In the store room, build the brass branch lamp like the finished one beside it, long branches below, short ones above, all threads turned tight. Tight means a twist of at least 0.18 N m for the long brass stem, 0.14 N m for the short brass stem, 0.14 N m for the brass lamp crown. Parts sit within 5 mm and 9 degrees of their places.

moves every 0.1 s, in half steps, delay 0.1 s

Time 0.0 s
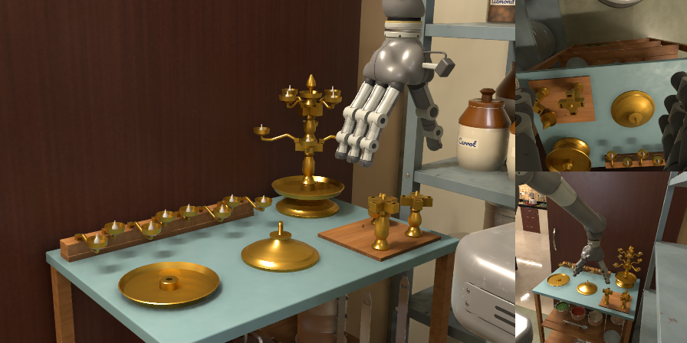C515 R559560512500600500415500447152t500408676i530590678m500590678r470590678e583441430

hold
Ri500503499r500503499
Ri500513494r500513494
Ri500520490r500520490
Ri500528482r500528482
Ri500522485r500522485
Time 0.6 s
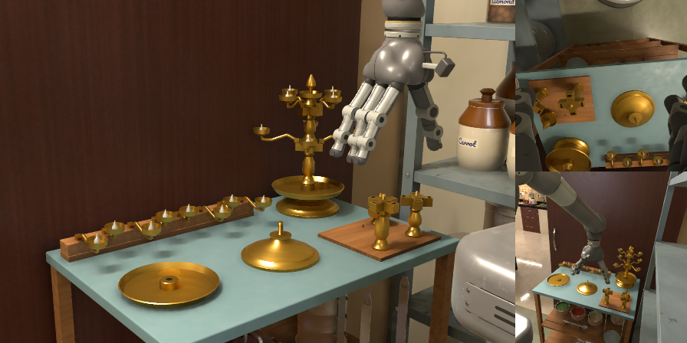C515 R559560512500600500415500447152t500408676i530605671m500590678r470605671e583441430

Ri500515489r500515489
Ri500507494r500507494
hold
Rt500501500m500499500
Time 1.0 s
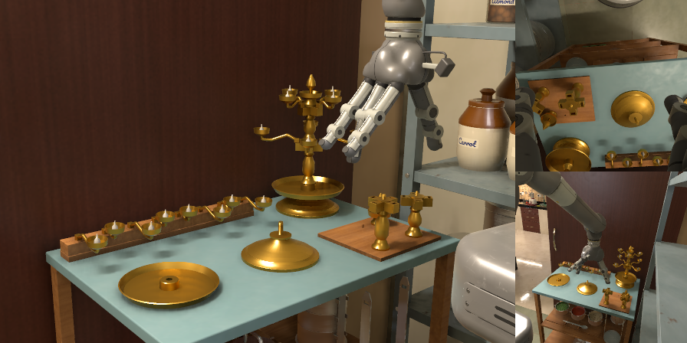C515 R559560512500600500415500447152t500407676i530623659m500590678r470623659e583441430

R490506494t500509500m500491500
R474516485t500512500m500488500
R449532472t500511500m500489500
R426544463t500509499m500490499
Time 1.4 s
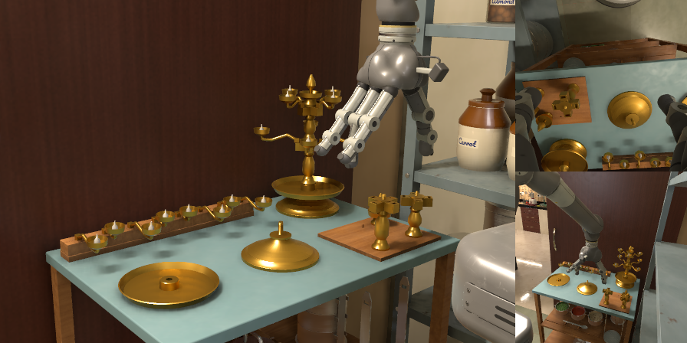C515 R555563510500600500415500447140t500417677i530620661m500580679r470620661e582441430

R414552456500502500500t500508499m500490499
R408554451500504500500t500507500m500489500
R406554450499508502500t500506500m500488500
R406556450499514502500t500507500m500488500
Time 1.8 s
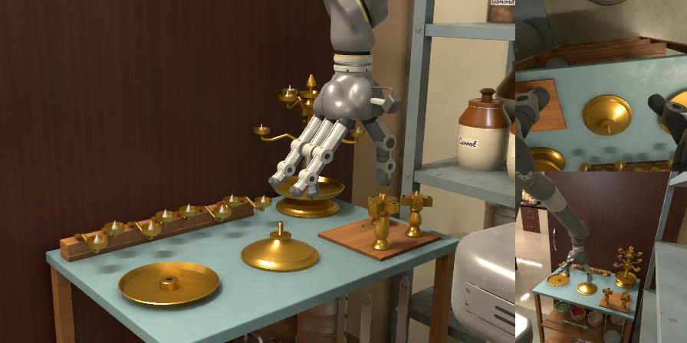C515 R536574500501600500414500449119t500426676i530620661m500567678r470620661e575443432

R408554451499518502500t500508500m500488500
R406554450500518504500t500508500m500488500
R407554449500518504500t500508499m500488499
R406552450499520502500t500509499m500488494
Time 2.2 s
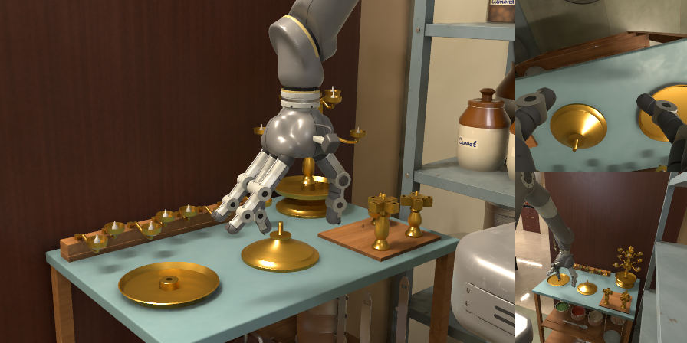C515 R515587489499600499408499461096t500433676i530620661m500553678r470620661e563448435

R406552450499520502500t500509500m500488489e431534493
R406554450500518504500t500510500m500487484e431536489
R409552452500518504500t500510500m500490487
R412552455500516504500t500510499m500497493
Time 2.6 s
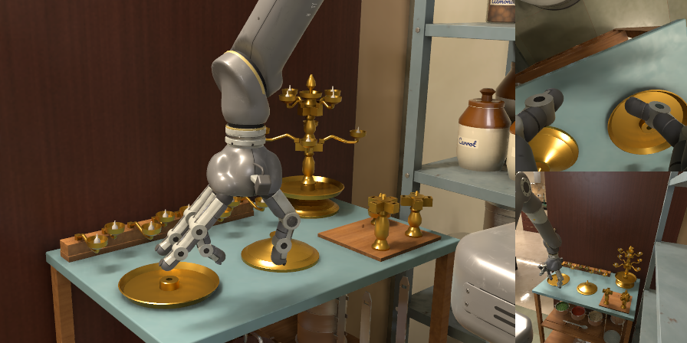C515 R493599478498600499403498476069t500443676i530620661m500536665r470620661e547456434

R430548465501512503500t500512493m500498498
R455540477501508503500t500512488
R479524489t500513484m500499500
R494508498t500510491m500497499
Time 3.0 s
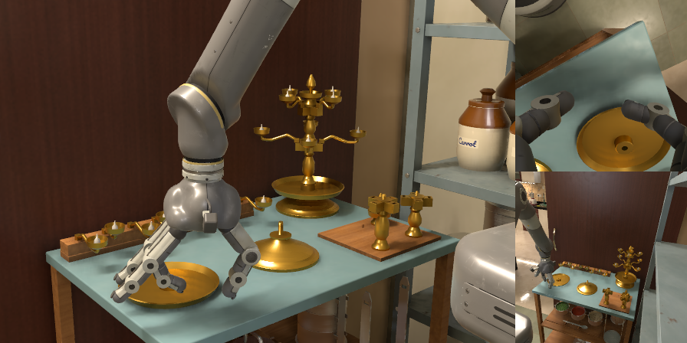C515 R480609471497600500401497485051t500458668i530620661m500533660r470620661e535465432

R500500500499500502500t500507500i500502499m500489496r500502499
Rt500498500i500505496m500501500r500505496
Rt500499497m500503501
Rt500500496m500505502 B505500500
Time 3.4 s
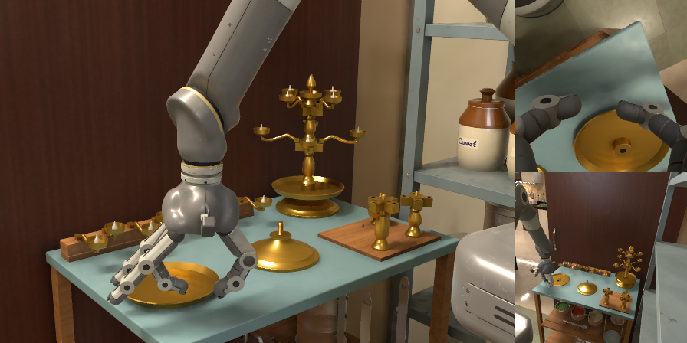C515 R480609471496600499401496485040t500465662i530623659m500528659r470623659e535466433

Rt500500498m500502500 B518500500
Rt500500499m500501500 B533500500
B545500500
B549500500
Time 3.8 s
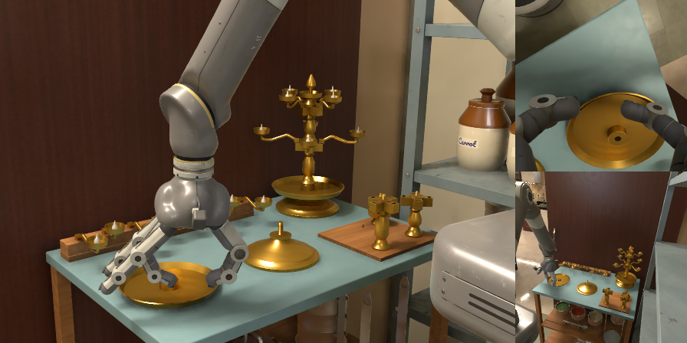C515 R474609479496600500401496484044t500465658i530625657m500532660r470625657e531466439

R500500500 B546500500
B537500500
B523500500
hold
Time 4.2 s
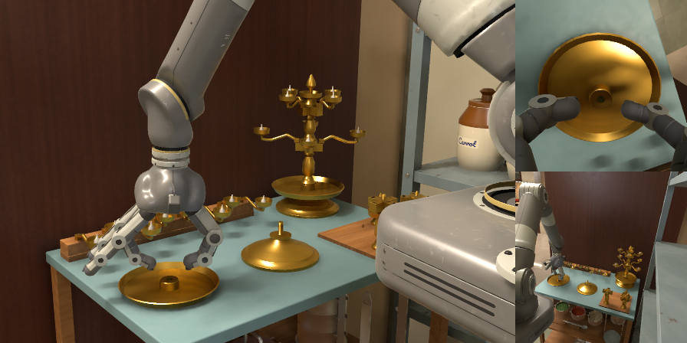C515 R464610496496600499401496485044t500465658i530625657m500532660r470625657e520466456

hold
hold
hold
hold
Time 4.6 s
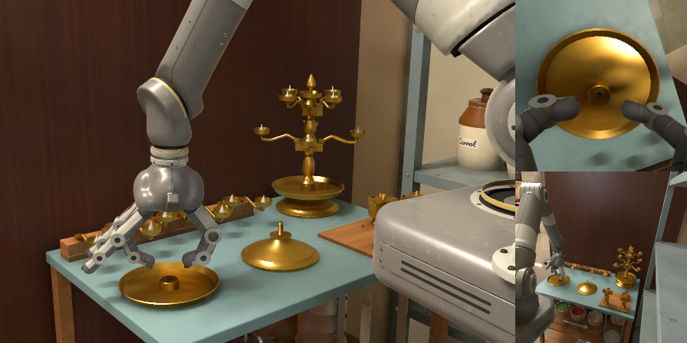C515 R464609496496600499401496484044t500465658i530625657m500532660r470625657e519466458

hold
R500512500
R499528502
R499534502
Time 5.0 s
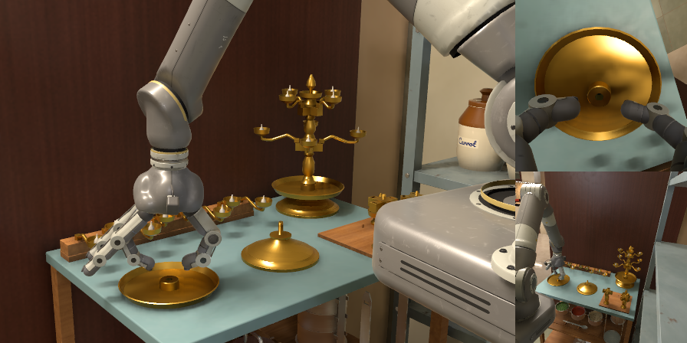C515 R464611496496600499401496484044t500465658i530625657m500532660r470625657e519466458

R499528502
R500526500
R499522502
R499512502
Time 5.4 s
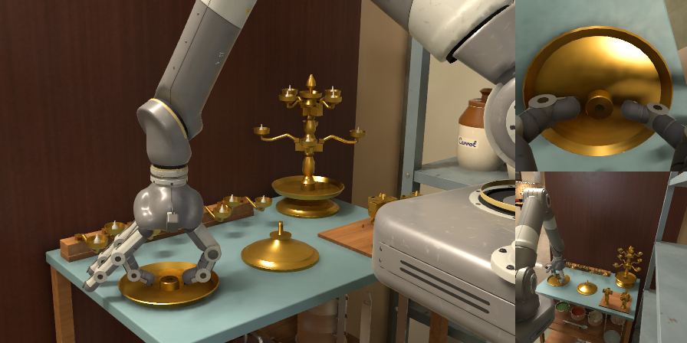C515 R464618496497600499401496484044t500465658i530625657m500532660r470625657e516471460

hold
hold
Rt500510500m500492500
Rt500513500m500488500
Rm500488500
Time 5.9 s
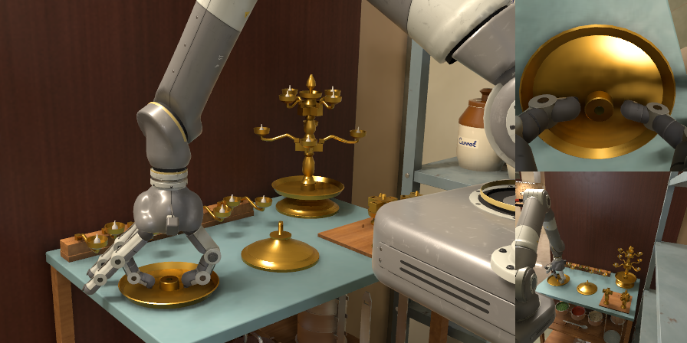C515 R464619496497600499401497485042t500466657i530625657m500531660r470625657e515471461

Rt500506501m500490500
Rt500499499i500498501m500495497r500498501
Rt500504496i500495504m500486491r500495504
Rt500511492i500493506m500478485r500493506
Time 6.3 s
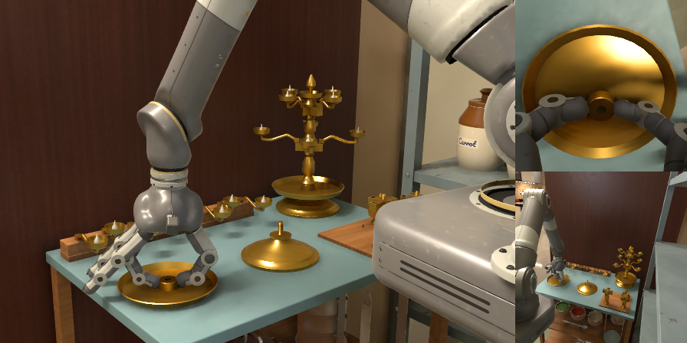C515 R464618496496600500401496484026t500474658i530624657m500523661r470624657e515471461

Ri500492506m500479487r500492506
Rt500515494i500492506m500476488r500492506
Ri500492506r500492506
R500492500i500492505r500492505
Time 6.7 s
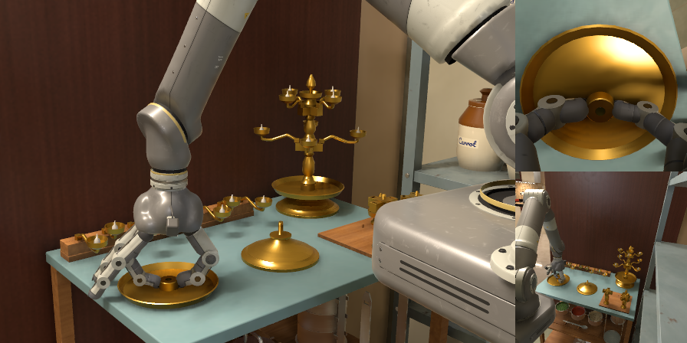C515 R464619496497600499401497484024t500474656i530615664m500522659r470615664e515472461

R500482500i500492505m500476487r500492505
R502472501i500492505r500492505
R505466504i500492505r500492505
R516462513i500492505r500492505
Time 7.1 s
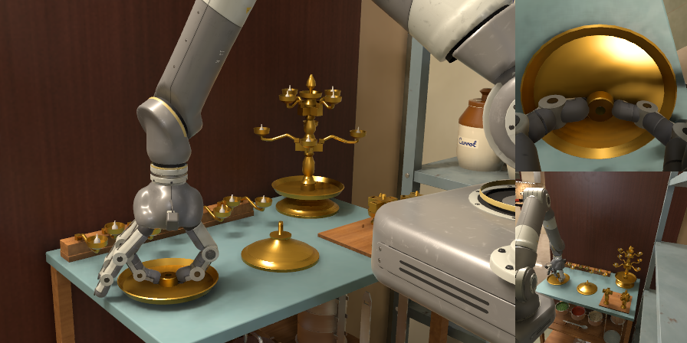C515 R464616496496600499401496484024t500475657i530606670m500521660r470606670e517470460

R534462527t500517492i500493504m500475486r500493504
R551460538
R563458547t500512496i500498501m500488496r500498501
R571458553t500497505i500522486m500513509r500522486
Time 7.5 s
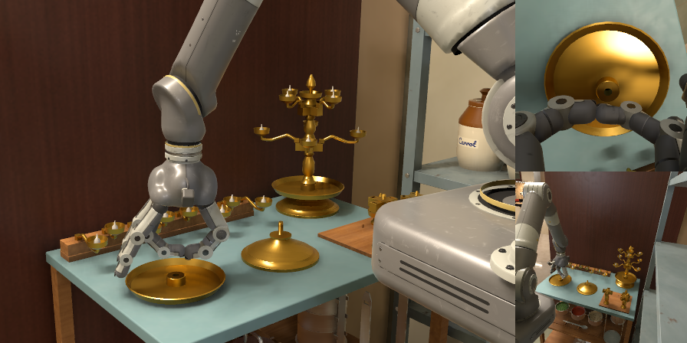C515 R471607502496600500401496484000t500485653i530598675m500504651r470598675e524463461

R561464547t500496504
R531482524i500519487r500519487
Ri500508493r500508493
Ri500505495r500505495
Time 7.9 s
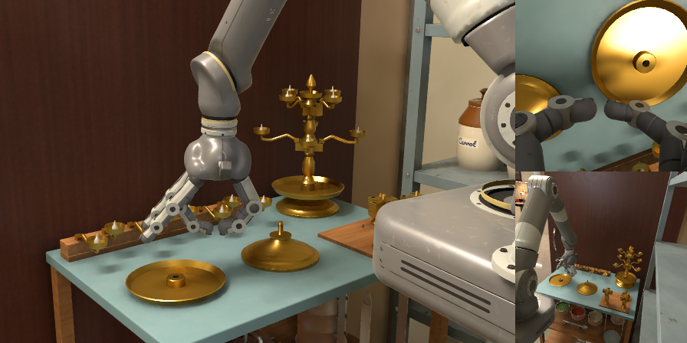C515 R483600511496600499401496484009t500482657i530618663m500515659r470618663e533458464

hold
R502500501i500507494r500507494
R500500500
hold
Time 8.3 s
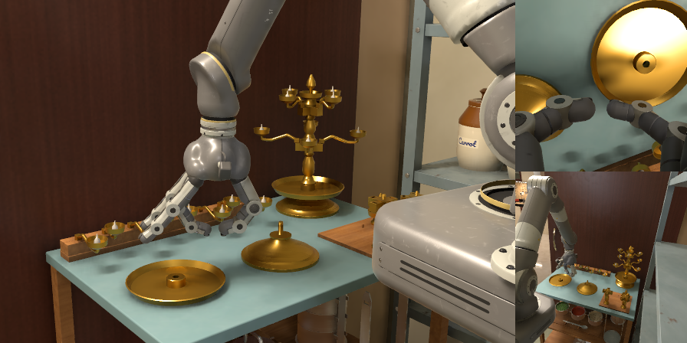C515 R483600510496600499401496484012t500481658i530618662m500516660r470618662e532458463

hold
Ri500502498
hold
R498500499t500496500m500504500
R489506491t500487501i500503497m500513500
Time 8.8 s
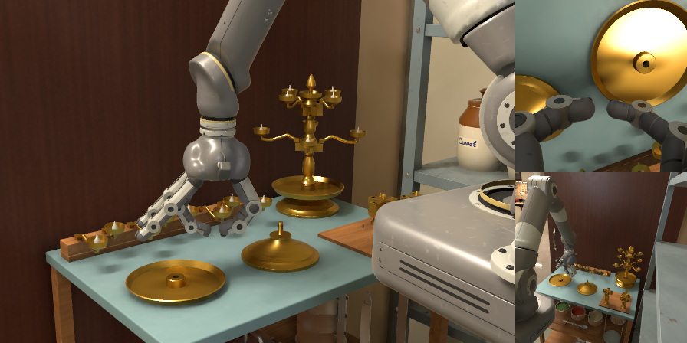C515 R483600510496600499401496484012t500481658i530623659m500517660r470624658e532458463

R475512481500498500500t500485500i500503497m500515500
R456518469500496500500m500512500
R445520460500494500500
R447520461
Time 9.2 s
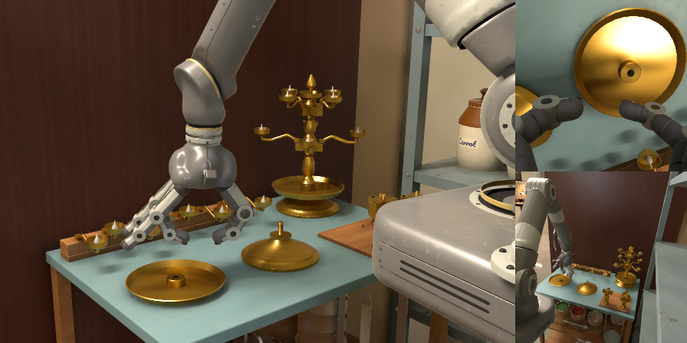C515 R476603505496600499402496482040t500468658i530622659m500531660r470624658e529460463

R453516468500496500500
R470518479
R485520489
R496516494
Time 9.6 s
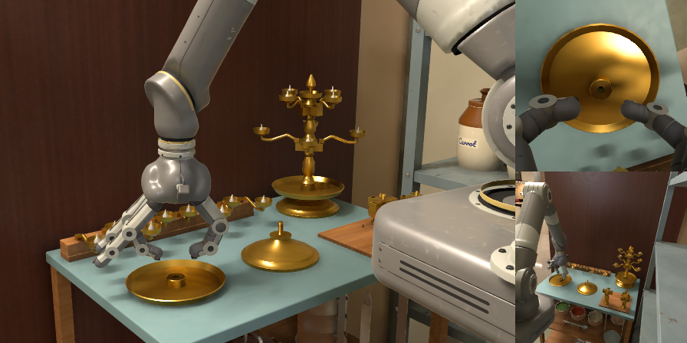C515 R467608499497600499402497480044t500465658i530622659m500532660r470624658e522464460

hold
hold
hold
R501514503500498500500
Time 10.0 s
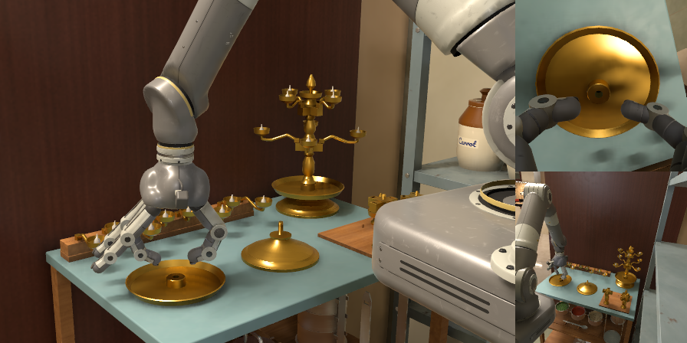C515 R466609499497600499402497480044t500465658i530622659m500532660r470624658e521466461

R499528502
R499534502
R500530500501500503500
R500526500
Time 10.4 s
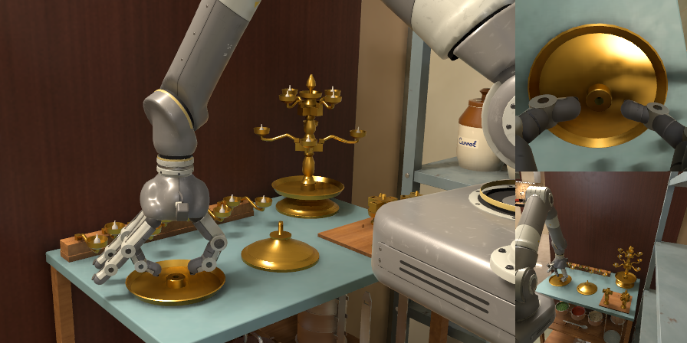C515 R466615499497600499402497479044t500465658i530622659m500532660r470624658e519469463

R500522500
R500512500
hold
hold
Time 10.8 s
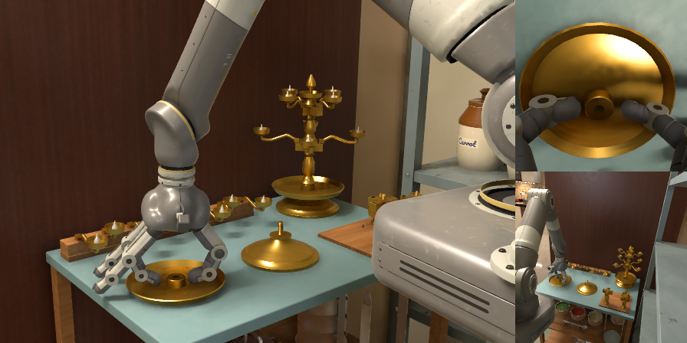C515 R466618499496600499402496479043t500466657i530622659m500532660r470624658e518471464

R500502500t500506501i500503498m500496500
Rt500514501m500488500
Rm500488500
Rt500510500m500488500
Rt500497499i500501500m500499498
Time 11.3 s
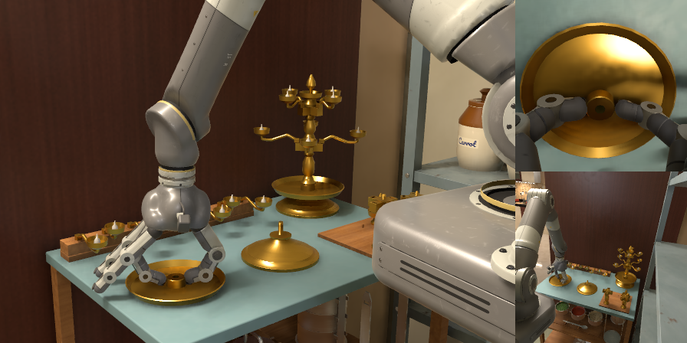C515 R467618499496600499402496479026t500474658i530624657m500524660r470624658e518471464

Rt500501497i500495504m500489493r500498502
Rt500507494i500493506m500480488r500494505
Rt500512493i500490509m500478487r500491508
Ri500493505r500491507
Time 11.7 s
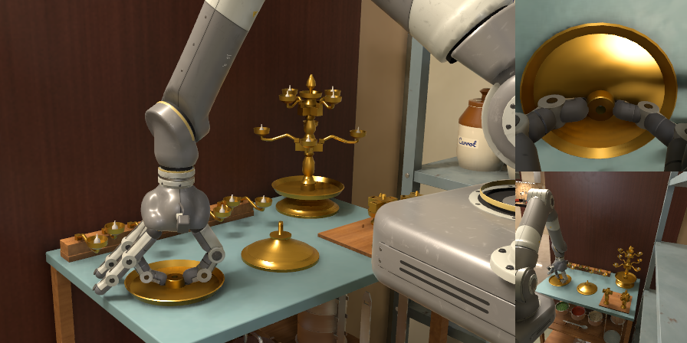C515 R466619499496600499402496479024t500474656i530618662m500522659r470622660e518471464

Rt500515494i500495504m500477488r500492506
R500498500i500494504r500494505
R500488500i500493505r500497502
R502476501
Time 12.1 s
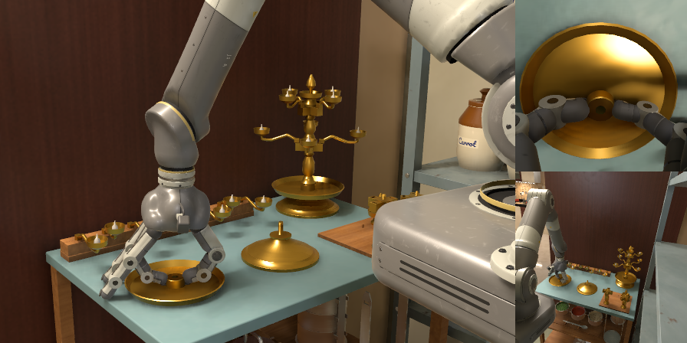C515 R466619499496600499402496479023t500475657i530611668m500522659r470611669e518471464

R502468501i500497502m500476487r500498501
R506464502i500501499r500497502
R515454511
R528444522i500500499r500496502
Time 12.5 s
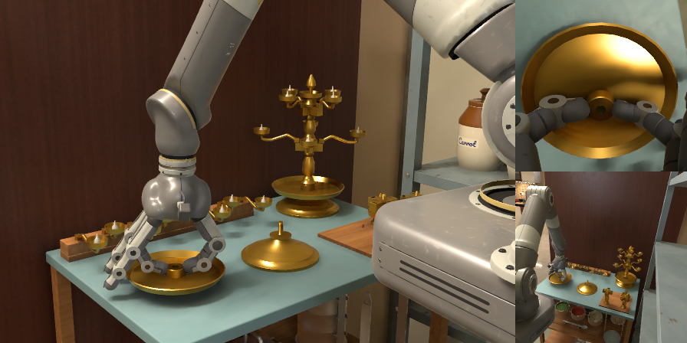C515 R467613499496600499402496479023t500475657i530606672m500522659r470607670e520467463

R545440534i500497502r500498501
R558442543i500495503
R566450551i500494503r500497501e546470504
R573458554i500498501
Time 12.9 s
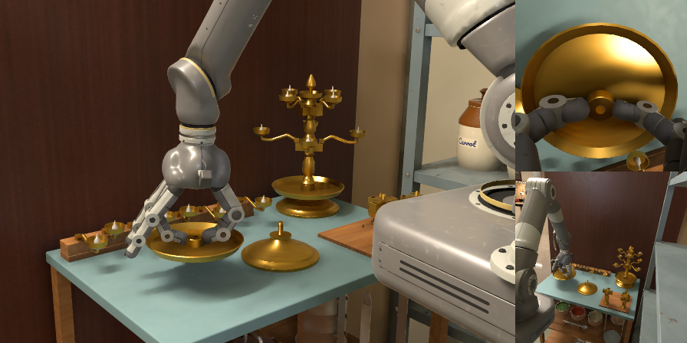C515 R476601506495600500402495479023t500475657i530605672m500522659r470604672e530459463

R577468555i500498501r500497502
R578478558i500497501r500495502
R580488559
R575494559r500498501
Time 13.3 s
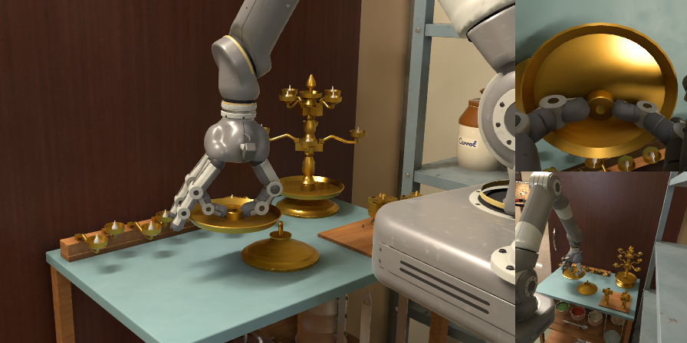C515 R493594518495600499402495479023t500475657i530601674m500522659r470601674e541455465

R569504554i500496501r500497501
R561514547
R544520531
R525520519
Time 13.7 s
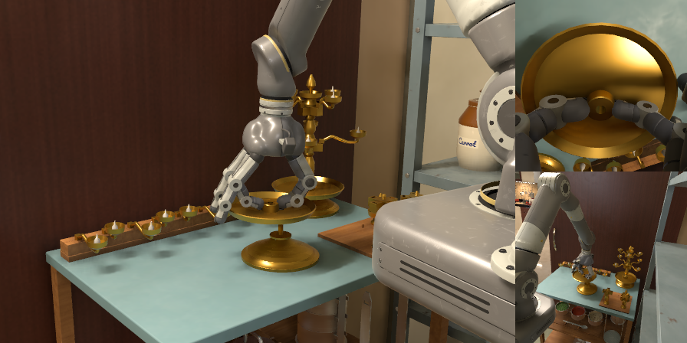C515 R508595530496600499402495479023t500475657i530595676m500521659r470595676e547455472

R510512506
hold
hold
hold
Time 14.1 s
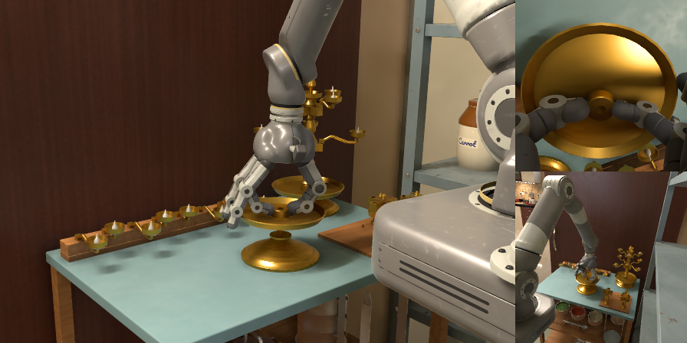C515 R512598533496600499402496479023t500475657i530594676m500521659r470594676e548457475

R500504500501500498500
R501508498503500497500
R501508498
R501504498
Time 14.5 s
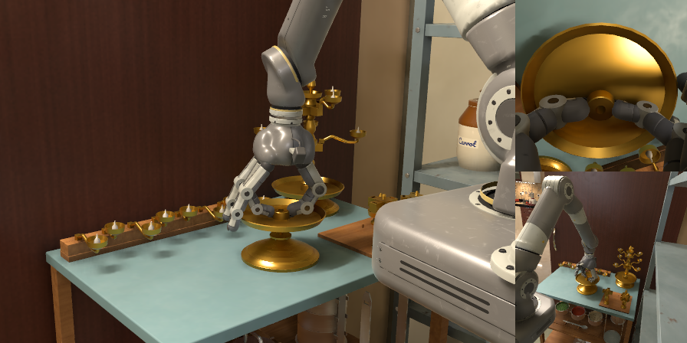C515 R512599533497600500402497479023t500475657i530594676m500521659r470594676e547457474

R500504500
R500506500
R500508500
R500506500
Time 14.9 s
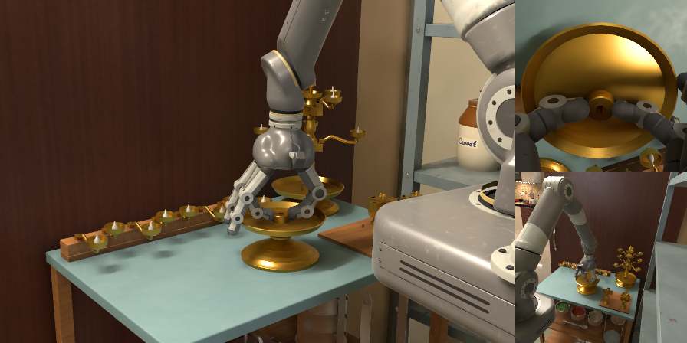C515 R512601533497600501402497479023t500475657i530594676m500521659r470594676e546458475

hold
hold
hold
hold
R500508500
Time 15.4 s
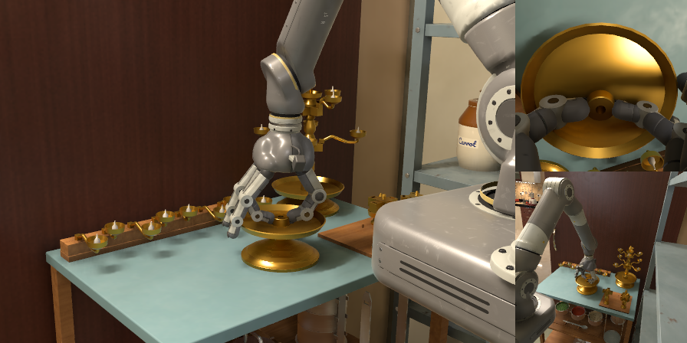C515 R512602533497600501402497479023t500475657i530594676m500521659r470594676e546459476

R500518500
R500522500
R500520500
R502510501
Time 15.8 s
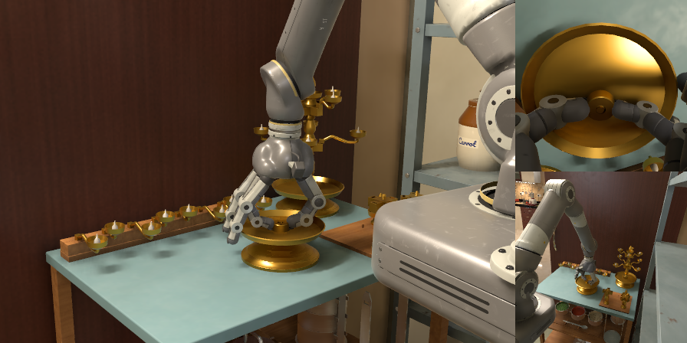C515 R512606533497600501402497479023t500475657i530594676m500521659r470594676e545460478

hold
R501500498
hold
R500502500t500511495m500481491
R500500500t500504499m500493498
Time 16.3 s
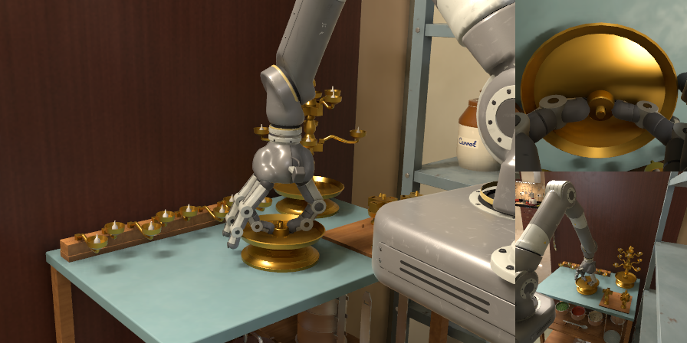C515 R512607533497600501402497479023t500475657i530594676m500522659r470594676e545461478

Rt500499500m500500501
R500498500t500498500m500502500
R500496500t500497499m500503499
R500488500t500496500m500503499
R500476500t500490501i500514493m500509499r500515492
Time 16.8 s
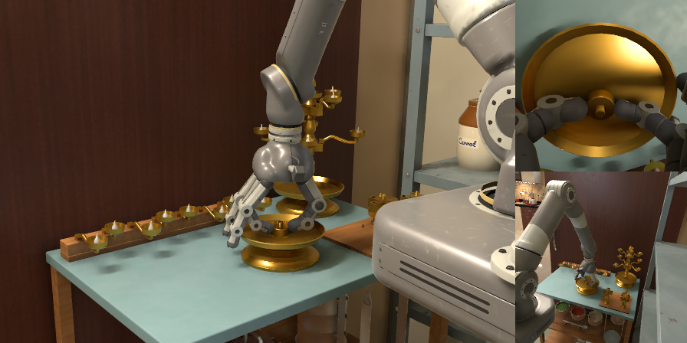C515 R512607533497600501402497479028t500473657i530594676m500524660r470594676e545461478

R503462499t500493500i500520489m500508500r500520489
R502452501t500495500r500522486
R500452500t500499500i500517488m500502501r500517488e506478474
R498462499r500511491
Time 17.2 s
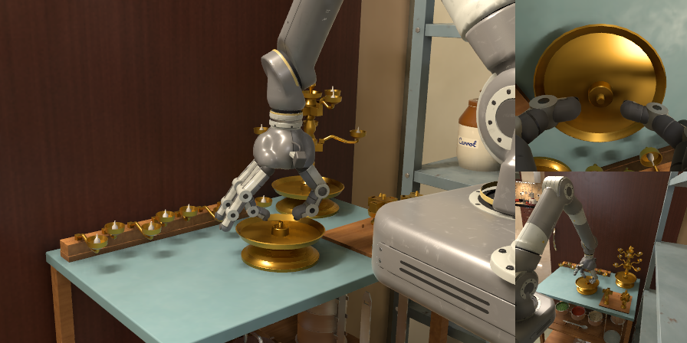C515 R512599533497600501402497479043t500466657i530611667m500532659r470612667e547457474

R498480499i500509493r500507494
Ri500505496r500504497
hold
hold
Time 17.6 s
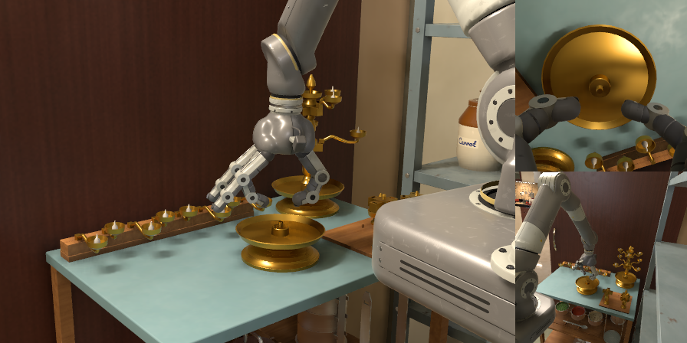C515 R512594533497600501402497479044t500465658i530623658m500533660r470624657e548454471

hold
Rt500493507i500496503m500507506r500495504
Rt500476518i500485511m500525516r500485511
Rt500458520i500474517m500545518r500478515
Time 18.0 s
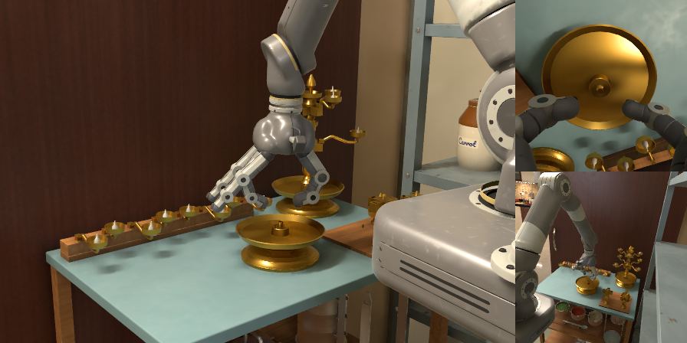C515 R512594533497600501402497479051t500462661i530622659m500536664r470622660e548455471

R500498500t500454513i500472517m500548511r500473516
Ri500479511r500479511
Rt500482499
Rt500490497m500505499
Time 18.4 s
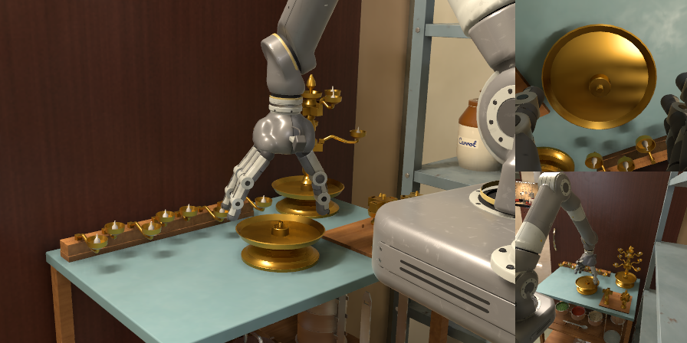C515 R512594533497600501402497479150t500414678i530593677m500588679r470594676e548454471

Rr500498501
R504500502500502500500t500500499i500495501m500496500r500494501
R516498502500510500500t500510499i500487500m500488500r500487500
R533494505500524500500r500488500
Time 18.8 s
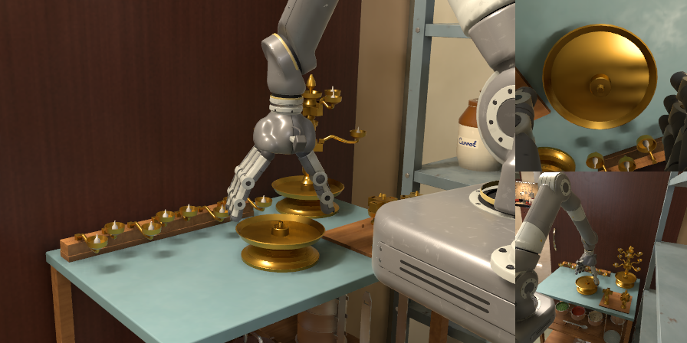C515 R513594533497600501402497481152t500410677i530588678m500587679r470588678e548454471

R553488509498546499500t500509499i500490499m500490499r500489499
R569484511498566499500t500507499i500489500m500490500r500489500
R577482512499582497500t500507500i500488500m500489500r500488500
R581480514499594497500t500507500i500488500m500488500r500487500
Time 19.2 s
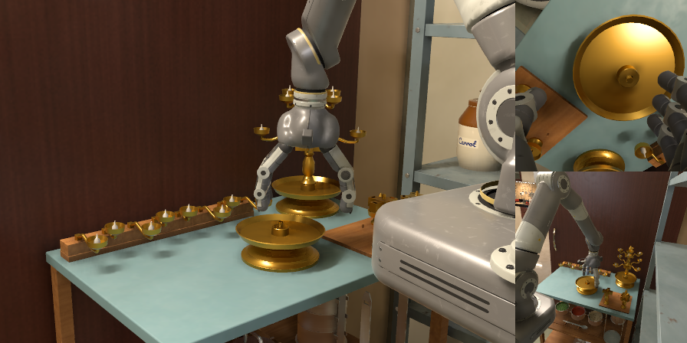C515 R525591535498600501402498522128t500422676i530572678m500573678r470572678e551452469

R579478513498598499500t500507500i500488500m500489500r500488500
R579478513498596499500t500508499i500488500m500489500r500488500
R583478515499596497500t500508499i500488500m500488500r500488500
R581478514498594499500t500509500i500488500m500488500r500488500
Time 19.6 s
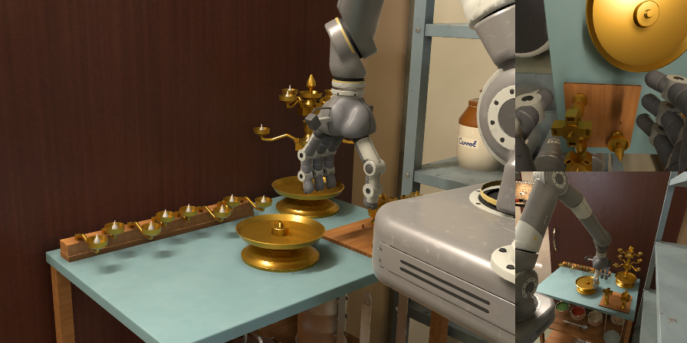C515 R544586538499600501444499583106t500430676i530557678m500559678r470557678e553449466

R573480513498582499500t500510500i500488500m500488500r500488500e497500497
R565486511498568499500t500511500i500488500m500488500r500488500
R546498508498546499500t500511500i500489500m500488500r500489500
R530508506501528498500t500511500i500495500m500495500r500495500
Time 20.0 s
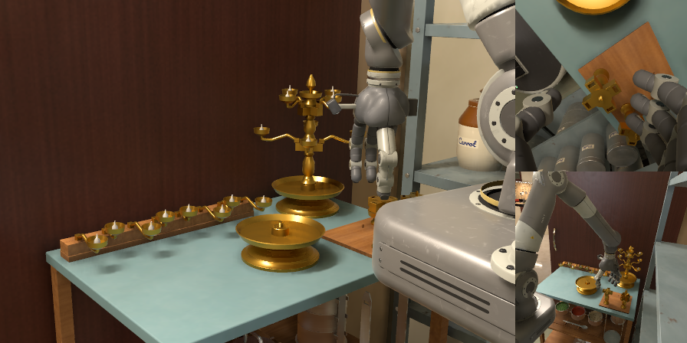C515 R559582540499600500500500600081t500441676i530543678m500545678r470543678e553449465

R514510503501514498500t500510500i500496500m500495500r500496500
Rt500512500m500497500
R500500500t500512500
Rt500503500i500497500m500497500r500497500
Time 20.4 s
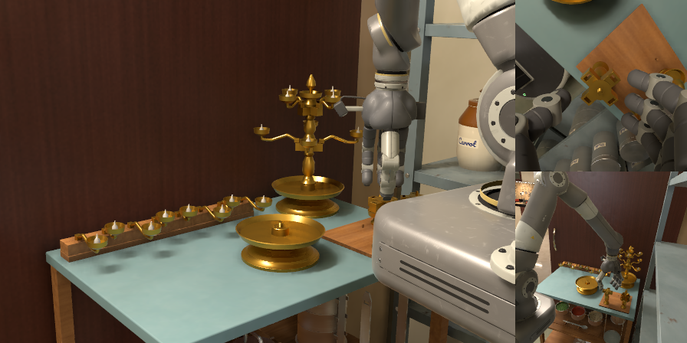C515 R562584541500600500509500600063t500453676i530539678m500539678r470538678e553450467

Rt500509498i500493499m500493499r500494499
R500502500t500503500i500499500m500498500r500499500
R500514500t500510498i500497499m500496499r500497499
R501526498t500500501i500503500m500503500r500503500
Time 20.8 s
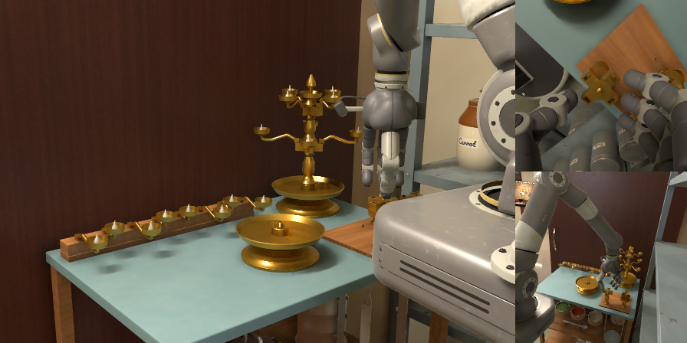C515 R562584541500600500509500600051t500460675i530535678m500535678r470535678e553450467

R498530499
R498530499t500497501r500503501
R501528498
R500522500
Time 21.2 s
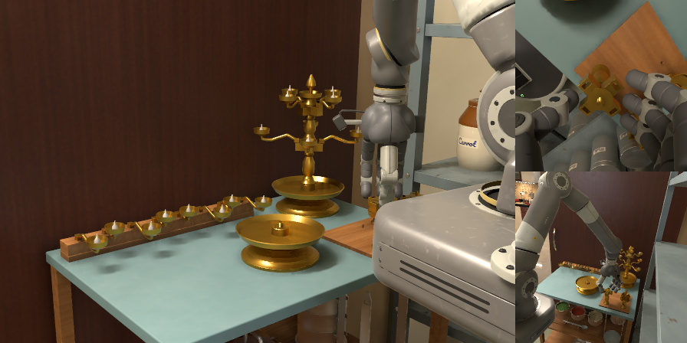C515 R561591541500600500509500600053t500461676i530537678m500537678r470537678e551453470

R500512500
hold
hold
Rt500504500i500497500m500496500r500495500
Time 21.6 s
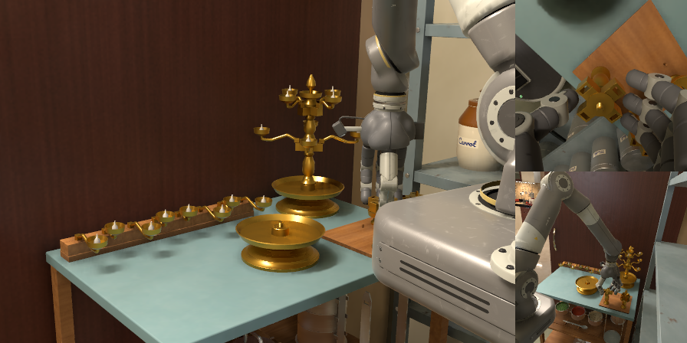C515 R562593541500600500509500600054t500460676i530537678m500537678r470538678e551454472

Rt500512500i500489500m500488500r500488500
Rt500512500i500489500r500488500
Rt500512500i500489500m500488500r500488500
Rt500504499i500499500m500499500r500498499
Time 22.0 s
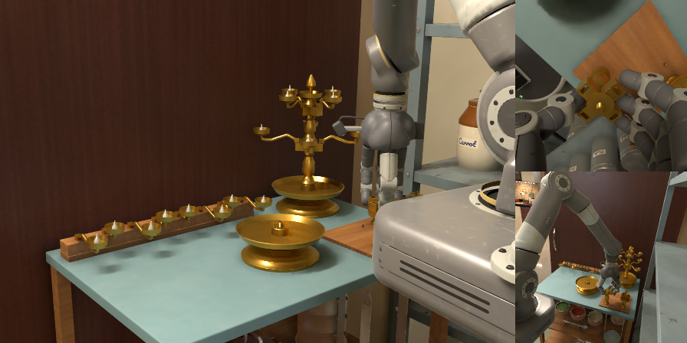C515 R562593541500600500509500600034t500470676i530528678m500527678r470527678e551454472

Rt500510496i500496499m500497499r500495498
Rt500519492i500492497m500492497r500490496
Rt500524490i500488496m500489496r500487496
Rt500520493i500490497m500490497r500488497
Rt500515495i500491498m500492498r500490497
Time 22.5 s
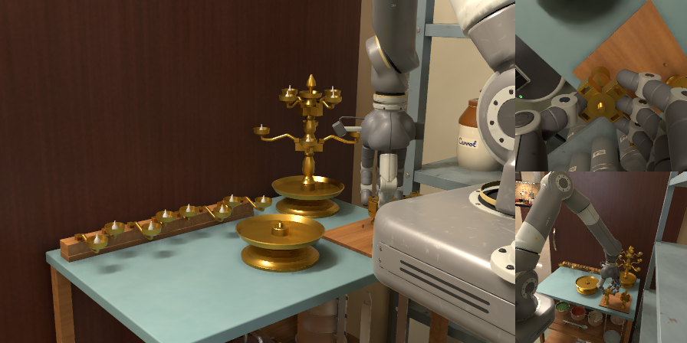C515 R562594541500600500509500600028t500474675i530526677m500525677r470526678e551454472

R500496500t500515495
R500480500
R498462499500498500500t500517494m500491497r500489497
R488450497500488500500t500520493i500489497m500490497r500488497
R472442495500474500500t500522492i500488496m500488496r500486496
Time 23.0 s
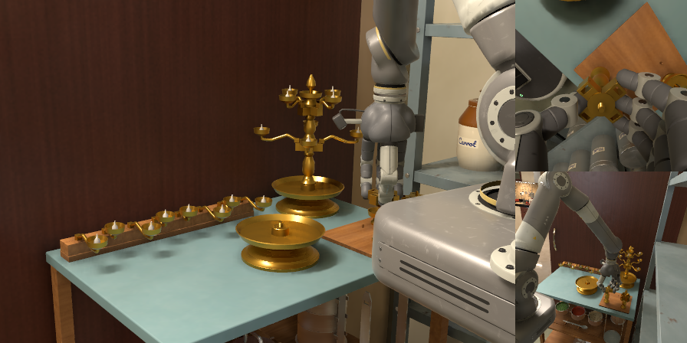C515 R561589541500600500507500600028t500473675i530526678m500525677r470525678e552452470

R444442490500452500500t500523491i500487496
R417446485500430500500m500487496r500485495
R401454483500416500500
R395460483498408499500
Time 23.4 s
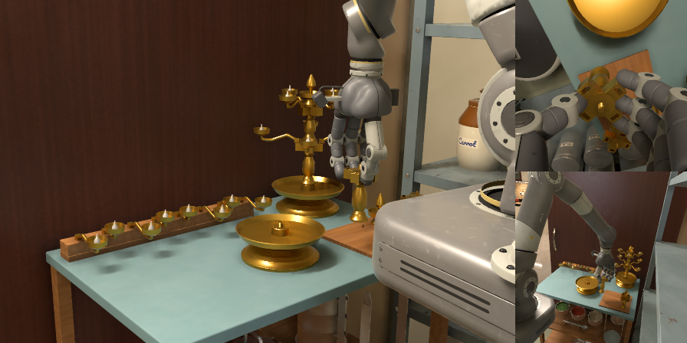C515 R547577538500600501465499594027t500474675i530525678m500524677r470525678e554447462

R393470482498406499500
R393478482500410500500
R401490483499424502500
R417502485499438502500
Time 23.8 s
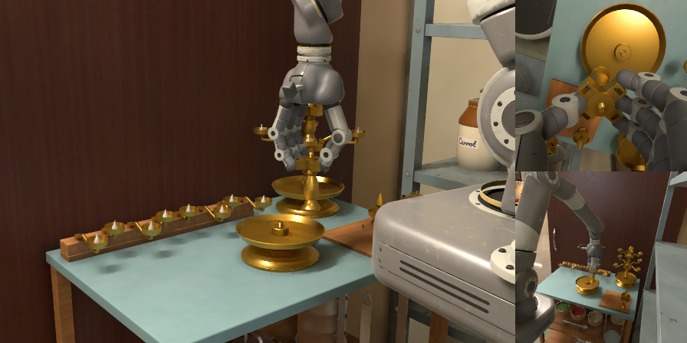C515 R523572534501600500413500549027t500474675i530525678m500524677r470525678e553446458

R444514490499456502500
R468520493500474500500
R488512497t500522492m500488496r500486496e486508503
R498500499499498502500
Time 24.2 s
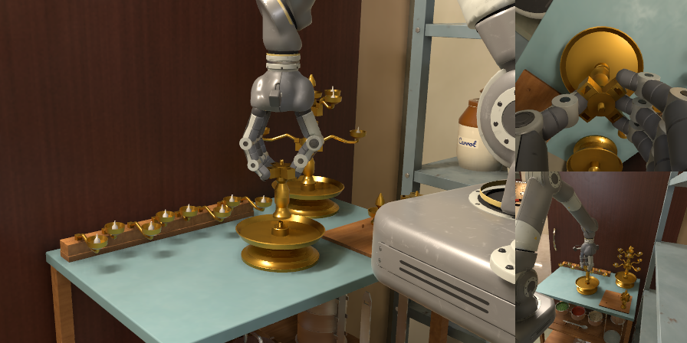C515 R512576532501600500402501521027t500474675i530525678m500524677r470525678e549448461

hold
hold
hold
hold
R502500501502500501500t500521492i500488496r500487496
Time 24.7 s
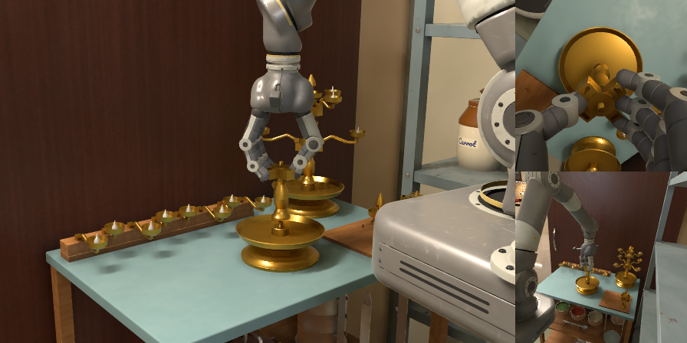C515 R512576532500600499402500521028t500474675i530525678m500524677r470525678e548449461

R502504501503500503500
R503504499
R503502499
R500504500
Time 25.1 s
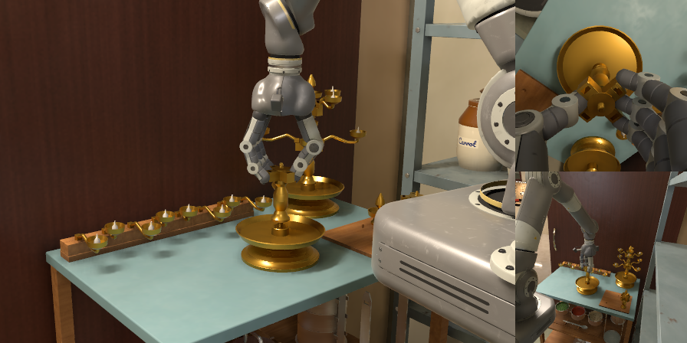C515 R512577533499600501402498521028t500474675i530525678m500524677r470525678e548449461

R500506500
R500506500
R501504498
hold
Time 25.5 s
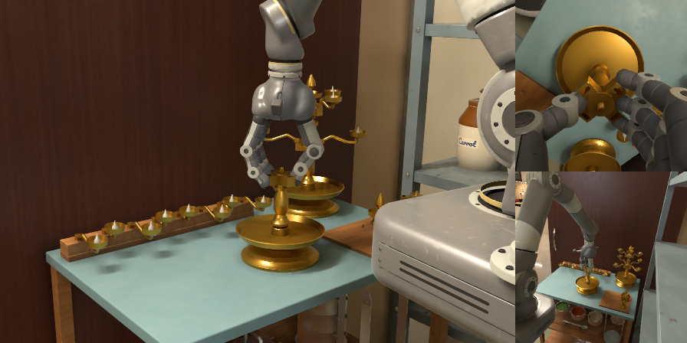C515 R512579533499600501402498521028t500474675i530525678m500524677r470525678e548449462

hold
R496496498499500497500t500511497i500494498m500494498r500493498
R494492498t500501500i500499500m500499500r500499500
R492492499t500499500i500502500m500502500r500502500
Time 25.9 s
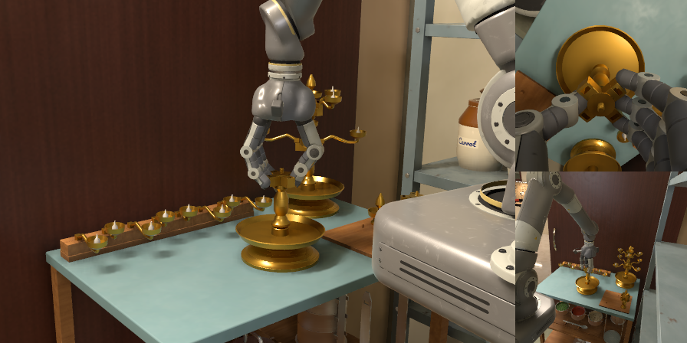C515 R512579533499600500402499521028t500473675i530525677m500524677r470525678e547450462

R490492498t500498499i500503500m500503500r500503500
R487494499t500498499i500505500m500505500r500505500
R485498500t500495499i500508500m500509500r500509500
R485500494t500486499i500516500m500516500r500516500
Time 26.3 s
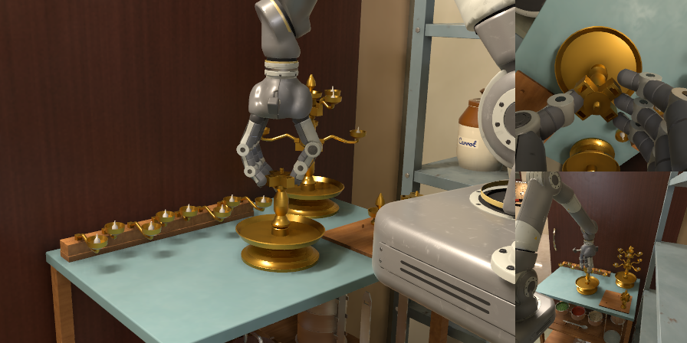C515 R511578533500600500402499521037t500466676i530528678m500527677r470528678e547450462

R484500481498496499500t500486499m500515501r500514500
R480500466498494499500t500487499r500510500
R471500460500492500500t500491499i500505500m500505500
R450500469500488500500
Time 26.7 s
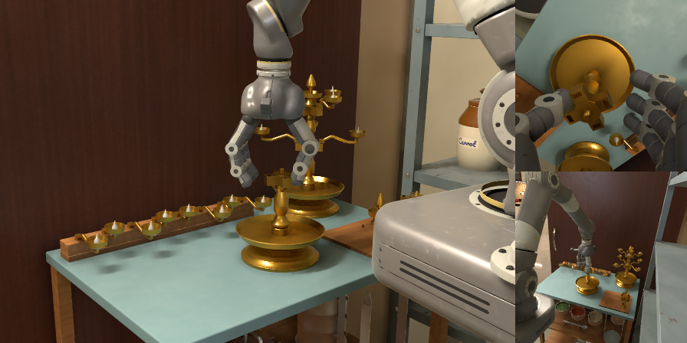C515 R507578529500600500402500518068t500452676i530542678m500542678r470543678e546449460

R434500488500488500500
R434502518500488500500t500501500
R449502546500486500500t500503500
R479500563500486500500t500505500
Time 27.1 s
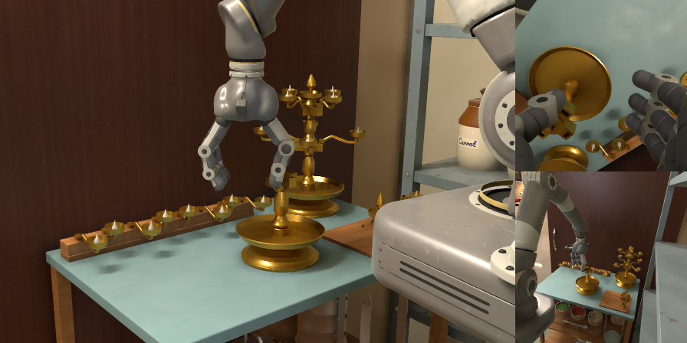C515 R494578526500600500400500509075t500446675i530544678m500544678r470544678e541452461

R509500567500486500500t500506500
R542500556502486501500t500506501
R564500535501486503500
R572498499499486502500t500503501
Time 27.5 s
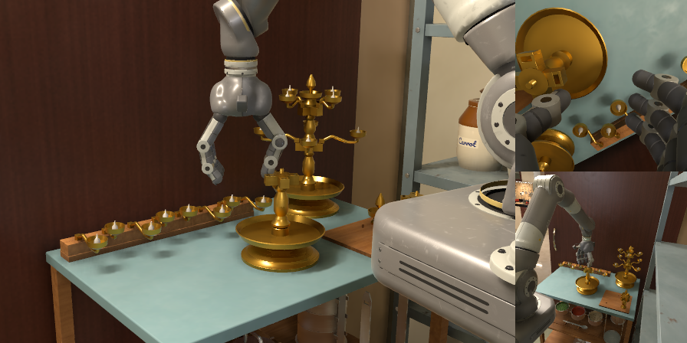C515 R495578540501600500400501498069t500452675i530544678m500544678r470544678e540457469

R569500468500488500500
R550500443502488501500
R524500426500486500500t500499500
R490500425499486497500t500498500
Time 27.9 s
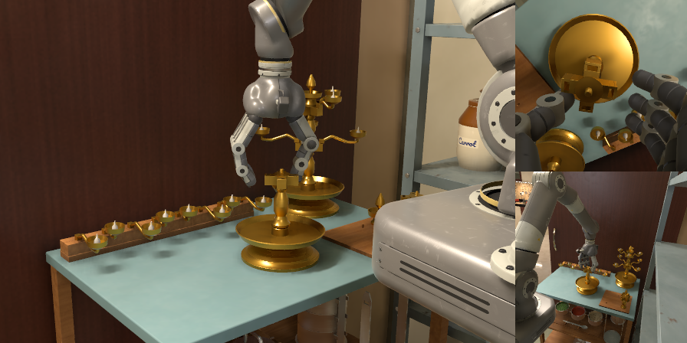C515 R509578534499600500401499488066t500455676i530544678m500544678r470544678e549451465

R460500434499488497500e488488467
R437500459500488500500t500499500e475502483
R430500486500486500500
R437502522498486499500
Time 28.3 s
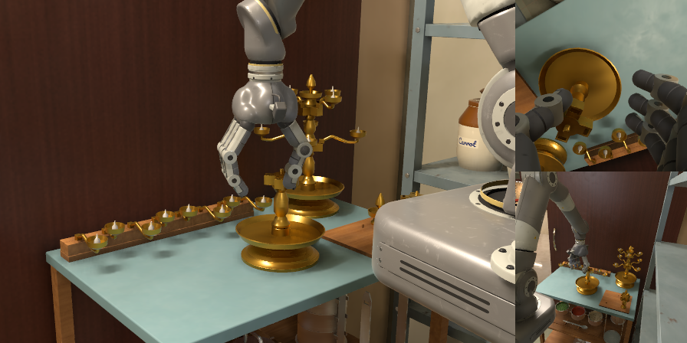C515 R502578521500600500402500478068t500453676i530544678m500544678r470544678e547448458

R450502547498486499500
R480500563500486500500
R513500568501488503500
R543500554501488503500
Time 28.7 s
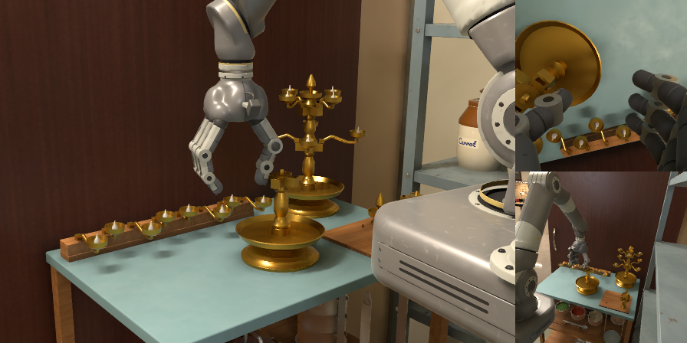C515 R492579529501600500405501467068t500453676i530544678m500544678r470544678e541454465

R564500533500486500500
R574500500500486500500
R571500469500486500500
R551498443502486501500t500499500
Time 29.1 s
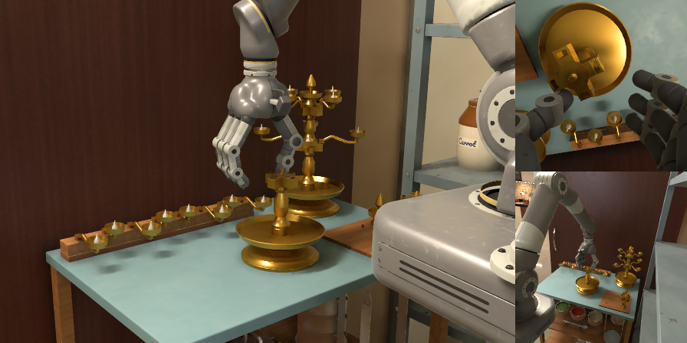C515 R504579536500600500409500458067t500454676i530544678m500544678r470544678e547453468

R526498426500488500500
R493500423498488499500t500499500
R462502435500486500500
R441502460501486498500
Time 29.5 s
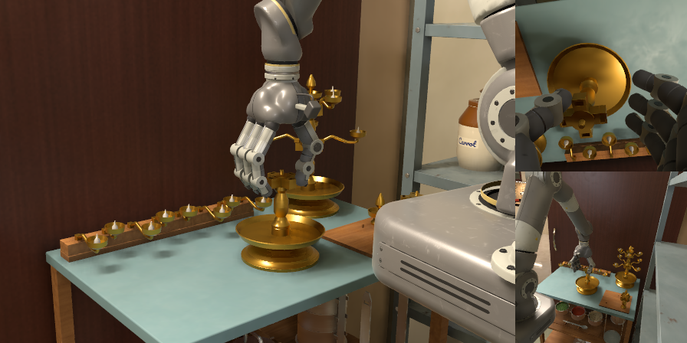C515 R510579522499600500414500449069t500452676i530544678m500544678r470544678e553446460

R429500488499488497500
R436500523498488499500t500501500
R453502550499486502500
R484500565499486502500t500502500e481526535
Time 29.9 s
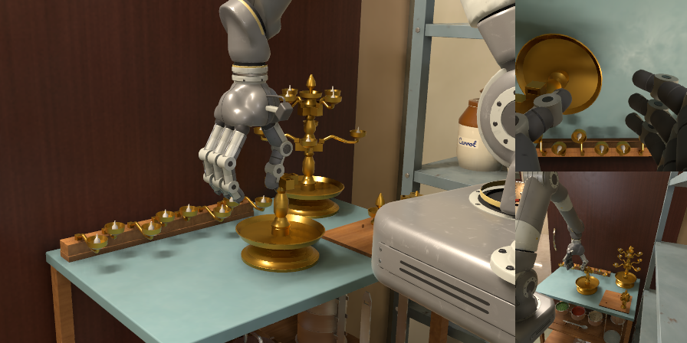C515 R496579519501600500420501440069t500452676i530544678m500544678r470544678e548449460

R514500566500486500500
R544500551500486500500
R567500532500488500500
R565498505501488503500t500499500
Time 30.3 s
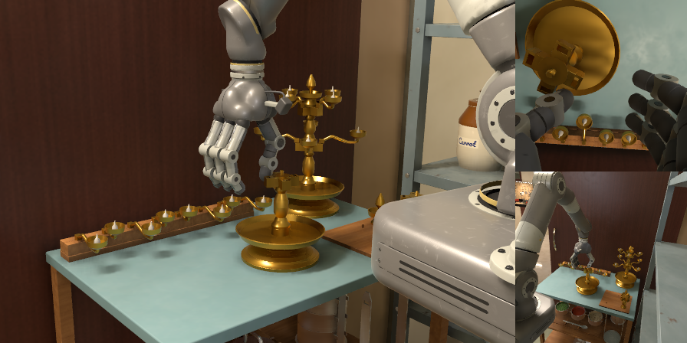C515 R498579531501600499427500432067t500455676i530544678m500544678r470544678e547453468

R551500482502490501500
R533500477500494500500t500498500
R518502482500496500500
R510502496
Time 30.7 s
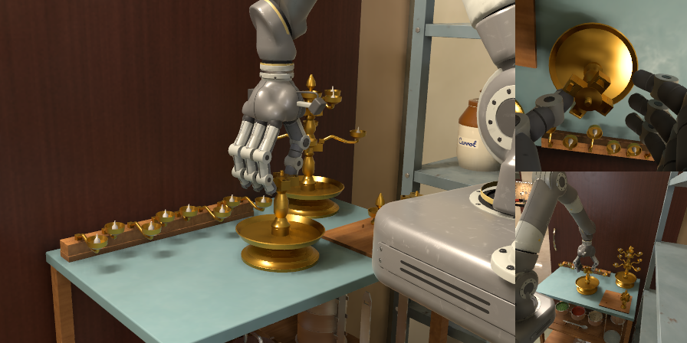C515 R510579530500600500432500426067t500454676i530544678m500544678r470544678e553449465

R506504507
R505504515
R505504515
R503502508
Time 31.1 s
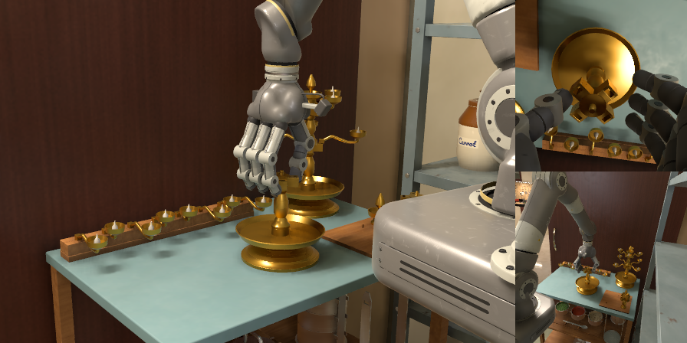C515 R511580531500600500433500426068t500453676i530544678m500544678r470544678e554449466

R501500503
hold
hold
Rt500508500i500492500m500492500r500491500
Rt500512500i500488500m500488500r500488500
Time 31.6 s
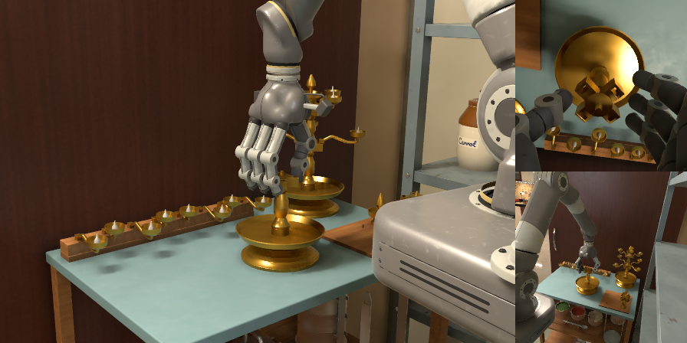C515 R512580532500600500433500426068t500453676i530544678m500544678r470544678e554450467

Rt500512500i500488500m500488500r500488500
Rt500512500i500488500m500488500r500487500
Rt500512500i500489500m500488500r500487500
Rt500509500i500494500m500494500r500498500
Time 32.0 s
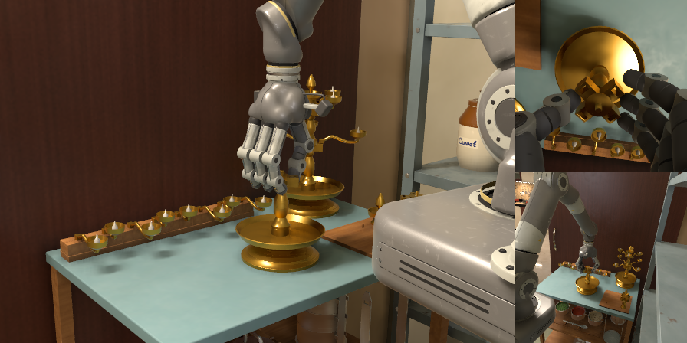C515 R512580532500600500433500426044t500464676i530532678m500532678r470531678e554450467

Rt500507498m500498499r500497498
Rt500515495i500495498m500495498r500494497
Rt500523490i500491496m500490496r500488496
Rt500523491i500490497m500489497r500488497
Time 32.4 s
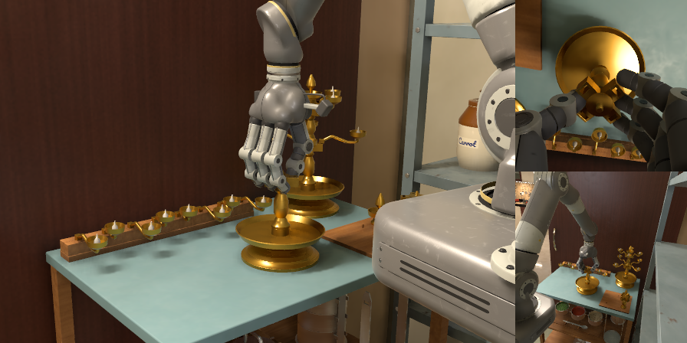C515 R512580532500600500433500426032t500471676i530526678m500526677r470526677e554450467

Rt500524490i500489497m500488496r500486496
R496498498500504500500t500524491m500488497r500487497
R498500499500526500500
R498500499500562500500m500489497
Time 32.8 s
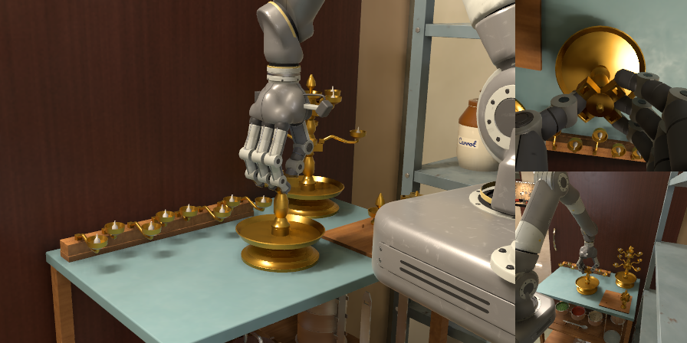C515 R512580532500600500432500427028t500472675i530524677m500523677r470524677e554450467

R498500499500586500500
R497502501500592500500
R497502501499594497500
R497502501499594497500
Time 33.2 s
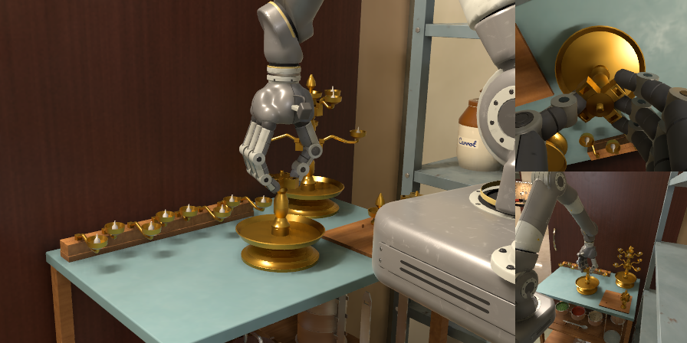C515 R512580533499600500403499476028t500472675i530524677m500523677r470524677e550450465

R498504499500592500500
R498504499500592500500e470506483
R500506500500594500500
R498508499500594500500
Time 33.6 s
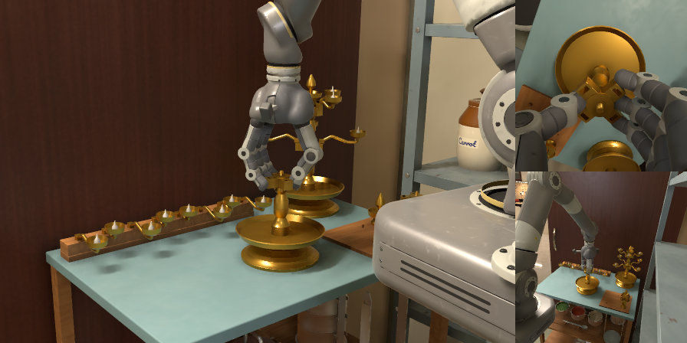C515 R512580533500600500411500546027t500473675i530523677m500523677r470524678e545451462

R500508500498596499500
R500510500498596499500
R500512500498596499500
R502512501498598499500
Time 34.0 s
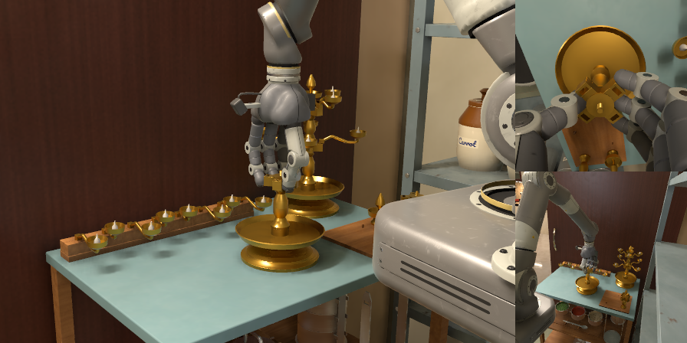C515 R512581533499600500462500592027t500473675i530523677m500523677r470524678e540452459

R500514500499596497500
R500516500501596498500e459518483
R502516501500588500500e460518486
R502516501498570499500
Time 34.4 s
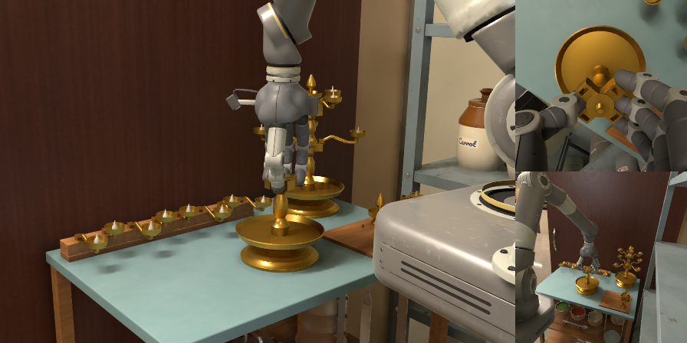C515 R512581533500600501531499595027t500473675i530523677m500523677r470524678e533454455

R504516500498546499500
R504516500498524499500
hold
hold
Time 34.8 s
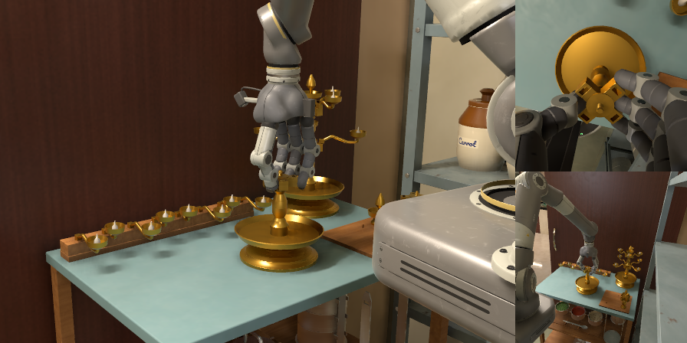C515 R512581533499600501560500580027t500473675i530523677m500523677r470524677e530455454

hold
hold
hold
hold
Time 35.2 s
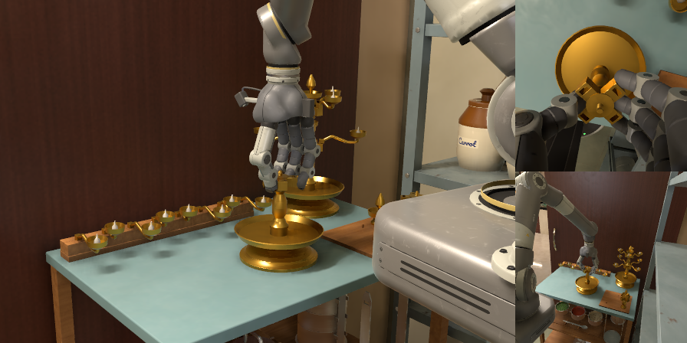C515 R512581533500600500562500579027t500473675i530523677m500523677r470524677e529455454

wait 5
R506514502
hold
hold
R505506504498496499500t500512496i500495499m500495499r500494498
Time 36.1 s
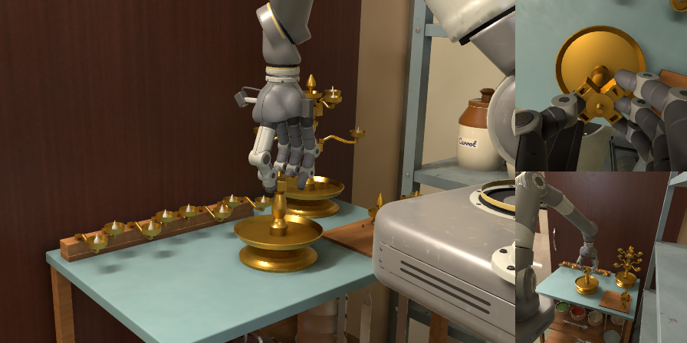C515 R511581532499600500562500578027t500473675i530523676m500523677r470523677e529455453

R502498505498494499500t500501500i500499500m500499500r500499500
R502496505t500499500i500501500m500501500r500502500
R502492505t500498500i500503500m500503500r500503500
R501476503t500498499i500505500m500505500r500504500
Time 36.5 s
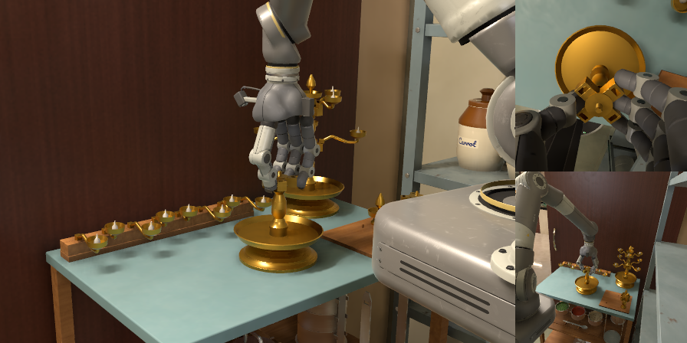C515 R512580532500600499560501580030t500470676i530524677m500523677r470524678e530455453

R500458504t500499499
R494446508503510499500i500502500
R481444514500526500500i500502500m500503500r500503500
R456460529498550499500t500499501i500502501m500503501r500503500
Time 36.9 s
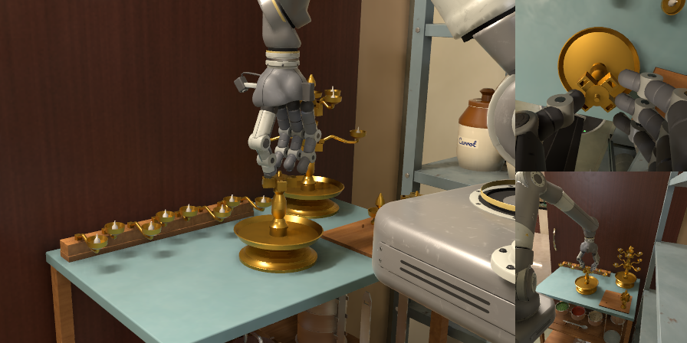C515 R511572534500600500563500578036t500468675i530528677m500528677r470528678e532453451

R435482549500572500500i500503501m500503501r500503500
R421518554500590500500t500499501
R421546554500600500500t500499500
R429570551500604500500m500501500
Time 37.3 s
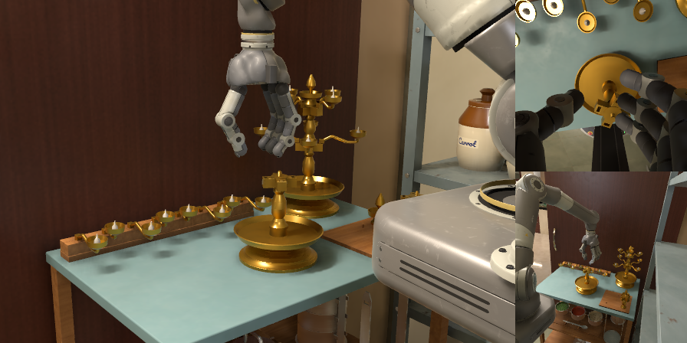C515 R498568543500600500593500536040t500467676i530530678m500530678r470531678e521462454

R439584544502602501500
R451586534502590501500
R464580524502574501500
R480566518502554501500
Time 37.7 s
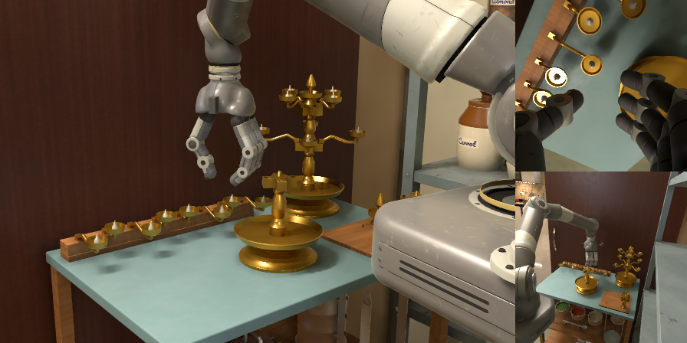C515 R484585552501600499592499462042t500466676i530531678m500531678r470531678e505485461

R490548509501534503500e480544501
R497526503503516503500e486524497
R500510500502504501500e496506498
hold
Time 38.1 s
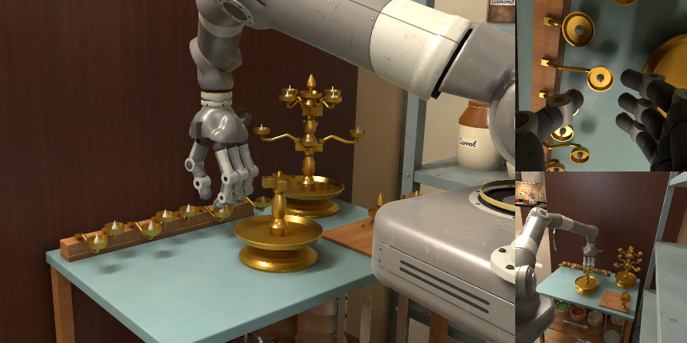C515 R481595554500600500577500436042t500466676i530531678m500531678r470531678e501496463

hold
R502512501
R500524500
R502530501
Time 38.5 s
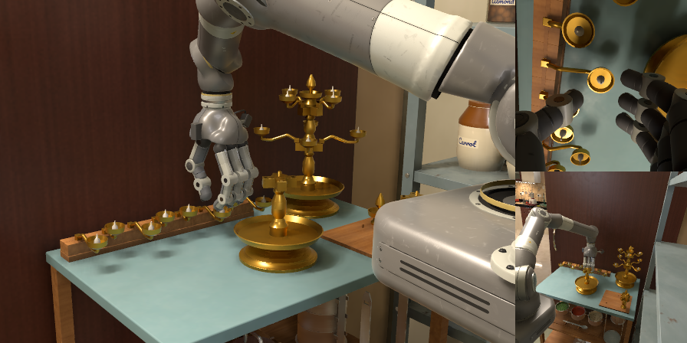C515 R481596555500600500577500437042t500466676i530531678m500531678r470531678e501496463

R502528501
R500524500
R500520500
R500512500
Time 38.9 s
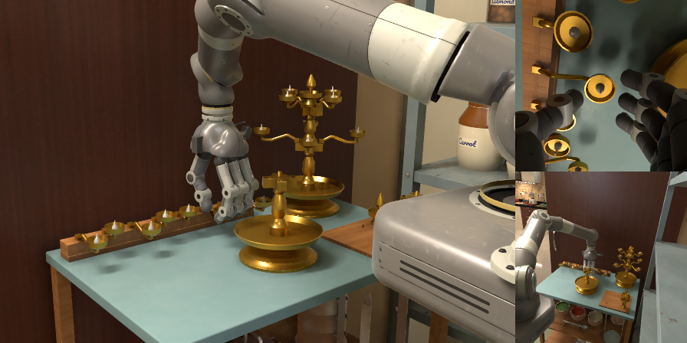C515 R481603555500600500577500437042t500466676i530531678m500531678r470531678e500499464

hold
hold
Rt500504500i500497500m500496500r500496500
Rt500511500i500489500m500488500r500489500
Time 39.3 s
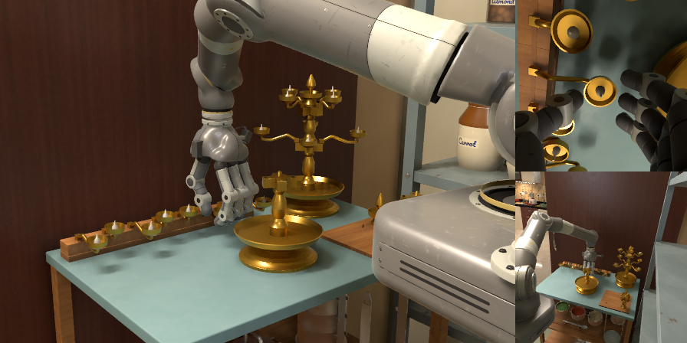C515 R481604555500600500577500437042t500466676i530531678m500531678r470531678e500500464

Rt500511500r500489500
Rt500508500i500493500m500494500r500494500
Rt500502499i500501500m500501500r500501500
Rt500506497i500500499m500499498r500501499
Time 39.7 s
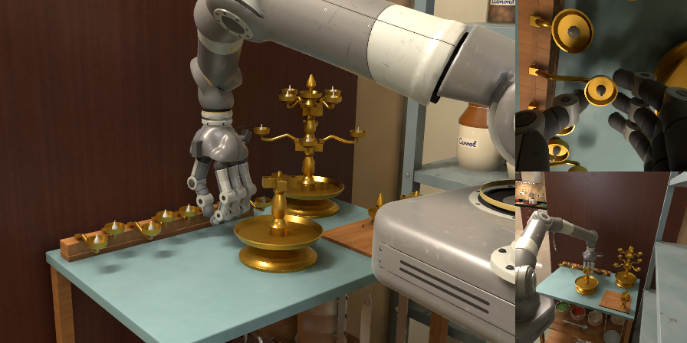C515 R481604555500600500577500437026t500474676i530522678m500523678r470521678e500500464

Rt500508497i500499499m500497498r500499499
Ri500498499
R501496498500498500500t500508497i500497499m500496499r500498499
R501480498t500509497i500496499m500495499r500498499
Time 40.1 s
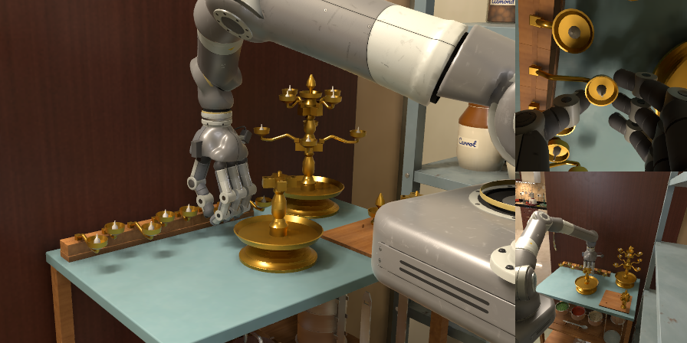C515 R481604555500600500578500437024t500475675i530523677m500523677r470521677e500500464

R501464498t500510496r500497499
R503454497500498500500i500495498
R510446496500494500500t500507498r500498500
R523430492500482500500i500493498
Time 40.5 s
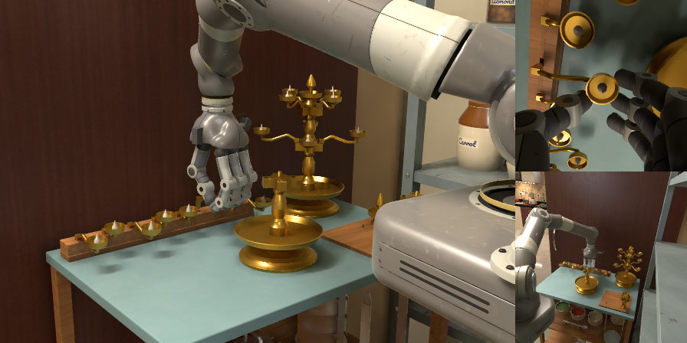C515 R481596554500600500579500438021t500478674i530523678m500522677r470519676e501496463

R540414486499472497500t500507498m500495499
R556410480499464497500t500509498i500492498r500498500
R566414475499460497500t500510497i500491498m500494499
R577422471500456496500
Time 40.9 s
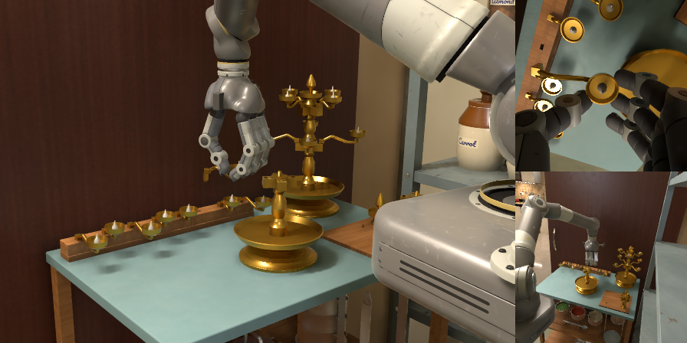C515 R491578551501600500591499458021t500478675i530523678m500521677r470517676e506482459

R586434469498456495500t500511497i500489497m500492498r500498500
R596448466498456495500
R601460464500454496500
R605474461502456496500e559438466
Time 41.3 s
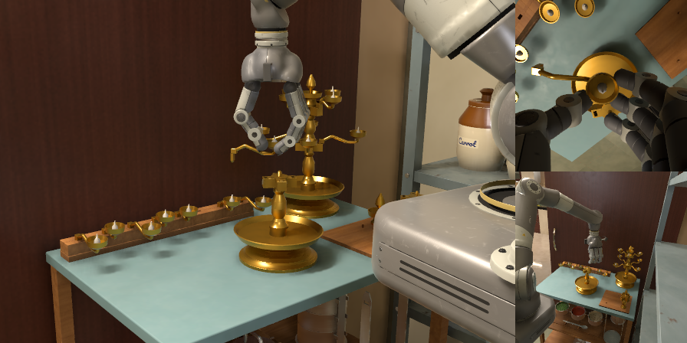C515 R511565544503600501600497491020t500478675i530523678m500521678r470515676e518463452

R605486461500458496500e560446471
R594500465500464496500
R583508472500472496500
R559516479500480496500
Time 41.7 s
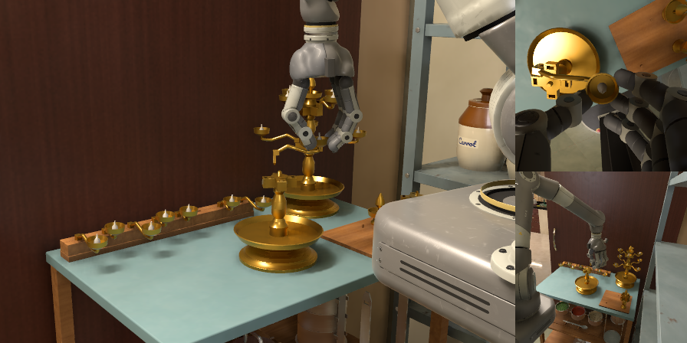C515 R533563535505600503598495520020t500478675i530523678m500521678r470515676e533451445

R536520487501488498500
R516514493
hold
hold
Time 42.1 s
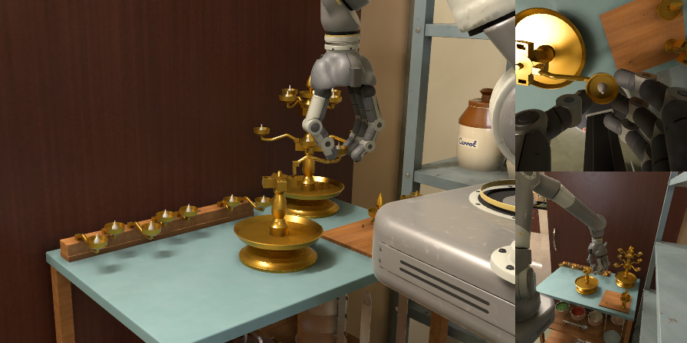C515 R540566533505600504596494528020t500478675i530523678m500521678r470515676e537448445

hold
R499496502
R500494500
R500498496501500503500
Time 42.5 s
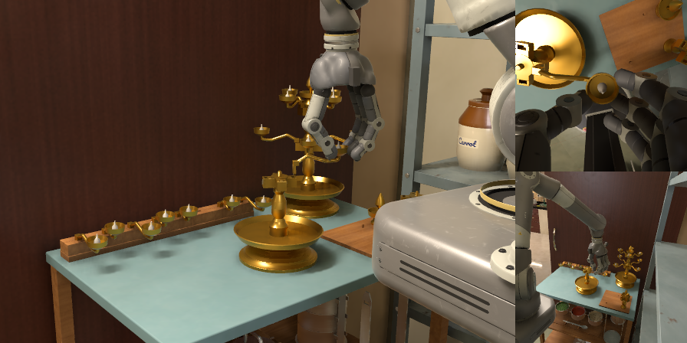C515 R539566533505600504596494528020t500478675i530523678m500521678r470515676e537448444

R500504494501500507500
R501506492503500508500
R501506492503502508500
R500506496502502505500
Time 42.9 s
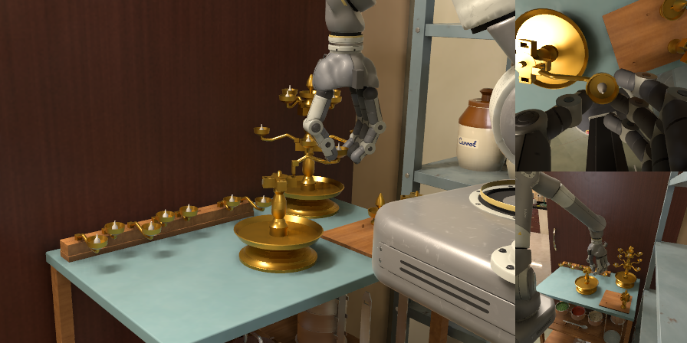C515 R540567531501600506596497528020t500478675i530523678m500521678r470515676e540446444

R500506500
R500508500
R501508498
R501506498
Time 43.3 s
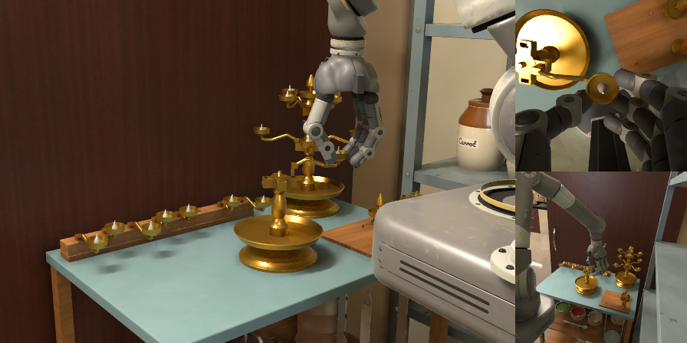C515 R539568531500600506596499527020t500478675i530523678m500521678r470515676e541446444

hold
hold
hold
R500506500
R499512502
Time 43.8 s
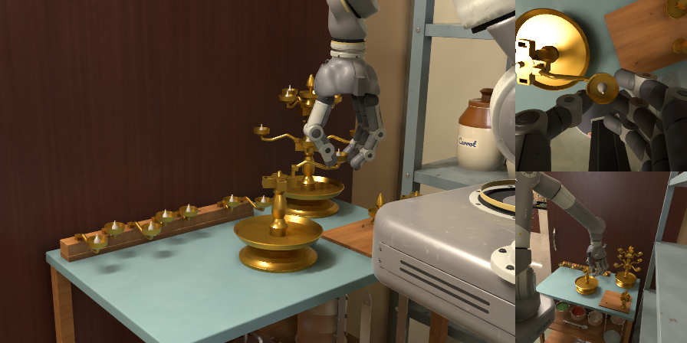C515 R539569531500600506596499527020t500478675i530523678m500521678r470515676e540446444

R499516502
R498516499
hold
hold
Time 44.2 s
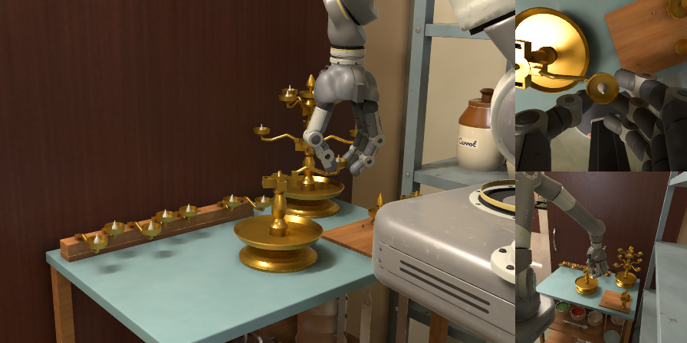C515 R539572531500600506596499527019t500479675i530523678m500521678r470515676e539447446

R498500499t500510496i500488496
hold
Rt500507497i500491497m500494498
Rt500502499i500497499m500498499
R498498499t500499500i500501500m500501500r500501500
R498496499t500498500i500502500m500502500r500502500
R500494500t500496500i500503500m500503500r500504500
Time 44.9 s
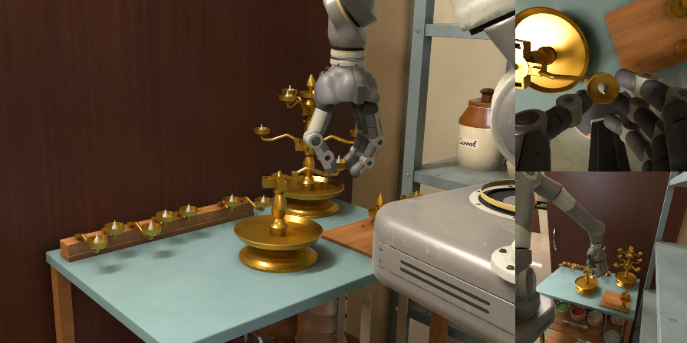C515 R539572531500600506596499527021t500478675i530525678m500522678r470515676e539447446

R500478500t500495500i500503500m500504500r500505500
R500460500t500490500i500508499m500509499r500512501
R500452500m500509500r500512502
R502452501i500503500m500505500
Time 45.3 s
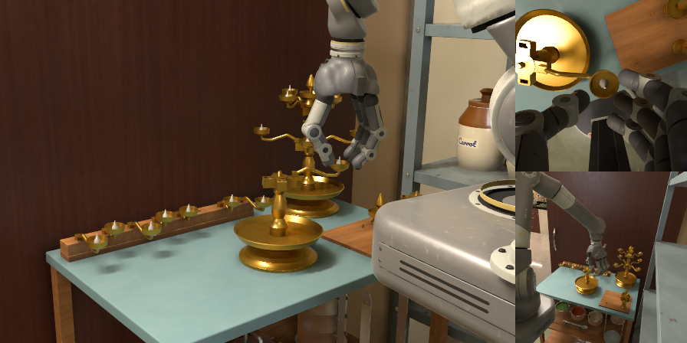C515 R539568531500600506596499527031t500473675i530529678m500527678r470521676e541445443

R500450500r500505501
R500446500m500499500r500503500
R495436502500502500500i500499500
R487432510498508499500r500501500
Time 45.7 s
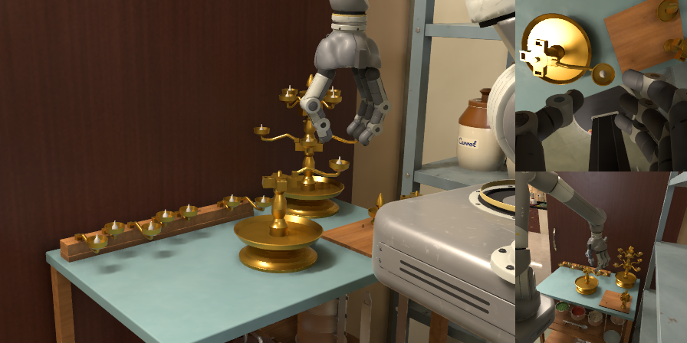C515 R539556531499600507596499527042t500467675i530532678m500532678r470530678e547442439

R466446529498524499500t500500501
R441468549496540500500
R419488566496554500500e414552556
R409500575496562500500e414566568
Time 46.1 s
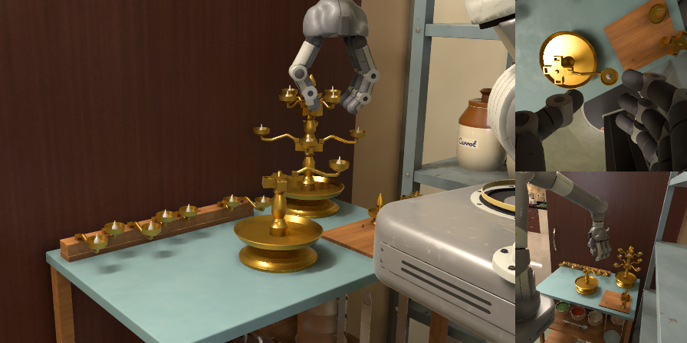C515 R532544537500600505600499509042t500466676i530532678m500532678r470531678e542444440

R407504579495566502500
R404504580497566503500
R412516572498560504500
R428532559498550504500
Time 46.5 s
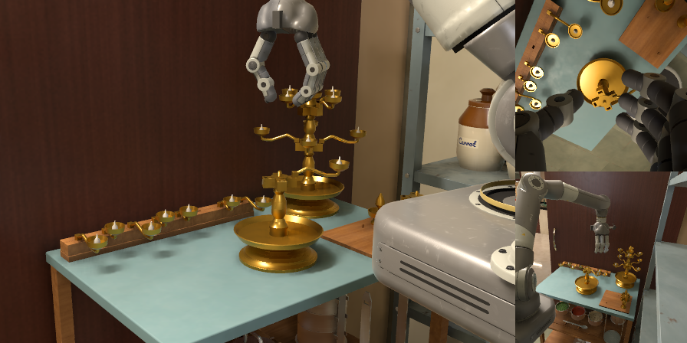C515 R512544554502600501592498461042t500467676i530532678m500532678r470531678e523461456

R454548539500534504500
R476564522501518503500
R490568509501506503500
R498568504
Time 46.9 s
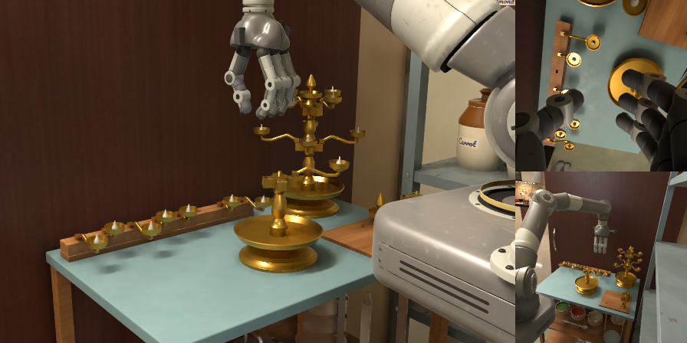C515 R500554563501600499578499437042t500467676i530532678m500532678r470531678e516475467

R502566501
R503564499
R500564500
R500566500
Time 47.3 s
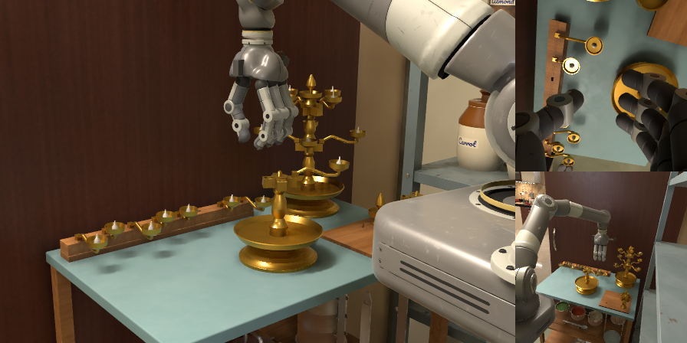C515 R500568564500600500578500437042t500467676i530532678m500532678r470531678e513480468

R500564500
R501564498
R500564500
R501562503
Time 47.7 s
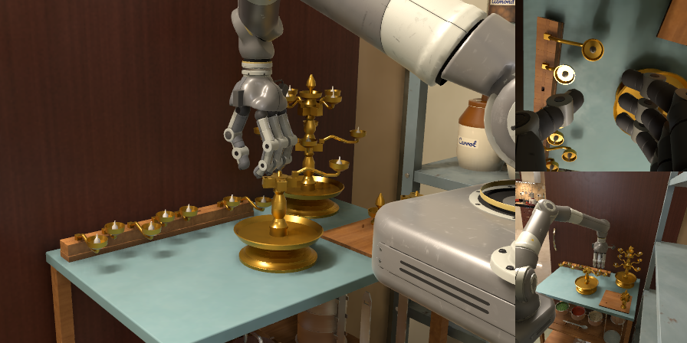C515 R500583564500600499578500437042t500467676i530532678m500532678r470531678e510486470

R504554512
R508544523
R508528534
R510518539
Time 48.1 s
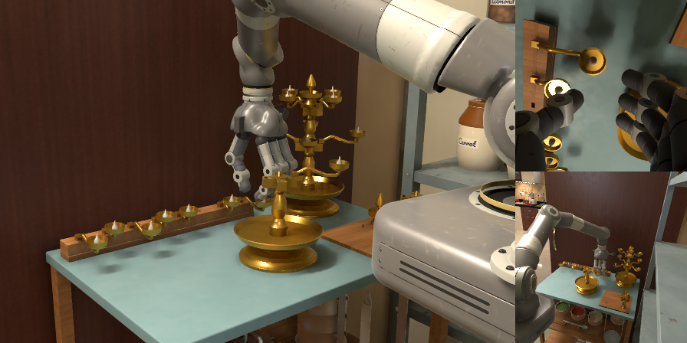C515 R501595566500600500578499437042t500467676i530532678m500532678r470531678e509493474

R506518526
R502522512
R499528502
R500530500
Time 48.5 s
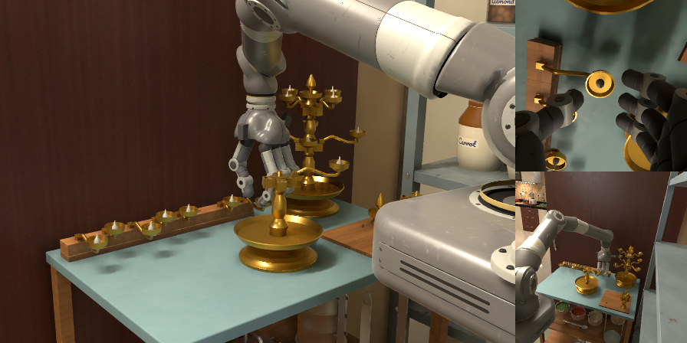C515 R502600572500600499578499437042t500467676i530532678m500532678r470531678e511498480

R502518501
hold
R500500500
hold
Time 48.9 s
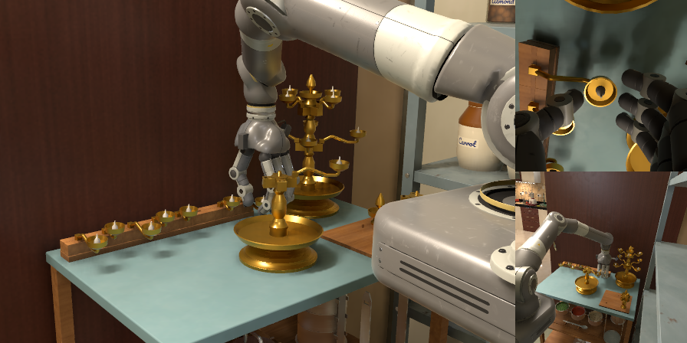C515 R502604572500600500578500437042t500467676i530532678m500532678r470531678e510500480

Rt500504500i500496500m500497500r500497500
Rt500513500i500488500m500489500r500489500
Ri500488500m500489500r500489500
Rt500506500i500489500m500489500r500489500
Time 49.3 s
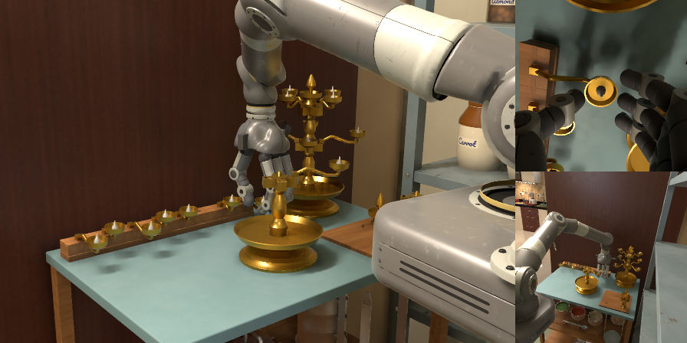C515 R502604572500600500578500437035t500470676i530528678m500528678r470528678e510500480

Rt500500499m500495500r500495500
Rt500505498i500498499m500499499r500500499
R500500500t500511496i500497498m500497498r500499499
Rt500517494i500495497m500495497r500496498
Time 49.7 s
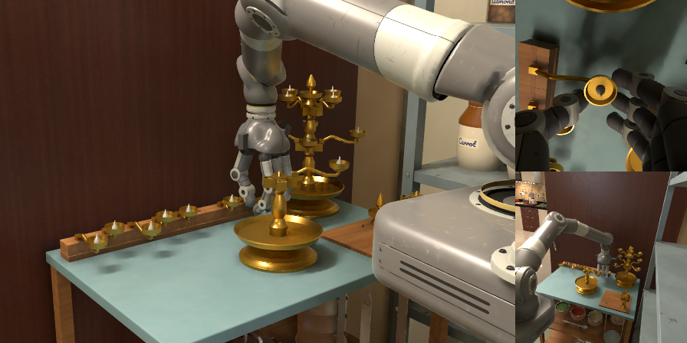C515 R502604572500600500578500437025t500473677i530521679m500522679r470519678e510500480

Rt500518494i500492498m500492498
Ri500492498m500492498r500496499
R501498498t500515495
R501484498i500490497e496496494
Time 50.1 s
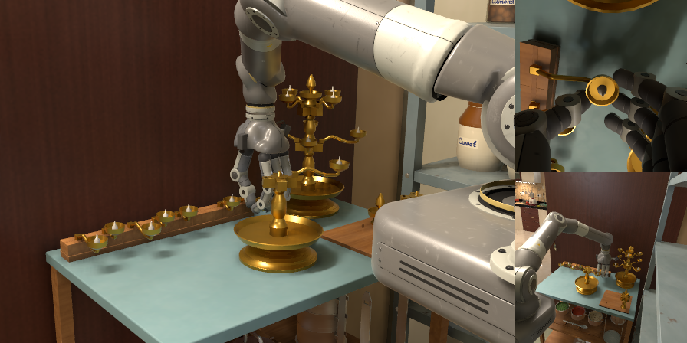C515 R502604572500600500578500437022t500477676i530522678m500523678r470516676e510500480

R502468496
R497462492
R489462489
R475460472
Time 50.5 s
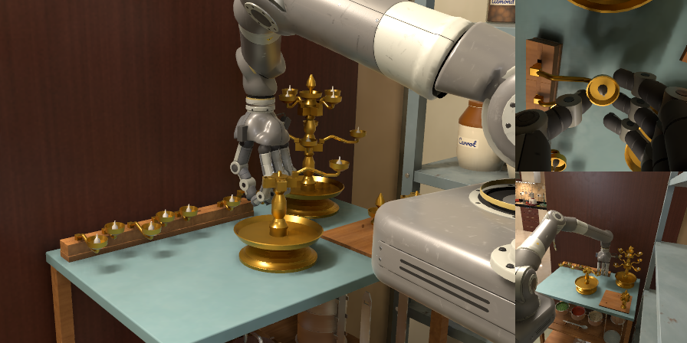C515 R502599572500600500578500437022t500478676i530522679m500523678r470515676e510498479

R461454452500494500500
R467450448501460498500
R483450458499420497500
R497452471499402497500
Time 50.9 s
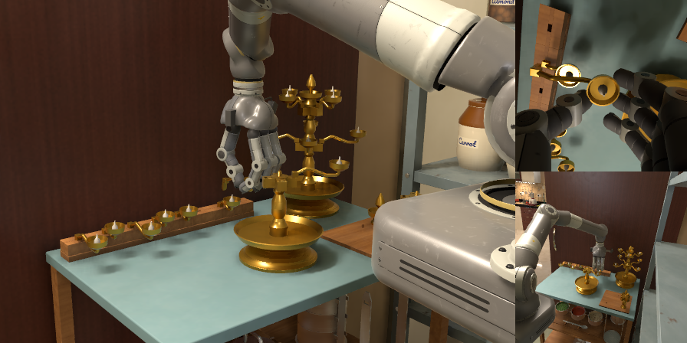C515 R495589563500600501585500448022t500478676i530522679m500523678r470515676e508489470

R505452476499398497500
R511454479500396496500
R515454485502396496500t500513495m500490497
R521456491501396498500
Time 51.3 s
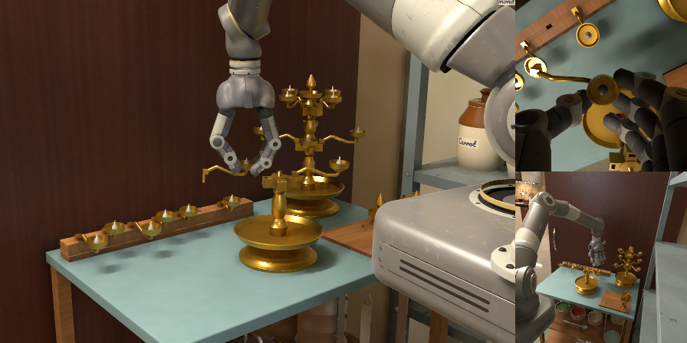C515 R496579557502600501597497524022t500478676i530522679m500523678r470515676e516475466

R526458495501396498500
R530460500503396499500e552456500
R535464504502396501500e555460503
R539470510500402500500
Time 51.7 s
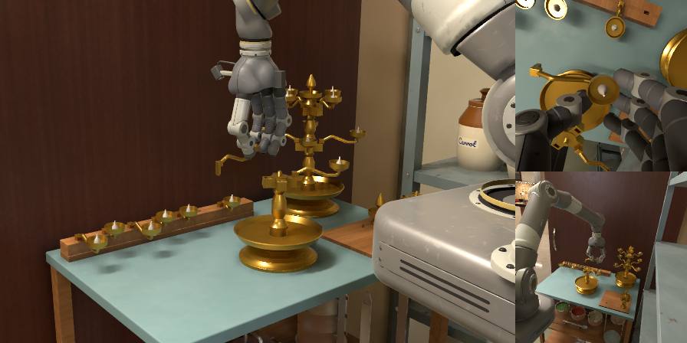C515 R501570556501600505550495586022t500478676i530522679m500523678r470515676e527463465

R541476517500408500500
R534490516502426501500
R525504513502450501500
R512506507500474500500
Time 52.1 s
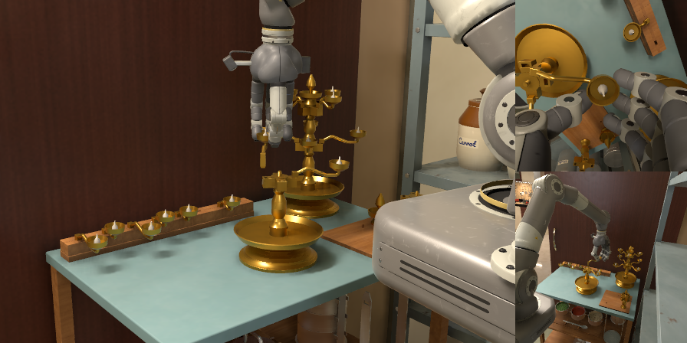C515 R509565559497600506484494599022t500478676i530522679m500523678r470515676e539457468

R503504503
R500500500500498500500
hold
hold
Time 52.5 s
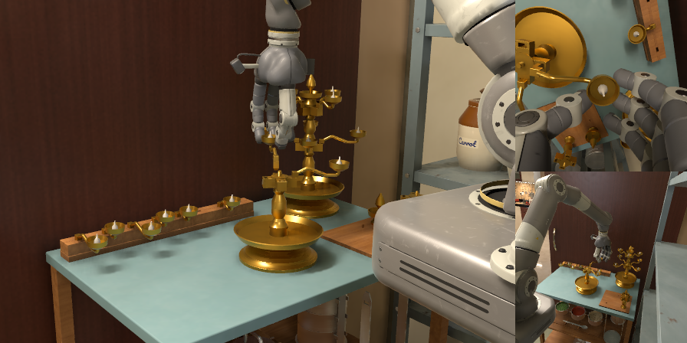C515 R511566560497600505472494596022t500478676i530522679m500523678r470515676e540457470

R502506501
R503512499501498503500
R503516499
R501518498
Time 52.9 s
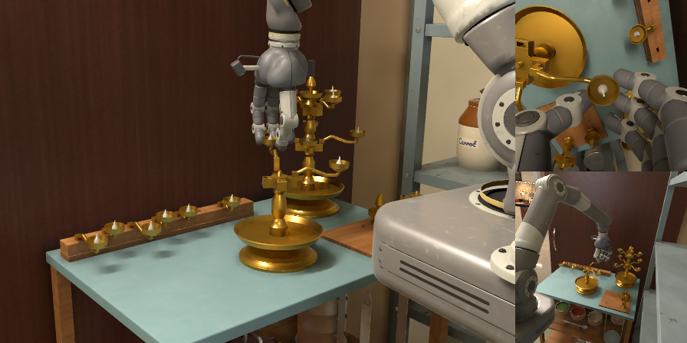C515 R511567560496600506471493595022t500478676i530522679m500523678r470515676e540457470

R500522500
R500522500t500512496i500489496
R501514498
hold
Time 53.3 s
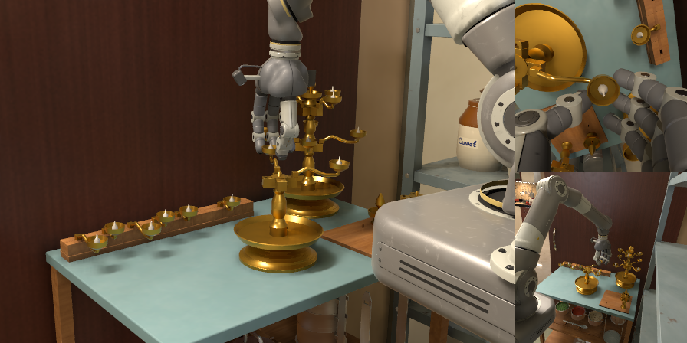C515 R511572560495600506471493595022t500478676i530522679m500523678r470515676e540459471

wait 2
Rt500509497i500491497m500492497
R500498500t500503499i500497499m500497499
Rt500499500i500501500m500501500r500501500
R500494500t500498500i500502500m500502500r500502500
R500476500t500497500i500503500m500503500r500504500
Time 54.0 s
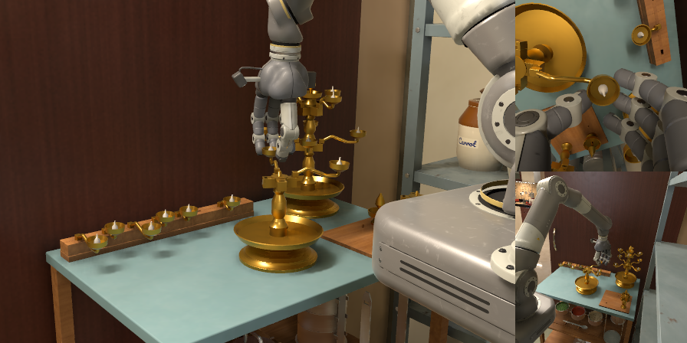C515 R511572560495600506471493595024t500477676i530524679m500524678r470515676e540459471

R498458499500502500500t500496500i500504500m500504500r500505500
R488452493500510500500t500490500i500508499m500508500r500513501
R472456484498524499500t500491500i500506499m500505500r500512502
R443462470498548499500r500510502
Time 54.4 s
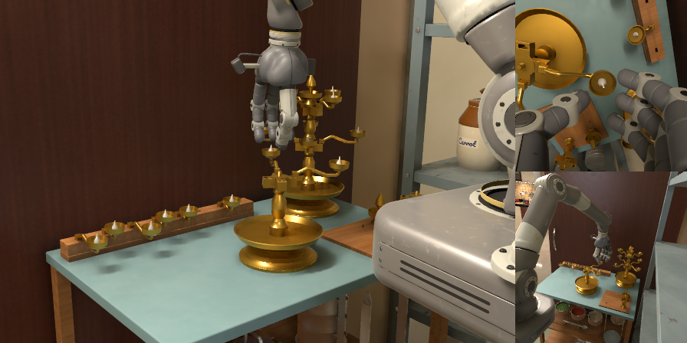C515 R510565559495600506474493596033t500473676i530528679m500529678r470521676e541456469

R417468459499570497500t500497500i500501500
R409484454497582497500r500503501
R409500454496586498500r500502500
R414514456497586501500i500499500e433534468
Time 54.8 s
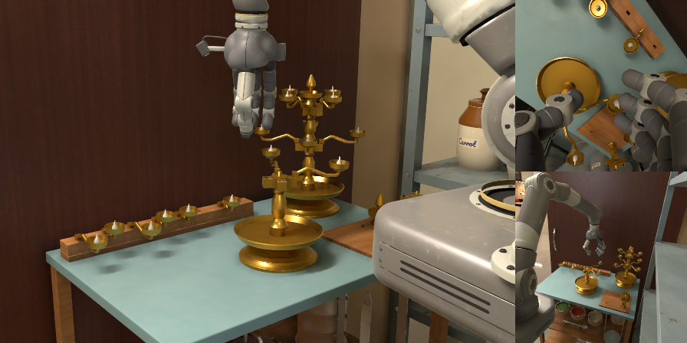C515 R494558551499600506523494597042t500466676i530532678m500532678r470530678e531458461

R418524458497588501500
R418534458497590501500
R421546461497592501500
R426554463499594502500
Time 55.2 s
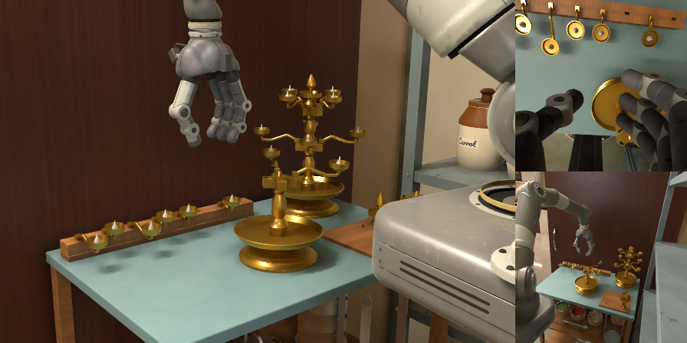C515 R475563541502600503579496561042t500466676i530532678m500532678r470532678e517467455

R429564462499596502500
R431576463498598504500
R438584468500594504500
R448588474501586503500
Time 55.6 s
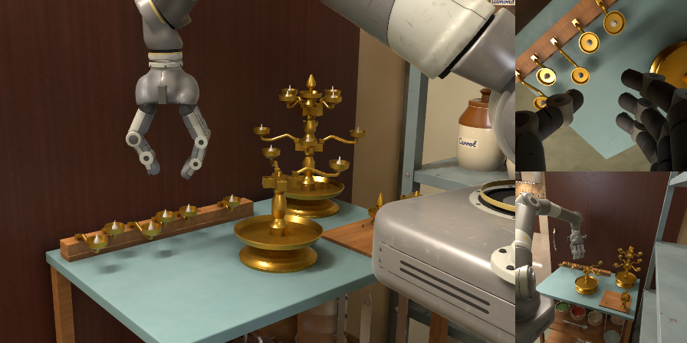C515 R459577533502600500600498491042t500466676i530532678m500532678r470532678e503481450

R463578480501570503500
R475564487501550503500
R487548495501530503500
R496540498501512503500
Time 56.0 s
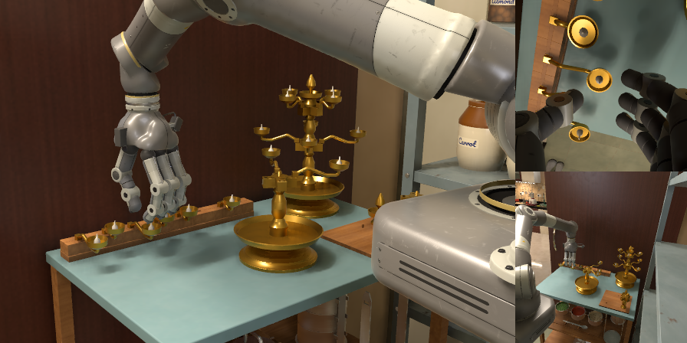C515 R450595528501600500581499441042t500466676i530532678m500532678r470532678e495495447

R501534498
R503532499
R500522500
hold
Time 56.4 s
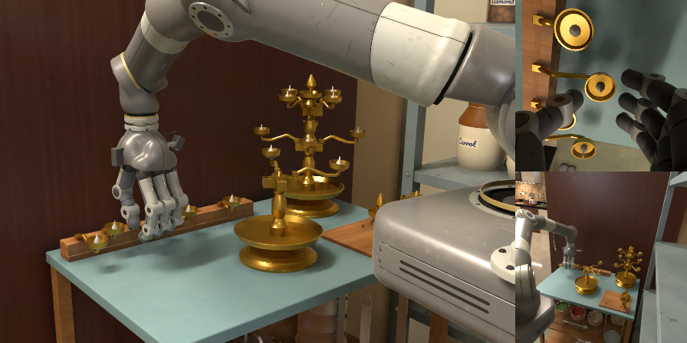C515 R449603528500600500577500437042t500466676i530532678m500532678r470532678e493499447

hold
hold
hold
Rt500505500i500495500m500494500r500495500
Rt500512500i500488500m500487500r500488500
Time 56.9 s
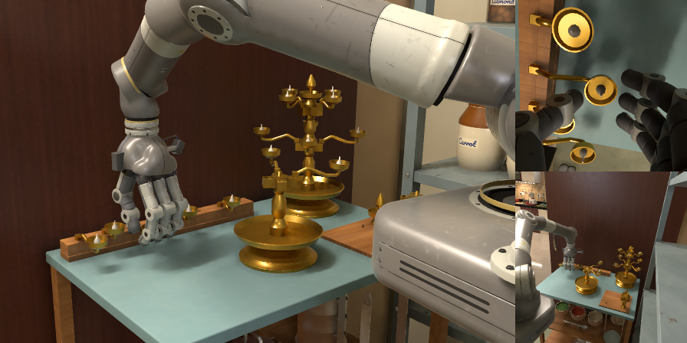C515 R449604528500600500578500437042t500466676i530531678m500532678r470532678e493500447

Rt500512500i500488500m500487500
Rt500501500i500499500m500499500r500499500
Rt500503498i500500499m500499498r500500499
Rt500509496i500497498m500496497r500498498
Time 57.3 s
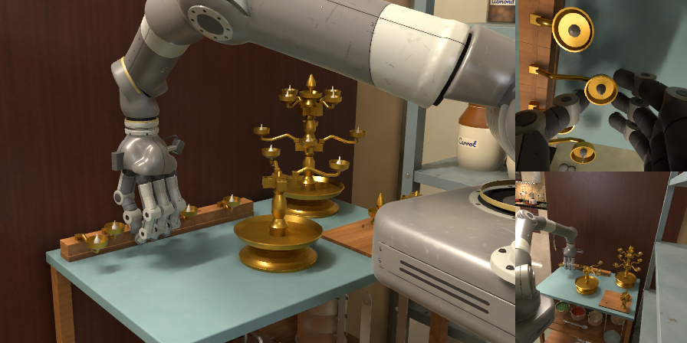C515 R449604528500600500578500437026t500473676i530523678m500523679r470523678e493500447

Rt500514495i500493498m500493497r500494498
hold
Ri500493498m500493498r500496499
R503500499t500511496
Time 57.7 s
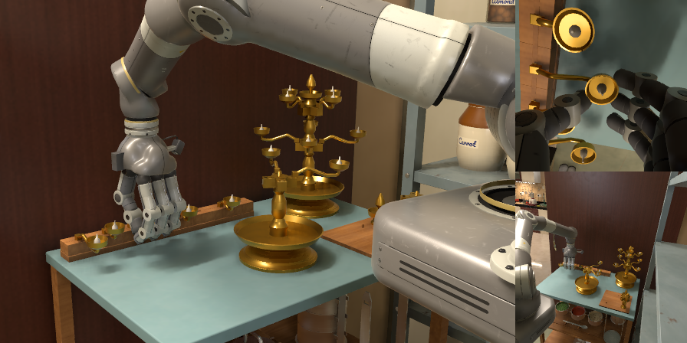C515 R449604528500600500578500437022t500477675i530523678m500522677r470518676e493500447

R503496499r500498500
R503482499t500512496i500493498m500493499
R503466499500496500500
R503456499500486500500
R504454500500468500500e510474497
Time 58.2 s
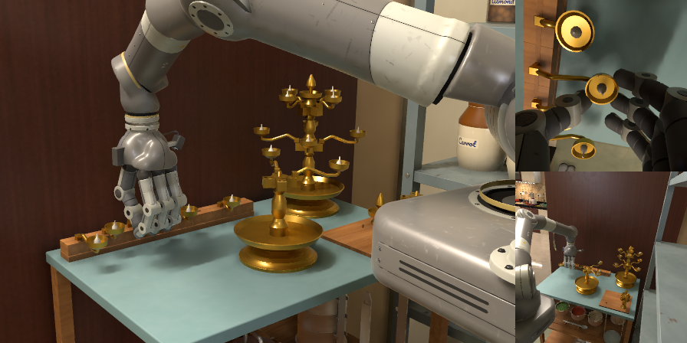C515 R449601528500600500578500438020t500477675i530523678m500521678r470516676e494498447

R510454502499434497500i500491498m500492498
R514452502499408497500
R518452503501398498500
R521456502501394498500
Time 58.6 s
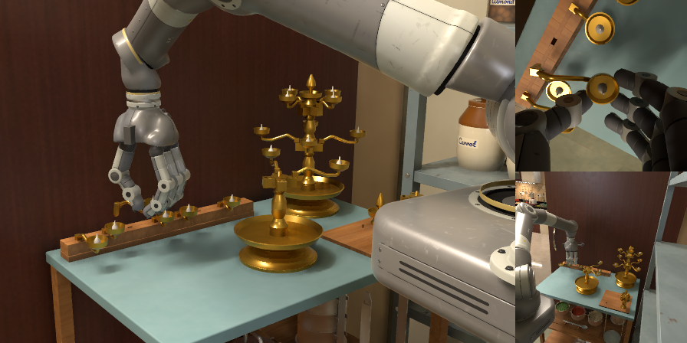C515 R451590528501600500598499480020t500478675i530523678m500521678r470516676e498489448

R522458500501392498500
R523460501501392498500
R524462504500392500500
R526466504500394500500
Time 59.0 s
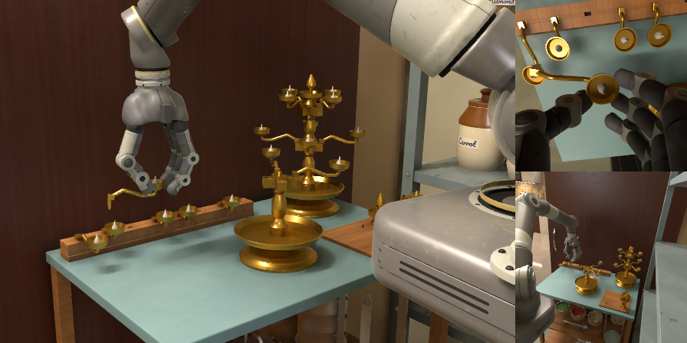C515 R456581529501600502581498559020t500478675i530523678m500521678r470516676e506477451

R527466503500394500500
R528468501503394499500
R530470501502396501500
R529472503500400500500
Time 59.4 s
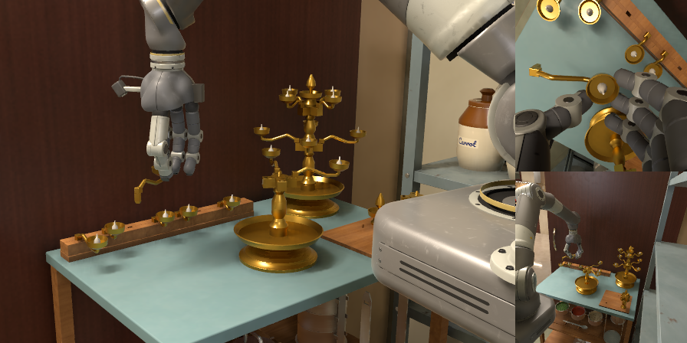C515 R462574529499600504512496599020t500478675i530523678m500521678r470516676e517466454

R530474506500402500500
R533476505500402500500e543472516
R533476503499404502500t500510497i500490496m500492497e542474513
R535480504499408502500
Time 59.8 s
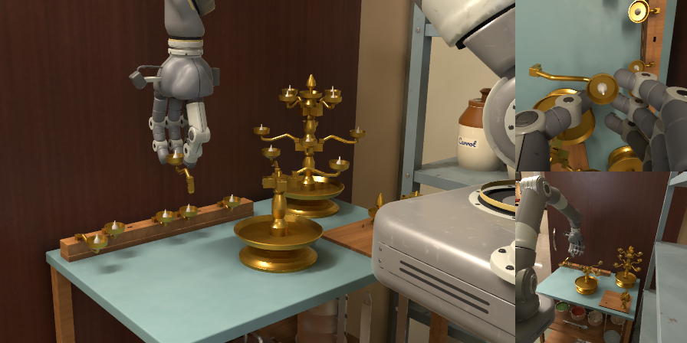C515 R469568530496600503439496579020t500478675i530523678m500521678r470516676e528459458

R537482504499408502500
R539486505499408502500
R543490507500408500500
R537498504500420500500
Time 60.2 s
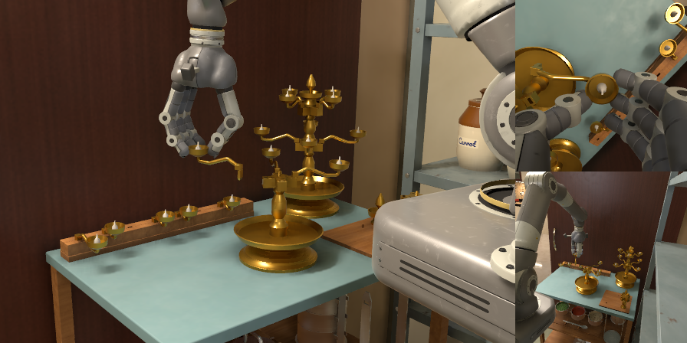C515 R477564531494600499402494520020t500477675i530522678m500520678r470516676e538454462

R525510502497440501500
R513514501498464499500
R504508502
hold
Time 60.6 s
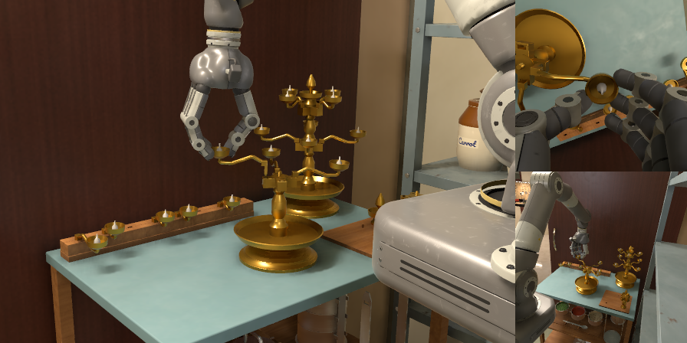C515 R483566532495600496404494473020t500477675i530522678m500520678r470516676e543453466

R502498501500500500500
hold
hold
R500502500
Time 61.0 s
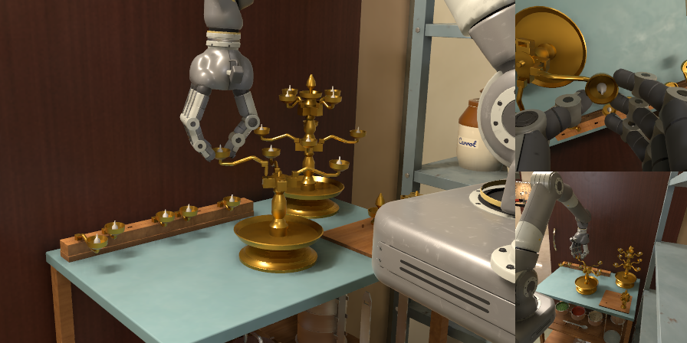C515 R483566532495600496404494472020t500477675i530522678m500520678r470516676e543453466

R499508502499500497500
R499514502498500495500
R499518502
R500520500
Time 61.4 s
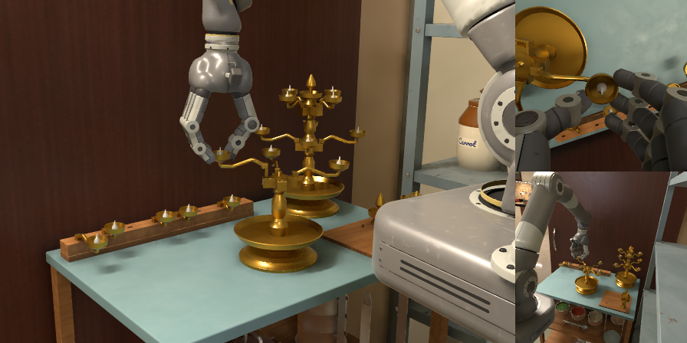C515 R483568532497600495404496472020t500477675i530522678m500520678r470516676e541455467

R501522498
R500516500
R500506500
hold
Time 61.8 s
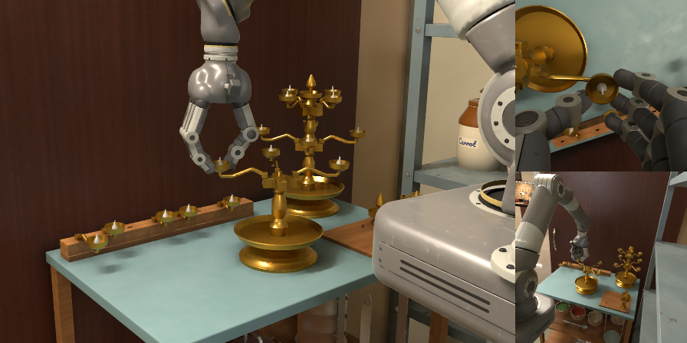C515 R483572532497600495404496472020t500478675i530522678m500521678r470516676e540456468

hold
hold
Rt500510497i500491497m500493498
Rt500505499i500496499m500497499
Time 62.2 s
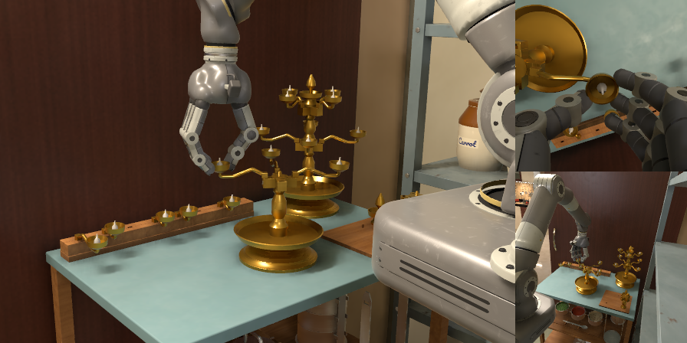C515 R483572532497600495404496472020t500478675i530522678m500521678r470516676e540456468

R500498500t500499500i500501500m500501500
R500496500t500498500i500502500m500502500r500502500
R500492500t500497500i500502500m500503500r500503500
R500478500t500496500i500503500m500504500r500505500
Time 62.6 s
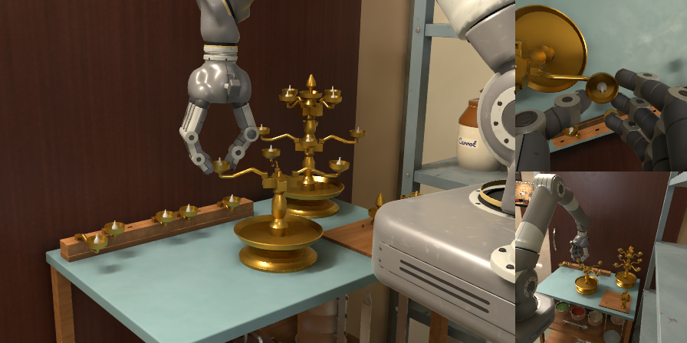C515 R483572532497600495404496472024t500476675i530525678m500522678r470517676e540456468

R500460500t500491500i500508500m500508500r500511501
R493448497500490500500i500507500m500507500r500511502
R478448491500476500500i500504500r500509502
R450466479500458500500r500505501
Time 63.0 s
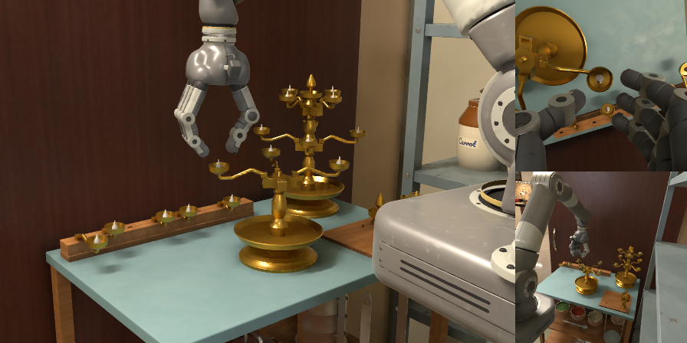C515 R481563532497600495406496466038t500468676i530532678m500530678r470527677e542454466

R422488470503442499500
R400516463503424499500m500501500r500502500
R389538459503408499500
R392554458502400501500e437556515
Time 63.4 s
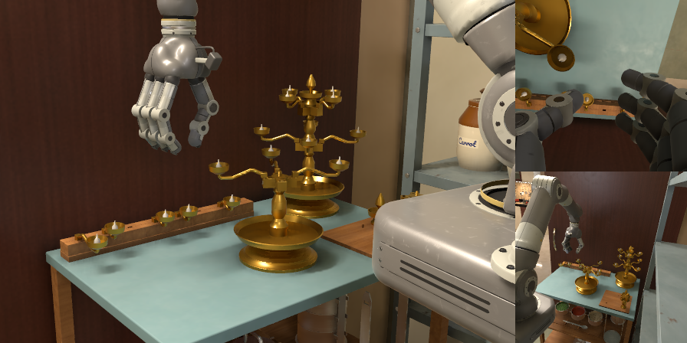C515 R463562525500600496434497425042t500466676i530532678m500531678r470531678e536458467

R396562459503398503500
R402570460503400503500
R409578465503402503500
R420586469503410503500
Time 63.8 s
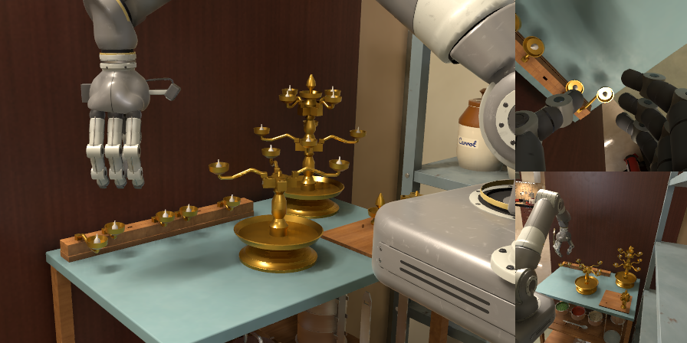C515 R441577516502600498506498400042t500466676i530532678m500532678r470531678e522472471

R435586475502422505500
R457574484502440505500
R479560493501460503500
R493546497501480503500
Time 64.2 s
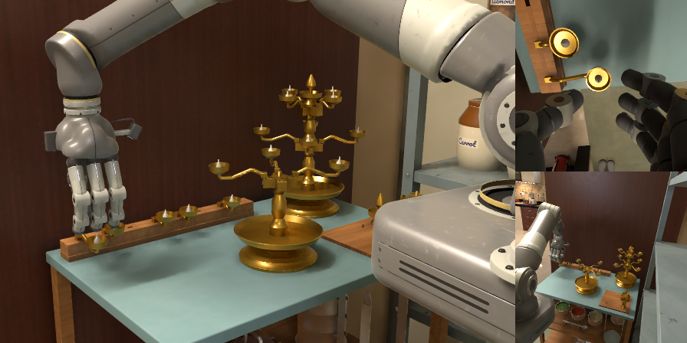C515 R428594511501600500557499418042t500466676i530532678m500532678r470531678e512488474

R498538499501494503500
R502534501
R502532501
R502518501
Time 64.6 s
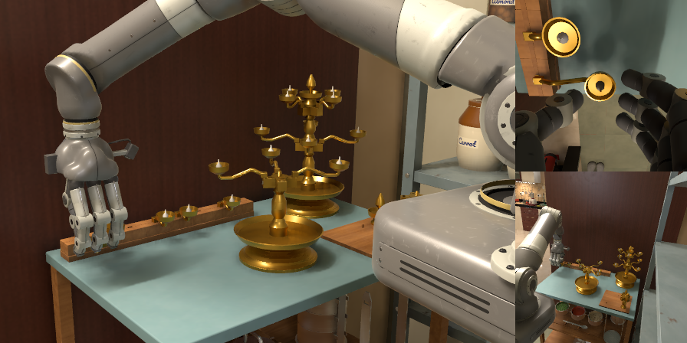C515 R427603511500600500561500421042t500466676i530532678m500532678r470531678e510492476

hold
hold
R500500500
Rt500504500i500495500m500496500r500496500
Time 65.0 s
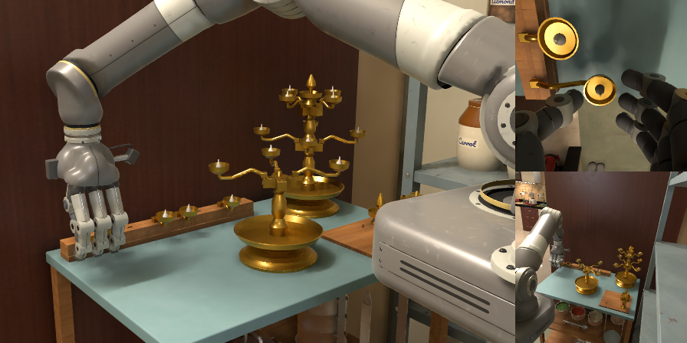C515 R427604511500600500561500421042t500466676i530532678m500532678r470531678e510493476

Rt500511500i500488500m500488500r500488500
Rt500511500i500488500
Rt500511500i500494500m500490500r500490500
Rt500498500i500495500
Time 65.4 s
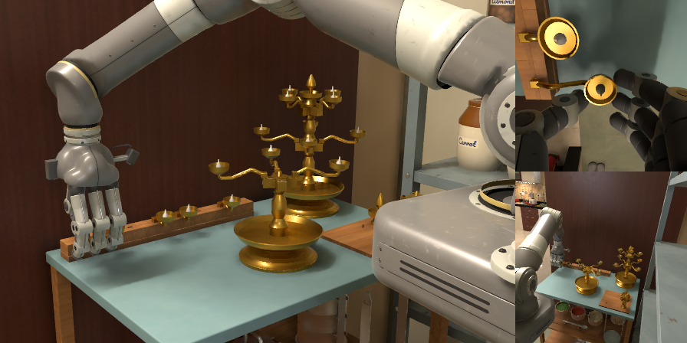C515 R427604511500600500561500421025t500474676i530522679m500522678r470522678e510493476

Rt500503499i500497499m500499500r500500499
Rt500508497i500494498m500497498r500499499
Rt500515494i500493497m500495497r500496498
Rt500511496i500495498m500497498r500498499
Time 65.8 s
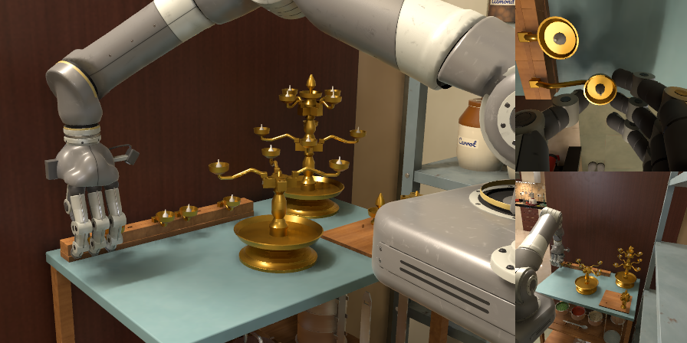C515 R427604511500600500561500421023t500474676i530521678m500520678r470519677e510493476

R502498501t500510497i500494498m500496499r500498499
R502496501500498500500t500510497i500493498m500495499r500499500
R502482501t500512497i500492498m500494499r500498500
R502468501t500513495i500491497
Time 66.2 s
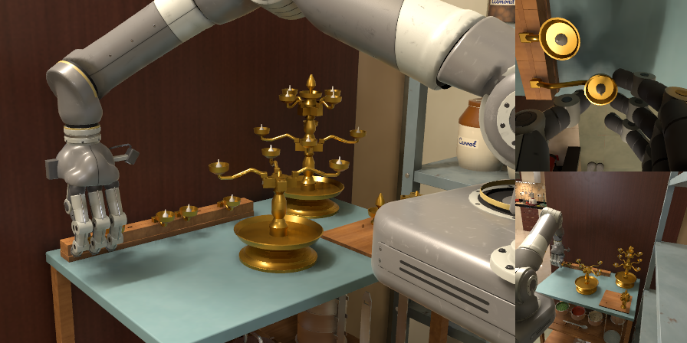C515 R427604511500600500562500421021t500476675i530521678m500520678r470516676e510494476

R504460495t500513495i500490497m500494498r500498499
R512458487500502500500t500510496i500491497
R533456472498508499500t500508497m500495498r500501500
R554452459499512497500t500510497i500490497m500494498r500501500
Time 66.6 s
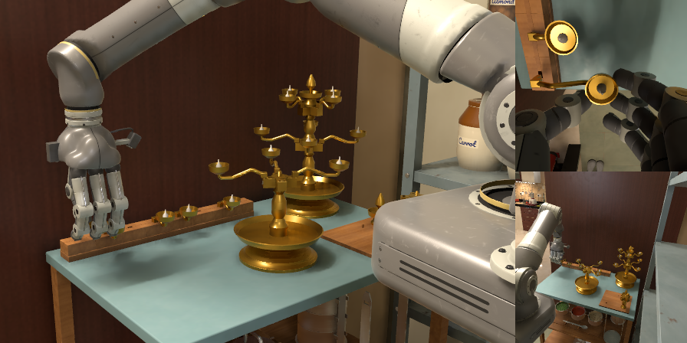C515 R429595509500600500561500421020t500477675i530522679m500520678r470514676e512488475

R573452454499516497500t500511496m500493498r500500501
R584456454499520497500t500512496i500489497r500499500
R592458460499520497500
R596460466497520497500
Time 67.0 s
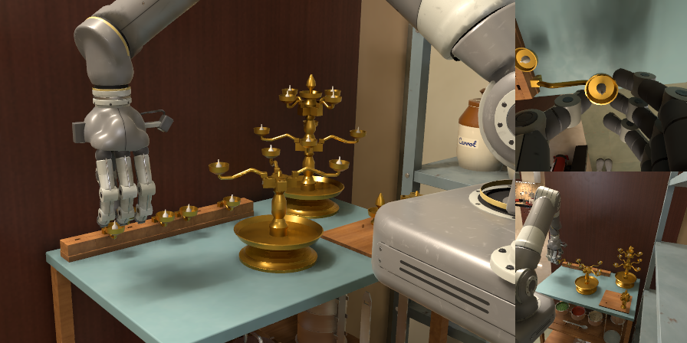C515 R446585499501600500550499413020t500477675i530522679m500520678r470514676e524469470

R599462476497522497500
R600464483497522497500e563440463
R603464491497522497500
R604464500498524495500
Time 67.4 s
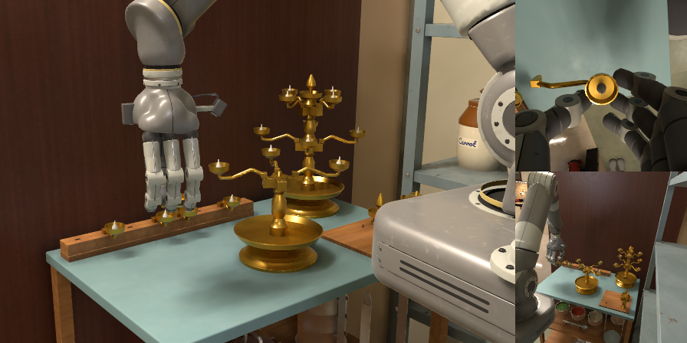C515 R468577494502600498535498406020t500477675i530522679m500520678r470514676e539454462

R603466508498522495500
R602468514497522497500
R601468522497520497500
R597468531497520497500
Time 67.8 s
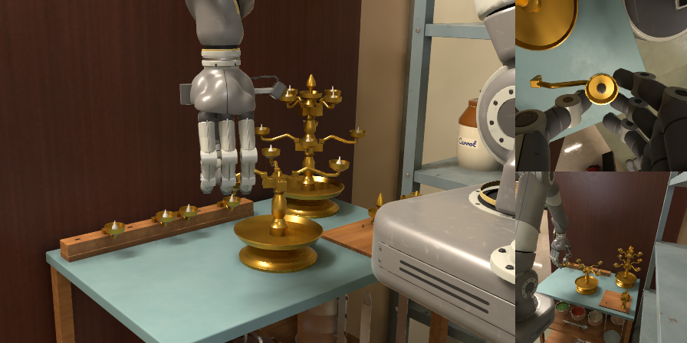C515 R491570495503600496518496402020t500477675i530522679m500520678r470514676e554444454

R584476537497516497500
R568484534497512497500
R547494528499508497500
R528502520498506499500
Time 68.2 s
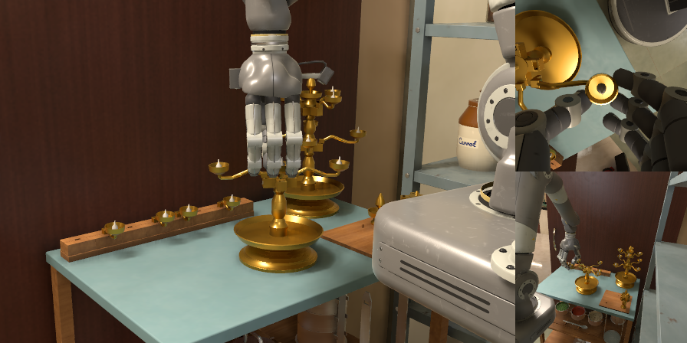C515 R508565503503600494507494400020t500477675i530522679m500520678r470514676e563440450

R513504510
R505502504501500498500
hold
hold
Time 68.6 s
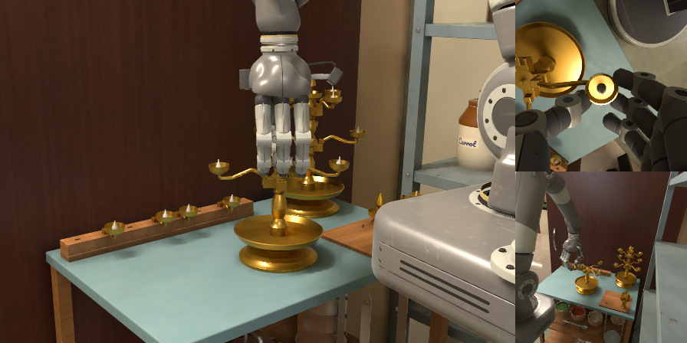C515 R511566504504600494505494400020t500477675i530522679m500520678r470514676e564440450

R498504499504496495500i500488496
R495508496506490492500
R495510496
R498508499
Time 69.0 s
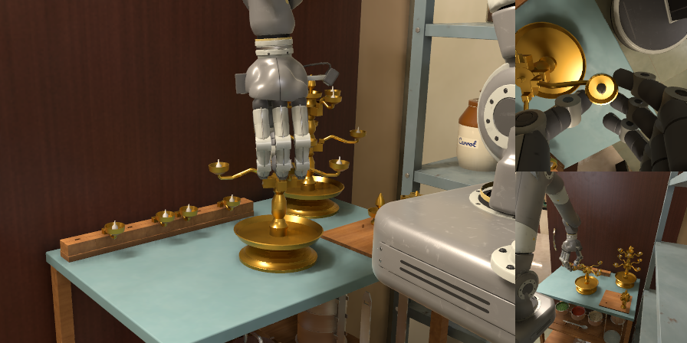C515 R510567504508600497510496401020t500477675i530522679m500520678r470514676e563440450

R502508501
R500508500
R498506499
hold
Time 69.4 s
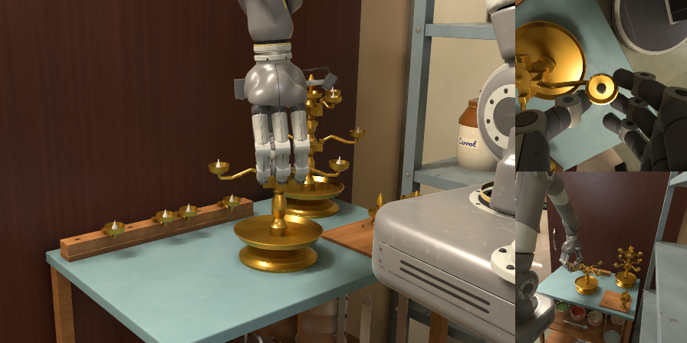C515 R510569504508600497510496401020t500477675i530522679m500520678r470514676e562441452

hold
hold
R500506500
R500514500
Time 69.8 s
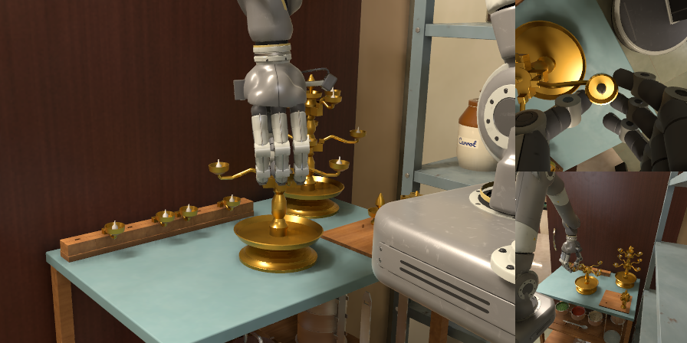C515 R510570504508600497510496401020t500477675i530522679m500520678r470514676e562441452

R500516500
R500514500
R503508499
hold
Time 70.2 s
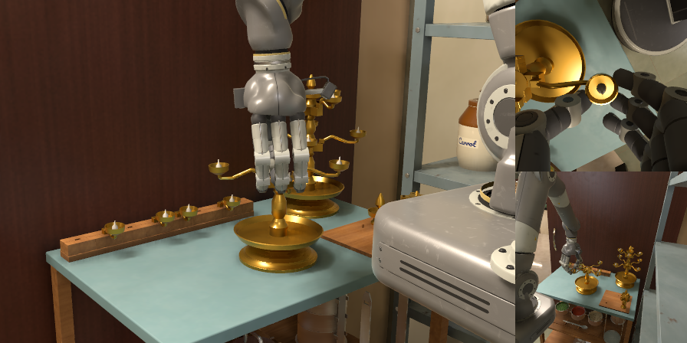C515 R510573504508600497509496401020t500477675i530522679m500520678r470514676e561442453

hold
R500500500
Rt500508497i500491496m500495498
Rt500503499i500497499m500498499
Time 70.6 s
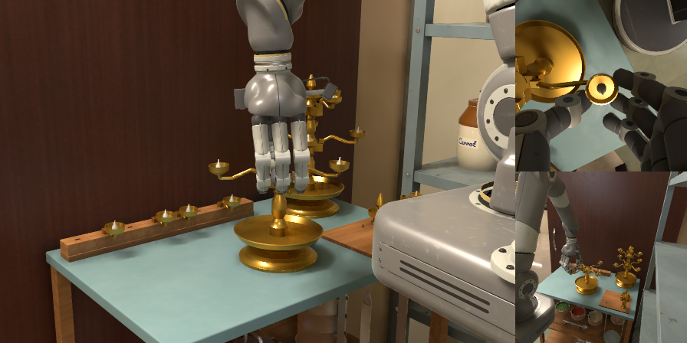C515 R511573504508600497510496401020t500477675i530522679m500520678r470514676e561442453

R500498500t500499500i500501500m500501500r500501500
R500496500t500498500i500502500m500502500r500502500
R500492500t500497500i500503500m500503500r500504500
R500478500t500496500i500504500m500504500r500505500
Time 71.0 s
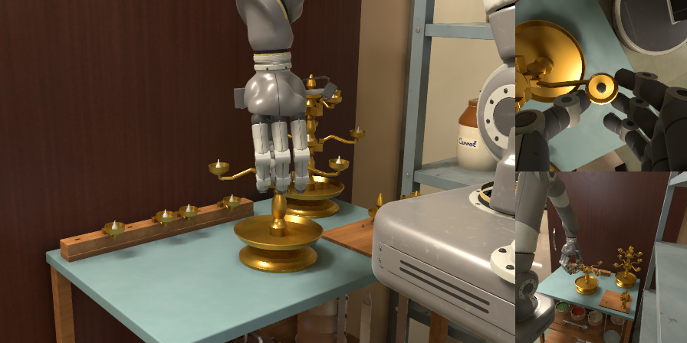C515 R510573504508600497510496401024t500475675i530525679m500522678r470515676e561442453

R502464501t500487500i500512499m500512500r500516501
R510456496500506500500t500486500i500514499m500514500r500519502
R523456492500514500500t500489500i500510499r500516502
R553462498500534500500i500504500r500509501
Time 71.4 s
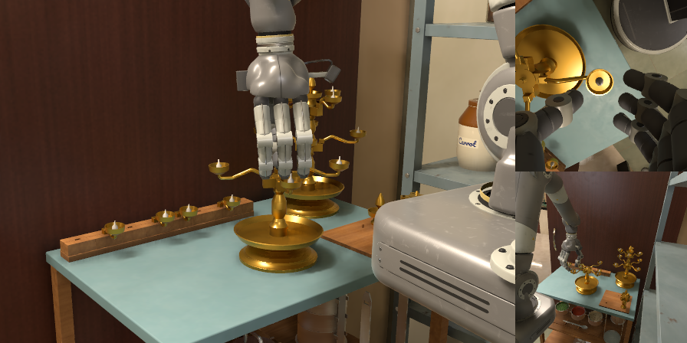C515 R512565503507600497506496400047t500464675i530536678m500534678r470531677e564440449

R583472508500554500500r500504500
R603488523502568501500r500502500
R610502539502578501500
R607514550502584501500
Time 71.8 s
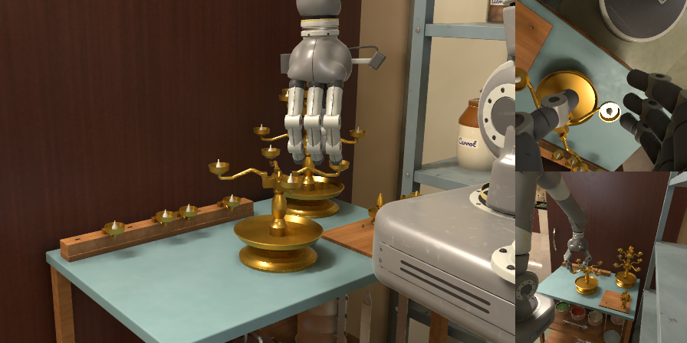C515 R531560506505600495463497407054t500461675i530538678m500538678r470537678e571436441

R601522559502588501500
R597526564502590501500
R593528569503592499500
R588532571503592497500
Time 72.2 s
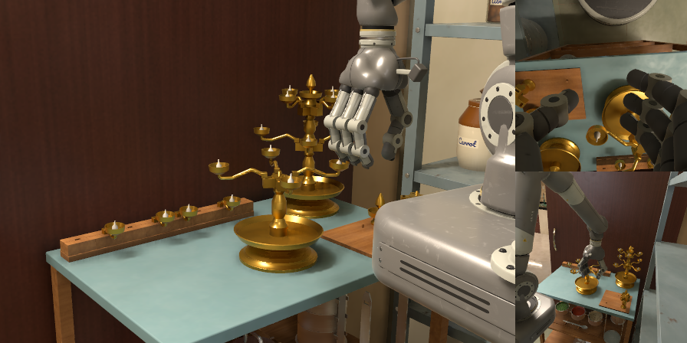C515 R553565520500600495412497452054t500460675i530538678m500538678r470537678e574437445

R582536575505592498500
R578540580505590498500
R572542584503586497500
R564544587503582497500
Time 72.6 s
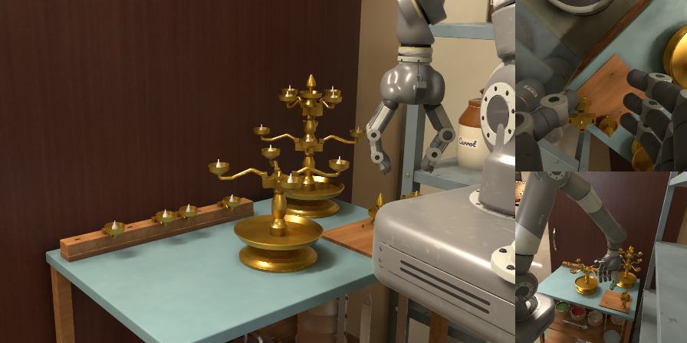C515 R572573536498600497402499521054t500460675i530538678m500538678r470537678e575442459

R553546587503576497500e481546579
R533544576503562497500e477546571
R515540564503546497500
R503532545503530497500
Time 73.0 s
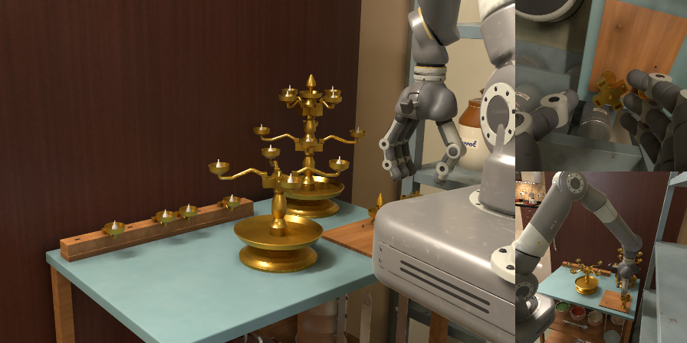C515 R582583554499600499427500569054t500460675i530538678m500538678r470537678e572451476

R494526526503516499500
R493516512503506499500
hold
hold
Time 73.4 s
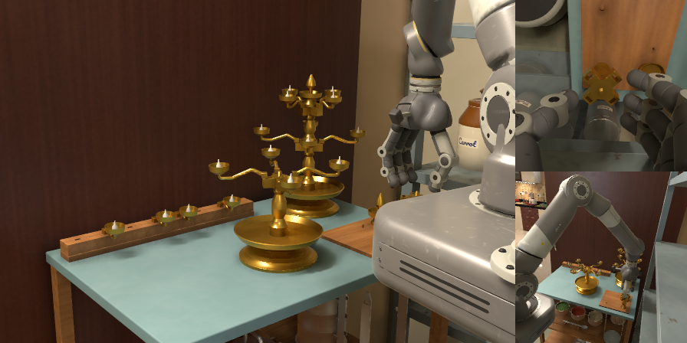C515 R582588559500600500436501577054t500460675i530538678m500538678r470537678e569457483

hold
hold
hold
R498498499
hold
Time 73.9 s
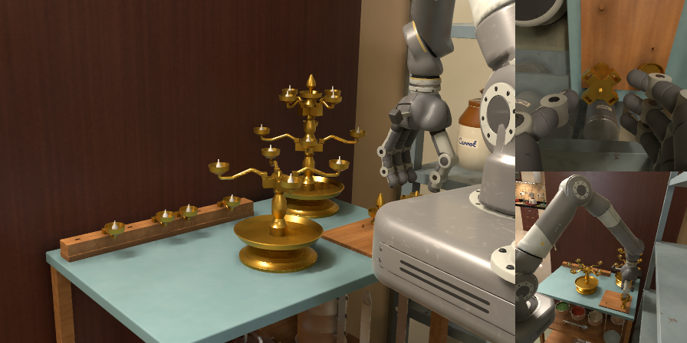C515 R582588559500600500436500576054t500460675i530538678m500538678r470537678e569457483

R498500499
hold
hold
R500514500
R500528500
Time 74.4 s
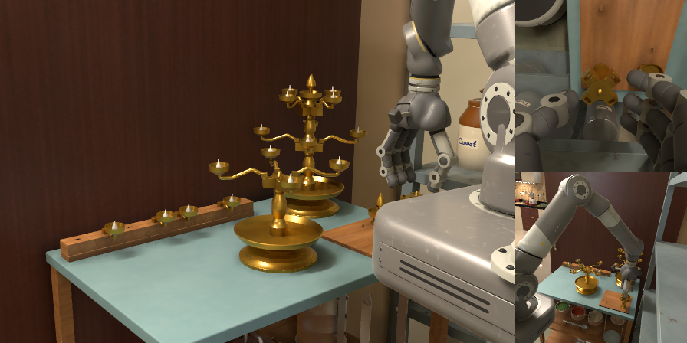C515 R582588559500600500436500576054t500460675i530538678m500538678r470537678e569457483

R500532500500502500500
R500530500
R498526499
R498522499
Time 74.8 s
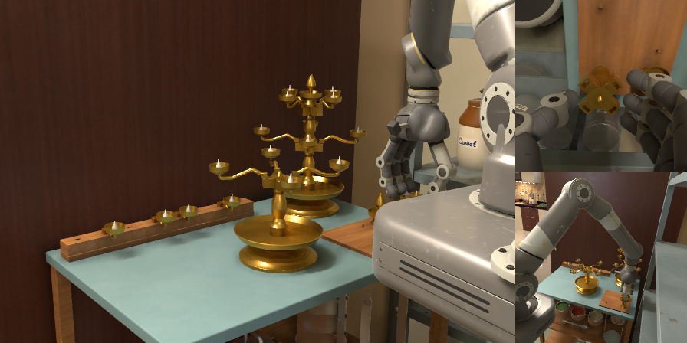C515 R582594559500600500436500577054t500460675i530538678m500538678r470537678e569459486

R500514500
hold
hold
hold
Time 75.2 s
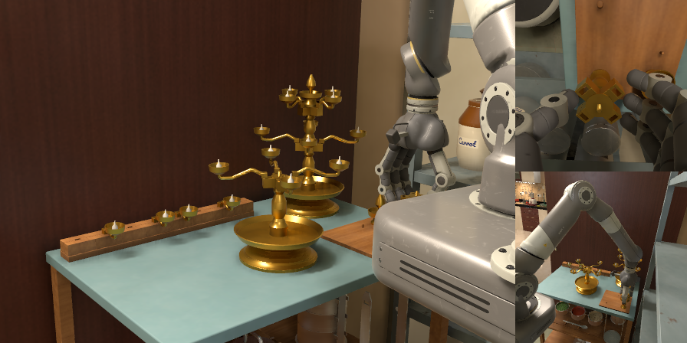C515 R581597559500600500436500577054t500460675i530538678m500538678r470537678e569461488

hold
hold
R503500499
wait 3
Rt500508500i500491500m500492500r500492500
Rt500511500i500487500m500488500r500488500
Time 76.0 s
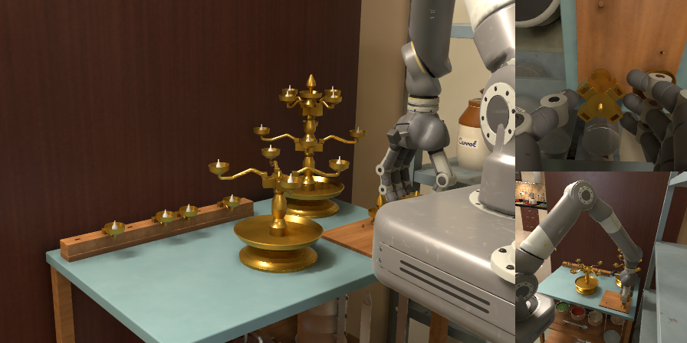C515 R582597559500600500436500577054t500461675i530538678m500538678r470537678e569461488

Rt500511500i500487500m500488500
Rt500511500i500494499m500490500r500490500
Rt500504500m500495500r500499500
Rt500503499i500496499m500498499r500498499
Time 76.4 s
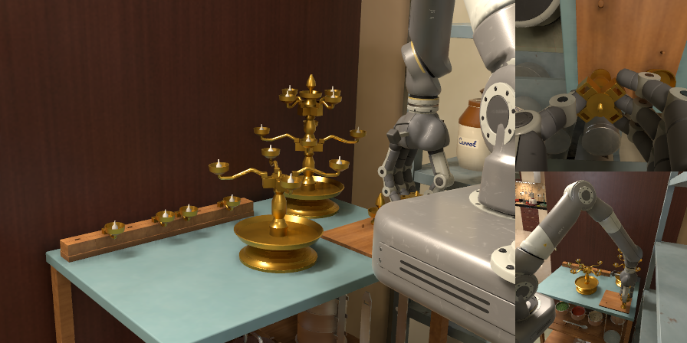C515 R582597559500600500436500577031t500471676i530527678m500525678r470526678e569461488

Rt500512496i500491498m500494498r500493498
Rt500521492i500486496m500489496r500488496
R500498500t500524491i500486496m500488496r500487496
R498498499t500524491i500486496m500487496r500487496
R498488499t500523491
R498470499
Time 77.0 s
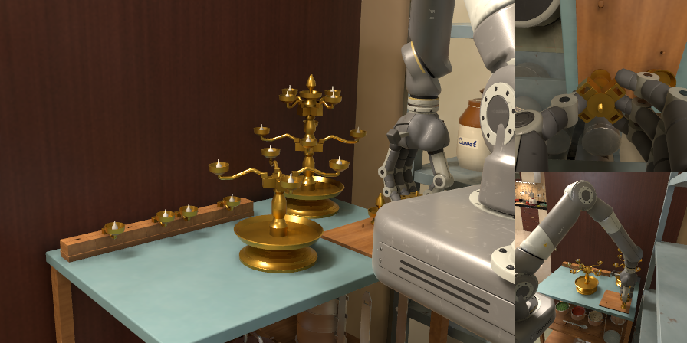C515 R582597559500600500436500577028t500473675i530525678m500524678r470525678e569461488

R492456503t500522491m500488496
R479450509
R456450512t500521492i500487496
R430446517
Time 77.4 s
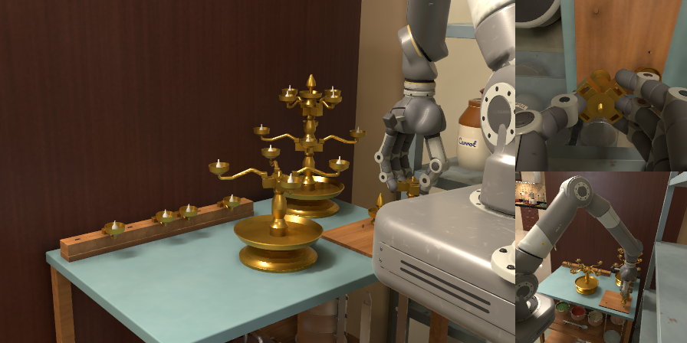C515 R578588560500600500436500577028t500473675i530525678m500524678r470525678e568458484

R410442513500502500500
R404436506500506500500m500489496r500488496
R405434495500512500500
R406434487499520502500m500489497r500489497
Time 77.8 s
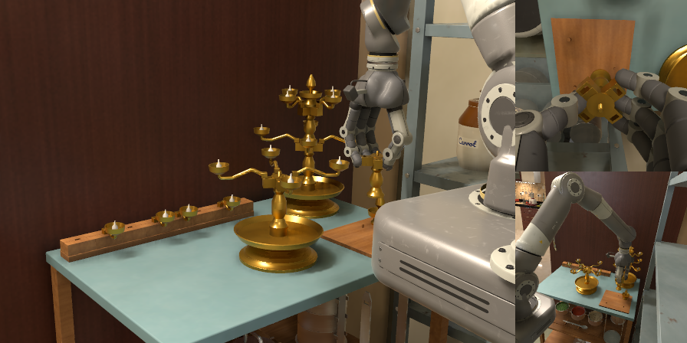C515 R559576563500600500439500579028t500473675i530525678m500524678r470525678e561455479

R407436479499526502500
R408438471500528500500
R410438461500528500500
R414442452500528500500
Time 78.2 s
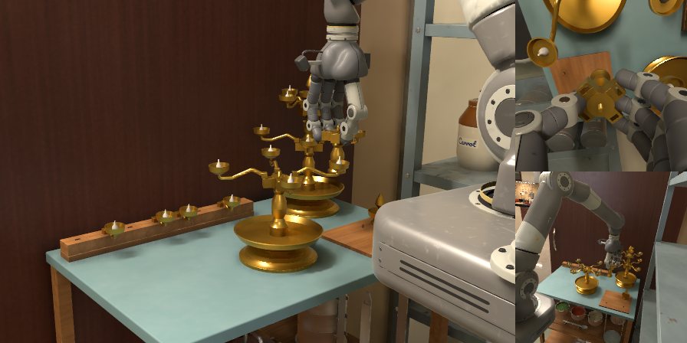C515 R538562557500600500456500590028t500473675i530525678m500524678r470525678e555451470

R418448442498528499500t500520492i500488496
R419456434498528499500
R428470429500526500500
R441486428499520502500
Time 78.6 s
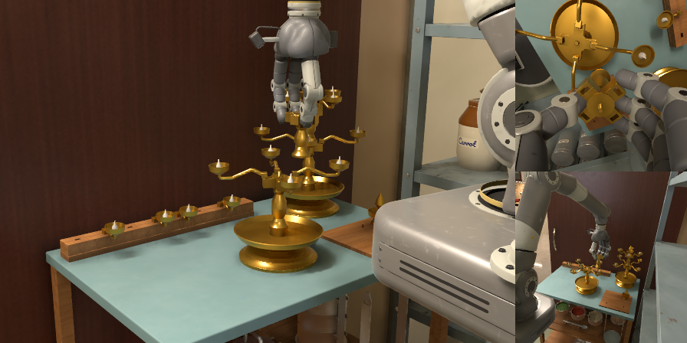C515 R519552544501600500476500597028t500473675i530525678m500524678r470525678e551447459

R460502440499514502500
R476514460500510500500
R488514478498506499500
R497506492
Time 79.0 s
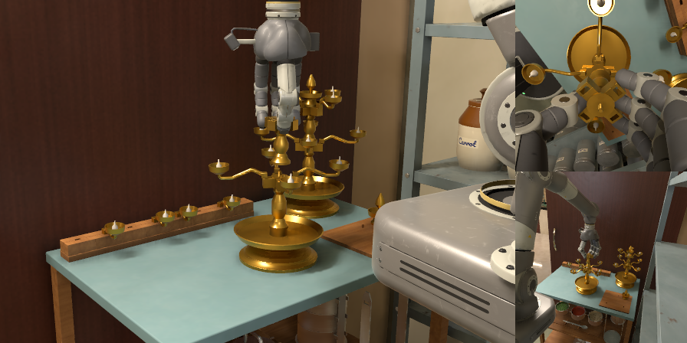C515 R511554533501600501487500599028t500473675i530525678m500524678r470525678e551444452

R501500498
hold
hold
R499500497501498503500
R500504496503496503500
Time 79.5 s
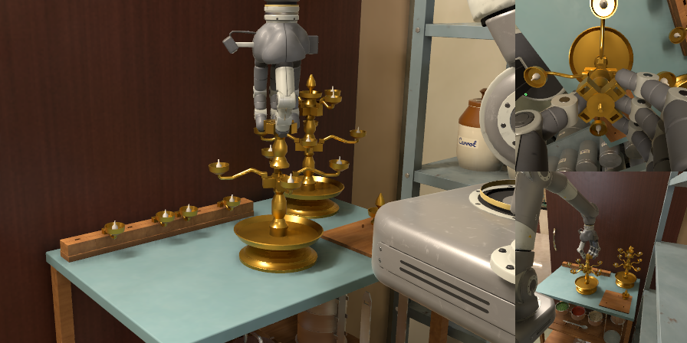C515 R511554532500600500487500599028t500473675i530525678m500524678r470525678e550444452

R502504496
R501502498
R500504500
R500506500
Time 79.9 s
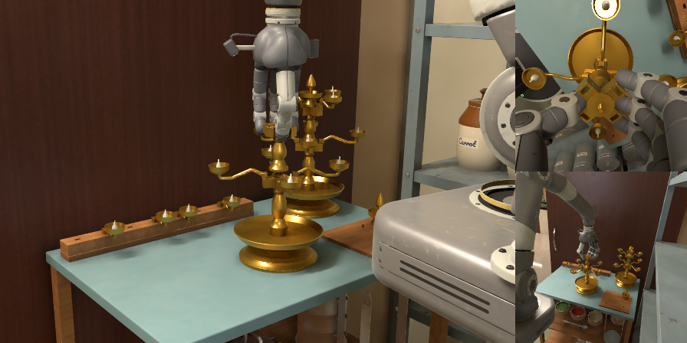C515 R511556531499600501485499599028t500473675i530525678m500524678r470525678e551444451

R503508499
R503510499e489504500
hold
hold
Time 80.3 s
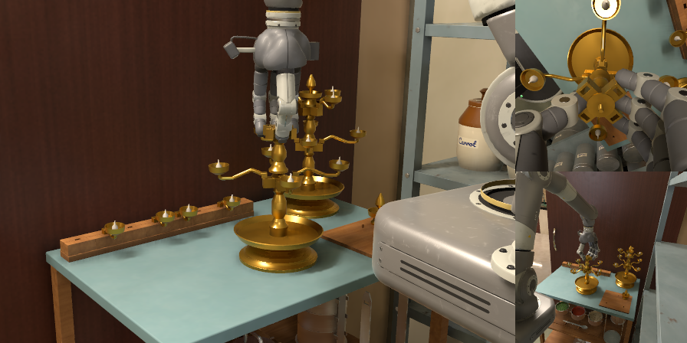C515 R511557532499600501485498599027t500473675i530525678m500524678r470525678e550444451

hold
hold
R500500500m500488496r500488496
R500492500
R502490501503500499500
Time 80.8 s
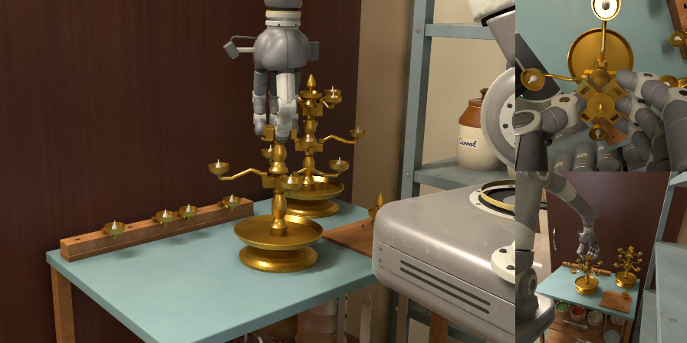C515 R511557531499600501485499599027t500473675i530525678m500524678r470525678e550444451

R502490501
R503494499502498501500
R500500500
R500504500
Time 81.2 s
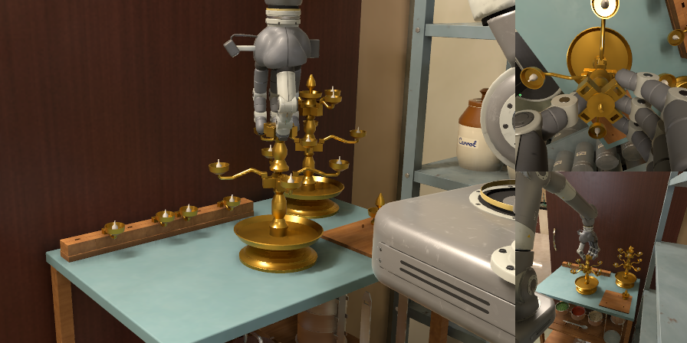C515 R511556532499600503485497599027t500473675i530525678m500524678r470525678e551443450

R500504500
R500506500
R500508500
hold
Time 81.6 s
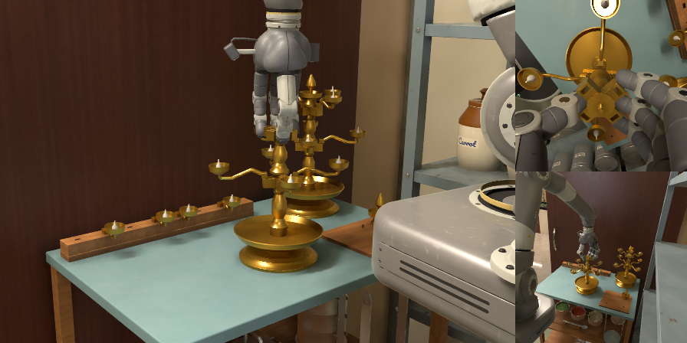C515 R511558532499600503485497599027t500473675i530525678m500524678r470525678e550444451

hold
hold
R498496499496500498500t500511496i500494498m500494498r500494498
R496490500494500498500t500500501i500499500m500499500r500499500
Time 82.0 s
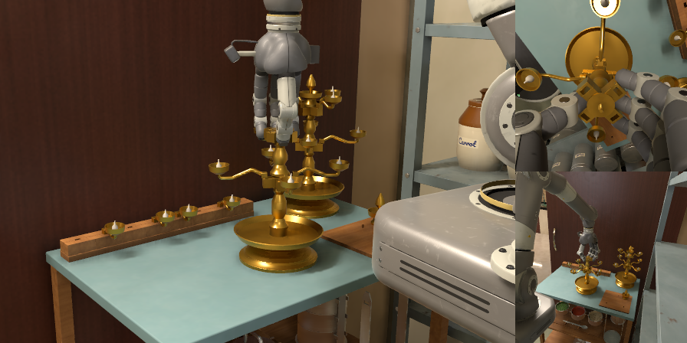C515 R511558532499600502484498599027t500473675i530525678m500524678r470525678e550444451

R497490503t500499500i500501500m500501500r500501500
R496490505t500498500i500503500m500503500r500503500
R496494509t500498499i500505500m500504500r500504500
R494498515t500494499i500509500m500511500r500509500
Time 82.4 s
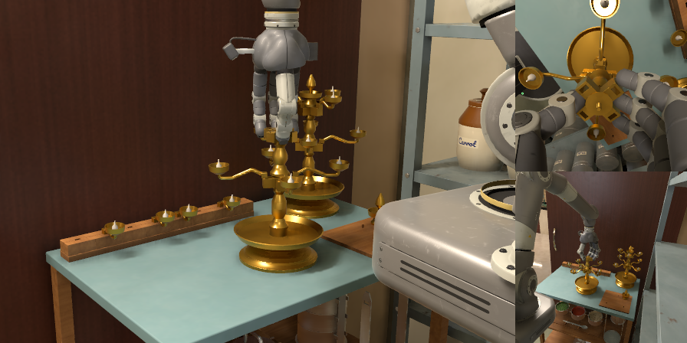C515 R511557533500600500484500599034t500469676i530526678m500526678r470527678e549445452

R488500513500498500500t500484499i500516500m500518500r500516500
R480500507500496500500t500483499i500515500m500516500r500515500
R465500507500494500500t500484499
R453500513500492500500t500488499
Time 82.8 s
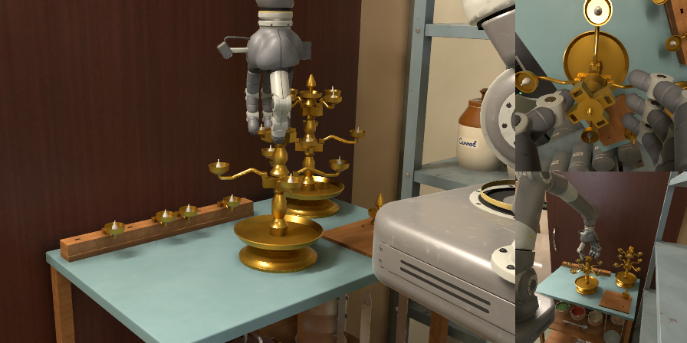C515 R507557535500600500482500598066t500453676i530542678m500542678r470542678e547446454

R453500535500490500500
R465500559500488500500t500498500
R495502569500486500500t500502500
R530502569502486501500t500506501
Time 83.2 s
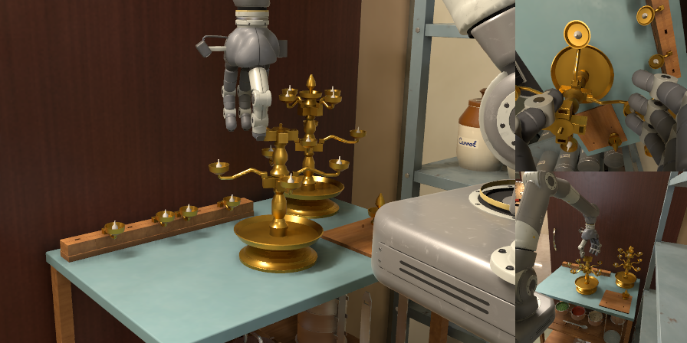C515 R497557543500600500474501597079t500442675i530544678m500544678r470544678e540452460

R558500548501486503500t500507501
R570498518501486503500t500507501
R568500482500486500500t500505500
R556500454500486500500
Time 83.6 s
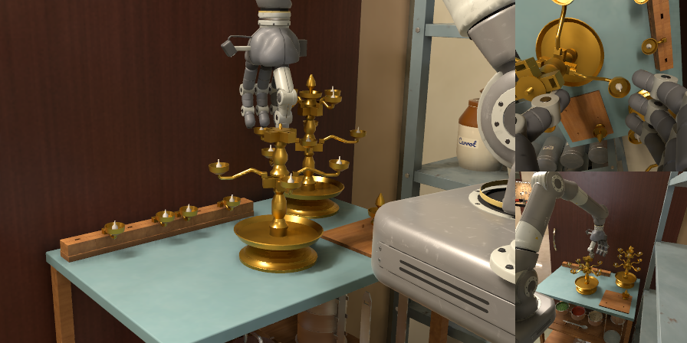C515 R510557551500600500464500593070t500451676i530544678m500544678r470544678e544453466

R527500433500486500500t500502500
R497500423501486498500
R463500433501486498500
R438500451500486500500t500499501
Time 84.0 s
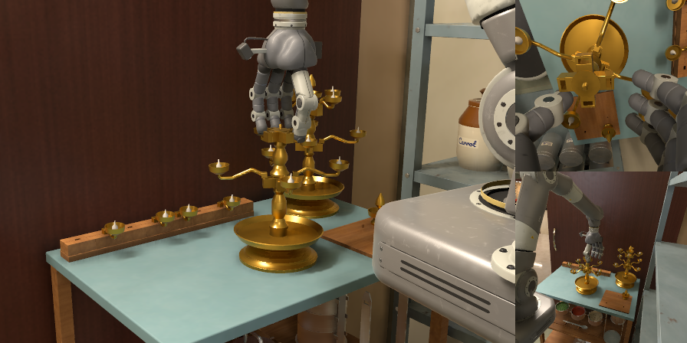C515 R513557536500600500454500589067t500454675i530544678m500544678r470544678e551446457

R425500482498486499500
R426500513498488499500
R439502542500488500500
R463502563500486500500
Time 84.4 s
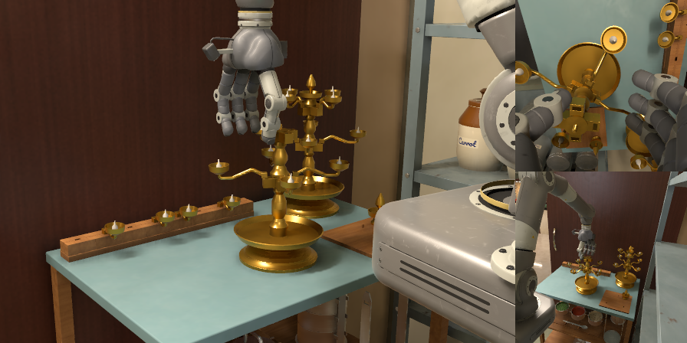C515 R497557535500600500445500584070t500452676i530544678m500544678r470544678e546448456

R498500568500486500500
R528500563499486502500
R552500541501486503500t500501499
R567500515502488501500
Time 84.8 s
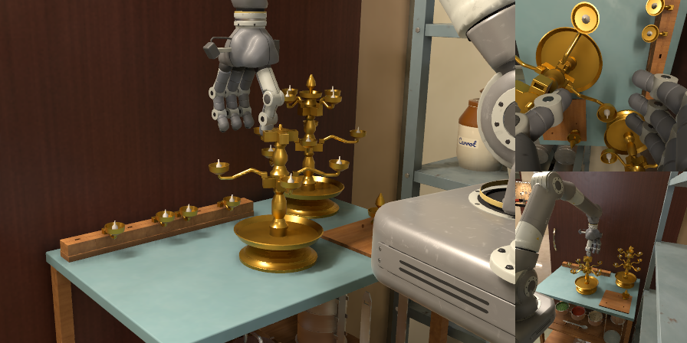C515 R499558548500600499437501577069t500452676i530544678m500544678r470544678e542454466

R567498480502488501500
R555500451500486500500
R526500431500486500500t500498500
R495500422500486500500
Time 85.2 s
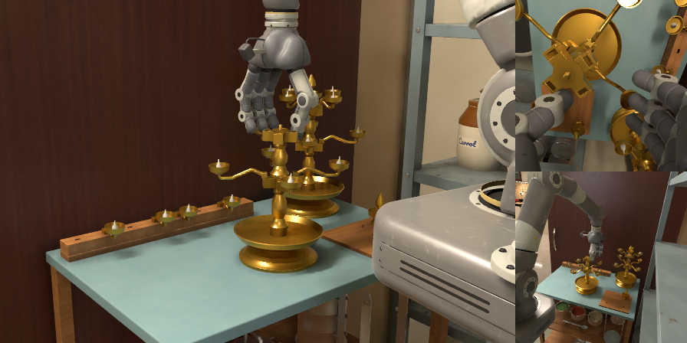C515 R512558542500600500429500570067t500454675i530544678m500544678r470544678e550449462

R464500431498486499500t500497500
R441500450499488497500
R428500481499488497500
R425500510500486500500
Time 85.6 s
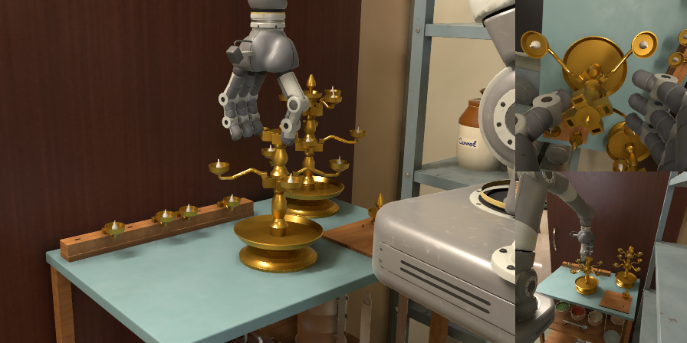C515 R503558529500600500422500563070t500451676i530544678m500544678r470544678e551445455

R441502543499486502500
R464502561499488502500e464536541
R499500566500488500500t500502501
R529500562500486500500
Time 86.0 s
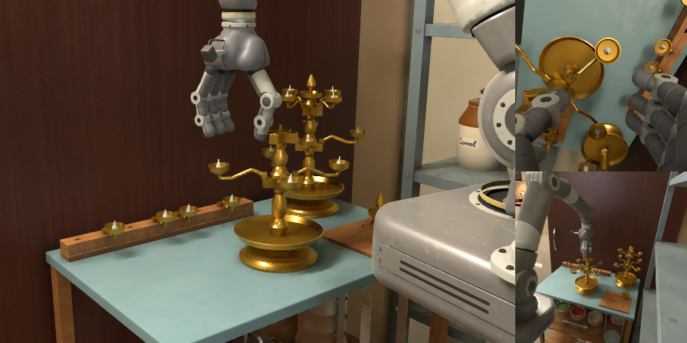C515 R492558539500600500416500554071t500450676i530544678m500544678r470544678e543451462

R557500541501486503500
R570500514501486503500t500501500
R564498477500486500500
R549498449501488498500
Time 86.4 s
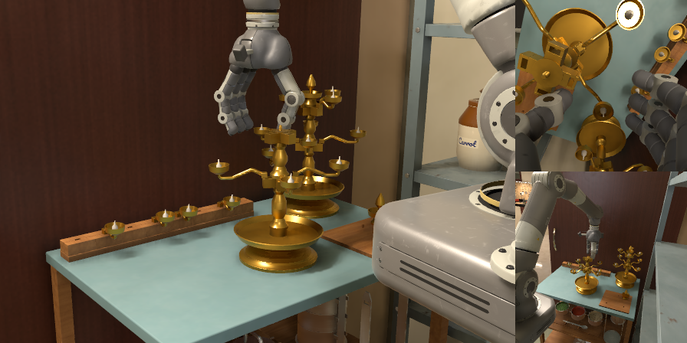C515 R504558545500600500411500545068t500453676i530544678m500544678r470544678e547452466

R526500442501490498500
R503500445500490500500
R490500461500492500500
R488500476t500499500
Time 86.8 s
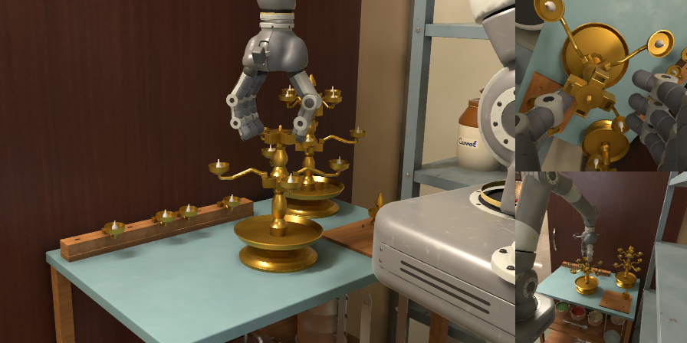C515 R508558534500600500407499537068t500453676i530544678m500544678r470544678e553445457

R500502489498498499500t500499500
R512504498t500499500
R516504502
R514504502t500501500
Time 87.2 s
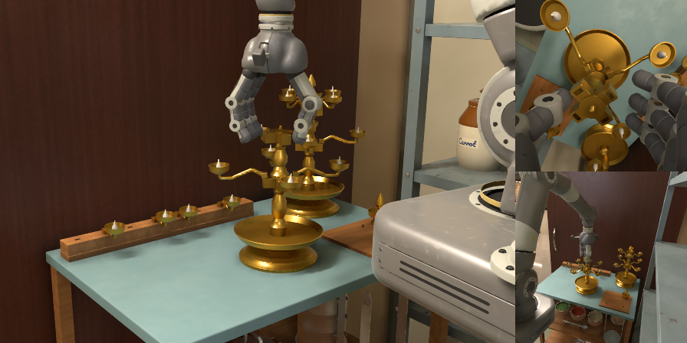C515 R509558532500600500407500536069t500452676i530544678m500544678r470544678e554445456

R509502499
hold
hold
R501502503500510500500
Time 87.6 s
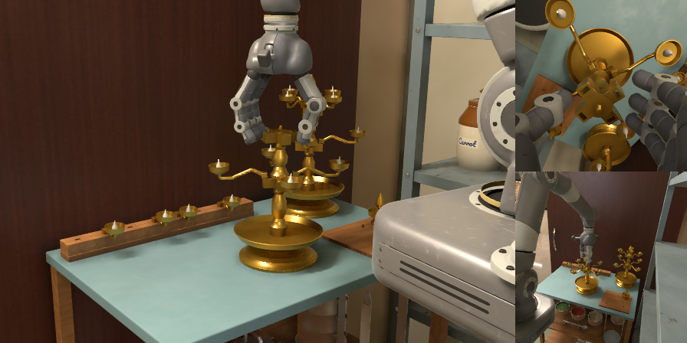C515 R510559531500600500407500536068t500453676i530544678m500544678r470544678e555444456

R501502503500518500500
hold
hold
Rt500504500i500496500m500496500r500496500
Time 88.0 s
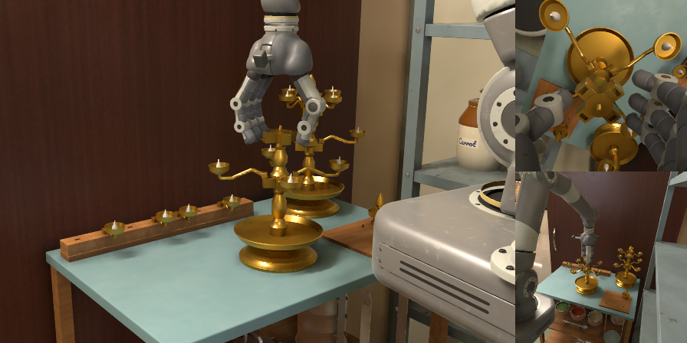C515 R511559532500600500410500543068t500453676i530544678m500544678r470544678e554444456

Rt500512500i500488500m500488500r500488500
Rt500512500i500488500m500488500r500488500
Rt500512500i500488500m500488500r500488500
Rt500513500i500488500m500488500r500488500
Rt500513500i500489500m500489500r500489500
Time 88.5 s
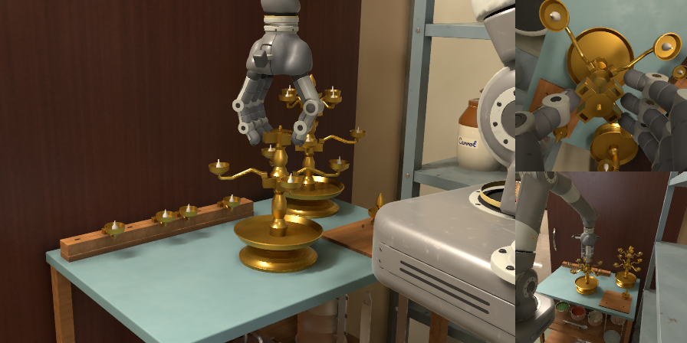C515 R511559532500600500410500543046t500464676i530533678m500533678r470533678e554444456

Rt500507498i500496499m500496499r500497499
Rt500514495i500495498m500495498r500495498
Rt500516493i500495497m500494497r500494497
Ri500494498r500492498
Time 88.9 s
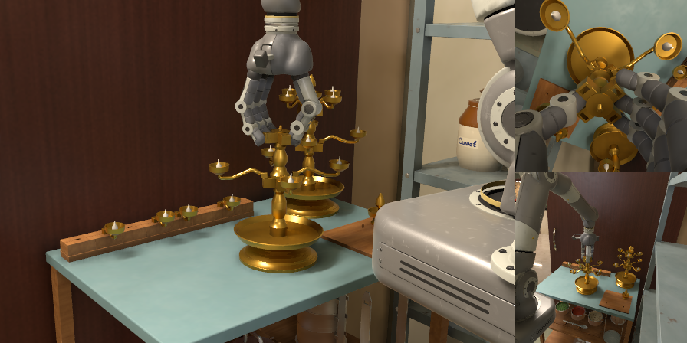C515 R511559532500600500410500543031t500471676i530525678m500525678r470526678e554444456

R498498499500508500500t500518493i500492497m500492497r500491497
R497500501500540500500t500521492i500491497m500491497r500490497
R497502501500574500500i500490497m500490497r500489497
R499504502500590500500t500524491i500488497m500489497r500487497
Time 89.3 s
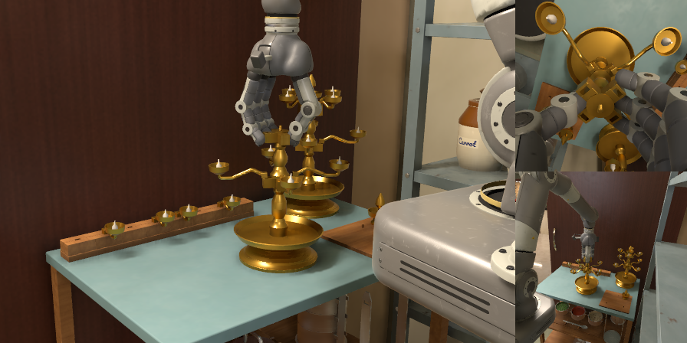C515 R511559532500600500416500555028t500473675i530524677m500524677r470525677e554445456

R499508502500594500500
R500510500500594500500
R500514500500590500500
R500514500498574499500
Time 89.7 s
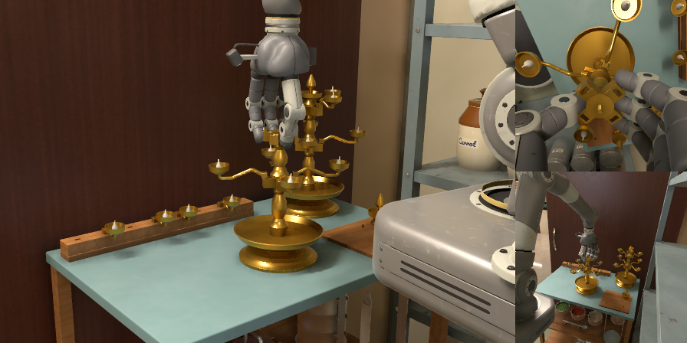C515 R511560532500600500471500596027t500473675i530524677m500523677r470525677e551445454

R498514499498554499500
R497514501498532499500
hold
R502514501499512497500
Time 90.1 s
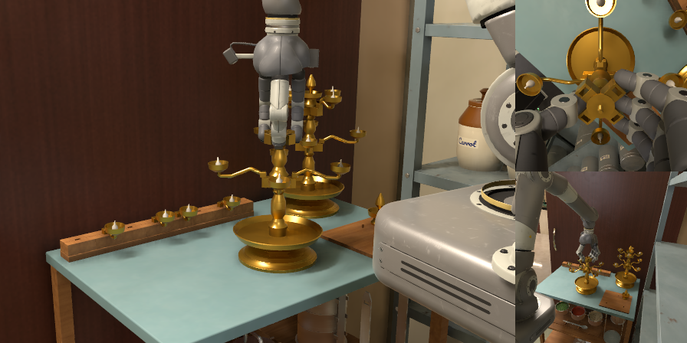C515 R511560532499600500508500600028t500473675i530523677m500524677r470525678e549445453

hold
R502514501
R502514501498508499500
R502512501t500518494i500492498m500492498r500490497
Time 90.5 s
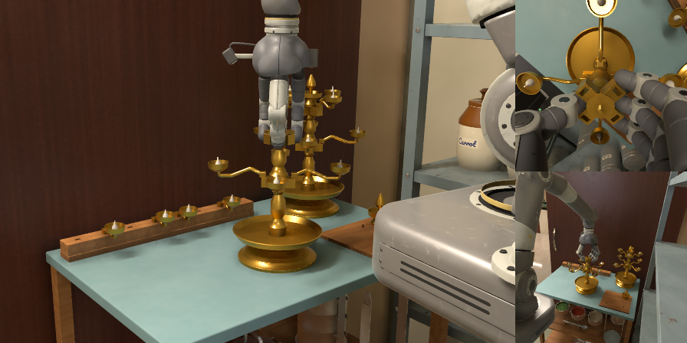C515 R511560532500600501509500600028t500473675i530523677m500524677r470525678e549445453

R502506501498504499500t500506498i500497499m500497499r500497499
R500498500498502499500t500499500i500501500m500501500r500501500
R500496500t500498500i500502500m500502500r500502500
R500492500501504498500t500497500i500503500m500503500r500503500
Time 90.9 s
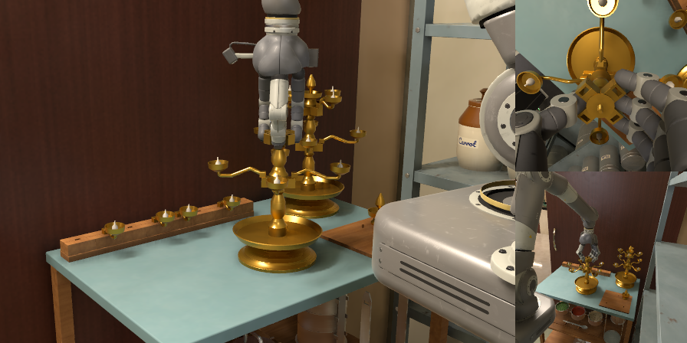C515 R511560532500600500507500600029t500472675i530524677m500524677r470526678e549445453

R500476500t500497500i500503500m500503500r500503500
R498460499r500503500
R494456500499506502500m500502500
R482460501500512500500i500502500m500502500r500502500
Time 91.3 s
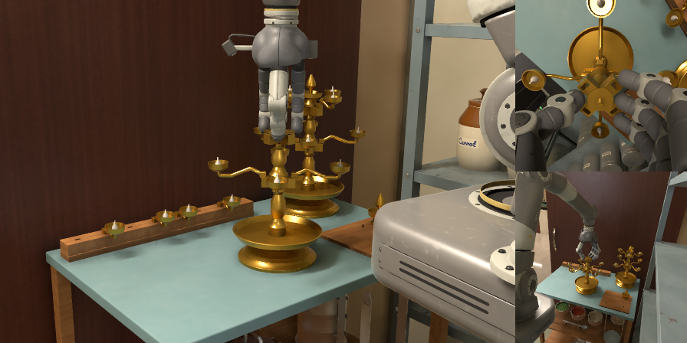C515 R511555532500600500509500600036t500468675i530528677m500528677r470529678e550444451

R454468507498530499500t500499500i500503500m500503500
R426480517498550499500e448524511
R412504535500570500500i500502501m500502501r500501500
R407526553500584500500t500499501
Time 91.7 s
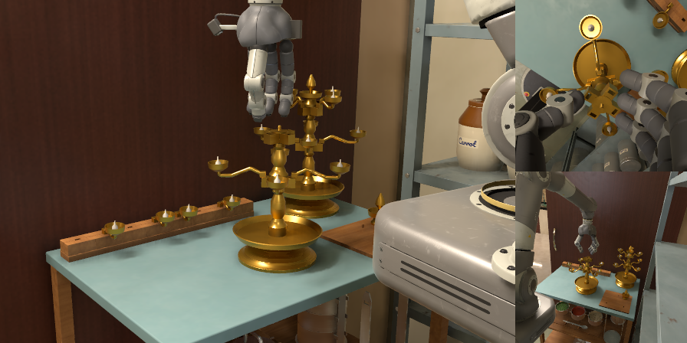C515 R501547534500600500531500595040t500467675i530530677m500530677r470531678e545446452

R424552568500594500500
R446574577502600501500
R468590578502602501500
R485596574502602501500
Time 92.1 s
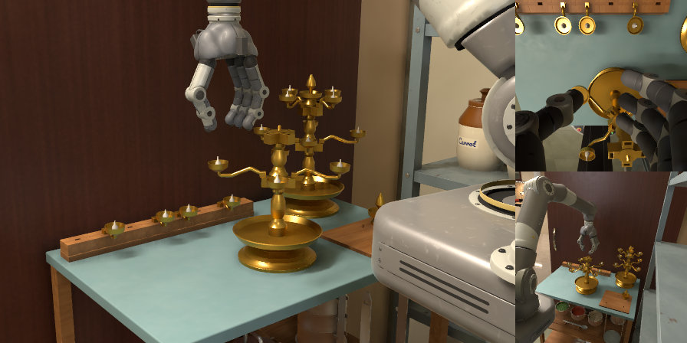C515 R484558548501600499586500552042t500466676i530531678m500532678r470531678e526462463

R499602571504600502500
R507604568504596502500
R513598557503584503500
R515588547503568503500
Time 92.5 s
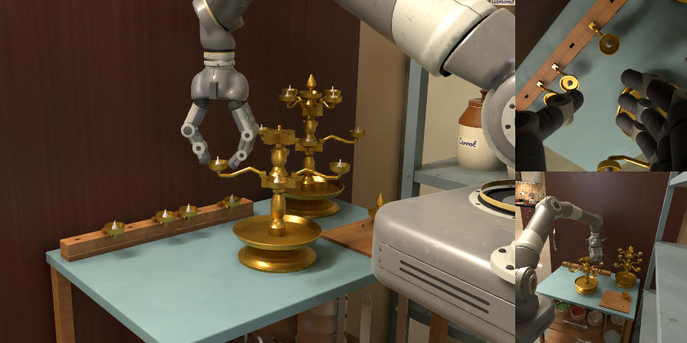C515 R482580563501600499598499478042t500466676i530531678m500532678r470531678e515483475

R514568534502550501500
R512554522502534501500
R508542512502518501500
R505536504
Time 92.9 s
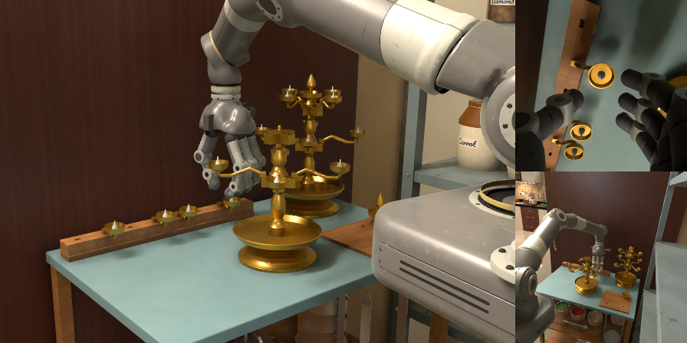C515 R485596571500600499581499441042t500466676i530531678m500532678r470531678e513496481

R502532501
R500530500
R500516500
R502504501
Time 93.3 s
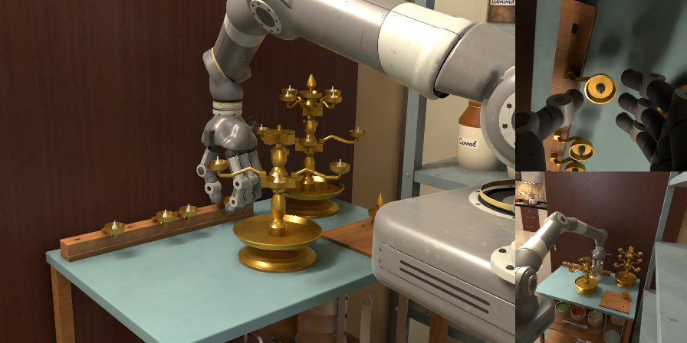C515 R485603571500600499579499439042t500466676i530531678m500532678r470531678e512500483

hold
hold
Rt500505500i500496500m500496500r500496500
Rt500513500i500488500m500488500r500488500
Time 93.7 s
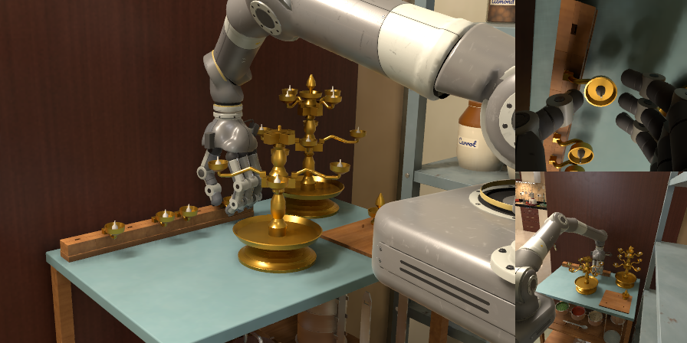C515 R485604571500600500579500439042t500466676i530531678m500531678r470531678e512500483

Rt500513500i500488500m500488500
Rt500502500i500499500m500499500r500499500
Rt500503498i500501499m500501499r500501499
Rt500507496i500499498m500498498r500500499
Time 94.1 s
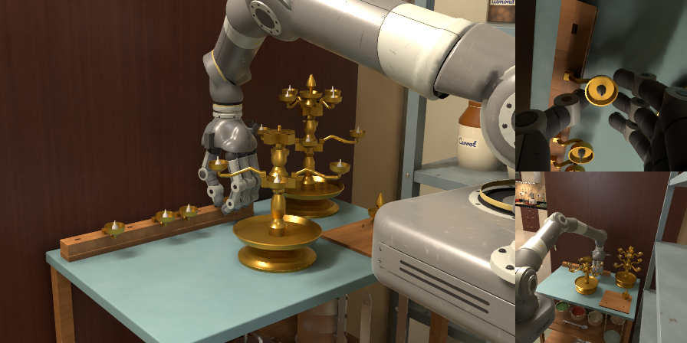C515 R485604571500600500579500439027t500474677i530523678m500524679r470523678e512500483

Rt500512495i500495498m500495498r500496498
R501500498500502500500t500512495m500495498
R501496498500504500500t500512496i500495499r500496499
R501482498500504500500t500512496i500494499m500494499r500497500
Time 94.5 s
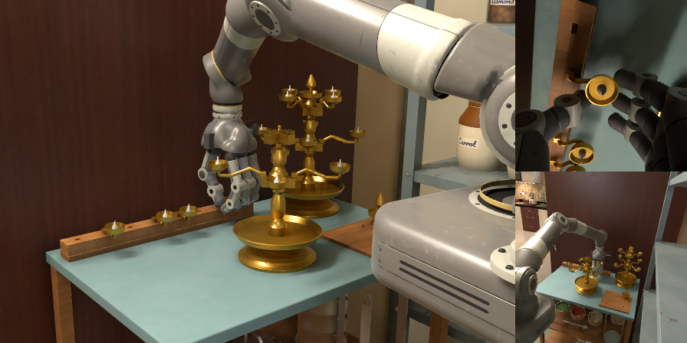C515 R485604571500600500579500438023t500476675i530523677m500523677r470521676e512500483

R501468498
R501456498500498500500i500492498m500493499r500498500
R501450498500492500500t500511497m500491498r500498500
R503434497500478500500i500490497
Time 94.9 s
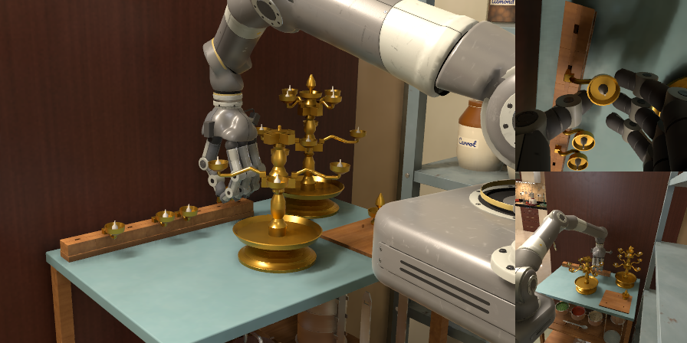C515 R485597571500600500579500439022t500478675i530524678m500523678r470518676e513497482

R509416493501464498500
R519404486499452497500
R525402480499444497500
R535404478499440497500
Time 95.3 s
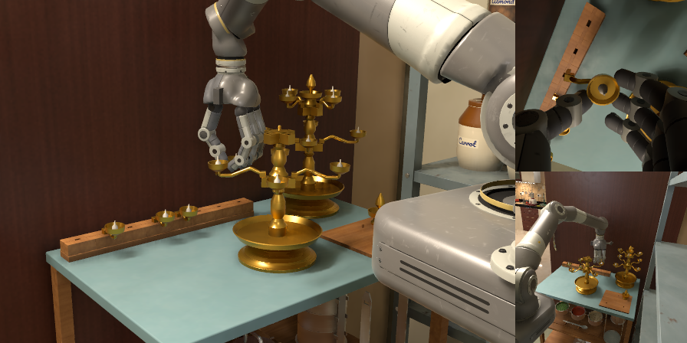C515 R488578569501600500594499465022t500478675i530523678m500523678r470517676e516486478

R541406469500436496500
R550412462500434496500
R557420456500434496500
R567428454502434496500
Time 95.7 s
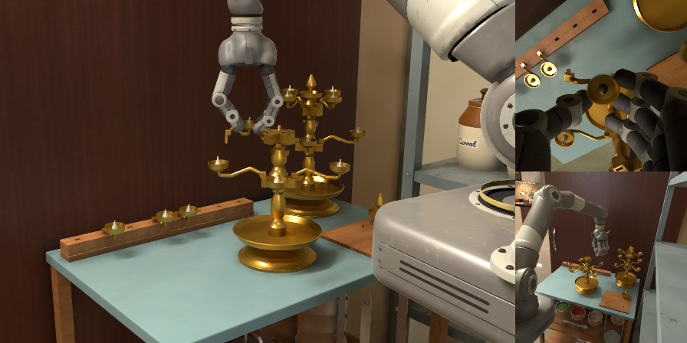C515 R498558561503600502599497514022t500478675i530523678m500523678r470517676e525468470

R573438450501436498500
R577448445499438497500
R579460444500442496500
R573474448502452496500
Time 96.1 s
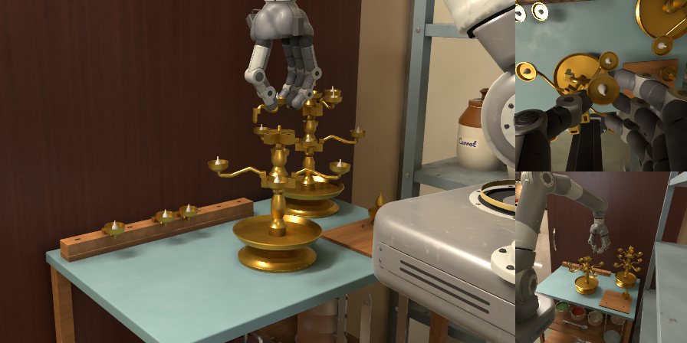C515 R514545550503600505581495559022t500478675i530523678m500523678r470517676e540451458

R561486456501462498500
R543502470499474497500
R524516484499484497500
R509514493
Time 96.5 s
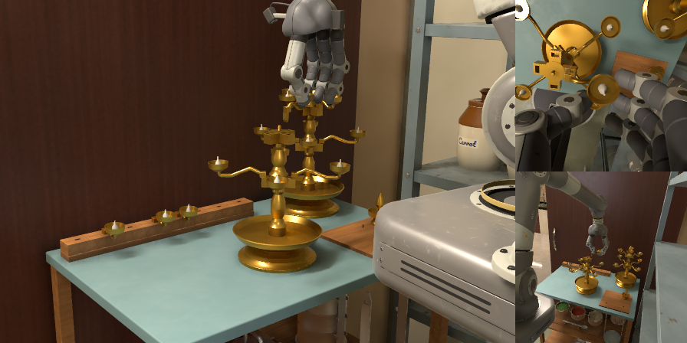C515 R526544541502600507563493578022t500478675i530523678m500523678r470517676e553442449

hold
hold
R501504498502500501500
R501510498504498502500
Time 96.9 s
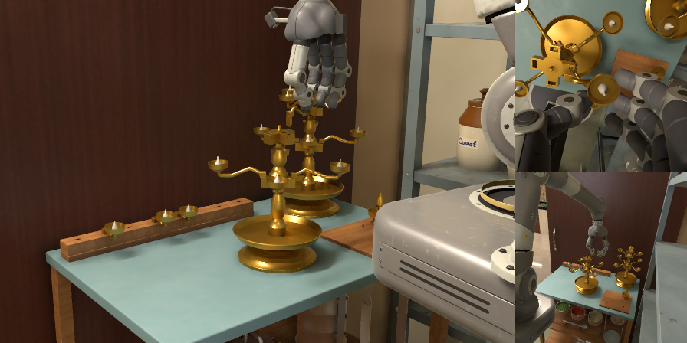C515 R526545541503600507561493579022t500478675i530523678m500523678r470517676e554442448

R501516498
R500518500
R500524500
R501524498
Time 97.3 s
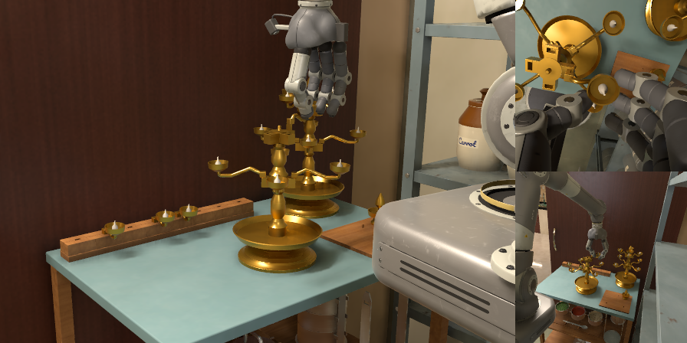C515 R526549541502600508561492579022t500478675i530523678m500523678r470517676e554442448

R501514498
hold
hold
hold
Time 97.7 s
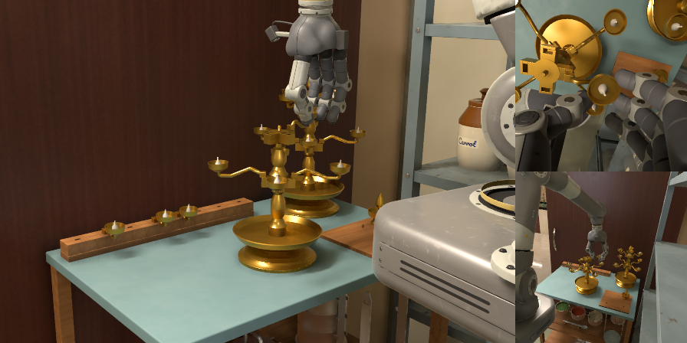C515 R527551541502600508561492579021t500479675i530523678m500523678r470517676e553442449

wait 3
Rt500507498i500492498m500493498
R498498499t500502499i500497499m500497499
Rt500499500i500501500m500501500r500501500
R500494500t500498500i500502500m500502500r500502500
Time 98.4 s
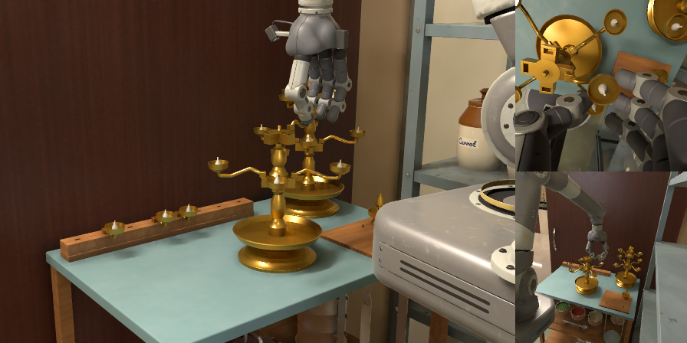C515 R526551541502600508561492579023t500478675i530524678m500524678r470517676e553442449

R500478500t500497500i500503500m500503500r500504500
R499462502t500496500i500504500m500504500r500505500
R499454513500504500500t500490500i500508500m500508500r500511501
R496452526500508500500i500505500m500505500r500511502
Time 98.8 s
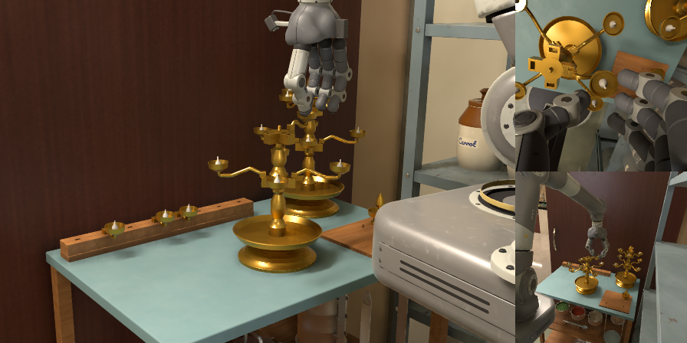C515 R526545541502600508561492579030t500474675i530528678m500527678r470521676e554442448

R486446555500518500500i500502500
R479442578498528499500e449534550
R468452588498534499500r500502500
R457464593497536501500
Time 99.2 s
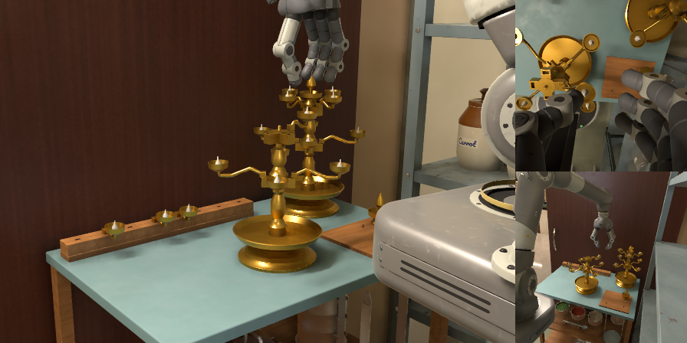C515 R523533554503600507573493568042t500467676i530532678m500532678r470530678e549445454

R449482587499538502500r500501500
R439504579499538502500
R428528565499540502500
R419556549499544502500
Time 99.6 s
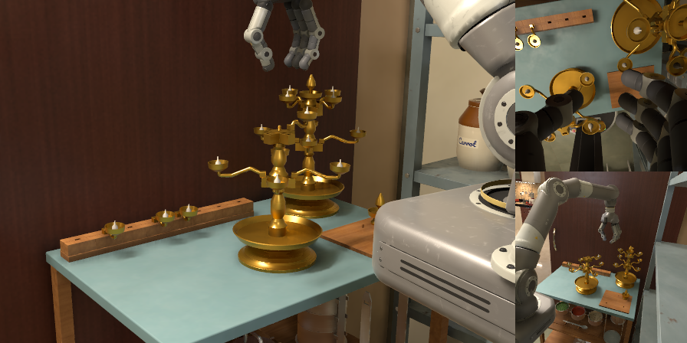C515 R511530572505600504590494544042t500466676i530532678m500532678r470531678e537461472

R414578530498548504500
R416590509500550504500
R421596491501550503500
R426598476501550503500
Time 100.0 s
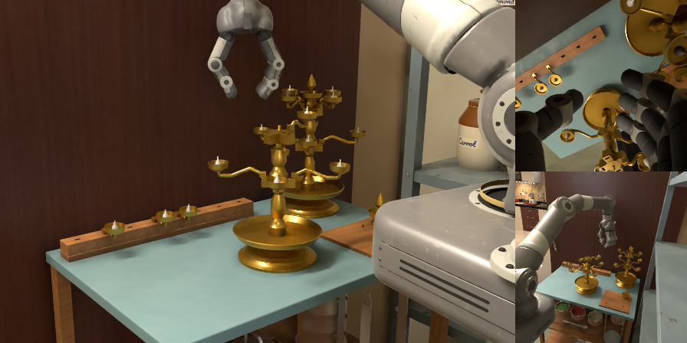C515 R493548577504600501600496508042t500466676i530532678m500532678r470531678e527480484

R429600467500548504500
R437600459500548504500
R444598453501546503500
R446596447501544503500
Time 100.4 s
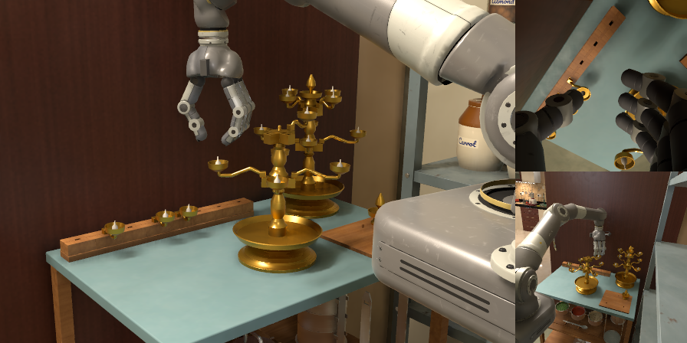C515 R478570569502600499596498471042t500466676i530532678m500532678r470531678e517488481

R449592446501542503500
R457584448501536503500
R466572451501528503500
R476556464501520503500
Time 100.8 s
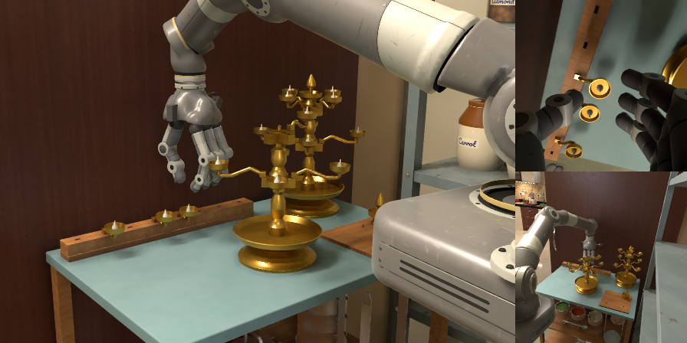C515 R467590558501600499583499444042t500466676i530532678m500532678r470531678e508494473

R486542477502514501500
R494536489500506500500
R497532497
R502532501
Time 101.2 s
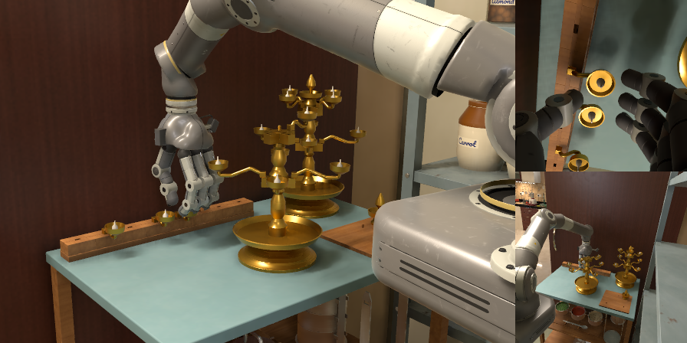C515 R464599553500600500578500437042t500466676i530532678m500532678r470531678e504497469

R502526501
R500514500
hold
hold
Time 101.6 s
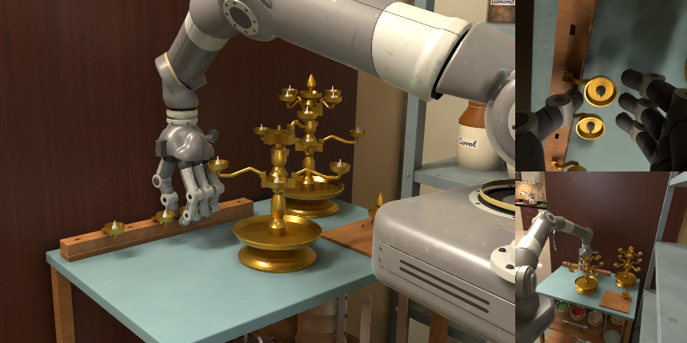C515 R464604554500600500578500437042t500466676i530532678m500532678r470531678e503500470

Rt500502500i500497500m500497500r500498500
Rt500510500i500488500m500489500r500489500
Rt500511500i500487500m500487500r500488500
Rt500511500i500493500m500489500r500489500
Rt500499500i500494499r500495500
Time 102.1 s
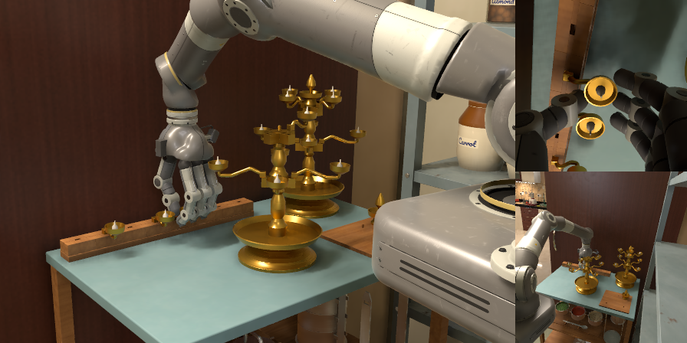C515 R464604553500600500578500437026t500473676i530521679m500522679r470522678e503499470

Rt500503499i500497499m500497499r500499500
Rt500509497i500494498m500494498r500498499
Rt500514496i500494498m500493497r500496498
Rt500511496i500495498m500495497r500498498
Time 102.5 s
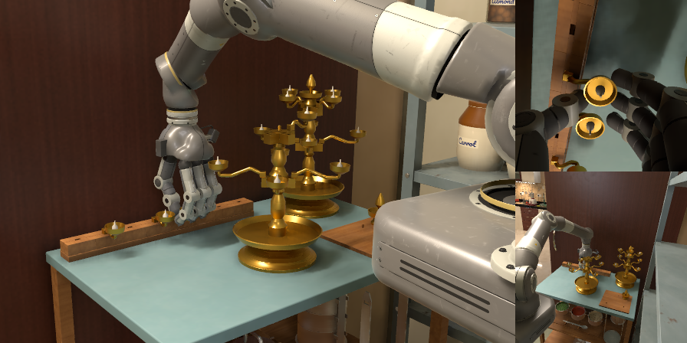C515 R464604553500600500578500437024t500474676i530520678m500521679r470518678e503499470

R501498498t500511496i500493498m500493497r500498499
Rt500510497
R501486498t500511497i500492498m500491498r500498500
R501470498t500513496
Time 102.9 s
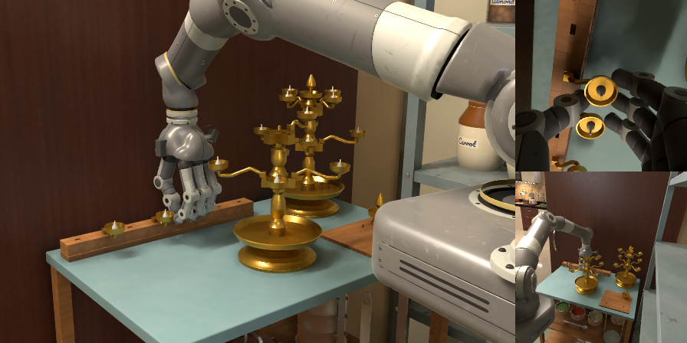C515 R464603553500600500578500437023t500475676i530520678m500521678r470516676e503499470

R503462503
R509462510i500491497
R524460525t500509497i500492497m500491497r500501500
R542452539
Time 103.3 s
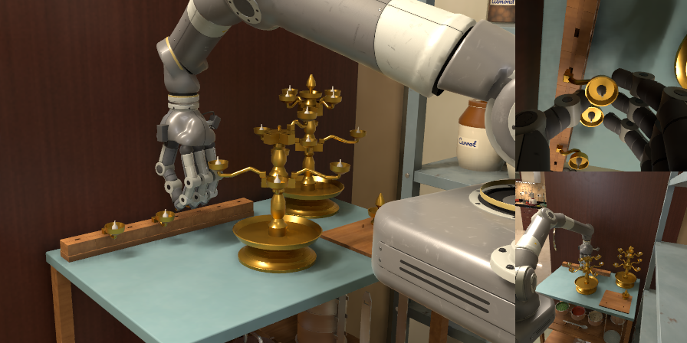C515 R465596555500600500578500437023t500476676i530521679m500522679r470514676e504496469

R560442542t500511496i500491497m500490497r500499500e525476519
R570434540499500497500t500513496
R570426531t500513495i500490497m500489496
R573422523
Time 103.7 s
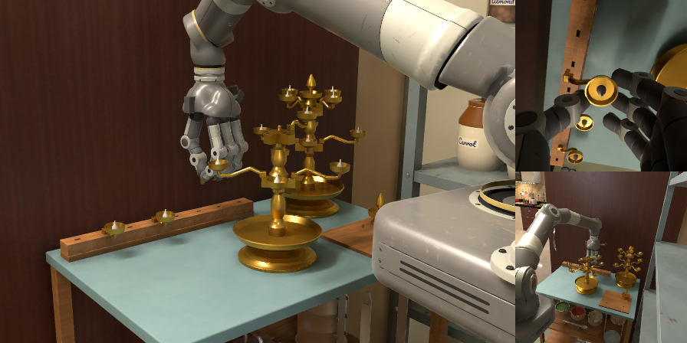C515 R479582564501600500578499437023t500476676i530521679m500522679r470514676e510490473

R573420513
R572418504499500497500
R570418494
R568418487499498497500
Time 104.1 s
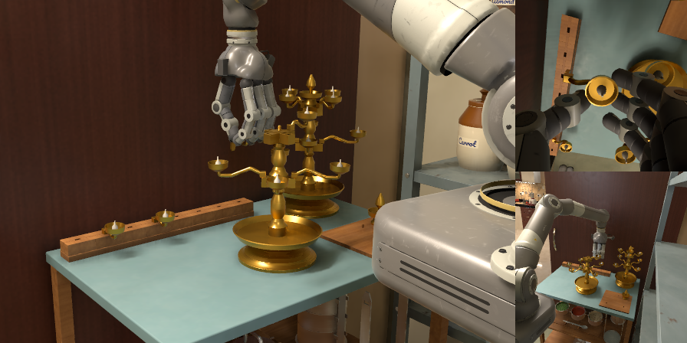C515 R495564566501600499578499437022t500476675i530521679m500522679r470513676e517479473

R566418477500498496500
R564418470
R562420461497500497500
R562424450
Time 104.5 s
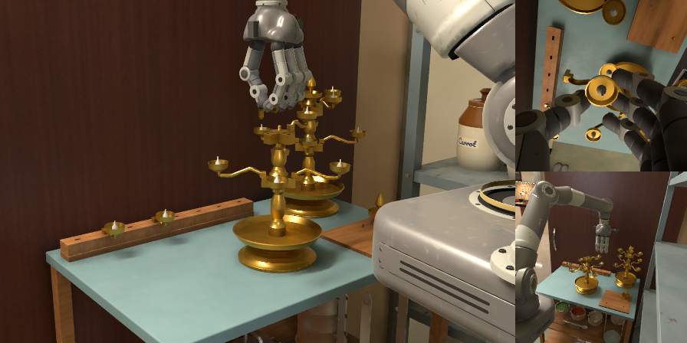C515 R510546560503600500578498438022t500476675i530521679m500522679r470513676e525465466

R555434436
R548442425500500496500
R537460411498500495500
R526480400
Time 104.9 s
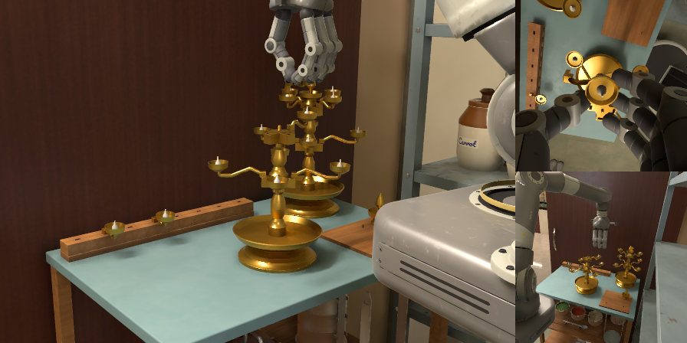C515 R521532546504600499578497438022t500476675i530521679m500522679r470513676e535451452

R511508399
R495532401497500497500
R486546419
R481548440
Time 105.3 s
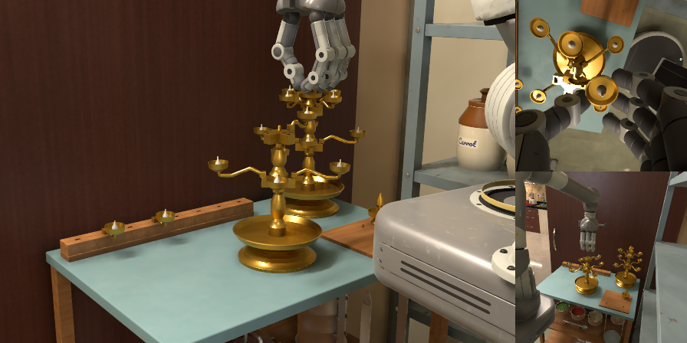C515 R523536524505600498578495438022t500476675i530521679m500522679r470513676e547441436

R486542462499500497500
R490534477
R494520489
hold
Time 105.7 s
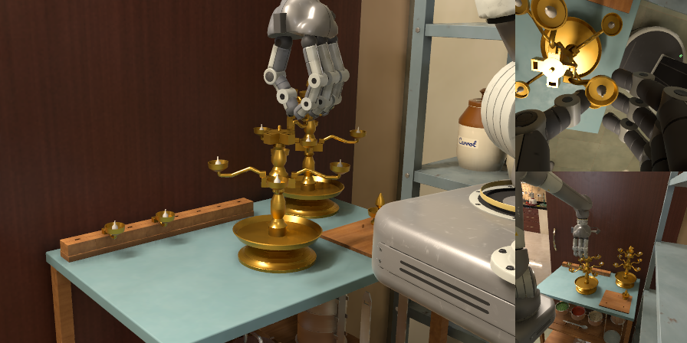C515 R520545516506600498578494438022t500476675i530521679m500522679r470513676e549440432

hold
R502504501
R502512501499502502500
R501516498
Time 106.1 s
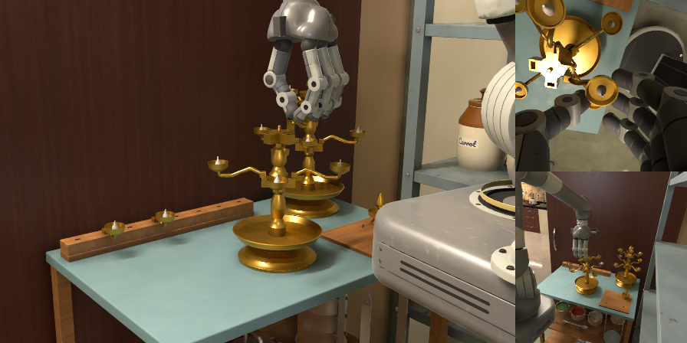C515 R520546516506600498578494438022t500476675i530521679m500522679r470513676e548440432

R501518498
R500522500
R500522500
R500514500
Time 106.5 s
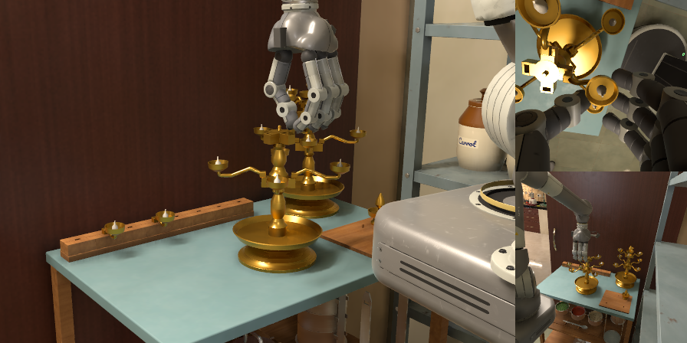C515 R520550516506600497578494437022t500476675i530521679m500522679r470513676e546441432

hold
hold
hold
hold
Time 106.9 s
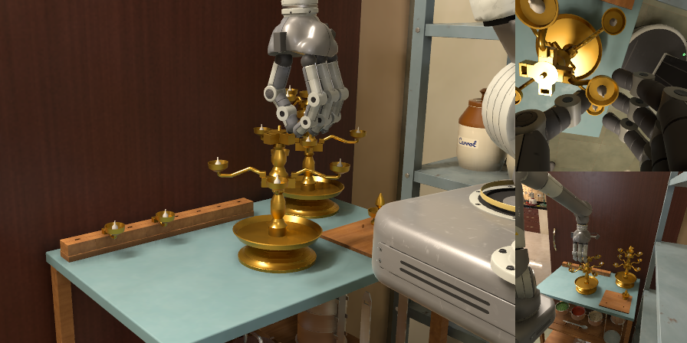C515 R520551516505600497578494437022t500477675i530521679m500522679r470513676e546442433

hold
hold
hold
hold
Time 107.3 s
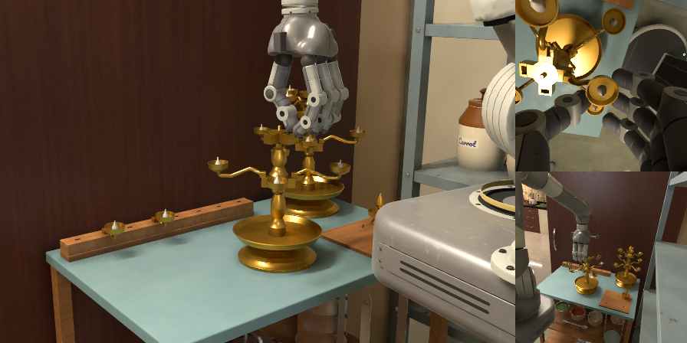C515 R520551516505600497578494437022t500477675i530521679m500522679r470513676e546442433

hold
hold
hold
hold
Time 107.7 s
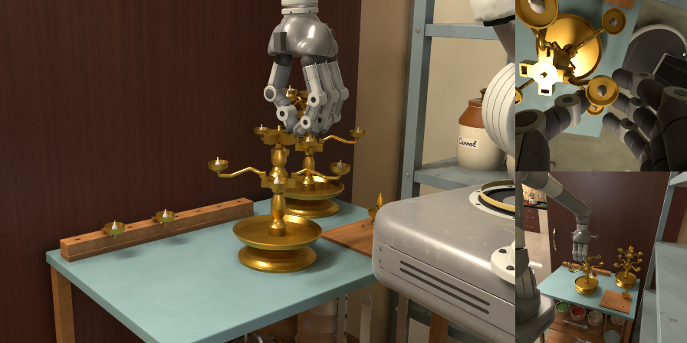C515 R520551516505600497578494437022t500477675i530521679m500522679r470513676e546442433

Rt500508498i500492498m500492498
R500498500t500502499i500498499m500498499
R500496500t500499500i500501500m500501500r500501500
R502494501t500498500i500502500m500502500r500503500
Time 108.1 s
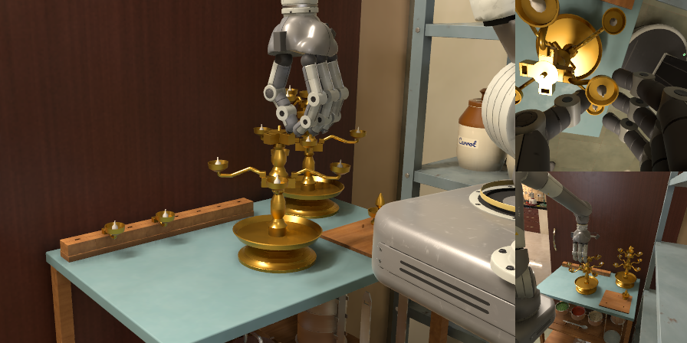C515 R520551516505600497578494437024t500476675i530522679m500523679r470513676e546442433

R502478501t500497500i500503500m500503500r500504500
R500460500t500496500i500505500m500505500r500506501
R495442502t500490500i500510499m500508499r500514501
R484434507t500493500i500508499r500513501
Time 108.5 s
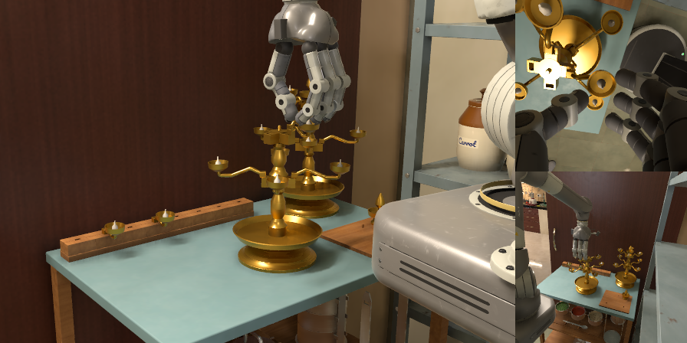C515 R520545516505600497578494437031t500472676i530526679m500527679r470518677e548440432

R461434516i500505499r500511501
R435442527500500500500t500499500i500501500
R409470538
R393500545499500502500
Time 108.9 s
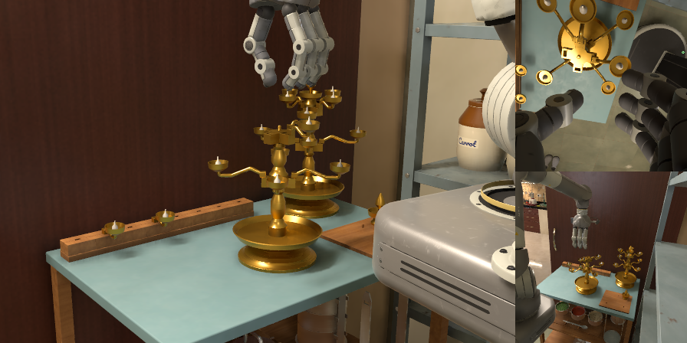C515 R510531521505600498578495437043t500466676i530532678m500532678r470531678e546441432

R390528546501500503500m500499500
R395548545
R401564541503500503500
R406576539502500505500
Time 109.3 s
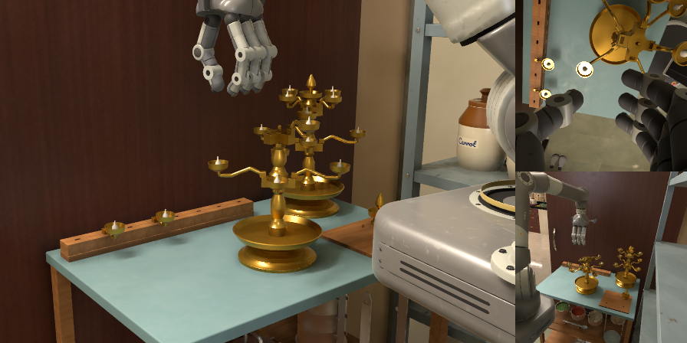C515 R486538530505600498578495437042t500466676i530532678m500532678r470531678e526454442

R414584536
R423592535502502505500
R429600531
R435606527
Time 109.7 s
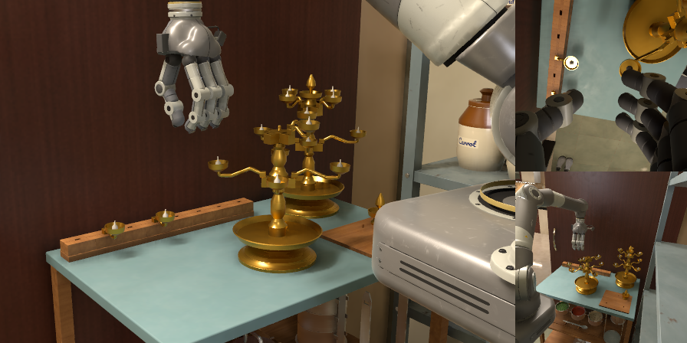C515 R468556538503600498577497436042t500466676i530532678m500531678r470531678e513470452

R444612525502500505500
R455614520
R466608514
R474600511503500503500
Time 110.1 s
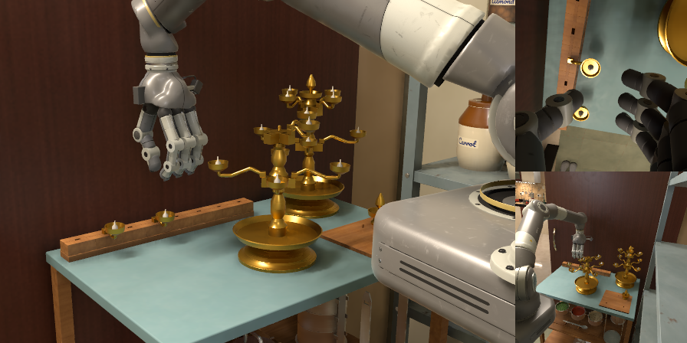C515 R456580543502600499577498437042t500466676i530532678m500531678r470531678e504486460

R486582507
R494562504
R499546502501500503500
R500538500
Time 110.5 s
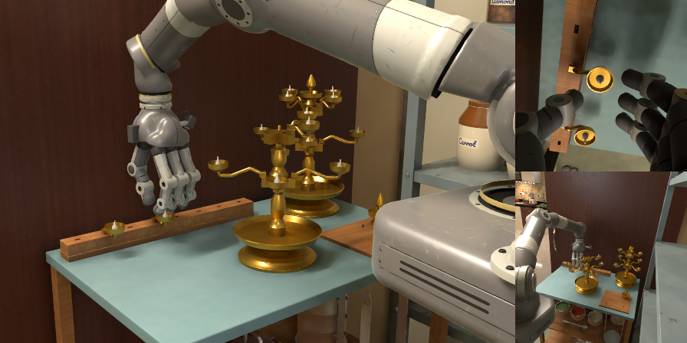C515 R453596544501600500577499437042t500466676i530532678m500531678r470531678e501497464

R502534501
R502530501
R500518500
R500506500
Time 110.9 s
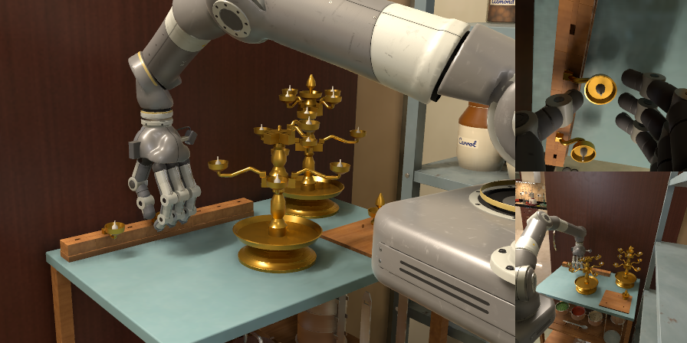C515 R453603545500600500577500437042t500466676i530532678m500531678r470531678e500500464

hold
hold
Rt500508500i500491499m500492500r500492500
Rt500511500i500487499m500488500r500489500
Rt500511500i500487500m500488500r500489500
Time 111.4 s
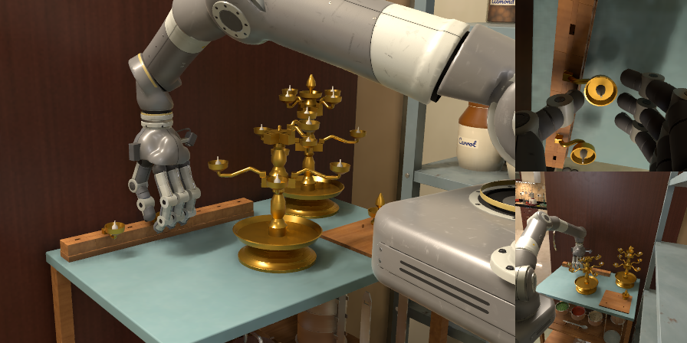C515 R453604545500600500577500437036t500469676i530528678m500528678r470528678e500500464

Rt500501500i500499500m500499500r500499500
Rt500504498i500500499m500499499r500500499
Rt500510496i500498498m500497498r500498499
Rt500509497r500497499
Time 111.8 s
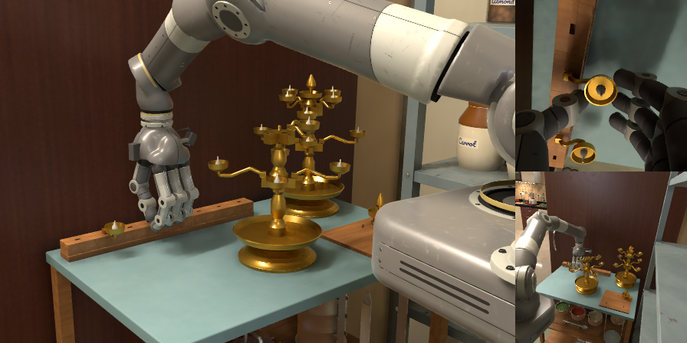C515 R453604545500600500577500437026t500474676i530522678m500523678r470522677e500500464

R503500499500498500500t500509497i500496499m500495498r500496499
R504492500t500510497i500495499m500494498
R503476499t500508498i500496499m500495499
R503460499500498500500t500510497i500495499m500495499
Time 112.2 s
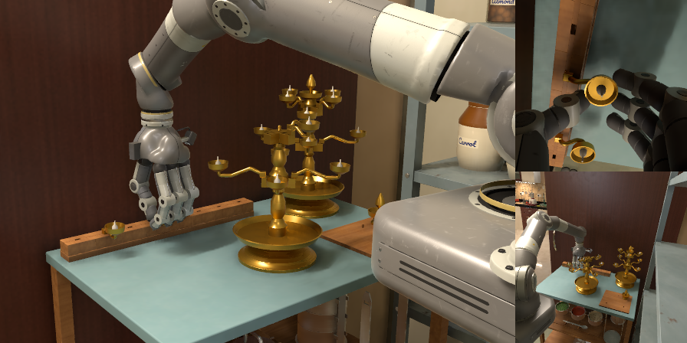C515 R453603545500600500578500437023t500476675i530522677m500522677r470518676e500500464

R503452499500492500500t500510496i500494498m500493498r500498499
R506448500500474500500t500507498i500495498m500494498r500501500
R514438502501446498500r500500501
R523426501499422497500t500508497i500494498m500493498r500500501
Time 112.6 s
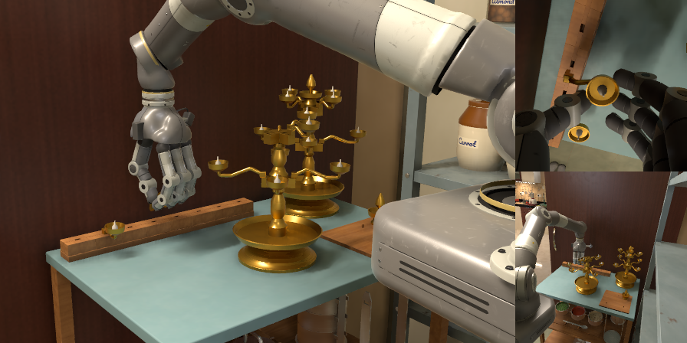C515 R455592545500600500587500450023t500477675i530522678m500523678r470518676e502494463

R530418501499408497500t500510497i500493498r500498500
R533420503501400498500t500511496m500492498r500498499
R538424503501396498500t500512496i500492498m500491498r500497499
R540430502501396498500
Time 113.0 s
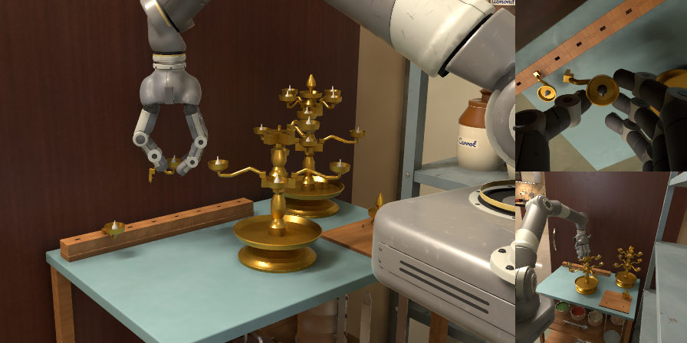C515 R461575545501600501598499520022t500477675i530522678m500523678r470517676e510480464

R542434502501398498500
R545438501502398496500e547448496
R549440503501400498500
R551446502501402498500i500491497m500490497
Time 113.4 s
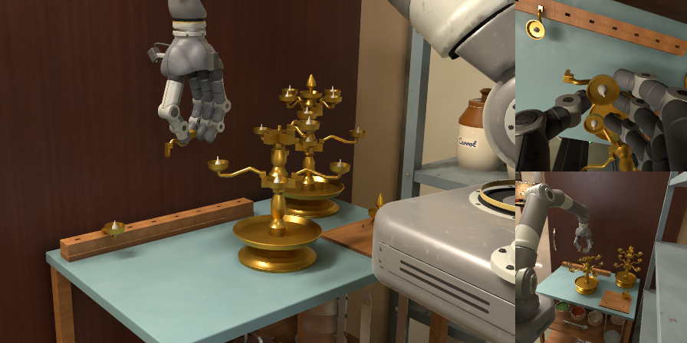C515 R471560545501600504554496584022t500478675i530522678m500523678r470515676e522467463

R557450504503404499500
R557454504502406501500
R559458503500410500500
R563464504500414500500
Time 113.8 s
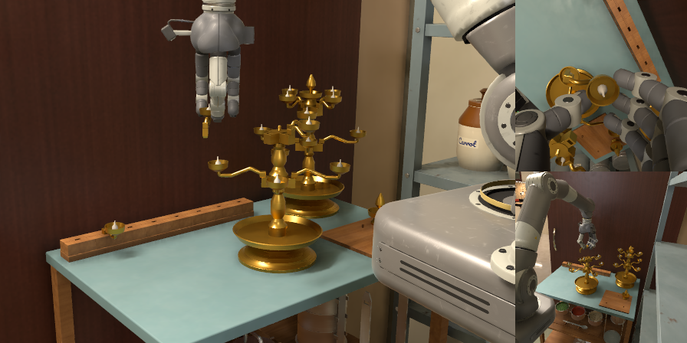C515 R483549546497600505484495599022t500478675i530522678m500523678r470515676e535456463

R567470506500418500500
R568476504500422500500
R555490503499440502500
R536504502500462500500
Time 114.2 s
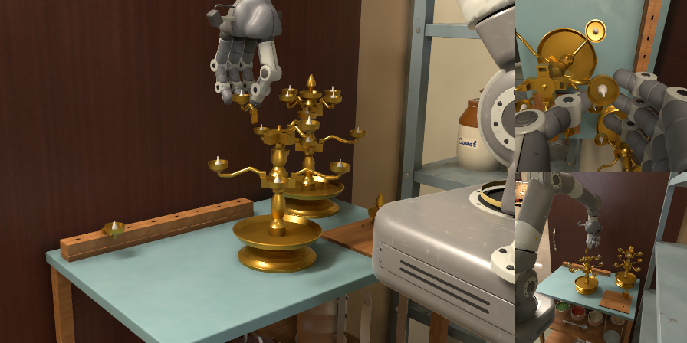C515 R498544547494600503430494571022t500478675i530522678m500523678r470515676e548449462

R517508501500482500500
R504504500
hold
hold
R500504500503500499500t500510497i500490497
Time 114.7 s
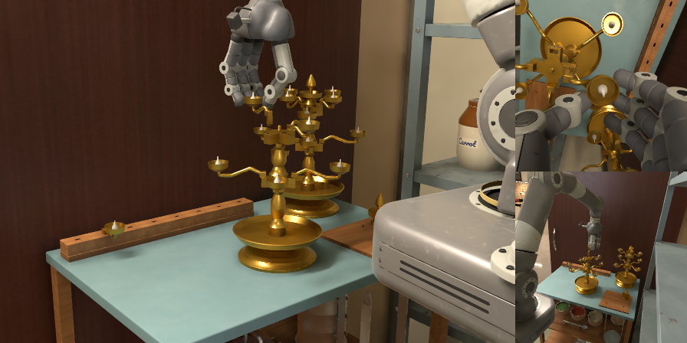C515 R501545547493600503422493562022t500478675i530522678m500523678r470515676e552448462

R500510500504500500500
R500516500
R500520500
R500522500
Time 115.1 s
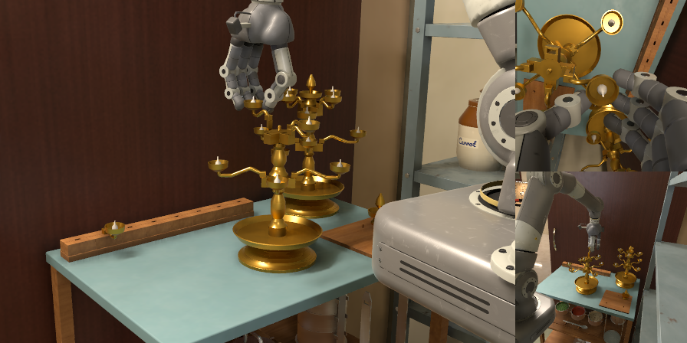C515 R501547547494600505422492562022t500477675i530522678m500522678r470515676e552448462

R500522500
R500514500
hold
hold
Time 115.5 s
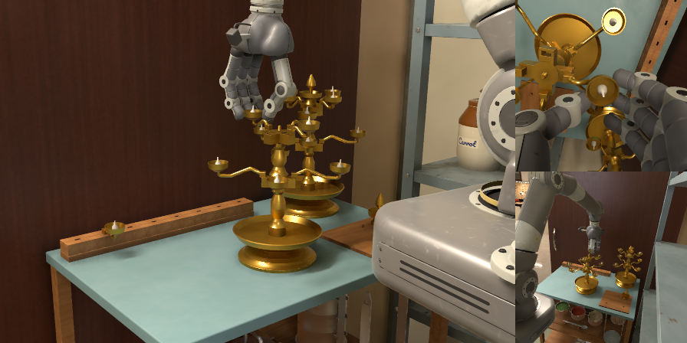C515 R501551547494600504422492562022t500477675i530522678m500522678r470515676e551449463

hold
hold
hold
hold
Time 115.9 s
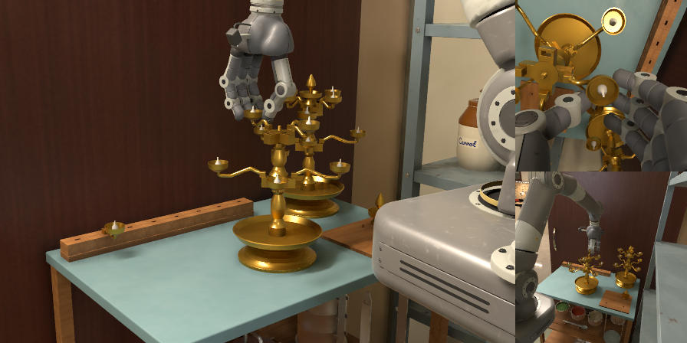C515 R501551547494600504422492562022t500477675i530522678m500522678r470515676e551449463

hold
hold
hold
hold
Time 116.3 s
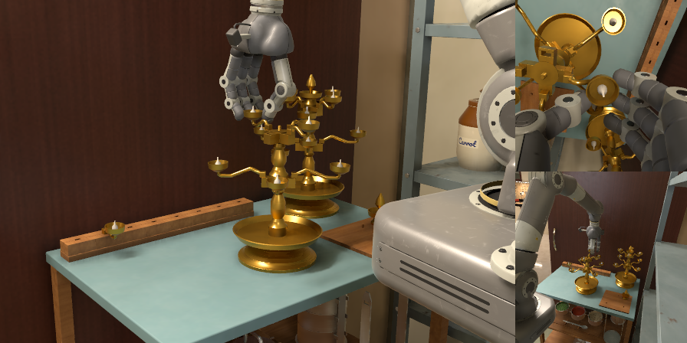C515 R501551547494600504422492562022t500477675i530522678m500522678r470515676e551449463

R501500498t500507498i500493498m500493498
Rt500502499i500498499m500498499
R500498500t500499500i500501500m500501500r500501500
R500494500t500497500i500502500m500502500r500503500
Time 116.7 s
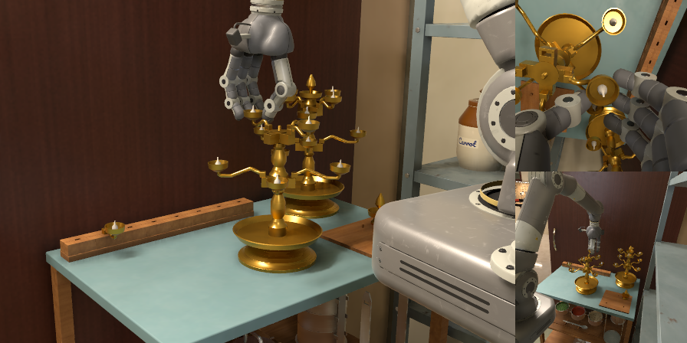C515 R501551547494600504422492562023t500477675i530522678m500523678r470515676e551449463

R500478500t500496500i500503500m500503500r500504500
R498462499t500495500i500504500m500504500r500506501
R491452496500508500500t500491500i500508499m500507499r500512501
R477450493500522500500t500493501i500506500m500506500r500512502
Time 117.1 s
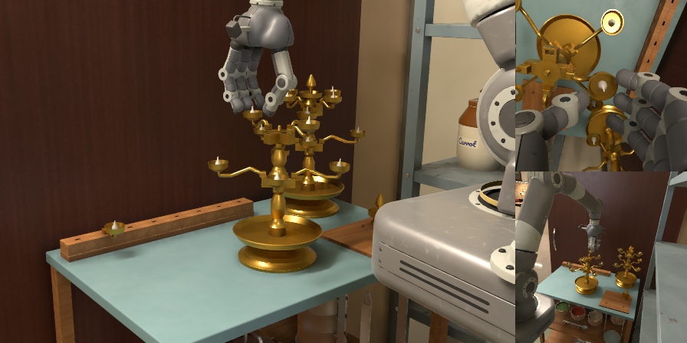C515 R501547547494600504422492562030t500473675i530526678m500526678r470519676e552448462

R448454485500546500500
R421464476498568499500r500505501
R407488473496578498500t500499500
R409510473498580499500
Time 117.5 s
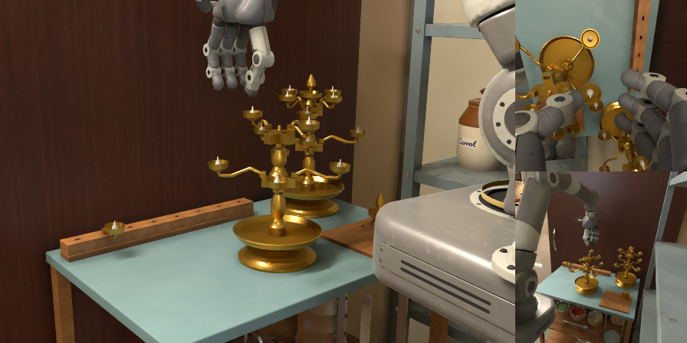C515 R490537544495600506447492585041t500467676i530531678m500531678r470530678e547448459

R415526476498582499500r500501500
R419536475498586499500e427540494
R423548477498590499500
R425556478497592501500
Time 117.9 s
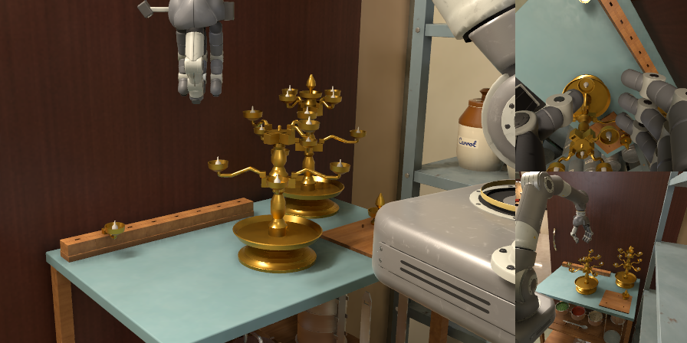C515 R471541538500600505508495600042t500466676i530531678m500532678r470531678e532456458

R430562480499592502500
R436566482499592502500
R439570481498592504500
R442574483500594504500
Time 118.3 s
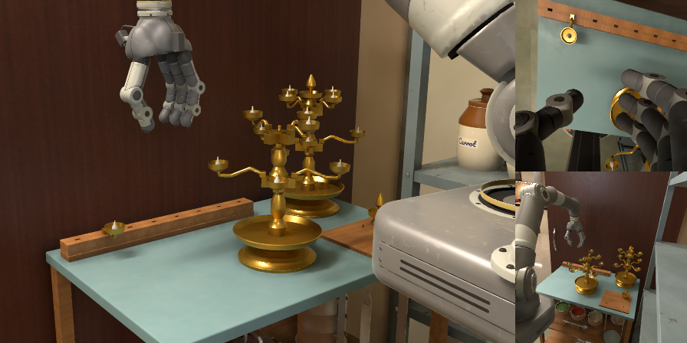C515 R455555534503600502572496570042t500466676i530531678m500532678r470531678e517469458

R446578484501594503500
R448584485501592503500
R450590486500592504500
R453588487500588504500
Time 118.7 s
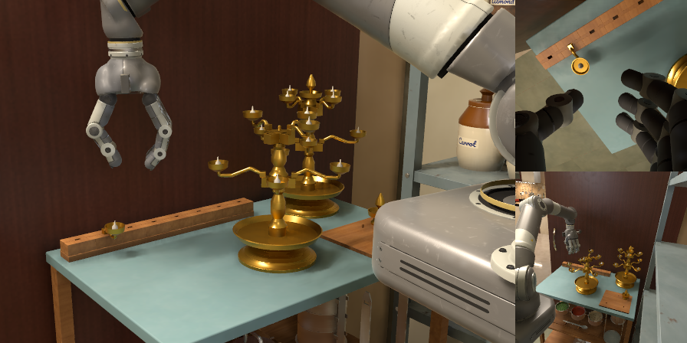C515 R443573530503600500600497505042t500466676i530531678m500532678r470531678e505483457

R461584488501578503500
R471576492501564503500
R481560494503546503500
R488544497501526503500
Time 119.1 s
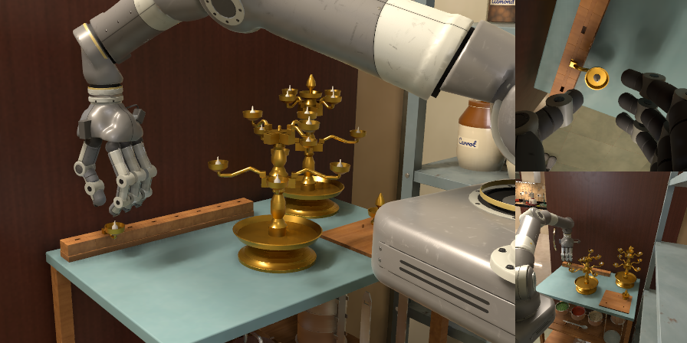C515 R434592527501600499585498448042t500466676i530531678m500532678r470531678e497498457

R496534498501510503500
R501532503
R500530500500500500500
R502524501
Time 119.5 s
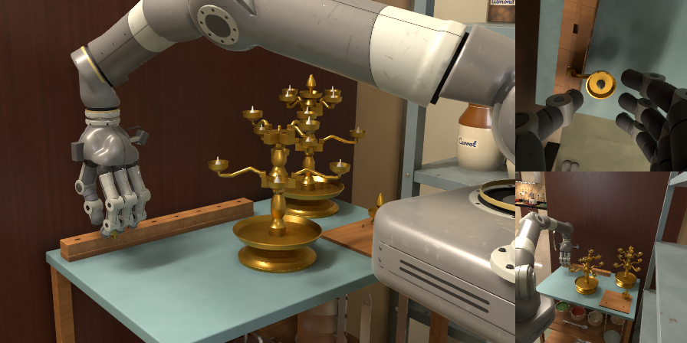C515 R432601527500600500578500438042t500466676i530531678m500532678r470531678e495502456

R502512501
hold
hold
Rt500508500i500493500m500492500r500493500
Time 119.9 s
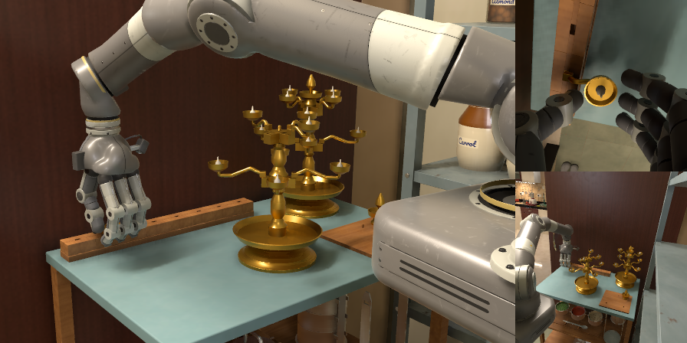C515 R432604527500600500578500438042t500466676i530531678m500532678r470531678e495504457

R500500500t500512500i500488500m500488500r500488500
Rt500512500i500488500m500487500r500488500
Rt500502500i500499500m500498500r500499500
Rt500505498i500500499m500499499r500500499
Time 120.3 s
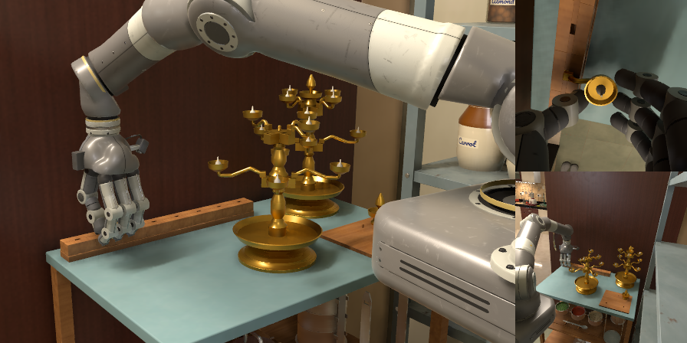C515 R432604527500600500578500438025t500474676i530522678m500522679r470522678e495504457

Rt500510496i500497498m500496498r500499499
Rt500514495i500494498m500494497r500495498
hold
Rt500513495i500493498m500492497r500495498
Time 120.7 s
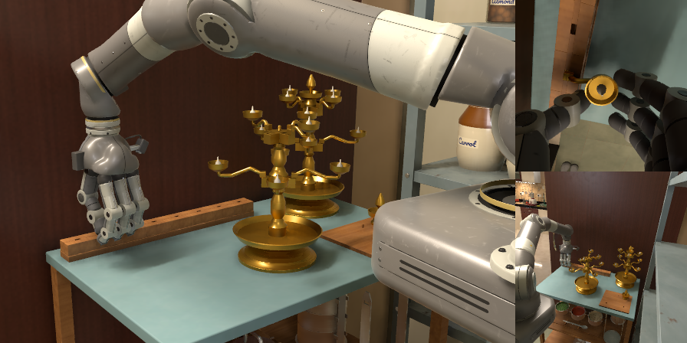C515 R432604527500600500578500438023t500476675i530522677m500522678r470521677e495504457

Rm500492498r500497499
R501490498i500493498r500498500
R501474498
R503460497500498500500i500493498
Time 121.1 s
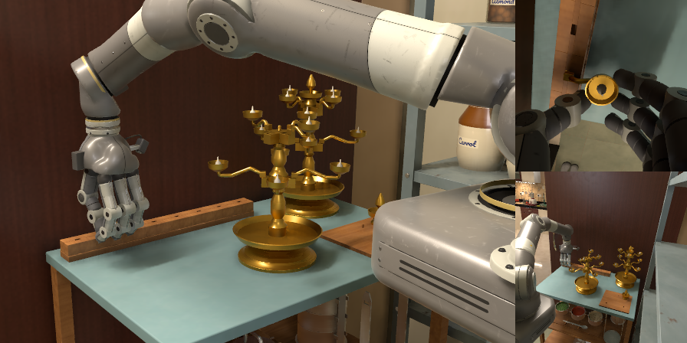C515 R432603527500600500578500438021t500477675i530522677m500521678r470516675e495504457

R510454497500490500500t500512496i500492498r500499500
R518452499500468500500t500508498i500494499m500494499r500501501
R531450498500436500500t500509497i500493498m500493498
R542448498501414498500t500510497i500492498m500492498r500501500
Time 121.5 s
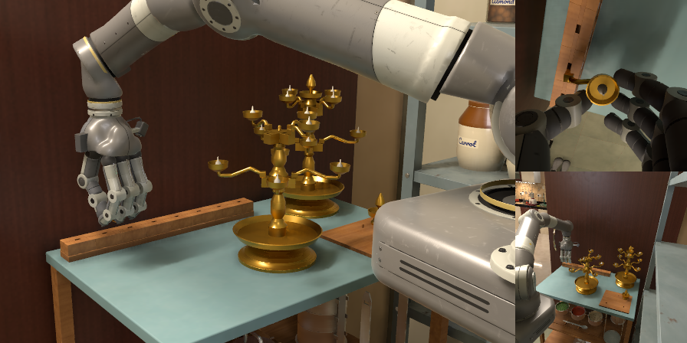C515 R434594527500600500585500447021t500478675i530523678m500522678r470516676e497497455

R546448498499402497500t500512496i500491497m500491497r500499499
R545450497499396497500
R545452497501396498500t500511496
R543452496501396498500
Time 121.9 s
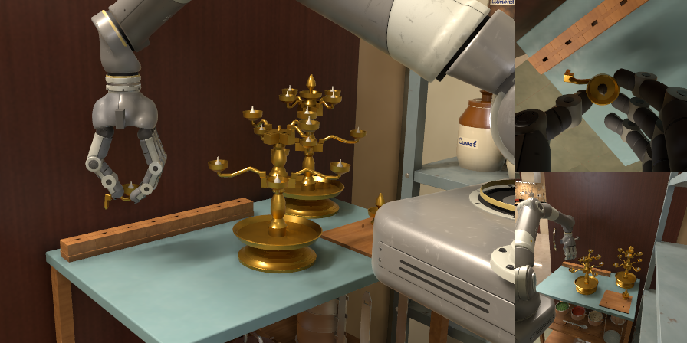C515 R444583526501600501599499517021t500478675i530523678m500522678r470516676e505481455

R543454496501396498500
R542456498501398498500
R540458497501398498500
R541458495501396498500
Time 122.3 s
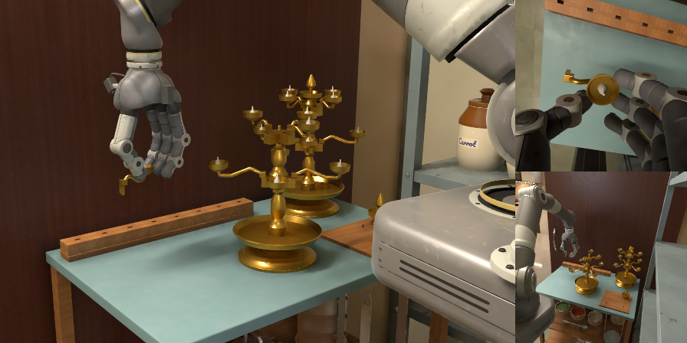C515 R453573525500600503556498583021t500478675i530523678m500522678r470516676e516468456

R540458497500398500500
R540460497500402500500
R539462499502404501500
R538462498500404500500
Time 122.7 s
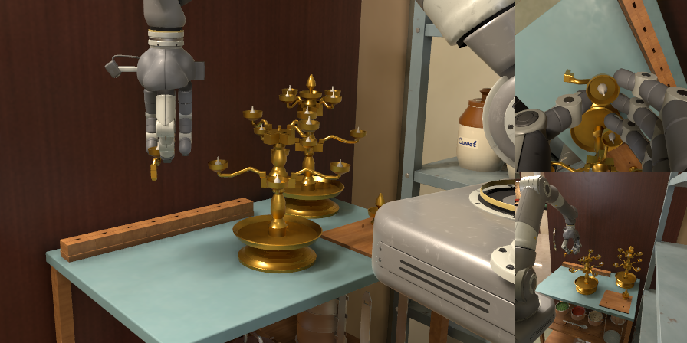C515 R462564524498600503481497598021t500478675i530523678m500522678r470516676e529458458

R538462496500406500500
R538464498500408500500
R538466498500410500500
R539466499499412502500
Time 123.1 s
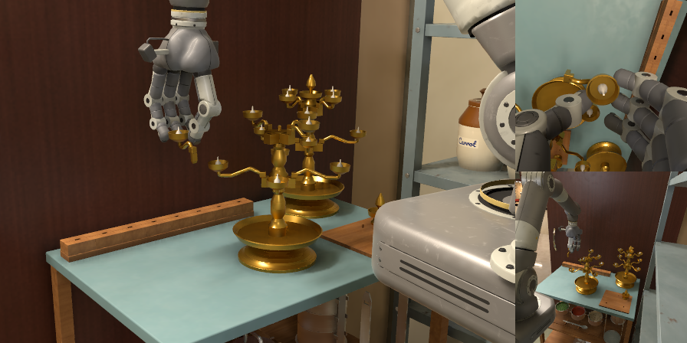C515 R471556524496600502421495561021t500478675i530523678m500522678r470516676e540451459

R540468497497412501500
R542466498498414499500
R545468497500414500500
R546470498500412500500
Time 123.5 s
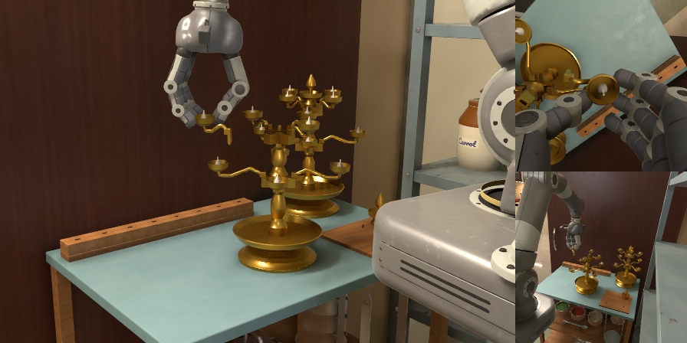C515 R480549523495600498400495497021t500478675i530523678m500522678r470516676e550447459

R553474498498412499500
R555482497498416499500
R545496497498434499500
R529512497498456499500
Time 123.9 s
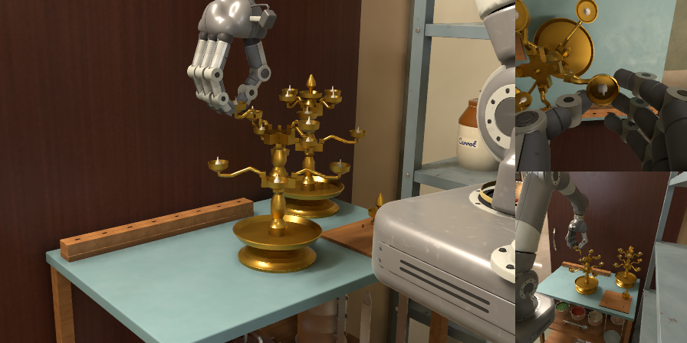C515 R491543523496600495423494436021t500478675i530523678m500522678r470516676e558444457

R513512499498476499500
R504504500
Ri500490496
hold
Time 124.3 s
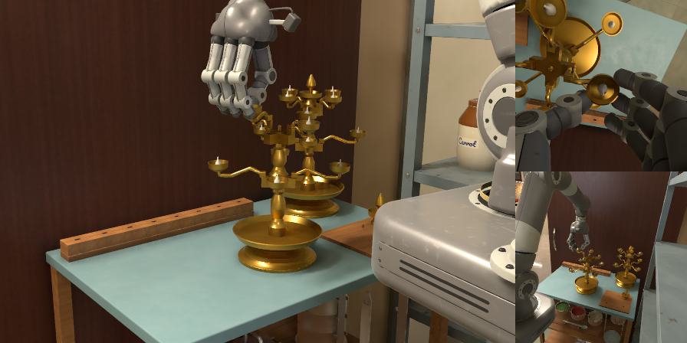C515 R495545522498600493439493421021t500478675i530523678m500522678r470516676e560443458

hold
R499506502500504500500
R499510502497506501500
R499516502
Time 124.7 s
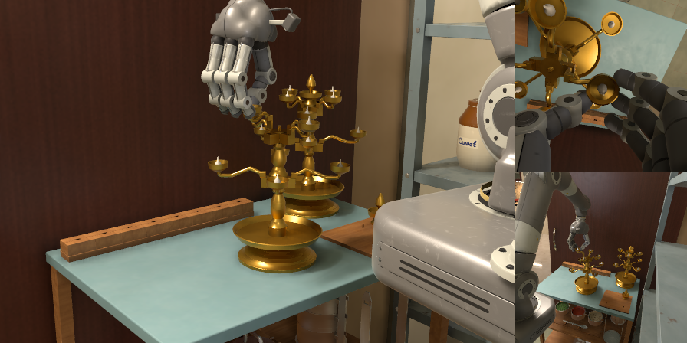C515 R495545522498600493438494422021t500478675i530522678m500522678r470516676e560443458

R499520502e490504503
R500522500
R501522498
R501514498
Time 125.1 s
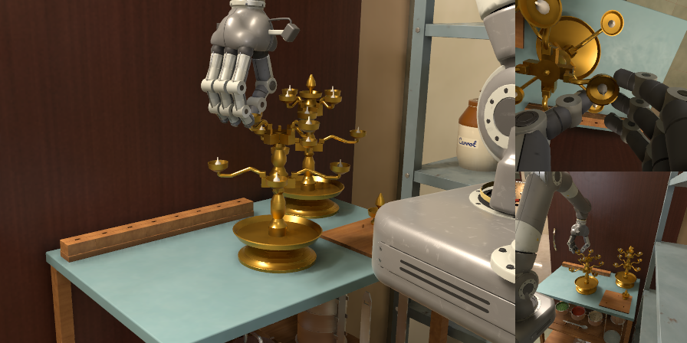C515 R495550522497600492437492423021t500478675i530522677m500522678r470516676e558444459

hold
Rt500510497
hold
hold
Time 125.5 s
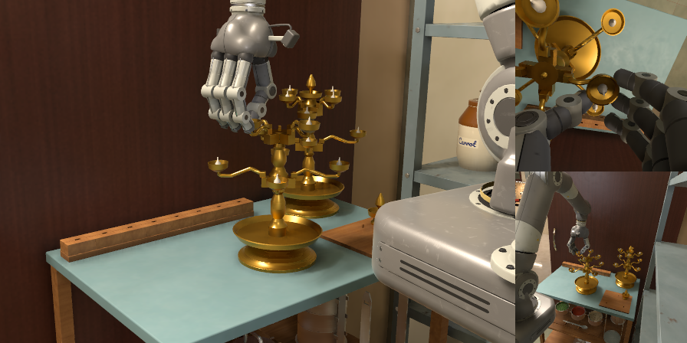C515 R495551522497600493437493423020t500478675i530522678m500522678r470516676e558445459

hold
hold
hold
hold
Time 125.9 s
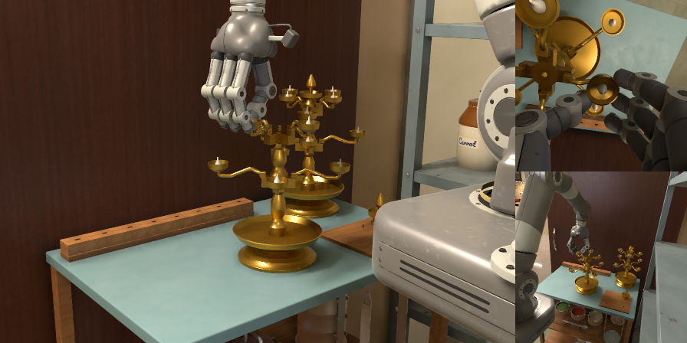C515 R495551522497600493437493423021t500478675i530522677m500522678r470516676e558445459

hold
hold
hold
hold
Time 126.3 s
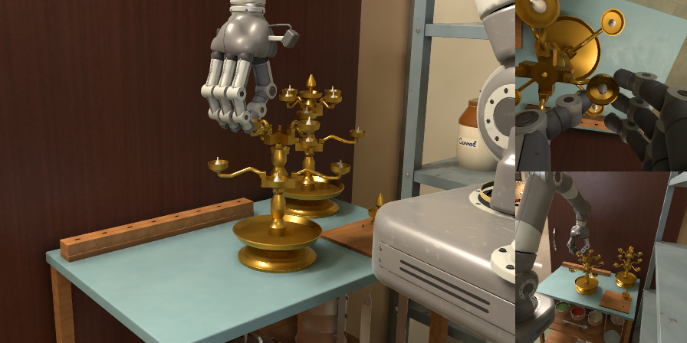C515 R495551522497600493437493423021t500478675i530522677m500522678r470516676e558445459

hold
hold
hold
hold
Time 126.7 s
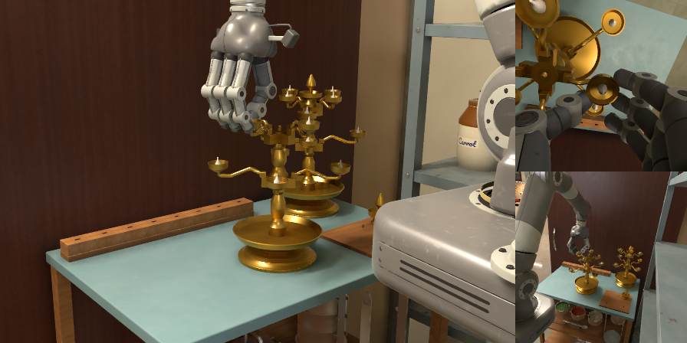C515 R495551522497600493437493423021t500478675i530522677m500522678r470516676e558445459

hold
hold
hold
hold
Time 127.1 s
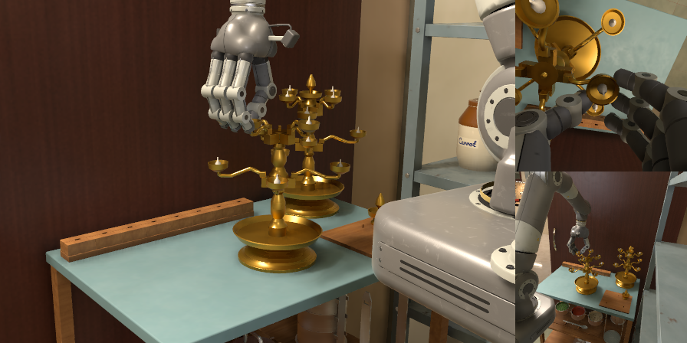C515 R495551522497600493437493423021t500478675i530522677m500522678r470516676e558445459

hold
hold
hold
hold
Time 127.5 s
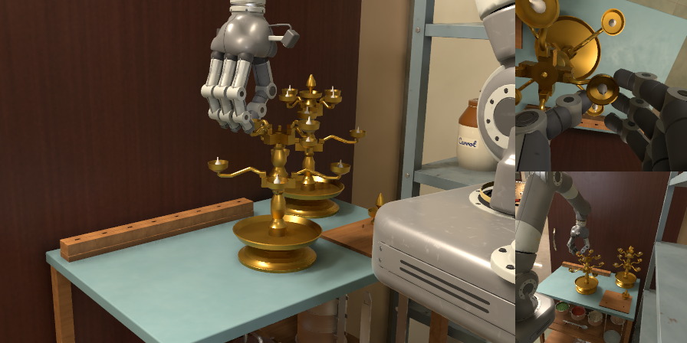C515 R495551522497600493437493423021t500478675i530522677m500522678r470516676e558445459

hold
hold
hold
Rt500507498i500492498m500493498
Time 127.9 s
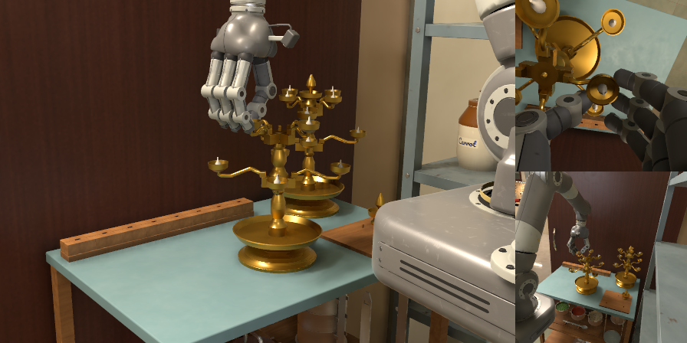C515 R495551522497600493437493423021t500478675i530522677m500522678r470516676e558445459

Rt500502499i500497499m500498499
R500498500t500499500i500501500m500501500r500501500
R500494500t500498500i500502500m500502500r500502500
R500478500t500497500i500503500m500504500r500504500
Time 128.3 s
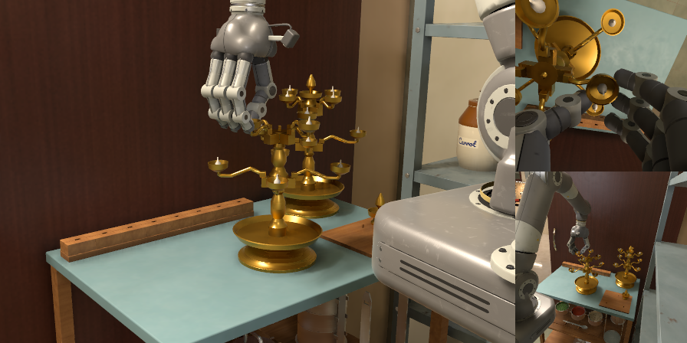C515 R495551522497600492437492423022t500477675i530523678m500522678r470516676e558445459

R502460501t500496500i500504500m500505500r500505500
R512450507t500491500i500508500m500508500r500511501
R525448519i500505500r500511502
R549444539r500509502
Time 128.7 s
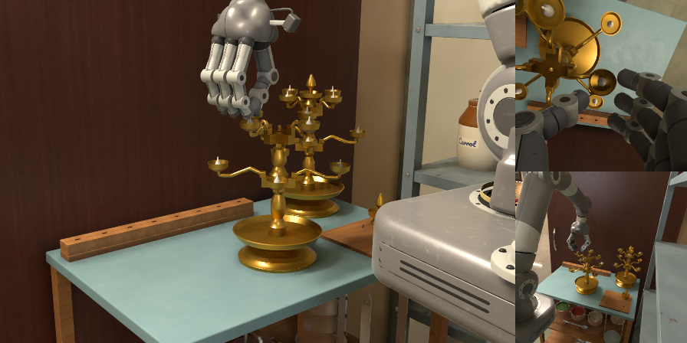C515 R496544523497600492437492423032t500472675i530528678m500527678r470522676e559443457

R572446556
R587462566500504500500r500503501
R594482571500510500500
R597504570500530500500
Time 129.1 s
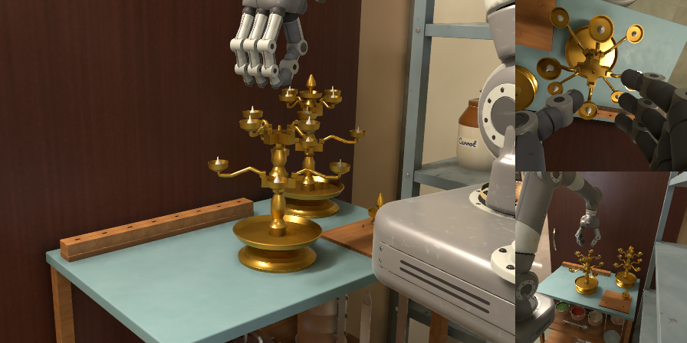C515 R511533534497600493436492424042t500467675i530531678m500532678r470530678e564442458

R595520569501554498500
R593538569501568498500
R587554566501574498500
R581566560503578499500
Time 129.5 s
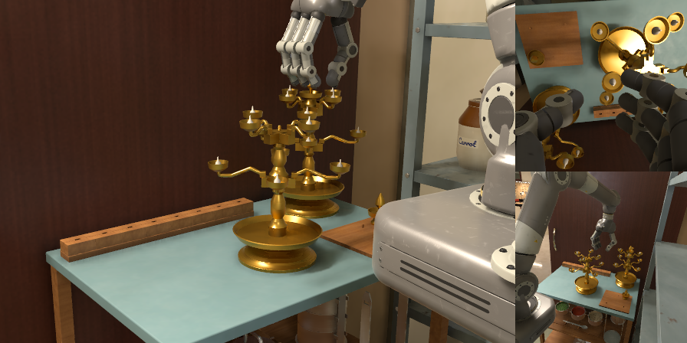C515 R532537549495600494413492452042t500466675i530531678m500532678r470531678e568444463

R577574555503580499500
R570584550503582499500
R565592548503582499500
R558598543503580499500
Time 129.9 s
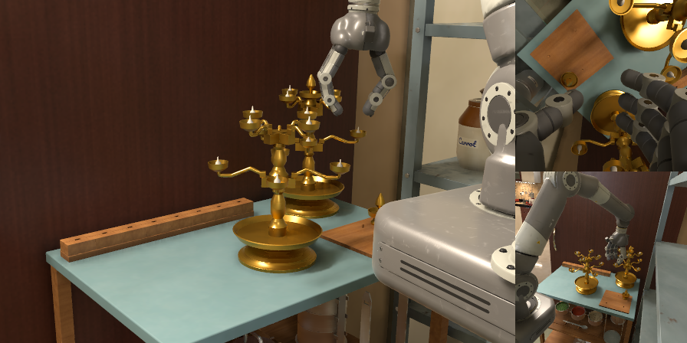C515 R549553562493600498401493511042t500466675i530531678m500532678r470531678e569449472

R553602539503580499500
R546604534503576497500
R537602530503568497500
R528588522503554499500e477542540
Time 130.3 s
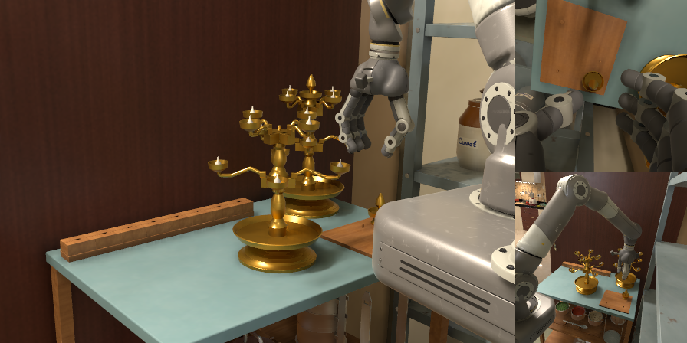C515 R561575571495600502425495566042t500466675i530531678m500532678r470531678e567457484

R520572515503540499500
R511552509503526499500
R506536507503514499500
R501520503
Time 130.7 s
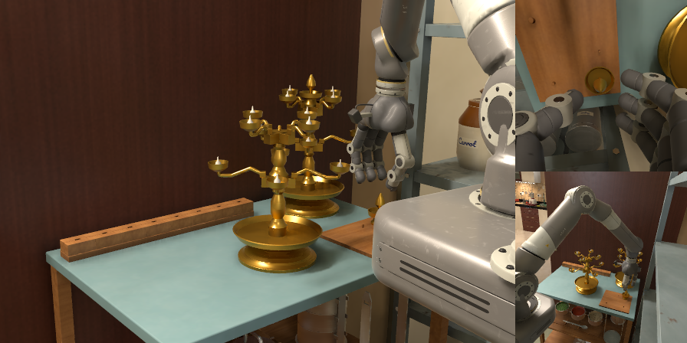C515 R567592575497600504451495587042t500466675i530531678m500532678r470531678e563466491

hold
R498498499500500500500
hold
R500500500
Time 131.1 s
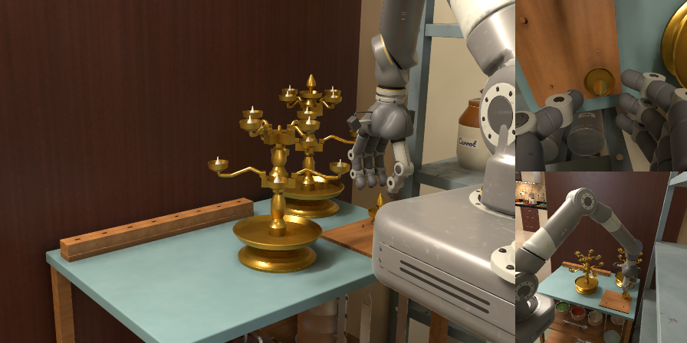C515 R567594575497600505453494588042t500466675i530531678m500532678r470531678e563467492

R500504500t500502500i500498500m500498500r500498500
R501516498
R502528496
R502536496t500503500i500498500m500498500r500498500
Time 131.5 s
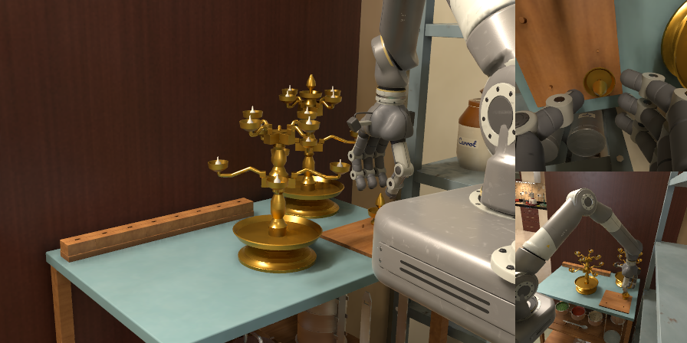C515 R567596575497600505453494588040t500467675i530530678m500530678r470530678e563468493

R501534498t500499500i500501500m500499500r500499500
R500530500t500500501i500501500r500501500
R500524500i500501500r500501500
R501514498
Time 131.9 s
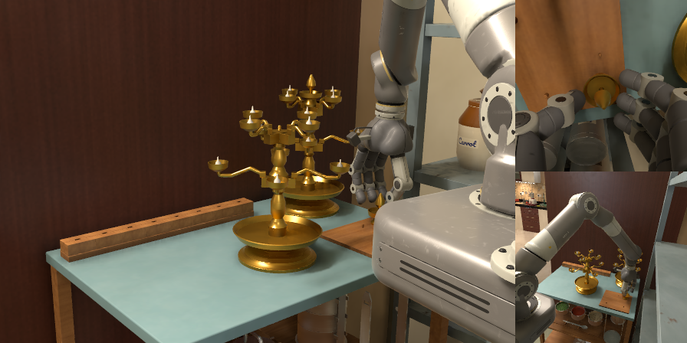C515 R567603575497600505453495588038t500468675i530530678m500529678r470529678e563471496

hold
hold
hold
Rt500505500i500496500m500496500r500496500
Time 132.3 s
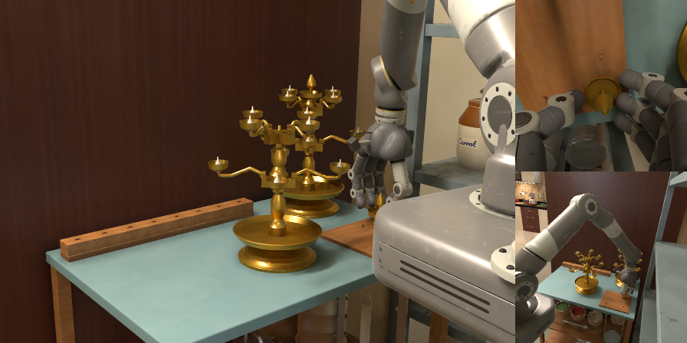C515 R567605575497600505453494588038t500468676i530530678m500529678r470530678e563472496

Rt500513500i500488500m500488500r500488500
Rt500513500m500488500r500488500
Rt500512500i500488500m500488500r500488500
Rt500506500i500495500m500501500r500494500
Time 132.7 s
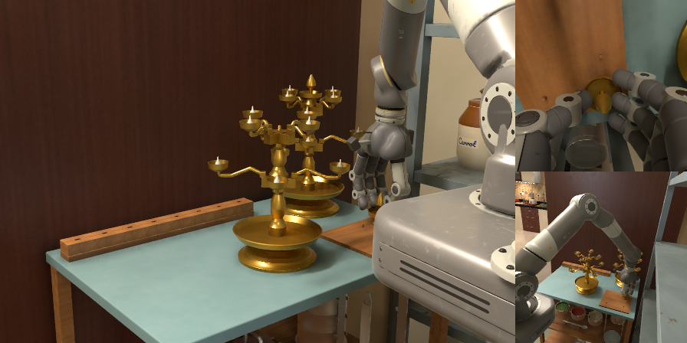C515 R567605575497600505453494588020t500478677i530520678m500521679r470519678e563472496

R500502500t500501499i500495500r500495500
Rt500510496i500497499m500492497r500497498
Rt500518492i500494497m500486496r500494497
Rt500521491i500493497m500485496r500493497
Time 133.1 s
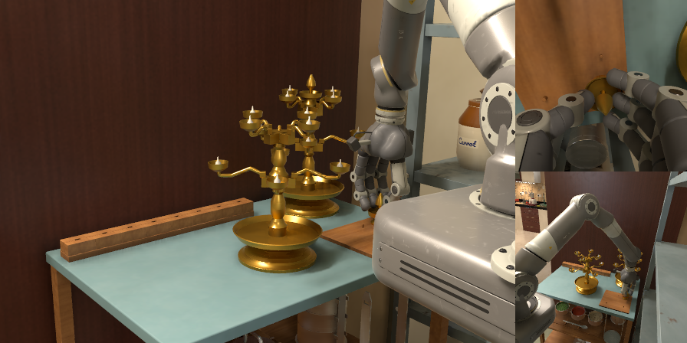C515 R567605575498600505453495588020t500480676i530514678m500523679r470513677e563472496

R499500502r500495498
R497498501t500519492i500498499m500484495
R497482501t500517492m500484495
R499462497502498501500t500515493i500501500m500484495r500501500
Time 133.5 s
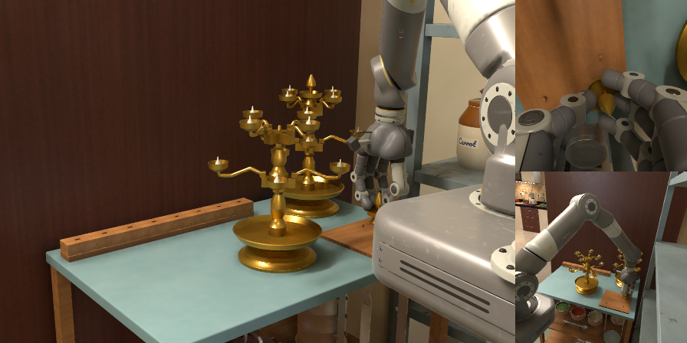C515 R567605575497600505453495588019t500483676i530508675m500525680r470508675e563472496

R499442487502484501500
R498428473500464500500t500514494i500501501m500484496
R493412460500442500500
R486404449498426499500
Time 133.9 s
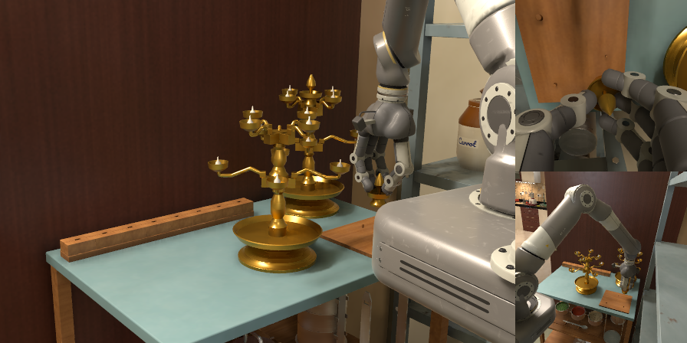C515 R566591571496600505437494577019t500483676i530510675m500525680r470509675e565464490

R482400445498414499500
R475400444498408499500
R471402445498404499500
R465404444498402499500t500513495i500501500m500485496r500501501
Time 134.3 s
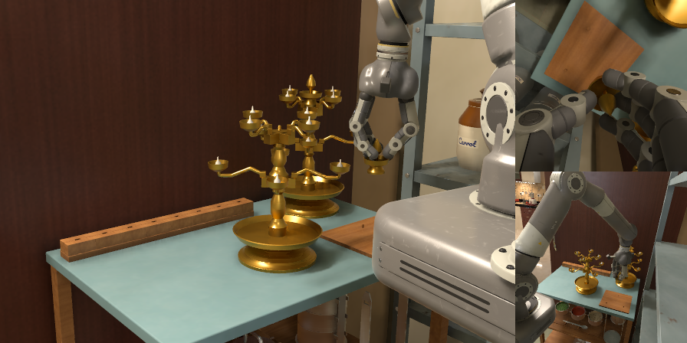C515 R561570559494600502403494522020t500483676i530510676m500525680r470509675e572450475

R456406443498402499500
R450410443497404501500
R443414444497406501500t500512495
R433422447498412499500
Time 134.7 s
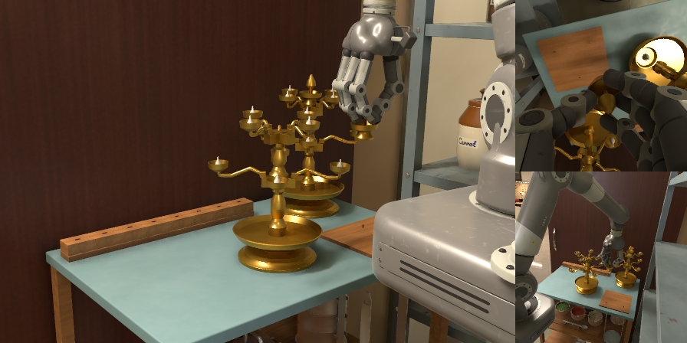C515 R552549546495600498414494450020t500483676i530511676m500525680r470510676e575442461

R421430450498422499500
R411442455498434499500
R401462461497460501500t500511495i500501500r500501500
R393482471
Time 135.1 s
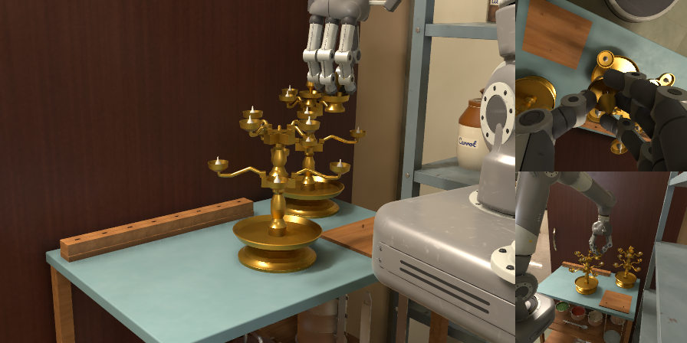C515 R534535536498600495452495412020t500483676i530511676m500525680r470510676e574439452

R403506484m500486496
R418524494
R445532501t500513495i500498500m500484496r500498500
R471530503
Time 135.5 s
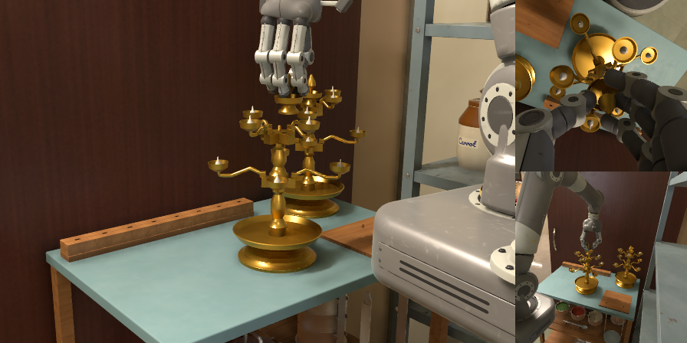C515 R514538533498600494454494411020t500482676i530512676m500525680r470511676e568441456

R488516502
hold
R500498500502500501500
Rt500512495i500501500m500486496r500501500
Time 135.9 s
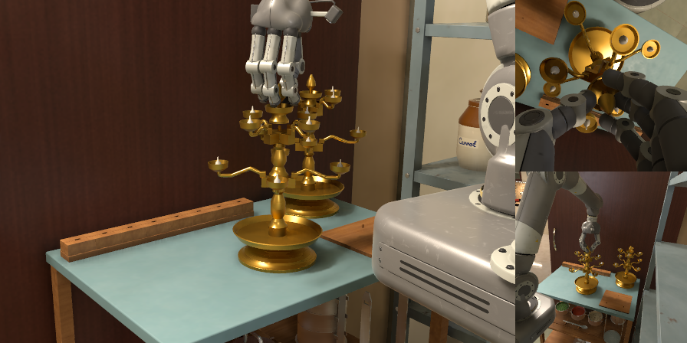C515 R511541533497600494454494411019t500482676i530510676m500525680r470509676e566443459

Rt500511495
Ri500502500r500502500
R503500499
R504502500
R504504502t500512495
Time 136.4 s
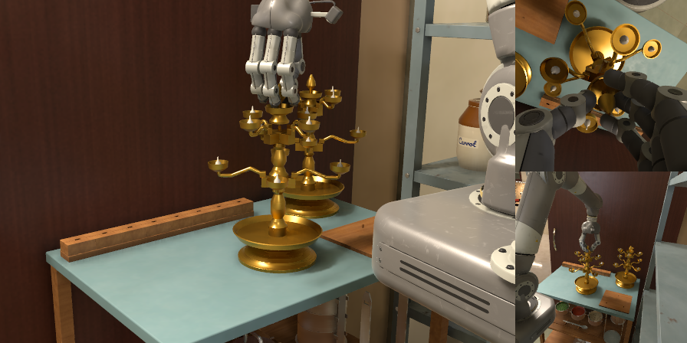C515 R511542533497600495454494411019t500482676i530511676m500525680r470510676e566443459

R502504501i500499500r500499500
R500506500t500513495m500485496
R500508500
R500510500
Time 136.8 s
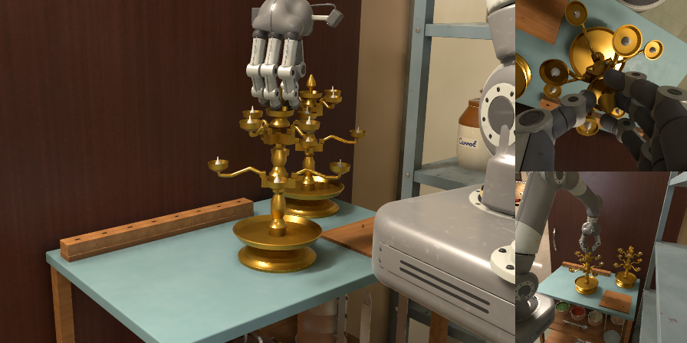C515 R512543533497600495454494411019t500482676i530511676m500525680r470510676e566443459

R500510500t500512495
R500506500
hold
Rt500511495i500501500m500486496
Rr500501500
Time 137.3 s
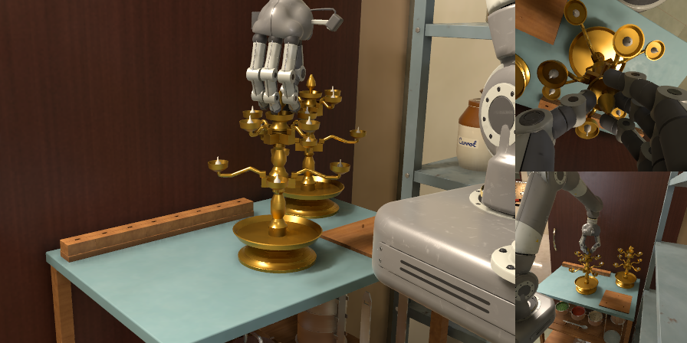C515 R512545533497600495454494411019t500482676i530511676m500525680r470510676e566443460

R501502498500508500500
R503502497500542500500
R504502495500580500500t500513495i500499500r500499500
R505502493500596500500m500485496
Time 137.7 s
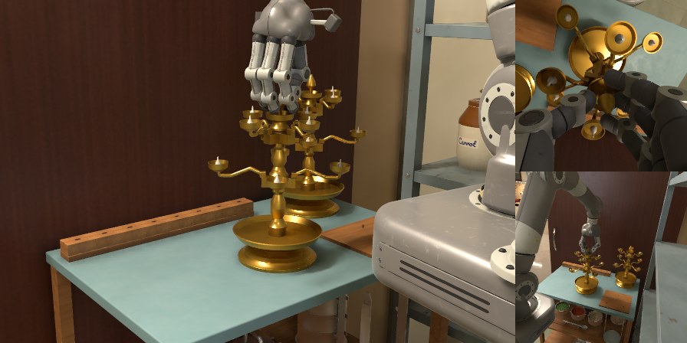C515 R512545533496600495436494424019t500482676i530511676m500525680r470510676e566443459

R505502493500596500500
R503502493501594498500
R501502492498592499500
R500502494498590499500
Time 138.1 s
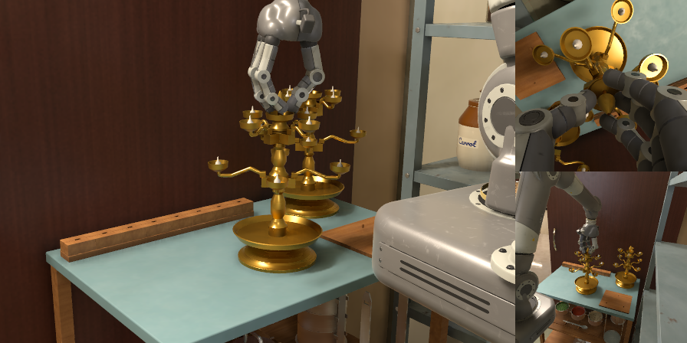C515 R512545532494600500401494486019t500482676i530510676m500525680r470509676e566441454

R499502493500590500500
R499502493500590500500t500511495i500501500m500486496r500501500
R498502495498590499500
R496502494498590499500
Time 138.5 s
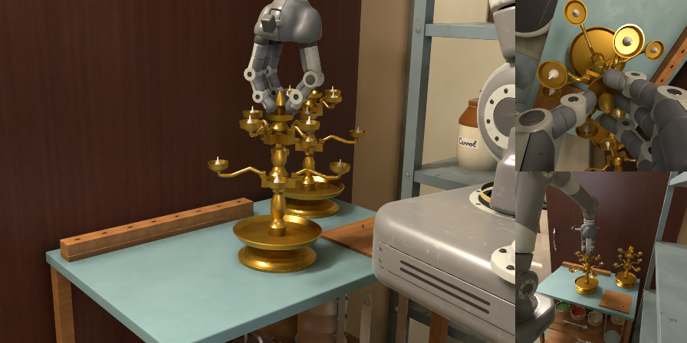C515 R512545531495600503416494553019t500482676i530511676m500525680r470510676e565440450

R496502494500590500500
R495502496500590500500t500512495
R494502498498590499500t500512495i500499500m500485496r500499500
R494502498498590499500t500513495
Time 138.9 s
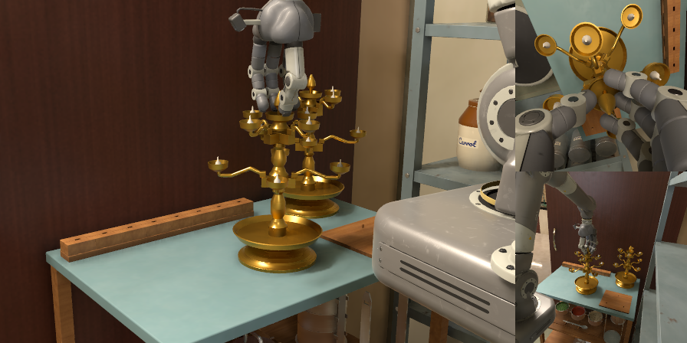C515 R511545530498600506469493595019t500482676i530511676m500525680r470510676e563440448

R494502500498592499500
R494502500498594499500
R495502502500596500500
R495502502500598500500
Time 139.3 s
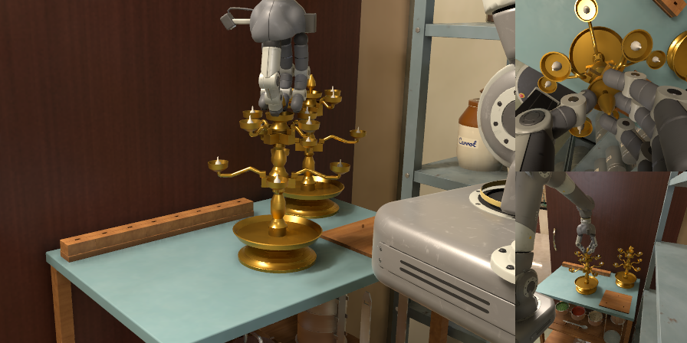C515 R510545530503600506539494592019t500483676i530510676m500525680r470509676e559440449

R497502503499600502500t500511495r500501500
R496502505499602502500i500501500e471510503
R498502506498604499500m500486496
R498502506498604499500
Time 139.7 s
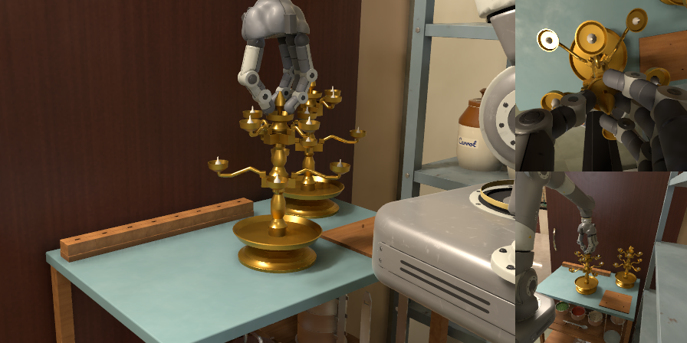C515 R509545531505600503592494538019t500482676i530511676m500525680r470510676e554442449

R500502506499608502500t500512495m500485496
R502502505502610501500i500499500r500499500
R502502505500612500500t500513495
R504502506500614500500
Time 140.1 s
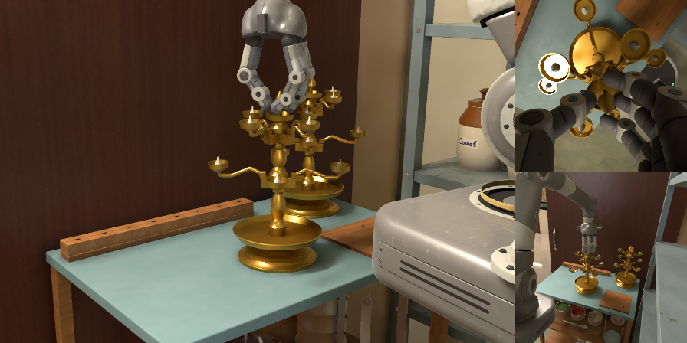C515 R509545533506600498590494457019t500482676i530511676m500525680r470510676e549444451

R505502504500594500500
R504502502500550500500
hold
Rt500512495i500501500m500486496r500501500
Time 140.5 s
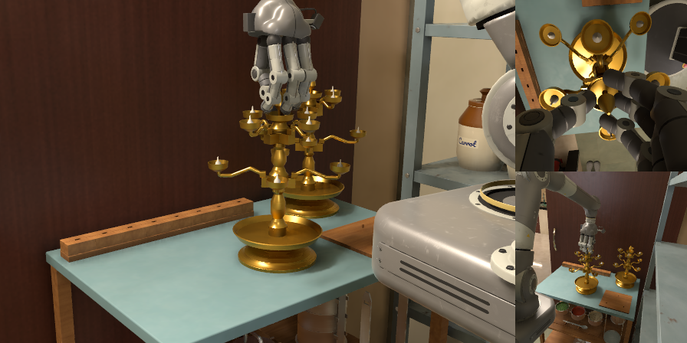C515 R510545533503600495553494416019t500482676i530510676m500525680r470509676e546446451

hold
R500504500t500510495m500487496
R500502500t500503497i500506501m500492497r500507501
R501500498t500493499i500513502m500499498r500514502
R502496494t500489500i500515502m500503499r500516502
R503494493500494500500t500488500m500504499r500512501
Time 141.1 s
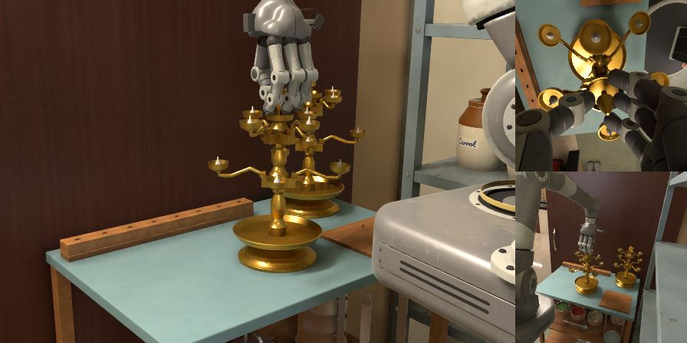C515 R510545533504600495554494416022t500480675i530519677m500524679r470518677e546446451

R505494493500482500500t500492500
R504498495500460500500t500496500
R502500496500426500500t500499500i500501500
R501500498500402500500
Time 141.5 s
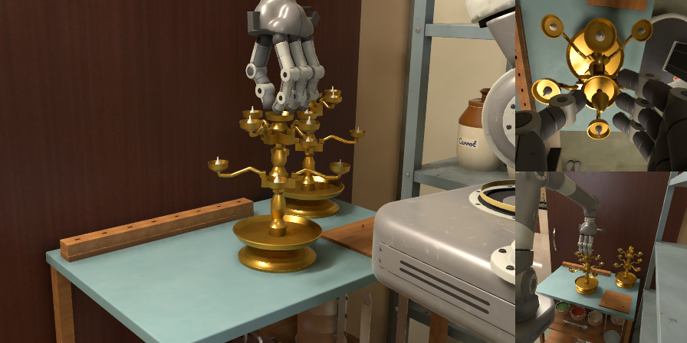C515 R511544532505600496572494431035t500470675i530527678m500528678r470527678e548444450

R500498500500394500500m500499500
R500500500500392500500
R500500500500394500500
R500498500500396500500
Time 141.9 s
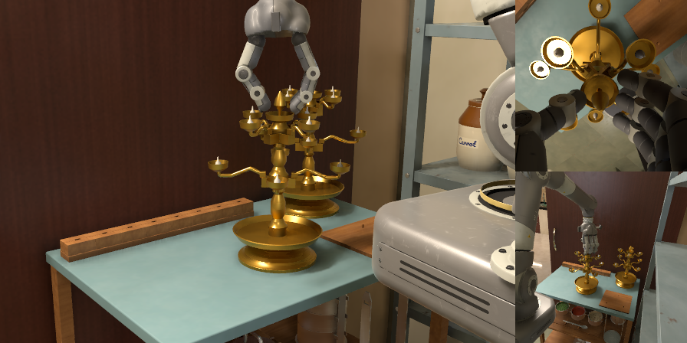C515 R511544532506600501600494506034t500470676i530527678m500527678r470527678e551443450

R500500500500398500500
R502500501500398500500
R500500500500400500500
R501500498500402500500
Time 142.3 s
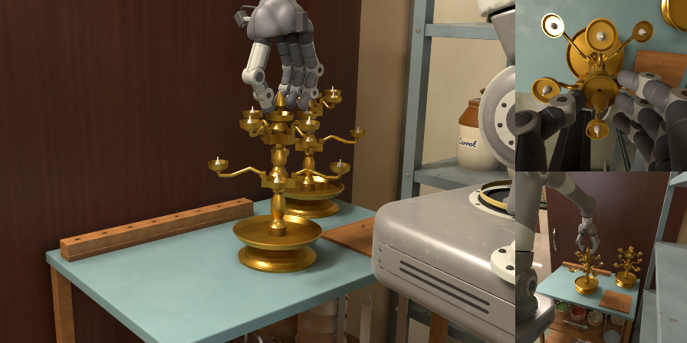C515 R511544532504600505566494575034t500470676i530527678m500527678r470527678e556442449

R500500500500404500500
R502498501500406500500
R502500501498406499500
R500500500498406499500
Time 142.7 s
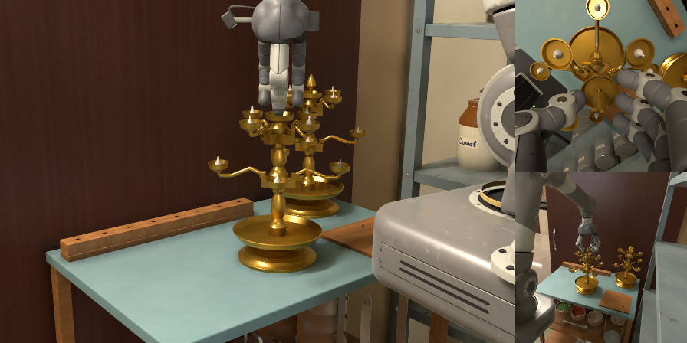C515 R511544532500600506498494600034t500470676i530527678m500527678r470527678e560440449

R500500500500406500500
R500500500500408500500
R500500500500410500500
R500500500500410500500
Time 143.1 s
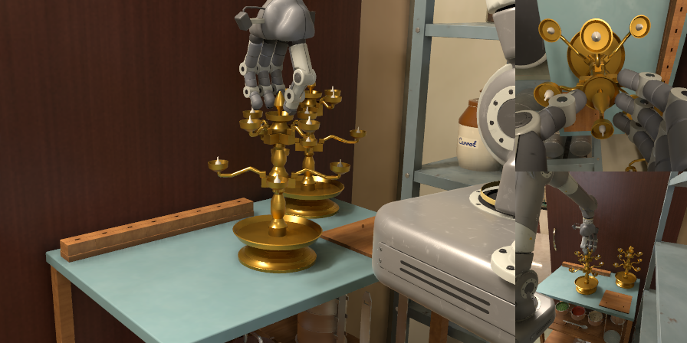C515 R511544532496600505433494574034t500470676i530527678m500527678r470527678e562440450

R502500501500410500500
R500498500500410500500
R500500500498410499500
R500502500498410499500
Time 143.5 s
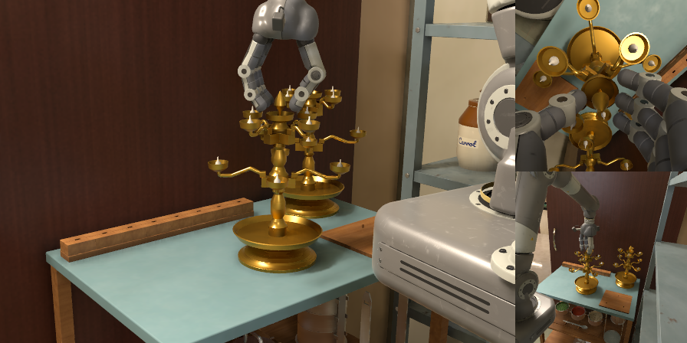C515 R511544531494600501401494513034t500470676i530527678m500527678r470527678e564440452

R499500502500408500500
R500498500500410500500
R500500500500440500500
R500502500500476500500
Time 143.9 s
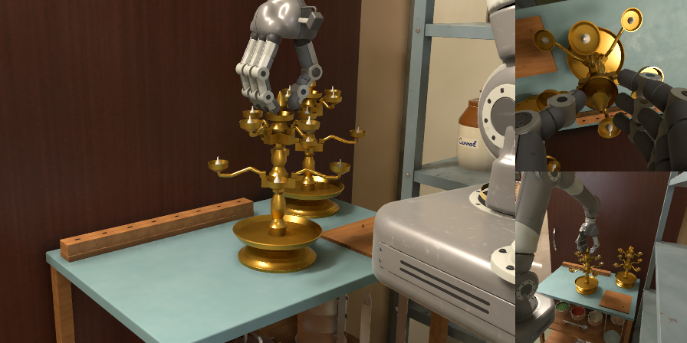C515 R511544531495600497414494449034t500470676i530527678m500527678r470527678e565441455

hold
hold
R502502501t500506500i500493500m500493500r500494500
R503504503t500511500i500488500m500488500r500488500
R503504503t500511500i500488500m500488500r500488500
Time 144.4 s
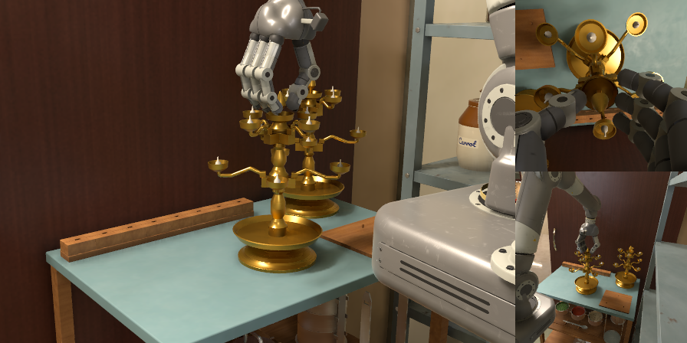C515 R511544531495600497417494445032t500471676i530526678m500526678r470527678e565442456

R504502502t500510500i500494500m500495500r500495500
R504502502t500499500i500496500m500500499r500495500
R504502502t500508496i500496498m500492497r500497498
R504502502t500516493i500492497m500486495r500492497
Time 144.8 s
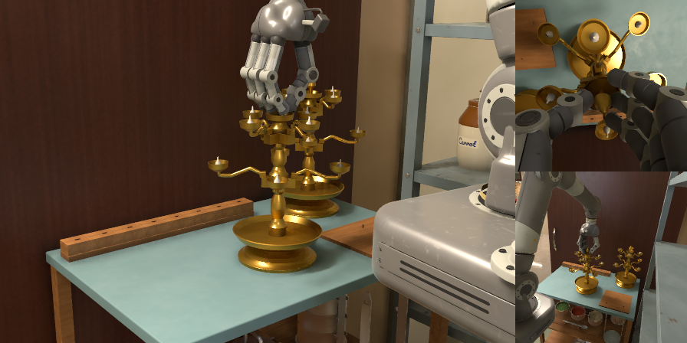C515 R511545532495600497417494445020t500478676i530516678m500521679r470516678e565442456

R504500502500506500500t500522490i500490496m500484495r500491496
R504500500500540500500t500522490i500492496m500483494r500492497
R503500497500576500500t500522490
R500500494500590500500t500520490i500498499r500498499
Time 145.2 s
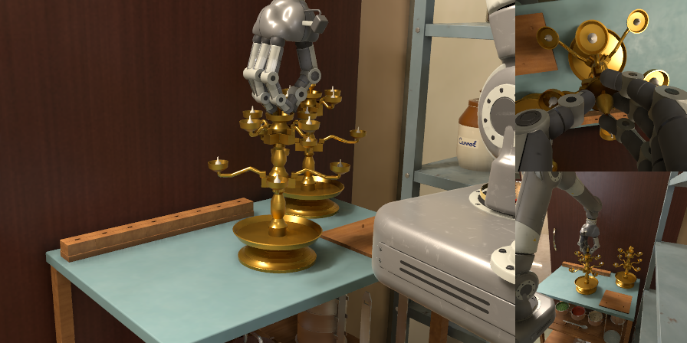C515 R512545532495600497410494456019t500481675i530506674m500523679r470507674e565442456

R500500494500592500500t500519491i500500501
R498500495500592500500t500518491m500482494r500501500
R498500495500590500500
R497500497500590500500
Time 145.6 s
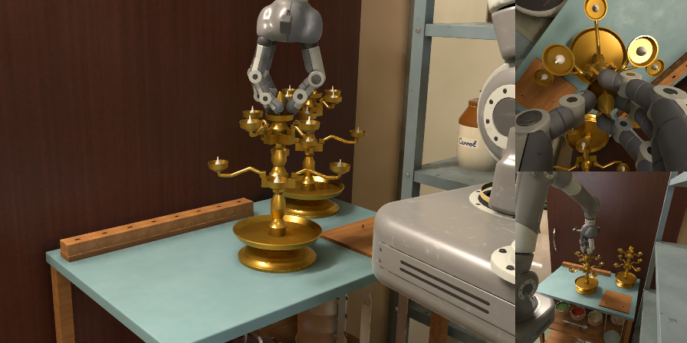C515 R512545531494600502403494525019t500482675i530505674m500524679r470505674e564440452

R497500497500590500500t500517492i500501500m500483495
R497500497500588500500
R496500498498590499500
R496500498498592499500
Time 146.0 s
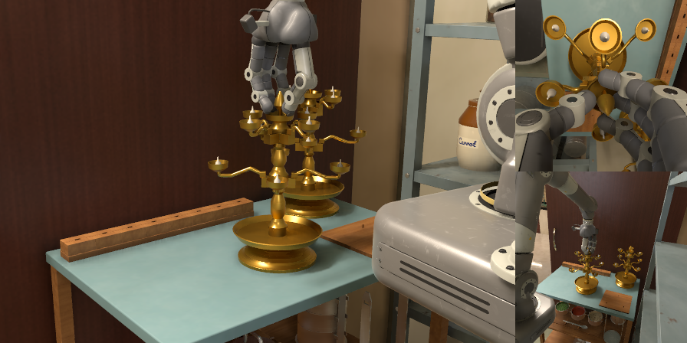C515 R512545530496600505441493581019t500482675i530506674m500524679r470506674e563440449

R496500498500592500500
R496500500500592500500
R496500500500592500500
R497500501500594500500
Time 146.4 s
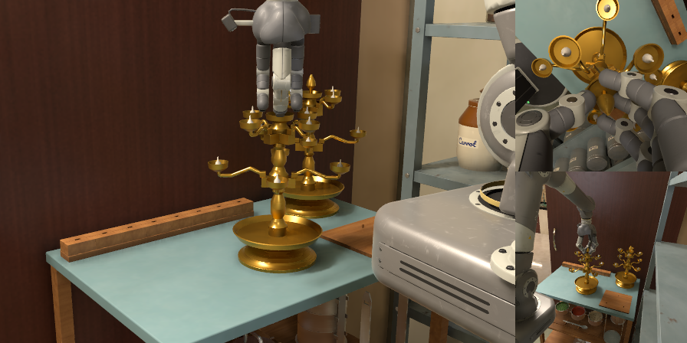C515 R511545530500600506508494600019t500482675i530506674m500524679r470506674e560440448

R497500503498596499500
R497500503498598499500
R498500504500600500500
R498500504500604500500
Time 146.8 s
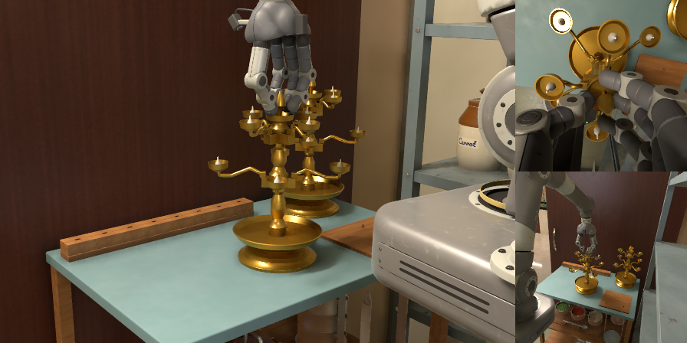C515 R510545531505600504573494568019t500482675i530506674m500524679r470506674e555442449

R500500504500606500500
R501500503500606500500
R503500503500608500500
R503500503500610500500
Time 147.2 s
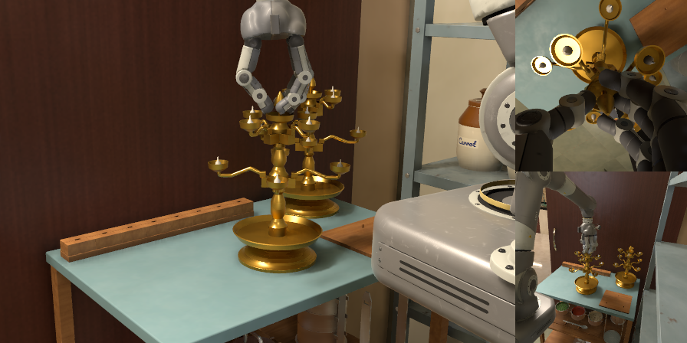C515 R509545532506600500600494494019t500482675i530506674m500523679r470506674e551444451

R504500502500610500500
R506500502500606500500
R504500500500568500500
R501500498500524500500
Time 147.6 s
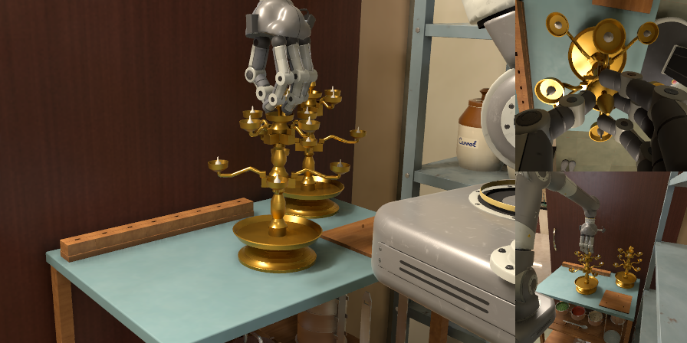C515 R510545533504600495563494422019t500482675i530506674m500523679r470506674e547445451

hold
hold
R501498498t500515493i500501500m500484495r500502501
R502496496t500506497i500509502m500491497r500509503
R502494494t500494500i500518503m500500499r500517504
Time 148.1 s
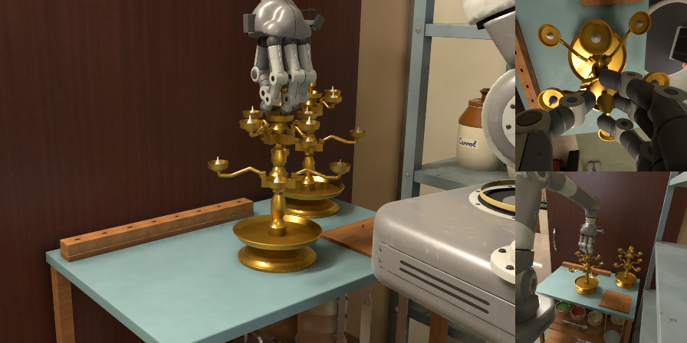C515 R510545533503600495553494416019t500482675i530506674m500523679r470507674e546445451

R503492493t500489501i500520503m500504499r500519503
R503492493500486500500t500489501i500514502m500505499
R502498494500468500500t500492501
R501502498500436500500t500497500m500502500
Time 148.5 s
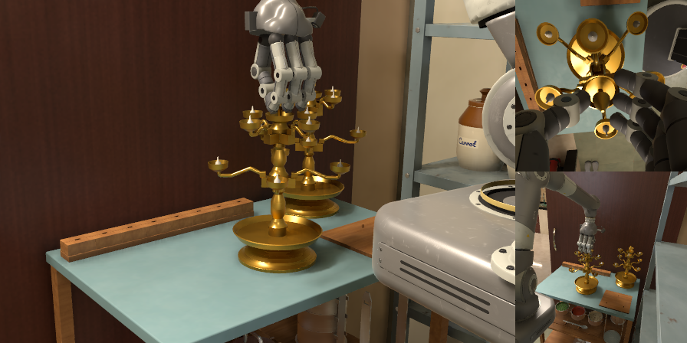C515 R511544532504600495557494418029t500473676i530525678m500526678r470525678e547445450

R503500499500406500500
R502500501500394500500
R500500500500392500500
R498500499500394500500
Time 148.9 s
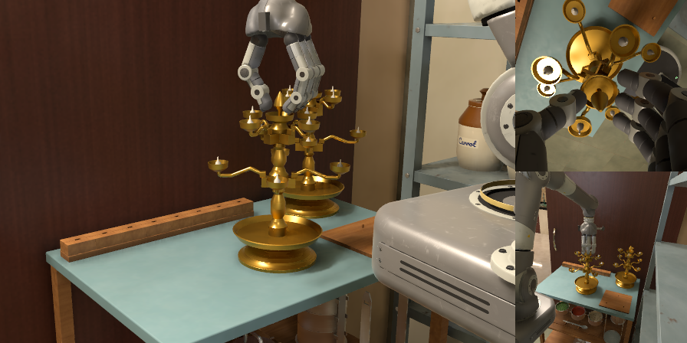C515 R511544532506600498595494469034t500470676i530527678m500527678r470528678e550444450

R500498500500396500500
R501500498500396500500
R500500500500398500500
R500498500500400500500
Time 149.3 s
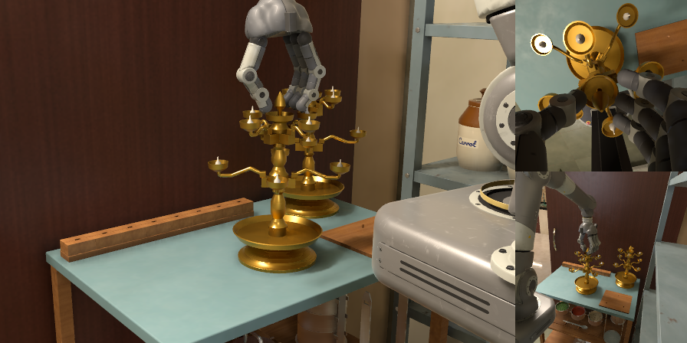C515 R511544532506600503588494548034t500470676i530527678m500527678r470528678e555442449

R500500500500400500500
R502500501500402500500
R502498501500406500500
R500500500500406500500
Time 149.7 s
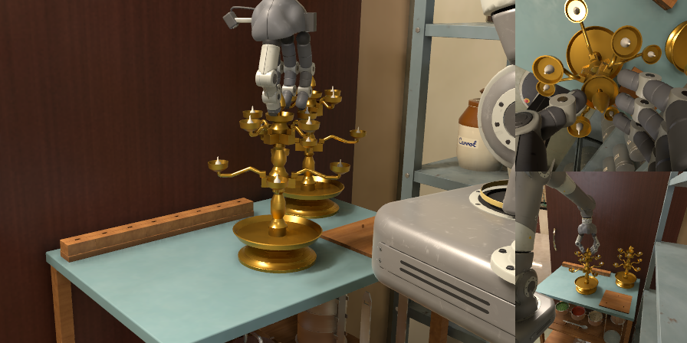C515 R511544532502600506530493595034t500470676i530527678m500527678r470528678e559441449

R501500498498406499500
R500500500498406499500
R500500500500408500500
R500500500500410500500
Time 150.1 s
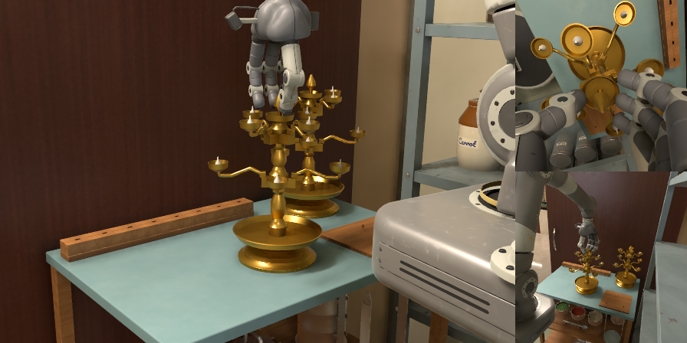C515 R511544532498600505459494591034t500470676i530527678m500527678r470528678e562440450

R500500500500410500500
R501500503500410500500
R502500501500410500500
R500500500498410499500
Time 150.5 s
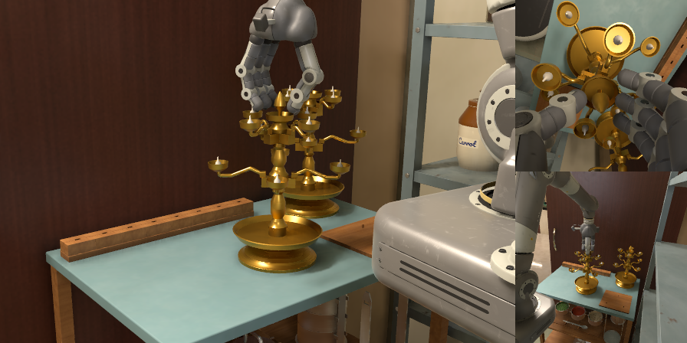C515 R511544532495600503410494543034t500470676i530527678m500527678r470528678e564440451

R500500500498410499500
R500500500500408500500
R500500500500406500500
R500500500500428500500
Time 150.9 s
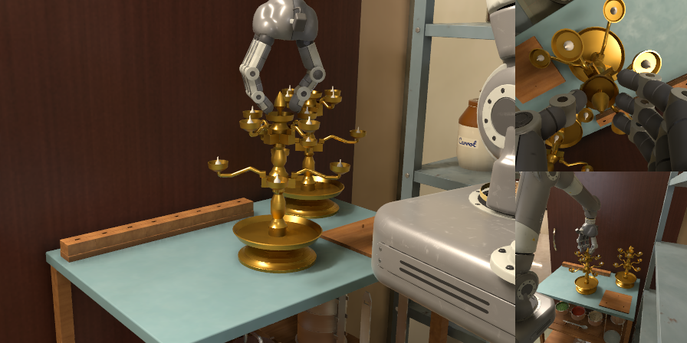C515 R511544532494600499403494474034t500470676i530527678m500527678r470528678e565441454

R500500500500468500500
hold
R500500500500500500500
hold
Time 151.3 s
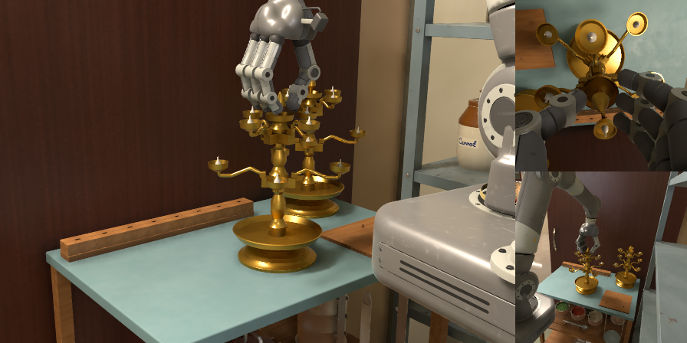C515 R511544531495600497417494445034t500470676i530527678m500527678r470528678e565442456

R500500500
R500500500t500508500i500492500m500492500r500492500
R502504501t500512500i500488500m500489500r500489500
Rt500512500i500488500m500488500r500488500
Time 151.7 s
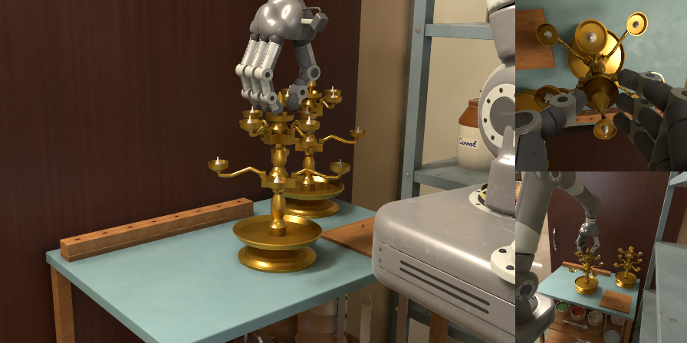C515 R511544532495600497417494445032t500471676i530526678m500526678r470526678e565442456

R504504502t500503500i500499500m500499500r500499500
R504504502t500509496i500498498m500495497r500497498
R504504502t500517492i500494497m500489496r500494497
R504504502t500521490i500490496m500485495r500490496
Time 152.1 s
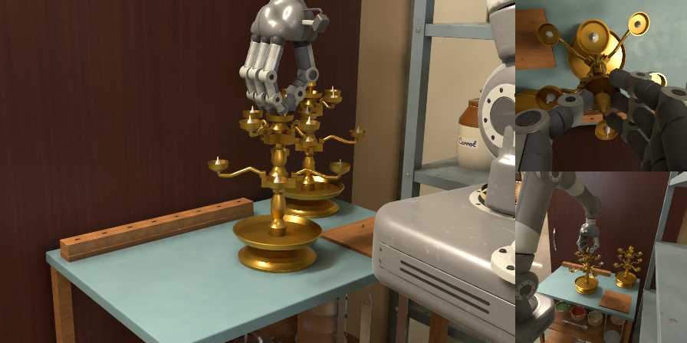C515 R511545532495600497417494445019t500480676i530518678m500521678r470518678e565442456

Rm500485495
R503500499500522500500t500519492i500493498m500481494r500493498
R502500496500560500500m500479493
R500498496500584500500
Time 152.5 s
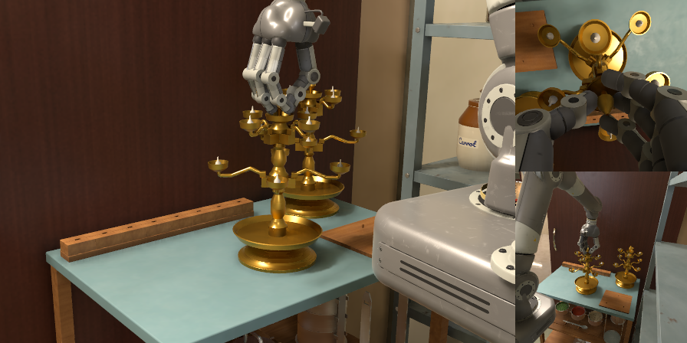C515 R512545532495600497413494451015t500485674i530508674m500523679r470509674e565442456

R500500496500592500500i500498500m500477492r500498500
R500500496500592500500t500516493r500499500
R498500495500592500500t500515494m500478493r500500501
R498500495500590500500t500514494i500501500
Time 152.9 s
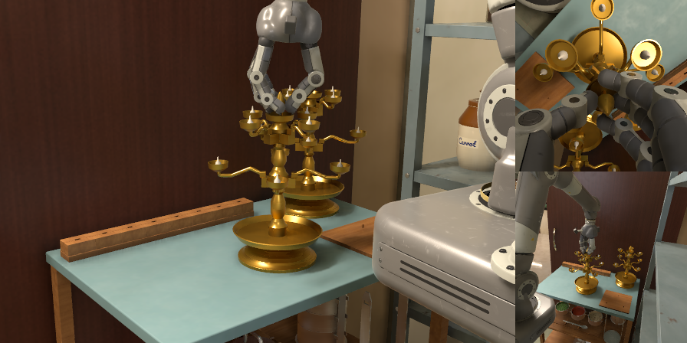C515 R512545531494600501401494516015t500485674i530505674m500523679r470505673e565441452

R497500497500590500500t500513495i500501501m500479493r500501501
R497500497500590500500t500512495i500502501r500501500
R497500497500588500500t500511496r500502501
R496500498500590500500i500502501m500480494
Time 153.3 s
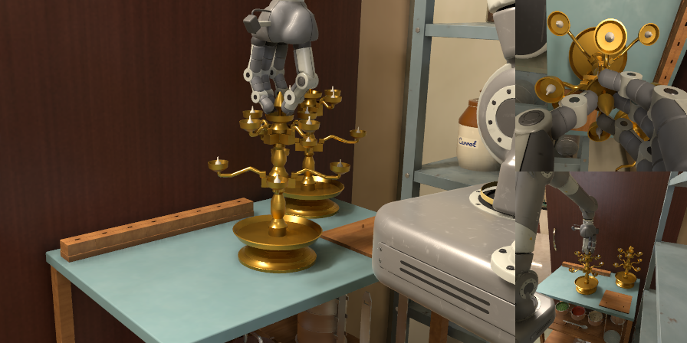C515 R512545531496600504435494575015t500485674i530506674m500523679r470506674e563440450

R496500498500592500500t500510497
R496500498500592500500r500501500
R496502500500592500500t500509496i500501500m500481493r500502500
R496502500500594500500t500508497m500484495
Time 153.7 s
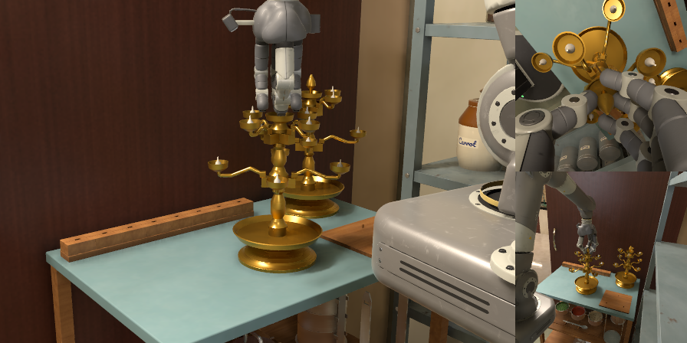C515 R511545530500600506499494600016t500484675i530507675m500523679r470508675e560440449

R497502501500594500500t500507497i500502501r500502501
R497502501500596500500m500482494
R497502503500600500500
R498502504500604500500t500507497
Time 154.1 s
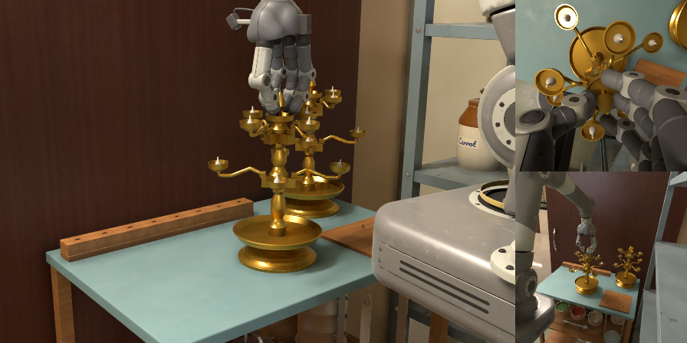C515 R510545531504600504565494575016t500484675i530509676m500523679r470510676e557441449

R498502504500604500500
R498502504500606500500
R500502504500608500500
R500502504500608500500
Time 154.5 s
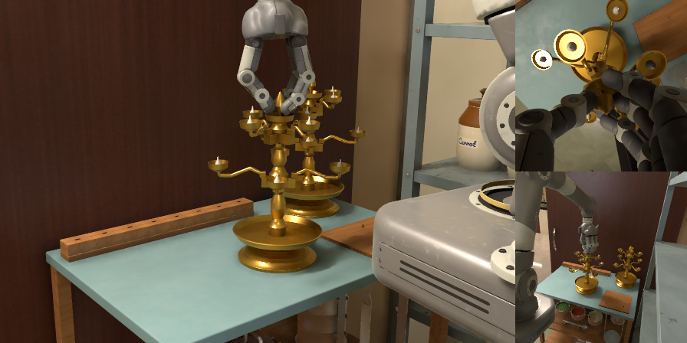C515 R510545532505600500600495505016t500483675i530509676m500523679r470510676e552443451

R501502503498610499500
R503502503498612499500
R501502503500590500500
R500502500500544500500t500509497i500499499m500481493r500499499
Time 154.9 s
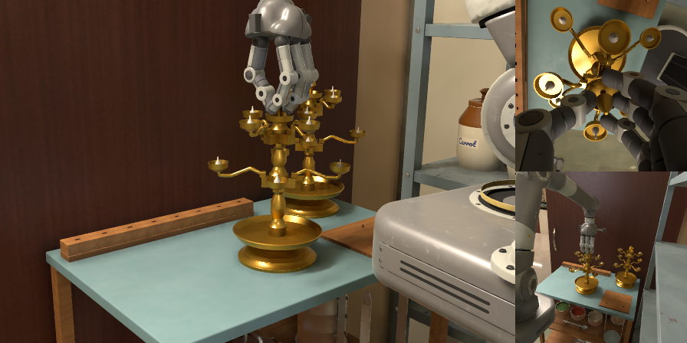C515 R510545533504600496569494428016t500483675i530509676m500522679r470510676e548445451

hold
hold
R498500499t500508498m500485495
R498498499t500503499m500494498
R501496498t500499500i500501500m500501500r500501500
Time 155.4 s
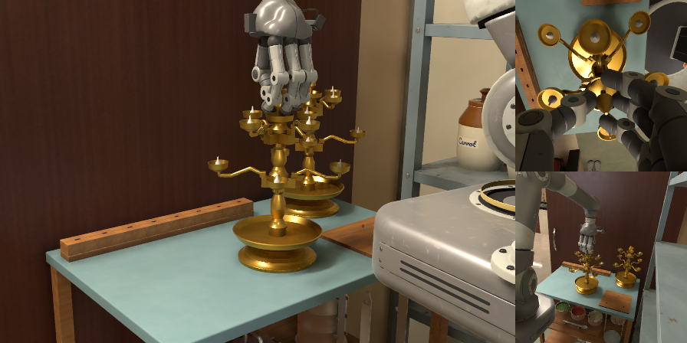C515 R510545533503600495554494416016t500483675i530508675m500522679r470509675e547445451

R502496494500498500500t500498500i500503501m500502500r500503501
R503496493500488500500t500497500i500504501m500503500r500504501
R503496493500470500500t500497499i500505500m500504499r500505500
R504498495500436500500t500491499i500514501m500507499r500513501
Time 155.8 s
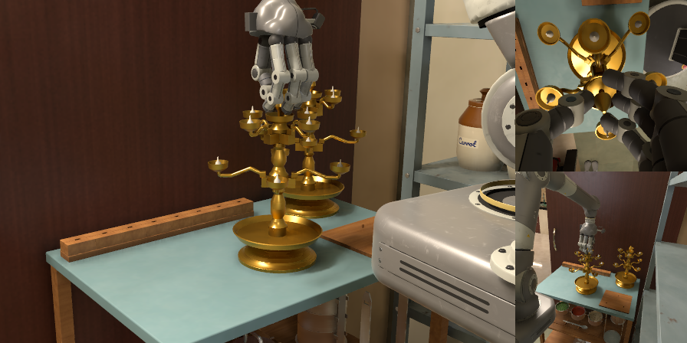C515 R510545532503600495557494418022t500479676i530510676m500524680r470511676e548445450

R503500499500406500500t500490499i500514502m500503499r500513502
R500500500500394500500t500490499i500512502r500511502
R500500500501392498500t500496500i500507501m500499499r500506501
R500500500500394500500t500500501r500503501
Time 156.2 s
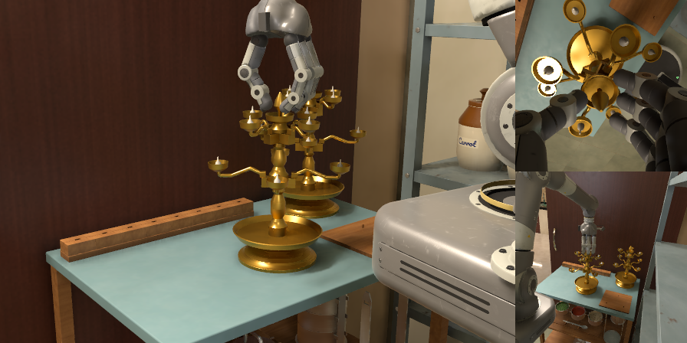C515 R511544532505600498595494468036t500470675i530524677m500529679r470524677e551443450

R500500500500396500500m500499500
R502500501500396500500
R500500500500396500500t500501500r500501500
R500498500500400500500
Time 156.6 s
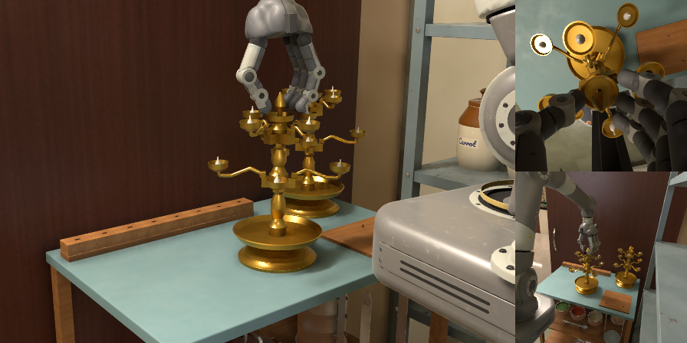C515 R511545532505600503588494547035t500470676i530527678m500528678r470527678e555442450

R501498498500402500500
R501500498500402500500
R500500500500404500500
R502500501500406500500
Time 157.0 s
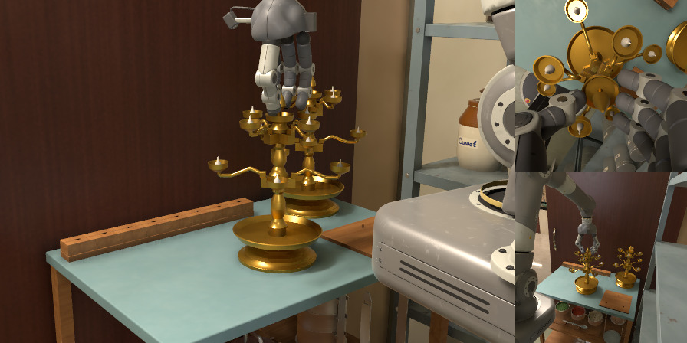C515 R511544532502600506530494595035t500470676i530527678m500528678r470527678e559441449

R502500501500406500500
R500500500500406500500
R500500500500408500500
R500500500498410499500
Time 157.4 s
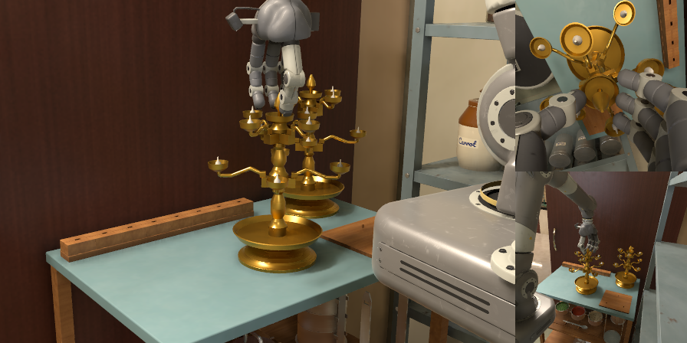C515 R511544532498600506459494591035t500470676i530527678m500528678r470528678e562440450

R500500500498410499500
R499500502500410500500
R502500501500410500500
R502500501500410500500
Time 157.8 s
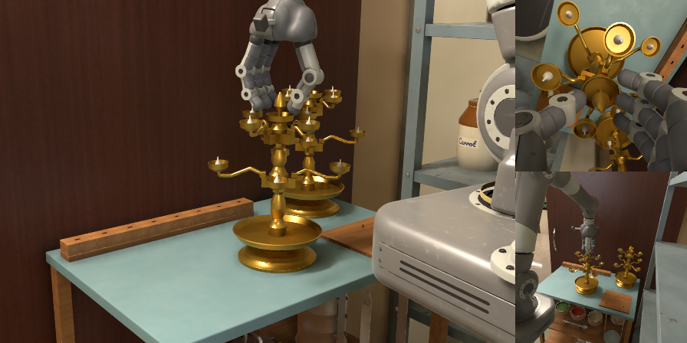C515 R511544532495600503410494543035t500470676i530527678m500528678r470528678e564440452

R500500500500410500500
R500500500500410500500
R500500500500408500500
R500500500500428500500
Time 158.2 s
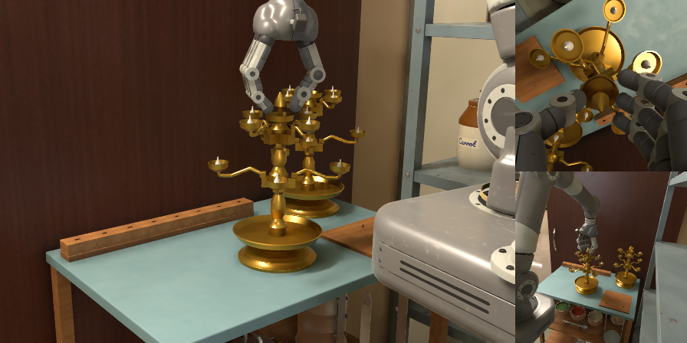C515 R511544532494600499403494475035t500470676i530527678m500528678r470528678e565441454

R500500500498466499500
hold
R500500500500500500500
hold
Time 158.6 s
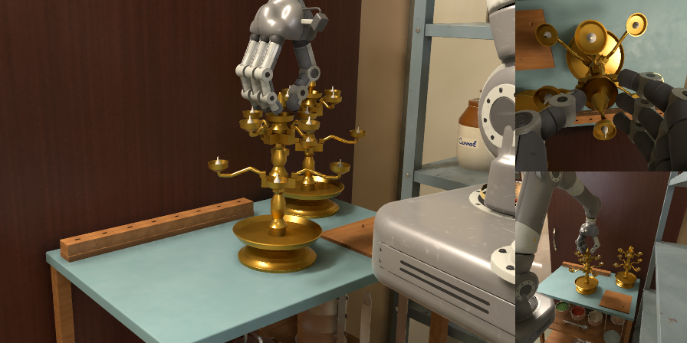C515 R511544531495600496417494445035t500470676i530527678m500528678r470528678e565442456

R502500501t500508500i500493501m500491500r500492500
R501504503t500512500i500489501m500488500r500488500
R501506503t500512500i500489500m500487500r500488500
R504504502t500503499i500498499m500498499r500498499
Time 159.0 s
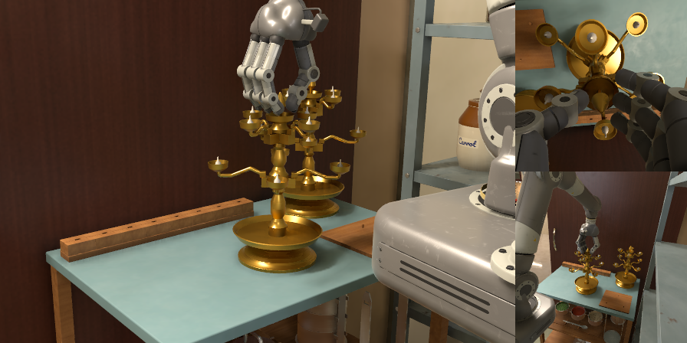C515 R511545532495600497417494445024t500475676i530523679m500522678r470522678e565442456

R504502502t500505498i500500499m500498498r500500499
R504502502t500509497i500497499m500493497r500497499
R504500502m500491498
R504500502i500495499m500490498
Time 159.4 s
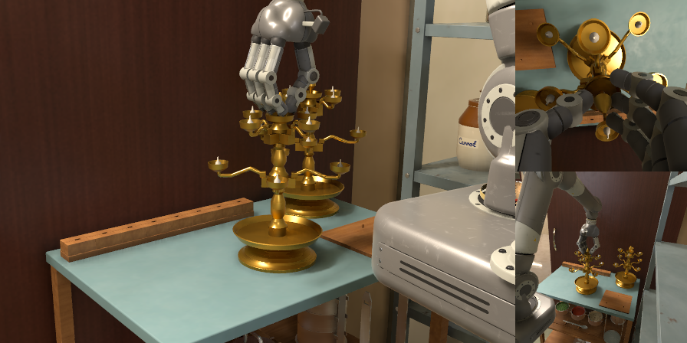C515 R511545532495600497417494445020t500479676i530518678m500522678r470517677e565442457

R502500501500522500500t500508497m500489497r500498499
R503502497500560500500t500509497m500488497r500498500
R504502495500584500500i500498500
R502502494500592500500t500510496m500487496r500498499
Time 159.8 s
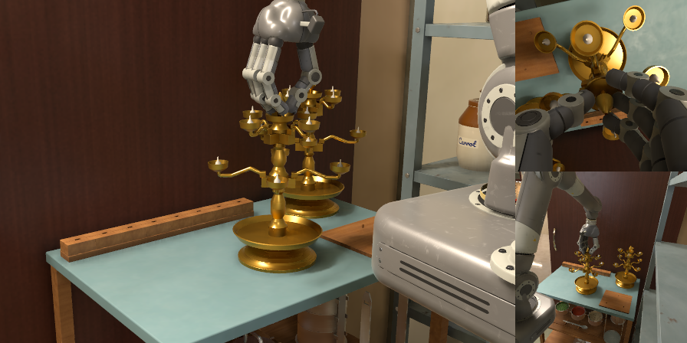C515 R512545532495600498407494464019t500480676i530514677m500522679r470513677e565441455

R502502494500594500500
R500502494500592500500t500511496i500498499m500485496r500498499
R500502496500590500500t500512496
R498502495500590500500t500512495i500498499m500484495
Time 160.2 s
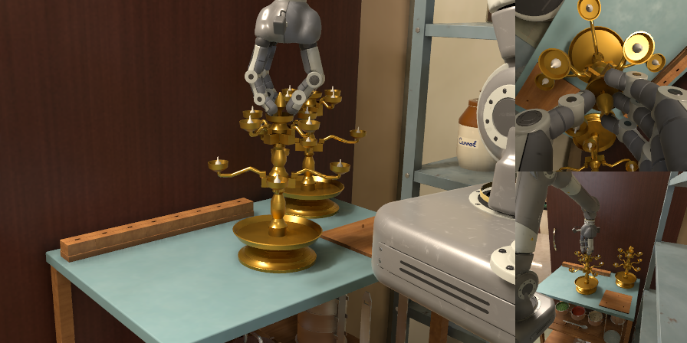C515 R512545531494600502406494533019t500481676i530512677m500523679r470511676e564440452

R498502495500590500500t500513495r500499500
R497504497499588502500
R497504497499588502500t500514494i500498499m500482494r500498499
R496504498498592499500t500517493m500484495r500498499
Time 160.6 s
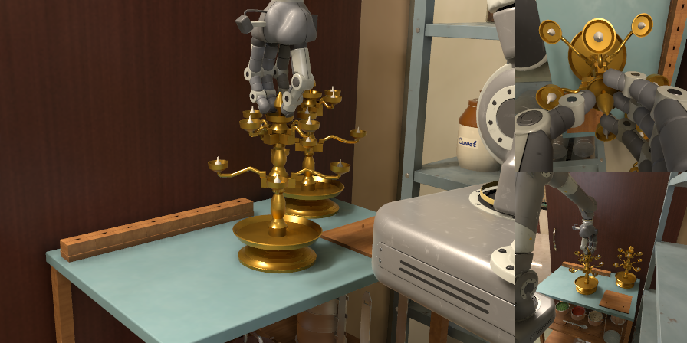C515 R511545531497600506448493585019t500481676i530510676m500523679r470510676e563440449

R496504498498592499500i500498499m500483495r500498499
R496504498500592500500t500518492i500498499r500498499
R496504500500594500500
R497504503500594500500
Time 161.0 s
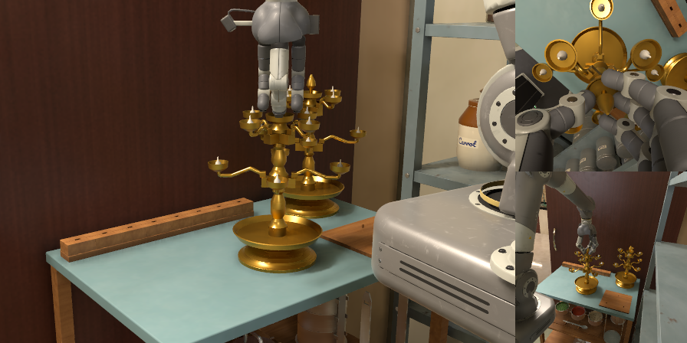C515 R511545530501600506516494598019t500482676i530509675m500524679r470508675e560440449

R497506503500596500500
R497506503498600499500
R498506504498604499500
R500506504500606500500
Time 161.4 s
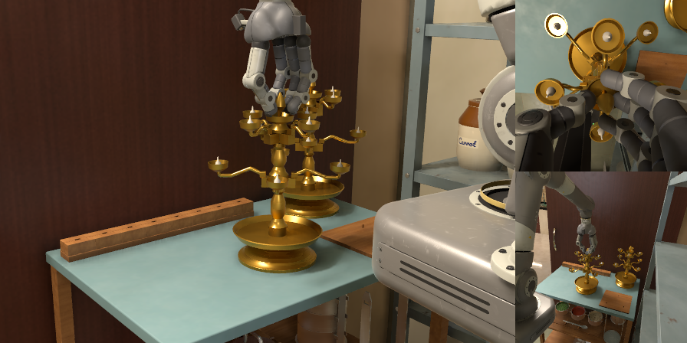C515 R510545531505600504579494561019t500482676i530508674m500524679r470508674e555442450

R500506504500606500500
R502508505500608500500
R502508505500610500500
R503508503500610500500
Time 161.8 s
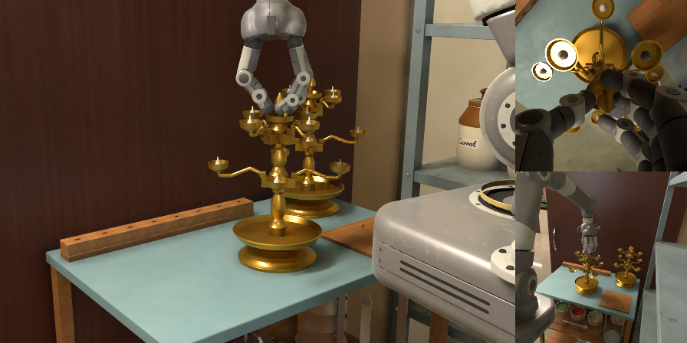C515 R509545532506600499598494484019t500482676i530508674m500523679r470508674e550444451

R506508502500612500500
R504508500499592502500
R501508498499546502500
hold
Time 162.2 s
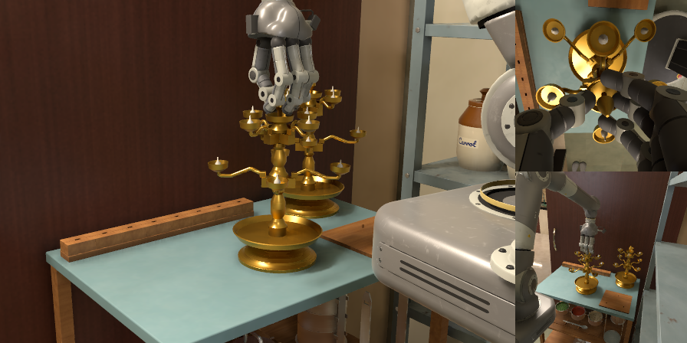C515 R511546533503600496559494419018t500481676i530508674m500523679r470508674e547445451

hold
R496508494498502499500
hold
hold
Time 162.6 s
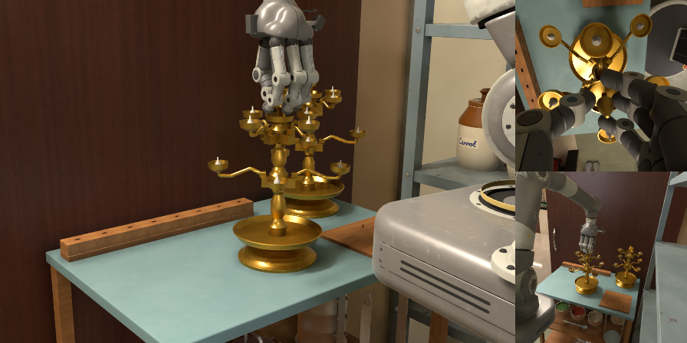C515 R511546534503600495555494416018t500481676i530508674m500523679r470508674e547445451

R494506493500502500500t500509497m500491498
R494504493t500500501m500499500
R494502493t500498500i500502500m500501500r500502500
R493496495t500497500i500503500m500503500r500503500
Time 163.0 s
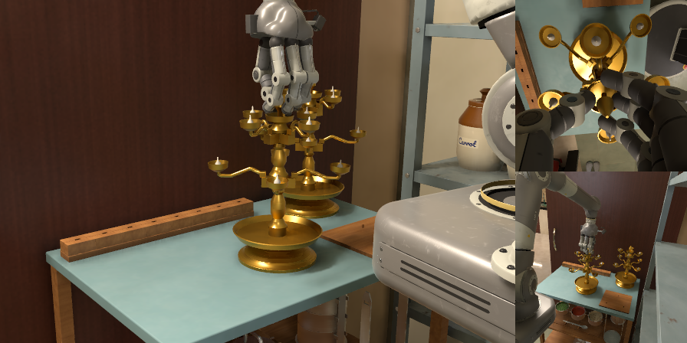C515 R511545533503600496554495416018t500481676i530508674m500523679r470508674e547445451

R494478498t500496499i500505500m500505500r500505500
R498456499t500492500i500512502m500507500r500512502
R499440491500496500500t500485500i500521503m500514499r500521503
R495434481500490500500t500478500i500523503m500519499r500523503
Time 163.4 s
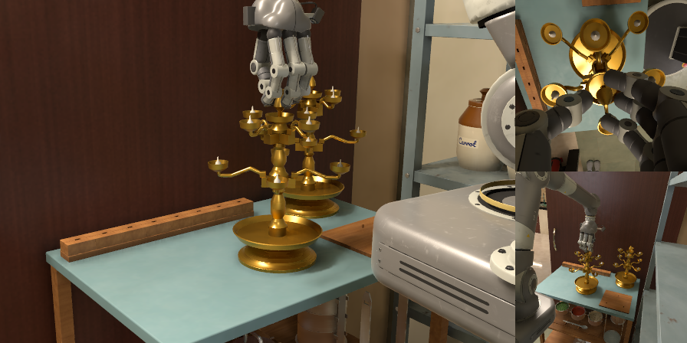C515 R510541533503600495554494416027t500477676i530513675m500527679r470513675e548444450

R483448456502480501500t500479500i500523502m500516499r500524502
R475468434502468501500i500518501m500509499r500518501
R470482416501460503500
R467488411503456503500
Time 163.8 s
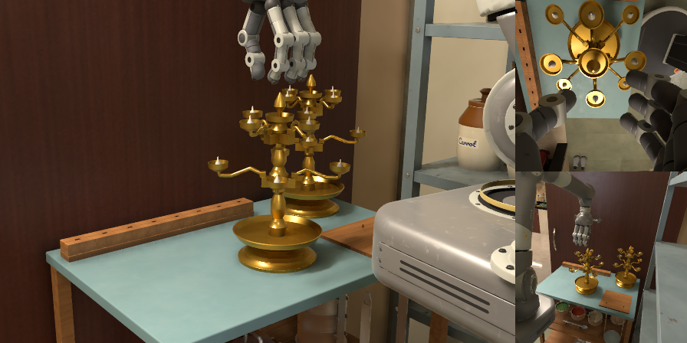C515 R507529524503600497566496425067t500456676i530539678m500545678r470540678e555440443

R468490409503456503500
R469490414501458503500
R474492431499466502500i500501500r500501500
R482496454499478502500
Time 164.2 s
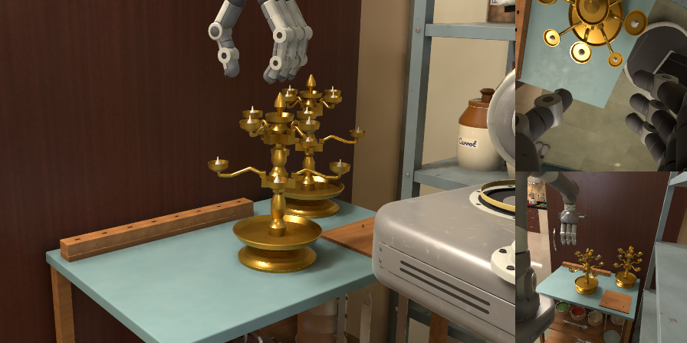C515 R499527504501600500587499451070t500453676i530545678m500546678r470545678e565436433

R492498477499488502500
R499498493
hold
hold
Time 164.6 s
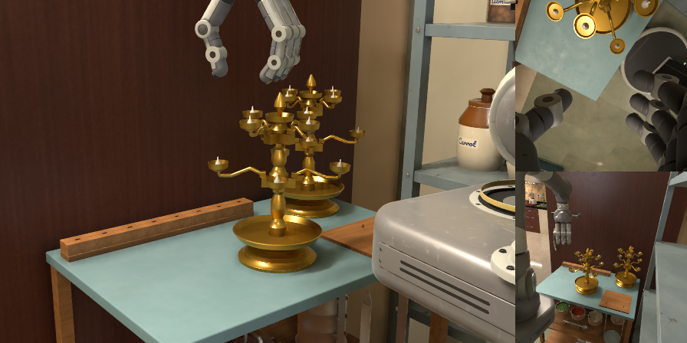C515 R497526497500600500592500461070t500452676i530545678m500546678r470545678e568435431

hold
hold
hold
hold
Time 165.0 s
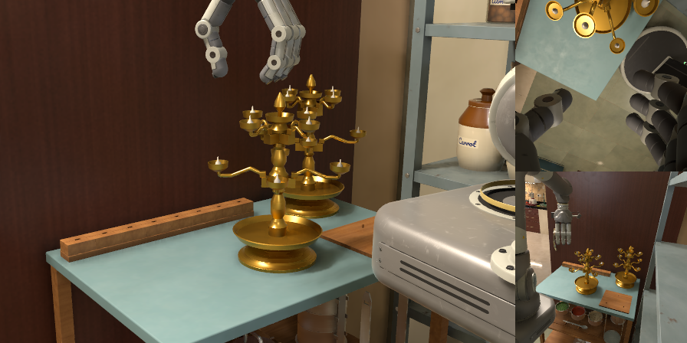C515 R497526497500600500592500461070t500452676i530545678m500546678r470545678e568436431

hold
hold
hold
hold
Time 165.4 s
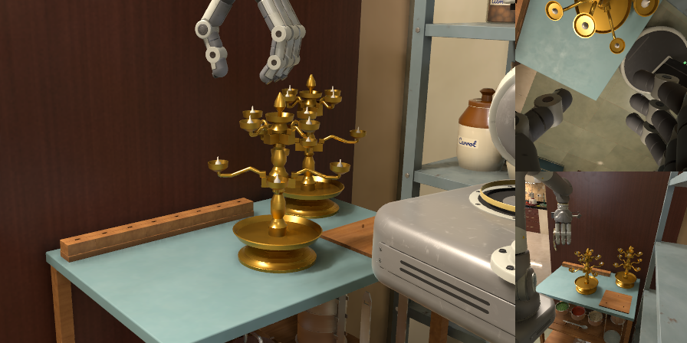C515 R497526497500600500592500461070t500452676i530545678m500546678r470545678e567436431

done
